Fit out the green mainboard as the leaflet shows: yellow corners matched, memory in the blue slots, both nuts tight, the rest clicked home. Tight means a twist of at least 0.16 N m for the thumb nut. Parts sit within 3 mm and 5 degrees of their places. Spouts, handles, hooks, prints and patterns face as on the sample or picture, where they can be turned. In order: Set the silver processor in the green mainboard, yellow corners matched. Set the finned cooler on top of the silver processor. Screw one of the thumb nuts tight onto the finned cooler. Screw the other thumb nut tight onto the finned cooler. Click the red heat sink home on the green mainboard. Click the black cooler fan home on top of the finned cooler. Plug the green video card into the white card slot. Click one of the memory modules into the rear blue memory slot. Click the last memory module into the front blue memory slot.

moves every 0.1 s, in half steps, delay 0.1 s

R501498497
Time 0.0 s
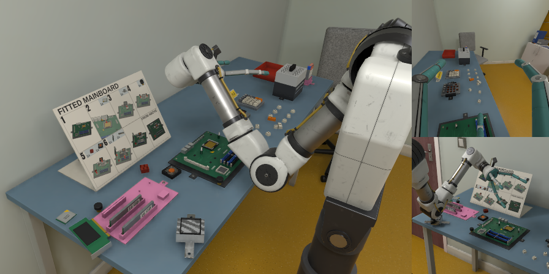C533 R542617525569535564551539424175t500404700i583548700m417548700e554634426

R501494497t500506500i495497500m505497500
R501490497t500512500i490494500m510494500
R501488497t500512500i490494500m510494500
Rt500511500i491495500m509495500
R500492496t500511500i490495500m510495500
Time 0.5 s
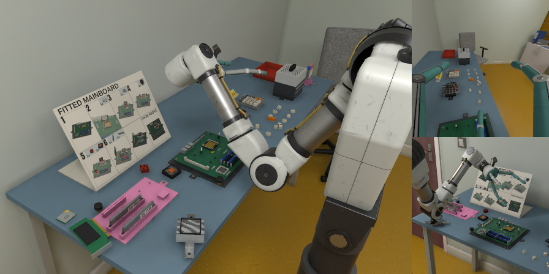C533 R542616525569535564551539424157t500415700i574542700m426542700e554634426

Rt500511500i490495500m510495500
Rt500511500i491495500m509495500
Rt500511500i491494500m509494500
Rt500511500i491494500m509494500
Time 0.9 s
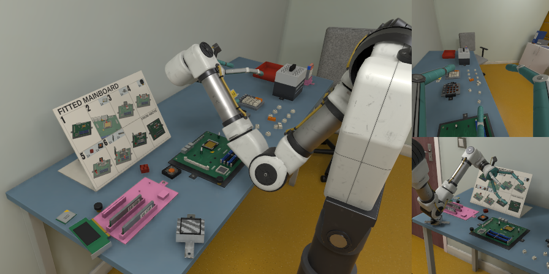C533 R542615525569535564551539424131t500429700i562536700m438536700e554634426

Rt500511500i490494500m510494500
Rt500511500i490494500m510494500
R500496496t500511500i490494500m510494500
Rt500511500i490494500m510494500
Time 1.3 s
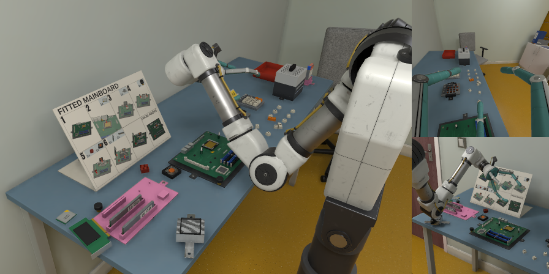C533 R542615525569535564551539424103t500443700i550529700m450529700e554634426

Rt500512500i490494500m510494500
R500496496t500512500i490494500m510494500
Rt500512500i489494500m511494500
Rt500505499i493496499m507496499
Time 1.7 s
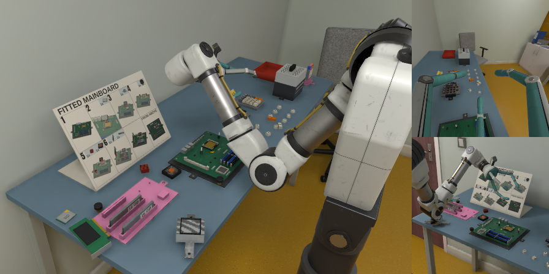C533 R542615525569535564551539424073t500458700i538522700m462522700e554634426

Rt500520496i475486494m525486494
Rt500501500i498499500m502499500 B500501500
Rt500512498i486492497m514492497 B503508500
Rt500491502i511506503m489506503 B508522500
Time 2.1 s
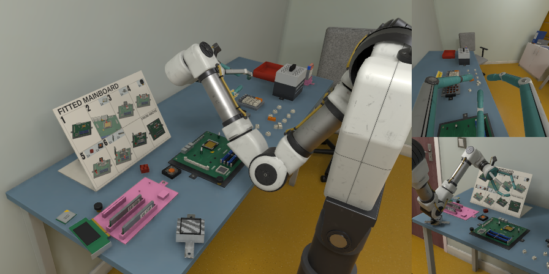C533 R542615525569535564551539424033t500475697i519511697m481511697e554634426

R497496493 B514538500
B518549500
B520553500
B519549500
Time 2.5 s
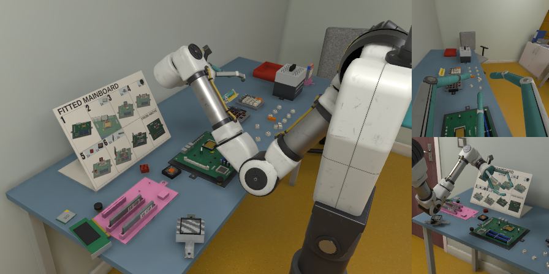C533 R532615517568535564551539424054t500466699i529516700m471516700e543634416

B515539500
B509523500
hold
hold
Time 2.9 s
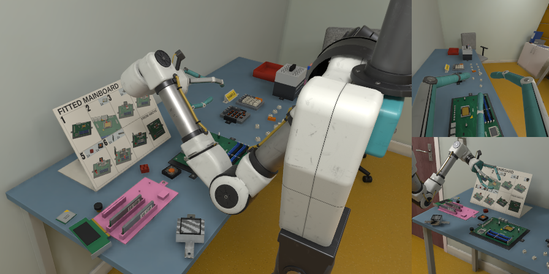C533 R515614502569534564552539424055t500466699i530517700m470517700e529634405

hold
hold
hold
hold
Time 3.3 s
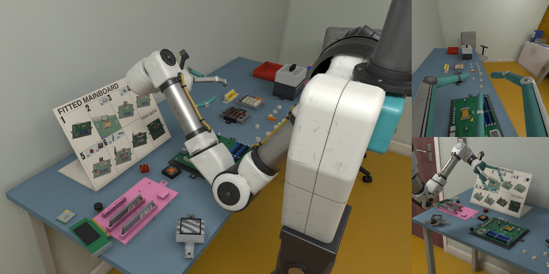C533 R518615507569535564551539423055t500466699i530517700m470517700e530634407

hold
hold
hold
hold
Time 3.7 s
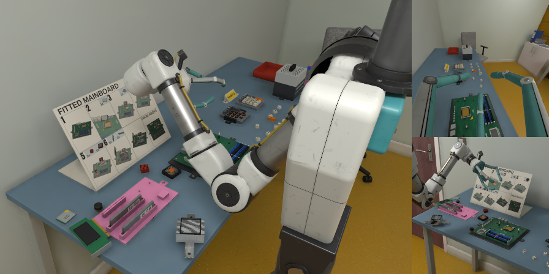C533 R517615505569535564551539424055t500466699i530517700m470517700e529634406

hold
hold
hold
R514486497504502494500
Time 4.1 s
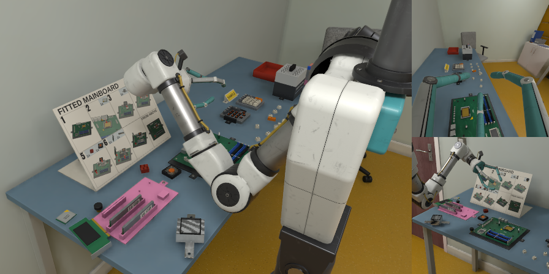C533 R517615505569535564551539424055t500466699i530517700m470517700e529634406

R527474498508506488500
R548454503516510475500
R567436509521516464500
R580416509528522454500
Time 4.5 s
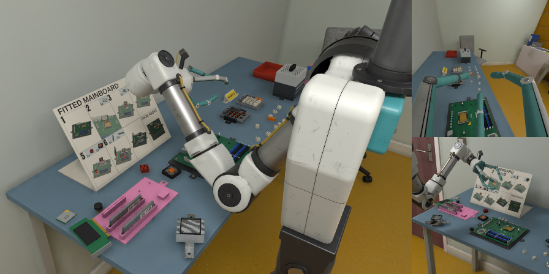C533 R520612505572529563552539424055t500466699i530517700m470517700e531635407

R585400505534526447500e539518537
R579386494539528443500e535516525
R568380483540528440500
R552378468540530440500
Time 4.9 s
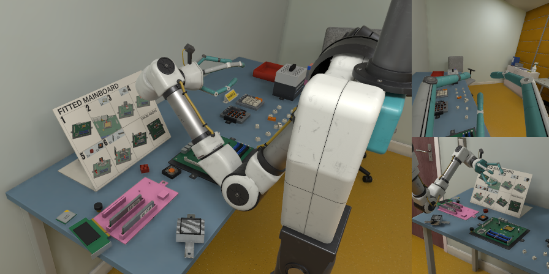C533 R534596507583499556552538424055t500466699i530517700m470517700e536637412

R539378456540532442500
R524380444543532443500
R511386432544534445500
R496392420546534447500e551508556
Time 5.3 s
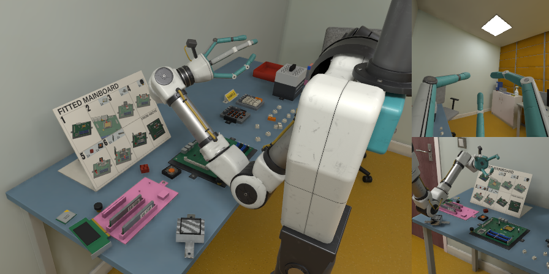C533 R541575500585463538552538423055t500466699i530517700m470517700e543640417

R481400409547536448500e549504557
R469412399550536450500
R457424390550536451500
R445440382552536455500
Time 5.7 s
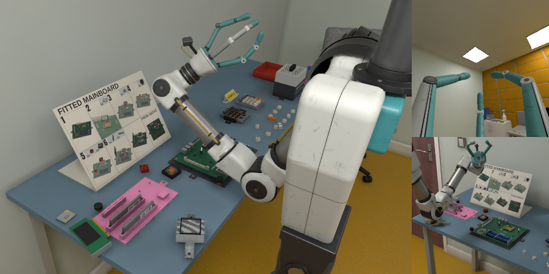C533 R539557486575434511549543424055t500466699i530517700m470517700e550641424

R434454375554536456500
R426472370556536460500
R418488366558536461500e534492551
R411508364559534463500e537486561
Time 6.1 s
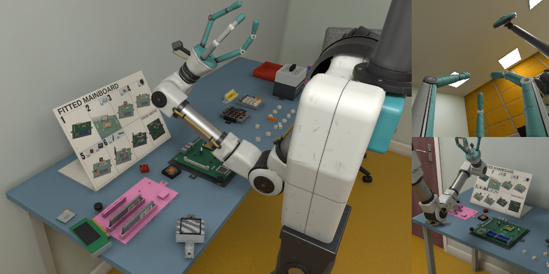C533 R528548465556420478546552428055t500466699i530517700m470517700e555640431

R407526364562534466500e540482566
R406544368563532468500e532480563
R406560373564532472500e522480554
R404576380564530476500e514480548
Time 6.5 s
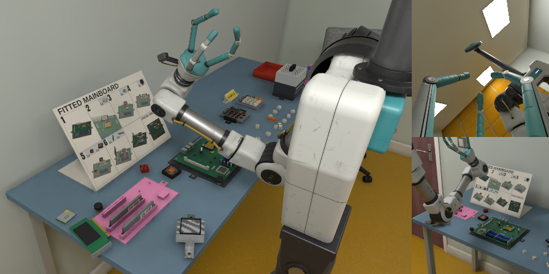C533 R513551443535424445545565438055t500466699i530517700m470517700e561638439

R405588388564528478500
R408600396563524481500
R409608406564524483500
R411616416563522487500
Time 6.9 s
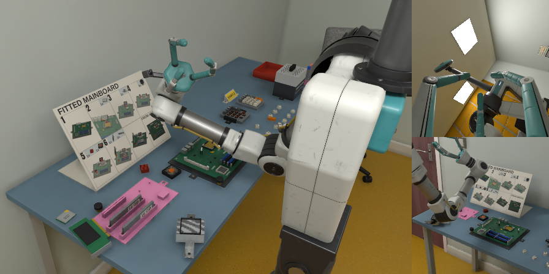C533 R497565423516443419546577455055t500466699i530517700m470517700e562636446

R412624424564520489500
R414632434565518491500
R413636445567518490500
R415640455567516492500
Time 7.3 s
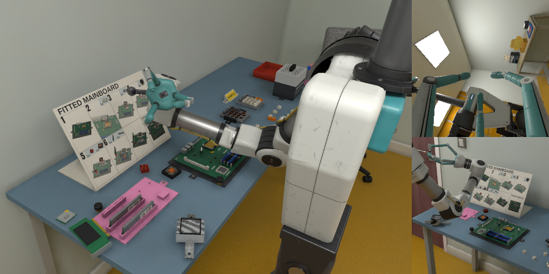C533 R482586410504472404548585477055t500466699i530517700m470517700e560632451

R415642466568514494500
R413644477569512496500
R410642488570512498500
R406640501573510501500
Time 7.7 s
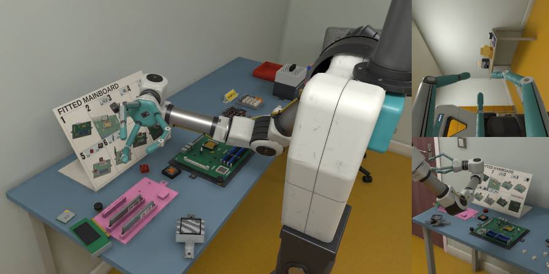C533 R468610404496507400550586504055t500466699i530517700m470517700e555627457

R402636511575508502500
R396626524576506504500
R391616534577504506500
R387598546577504508500
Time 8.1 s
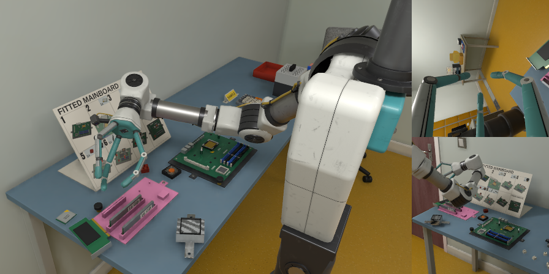C533 R452635405492543410551579534055t500466699i530517700m470517700e545619461

R386580555578502509500e406430505
R382558561579500511500
R383538563577500512500
R392516559568498511500
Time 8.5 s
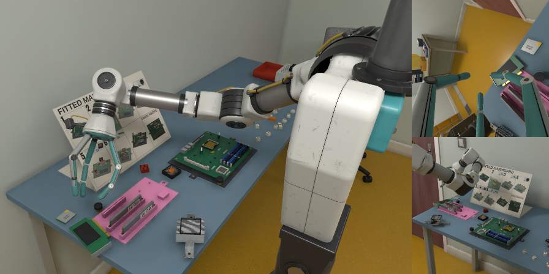C533 R434651415489575434548562562055t500466699i530517700m470517700e531609462

R407500554559498510500
R430492541543498507500
R451488529533500507500
R472490517
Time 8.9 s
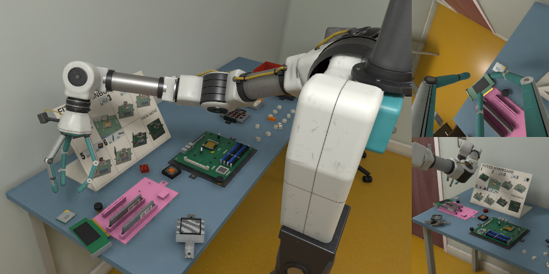C533 R418655426486591462544540580055t500466699i530517700m470517700e518597461

hold
R496496501504500500500
hold
hold
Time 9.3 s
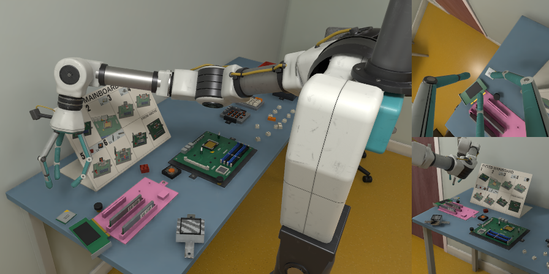C533 R415654429484594469544534583055t500466699i530517700m470517700e515594460

hold
R499506496
R498520494
R493546492
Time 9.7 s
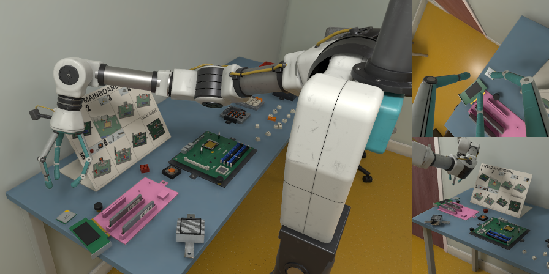C533 R414654429484594470544534583055t500466699i530517700m470517700e515594460

R490570491
R488590490
R488600490
R490596491
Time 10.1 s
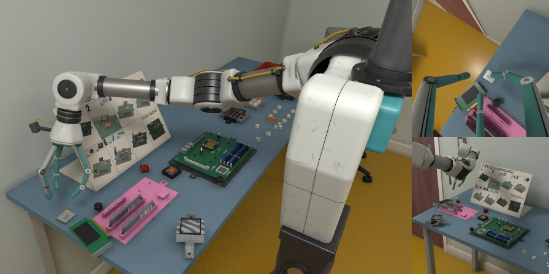C533 R413665428485594470544534583055t500466699i530517700m470517700e514596457

R491582493
R493560494501500502500
R497540497
R500522496
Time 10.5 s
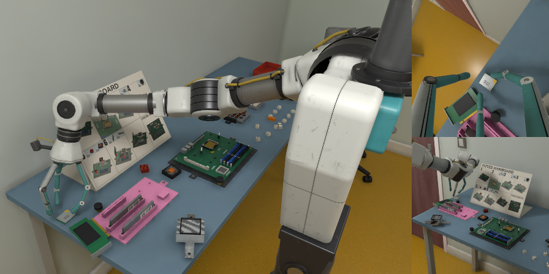C533 R411678427485594470544534583055t500466699i530517700m470517700e512599452

hold
hold
R501498497
hold
hold
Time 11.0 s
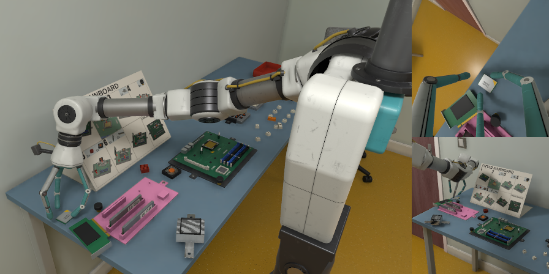C533 R411680427484594470544534583055t500466699i530517700m470517700e512600451

R502508499
R502520499500498500500
R501528497
R501526497
R501518497
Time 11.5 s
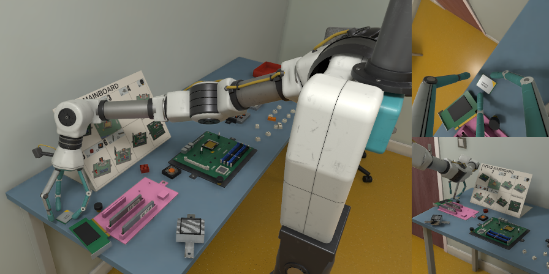C533 R411683427485594469543534583055t500466699i530517700m470517700e511601450

hold
hold
Ri500501500m500501500
Rt500503500i497500500m503500500
Rt500508500i493497500m508497500
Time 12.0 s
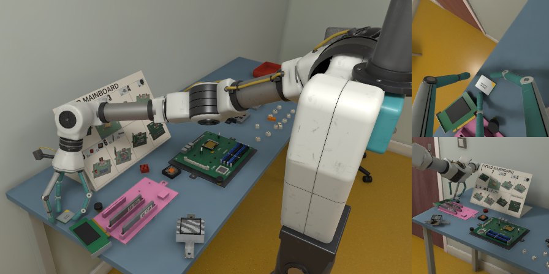C533 R411684427484594469543534584055t500466699i529516699m470516699e511601449

Rt500512500i490495500m510496500
R500502496t500510500i490495500m510495500
Rt500504499i495498499m505498499
Rt500504498i492497498m508497498
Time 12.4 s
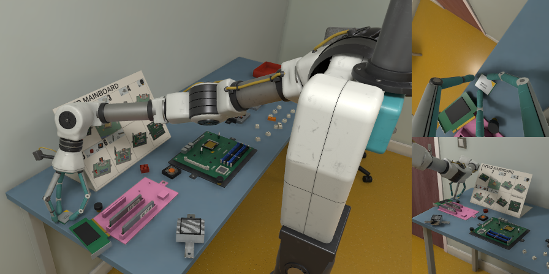C533 R411685427484594470543534584034t500478699i522511699m478511699e511601449

hold
Rt500507499i489496498m511496498
Rt500506499i489496497m512496497
Rt500506499i487496497m513495497
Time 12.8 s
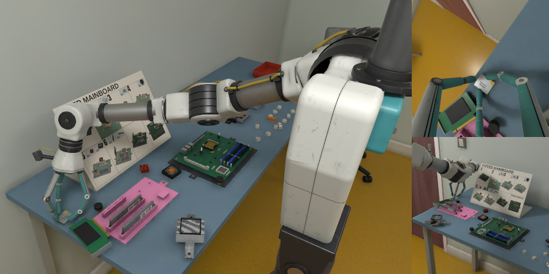C533 R411685427484594469543534584028t500484697i520508699m479509699e511601449

Ri487496497m513496497
Rt500503499i486496496m514496496
Rt500492503i498504501m503504501
Ri497506501m503505501
Rm504506502
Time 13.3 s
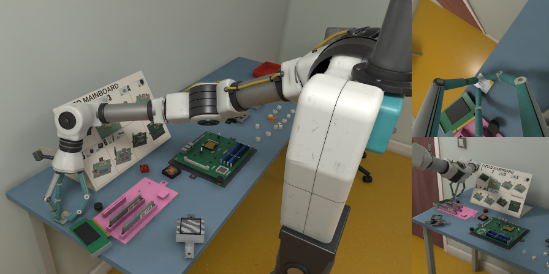C533 R411685427484594469543534584024t500487697i520506699m480507699e511601449

Ri496505501
Rm505504501
R502502499i495504500m505504500
R502492499
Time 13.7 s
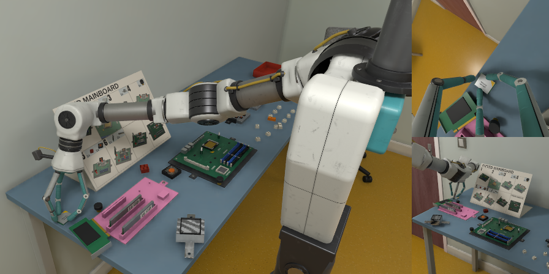C533 R411684427484594469543535584031t500480700i520510700m480510700e511601449

R505480502502504499500i494504500m506504499
R517462511505512502500i494503499e531510531
R528448519508524505500i494500499e556518554
R543446531511534507500i493498498m507499498
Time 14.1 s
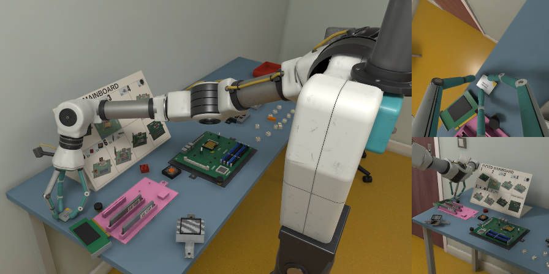C533 R412681428483594471545534583034t500480700i520515701m480514701e512601450

R554454537514542508500i493497498m507498498
R558464540512546508500i492496497m507497497
R560470540512548508500m508496497
R560474542508550510500i491496497m508496497
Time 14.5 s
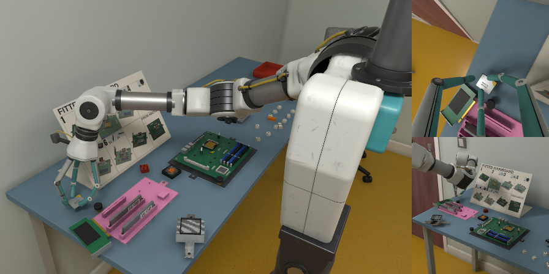C533 R419675435474595482561531573032t500480700i520513700m480513700e525604461

R561476544508550510500m509496497
R562480545505550509500i491497497
R562482545503550509500i490497497m510497498
R562484545502550510500m510497498
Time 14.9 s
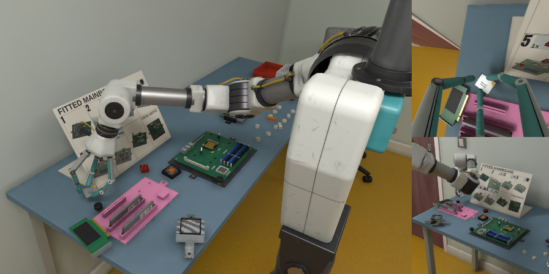C533 R428671443465594494577532556031t500480700i520511700m480511700e538606470

R562486545502550510500m511497498
R560484548500550511500i489498497
R560486548499550509500m512498497
R560486548497550510500e573510518
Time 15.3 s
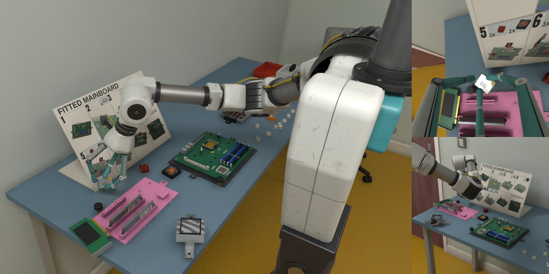C533 R437669451460591505587536534031t500480700i520510700m480510700e549607475

R563488549495550510500i488498497
R563488549495550510500m513498497
R562488552493550511500i487498497m513498496
R561490550493550509500m514498496
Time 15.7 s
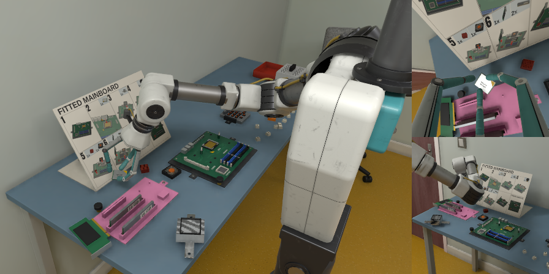C533 R446668460457589513590542508031t500480700i520510700m480510700e561609477

R562490552493550509500
R562490552491550510500i486498496m514498496
R562490552491550510500m515498496
R561490550491548510500i485498496
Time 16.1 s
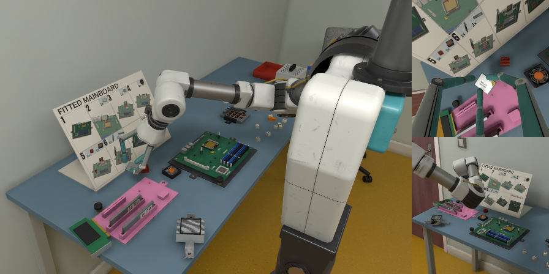C533 R456666469457588521587546482031t500480700i520510700m480510700e571609479

R559492549490546508500
R549494541492540507500i484498496
R540494534493532505500m516498495
R530496523495524504500i483498496
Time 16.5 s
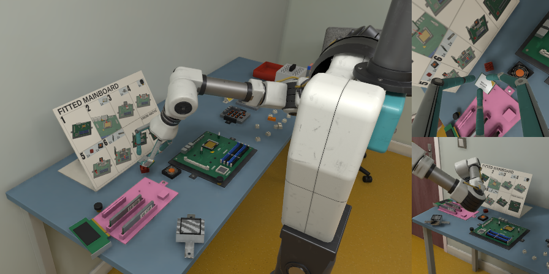C533 R464665477459587526578549460031t500480700i520511700m480510700e580608480

R523494517497518503500m517499495
R514496510i482498495
R508496504498506501500i482497495m517499495
Ri481497495
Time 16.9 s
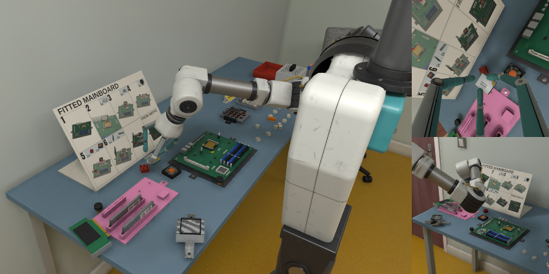C533 R468665480460587528573549452031t500480700i520511700m480510700e584607480

Ri481497494m518498495
hold
Ri480496494
R501498497500502500500m519498495
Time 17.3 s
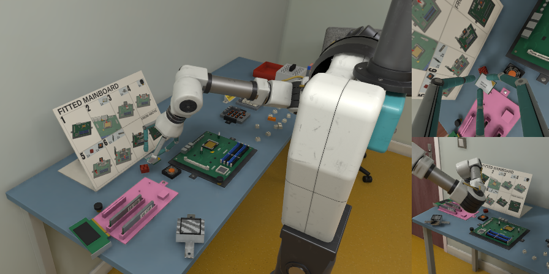C533 R468665480460587528572549451031t500480700i520511700m480510700e584607481

R508496504500506500500i479496494
R514496510499512503500
R527496522495520504500i478496493m520498494
R537496531493530505500
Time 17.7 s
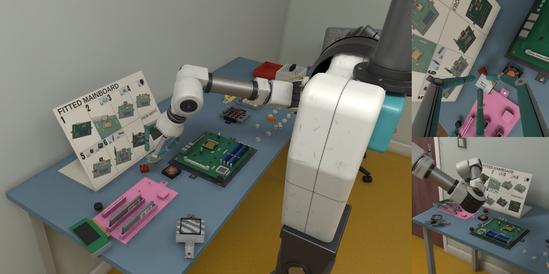C533 R469665481461587529570549448031t500480700i520511700m480511700e584607481

R550494543489538506500m521498494
R556494547489546506500i477496493
R560494552488550507500
R563494554488552507500m522497494
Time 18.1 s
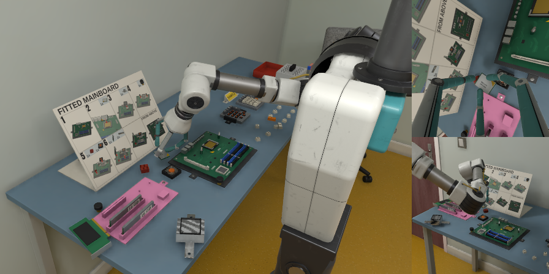C533 R477665488464588532557548433031t500480700i520511700m480511700e590606481

R561494554489552506500i476495492m522497493
R561494556489552504500m523497493
R561496554488552502500
R559498555488552502500i475495492m524497493
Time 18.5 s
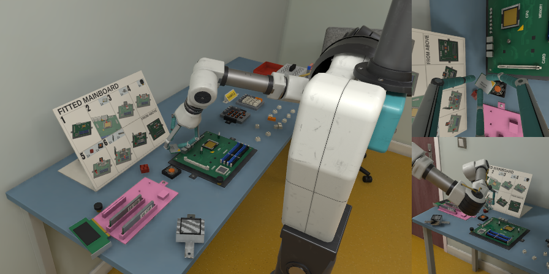C533 R487664497471589535534544417031t500480700i520511700m480511700e596604481

R559498555489552500500
R558498553489552500500
R558500553490552497500i474495491m525497492
R558502553490552495500
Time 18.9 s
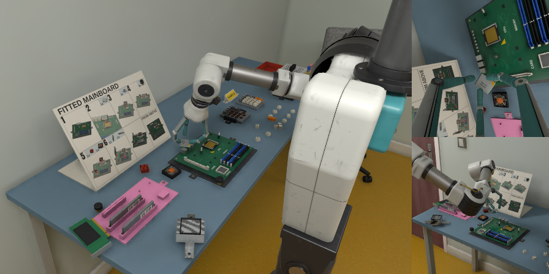C533 R496665506480591536509538408031t500480700i520511700m480511700e600602482

R556502554492552495500
R554504554493552492500i473495491m526497492
R554504553495552491500
R553508551494552489500m527496492
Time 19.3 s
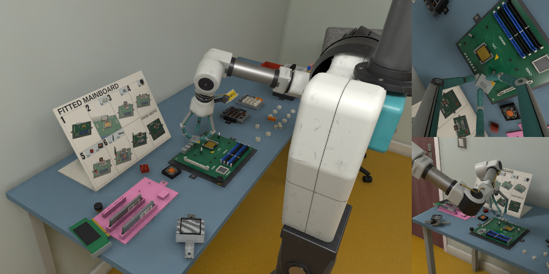C533 R506666515493593535484534407031t500480700i520511700m480511700e600602482

R552512549496550489500i472495491m527496491
R550518548496548489500m528496491e478500504
R544524543498544488500i472495490e478494508
R535528536498536490500i471495490e478494508
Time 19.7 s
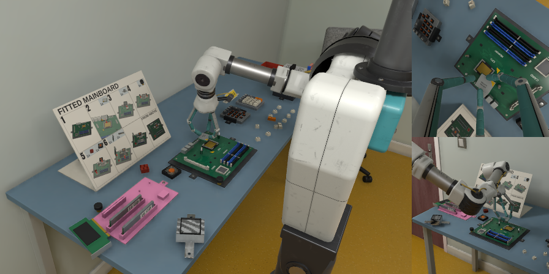C533 R515668523508594532462533413031t500480700i520511700m480511700e598602482

R526530524501526491500m529496490
R516526513500516496500i471494490
R508518504501508497500i470494490
Rm530496490
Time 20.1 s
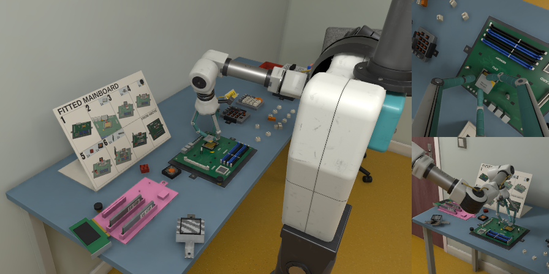C533 R519673527516594530451534420031t500480700i520511700m480511700e595602483

hold
Ri469494489m531496489
hold
Rm531495489
R501498497i468494489m532495489
R503506497
R504516499498500501500
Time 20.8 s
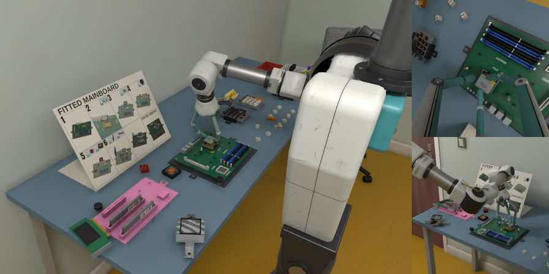C533 R519674527517594530451535420031t500480700i520511700m480511700e594602483

R504522499i467494488m533495488
R503522497
R503520497m534495488
R500516496
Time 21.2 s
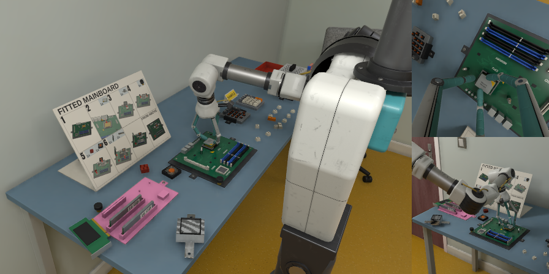C533 R520677527517594529451534420031t500480700i520511700m480511700e594603482

Ri466494488m534495487
R501506497
Ri465494488m535495487
hold
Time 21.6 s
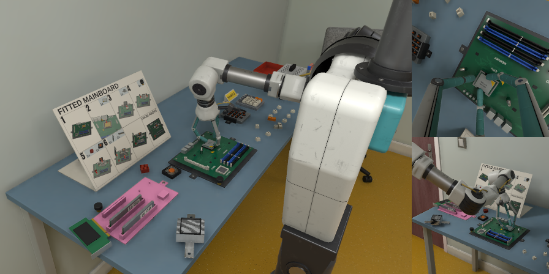C533 R520679527517594529451534420031t500480700i520510700m480510700e594604482

Ri464495487
Rm536495487
R502502499t500497500i466496488m534497488
R503502503t500491500i471500489m528500489
R507502508t500488500i475503490m524503490
R507502508i477504491m522504490
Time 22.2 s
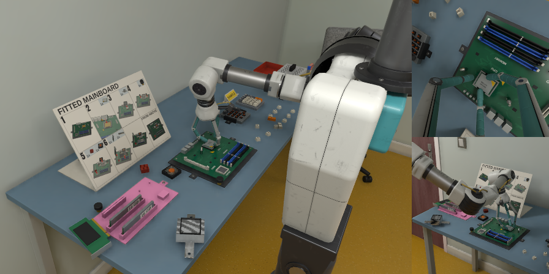C533 R520679527517594529451534420035t500474700i520511699m480511699e594604482

Ri478503492m520503492
Ri480502493m519502493
Ri481501495m518501495
Ri483500496m516501496
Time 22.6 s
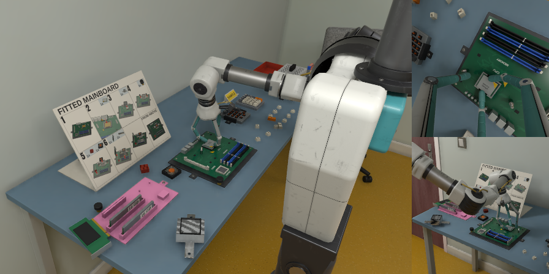C533 R521679529517594529451534420044t500467700i521516697m480516697e595604482

Ri484500497m514500497
Ri486500497m513500497
Ri487500498m511500498
Ri489500499m510500499
Ri490500500m508500500
Ri492501500m506501500
Ri494501500m505501500
Ri495501500m503501500
Ri497501500m501501500
Ri499501501m500501501
Ri500501501m498501501
Ri502501501m496501501
R501500497i503502502m494501501
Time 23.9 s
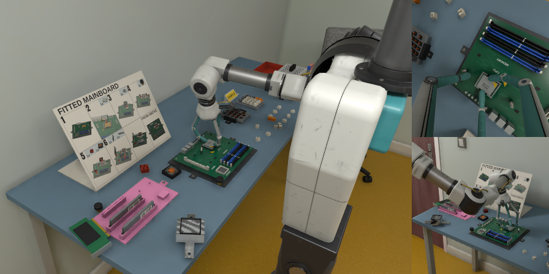C533 R521679528516594529451533420044t500467700i521516698m480516698e595603482

R501490497i505502502m494501501
R500476496i506503502m495500501
R499454479501490504500i506502501m497500500
R495436459501478508500t500499500i505500500m497500500
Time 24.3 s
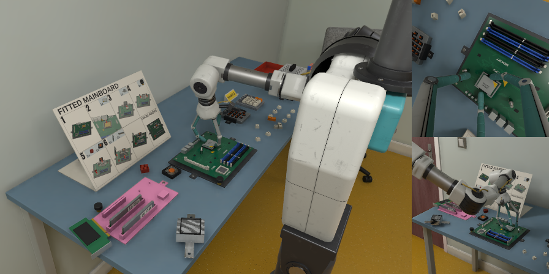C533 R521678528516594529451534420051t500467700i526518700m473517700e595603482

R493434436502466512500t500493500i508502500m494503500
R492442420502458512500t500488500i511505499m489506500
R490456410502452512500t500489500i510505499
R489466406502450512500
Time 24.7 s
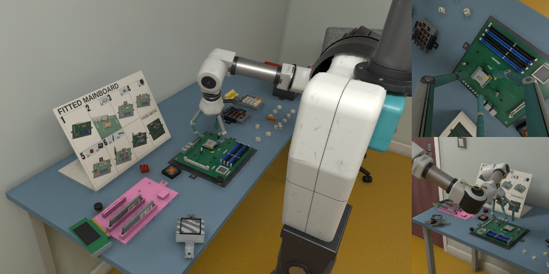C533 R519669520506594533464532413070t500458700i536521700m464521700e602598483

R489472406503450509500
R490476404505450509500
R487478402507448506500
R487480402507448506500
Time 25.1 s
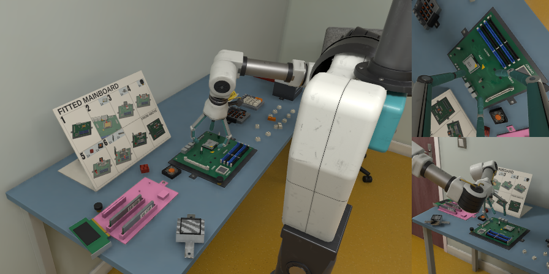C533 R516664506492593535486534407078t500455700i540523699m461523700e610593484

R487482402506448504500
R487486402505448502500
R485486401507448502500
R485488401506448500500
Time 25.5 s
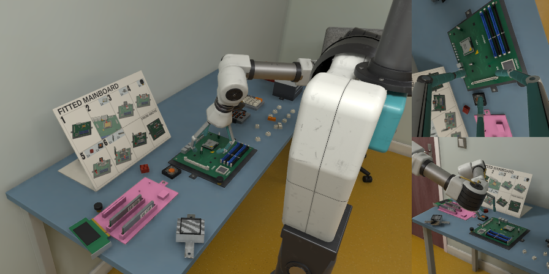C533 R513662491480592534512537408078t500455700i540523699m461523700e615589484

R484490399508448499500
R485490401507448497500
R484490399509448497500
R482490400509450497500
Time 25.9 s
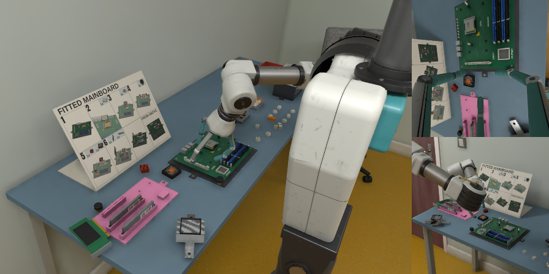C533 R510661476471591531537541416078t500455700i540523699m461523700e615589484

R482492400509450497500
R482494400507448497500
R483496402507448495500
R485498401508448493500
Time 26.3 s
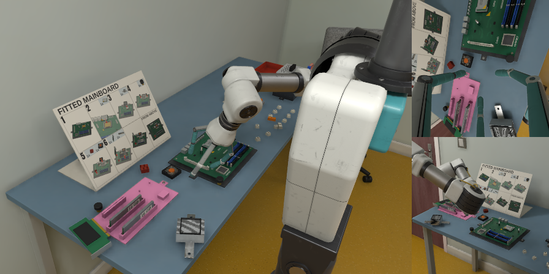C533 R507660461465590527559543432078t500455700i540523699m461523700e611594482

R483498402508448493500
R480498401506448493500
R481500403505450492500
R481502403504450492500
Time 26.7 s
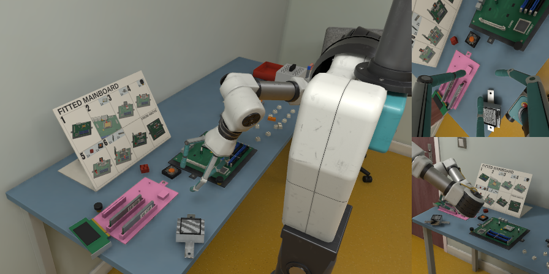C533 R504660446462590520577543452078t500455700i540523699m461523700e606601481

R482506404503450490500
R482510404501448491500
R480514407500450489500
R482520411498450490500
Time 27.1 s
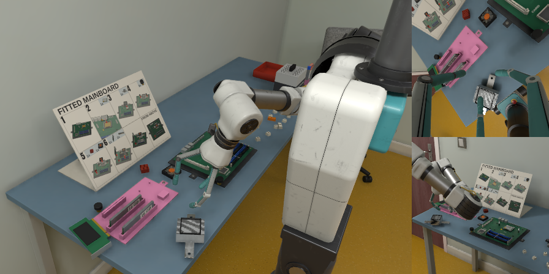C533 R501661430462592511589540476078t500455700i540523699m461523700e597608478

R484528423498456490500
R487536437497464493500
R492536456498476494500
R496532472
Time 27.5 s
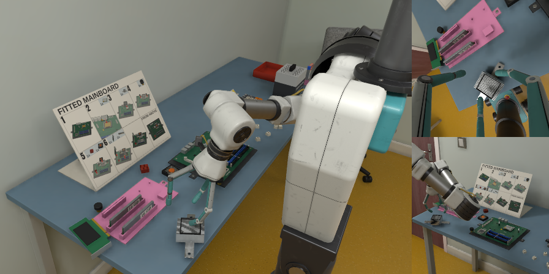C533 R499666418465594502594535496078t500455700i540523699m461523700e590614475

R499522485
hold
hold
hold
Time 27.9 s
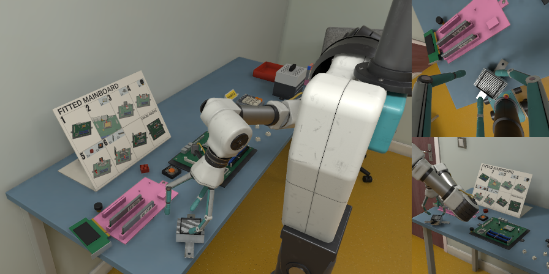C533 R498669416466594500594534500078t500455700i540523699m461523700e589616473

hold
R501508497
R502520499
R502536499
R501544497
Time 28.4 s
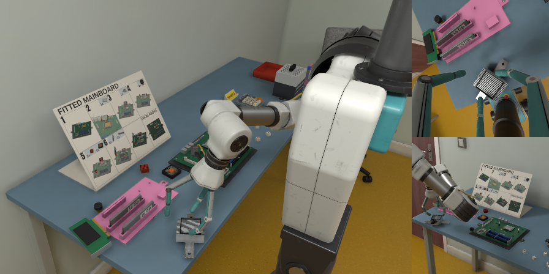C533 R498671416466594500594534500078t500455700i540523699m461523700e590616473

R501542497
R501536497
R501522497
hold
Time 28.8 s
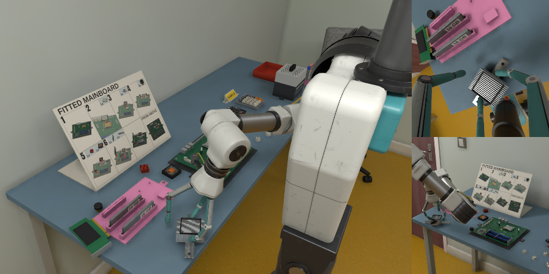C533 R499678416466594500594534500078t500455700i540523699m461523700e592617472

hold
hold
Rt500503500i498499500m502498500
Rt500508500i493496500m507496500
Rt500512500i490494500m510494500
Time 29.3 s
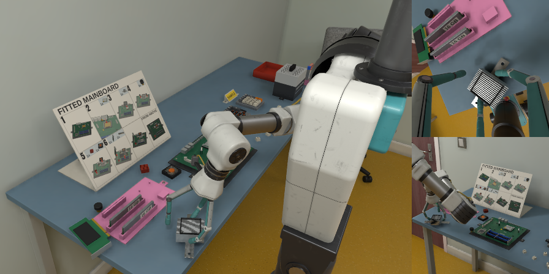C533 R499679416466594500594534500076t500456700i539523699m462522700e592617472

Rt500511500i490494500m510494500
Rt500505500i500501500m498501500
Rt500502499i496499499m504499499
Rt500508497i486494497m515493496
Rt500517495i475486494m527486493
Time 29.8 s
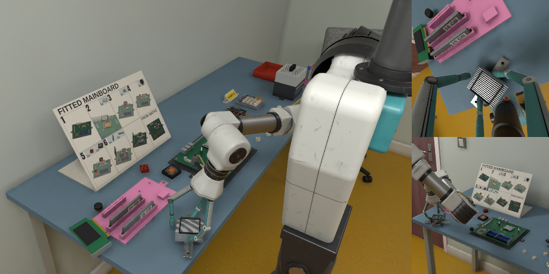C533 R499679416466594500594534500061t500468700i534519699m465519700e592617472

Rt500522493i467482490m534482489
Rt500516495
Rt500511497i470488491m530488491
Rt500507499i472490493m527489493
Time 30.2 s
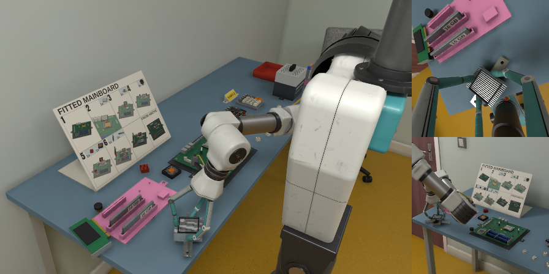C533 R499679416466594500594534500048t500479696i533514699m468513699e592617472

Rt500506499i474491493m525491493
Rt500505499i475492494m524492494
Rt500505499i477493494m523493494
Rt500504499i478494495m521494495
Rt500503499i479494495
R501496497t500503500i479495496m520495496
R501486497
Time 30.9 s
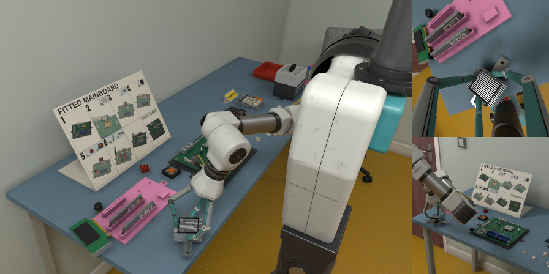C533 R499679416466594500594534500049t500478696i533514699m468513699e592617472

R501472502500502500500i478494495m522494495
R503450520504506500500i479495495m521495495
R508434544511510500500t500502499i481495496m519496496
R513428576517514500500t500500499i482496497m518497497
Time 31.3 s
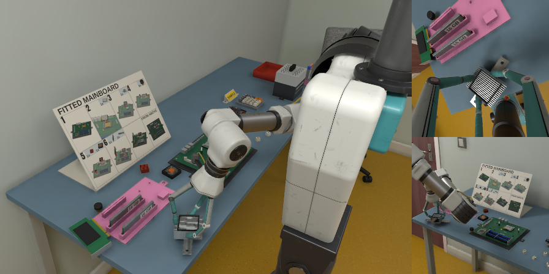C533 R499676417466594501594534499049t500478697i533514699m468513699e592616472

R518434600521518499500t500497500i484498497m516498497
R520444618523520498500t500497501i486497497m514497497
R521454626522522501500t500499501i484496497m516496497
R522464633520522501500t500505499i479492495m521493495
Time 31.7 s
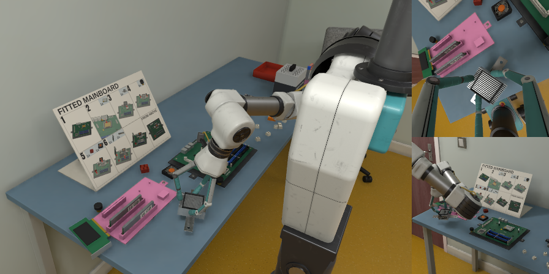C533 R501666431467593512594534494050t500477697i533515699m468513699e594609478

R520472616513518501500t500506499i478492495m522493495
R513480576509512501500t500503499i480494495m520494495
Rt500501500i482496497m518496497
Rt500498500i485497497m515498497
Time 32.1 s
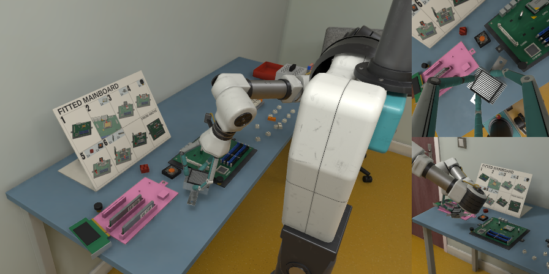C533 R504662451468592523593535488048t500479697i533513699m468512699e601599483

Rt500497501i487498498m513499498
R501496497t500496501i488499498m512499498
Rt500498501i487498498m514499498
Rt500501499i485497497m515498497
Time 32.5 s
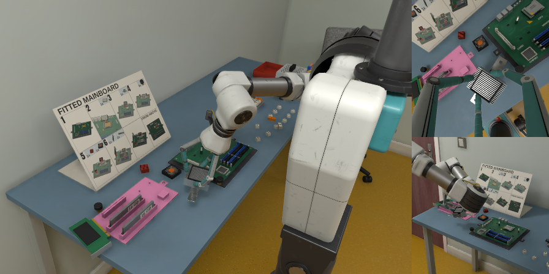C533 R504661453468592524592536487051t500475698i533514699m467513699e601598484

Rt500504499i483495497m518496497
R500492496i482495496m518495496
R501484497m519495496
R501466504t500499500i484496497m516497497
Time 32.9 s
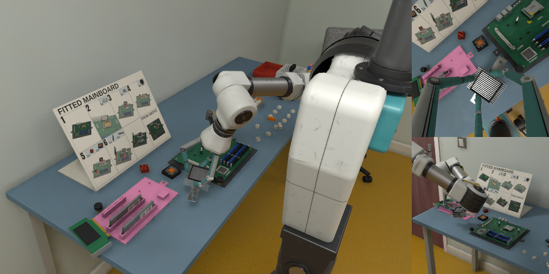C533 R504661453468592524592536487048t500479697i533513699m467512699e602598484

R504446522504504500500t500498500i486498497m514498497
R507434548509508501500t500497501i488499498m513499498
R514438582513514501500
R517452609513518501500t500501500i485497497m516497497
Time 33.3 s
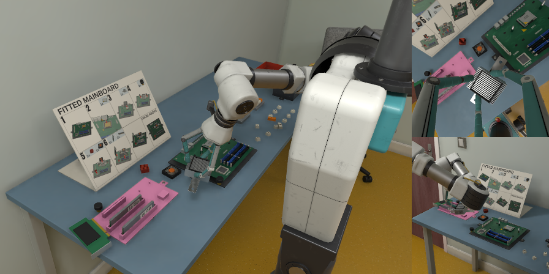C533 R505653457468591527592536486051t500476697i533514699m467513699e602595485

R520468627510520503500t500503499i483495496m517496496
R520482635505520502500i484496497
R522492639501520502500t500501500i485496497m516497497
R523496641496520501500t500499500i485497497
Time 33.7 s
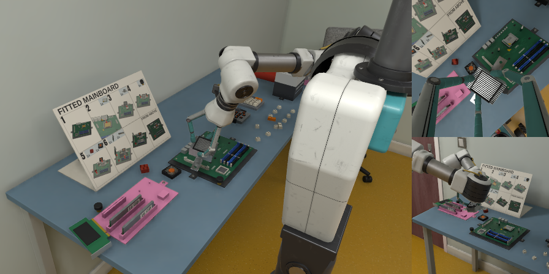C533 R508649477470589535590538478049t500478697i533514699m467512699e609582488

R521502642490518502500i486497497m515498497
R521508644485518499500t500491503i493502501m506503501
R521516644480518499500i492503501m507504501
R519522642475516496500i490502500m509504500
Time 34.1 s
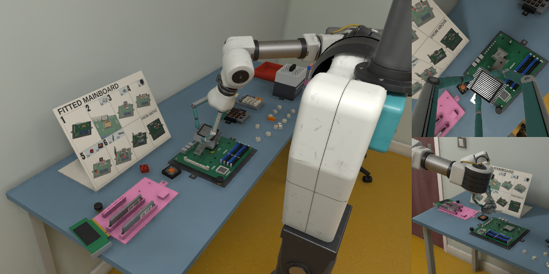C533 R512650499474591532587536467054t500473699i533516700m467515700e616570489

R519534636473516495500i489500499m511501499
R516544624470514494500i488498498m513499498
R513540587477510496500i487497498m514498498
R507526548i486497498m515497498
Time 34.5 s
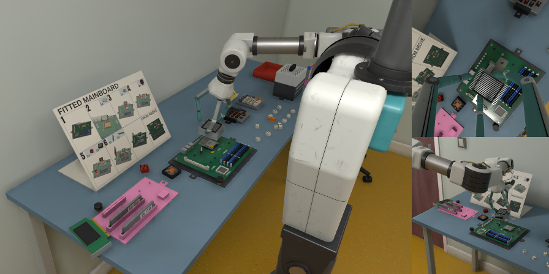C533 R515657520479596520585528455058t500469700i533518701m467519701e617569489

Ri485496497m516496497
Ri484496497m517496497
Ri482495496m518495496
Ri481495496m519495496
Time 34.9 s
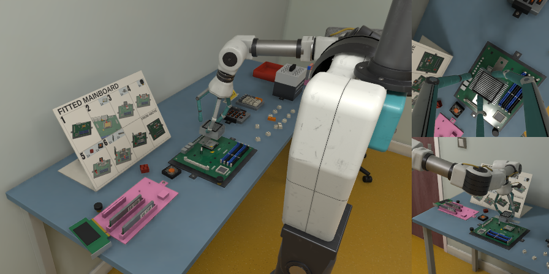C533 R515659524480597516584526453058t500469700i533518701m467518701e615572489

Ri480495496m521495495
R501496497i479495496m522495495
Ri478494495m523494495
Ri477494495m523494495
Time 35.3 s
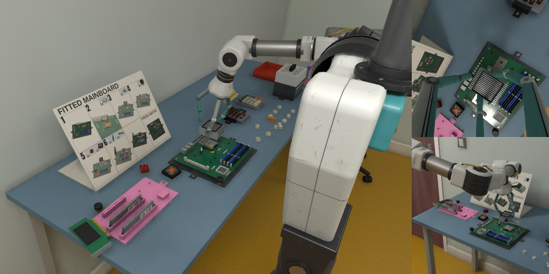C533 R515659524480597516584526453057t500469700i533517701m468517700e615573489

Ri476494494m524494494
Ri474495494m525494494
R499498498t500502499i487498497m513498497
R500502500498502501500t500509498i484495497m515495497
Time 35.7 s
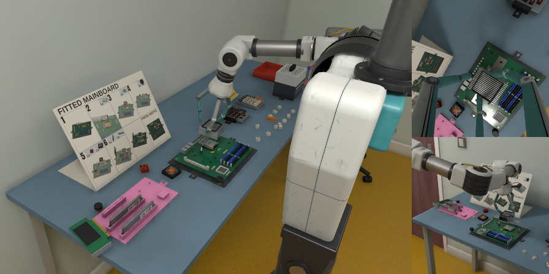C533 R515659524480597516584526453056t500469700i533516700m468516700e615572489

R500510506496504500500t500518495i475489493m525488493
R500518513493506498500t500524493i464482488m536482488
R499524515493506498500t500517495i465485489m535485489
R499522513493504498500t500509497i473490492m527490492
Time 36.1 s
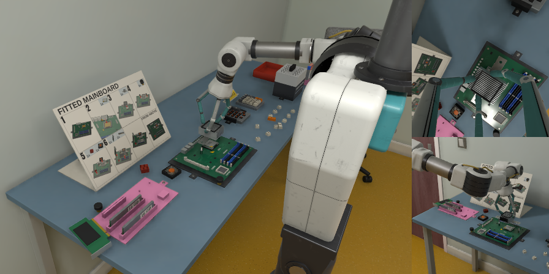C533 R515662525480597514583524451047t500480697i532513700m468513700e614574489

R499514509496504500500t500508498i474491493m526490493
R500506504t500507498i475491494m525491494
hold
hold
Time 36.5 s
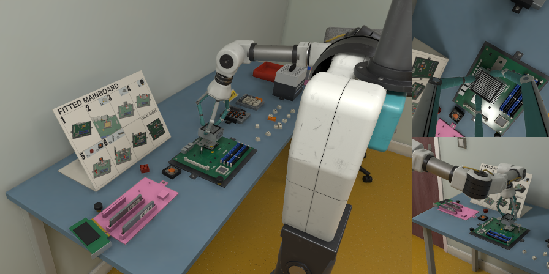C533 R515665527481597512583522448047t500480697i532513700m467513700e612577489

Rt500507498i476492494
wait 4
R501494497
hold
hold
hold
R501500497
R503506497
R504510499500498500500
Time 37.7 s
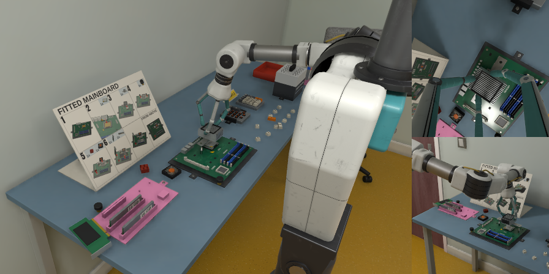C533 R515665527481597512582523448047t500480697i532513700m467513700e612577489

R503512497
R503512497
R502512495
R503512497
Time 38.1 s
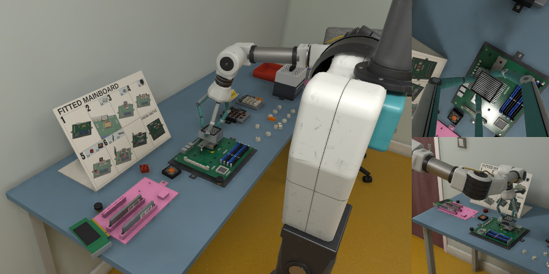C533 R515667527481597512583523449047t500480697i532513700m467513700e612578489

R501512497
R501512497
R500512496m525492494
R501512497
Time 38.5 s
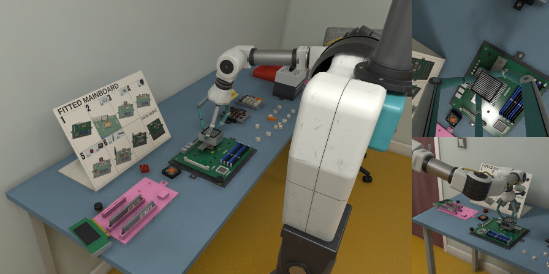C533 R516669527481597512583523449047t500480697i532513700m467513700e612579489

R501508497
R501504497
hold
hold
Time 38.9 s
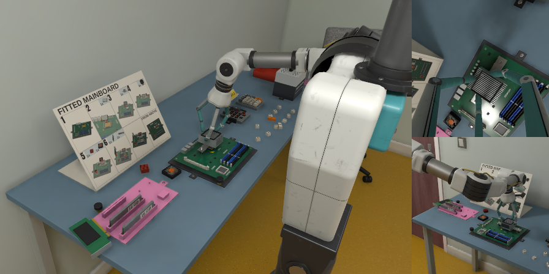C533 R516672527481597512583523449047t500480697i532513700m467514700e611580488

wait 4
R501498497i475493494
hold
hold
R499498498t500504499i486496497m514496497
R497498499t500501500i499500500m501500500
Rt500499500i501500500m499500500
Rt500498500i501501500m499501500
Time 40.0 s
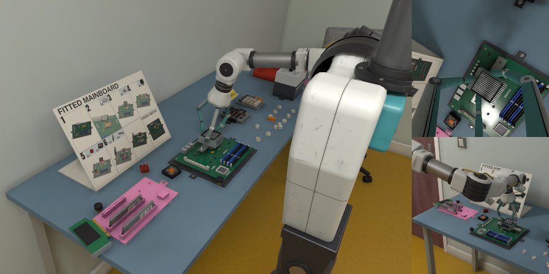C533 R516672528481597512583523449049t500480697i533514700m466514700e611580488

Rt500497500i501501500m499501500
Rt500496500i502501500m498501500
Rt500484501i506505500m495505500
Rt500478502i509509500m492509500
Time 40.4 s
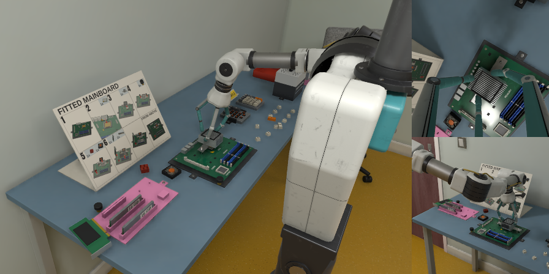C533 R515672528481597512583523449054t500476697i535515700m464515700e611581488

Ri505507500m495507500
Ri501504500m499504500
Ri497500500m502500500
R500484496m503500500
R500466496t500503501m502499500
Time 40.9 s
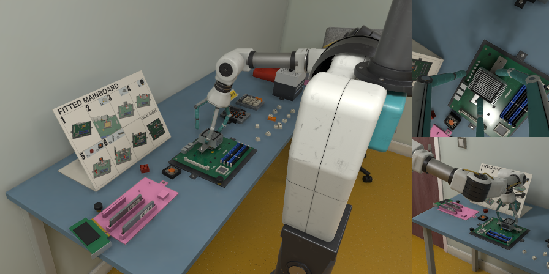C533 R515672528481597512583523449079t500456699i541523700m459523700e611581488

R499434496t500508501i494497500m507497500
R495404491503500501500t500512501i489494500m510494500
R479386473507500508500t500512500i489494500m511494500
R462384448512500515500t500506500i489494500m511494500
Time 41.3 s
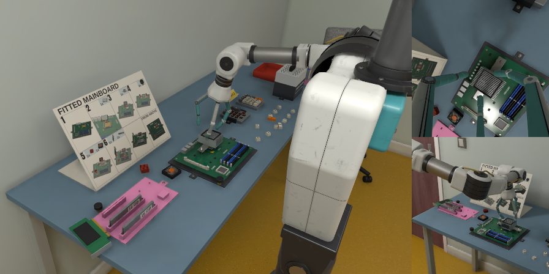C533 R515665527481597512583523449065t500463700i535520700m466520700e612577489

R440404420518500521500t500506500i495497500m505497500
R424430400520500525500t500502500i499499500m501499500
R411456388520500525500t500509498i492496498m507495498
R405472382517500522500t500501500i498499500m502499500
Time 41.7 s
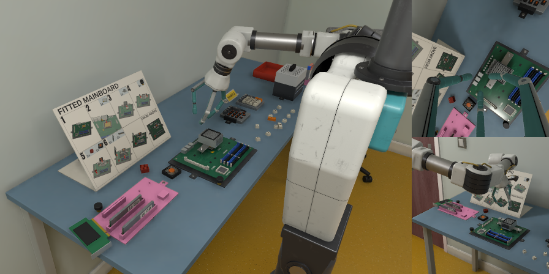C533 R507649519472594520580534451045t500472700i525514700m475515700e615571490

R402484381513500519500
R399492382511500513500
R399500382507500508500t500499500
R399506382
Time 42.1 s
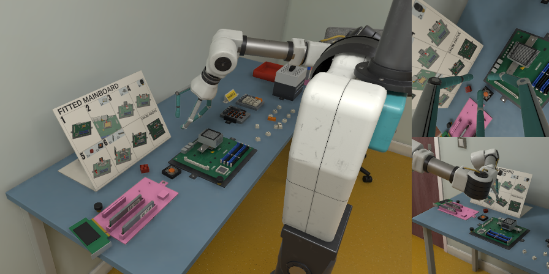C533 R492645502463589528576546454040t500474700i523513700m477513700e607581490

R397508383
R397512385499500496500
R397514385495500493500
R396518387494500489500
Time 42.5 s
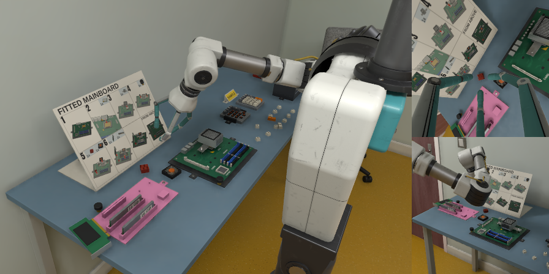C533 R476647484462588529575548455041t500473700i523513700m477514700e588597487

R396522387490498485500
R396524387487498481500
R396528387483498477500e344520447
R397534389479500473500e344496449
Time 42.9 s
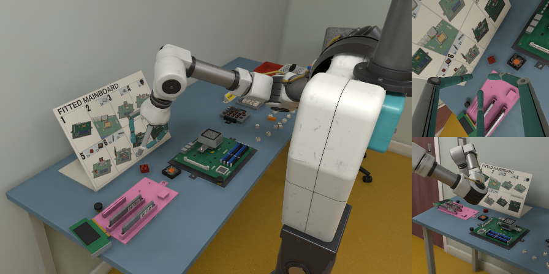C533 R460651467468592524579540453041t500473700i523513700m477514700e564606480

R398540393478500470500e343474452
R400548396475500467500e347470439
R405560405474500465500e356478423
R415572414472500466500e373490411
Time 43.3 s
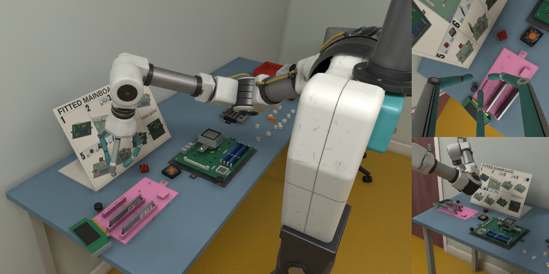C533 R445658450483598514584522450041t500473700i523513700m477514700e539604471

R438580438479500473500
R465584462486500484500
R487570481
R499552492
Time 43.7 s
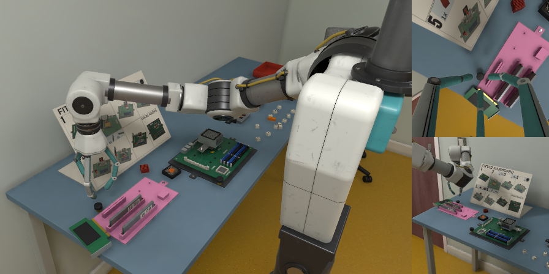C533 R434670438500600501586501448041t500473700i523513700m477514700e522603459

R501528497
hold
hold
R501500497
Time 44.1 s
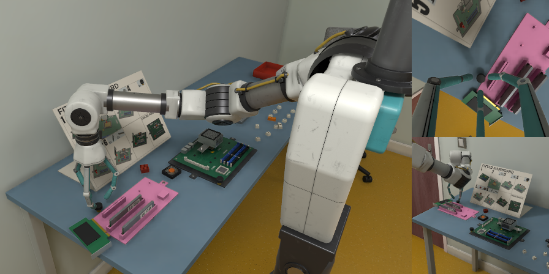C533 R434676437500600500586500448041t500473700i523513700m477514700e521605457

hold
hold
R501504497
R502512499
R502524499
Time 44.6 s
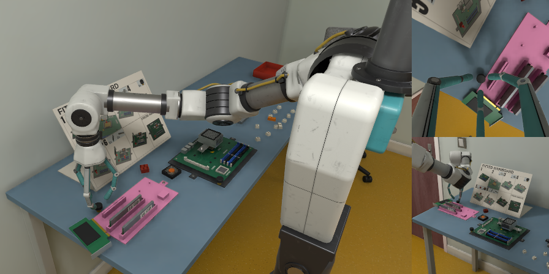C533 R434677437500600500586500448041t500473700i523513700m477514700e522606457

R501530497
R501528497
R501522497
hold
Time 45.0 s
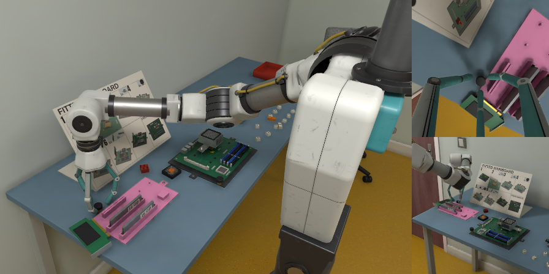C533 R434682437500600500586500448041t500473700i523513700m477514700e522607456

hold
hold
hold
R501498497t500506500i495497500m505497500
hold
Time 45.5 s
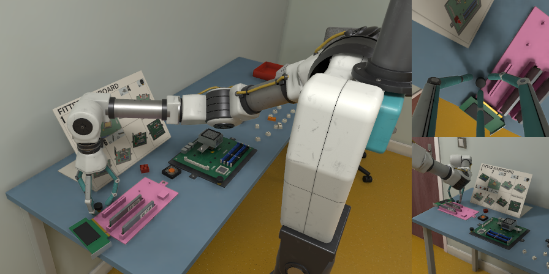C533 R434683437500600500586500448040t500473700i523513700m477513700e522607456

Rt500506500i495497500m505497500
Rt500506500i495497500m505497500
Rt500506500i495497500m505497500
Rt500506500i495497500m505497500
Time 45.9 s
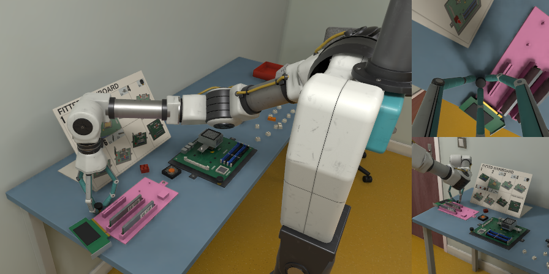C533 R434683437500600500586500448024t500482700i516509700m484510700e522607456

Rt500502500i499499500m501499500
Rt500506498i492495497m508495497
Rt500512495i484491493m516491493
Rt500517493i478487490m522487490
hold
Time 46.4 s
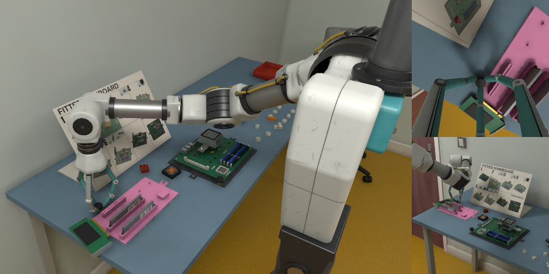C533 R434683437500600500586500448019t500485699i514508699m486508699e522607456

Ri479488491
Rt500515495
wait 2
R501484497
R504470500503498501500
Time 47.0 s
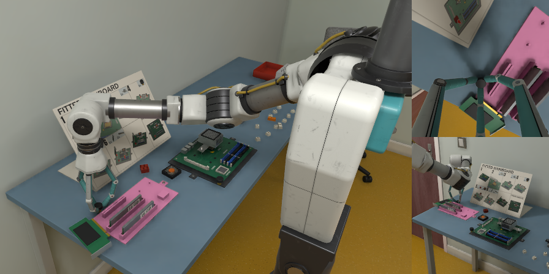C533 R434683437500600500586500448018t500486699i514508699m486509699e522607456

R518450513507490506500
R532438529510480511500
R551436545516470513500
R564442557518462515500
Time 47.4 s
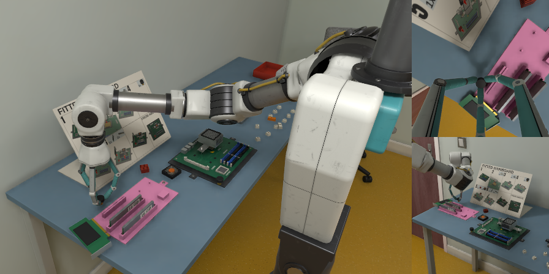C533 R436676440496600503588505453018t500486699i514508699m486509699e525606460

R571452563520458514500e592488575
R574460568522456513500
R577464570521454511500
R578468573522454509500
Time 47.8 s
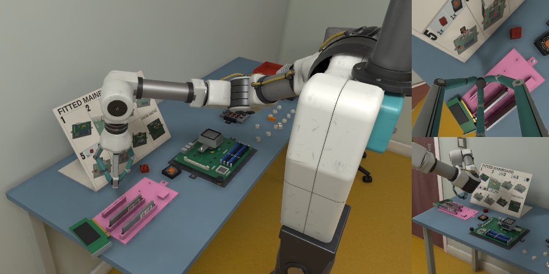C533 R446669451486598512595516475018t500486699i514508699m486509699e538604471

R578472573522452507500
R579474575521452505500
R578474578520452501500
R581476579519452499500t500514495i478489491
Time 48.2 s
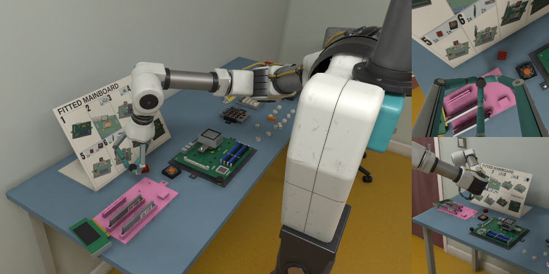C533 R458664463478596519598522502018t500486699i514508699m486509699e554599482

R579478580520452497500
R581480581519452495500
R581480581519452493500
R582480583515452490500
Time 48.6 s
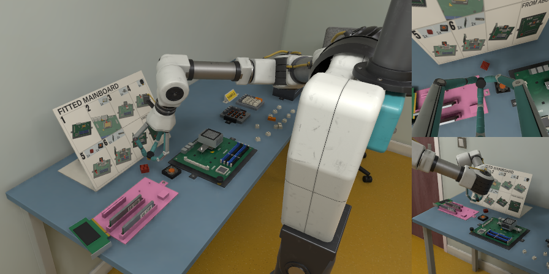C533 R470661477474594523594519529018t500486699i513509699m486508699e570592489

R581482585515452488500
R581482585515452488500
R581484585512452487500
R581486585512452487500
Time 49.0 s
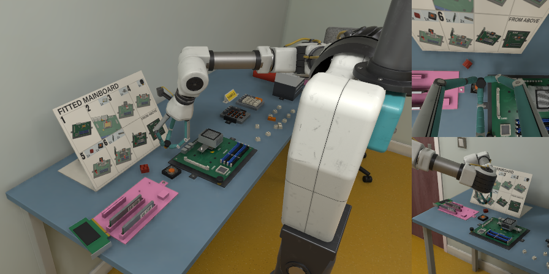C533 R482659490473593524584510554018t500486699i513509699m486508699e586583493

R579488586510452486500
R578488584509452484500
R576490585506452483500
R576490583506452481500
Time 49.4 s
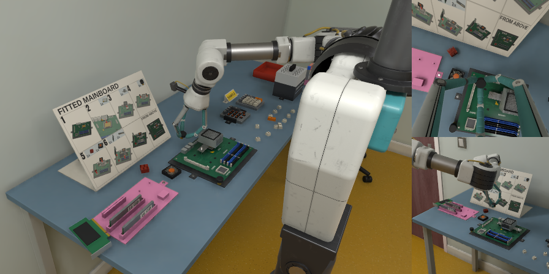C533 R494657503475594522568501574018t500486699i513509699m486508699e599574494

R576492583503452480500
R573494582501452478500
R573498582498452477500
R570502581496452478500
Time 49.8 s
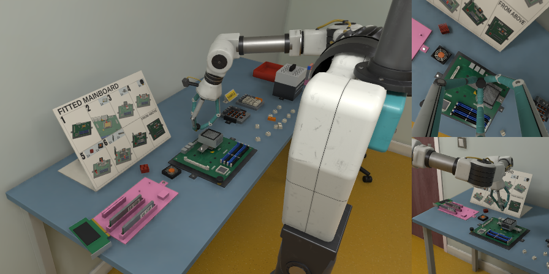C533 R506657517480597517547494588018t500486699i513509699m486508699e607568493

R570506579494452477500m522488491
R567510577491454476500
R564518574489456476500
R560526569487458477500
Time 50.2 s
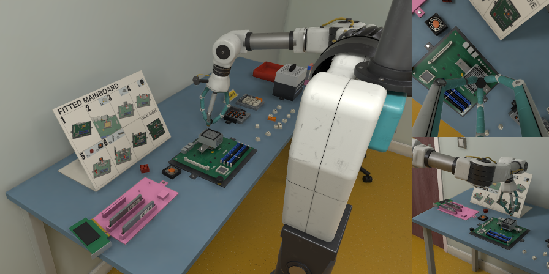C533 R518659529489599510522493597018t500486699i514509699m486509699e608566493

R551538558489464481500
R540546545490472485500
R528546528494482489500
R516538513495490493500
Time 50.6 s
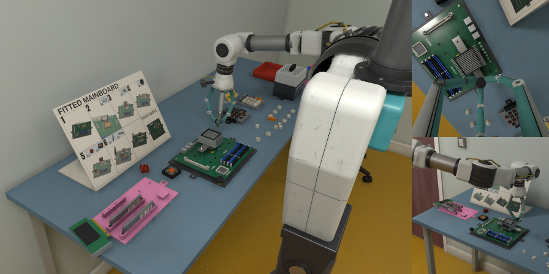C533 R526665538498600502503498600018t500486699i514509699m486509699e604570493

R508522505
hold
hold
hold
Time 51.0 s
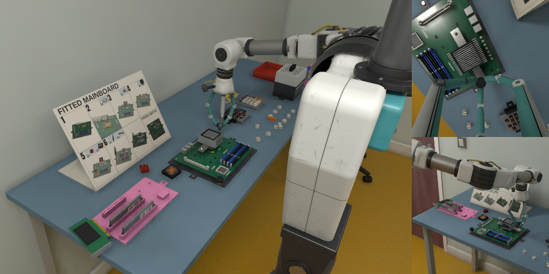C533 R528669539500600500500500600018t500486699i514509699m486509699e601572494

hold
R499500496
R500504496
R500508496
R500512496
R500512496
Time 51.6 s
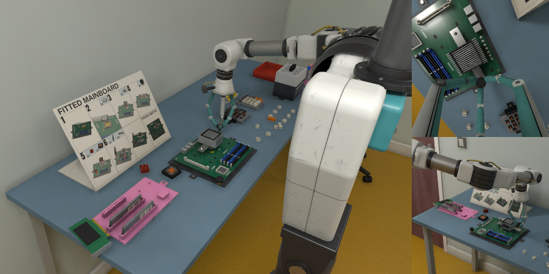C533 R528670539500600500500500600018t500486699i514509699m486509699e601573494

R500512496
R501512497t500513496m522488490
R501512497
R501510497
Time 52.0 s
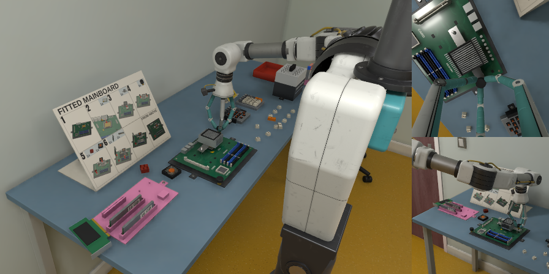C533 R528673539500600500500500600018t500486699i514508699m486509699e601573493

hold
hold
hold
R499498498500542500500t500515495i476489490m524488490
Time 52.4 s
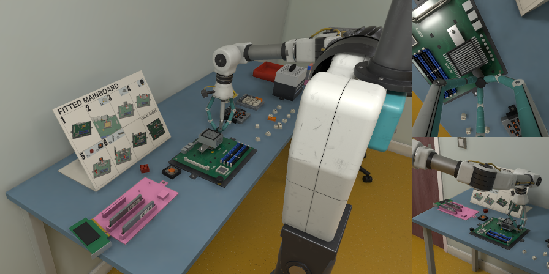C533 R528674539500600500500500600018t500485699i514508699m486508699e600574493

R499498498500586500500t500516494i475488489m525487489
R499498498501624502500t500517494
R501498497501640502500
R501498497501646502500
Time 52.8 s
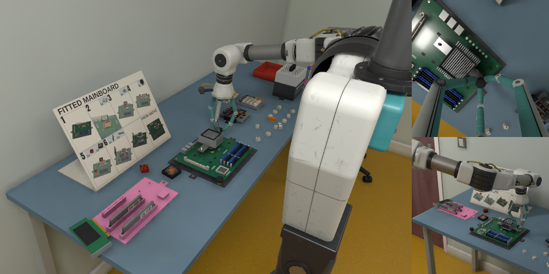C533 R527674539500600500542500591018t500486699i514508699m486508699e600574493

R501498497500646500500
R501498497500648500500
R500496496500648500500
R500496496500648500500
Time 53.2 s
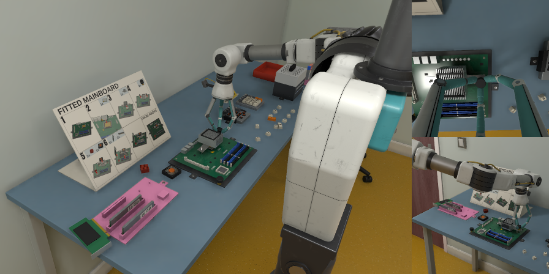C533 R527674539500600500594500535018t500486699i514508699m487509699e600575493

R500496496500648500500
R500498496500646500500e493498503
R502496495500648500500
R502496495500648500500
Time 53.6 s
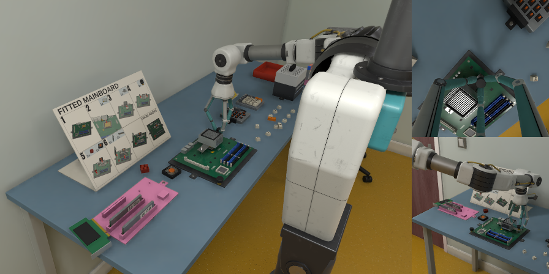C533 R527674539500600500591500459018t500486699i514508699m487509699e600575493

R502496495500648500500i474489489m524485489
R500496496500646500500
R500496494500646500500
R500496494500648500500
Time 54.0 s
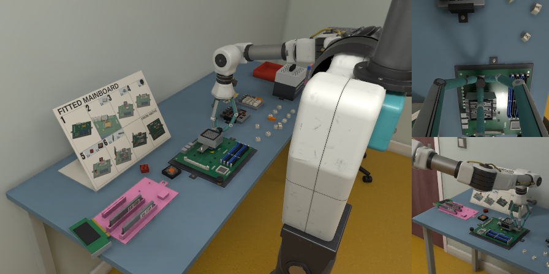C533 R528674539500600500536500407018t500485699i514508699m486508699e600574493

R500496494500648500500
R500496494500648500500
R500496494501648502500
R500496494501648502500
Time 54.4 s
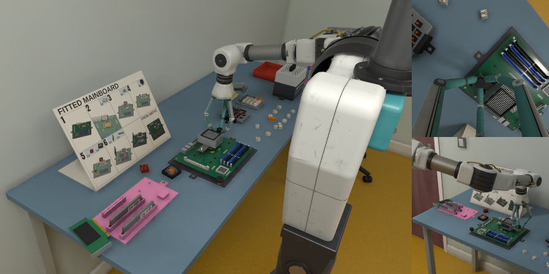C533 R528674539500600500459500409018t500485699i513508699m486508699e601575493

R498496494501648502500
R498496494500646500500
R498496494498646501500
R499496496500648500500
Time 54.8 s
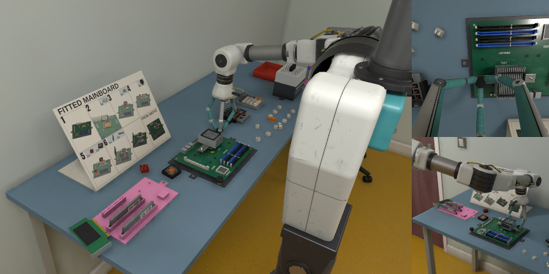C533 R528674539500600501407500465018t500485699i513508699m486508699e601575493

R499496496501640502500t500513496i481492493m519490492
R499494496500604500500t500504499i493497498m507496498
R499494496500562500500t500499500i500501500m499500500
Rt500499500i501501500m499500500
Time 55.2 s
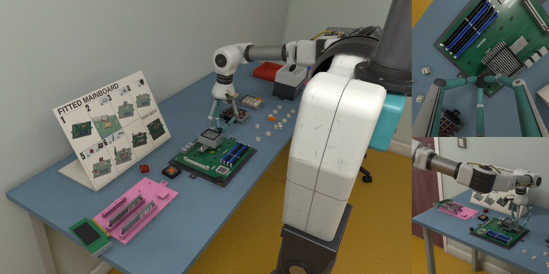C533 R528674539500600500405500532019t500485699i514508699m485508699e601576493

Rt500498500i502501500m499501500
Rt500498500i502501500m499501500
Ri502501500m498501500
hold
Rm499500500
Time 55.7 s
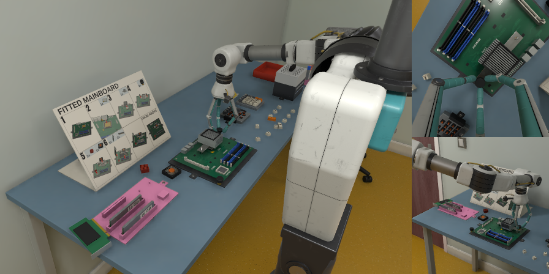C533 R527674539500600500408500538025t500481699i516509699m483509700e601576493

R501496497500498500500
R501492497500488500500i502501500
R499488498500472500500
R499488498500436500500
R499490498500400500500t500499500
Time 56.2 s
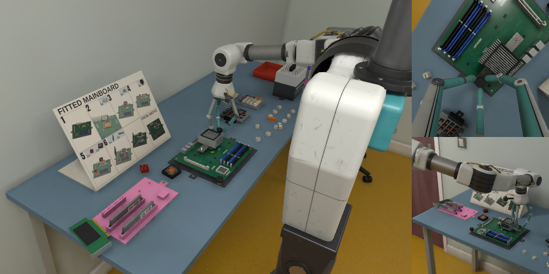C533 R528673539500600500406500534026t500481699i517510699m482509700e601576493

R501494497500372500500m500501500
R501496497501358502500t500498500
R501496497501354502500
R500496496500352500500
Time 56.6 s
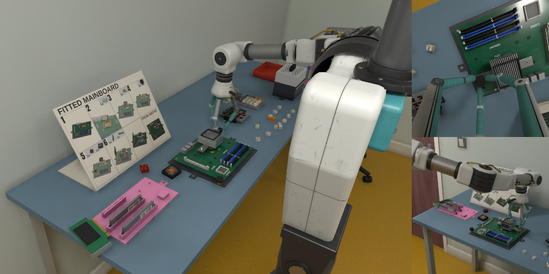C533 R527672539500600500403500476028t500480699i518510699m482510700e601575493

R500496496502352499500
R499496496502352499500
R499496498500352500500
R501496497500352500500
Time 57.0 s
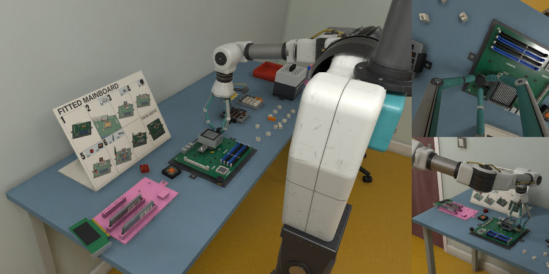C533 R527672539500600500448500415029t500479699i518510699m482510700e601575493

R501498497500352500500
R500498496500350500500
R500496496500350500500
R500496496500352500500
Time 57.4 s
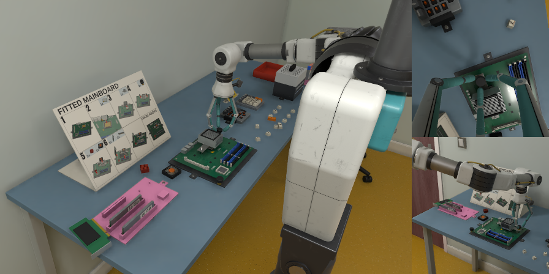C533 R527672539500600500524500403029t500479699i518510699m482510700e601575493

R501496497500352500500
R501496497500352500500
R501496497500352500500
R501496497500352500500
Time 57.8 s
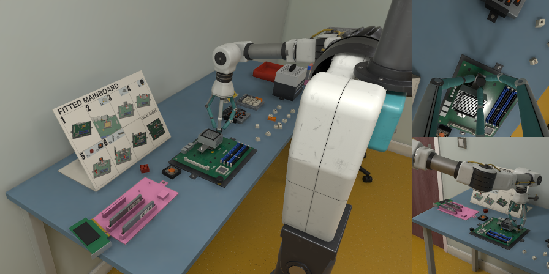C533 R527672539500600500586500449029t500479699i518510699m482510700e601575493

R501498497500352500500
R501498497501350502500
R500498496501350502500e497492503
R500496496500350500500
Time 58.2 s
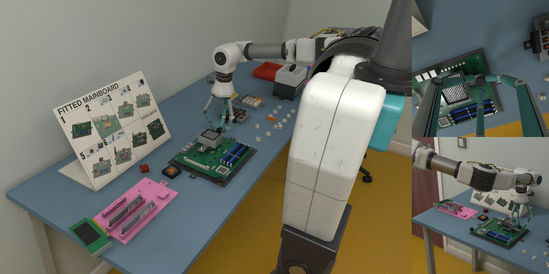C533 R527672539500600500597500525029t500479699i518510699m482510700e600575493

R499496496500352500500
R499496498500352500500
R501496497500352500500
R501496497500352500500
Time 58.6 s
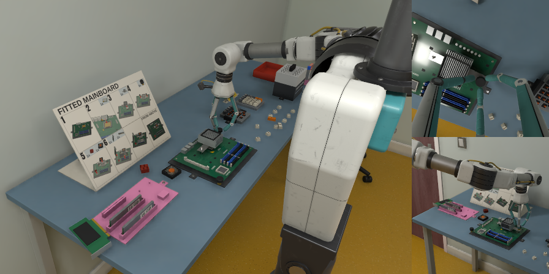C533 R527672539500600500550500587029t500479699i518510699m482510700e600573494

R500496496500352500500
R500498496500356500500
R500504496500380500500
R501510497500410500500t500503500i499499500m503499500
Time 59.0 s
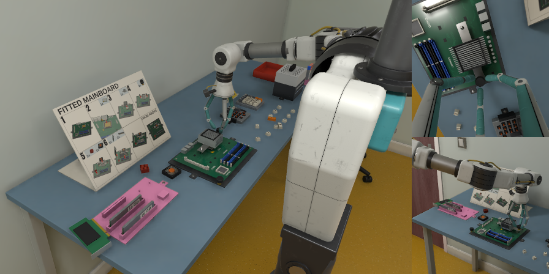C533 R527672539500600500474500597029t500479699i518510699m482510700e600573494

R501510497500452500500t500505500i497498500m505497500
R499506498500482500500
Rt500505500i497498500m504497500
Rt500499500i497498501m500500499
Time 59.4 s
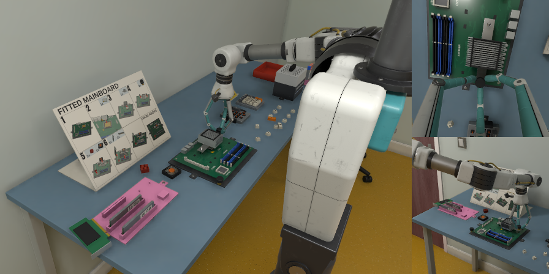C533 R528674539500600500440500580022t500483700i515509699m485509700e600574494

Ri496498501
R499498498500502500500t500505499i497498499m506497498
R501498497t500513496i489494495m515492495
Rt500517495i485492493m520489493
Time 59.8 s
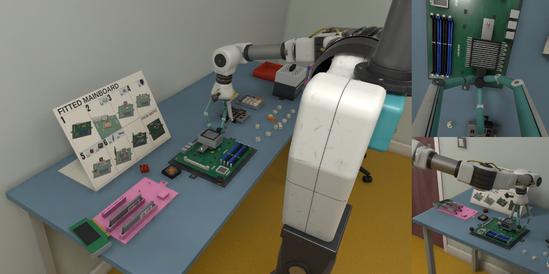C533 R527674539500600500441500581021t500482700i513507700m484509699e600574494

R501498497500508500500
R501498497500546500500
R501498497500590500500t500514495m518489493
R499498498503626501500i484492493m517488493
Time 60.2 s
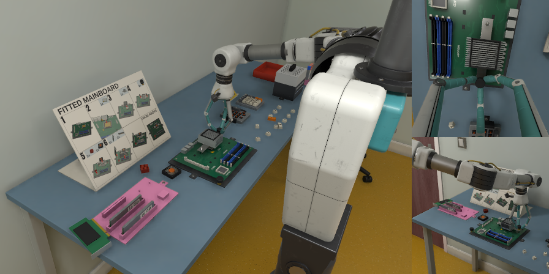C533 R527674539500600500445500584018t500484699i513507699m486509699e600574494

R499498496502644499500
R499496496502652499500t500515495i483491493m518487493
R500496496500654500500t500517494i481490492m520486492
R501496497501654502500t500518493i478488490m523484490
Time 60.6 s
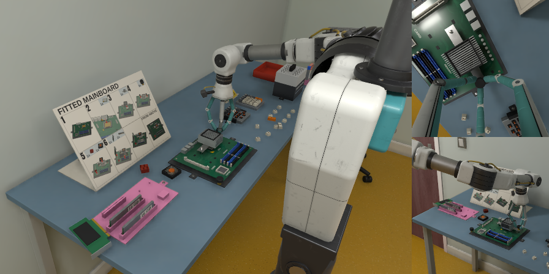C533 R527674539500600500512500599018t500485699i513507699m486509699e600574494

R501496497501654502500t500519493i477488490m524483489
R501496497501654502500
R500496496500654500500
R500496496500654500500
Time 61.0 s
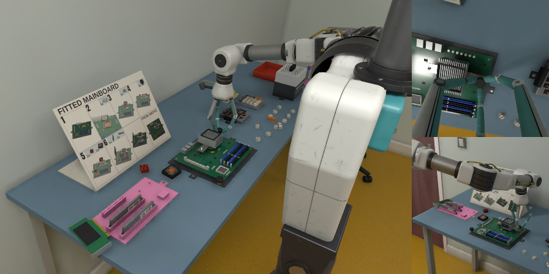C533 R527674539500600500581500559018t500485699i513507699m486509699e600575493

R500496496500654500500
R500496496500654500500
R500496496500654500500
R500496496500654500500
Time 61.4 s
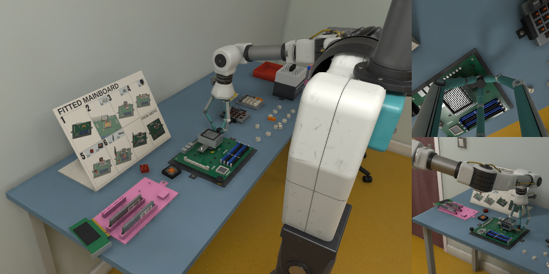C533 R528674539500600500598500481018t500485699i513507699m486509699e600575493

R499496496500654500500
R498496494502654499500
R498496494502654499500i476488490m523482490
R499496496502654499500e496502500
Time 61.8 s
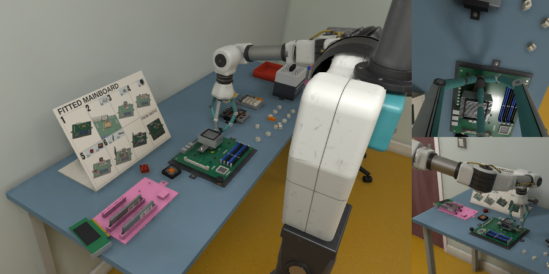C533 R528674539500600500553500415018t500485699i513507699m487509699e600576493

R499496496503656501500
R499496496503656501500
R499496496501654502500i475489489m522481489
R499496496500654500500
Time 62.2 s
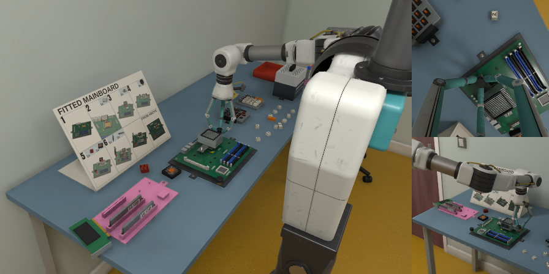C533 R528674539500600500474500403018t500485699i513507699m487508699e601575493

R499496496500654500500
R497496497500654500500
R499496498500654500500
R499496498500654500500
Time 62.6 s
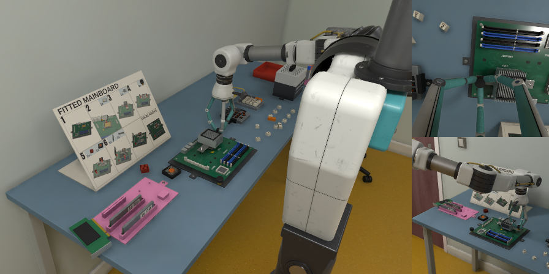C533 R528674539500600500412500453018t500484699i513507699m486508699e600576493

R499496498500648500500t500515496i482492493m517487493
R499494498500610500500t500505499i494498498m506495498
Rt500499500i500501500m499500500
R501494497502528499500t500499499i501501500
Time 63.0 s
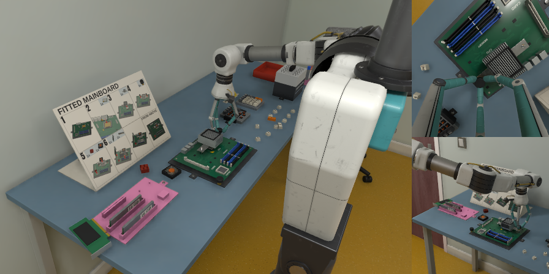C533 R527674539500600499404500528019t500484699i513506699m486508699e600577493

Rt500499500i501501500m498501500
R501494497t500499500i502502500m498501500
Rt500498500
hold
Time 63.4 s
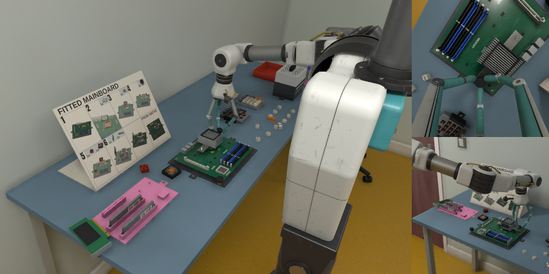C533 R527674539500600500408500540024t500481699i516508699m483509700e601577493

Rt500500499
R500496496500498500500t500501500
R500492496500488500500
R500486496500472500500
R501486497500436500500
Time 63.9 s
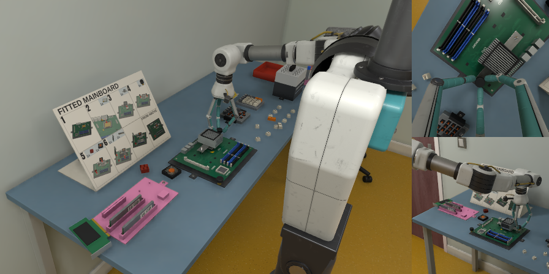C533 R527674539500600500407500537025t500481699i516509699m483510700e601576493

R501490497500400500500t500499500i501501500m499501500
R501494497500372500500
R499496498500358500500t500498500i502501500
R499496498500354500500
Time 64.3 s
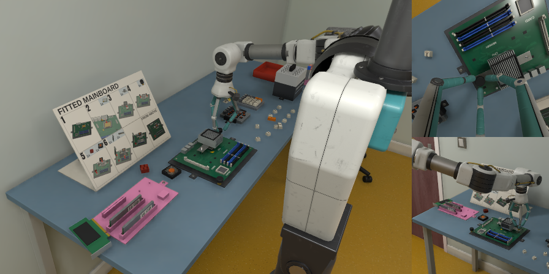C533 R527672539500600500401500487027t500480699i517510699m482510700e601576493

R501496497500352500500
R500496496500352500500
R500498496502350499500e495492504
R500496496502350499500
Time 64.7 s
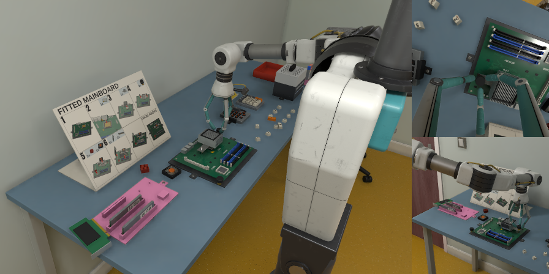C533 R527672539500600500439500421029t500479699i518510699m482510700e601576493

R501496497500350500500
R501496497500352500500
R501496497500352500500
R501498497500352500500
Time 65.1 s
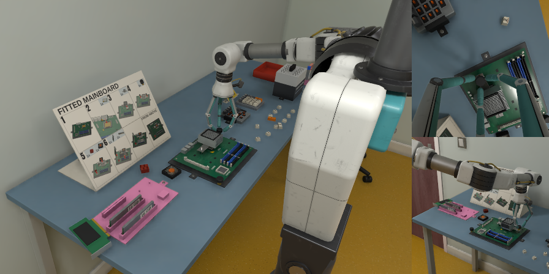C533 R527672539500600500514500401029t500479699i518510699m482510700e600574493

R500496496500352500500
R500498496500352500500
R499498496500350500500
R501496497500350500500
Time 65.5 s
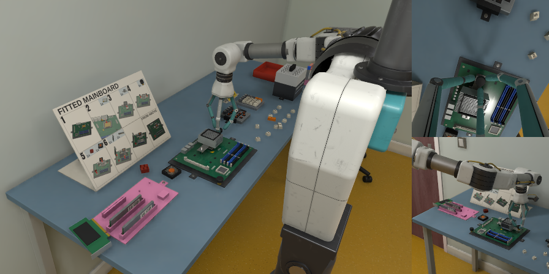C533 R527672539500600500580500440029t500479699i518510699m482510700e601574493

R501496497500350500500
R501496497500352500500
R501496497500352500500
R499496496500352500500
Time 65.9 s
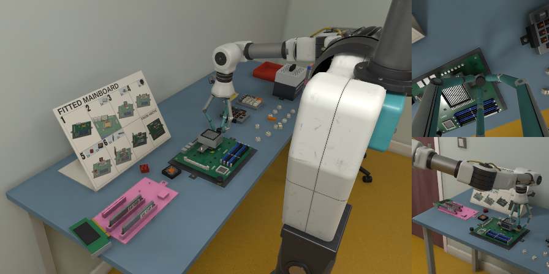C533 R527672539500600500599500515029t500479699i518510699m482510700e601574493

R500498496500352500500
R500498496500350500500
R501498497500350500500
R501496497500350500500
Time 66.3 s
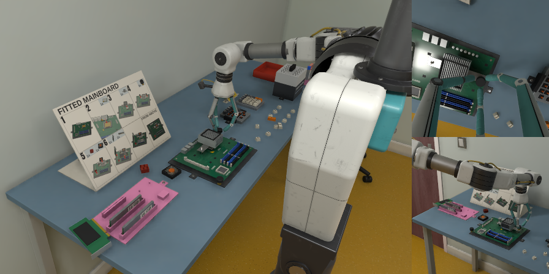C533 R527672539500600500559500581029t500479699i518510699m482510700e601574493

R499496498500352500500
R501496497500352500500
R501498497500356500500
R501504497500380500500
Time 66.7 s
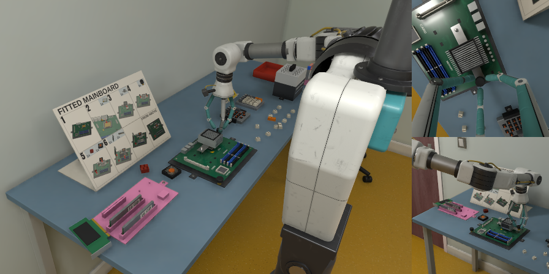C533 R527672539500600500484500599029t500479699i518510699m482510700e601574493

R500510496500410500500t500502500i498499500m503498499
R500512496500452500500t500504500i496498500m505497499
R500508496500482500500m505497500
R501502497500500500500t500504500i496498500
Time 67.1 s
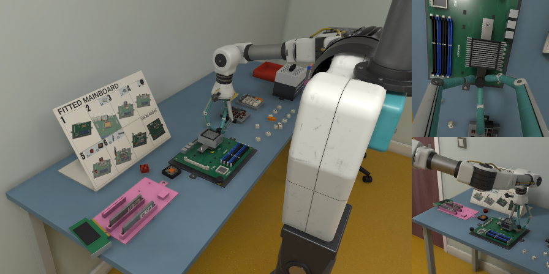C533 R527674539500600500441500581023t500482699i516509699m485509699e600574493

Rt500499500i496498500m499501500
Ri500501500
Rt500506498i492496497m510494496
Rt500513496i485491494m518490494
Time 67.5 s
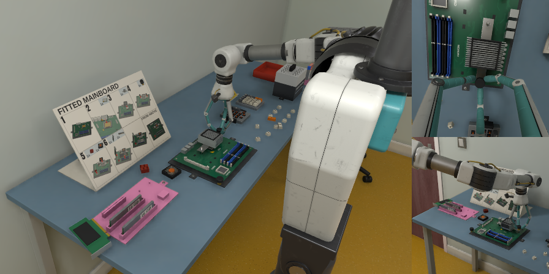C533 R527674539500600500442500581023t500481699i514508699m484509699e600574493

Rt500509497i490494496m513493496
R500496496500508500500t500511497i486492495m515491495
R500496496500546500500t500512497i484491494m517490494
R500496496500590500500
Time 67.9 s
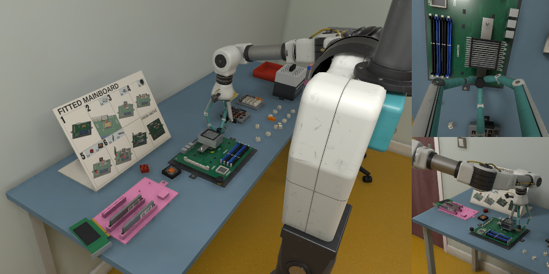C533 R527675539500600500444500583019t500484699i513507699m486508699e600574493

R501496497500626500500t500512496m517489493
R499496498500644500500
R499496498500650500500
R499496496500652500500t500513495i481491492m519487492
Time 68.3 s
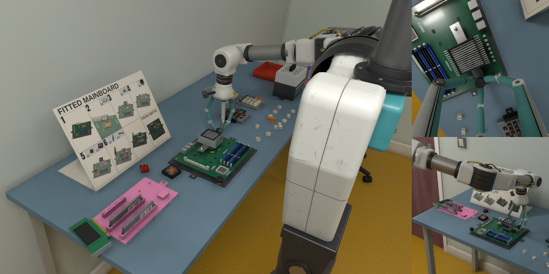C533 R527675539500600500503500600019t500484699i513507699m486509699e600575493

R500496496500654500500t500515495i478489491m522486491
R500496496502654499500t500517494i476488490m524484489
R500496496502654499500e496498501
R500496496500654500500
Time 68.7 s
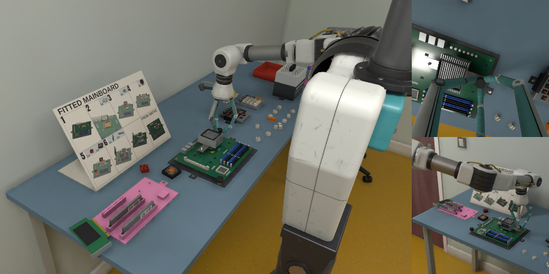C533 R527675539500600500575500566018t500485698i513507699m487509699e600575493

R500496496501654502500
R500496496501654502500
R500496496500654500500
R499496496500654500500
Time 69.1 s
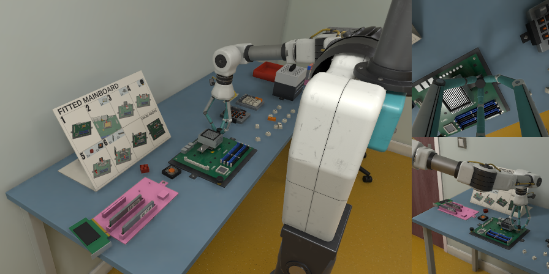C533 R528675539500600500600500491018t500485698i513507699m487509699e600574493

R499496496500654500500
R499496496500654500500
R499496496500654500500i475489489
R499496496500654500500
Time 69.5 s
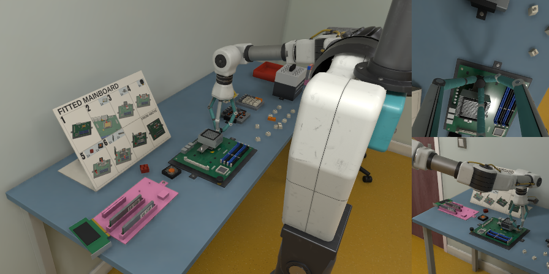C533 R528675539500600500561500421018t500485698i514506699m488510699e600575493

R499496496502654499500i473492489m520481489
R499496496502650499500
R499496496502624499500i474492490
R499496496502594499500
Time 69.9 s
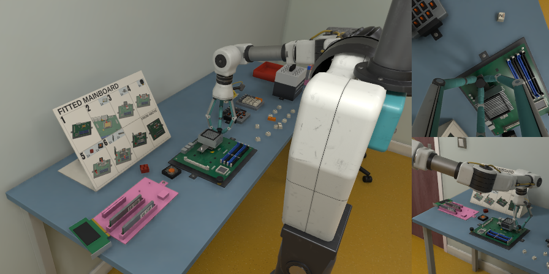C533 R528675539500600500485500401018t500484698i514507699m487508699e600576493

R499496496502570499500
R499496496502558499500
R499496498500554500500
R499496498500556500500
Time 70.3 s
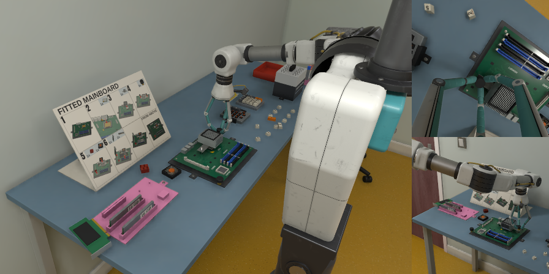C533 R528675539500600500448500415018t500484698i513507699m487508699e600576493

R499496498500580500500
R499496498501610502500
R499496498501634502500t501517494i474491489
R499496498501648502500
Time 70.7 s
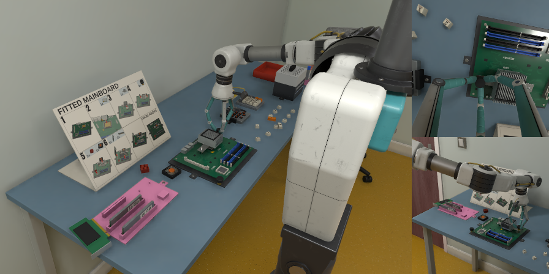C533 R528675539500600500416500446018t500484698i513507699m487508699e600576493

R499496498500652500500
R499494498500646500500t501513496i480494493m517487493
R499494496502610499500t500504499i493499498m506495498
Rt500499500i500502500m499500500
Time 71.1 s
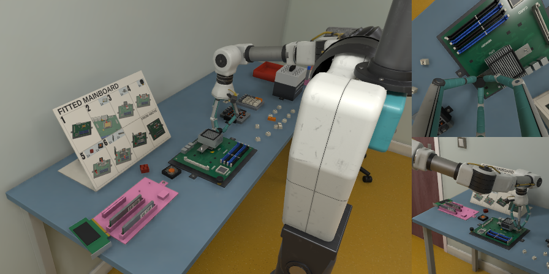C533 R527674539499600499402499520018t500484699i513506699m487509699e601577493

Rt500499500i501502500m499500500
Rt500499500i502502500m499501500
Rt500499500i502502500m499500500
Rt500499499m499500499
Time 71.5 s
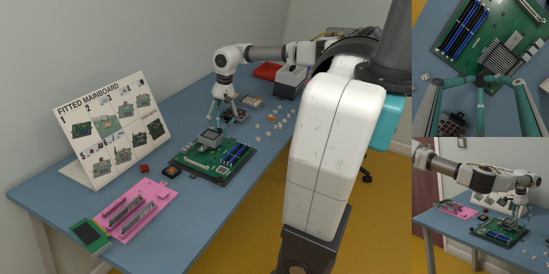C533 R527674539500600500408499539022t500481699i515507699m485510700e601577493

R501496497i502503500
hold
R501496497500498500500t500501500
R501490497500490500500i502502500
R501486497500474500500i502501500
R501484497500436500500i502501500
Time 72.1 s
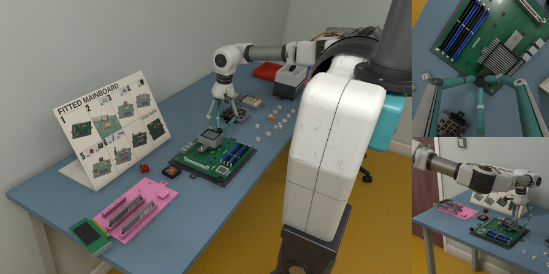C533 R527674539500600500407500538024t500481698i515509699m484510699e601576493

R501488497500400500500i500499500
R501492497499372498500
R501496497499360498500t500499501i501500501m498501501
R500498496500354500500t500498501
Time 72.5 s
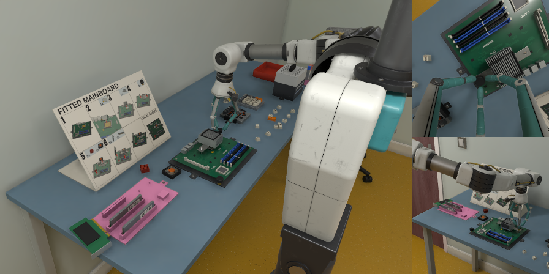C533 R527672539500600500400500496024t500482698i517509699m484510699e601576493

R500498496500352500500e494494502
R500496496500350500500
R501496497502350499500t500499500
R499496498500352500500m499500500
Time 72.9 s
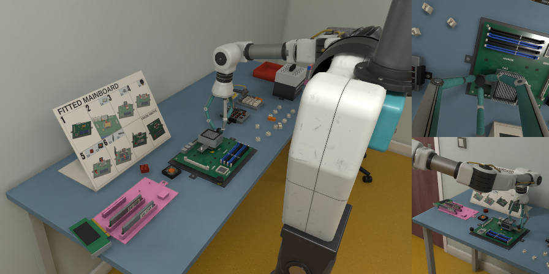C533 R527672539500600500432500427028t500480699i518510699m483510700e601575493

R501498497500352500500
R500496496500352500500
R500496496500352500500
R500496496500352500500
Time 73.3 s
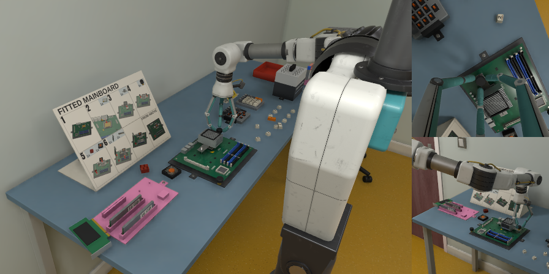C533 R527672539500600500504500400029t500479699i518510700m482511700e600574493

R501496497500352500500
R501498497500350500500
R499496498501350502500
R499496498501350502500
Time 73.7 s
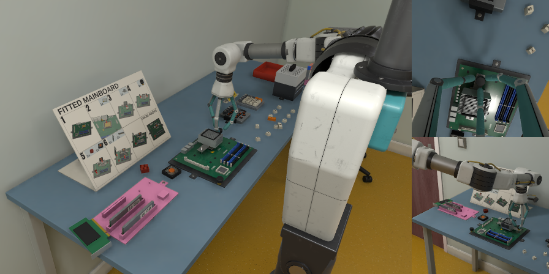C533 R527672539500600500574500432029t500479699i518510700m482511700e600574493

R499496498501352502500
R500496496500352500500
R500496496500352500500
R500496496502352499500
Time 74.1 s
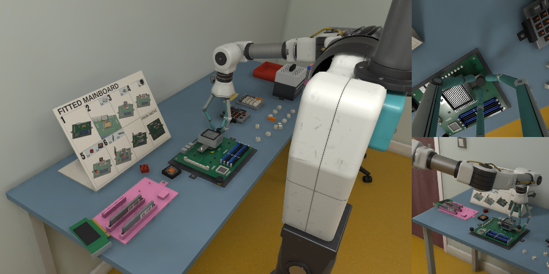C533 R527672539500600500600500505029t500479699i518510700m482511700e601574493

R501498497500350500500
R501498497500350500500
R501498497500352500500
R500496496500352500500
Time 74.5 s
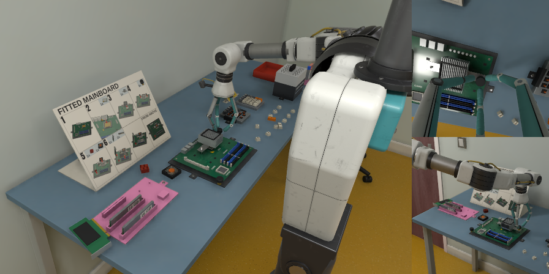C533 R527672539500600500566500575029t500479699i518510700m482511700e601574493

R501496497500352500500
R501496497500352500500
R501498497500356500500
R499506496500380500500
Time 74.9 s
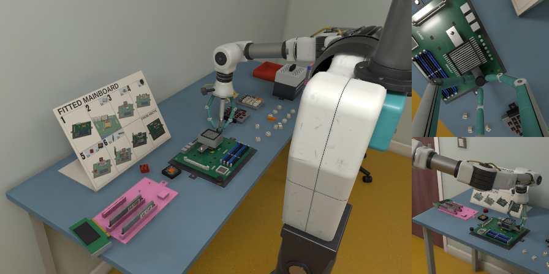C533 R527672539500600500494500600029t500479699i518510700m482511700e601574493

R499514496500410500500t500502500i497499500m503498500
R500514496500450500500t500504500i496498500m505497500
R501508497500482500500t500504500i496498500
Rt500504500i496497500m501500500
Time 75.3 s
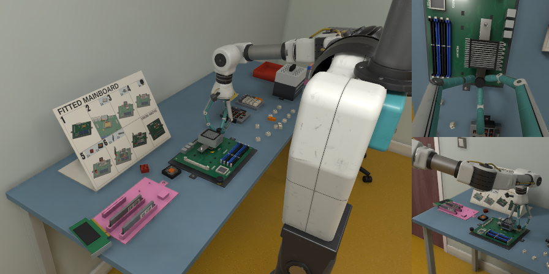C533 R527674539500600500442500582024t500481699i516509700m484509700e600574493

Rt500499500i496497500
Rt500502499i496498498m505497498
R501498497502502499500t500509497i488494495m514491495
Rt500515496i484491493m519489493
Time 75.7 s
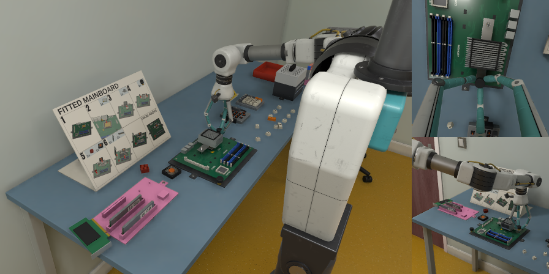C533 R527675539500600500441500581022t500482699i513507700m484509700e600575493

Rt500514496
Ri484491494
R501496497500508500500t500514495i481489492m520487492
R501496497500546500500t500517494i477487490m524485490
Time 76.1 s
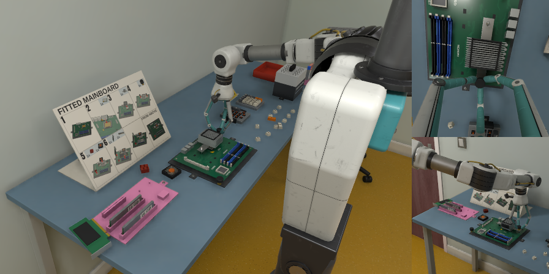C533 R527675539500600500442500581019t500484699i513507699m486509699e600575493

R501496497500590500500
R501496497501626502500i476488490
R501496497501644502500t500517494
R500496496501650502500
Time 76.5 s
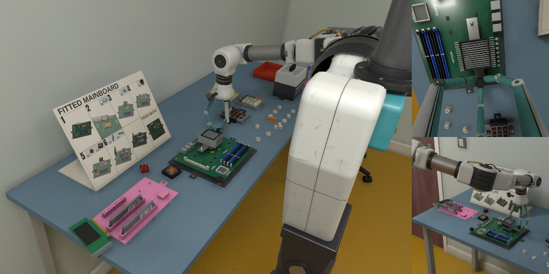C533 R527675539500600500474500596018t500484699i513506699m487509699e600575493

R500496496500652500500m523484490e494500502
R500496496500654500500
R499496496500654500500i474489489m522482489
R499496496501654502500i473491489m520481490
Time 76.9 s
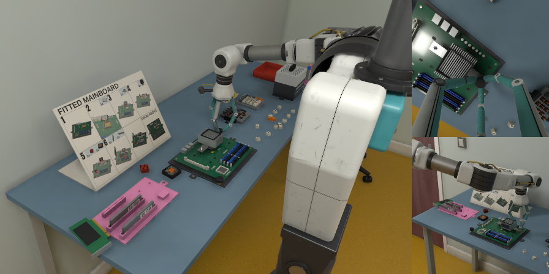C533 R528675539500600500551500586018t500485698i514506699m488510699e600575493

R499496496501654502500t500518493i470491488m521479489
R499496496501654502500t500521492i467490486m523476487
R499496498500650500500t500523491i463490484m525472485
R499496498500626500500t500524490i459491482m523469484
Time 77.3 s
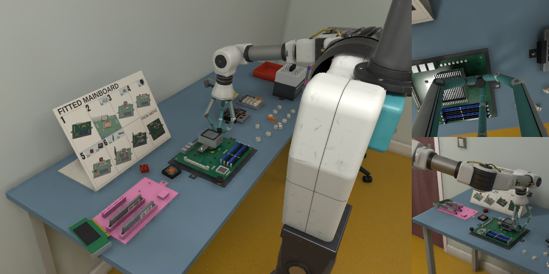C533 R528675539500600500598500522018t500485698i516503699m492513699e600575493

R500496500500596500500i458494482m520466484
R501496497500500500500i457497482m517464484
Rt501524491i458500483m516460484
Rt501523491i458502483m515458483
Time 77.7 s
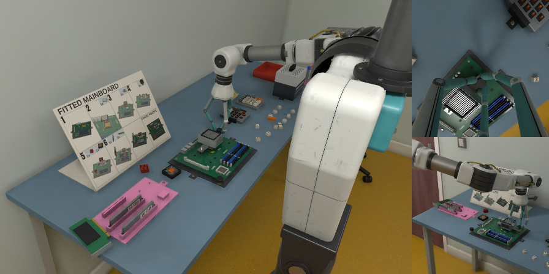C533 R527675539500600500595500469017t500486697i516499698m496515698e600575493

Rt501524491i457503483m515458483
hold
Rt501524491i457503483
R500498494500524500500t501524490i457504483
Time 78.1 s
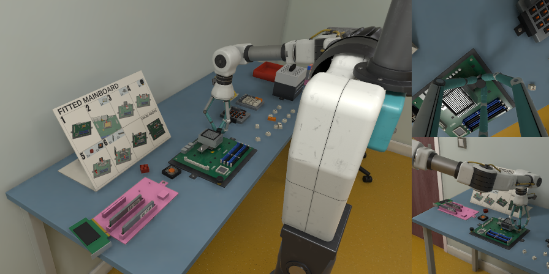C533 R527675539500600500599500485017t500486698i515501698m494514698e600575493

R500498494500560500500t501524491
R500498494500572500500t502524491
R502496493500556500500t502523491i456504483
Rt502523491
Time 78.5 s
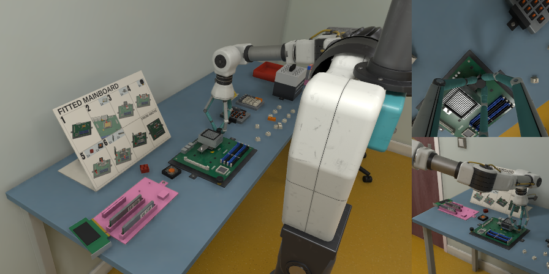C533 R527675539500600500594500465017t500486697i515501698m494515698e600575493

R502496493500514500500t502523491i456505482m515457483
Rt502523491i455505482
Rt502523491
Rt502522492i457502483m516460484
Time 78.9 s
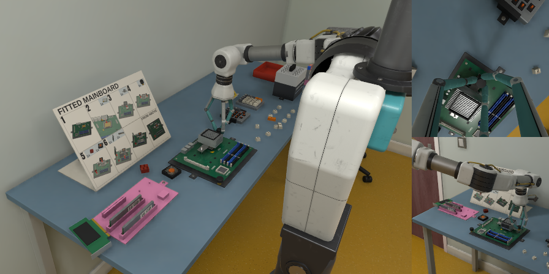C533 R527675539500600500589500454017t500486697i515499698m496515698e600575493

Rt501511496i479498493m509481494
Rt500499500i499500500m501500500
R500494496i500501500m499501500
R500494496t500499500i500503500m498501500
Rt500499500i500503500m497500500
Rt500498500i501503500m497500500
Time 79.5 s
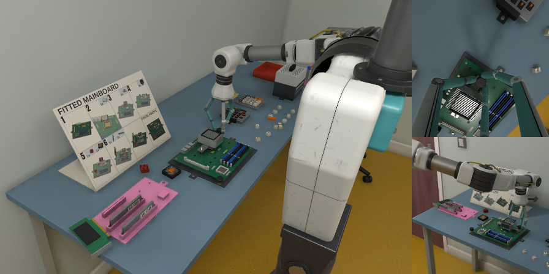C533 R527675539500600500588500453022t500484698i519498699m495517698e600575493

Ri500503500
Ri500503500
Rt500501500
R501490497t500502500
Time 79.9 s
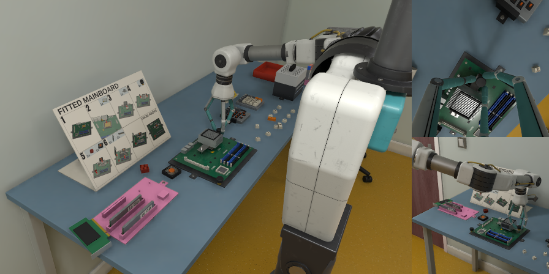C533 R527674539500600500588500453025t500482698i520501699m493517698e600575493

R501478497
R501458487503496501500i499500500
R501436470508488504500t500502500i499499500m501500500
R501430444513478506500t500495500i504505500m491502500
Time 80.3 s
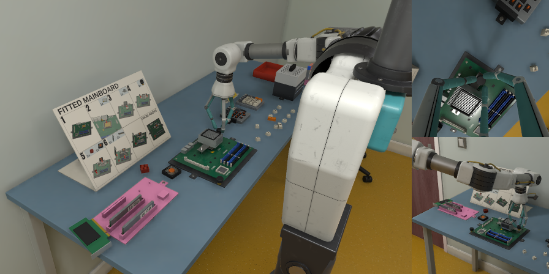C533 R527671538500600501589500454024t500484698i520502699m493517698e601574493

R500436421517468506500t500491501i505508500m487499501
R501454399519460506500t500491501i504509500m487498501
R501468389518456504500t500494501i501506501m492497501
R499480383516454503500i500504501m496498501
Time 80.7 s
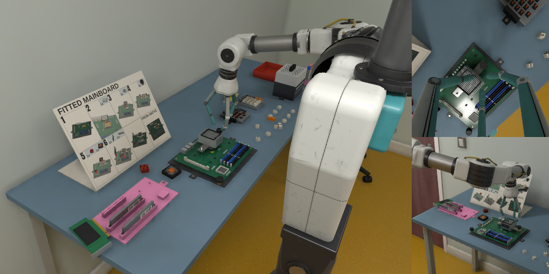C533 R527662528496599510595507469038t500475699i524510699m480516699e610566492

R499486381513452500500
R498494379507452497500m499499500
R498498379505450496500
R499504381502452493500
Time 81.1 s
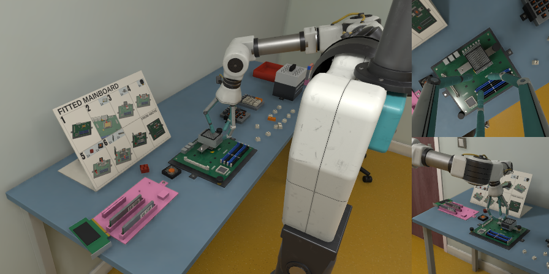C533 R527661510493599515600508495041t500473699i523513700m477514700e616562491

R499508381499452492500
R497514384496452489500
R496520386491452488500
R496526393487454488500
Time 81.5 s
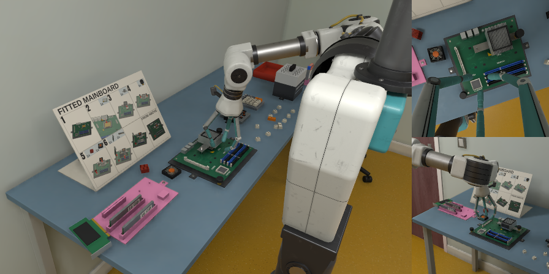C533 R526662492493599513598504521041t500473699i523513700m477514699e616563491

R497534399484456487500
R498544413482462487500
R497552429483470489500
R497552452489480493500
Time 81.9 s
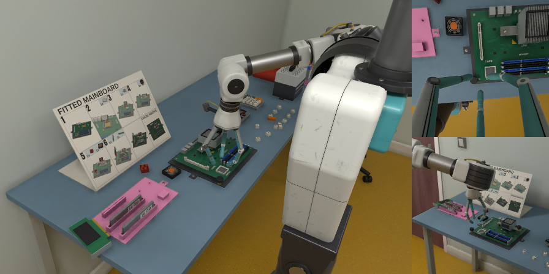C533 R526668477498600504591500542041t500473699i523513700m477514699e611569491

R500544472492488496500
R501528485
hold
R500504496
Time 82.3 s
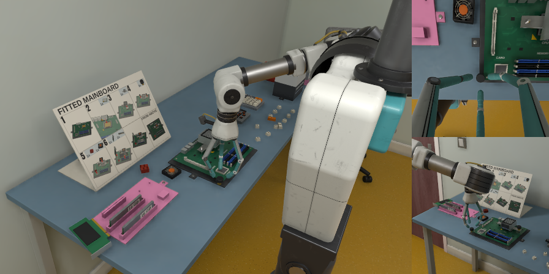C533 R526675472500600500587500549041t500473699i523513700m477514699e608574491

hold
hold
R501500497
R499506498
R500512500
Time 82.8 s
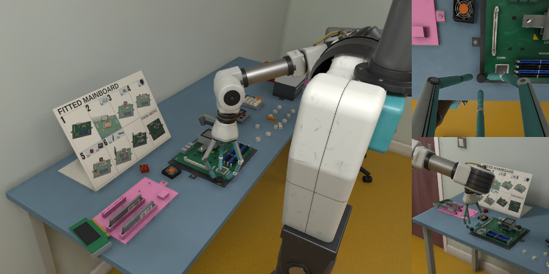C533 R526675472500600500587500549041t500473699i523513700m477514699e608574491

R500522500
R500530500502500499500
R499528498e492506501
R499522498
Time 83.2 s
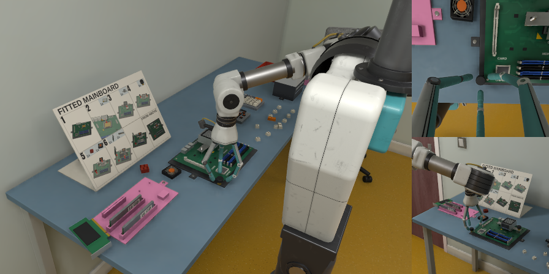C533 R526679472500600500587500549041t500473699i523513700m477514699e607576491

R499512498
hold
hold
hold
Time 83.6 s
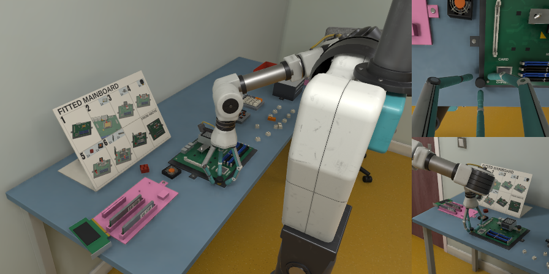C533 R526682472500600500587500549041t500473699i523513700m477514699e606576491

Rt500502500i497499500m502498500
Rt500504500i495498500m504497500
Ri495497500
Rt500504500i495497500m504498500
Rt500504500i495497500m504498500
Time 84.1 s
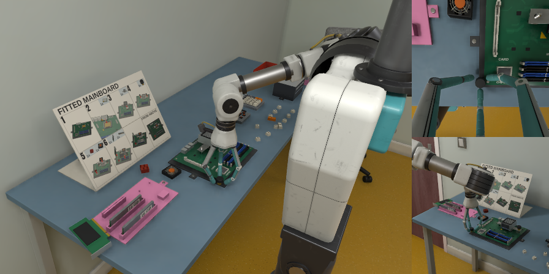C533 R526682472500600500587500549032t500477699i519511700m481511699e606576491

Rt500504500i495497500m504498500
Rt500504500i495497500m504498500
Rt500504500i495497500m504498500
Rt500504500i499500499m500500501
Rt500505499i492496497m507496498
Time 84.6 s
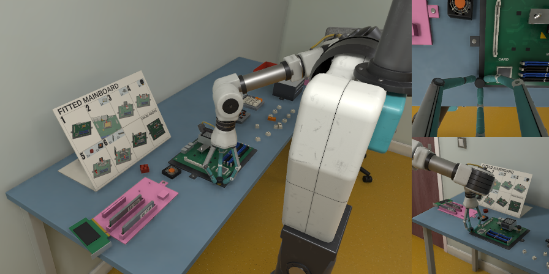C533 R526682472500600500587500549022t500482699i514508700m485509700e606576491

Rt500510496i484491493m515491494
Rt500515494i478486491m523487490
Ri479487491
Ri480488491m521488491
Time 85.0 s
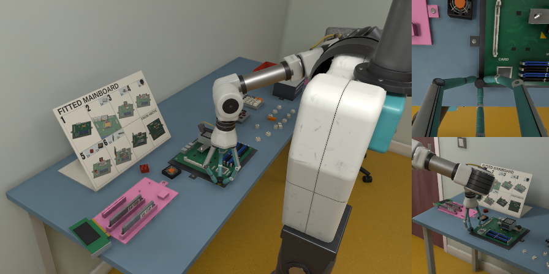C533 R526682472500600500587500549019t500484699i512507699m486508699e606576491

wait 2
R499486498
R498470501
R493444515503492503500
R485426535508484505500
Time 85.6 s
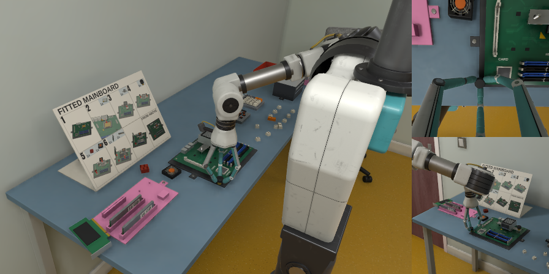C533 R526681472500600500587500549018t500484698i512507699m486508699e606576492

R474418567511474507500
R463424590513464506500
R454436613510458503500
R450450623506452500500
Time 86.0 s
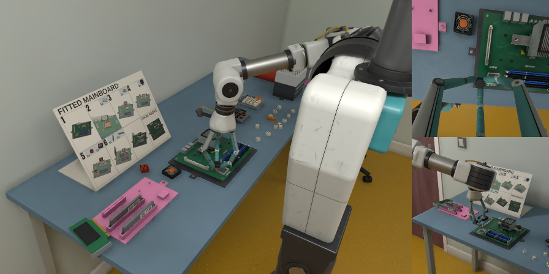C533 R522669481497600505581500558018t500484698i512507699m486508699e608571492

R449466626500452496500
R450482623495454493500
R455504604493460492500
R466524581491468493500
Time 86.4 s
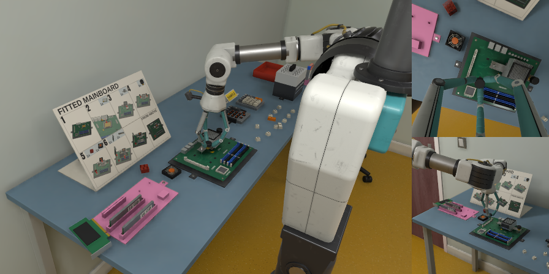C533 R514663500497600505564498576018t500484698i512507699m486508699e603571493

R478532551
R490530525497488497500
R497520510
hold
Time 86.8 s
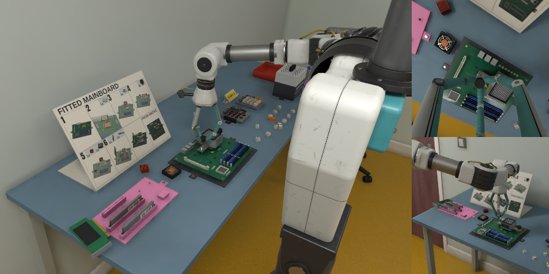C533 R510668511500600500553500585018t500484698i512507699m486508699e596576494

R499502498
hold
hold
hold
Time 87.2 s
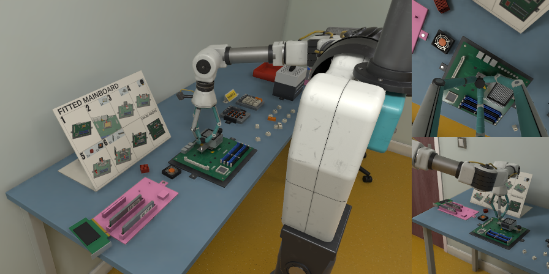C533 R510669512500600500552500585018t500484698i512507699m486508699e595577494

hold
R501502497
R503506497
R503510497
R501512497
R500512496
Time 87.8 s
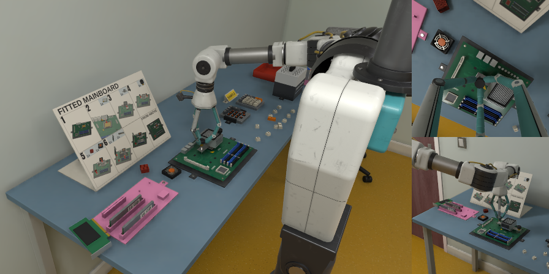C533 R510670512500600500552500585018t500484698i512507699m486508699e595577494

R500512496
R500512496
R501510497
R501508497
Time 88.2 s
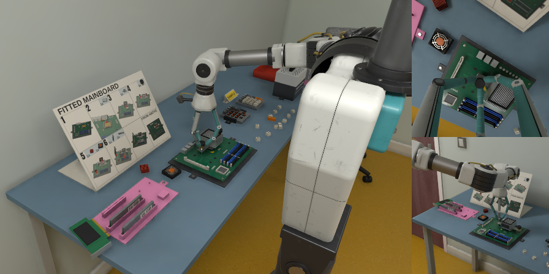C533 R510673511500600500552500585018t500484698i512507699m486508699e595578494

hold
Ri481487492m521488491
hold
hold
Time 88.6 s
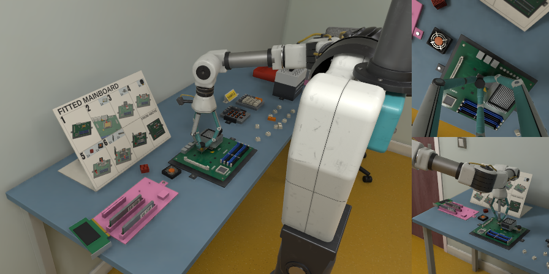C533 R510674512500600500552499585018t500484698i512507699m486508699e595578493

hold
hold
R499496496500544500500t500515495i479487491m523487490
R499496496500586500500t500516495i477486490m524486489
R499496496500622500500
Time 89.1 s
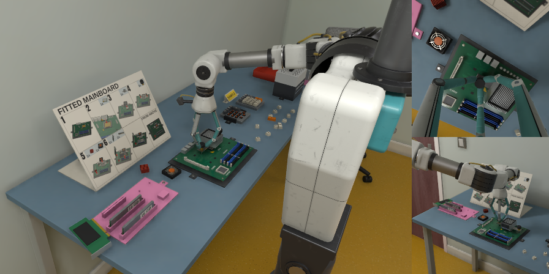C533 R510674512500600500555499584018t500484698i512507699m486509699e595578493

R499496496501636502500
R499496496501642502500
R499496496501644502500
R499496496500644500500
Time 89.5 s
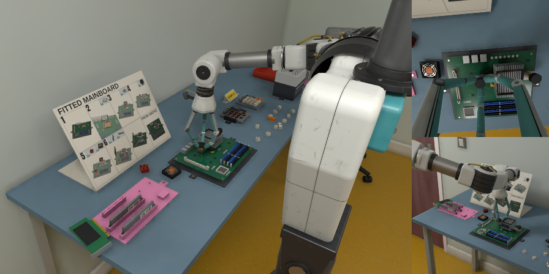C533 R510674512500600500595500531018t500484698i512507699m487509699e595579493

R499496496500644500500i475489490m522483489e502500499
R499496498500644500500i473492490m520480489
R499496498499640503500
R497496499499616503500
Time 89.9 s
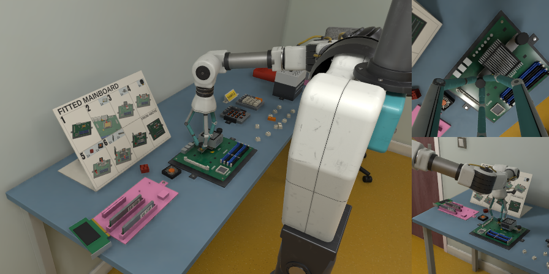C533 R510674511501600501590499457018t500485698i514506700m488511699e595580493

R497496499501588502500
R497496497501564502500i474487489
R497496497500554500500
R497496497501550502500
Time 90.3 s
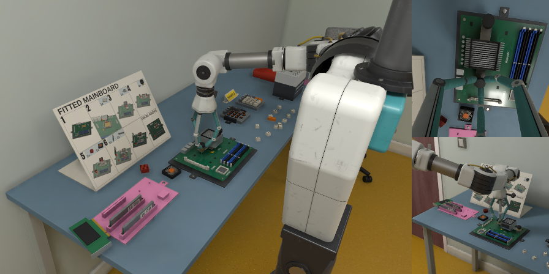C533 R510674511501600500554500416018t500485698i513508700m487509699e595580493

R497496499500552500500
R497496499501576502500
R497496499501602502500
R497496499501626502500
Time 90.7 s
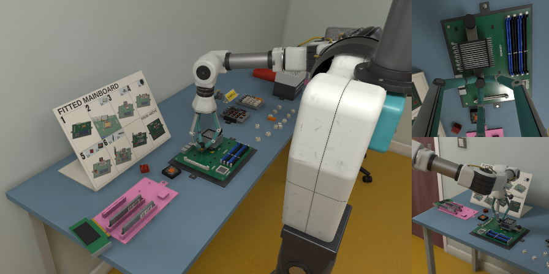C533 R510674511501600500528500404018t500485698i513508700m487509699e595581493

R497496499500638500500
R497496499500642500500
R497496499500644500500
R497496499503644501500
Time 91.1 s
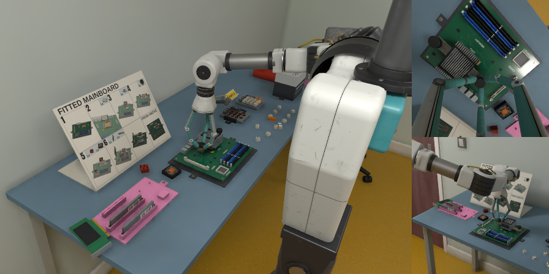C533 R510674511500600499460500408018t500484699i513507700m487509699e595582492

R497496499503644501500
R498494501502644499500t500516494i474489488
R498494501500636500500t500512496i480492492m516487492
R498494501500602500500t500504499i493497498m506496498
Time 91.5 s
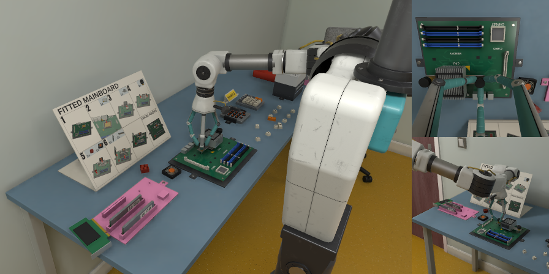C533 R510674511500600500408500461018t500484699i512507699m487508699e595583492

R500492500t500501500i501500500m500501500
Rt500499500i502501500m499501500
Rt500499500m498501500
Rt500498500i501502500m498501500
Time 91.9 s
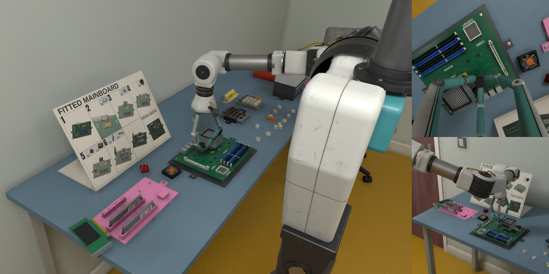C533 R510674511500600500400500504022t500482699i515507700m486509699e595584491

hold
Rt500499499i501501500
Ri503502500m499501500
R501496497500498500500t500499500
R501492497500490500500m498500500
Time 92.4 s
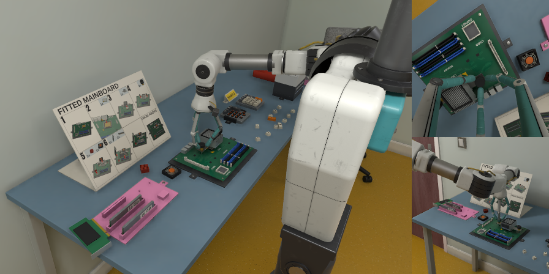C533 R510673511500600500400500505027t500480698i517510700m483510699e595584492

R501488497500474500500
R501488497500436500500
R501492497500400500500
R500496496500372500500
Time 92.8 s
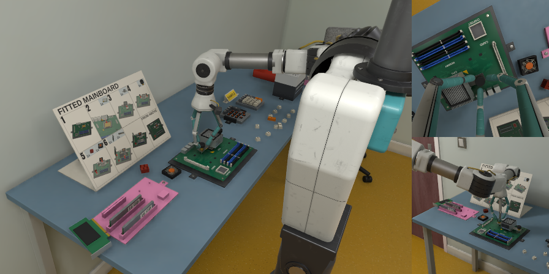C533 R510672511500600500401500486029t500479699i518511700m482510699e595583492

R500496496500360500500
R500496496500354500500
R501496497500352500500
R501496497500352500500
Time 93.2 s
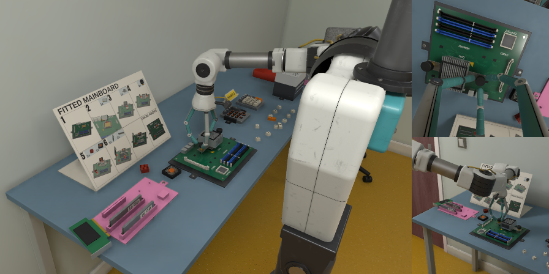C533 R510672511500600500436500424029t500479699i518511700m482510699e595582492

R501498497500352500500
R501498497500352500500
R501498497500352500500
R499496498500352500500
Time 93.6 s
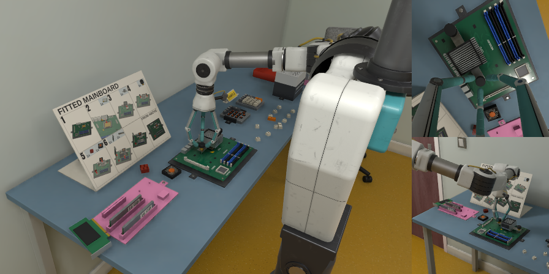C533 R510672511501600500509500400029t500479699i518511700m482510699e595581492

R500496496500352500500
R500496496500352500500
R500496496500352500500e501488504
R501498497500352500500
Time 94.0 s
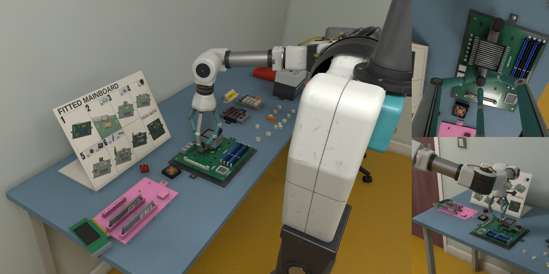C533 R510672511501600500577500436029t500479699i518511700m482510699e595580493

R501498497500352500500
R501498497498352501500
R499496498498352501500
R501496497500352500500
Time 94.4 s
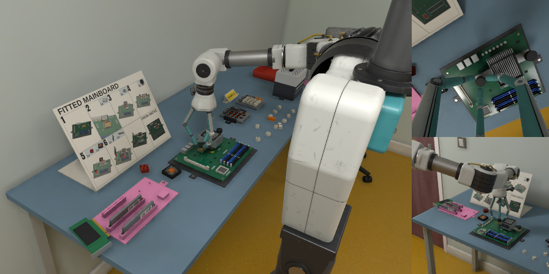C533 R510672511500600500600500509029t500479699i518511700m482510699e595579493

R501498497500352500500
R501496497500352500500
R501496497500352500500
R499496498500352500500
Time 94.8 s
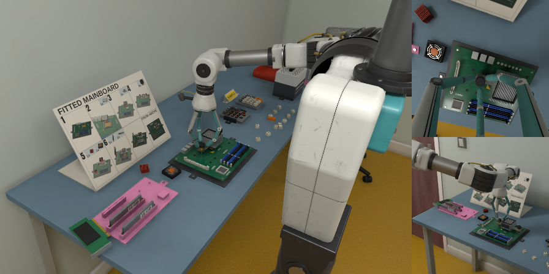C533 R510672511500600500563500577029t500479699i518511700m482510699e595578494

R500498496500352500500
R500498496500352500500
R500498496500352500500
R501496497500352500500
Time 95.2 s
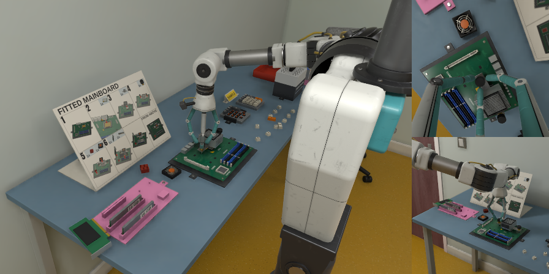C533 R510672511500600500490500599029t500479699i518511700m482510699e595577494

R501498497500356500500
R501504497500380500500
R499510498500412500500t500502500i497498499m502499500
R499510498t500504500i495497499m504498500
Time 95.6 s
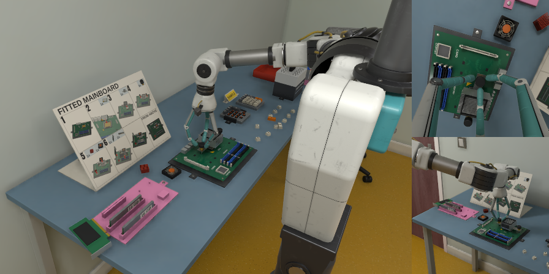C533 R510673511500600500426500568029t500479699i518511700m482510699e595577494

R499506498500482500500i496497500
R501500497500500500500t500504500i497498500m504498500
R501498497t500499500i497498500m504498500
Rt500501500i499499500m501499500
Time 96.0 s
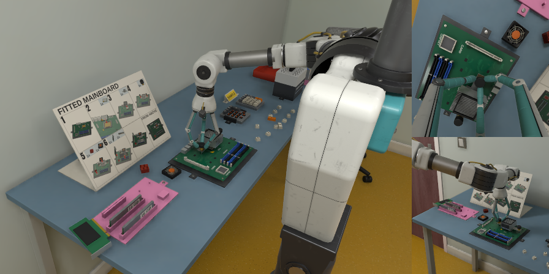C533 R510674511500600500418500558021t500482699i514508699m485509700e595577494

Rt500507497i490494496m510494496
Rt500516495i481490492m518489492
Rt500519493i476487489m523486489
R501498497500508500500
R501498497500544500500i477486490
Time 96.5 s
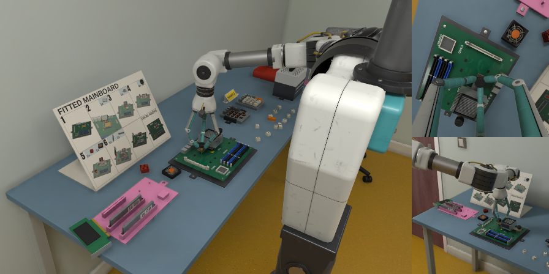C533 R510674511500600500419500559018t500484698i513508699m487508699e595577494

R501496497500588500500
R501496497500626500500
R500498496500644500500e498498501
R500498496500650500500i476488490m519484490
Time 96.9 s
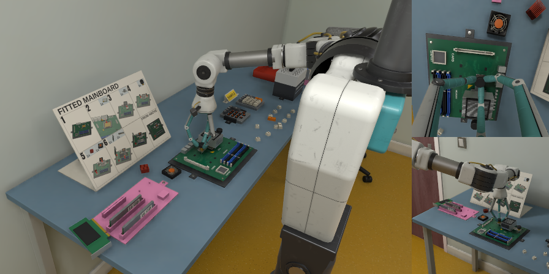C533 R510674512500600500452500588018t500484698i514506699m489509699e595578494

R499498496500648500500
R499498496498624501500
R499496496501594502500
R500496496501570502500
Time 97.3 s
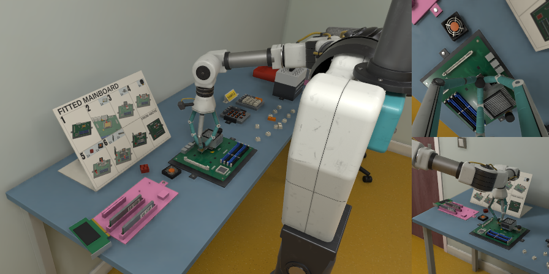C533 R510674511501600500524500597018t500484698i512508699m487508699e594577494

R500496496500556500500i478485490m522485490
R500496496500552500500
R499496496500556500500
R499496496500580500500
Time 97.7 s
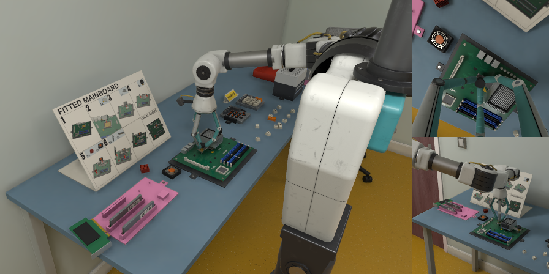C533 R510674511500600500553500585018t500484698i512508699m486508699e594578494

R499496496500610500500
R499496496500634500500
R499496496500646500500
R499496496501652502500
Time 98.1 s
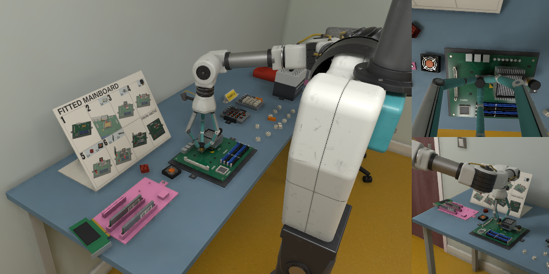C533 R510674511501600500590500543018t500484698i512508699m487508699e594578493

R499496496501652502500
R499498496501654502500
R499498498500648500500
R497498499498624501500
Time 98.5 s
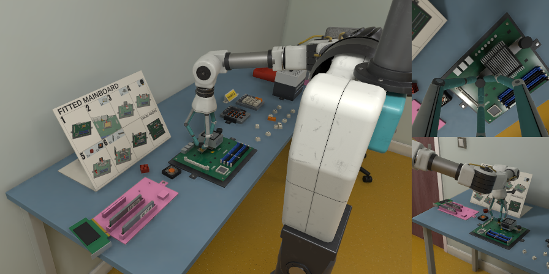C533 R510674511500600501594500465018t500484698i513507699m488509699e595579493

R497496499500594500500
R499496498501570502500
R499496498501558502500t500516495i476487490m520483490
R499496498501552502500
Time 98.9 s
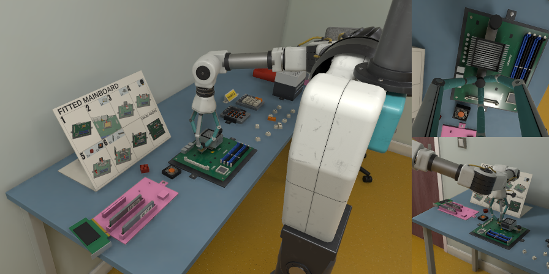C533 R510674511501600500563500423018t500484698i513507699m488509698e595581493

R497496499500556500500
R497496499500580500500
R497496499500610500500
R497496499501634502500
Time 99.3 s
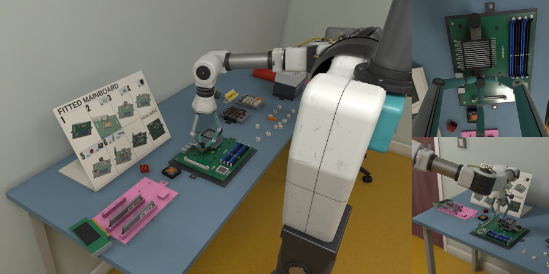C533 R510674511500600500534500406018t500484698i513508699m487508699e595581493

R499496498503646501500
R499496498502652499500
R499496498500654500500
R500496500500654500500
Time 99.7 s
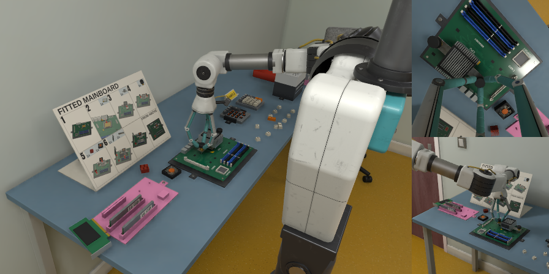C533 R510674511500600500459500409018t500484698i513507699m487507699e595582492

R500496500500652500500
R500496500502652499500
R500496500502646499500t500513496i483490493m516488493e497504499
R500494500502608499500t500504499i494496498m505496498
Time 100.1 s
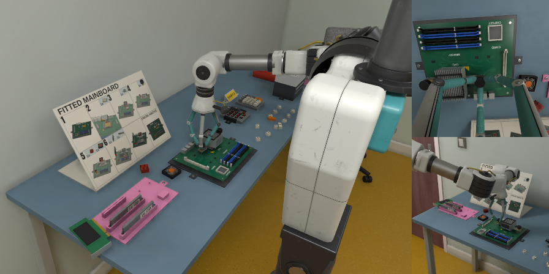C533 R510674511500600500406500467018t500484698i513507699m487507699e595584492

R502494499500564500500t500499500i500501500m499500500
R501494497t500499500i501501500m499501500
R501494497t500499500i501501500m498501500
Rt500499500
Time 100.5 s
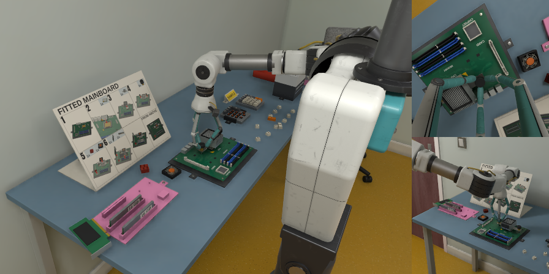C533 R510674511500600500400500504022t500482699i515508699m485509699e595584492

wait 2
Rt500501500
R501496497
R501492497500490500500
R501486497500472500500
R501486497501436502500
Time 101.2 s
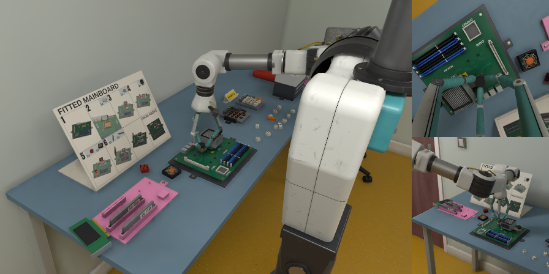C533 R510674511500600500400500504023t500481699i515509699m485509699e595584492

R500490496501400502500
R500494496500372500500
R500496496500360500500
R501498497502354499500i502501500m499501500
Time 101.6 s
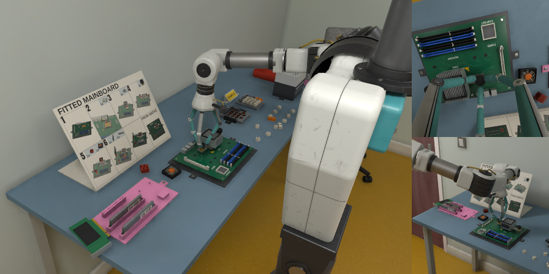C533 R510672511500600500408500462023t500482699i515509699m485509699e596582492

R499498498500352500500t500499500i503502500m498501500
R501496497500352500500t500498500
R501496497500352500500
R500496496500352500500
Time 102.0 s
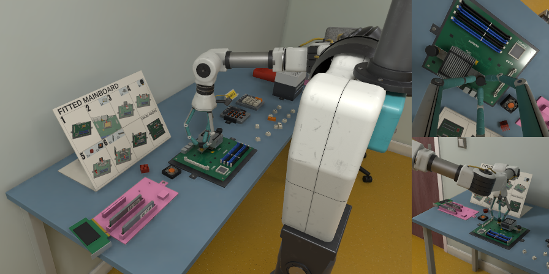C533 R510672511500600500461500408027t500481699i518510699m483510699e595581492

R499496496500352500500
R500498496500352500500
R501498497500352500500
R501498497500352500500
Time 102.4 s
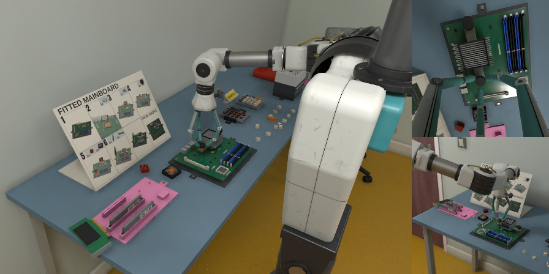C533 R510672511501600500538500407028t500480699i518510699m483510699e595580493

R501496497501352502500m499501500
R499496498500352500500
R499496498500352500500
R501496497500352500500
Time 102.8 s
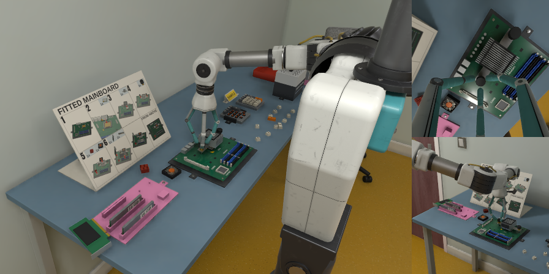C533 R510672511500600500592500462029t500480699i518510699m482511699e595579493

R501498497500352500500
R501498497500352500500
R501496497500352500500
R501496497500354500500
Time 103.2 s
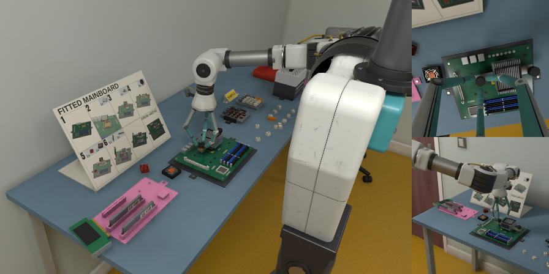C533 R510672511500600500592500538029t500480699i518510699m482511699e595579493

R501496497500354500500
R501498497500352500500
R500498496500352500500
R499498496500352500500
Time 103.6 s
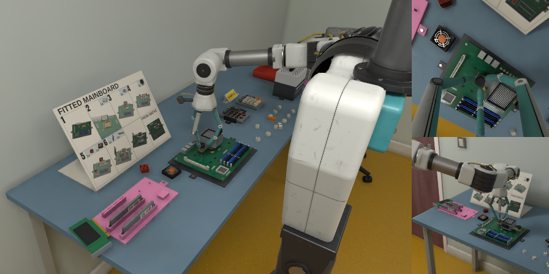C533 R510672511500600500538500592029t500480699i518510699m482511699e595578494

R500496496500352500500
R501496497500352500500
R501498497500356500500e497490503
R501506497500380500500
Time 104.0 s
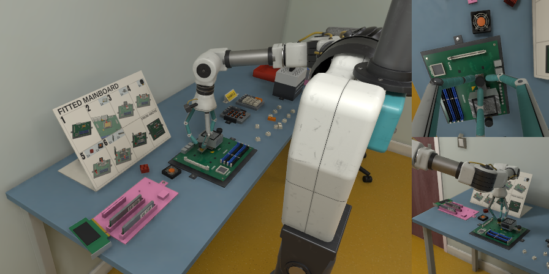C533 R510672511500600500462500592029t500480699i518510699m482511699e595577494

R501512497500412500500t500501500i498499500m501499500
R499512498500452500500t500503500i496498500m503498500
R501506497500482500500
R501502497500500500500t500503501i496498500m503498501
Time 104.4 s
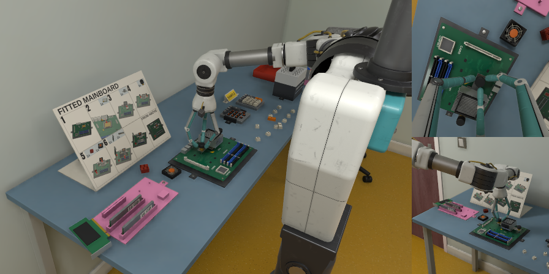C533 R510674511500600500419500559026t500481699i516510699m483510699e595576494

Rt500498500i496498500m503498500
Rt500498500i500499500m503498500
Rt500505499i496497499m504497499
Rt500513497i486492495m513492495
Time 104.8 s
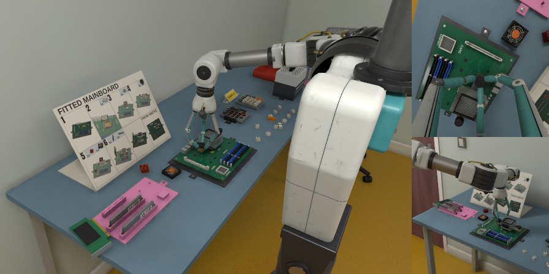C533 R510674511500600500419500558022t500480699i514508700m486508699e594577494

Rt500519494i477487490m521488491
R500498496500506500500t500519493i476486489m524486489
R499498498500544500500
R499496498500588500500
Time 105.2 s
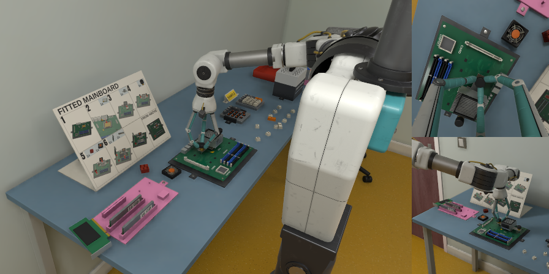C533 R510674511500600500419500559018t500484699i513508699m487508699e594577494

R499496498500626500500
R499498496500644500500i476487489m521485490
R499498496500650500500i475488489m519483490
R499498496498648501500i474489489m517482490
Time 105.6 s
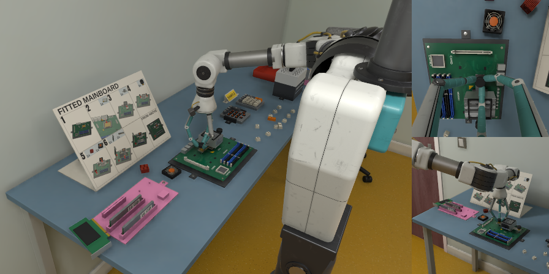C533 R510674512500600501460499592017t500484699i514506699m490510699e594577494

R499498496499624503500
R500496496499596503500i476487490m521485490
R500496496501570502500t500515495i482488492m520488492
R501496497500558500500t500512497i486489494m516490494
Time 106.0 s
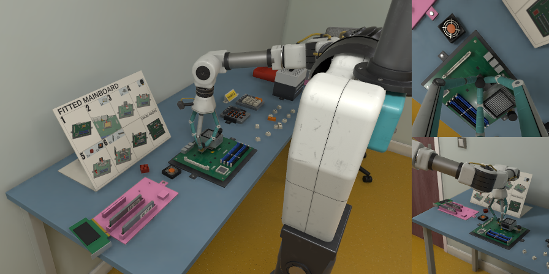C533 R510674511500600500529500596018t500484698i511509699m486508699e594578493

R501496497500552500500m517489493
R500496496500556500500t500512496m517489493
R499498496500580500500
R499498496500610500500t500513496i483489493m518489493
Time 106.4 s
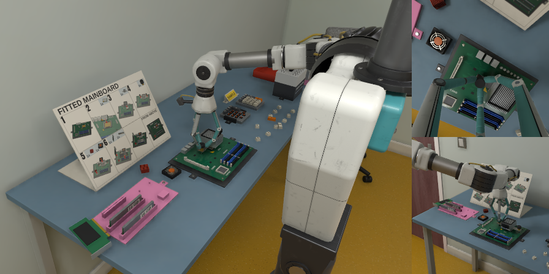C533 R510674511500600500556500583018t500484699i512508699m486508699e595579493

R499498496500634500500t500514495i482488492m519488492
R499496496500646500500t500516495i480487491m522487491
R499496496502650499500t500518493i477485489m524485489
R499498496502652499500i477487489
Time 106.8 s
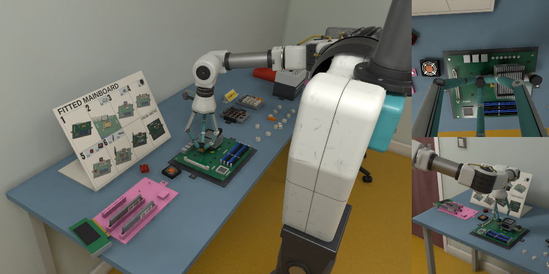C533 R510674511500600500594500534018t500485699i513508699m487509699e595579493

R499498498501654502500t500517494i474490490m520482490
R500498500499650503500i473492489m518479490
R502498499499624503500
R499496498499594503500
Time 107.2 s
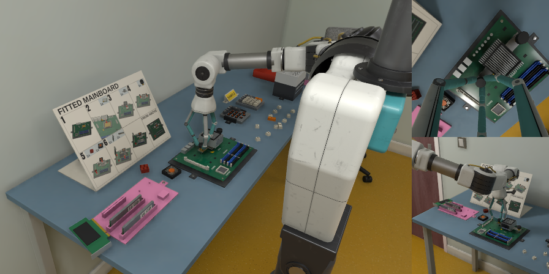C533 R510674511501600501590499456018t500485698i514507699m489510699e595581493

R499496496500570500500
R499496496500558500500i476487489m521484490e501494502
R499496496500552500500
R499496498501556502500
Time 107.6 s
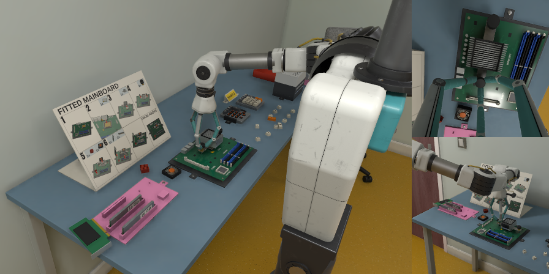C533 R510674511501600500561500420018t500485698i512509699m487509699e595581492

R499496496501580502500
R499496496500610500500
R499496496500634500500
R499496496500646500500m522484489
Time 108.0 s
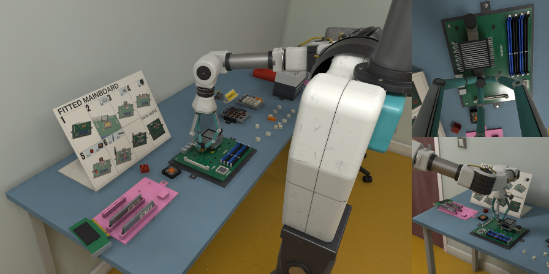C533 R510674511500600500526500403018t500485698i512509699m487509699e595581493

R499496498502652499500
R499496498502652499500
R499496498502654499500
R499496498500652500500
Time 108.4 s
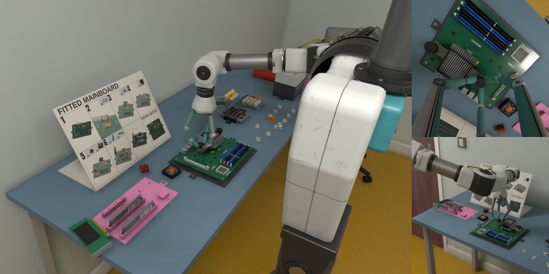C533 R510674511500600500450500413018t500485698i513508699m488509699e595582492

R499496498500654500500
R499496498500646500500t500513496i480491493m516487493
R499494498500608500500t500505499i493497498m505496498
R501494497500564500500t500500499i500501500m499500500
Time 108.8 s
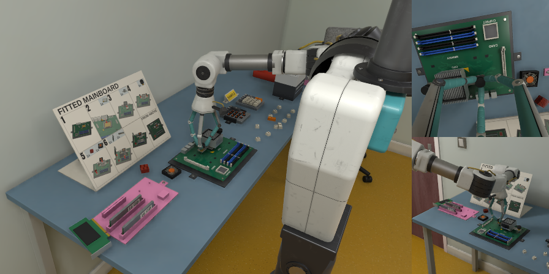C533 R510674511500600500403500476018t500484699i514507699m488509699e595584492

Rt500499500i500502500m498500500
Rt500499499i500503499m497500500
Rt500499500i501503500m497500500
Rt500499500
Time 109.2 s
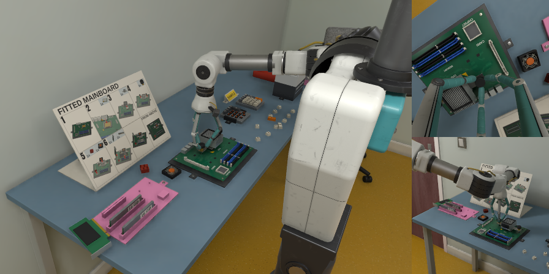C533 R510674511500600499400500504022t500482699i516508699m486510699e595584491

Ri501501500
Rm499500500
R501496497502498499500t500499500i501501500m498500500
R501490497502490499500
R499484496502472499500t500498500i501501500
R499484496500436500500i501500500
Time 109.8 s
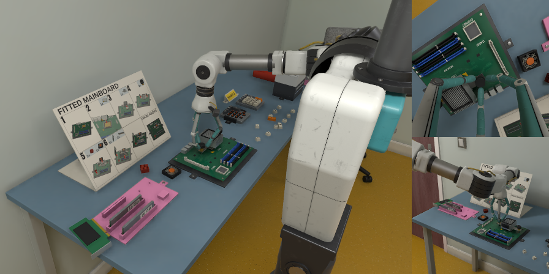C533 R510674511500600500400500503027t500480699i517510699m483511699e595584492

R499490496500400500500m499500500
R501494497500374500500t500500501
R501496497500360500500
R501496497500354500500
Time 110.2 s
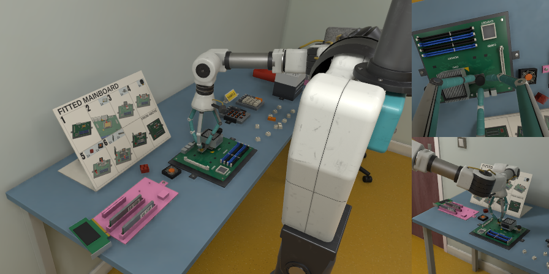C533 R510672511500600500408500462029t500479699i518510699m482511699e595583492

R501496497500352500500
R501498497500352500500
R501498497500352500500
R500498496500352500500
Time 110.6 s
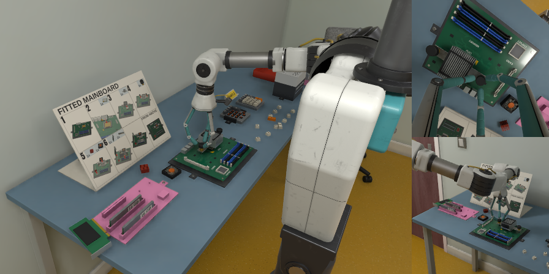C533 R510672511500600500461500408029t500479700i518510699m482511699e596581492

R499496498500352500500
R499496498500352500500
R501496497500352500500
R500498496500352500500
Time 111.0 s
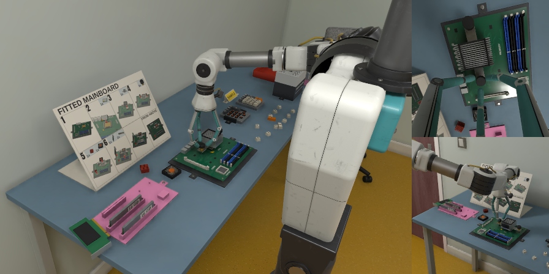C533 R510672511500600500538500408029t500479700i518510699m482511699e595581493

R500496496500352500500
R500498496500352500500
R501496497500352500500
R501498497500354500500
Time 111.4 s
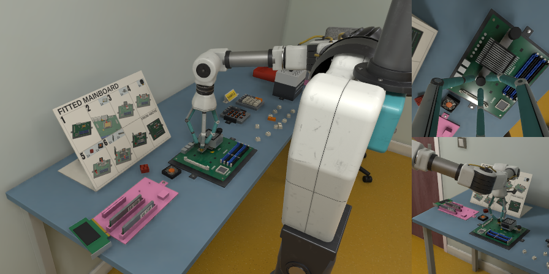C533 R510672511500600500592500462029t500479700i518510699m482511699e595580493

R501496497500354500500
R501498497500352500500
R501496497500352500500
R501496497500352500500
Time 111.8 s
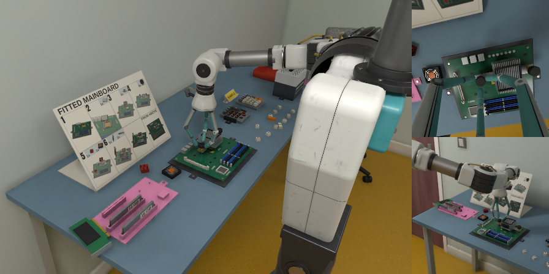C533 R510672511500600500593500538029t500479700i518510699m482511699e595579493

R501496497500352500500
R501498497500352500500
R501498497500352500500
R499498498500352500500
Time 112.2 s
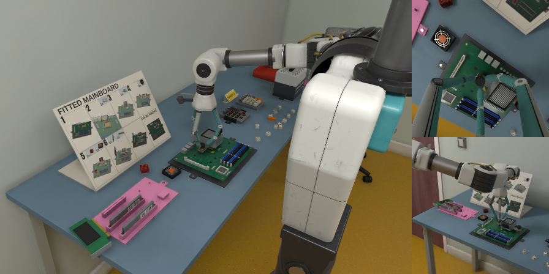C533 R510672511500600500538500592029t500479700i518510699m482511699e595578493

R499496498500352500500
R499496496500352500500e497490503
R500498496500358500500
R500506496500380500500
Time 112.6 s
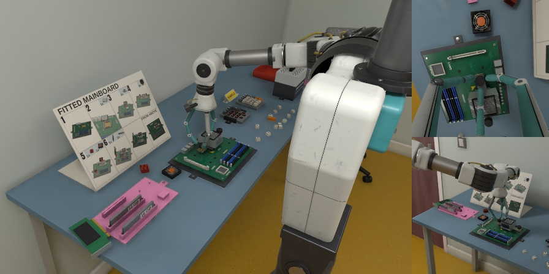C533 R510672511500600500461500592029t500479700i518510699m482511699e595577494

R501514497500412500500t500503500i498499501m501499501
Rt500506500i496498501m503498501
R501508497500482500500i496498500
R501502497500500500500t500501500i494497500m504497500
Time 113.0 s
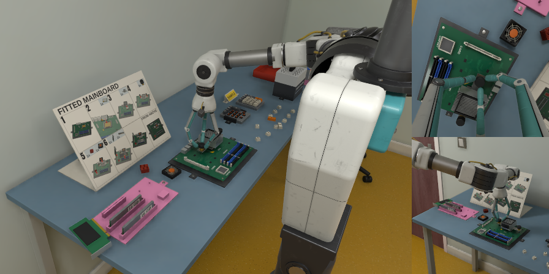C533 R510674511500600500419500559025t500482700i516509700m484510700e594577494

Ri494497499m505497499
Rt500503499i498499499m502499499
Rt500511497i490494496m509494497
Rt500518494i482489492m518489493
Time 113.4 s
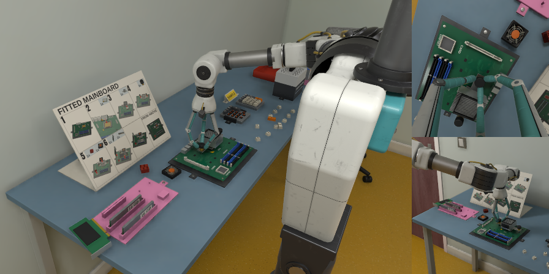C533 R510674511500600500419500558021t500482700i514508700m486508700e594577494

Rt500522492i475486489m524485489
R499498498500508500500t500524490i472483486m528483486
R499498498500544500500t500527489i468481483m532481484
R499498498500588500500t500527489i467480483m532480484
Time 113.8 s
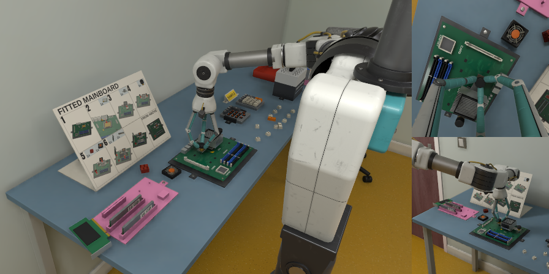C533 R510674511500600500420500560018t500485699i513508699m487508699e594577494

R499498498500626500500
R499498496500644500500i465482482m529477484
R499498496500652500500i463486482m524474484
R496498495501648502500t500527489i460491482m518471486
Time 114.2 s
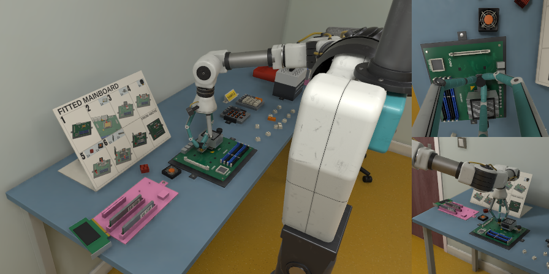C533 R511674512501600500470500595018t500485699i517501699m496513698e594578494

R494498496501624502500i458493482m516469486
R495498498501594502500i457494482m516468486
R495498498501570502500
R497498499501558502500t501527489i459492482m520467484
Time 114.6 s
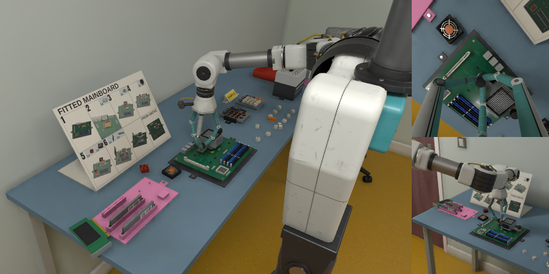C533 R511674511501600500532500595017t500485699i515503699m492512699e594578493

R497498499500554500500
R497498499500554500500t501527490i459492482m520465484
R497498499500554500500
R499498498500496500500t501527490i458493482m520464484
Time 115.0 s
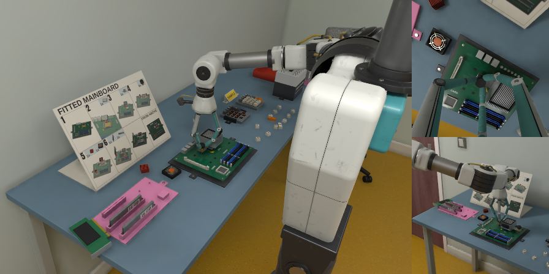C533 R510674511501600500558500582017t500485699i515504699m491512699e594579493

hold
Rt501527489i458494481m519463483
Rt501527489
Rt501527489m522463482
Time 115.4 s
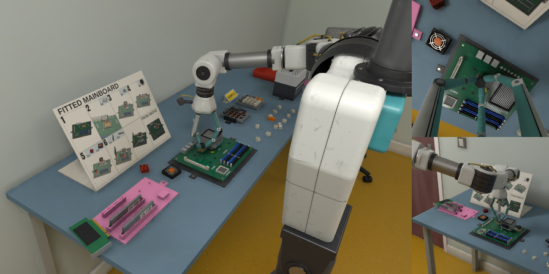C533 R510674511501600500554500584017t500485699i513506699m489510699e594579493

Rt501522492i469489487m521472486
R502496495t500508497i488497496m508489496
Rt500499500i501500500m500501500
Rt500499500i501501500m499501500
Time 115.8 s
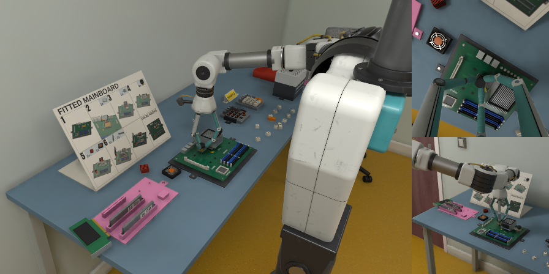C533 R510674511501600500553500585018t500484699i514506699m488510699e594579493

Rt500499500i501501500m498500500
R501496497t500498500i500501500m498500500
Rt500497500i501501500m497500500
Rt500498500i501502500
Rt500500499
Rt500501500m498500500
R501486497t500499501i501501500m498499500
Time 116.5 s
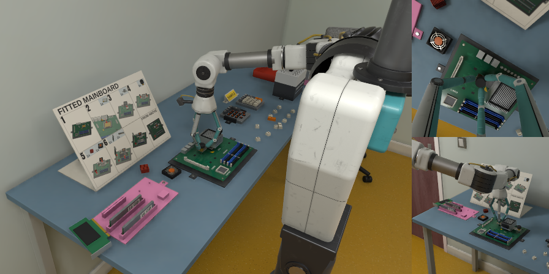C533 R510674511501600500554500584026t500481698i517509699m484512699e595579493

R499474496i501501500
R488452490504504505500m499499500
R472436481506512511500t500498500i502502500m498500500
R450434469510520520500t500492500i506504500m493503500
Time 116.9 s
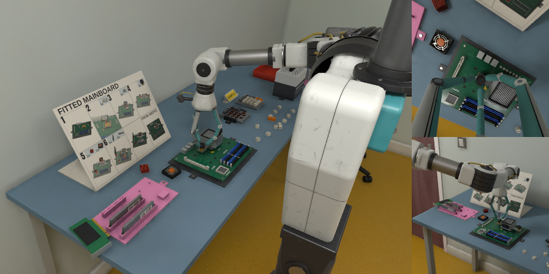C533 R510670511500600501554500584029t500479700i518510700m482511699e595578493

R434446460512528526500t500492500i506504500
R419464453509534529500
R411480450503538531500m498501500
R407492449497538531500
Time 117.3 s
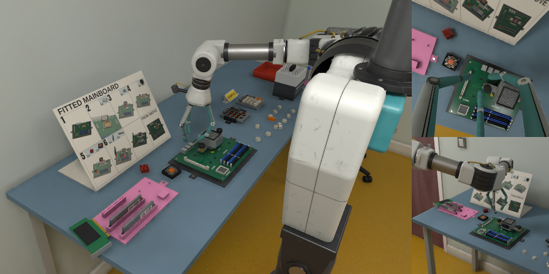C533 R499663506487599507566503575044t500471700i524514700m476514700e596576494

R406500447490538531500
R405506450485538529500
R405512450480536527500
R405518452475534524500
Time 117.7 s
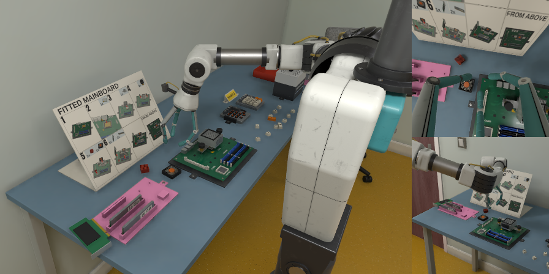C533 R483663498473596506578518560044t500471700i525514700m475514700e592580493

R409524455472534521500
R412532458466530519500
R418540462465528515500
R432550467468522512500
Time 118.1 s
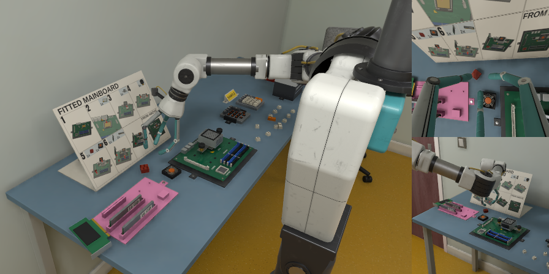C533 R468667491463593497584535541044t500471700i525514700m475514700e584588491

R448556475476518509500
R468550482483510506500
R483540489491506503500
hold
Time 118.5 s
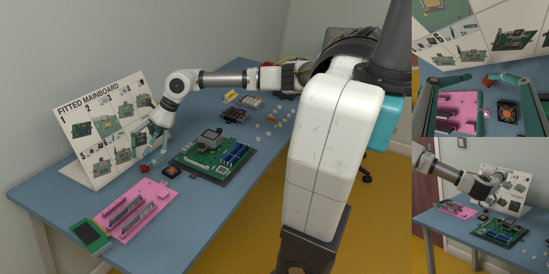C533 R459675487459590488586543528044t500471700i525514700m475514700e578595488

R499510496
hold
hold
hold
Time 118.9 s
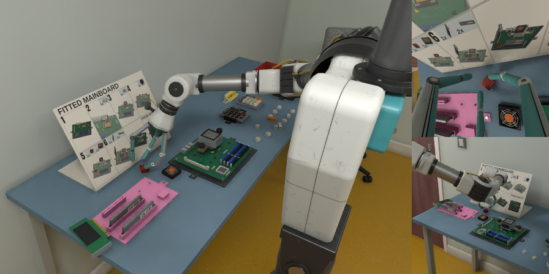C533 R459677487458590487586544527044t500471700i525514700m475514700e577597487

hold
R499502498500498500500
R499508498500494500500
R499520498500492500500
R501528497500492500500
R501530497
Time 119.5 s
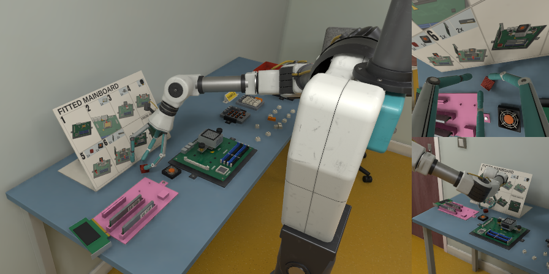C533 R459679487458590486585544528044t500471700i525514700m475514700e576598487

R501524497
R501514497
hold
hold
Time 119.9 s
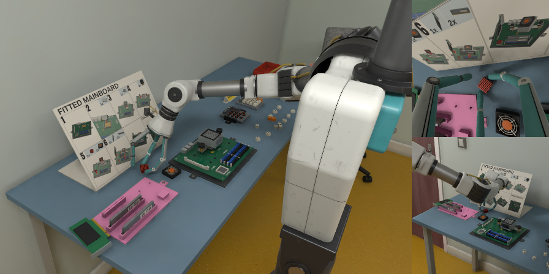C533 R459683487459590485585544530044t500471700i525514700m475514700e576600486

hold
Rt500506500i495497500m505497500
Rt500511500i491495500m509495500
Rt500505499i494497499m506497499
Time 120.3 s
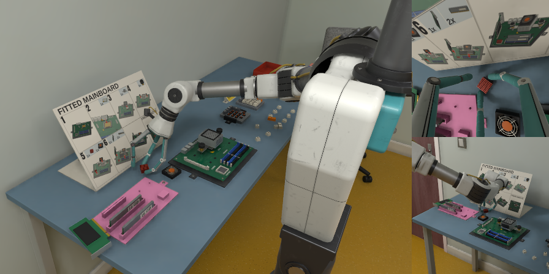C533 R459684487459590485585544530039t500475700i522513700m478513700e576600486

Rt500501500i499500500m501499500
Rt500501500i498499500m502499500
Rt500507499i492496498m508496498
Rt500512497i486492496m514492496
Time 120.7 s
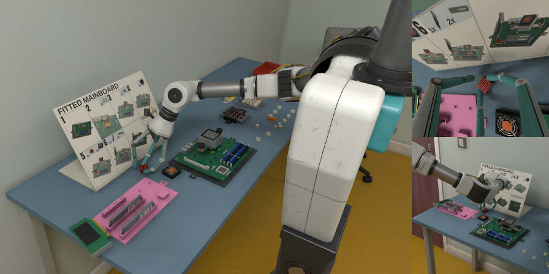C533 R459684487459590485585544530030t500480699i519511700m481511700e576600486

Rt500512496i483491494m517491494
hold
Rt500492503i497503501m503503501
Rt500489504i497504501m503504501
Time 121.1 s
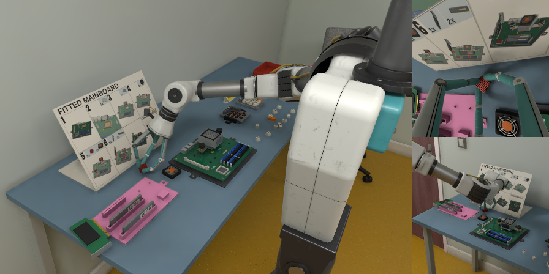C533 R459683487459590485585544530018t500491696i518505699m482506699e576600486

Rt500488505i496505501m504504501
Rt500498501m505502499
Ri494501499m506501499
Rm507500498
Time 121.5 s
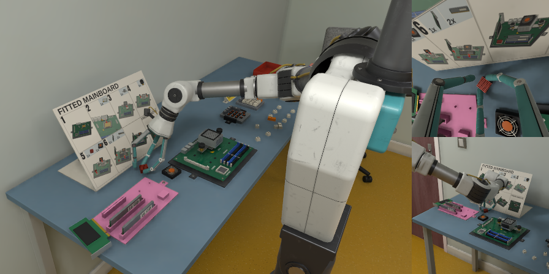C533 R459683487459590485585544530029t500480701i519510701m481510701e576600486

Rt500501499i493500498
Rm508499498
Ri492499498
R500490496i491499498m509498498
R500478496i491499497
R511458496504504499500i490498497m510498497
R528436496509512497500
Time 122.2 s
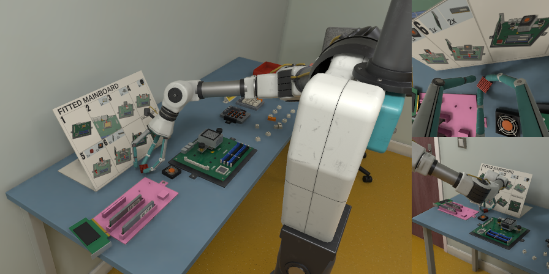C533 R459683487459590485585544530027t500482699i518510700m482510700e576599486

R555426494515522494500i489498497m511497497
R578428492519534493500m511497497
R596440490521540492500i488498497m512497497
R609452489519546495500
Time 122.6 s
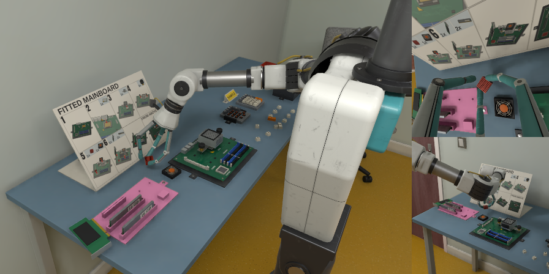C533 R465673487460591495588540525027t500482699i518510700m482510700e583593489

R618464490516548496500i487497496m513497496
R622472491513550500500
R627478491508552504500m514497496
R630484494505552507500i486497496
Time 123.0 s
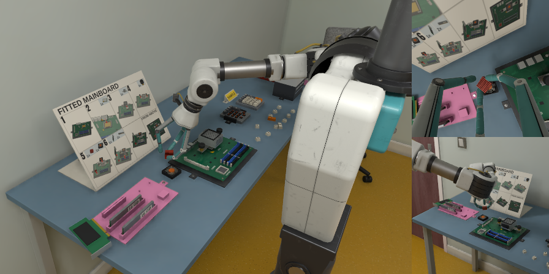C533 R483667487462592513593537506026t500482699i518510700m482509700e597584491

R635490495499552509500
R637496496495550510500i485497496m515497496
R635506495490548512500
R631516496484544514500i484497496m516497495
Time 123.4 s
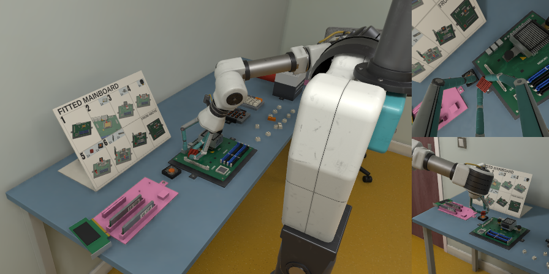C533 R503665488464590525589541481026t500482699i518509700m482509700e612573490

R616530497481538513500
R596544499481530511500i483497495m517497495
R566548499484522508500
R538544499m517497495
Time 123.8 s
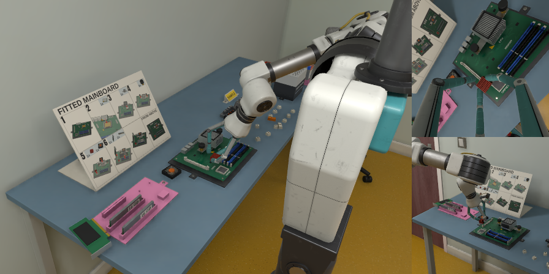C533 R522669488462589525579545459026t500482699i518509700m482509700e623558488

R518530497i482496495m518497495
Ri481496495
R503506497m519497495
hold
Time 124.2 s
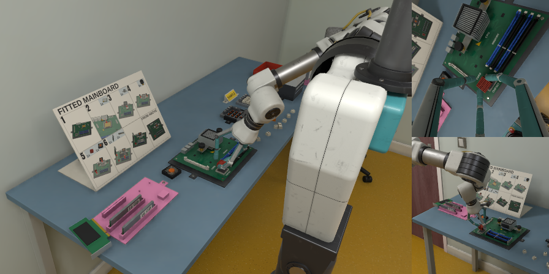C533 R527675488462589523576545452026t500482699i518509700m482509700e624556488

Ri480497494
Rm520497494
hold
R500500496i479496494m521497494
R500506496
R500510496m522497494
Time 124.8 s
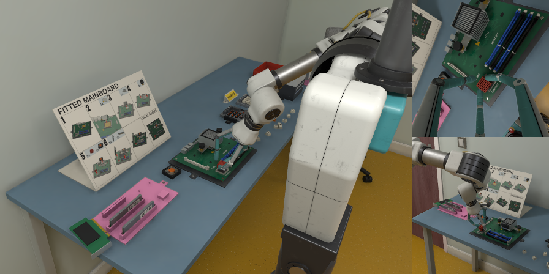C533 R527676488462590523576544452026t500482699i518509700m482509700e624557488

R500512496i478496493
R500512496
R500510496i477496493m523496493
R501508497
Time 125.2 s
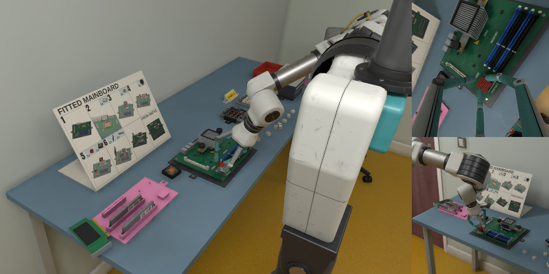C533 R527678488462590523576544452026t500482699i517509700m482509700e623558488

Rm524496493
Ri476496493m524497493
Ri476497492
Ri475497492
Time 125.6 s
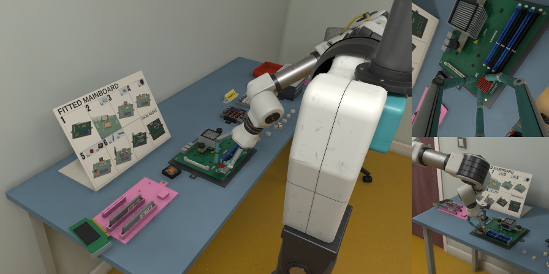C533 R527679488462590523576544452025t500482699i518509700m483509700e623559488

Ri474497492m524497492
hold
R497498497t500494500i479501493m519501493
R496498500t500490500i484503493m515504494
R494498500i485504493m513504494
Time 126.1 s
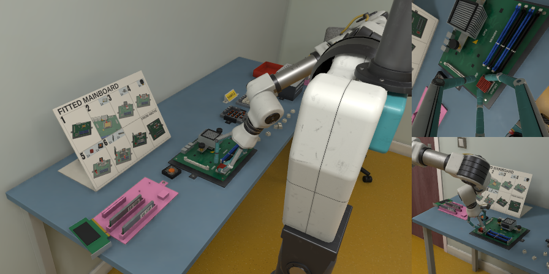C533 R527679488462590523576544452026t500481699i518509700m483509700e623559488

Rt500496500i486504494m512503495
Ri487503496m511502496
R500498496i488502497m510501497
Ri489501497m508501497
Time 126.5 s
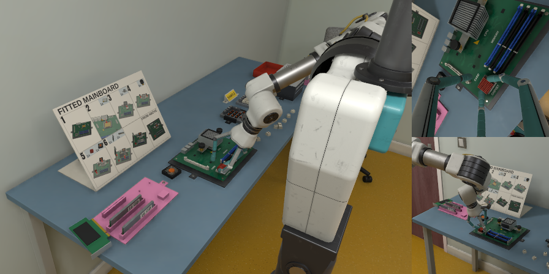C533 R526679488462590523576545453036t500472699i518513697m483514697e623560488

Ri490501498m507501498
Ri491501499m506501499
Ri492502499m505501500
Ri493502499m504501500
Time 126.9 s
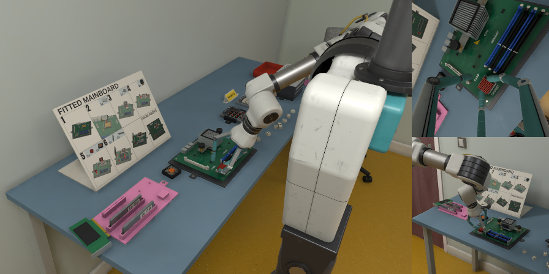C533 R526679488462590523576545453036t500472699i519514697m482514697e623560488

Ri494502499m503501500
Ri495502500m502501500
Ri496502500m501501500
Ri497502500m500500501
Ri497502500m499500501
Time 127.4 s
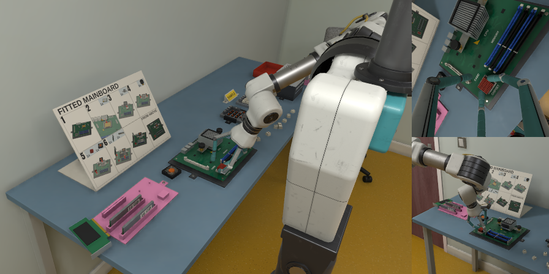C533 R526679488462590523576545453037t500472699i519514698m481514698e623560488

Ri498502501m498500501
Ri499502501m497500501
Ri500502501m496500500
Ri501502501
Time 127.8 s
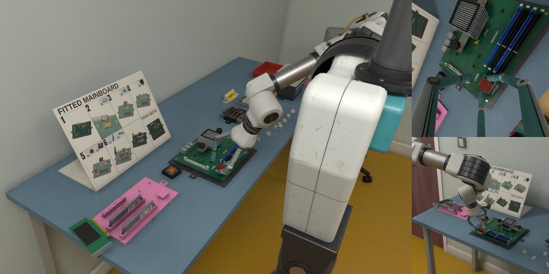C533 R526679488462590523576544453039t500472699i520513699m479514699e623560488

Ri501502501m498500500
R499492498i502502501
R499482498i503503500
R499472498i503503500
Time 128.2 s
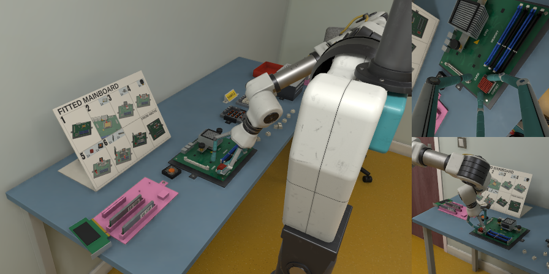C533 R526679488462590523576544452041t500472699i521514700m476514699e623560488

R499466498i502500500
R501472497499500496500t500505500i495495500m505497500
R501480497494500489500t500511500i491492500m509494500
R501490497490500485500t500512500i490493500m510494500
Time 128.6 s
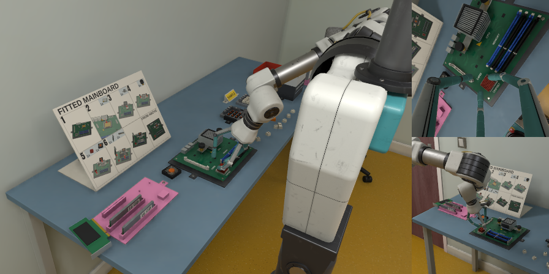C533 R526675488463590523576544452037t500475699i521513700m479513699e624557488

R499494498489500481500t500512500i490494500m510494500
R499496498489500481500t500503499i496498499m504498499
R499496498488500479500t500507498i490495497m509495497
R499498496488500479500t500503500i498499500m503498500
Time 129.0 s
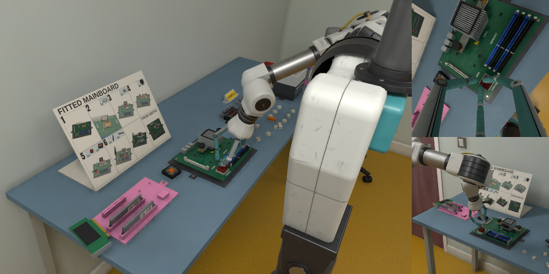C533 R527674488472594518580533450013t500487699i511506699m489507699e622559488

R499496496486500480500t500503500i496498499m504498499
R499496498486500480500t500498502i502501502m498501502
R501496497486500480500t500501500i499499500m501499500
R501498497488500479500t500505498i494496498m506496498
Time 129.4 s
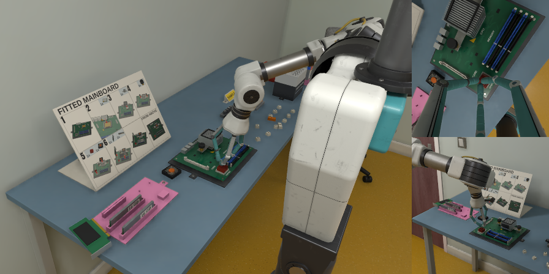C533 R528674488483598511583520448006t500489699i507505699m492505699e620563489

R499498496488500479500t500501500i501500500m500500501
R499498496488500479500
R499498498488500479500m497502501
R499500498489500483500
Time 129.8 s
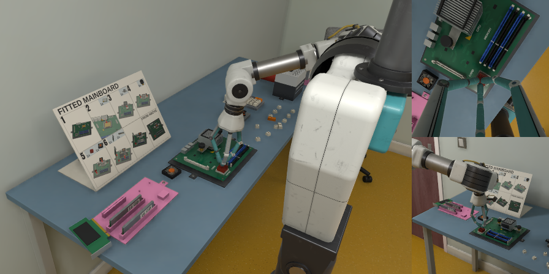C533 R528675487494600504584507447005t500491699i508504699m492504700e616569490

R500506496
R499510496e488508502
R500514496
R499514498
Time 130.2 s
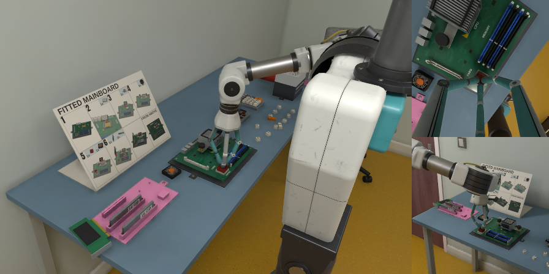C533 R529676487500600500585500447007t500490699i508505699m491505699e613573490

R501514497
R501512497
R501514497
R501520497i500500501
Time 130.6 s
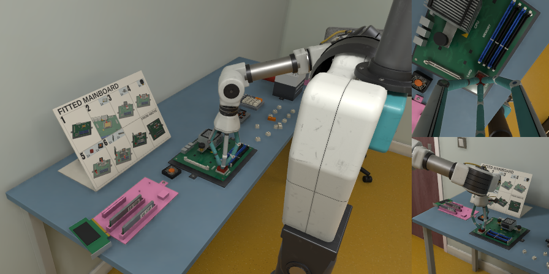C533 R528677487500600500585500447006t500491699i508505699m491505699e612573490

R501522497
R501524497
Rt500504499i495497499m505496499
Rt500508497i490493496m510493496
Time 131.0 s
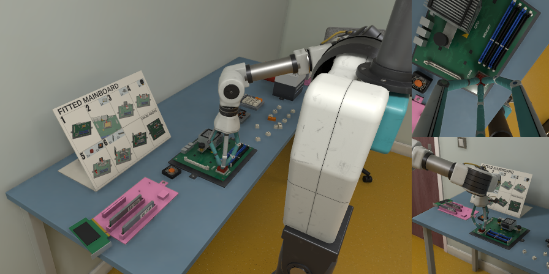C533 R528678487500600500585501447006t500491699i508505699m491506699e611574490

R503524497t500511496i486491494m514491494
hold
hold
hold
R508508493t500506498i491495497m508495497
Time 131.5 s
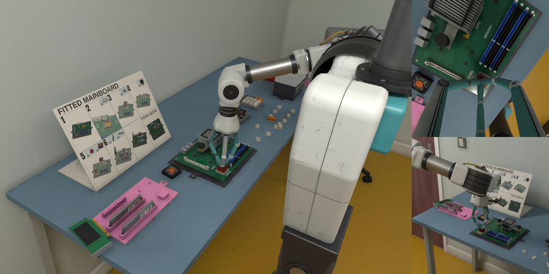C533 R528678487499600500585501447000t500494697i504503696m496503696e611574490

R506490493499500498500t500501501i498498500m502499500
R497462493505500502500t500494502i505503502m495503502
R484434491512502510500t500493503i507505503m493505503
R460424491524502519500
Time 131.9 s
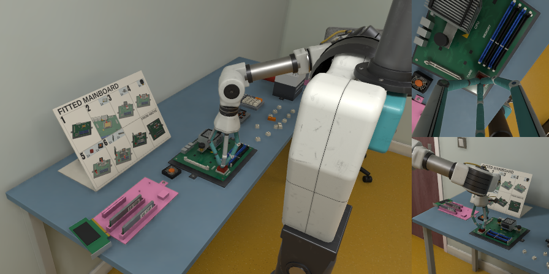C533 R528676487499600501585502447003t500491698i507504698m493504698e612573490

R441436490531504527500t500496501i504503501m495503501
R419458488535504532500t500493500i507504500m493504500
R398474489537506535500t500488500i511506500m489506500
R378488492530506536500t500484500i514508500m486508500
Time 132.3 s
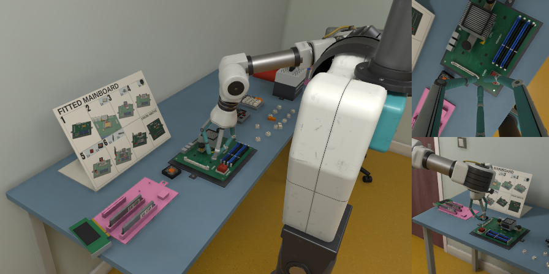C533 R518667487485597517582521447022t500483700i515509699m485509699e613571491

R364498495523506532500t500483500i515509500m485509500
R358514497511506524500t500484500i514508500m486508500
R363528498499506515500
R385542500492504507500
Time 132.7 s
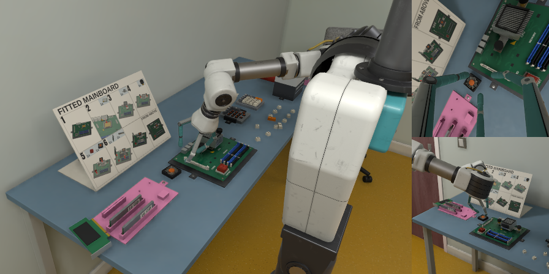C533 R496667488471591528575540448063t500461700i532519700m467519700e603582491

R411550501488504502500e431552492
R444548499489502500500
R470538499
R489524498
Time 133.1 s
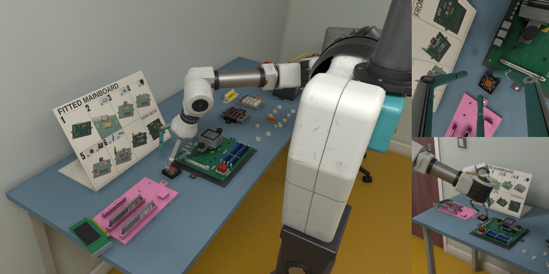C533 R482674488471593524574538444069t500459700i535520700m465520700e590592489

hold
hold
hold
hold
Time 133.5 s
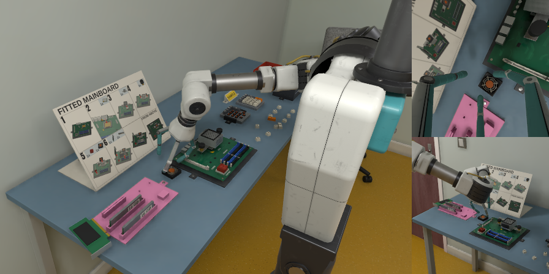C533 R481677488470593523574537444069t500459700i535520700m465520700e589593489

R503504497
R503512497
R502522495
R500528496
R500526496
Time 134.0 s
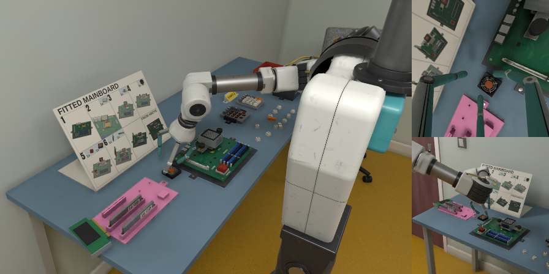C533 R482679488470593523574537444069t500459700i535520700m465520700e589594488

R501520497
R501512497
hold
hold
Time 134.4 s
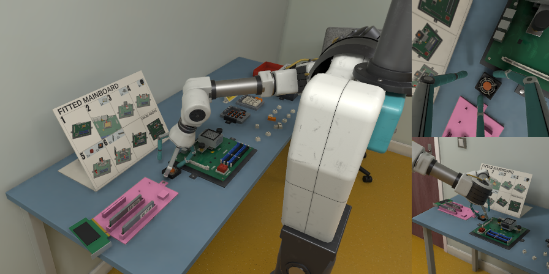C533 R482683488471593523574537444069t500459700i535520700m465520700e589595487

hold
Rt500503500i498498500m502499500
Rt500509500i493496500m507496500
Rt500503500i499499500m501499500
Rt500506499i493496499m507496499
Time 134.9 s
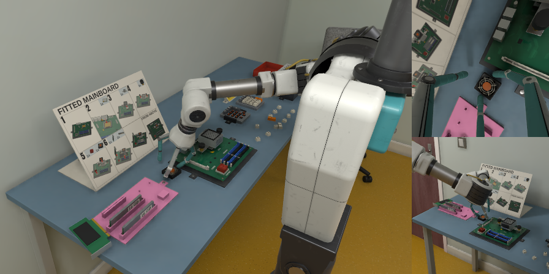C533 R482683488470593523574537444063t500462700i533519700m467519700e589596487

Rt500510497i486492497m514492497
Rt500516496i480489495m520488495
hold
Rm518494496
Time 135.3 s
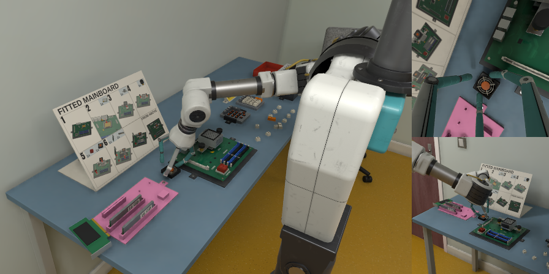C533 R482683488470593523574537444046t500475697i529513699m471513699e589596487

hold
hold
R501484497t500499500i483496496m516497496
R502468499t500499501i484497497m516498497
R512442510507500502500
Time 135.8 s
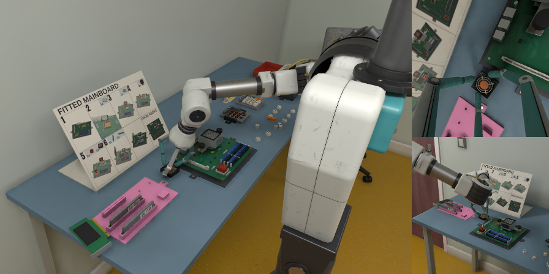C533 R482683487471593523574537444041t500480696i529510699m471510699e589596487

R528422524515500501500i483497496m517497496
R550412548523498500500i484497497m516497497
R567414565527498498500t500492503i495504501m504504501
R579424581525496497500i494505501m505505501
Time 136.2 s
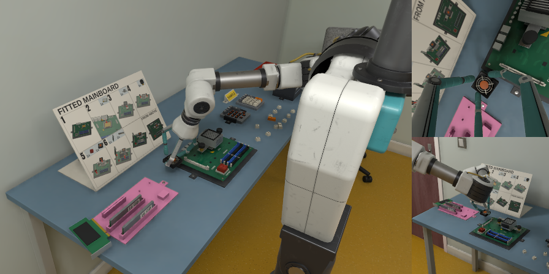C533 R485673491470591528574541446042t500479697i529510699m471510699e592590489

R588432593518494496500t500494502i493505501m507506501
R593442600507492495500i492502500m508503500
R596452603498490494500i491500499m509501499
R597466605485490495500i490499498m510499498
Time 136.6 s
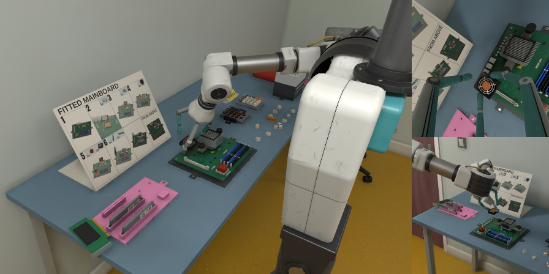C533 R498662505471588537576545453052t500472700i529517701m470517701e605577491

R592478604477488496500i489498498m511498498
R577498593471490498500i488497498m512497498
R558518577474490499500i488496497m513497497
R537528548481494501500i487496497m513496497
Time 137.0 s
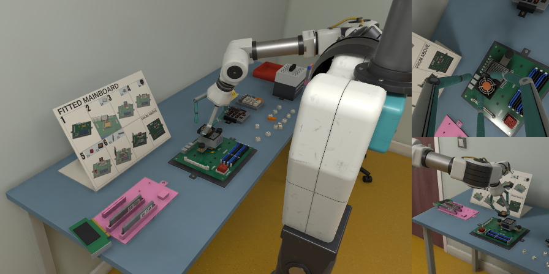C533 R512659521472592526580538453051t500472700i529517701m471518701e617564490

R520530525489496500500i486496497m514495497
Ri485496497m515495497
Ri485496496m516496496
R501502497i484496496m517496496
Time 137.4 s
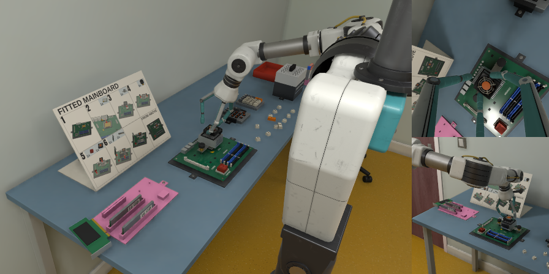C533 R517664527471594517581534452050t500472700i529516701m471516701e618563490

Ri483496496
Ri482497496m518496496
Ri481497496
Rm519496495
R499498496501502502500i480497495m520496495
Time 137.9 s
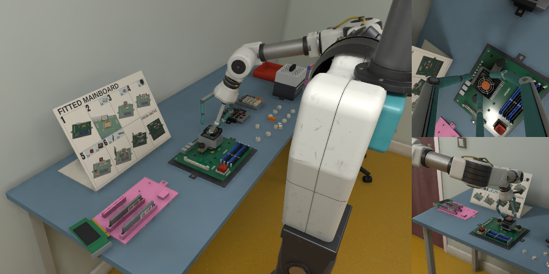C533 R517664527471594517581534452049t500472700i529514700m471515700e618563490

R498502494501504504500i479497495m521496495
R496506495502504506500i478497495
R499510496i477497495m522496495
R499510496i477497494
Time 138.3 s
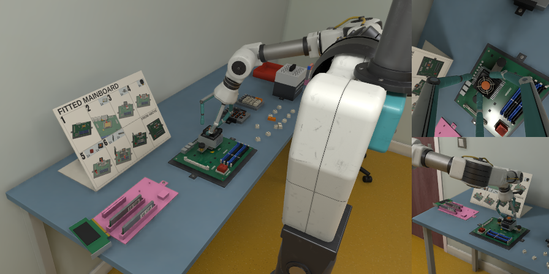C533 R516665527470594518580535451049t500472700i529514700m472514700e618563490

R499510498i476497494m523496494
R499508496i475497494m524496494
Rm525496494
R500500496i474497494
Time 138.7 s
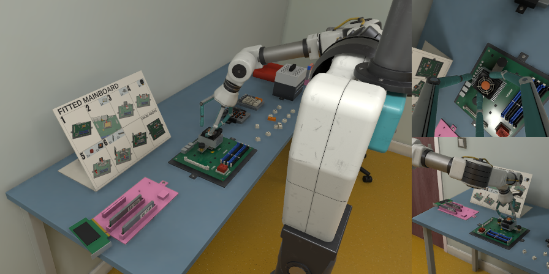C533 R516667527469593518579536451049t500472700i529514700m472514700e618564490

Ri473497493m526496493
Ri472497493m527496493
hold
Rt500496500i475499494m525498494
R499500498t500490500i480502494m519502494
R496500500t500489500i482504495m517504495
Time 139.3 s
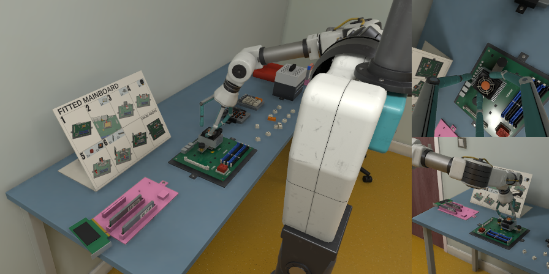C533 R516667527469593519579536451050t500469700i528514700m472514700e618564490

Ri483505495m516504495
Ri485504496m515504496
Ri486504497m514503497
Ri487503498m513502498
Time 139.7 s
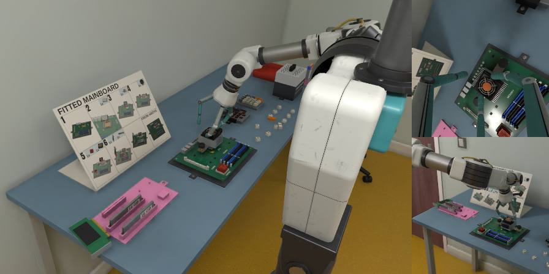C533 R515667527469593519579536451060t500460700i529519698m471519698e617565490

Ri488503498m512502498
Ri489503499m511502499
Ri490503499m510502499
Ri491503499m509502499
Ri492503499m508502499
Ri493503500m507502500
Ri494503500m506502500
Ri495502500m505502500
Ri496502500m504502500
Ri497502500m503502500
Ri498503501
Ri499503501m502502501
Ri500503501m501502501
R502500495i501503501m500502501
R502492495i502503501m500501500
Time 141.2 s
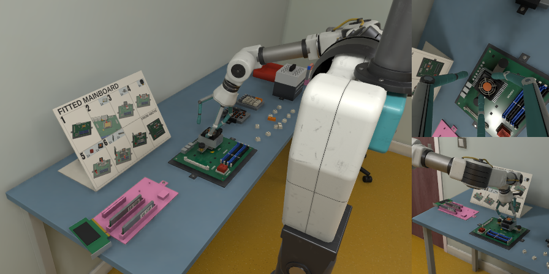C533 R515667527469593519579536451062t500460700i530520699m469521700e617565490

R500480496i502502500m499501500
R500470496i503501500m498500500
R499468496t500503500i498496500m502496500
R501476497499500496500t500509500i493492500m507493500
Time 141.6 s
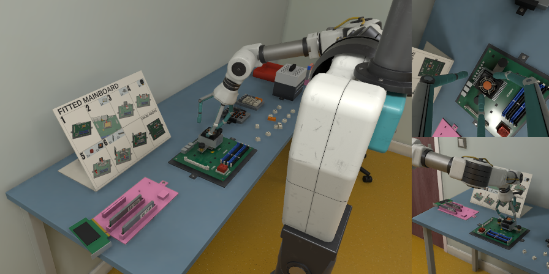C533 R516664527469593518579536451066t500460700i533522700m468521700e618564490

R501486497495500491500t500512500i490492500m510492500
R501494497493500488500t500512500i489492500m511493500
R501496497493500486500t500512500i490494500m505497500
R500496496493500486500t500505500i495497500m505497500
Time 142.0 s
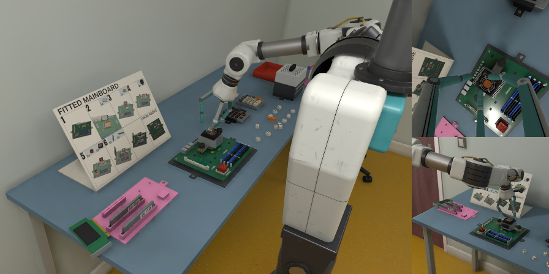C533 R516663527473595516581532450038t500474700i522513700m479512700e617564490

R502496495492500484500t500505500i497498500m503498500
R502496495490500485500t500504499i494496498m508495498
R502496495490500485500t500502500i499499500m502499500
R503498497490500485500
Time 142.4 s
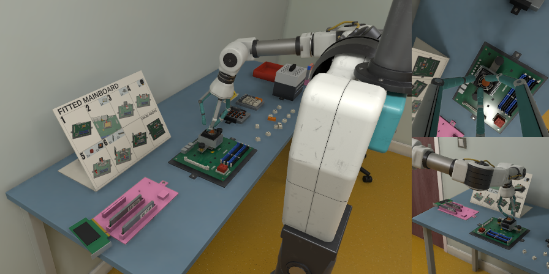C533 R517663527481597512583523449023t500481699i515509699m485509699e613568491

R502498495493500486500
R503498497493500486500i501501500
R502498495493500486500m499500500
R503496497492500484500
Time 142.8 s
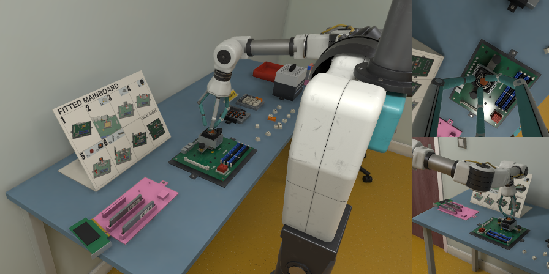C533 R518663526488599507584514448025t500480700i517510700m484509700e609571492

R503498497492500484500
R503498497492500484500
R502498495493500486500
R500502496494500489500
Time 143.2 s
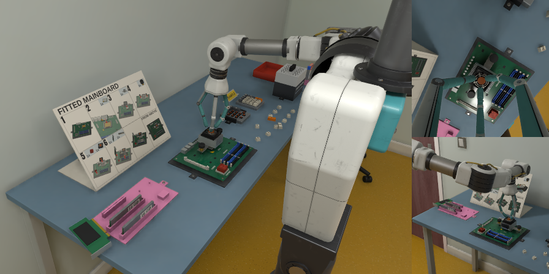C533 R518663526497600502585504448026t500480700i517510700m483509700e604574493

R500508496
R500512496
R501512497
R501512497
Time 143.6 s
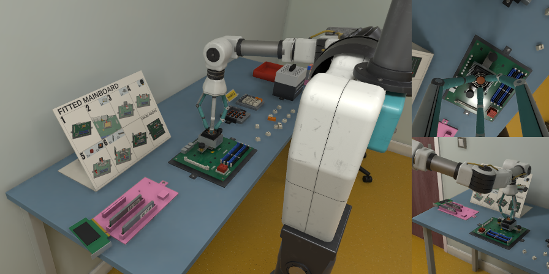C533 R519665525500600500585500448026t500480700i517510700m483509700e601576493

R501512497
R501514497
R501518497
R501524497
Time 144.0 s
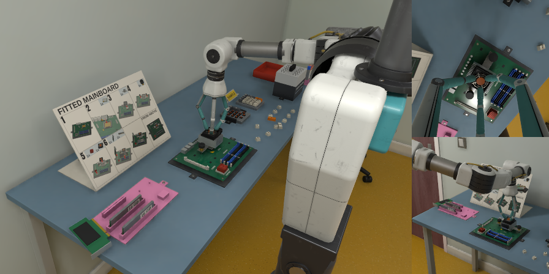C533 R519666525500600500585500448026t500481699i517510699m483510699e600577493

R501526497
R501528497
Ri500499501
Rt500503500i497497500m503498500
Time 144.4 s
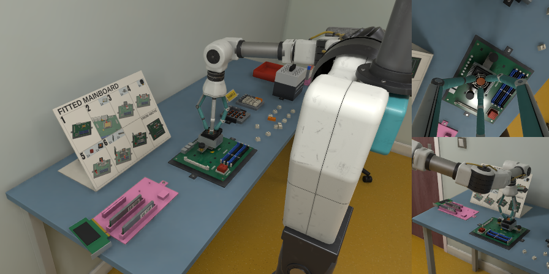C533 R519666525500600500585501448026t500481699i517510699m483510699e600577493

Rt500507498i492494498m508495498
Rt500511497i486491496m514491496
Rt500511496i486491495m514491495
R507520495t500509498i493495497m508495497
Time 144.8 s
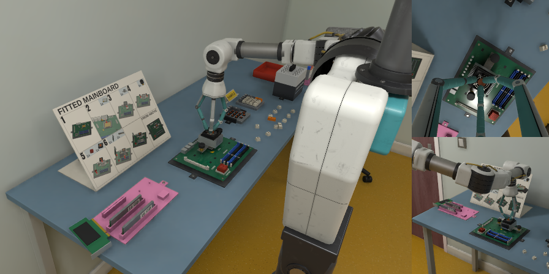C533 R518667526499600501585502448008t500485697i507504696m493505696e600577493

R512506491t500502500i501501500m499501500
R510488488499502496500t500495502i509506503m491506503
R502462476500508500500t500490503i514509504m486509504
R484438461503514507500t500492503i511507504m488507504
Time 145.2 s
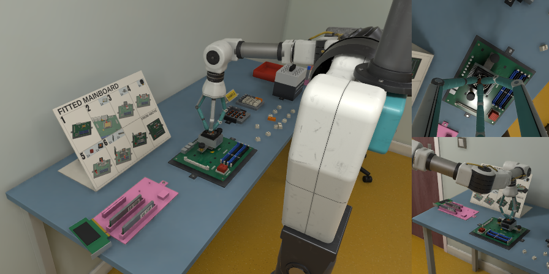C533 R518666526499600501585501447013t500484697i510506697m490506697e600577493

R461430436507526514500t500490502i511506502m489506502
R446442411510536520500t500489501i511507501m489506501
R433464395508542522500t500485500i514508500m486508500
R427478389507546525500t500483500i515509500m485509500
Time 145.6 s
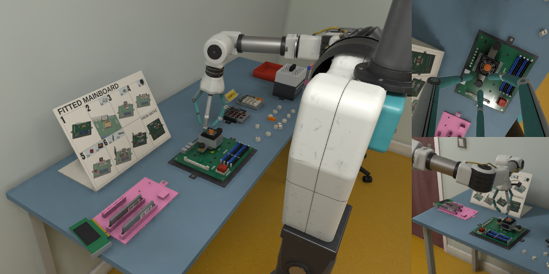C533 R512658517492600505577509436046t500470700i525515700m475514700e604574493

R423488384505548524500t500483500i516509500m484509500e485512501
R421494380505550524500t500483500i516509500m484509500
R419498379501550521500t500485500i514508500m486508500
R416502378499550520500
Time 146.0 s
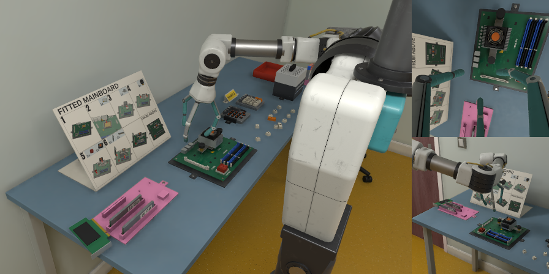C533 R500656500482598512556520420090t500448700i545526700m455526700e602575493

R414504378496552518500
R413506374493552515500
R413508374492552514500
R410510373492552512500
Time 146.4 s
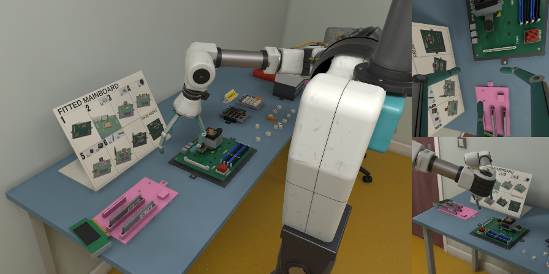C533 R486657481477596516531522407104t500441700i551529700m449529700e591584492

R410512373491554510500
R410514373488554509500
R410514373487554505500
R409516376486554503500
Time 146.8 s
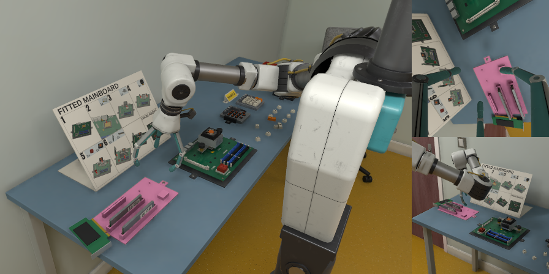C533 R472659462477596517502518402104t500441700i551529700m449529700e572597487

R409516376487552500500
R410520378486552497500e366536426
R412522379487552494500e366518426
R413524381486552490500e367500428
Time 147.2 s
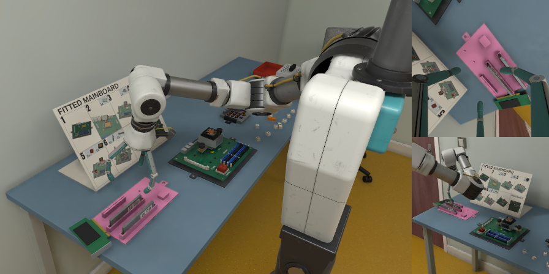C533 R458662444482597516474511404104t500441700i551529700m449529700e551607476

R413526385485550488500e369494423
R413530387486550486500e377496411
R417534392487548483500
R421540397487546483500
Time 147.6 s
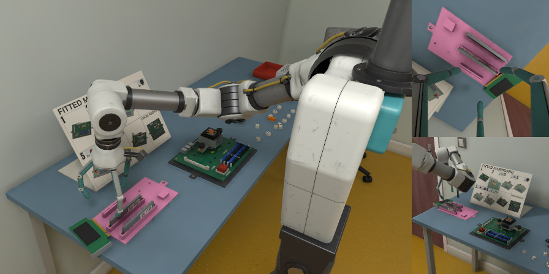C533 R445667426492599512450506414104t500441700i551529700m449529700e530607464

R431546411489540483500
R445550427490532485500
R465546451494522489500
R481538471
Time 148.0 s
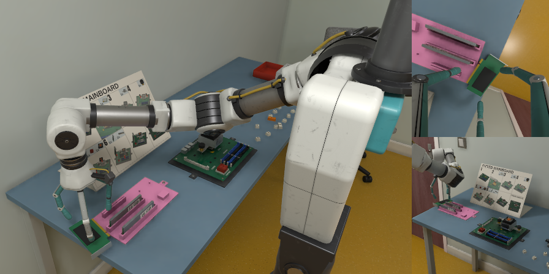C533 R435674412504600506433508426104t500441700i551529700m449529700e514607447

R493524488
R498512494500502500500
hold
hold
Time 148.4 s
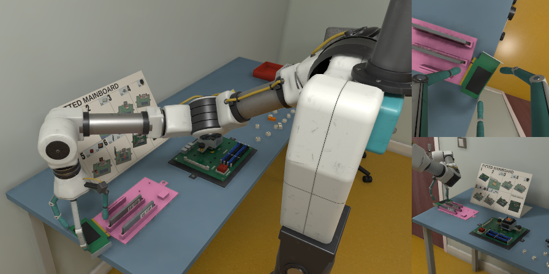C533 R433679410506600505431508428104t500441700i551529700m449529700e512607442

R501498497
hold
R501500497
R501506497
R501516497
R501526497
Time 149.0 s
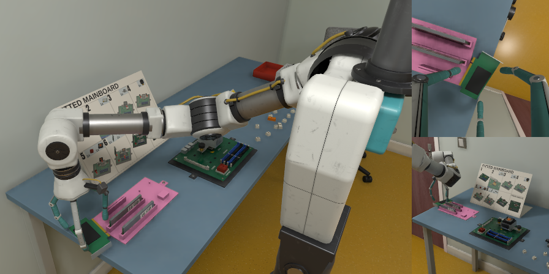C533 R433679410506600505431508429104t500441700i551529700m449529700e512607442

R501532497
R501532497
R501526497
R501516497
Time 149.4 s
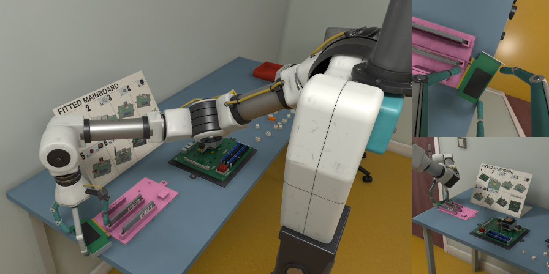C533 R433684410506600505431508428104t500441700i551529700m449529700e512609441

hold
hold
hold
Rt500504500i496498500m504498500
hold
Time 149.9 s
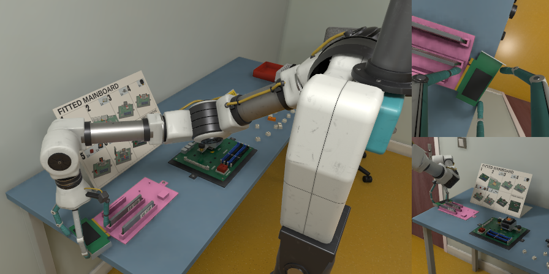C533 R433686410506600505431508429104t500441700i551529700m449529700e512609440

Rt500505500i496498500m504498500
Rt500505500i496497500m504498500
Rt500505500i496498500m504497500
Rt500501500i499499500m501499500
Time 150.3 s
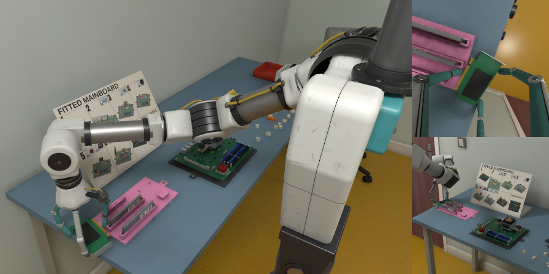C533 R433686410506600505431508428093t500446700i546526700m454527700e512609440

Rt500506500i493496500m507495500
Rt500511499i487492499m514491499
Rt500516498i481489497m520488497
Rt500512499i487492498m514490498
Rt500511499i492494499m508492499
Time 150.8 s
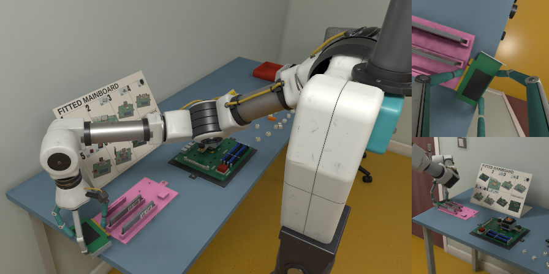C533 R433686410506600506431508428078t500451699i536522699m463525699e512609440

Rt500508500i500497500m501494500
Rt500507500i502498500m499495500
Rt500505500i503498500m498496500
Rt500504500i503498500m498497500
Ri503498500m497497500
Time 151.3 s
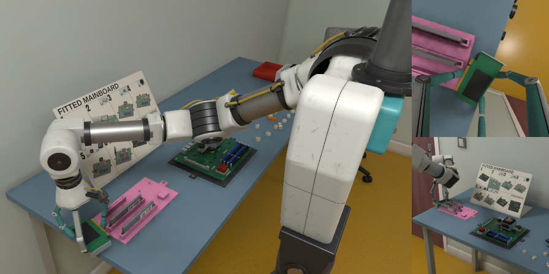C533 R433686410506600506431508428076t500452699i535523699m464525699e512609440

Rt500503500i503499500
R499496498i503499500m497497500
R500488500
R492484507498496501500t500503500
R480482520496490501500t500503500i503499501
R464486535494484502500m498498500
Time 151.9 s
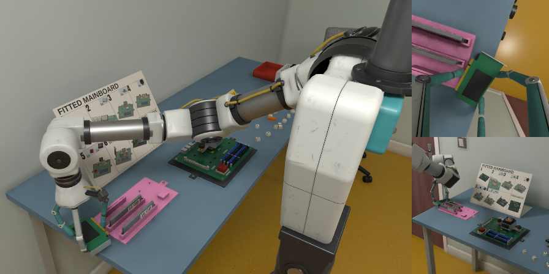C533 R433684411506600505431508428078t500451699i536524699m463525699e512609440

R452488548493480503500t500503500
R446492554493478503500
R443492560491476505500
R447492554493474505500
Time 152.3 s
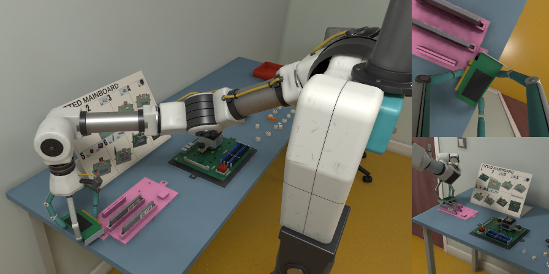C533 R426683418505600502439504421080t500451699i537524700m462525699e509605441

R457492546493472505500
R470494535497466503500
R480496527499460503500
R489498521501454502500
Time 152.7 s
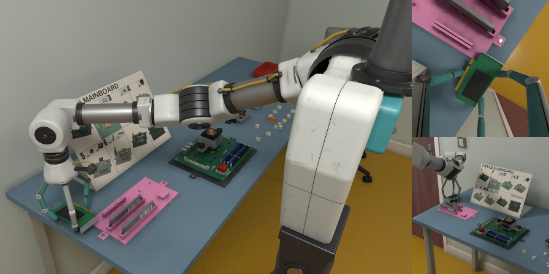C533 R419683425503600499452500412080t500451699i537524700m462525699e505599441

R492498518501450502500
R494496517501448502500
R493496515501448502500
R496496517500448500500
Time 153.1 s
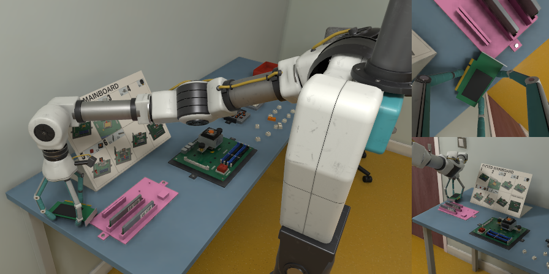C533 R417683428502600499477500403080t500451699i537524700m462525699e504597441

R496498517500448500500
R497496516500448500500
R497496514500448500500
R502496512500448500500
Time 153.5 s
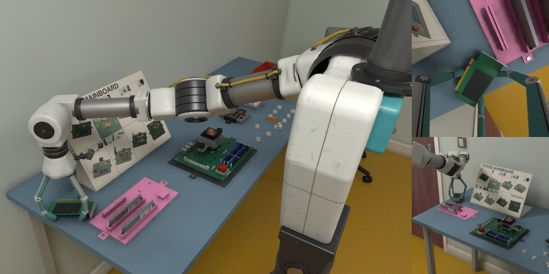C533 R416683431503600500505500400080t500451699i537524700m462525699e503595441

R508498510502448499500
R515500507502448499500
R519500506500448500500
R520500503500448500500
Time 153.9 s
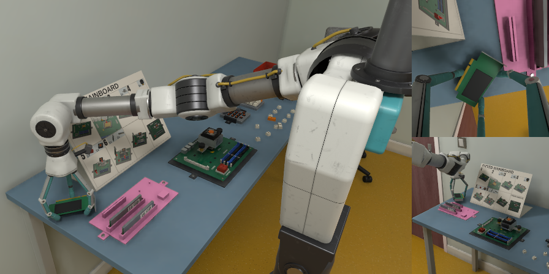C533 R417683433503600501532500405080t500451699i537524700m462525699e503594443

R520500503500448500500e519516516
R520500503500448500500e519514516
R520498501500452500500
R518498502500458500500
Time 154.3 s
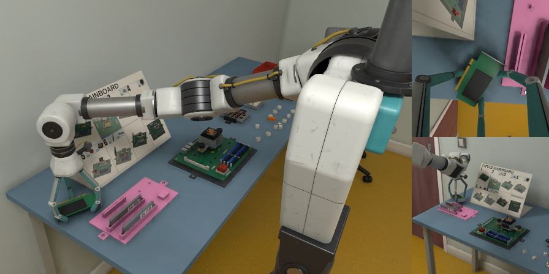C533 R420683434502600501557500418080t500451699i537524700m462525699e506597446

R515500501500468500500
R511506500500476500500
R506512500
R504512499
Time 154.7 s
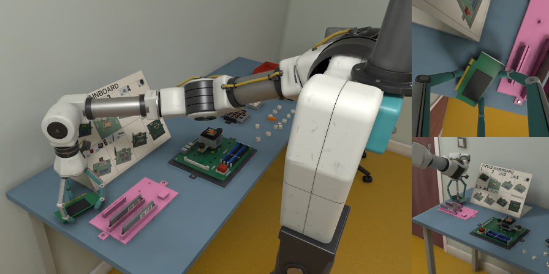C533 R422684435502600502571500430080t500451699i537524700m462525699e508598448

hold
R501502497
R501500497
hold
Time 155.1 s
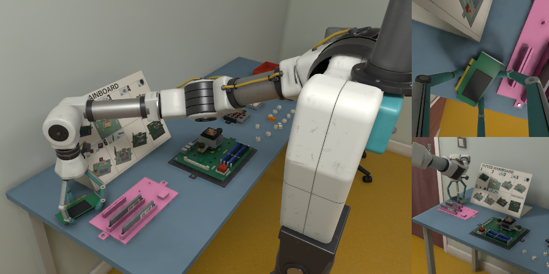C533 R422686435502600502572500431080t500451699i537524700m462525699e509598448

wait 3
Rt500501500i504500500m497499501
Rt500497500i507502500m493501501
Rt500495500i509503500m491502501
Ri508503500m490503500
Rt500497500m491503500
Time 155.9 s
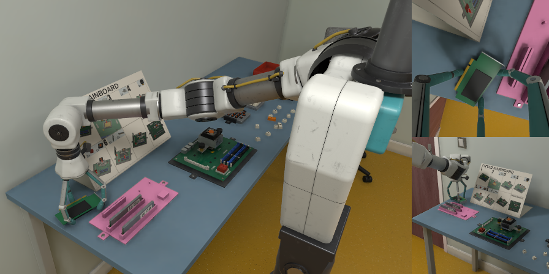C533 R422686435502600501572500431087t500448700i543526700m459525700e509598448

Rt500499500i502500500m493503500
hold
Rm496502500
Ri499500500
hold
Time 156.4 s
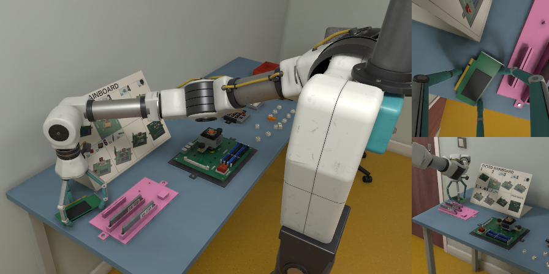C533 R422686435502600502572500431098t500445700i547527700m451528699e509598448

Rm499501500
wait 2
R501490497m500501500
R501478497m501500500
R503454497503498501500
R504438494504498505500t500503500i498499500m502498500
R507444489505498509500t500505500i496498500m507496500
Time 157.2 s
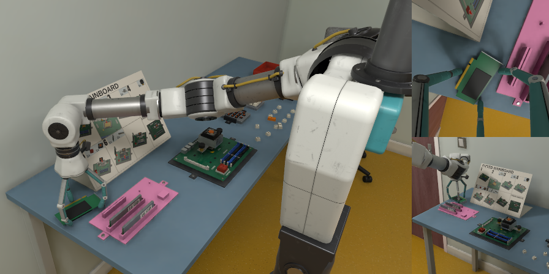C533 R422683435502600502572500431097t500445700i547527700m451528699e509598449

R507462485505500513500t500505500i496498500m505497500
R508486486504500511500t500505500i496498500m505498500
R505502490t500505500i496497500m504498500
R504508494i496497500m505497500
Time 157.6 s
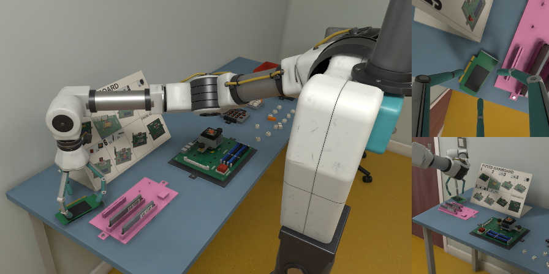C533 R423676433496600504572506431086t500451700i543525700m457525699e512597454

Rt500508499i489494499m511493499
Rt500502500i498499500m502499500
Rt500499500i501501500m498501500
hold
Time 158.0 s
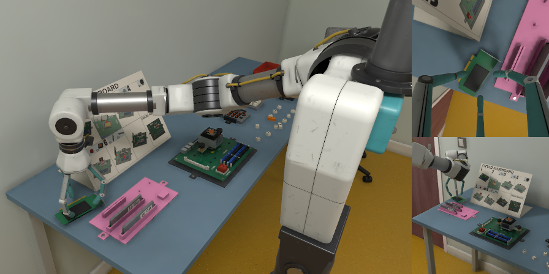C533 R423678433495600505572507431068t500458699i535520699m466520699e513598454

hold
R499506498500502500500t500499500
R497516499500504500500
R497530497
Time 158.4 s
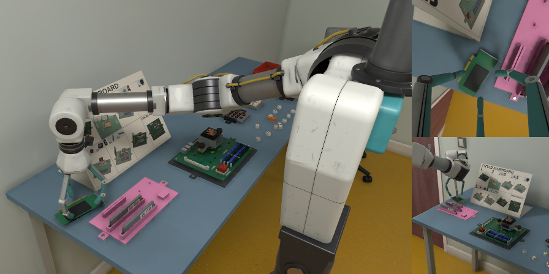C533 R423678433495600505572507431077t500455699i539523699m461523699e513598454

R497536497502504499500
R499536498
R499528498
R501518497501500502500
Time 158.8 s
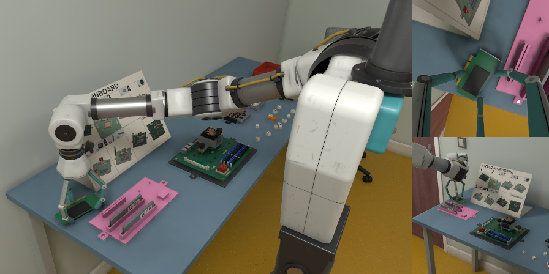C533 R422683433495600505571507430078t500455699i539523699m461523699e512600452

Rt500502500i499499500m502499500
R501504497t500506500i494496500m506497500
Rt500511499i487493498m512493499
R498500501t500516498i480489497m518489497
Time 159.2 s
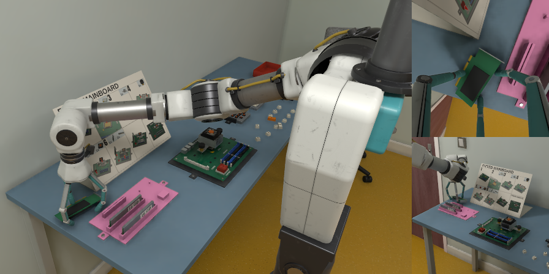C533 R422685433495600506571508430075t500455699i538522699m463522699e512600451

Rt500515498i484491497m516491497
R498498501t500510499i493496499m509494499
R498498501t500505500m502498500
R498496501t500499500i502501500m497501500
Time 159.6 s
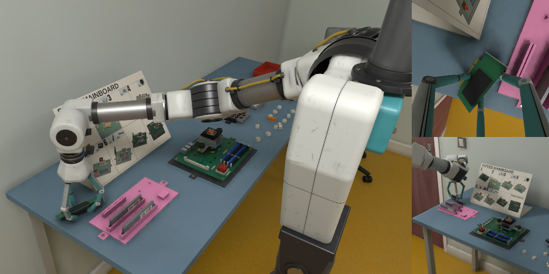C533 R422686434494600505571508430041t500468698i520513697m479513697e512600451

R496494501i501500500m498501500
R496490501t500498500i501500500m498501500
R496488501t500499501i503501502m497500502
R498486501t500506500i496497500m505496500
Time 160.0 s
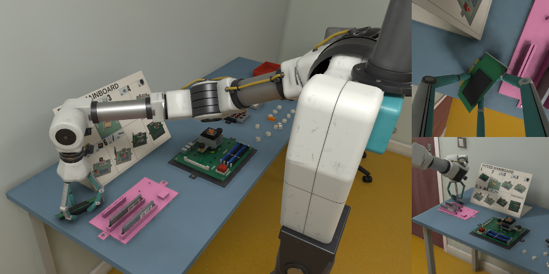C533 R421685434495600505571508430045t500466698i522513697m477514697e512600451

R498484501t500509499i492495499m509494499
R498482501t500510498i489493497m512493497
R498482501t500511498i489492498m510494498
R498482501t500511498i489492498m510494498
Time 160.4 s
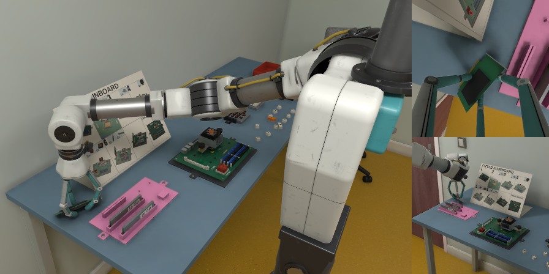C533 R421683435495600505571508430032t500472698i517511697m484510697e512599451

R498482501t500511498i490492498m509495498
R497482499t500513497i489491496m510494497
R497484499t500509499i492495498m505496499
R499484498t500504500i499499500m499498501
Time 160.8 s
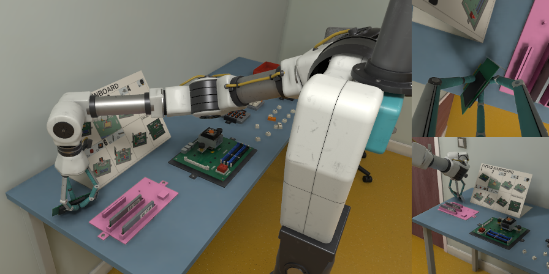C533 R420681435494600505571508430012t500480697i508505696m494505695e511598452

R500484500t500504500
R498486501m500497500
R498488501t500506499i498497500m502496499
R498490501t500507498i496496499m505494498
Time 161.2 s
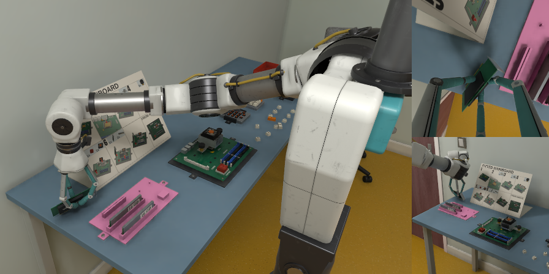C533 R420679435495600505571508430012t500481698i507506696m493505696e511597452

R497492499i495495498m505496498
Rt500511497i492493497m508495498
Rt500512497i490493496m509494497
Rt500513496i489492495m510492495
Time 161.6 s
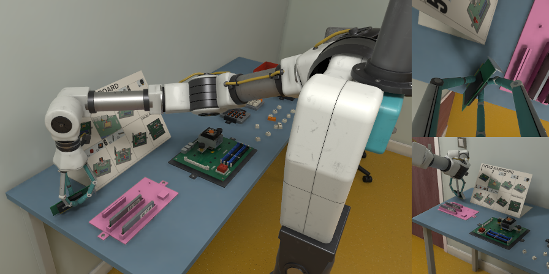C533 R420678436495600505571508430009t500482698i505505696m494505696e511597452

R501496497t500513496i488491495m511492495
Rt500515495i487490494m513491494
R500496500
hold
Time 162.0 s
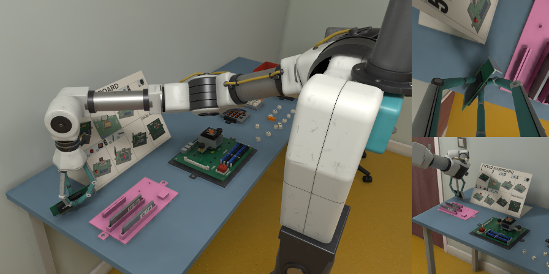C533 R420678436495600505571508430008t500483698i504505696m495505696e511597452

hold
hold
hold
R502498499496500500500
R501498502491502499500
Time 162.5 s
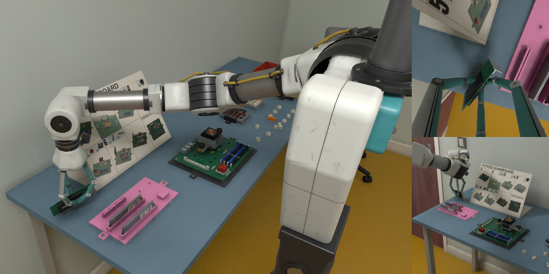C533 R419678436495600505571508430007t500483698i504505696m495505696e511596452

R500500506485502499500
R500502511478502499500
R500502513475502501500
R501504515474502499500
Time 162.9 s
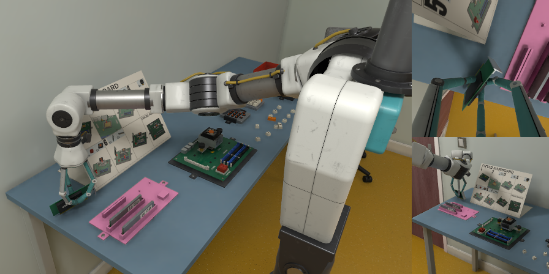C533 R419678437495600497570501429007t500483698i504505696m495505696e511597453

R500504513474502499500
R502504510475502501500
R501502508479500501500
R502500506485500501500
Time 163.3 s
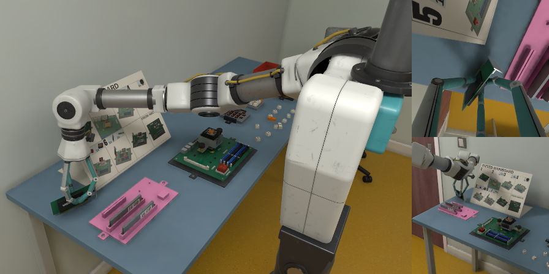C533 R419679438495598483570491429007t500483698i504505696m495505696e512597453

R501498504
hold
hold
hold
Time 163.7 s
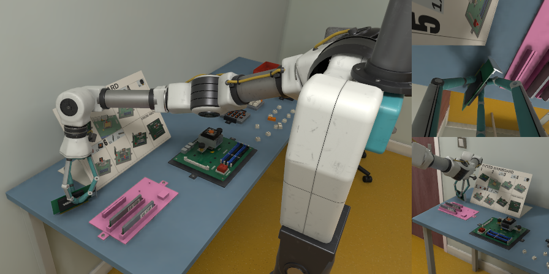C533 R419680439495597478570488429007t500483698i504505696m495505696e512598454

R501498497500500500500t500515496m512491495
Rt500510497i494494497m506494497
Rt500502500i505501501m495501501
Rt500496501i513505503m487505503
Rt500496501i514506503m486506503
Rt500495501i514505503m487505503
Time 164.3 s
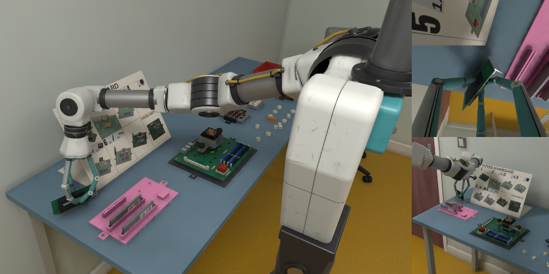C533 R419680439495597478570487429014t500482699i508507697m491507697e512597453

Rt500498501i505502501m496502501
Ri501500500
Rt500501500i498499500m501499500
Rm501499500
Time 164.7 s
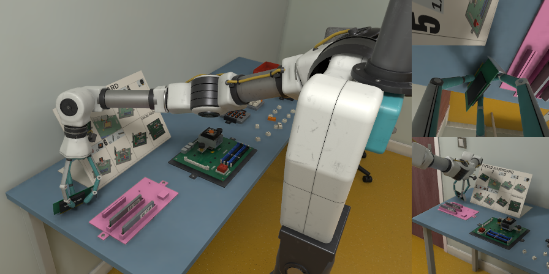C533 R419680439495597478570487429033t500478700i520511700m480511700e512598453

R499496496501500497500
R498494494505502496500
R495492493509502495500
R493492492512502491500
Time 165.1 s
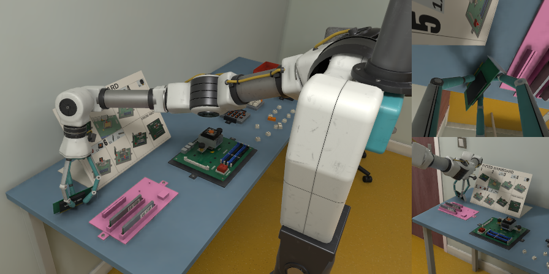C533 R419680439496598478569487429030t500479700i518510700m481511700e511597453

R492490490514502491500
R490490491515502490500
R491490488515502490500
R492490490515502490500
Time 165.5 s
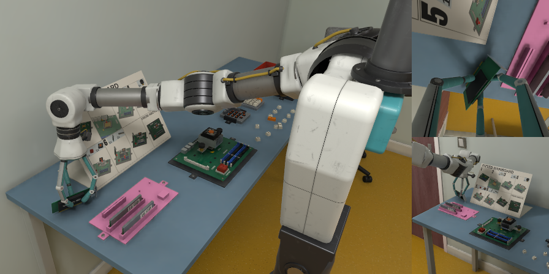C533 R418679438500599485568489428030t500479700i518511700m481511700e507594449

R492490490514502491500
R495492493511500494500
R498494494507500495500
hold
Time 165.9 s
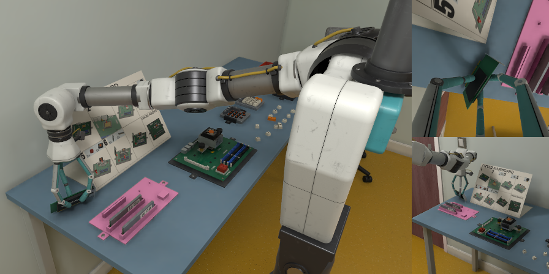C533 R417678437505600492567490426030t500479700i518511700m481511700e502590445

Rt500503500i497498500m503498500
Rt500506500i495497500m505497500
Ri495497500m505497500
Rt500501500i494497500m505497500
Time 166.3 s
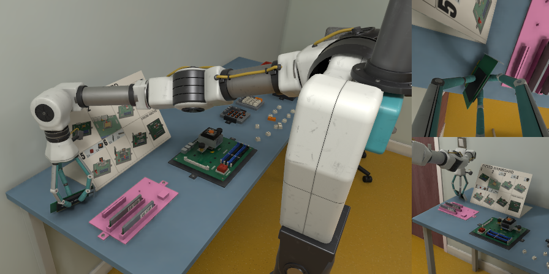C533 R417678437506600493567491426025t500481700i516509700m483509700e501589444

Ri494496499m506497499
Ri494496499m506496499
Ri494496499m506497499
Ri494496499m505497499
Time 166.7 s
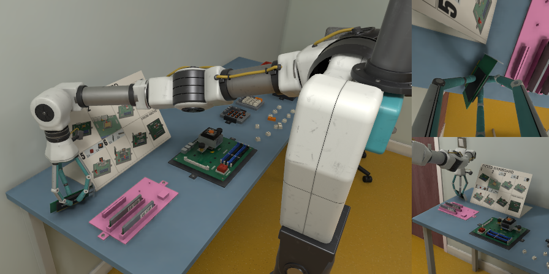C533 R417678438506600493567491426018t500481700i512507700m488507700e501589444

Rm505497499
Ri494496499
Rm504497500
Ri494496499m504497500
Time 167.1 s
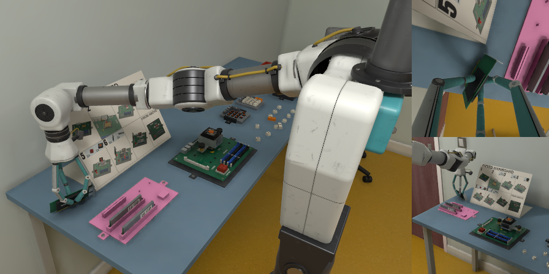C533 R417678438506600493567491426013t500480700i508505700m492506700e501589444

Rm505497499
Rt500503499i497497499m503498499
Rt500510497i489493495m510493495
Rt500517494i481488490m518489491
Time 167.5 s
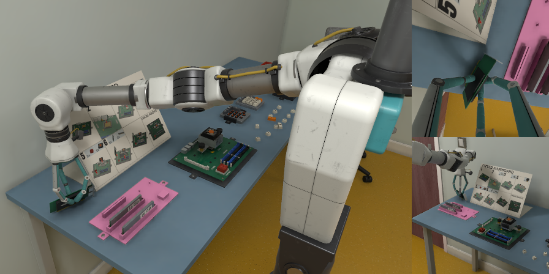C533 R417678438506600493567491426011t500480700i506504700m494505700e501589444

Rt500521493i477486488m523486488
hold
hold
R503484497
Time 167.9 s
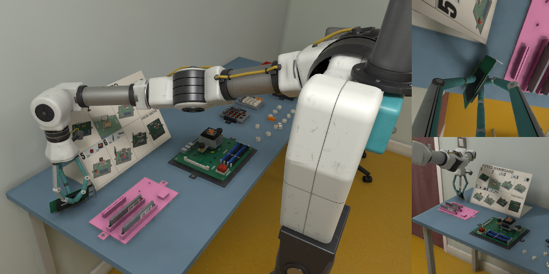C533 R417678438506600493567491426007t500482699i504504699m496504699e501589444

R506470500501498502500
R521448509503490509500
R537436520508478516500
R561436531512468521500e593528606
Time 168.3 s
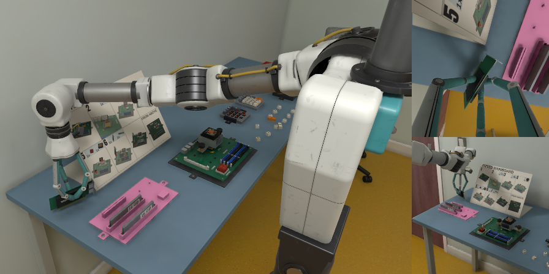C533 R418673438504600495569493428006t500483699i504504699m496504699e503589447

R574442539513460523500e604526608
R582454542515456522500
R586462543516454520500
R586468543519452516500
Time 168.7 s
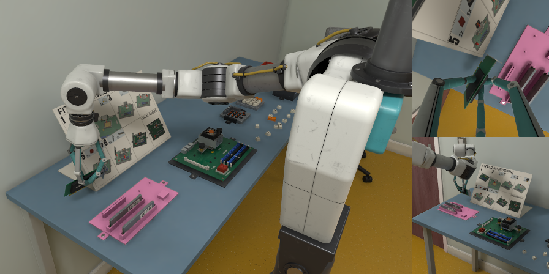C533 R428665445492600502582508443006t500483699i504504699m496504699e518594464

R589472544519452512500
R587474545521452509500
R588478546522452507500
R588482548522450502500
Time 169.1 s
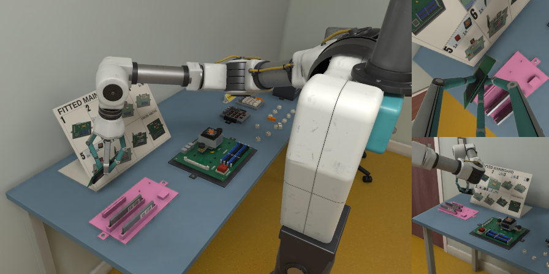C533 R440661453483598509593519467006t500483699i504504699m496504699e535593477

R589482550521450499500
R587484551521450494500
R587484551521450492500
R585486552522452490500
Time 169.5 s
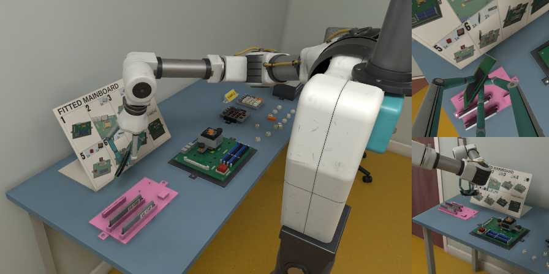C533 R454659462480597515598521496006t500483699i504504699m496504699e549589485

R585486552521452488500
R585488550520452484500
R585490550518452480500
R583492550518452479500
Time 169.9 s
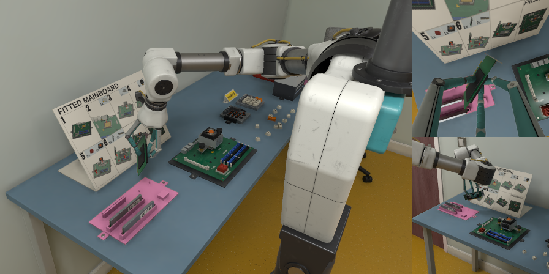C533 R467657471481596521596514523006t500483699i504504699m496504699e561584491

R583494550516454475500
R580494549514456474500
R578496548512456470500
R575498547510458469500
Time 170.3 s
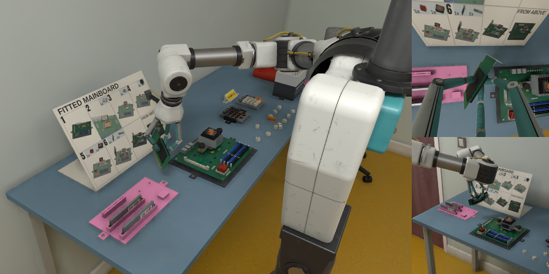C533 R480657479488596525588499547006t500483699i504504699m496504699e570579494

R573500548509458467500
R572504546506460464500
R570508544503460463500
R567512543502462461500
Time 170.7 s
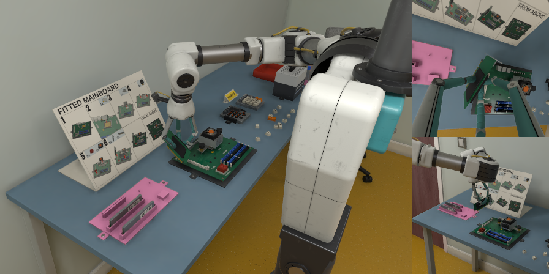C533 R492657487499596528574482565006t500483699i504504699m496504699e576575495

R562518541501464461500
R554526536500470466500
R545532528500476470500
R533534520499484479500
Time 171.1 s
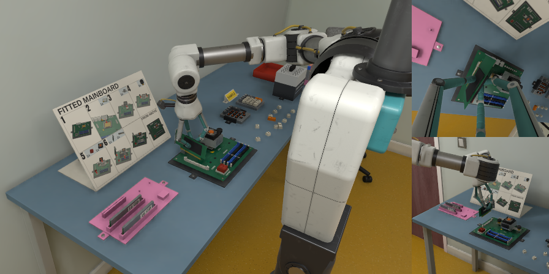C533 R502660494512595529556469577006t500483699i504504699m496504699e578574496

R521532509500490487500
R510520503500494494500
hold
hold
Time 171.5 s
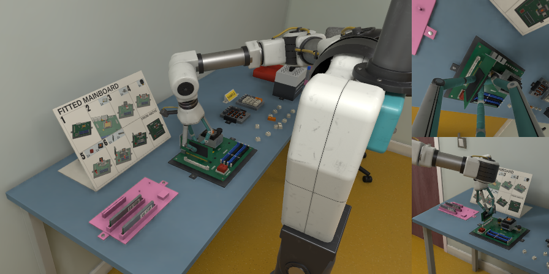C533 R506665496518594529548466581006t500483699i504504699m496504699e577575496

hold
hold
R501500497498500501500
R501504497497500503500
R502508499493502505500
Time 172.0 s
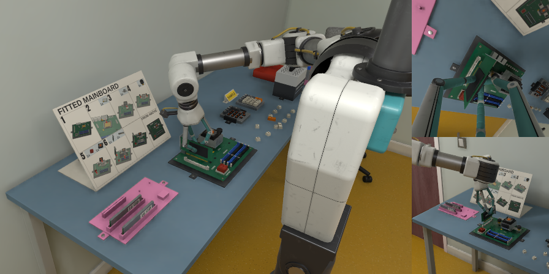C533 R506666496518594529548466581006t500483699i504504699m496504699e577575495

R504510499493502505500
R504510499491502505500
R504512499
R501512497
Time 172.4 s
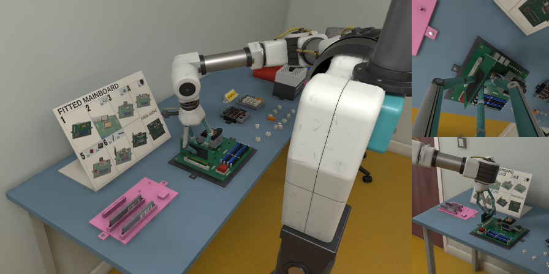C533 R506668496516595525549470582006t500483699i504504699m496504699e579576495

R501512497
R499512496
R501512497
R501512497
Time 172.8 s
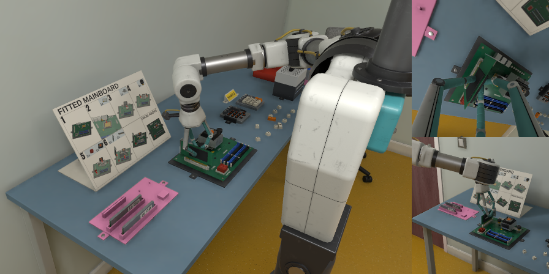C533 R506670496515596524550472582006t500483699i504504699m496504699e580576495

Rt500518494
hold
Rm520486490
hold
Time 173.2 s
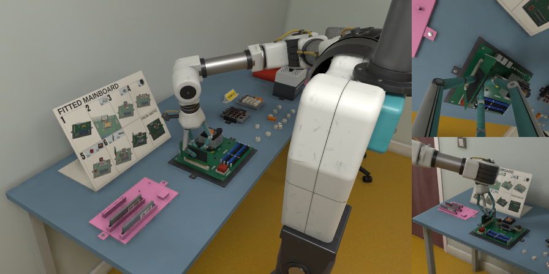C533 R506671496515596524550472582006t500483699i504504699m496504699e579577495

hold
R503506497t500521492i475484486m524484487
R505510496t500528488i466479479m532479480
R505514496t500529488i465478478m534479479
R505518496m534478479
R505520496t500528489
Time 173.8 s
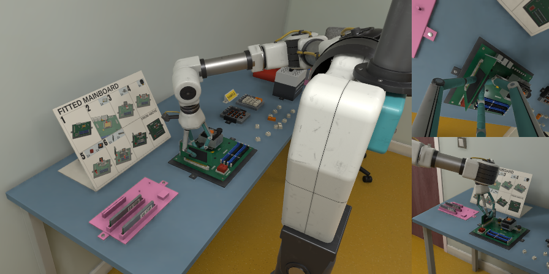C533 R506672496514596524550472582005t500485698i504505699m497505698e579577495

R507522495
R507524495
R507524497
R506522498
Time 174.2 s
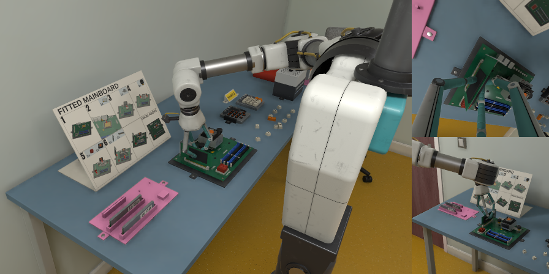C533 R506673496514596524550472582006t500486697i503506699m497506698e579577495

hold
hold
hold
R503506497t500523492i470478481m530478482
R503498497t500511497i487488491m512488492
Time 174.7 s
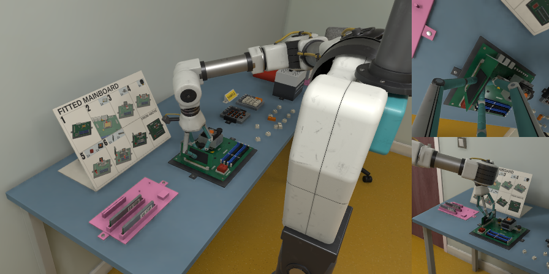C533 R506673496514596524550472582006t500487697i503506699m496507698e579578495

R503494497t500496502i508500499m492500500
Rt500492503i516505501m484505501
Rt500491503i517505502m483505502
Rt500493502i516505502m485505502
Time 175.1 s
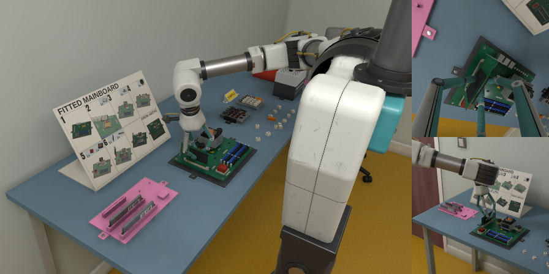C533 R506673496515596524550472582021t500480699i513509699m487509699e579578495

Rt500498500i505502500m496502500
Rt500501499i499500500m501500500
hold
Rm502499500
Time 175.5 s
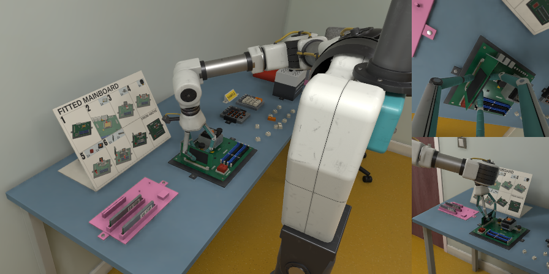C533 R507673496515596524550472582034t500477700i521512700m479512699e579577495

R501494497
R501484497
R501468497
R498440494501502504500
R493418488501506508500i499499500
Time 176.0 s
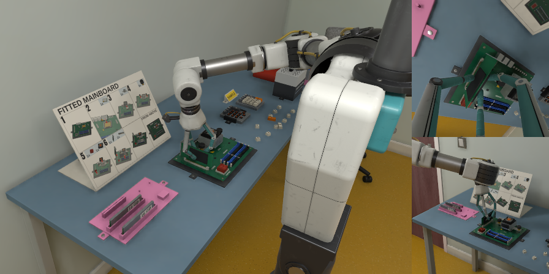C533 R507671496515596524550471582032t500478699i520511700m480511700e580577495

R484416474502514516500t500504499i493496498m506497498
R476428460503522525500t500501500i499499500m501499500
R468448448501530532500
R463464441501534536500i503502501
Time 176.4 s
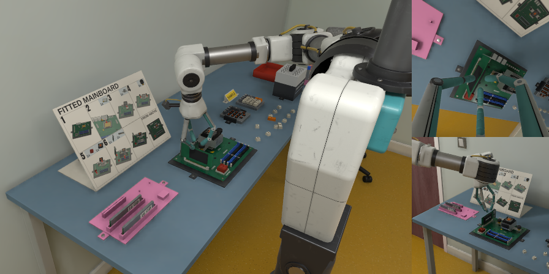C533 R504660493509596525556475579025t500480699i515509699m484509698e582573496

R460476438499538537500
R460484438498540535500
R457488435495540532500
R456492433494540530500
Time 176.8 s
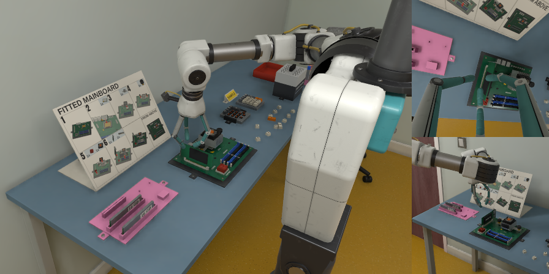C533 R498656484496597524574487566029t500479699i518511700m482510699e584573496

R453496432491542527500
R452498433490544525500e471518496
R451498431488544524500
R450502429487546522500
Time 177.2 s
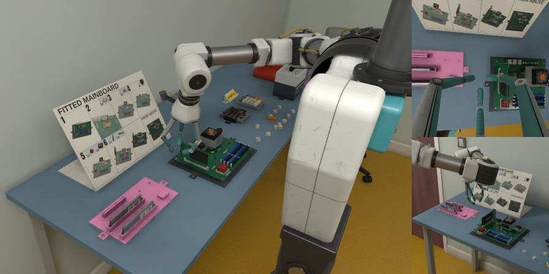C533 R490655474486596522588501548029t500479699i518511700m482510699e580577495

R448502430485546518500
R448504430484546514500
R448506428483546513500
R446508428483548511500
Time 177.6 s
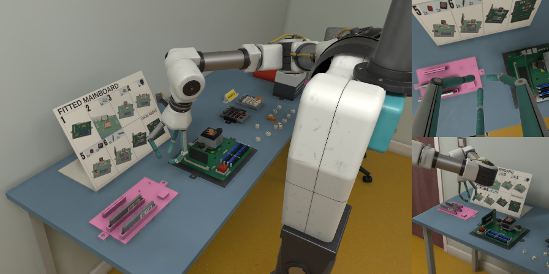C533 R482655464481596519596514525029t500479699i518511700m482510699e572581493

R446510428481548507500
R446512428480548503500
R445516431480548499500
R445518431480546497500
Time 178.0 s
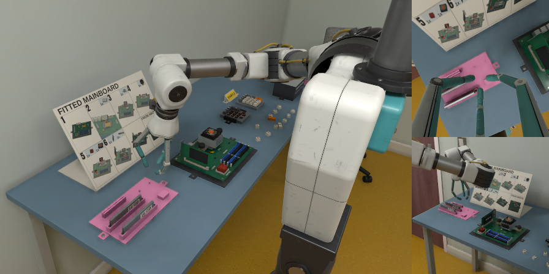C533 R473657453481597514598519498029t500479699i518511700m482510699e561588490

R447520432482546492500
R447524432481546490500
R448528436482544485500
R450536440484542485500
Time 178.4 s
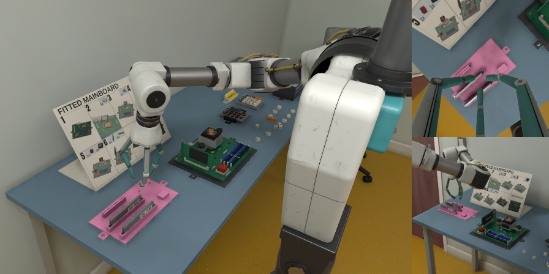C533 R465661442488599508595514472029t500479699i518511700m482510699e549594483

R457542448487536483500
R465548458491530486500
R478544470494520489500
R489536483
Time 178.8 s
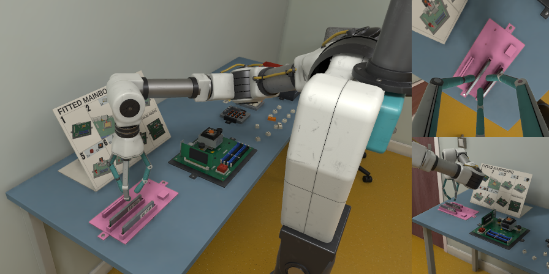C533 R458667434497600502588503452029t500479699i518511700m482510699e538599475

R497522491
R499510496500502500500
hold
hold
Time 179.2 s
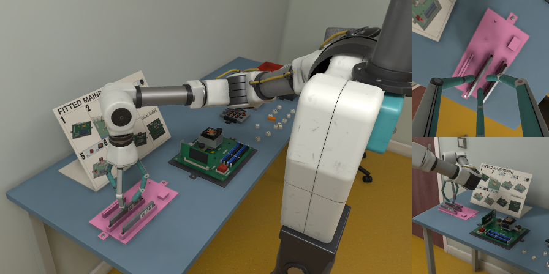C533 R457672432500600500585500448029t500479699i518511700m482510699e536601472

R501498497
hold
R501500497
R501506497
R501516497
R503526497
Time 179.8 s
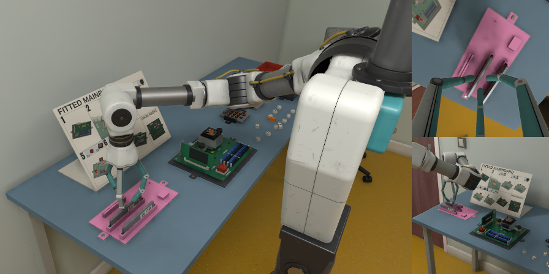C533 R457672432500600500585500448029t500479699i518511700m482510699e536601472

R503534497
R501532497
R499526498
R499516498
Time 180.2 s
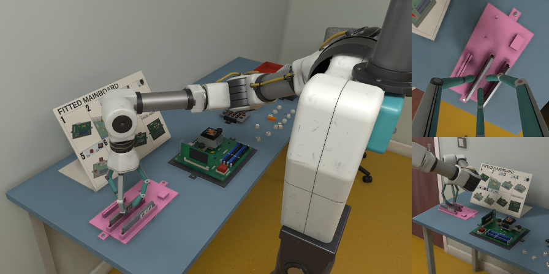C533 R457677431500600500585500447029t500479699i518511700m482510699e537603471

hold
hold
hold
Rt500504500i495497500m504498500
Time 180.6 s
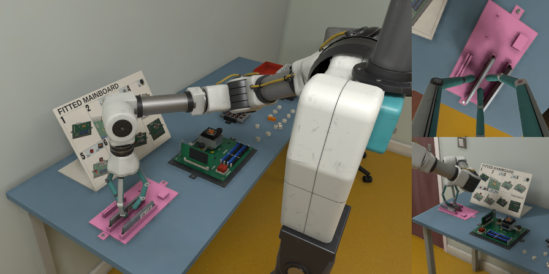C533 R457679432500600500585500448029t500479699i518511700m482510699e537604471

hold
Rt500505500m504498500
Rt500504500i495497500m504498500
Rt500504500i495497500m504498500
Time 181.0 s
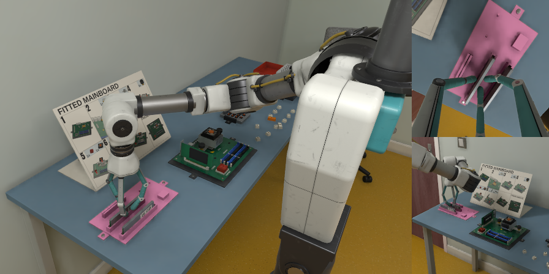C533 R457679432500600500585500448019t500484699i513508700m486508699e537604471

Rt500504500i495497500m504498500
Rt500504500i495497500m504498500
Rt500505500i495497500m504498500
Rt500499500i495497499m504497500
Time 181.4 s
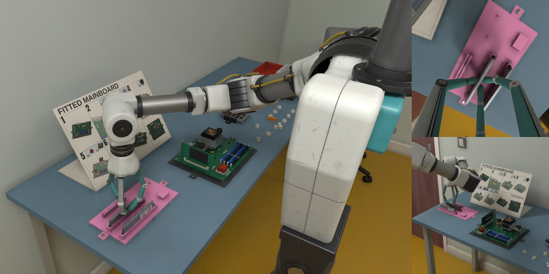C533 R457679432500600500585500448009t500488700i508505700m490506700e537604471

Rt500499500i494496499m500499500
Rt500508497i491493495m508495496
Rt500517494i484489492m516490492
Rt500521492i477485487m523486488
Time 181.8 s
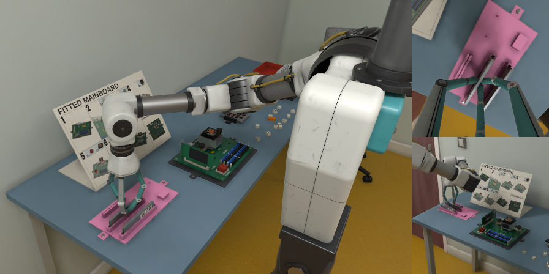C533 R457679432500600500585500448004t500488699i504504699m493504699e537604471

Rm521487490
hold
Rm519487490
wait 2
R501490497
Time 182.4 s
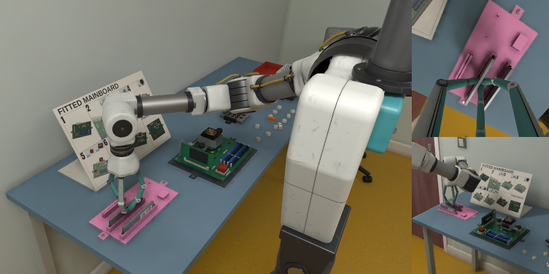C533 R457679432500600500585500448002t500489699i503504699m495504698e537604471

R501482497
R501472497
R501466497
R501468497
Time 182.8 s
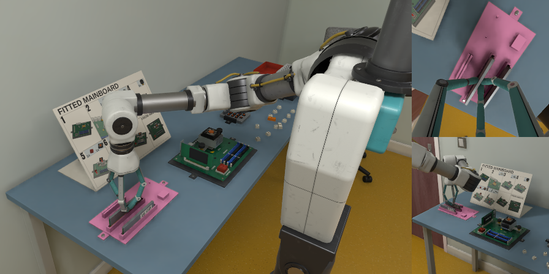C533 R457677431500600500585500448002t500489699i503504699m495504698e537603471

R499472498
hold
hold
Ri479484488m519487491
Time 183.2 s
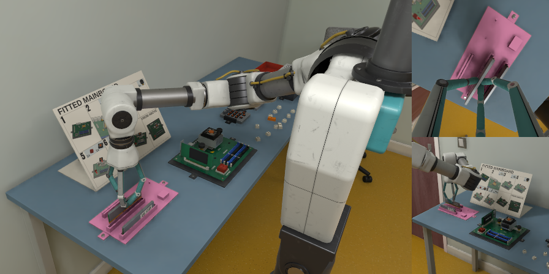C533 R457673432500600500585500448002t500489699i503504699m495504698e536602472

hold
hold
R504486499
R508472504503500503500
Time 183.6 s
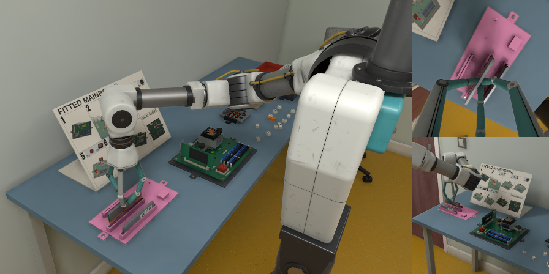C533 R457673432500600500585500448002t500489699i503504699m495504698e536602472

R525452516509500512500
R544440533516500520500
R569434553523500528500
R586438570529500532500
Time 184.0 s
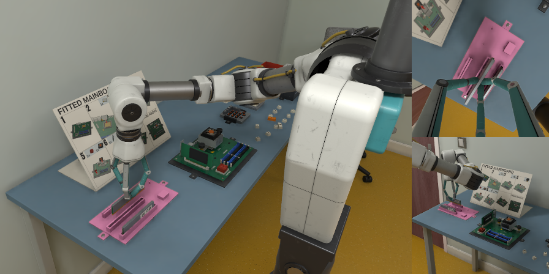C533 R460667435494600505585508448002t500489699i503504699m495504698e540600476

R598446581529500532500
R604454585528500530500
R606462589524500525500
R604466591521500522500
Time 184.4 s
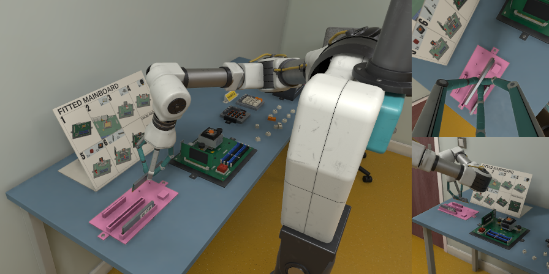C533 R474658449476595520581530451002t500489699i503504699m495504698e559594486

R603472594514500516500t500520492i480483488m518487491
R604474596511500513500
R603478598
R605480598
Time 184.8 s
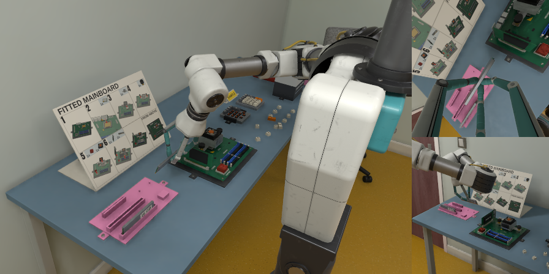C533 R489654465468591527578542453002t500489699i504504699m495504698e584584493

R603484598502500499500
R601486599499500496500
R602492601495500491500
R600494604491500486500
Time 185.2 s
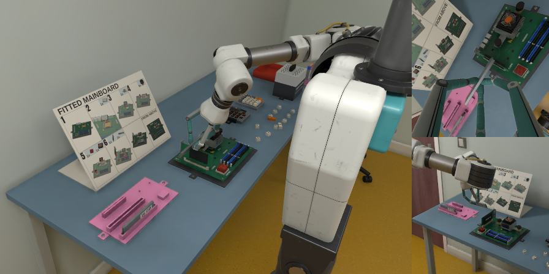C533 R505652480468590528578542454002t500489699i504504699m495504698e606569493

R598500604485500482500
R597504605481500477500
R592514604475500473500
R591526603474500469500
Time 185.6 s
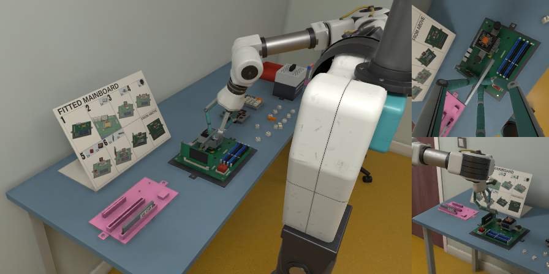C533 R521653496477595521582530451002t500489699i504504699m495504698e621556489

R582544595470500466500
R571560582471498468500
R552572560478498474500
R535574538485500482500
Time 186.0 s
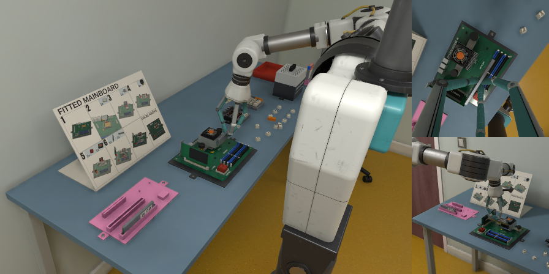C533 R535660510494600505585508448002t500489699i504504699m495504698e622556489

R521562518492500490500
R511544507498500494500
R504524500
R501510497
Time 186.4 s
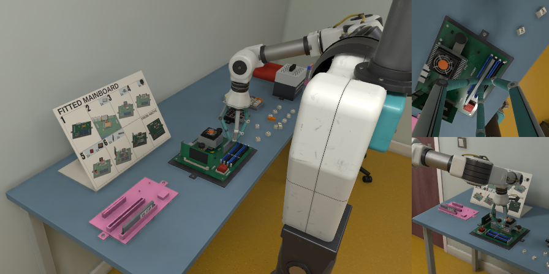C533 R539670514500600500586500448002t500489699i504504699m495504698e618561490

hold
hold
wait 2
Rt501520492i481482489m517487492
R499496496
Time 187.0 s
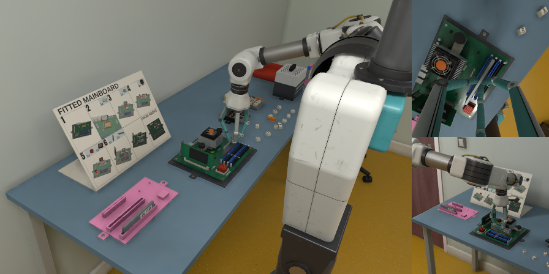C533 R539671514500600500586500448002t500489699i504504699m495504698e617562490

hold
hold
R499498496
R499504496
R499508496
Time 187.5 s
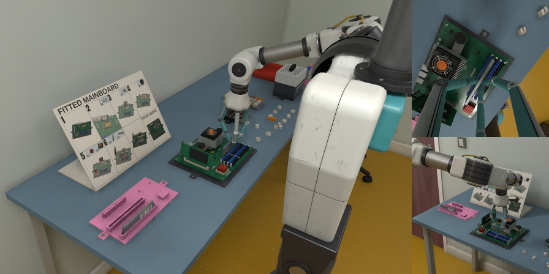C533 R538671514500600500586500448002t500489699i504503699m495504698e617562490

R499512496
R499512496500502500500
R501512497
R501512497
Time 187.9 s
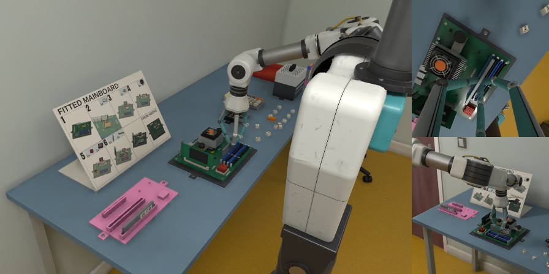C533 R538673514500600500585500448002t500489699i504503699m495504698e616563490

R501512497500500500500
R501512497
hold
hold
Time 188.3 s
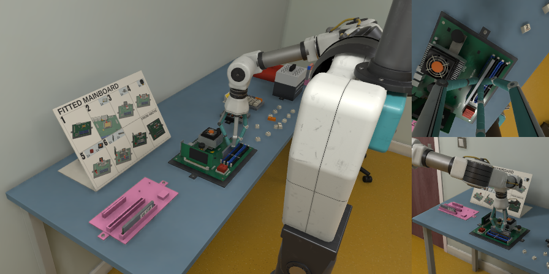C533 R538675514500600500585500448002t500489699i504504699m495504698e616564490

hold
Rt501520492m516487492
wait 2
R499500496t501525489i476479485m520485489
R499504496t501530486i469475480m527481484
R499508496t501531486i468475479m528480484
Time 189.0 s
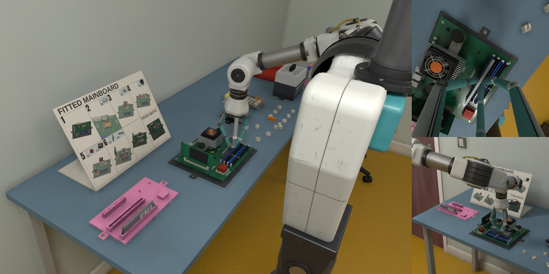C533 R538676514500600500585500448002t500490699i503504699m495504698e616565490

R501510497t501531485i468474478
R501514497t501530486i469475479
R501518497
R501520497
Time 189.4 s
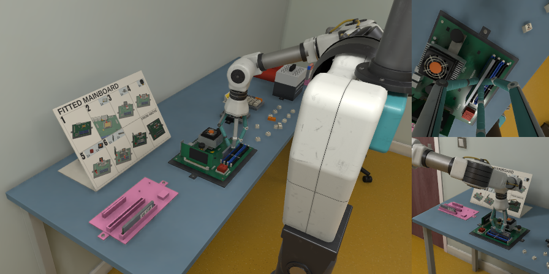C533 R538677514500600500585500448001t500491698i503504698m496504698e615565491

R501522497
R501522497t500528488i467478479m532479480
hold
hold
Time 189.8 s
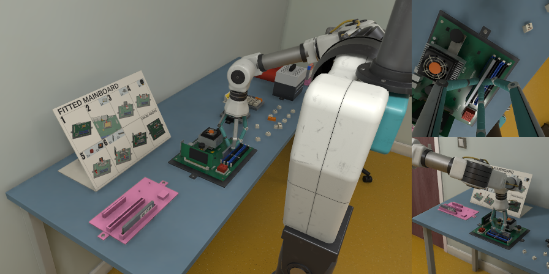C533 R538677514500600500585500448001t500491697i503505698m496505698e615566491

Rm532479481
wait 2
R500508496t500514495i482488491m517489492
R500498496t500499500i500500501m500500501
R501494497i501500500m499500500
Rt500499500i501500500m499500500
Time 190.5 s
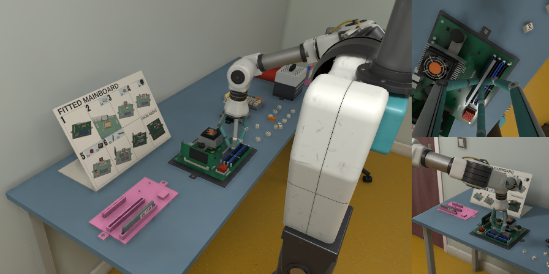C533 R538677514500600500585500448003t500491698i504506699m496506698e615566491

R501494497t500499500i501500499m499500499
Rt500498500i502501500m498501500
Rt500497500i503501500m498501500
Rm498501500
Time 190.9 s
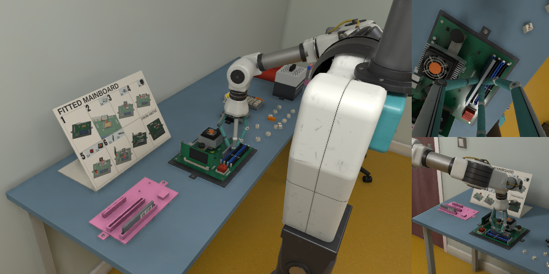C533 R538677514500600500585500448008t500488698i506507699m493507698e615565491

R500496496t500500499i501500500m499500500
Rt500501500i504501500m497500500
Rt500499501i505501500m496500501
Rt500498502i505501500m495501501
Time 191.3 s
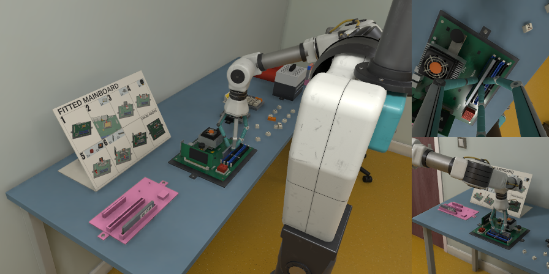C533 R538677514500600500585500448012t500487697i509508699m491508698e615565490

R501490497t500497501i503500500
R501478497t500498501
R493456488504500505500i501499500
R481434466511500513500
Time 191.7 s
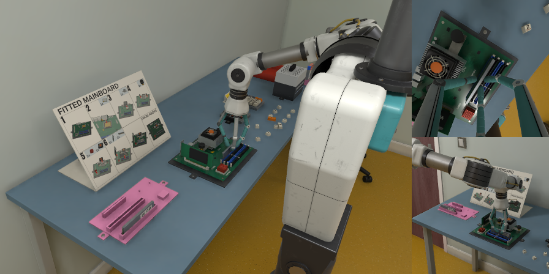C533 R538675514500600500585500448019t500484699i513508699m487509699e616565490

R463424441518500521500t500495500i505502500m495502500
R446426413526500531500
R432440393530500534500
R421454380528500536500
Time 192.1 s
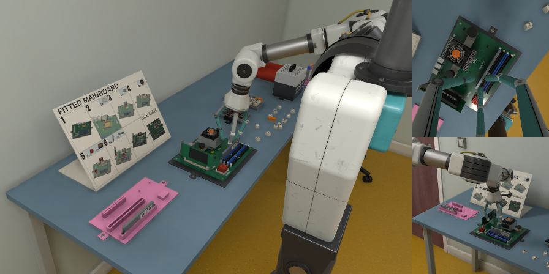C533 R532665506489599510584515449028t500479699i518510699m483510699e620558489

R413464374525500533500
R410470373521500528500
R408476374517500522500e439562519
R407480377512500515500e417574522
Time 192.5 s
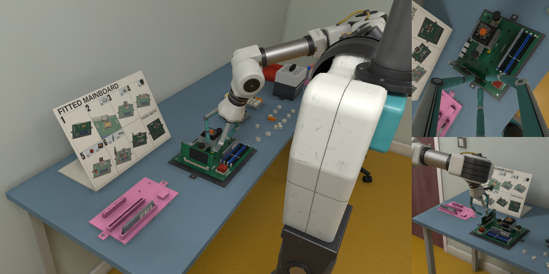C533 R518659488473593524580536452029t500479699i518510699m482511699e620559489

R405484377508500510500
R403486378
R403490376501500502500
R403494378497500497500
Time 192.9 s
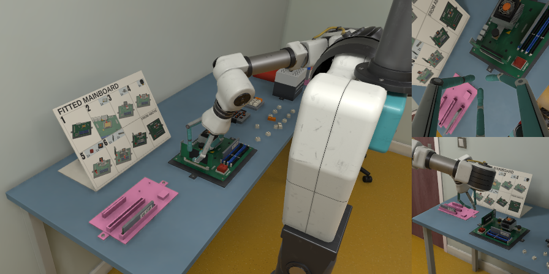C533 R503657470468591527578542454029t500479699i518510699m482511699e604572493

R402496379493500492500e341590486
R402500379488500485500e333580475
R400506379483500478500e327568464
R400512381479500473500
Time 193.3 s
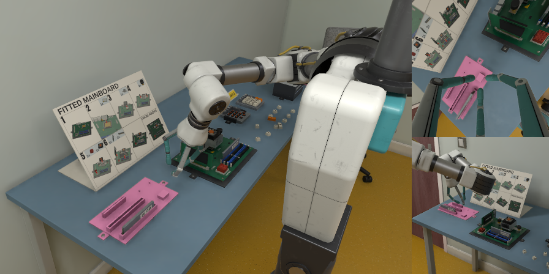C533 R488657451472593524580536452029t500479699i518510699m482511699e580588491

R403520387474500469500
R406532392470500464500
R416544407470500466500
R434558426474500471500
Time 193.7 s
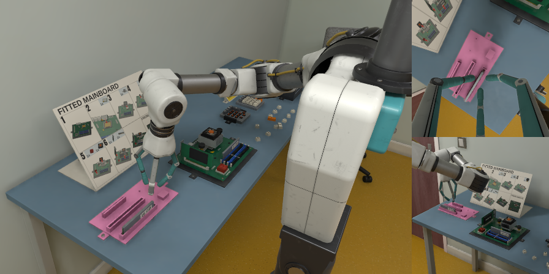C533 R473661434488599510584515448029t500479699i518510699m482511699e553597483

R456558450482500479500
R476550470
R491534486494500496500
R498520494
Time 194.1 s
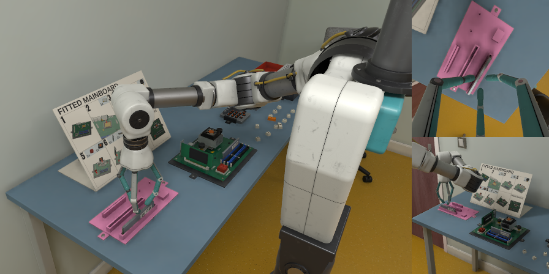C533 R467670425500600501585500447029t500479699i518510699m482511699e541602474

R501508497
hold
hold
hold
R499506498
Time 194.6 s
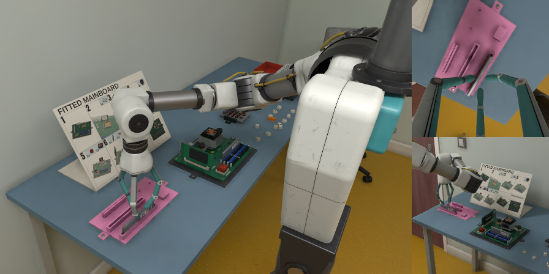C533 R467672425500600500585500447029t500479699i518510699m482511699e541603474

R499516498
R500528500
R500534500
R500534500
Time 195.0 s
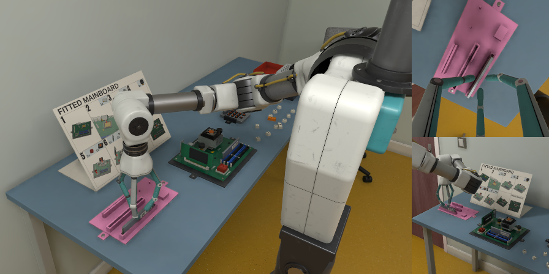C533 R467675425500600500585500447029t500479699i518510699m482511699e541604474

R501528497
hold
hold
hold
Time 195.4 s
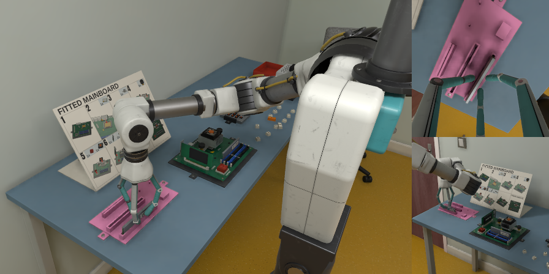C533 R467679425500600500585500447029t500479699i518510699m482511699e542606473

R499500498
Rt500505500i497498500m503498500
hold
Rt500505500i497498500m503498500
Rt500505500i497498500m503498500
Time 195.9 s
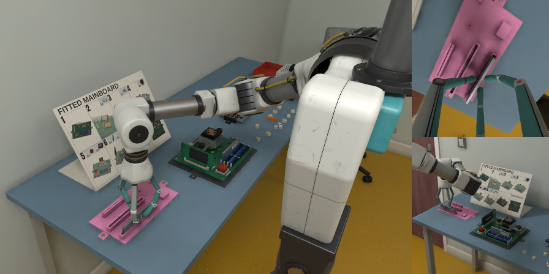C533 R467679425500600500585500447022t500483699i516509699m484509699e542606473

Rt500505500i497498500m503498500
Rt500505500i497498500m503498500
Rt500505500i497498500m503498500
Rt500501500i496498500m503498500
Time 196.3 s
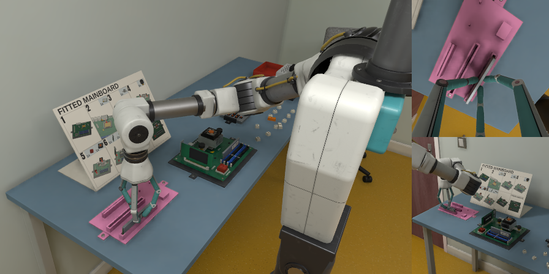C533 R467679425500600500585500447014t500488700i513507699m488507699e542606473

Rm504498501
Ri496498500m499500500
Ri496497500
Ri496497500
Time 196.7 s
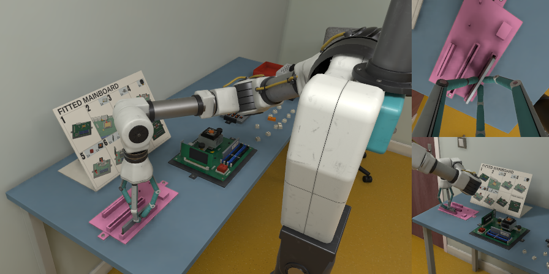C533 R467679425500600500585500447011t500488700i510506700m489506700e542606473

Ri495497500
Ri495496499
Ri494496499
Rt500506498i493495497m506497498
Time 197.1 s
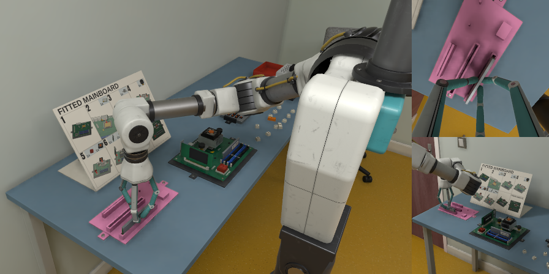C533 R467679425500600500585500447011t500488700i507505700m487507699e542606473

Rt500513495i485490492m515492494
Rt500520492i477485487m522487490
Rt500520492i478485488
Ri479484488
hold
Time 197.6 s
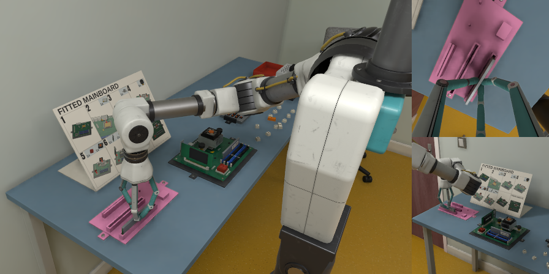C533 R467679425500600500585500447002t500490699i503505699m494505697e542606473

Ri480484489m515488493
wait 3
R501490497
R501482497i481483489m515487493
R501472497
R501466497
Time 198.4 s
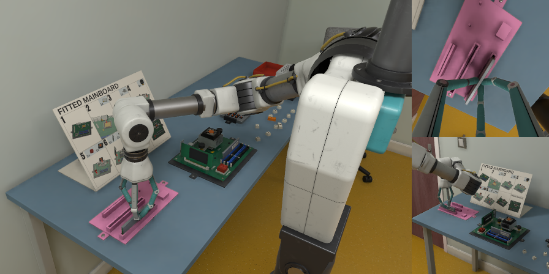C533 R467678425500600500585500447002t500490699i503504699m494504697e542606473

R501468497
R501472497
Ri482482489m515487492
hold
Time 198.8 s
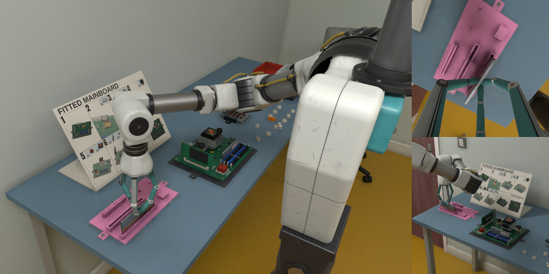C533 R467674425500600500585500447002t500490699i503504699m494504697e541604474

hold
hold
R502486499
R508472504503500503500i482481489m514487492
R523452517510500509500
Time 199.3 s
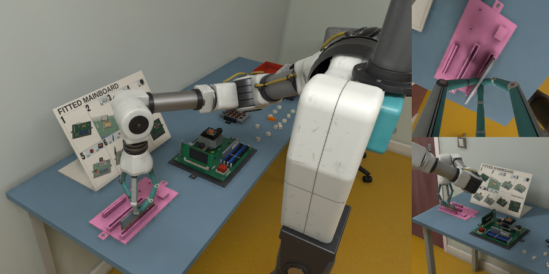C533 R467673425500600500585500447002t500490699i503504699m494504697e541604474

R542438533518500519500
R563434555525500527500
R582438572528500530500
R593446585528498530500i483481489m513487493
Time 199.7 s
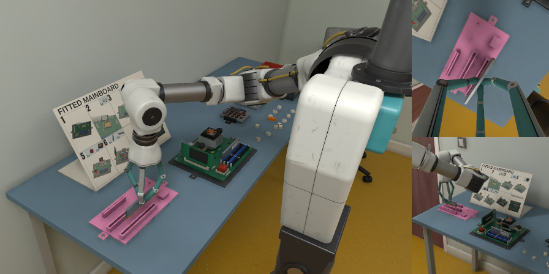C533 R471665430492599507585510448002t500490699i503504699m494504697e547600479

R598454592526498529500
R599462593522498526500
R599466595520500520500
R600470597516500515500
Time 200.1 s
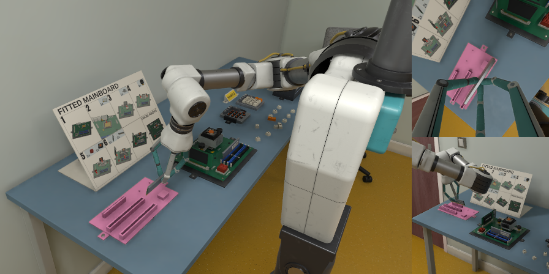C533 R484657445476595521582531451002t500490699i503504699m494504697e568592489

R598474598512500510500
R597478601509498507500i484480489m512487493
R597482600
R598484602502498499500
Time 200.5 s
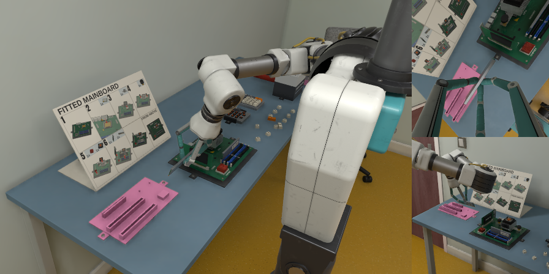C533 R499653461469591528579541454002t500490699i503504699m494504697e593579493

R596486603497500497500
R595490606493500492500
R595494606489500487500
R593500606485498482500
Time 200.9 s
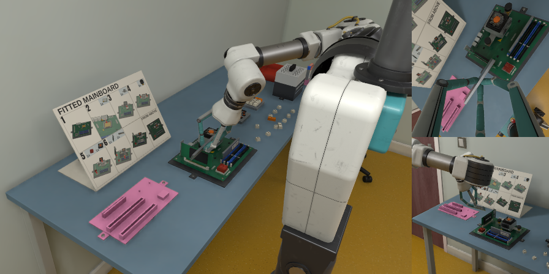C533 R514652478470591527580540455002t500489699i503503699m494503697e615562491

R591504607482498479500t501521492i485480490m511488494
R589516608478498474500
R586526607474500471500
R579544599473500467500
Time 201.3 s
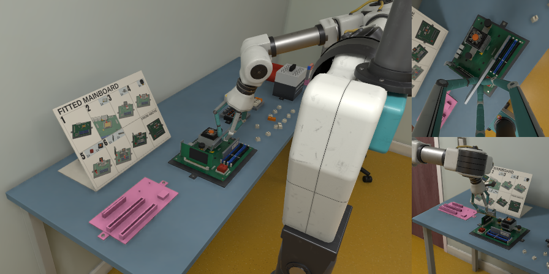C533 R529653494480596518584527452002t500489699i503503699m494503697e626550486

R568562586474500469500
R550572560478500474500
R534574539485500482500
R518560519
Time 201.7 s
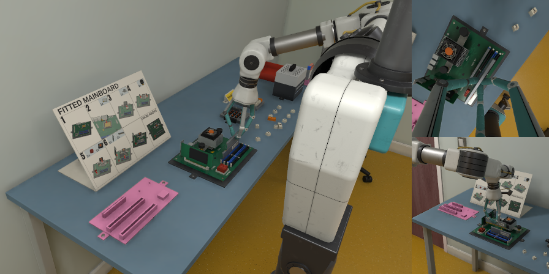C533 R541662508496600504586506450002t500489699i503503699m494503697e624553487

R509544507t501521492i485479490m510488495
hold
R501510497
R500502496
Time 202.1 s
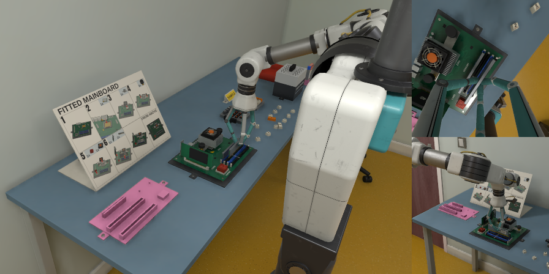C533 R544670510500600500586500450002t500489699i503503699m494503698e621558489

hold
hold
hold
R501498497500498500500t501521492m509487494
R501502497
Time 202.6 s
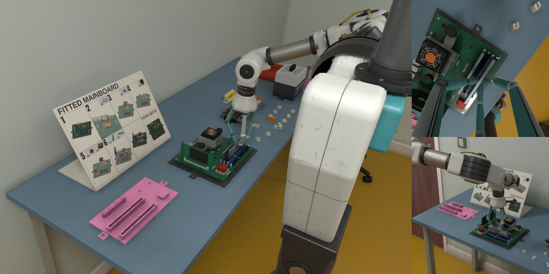C533 R544671510500600500586500450002t500489699i503503699m494503698e621558489

R501506497
R500510496500498500500
R500512496
R500512496
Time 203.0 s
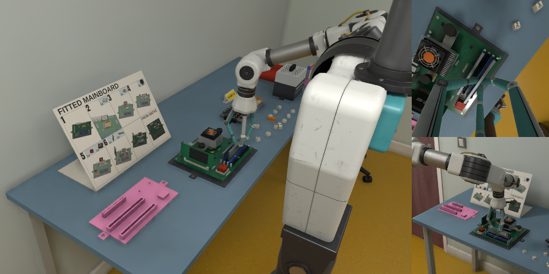C533 R544672510500600500587500451002t500489699i503503699m493503698e621558489

R501514497
R501512497
R501512497
R501508497
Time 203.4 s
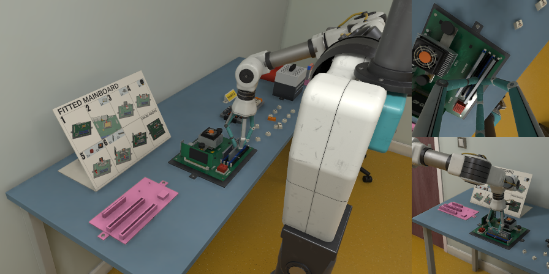C533 R544675510500600500587500451002t500489699i503503699m493503698e620560489

hold
hold
hold
hold
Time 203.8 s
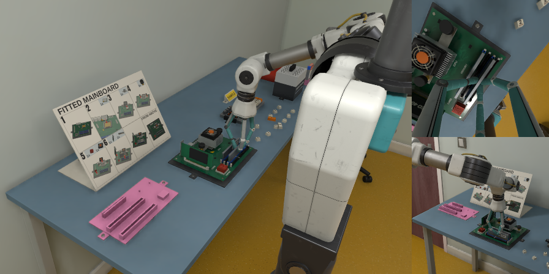C533 R544676510500600500587500451002t500489699i503503699m493503698e620560489

R499502496t501533484i476474483m519482488
R499504496t501535482i474473481m521481487
R499508496t501532485m521480487
R501510497t501531486i474472481
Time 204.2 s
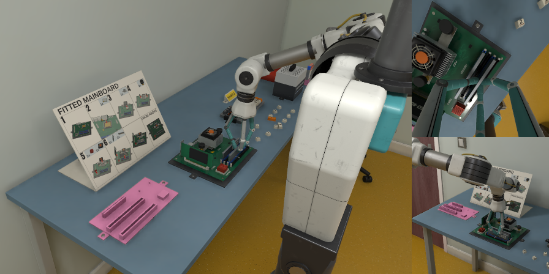C533 R544676510500600500587500451001t500490698i502504699m494503697e620560489

R501514497
R501518497
R501520497
R501522497
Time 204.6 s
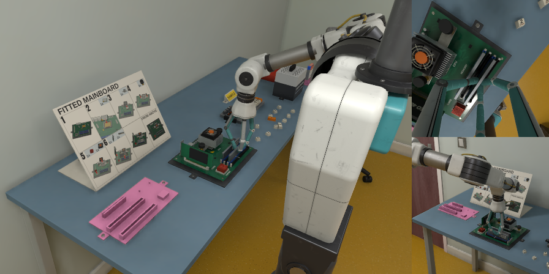C533 R544677510500600500587500451001t500490698i502504698m494503697e620561489

R501522497t500529487i468479479m530483483
hold
hold
Rt500528488
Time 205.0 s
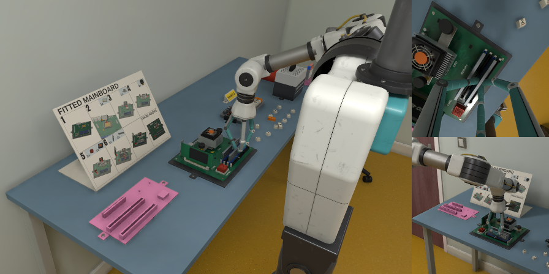C533 R544677510499600501587501451001t500491697i502505698m495505696e619561489

hold
Ri468477480
R502516495t500521492i475482486m522485489
R502506495t500507498i491494496m508495497
R502498495t500499500i501500500m500500501
R503494497t500499500i501501500m499501500
R503494497t500499500i501501500m499501500
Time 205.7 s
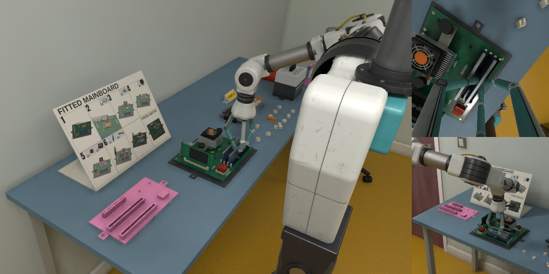C533 R544677510500600500587500451005t500489698i503506699m494506697e619561489

Rt500499500i501501500m498501500
Rt500499500m499500500
Rt500499499
R500496496
hold
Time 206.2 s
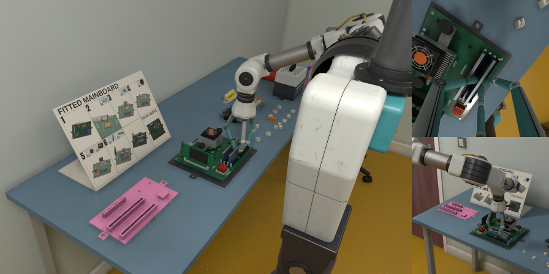C533 R544677510500600500587500451009t500487697i505507699m492507697e620561489

hold
R500486496
R500472496
R500448494
R502424489503500501500t500498501i504502500m497501500
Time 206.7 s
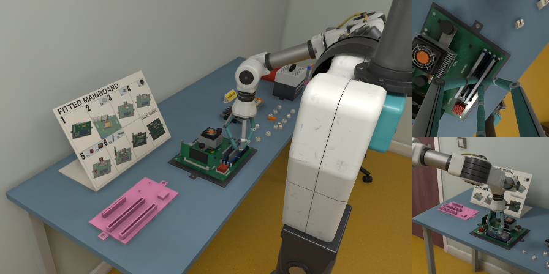C533 R544675510500600500587500451009t500487697i505507699m492507697e620560489

R509404473508500504500t500490501i514506500m490505501
R515392454515500505500t500483502i519508501m484508502
R522388434522500507500t500479502i521509501m481510502e563418464
R526390422527500509500t500480501i519508500m482510501
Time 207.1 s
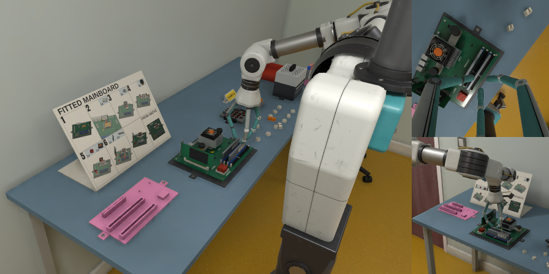C533 R545661507498600505587504451036t500474699i520514699m480512699e625552487

R529398417529500509500t500481500i517508500m483509500
R527406417527500509500t500482500i516509500m483509500
R524418427524500508500t500484500i515508500m485508500
R518432440519500506500t500492500
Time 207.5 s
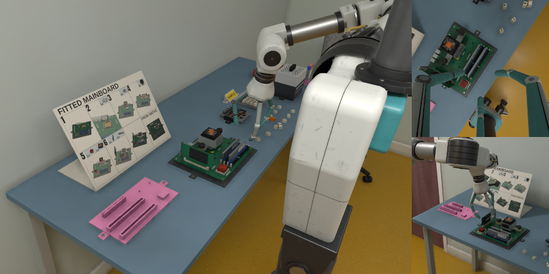C533 R549645496493598520587516453085t500449699i541524700m458524699e635540480

R513450455514500503500
R510466469510500503500
R504480482
R503488490
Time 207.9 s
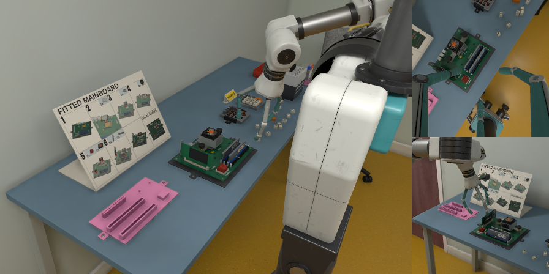C533 R551637490491595528586522454099t500443699i549528699m452528699e639534476

hold
hold
hold
hold
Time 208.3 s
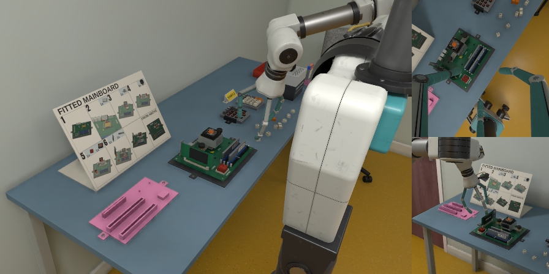C533 R551637489490595529586522454099t500443699i549528699m452528699e640533475

hold
hold
hold
hold
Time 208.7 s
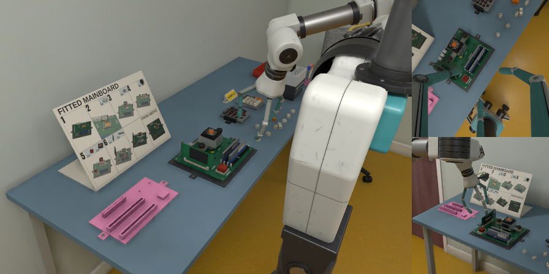C533 R551637489490595529586522454099t500443699i549528699m452528699e640533475

hold
hold
hold
hold
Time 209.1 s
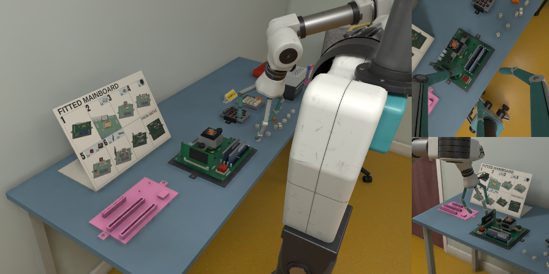C533 R551637489490595529586522454099t500443699i549528699m452528699e640533475

done
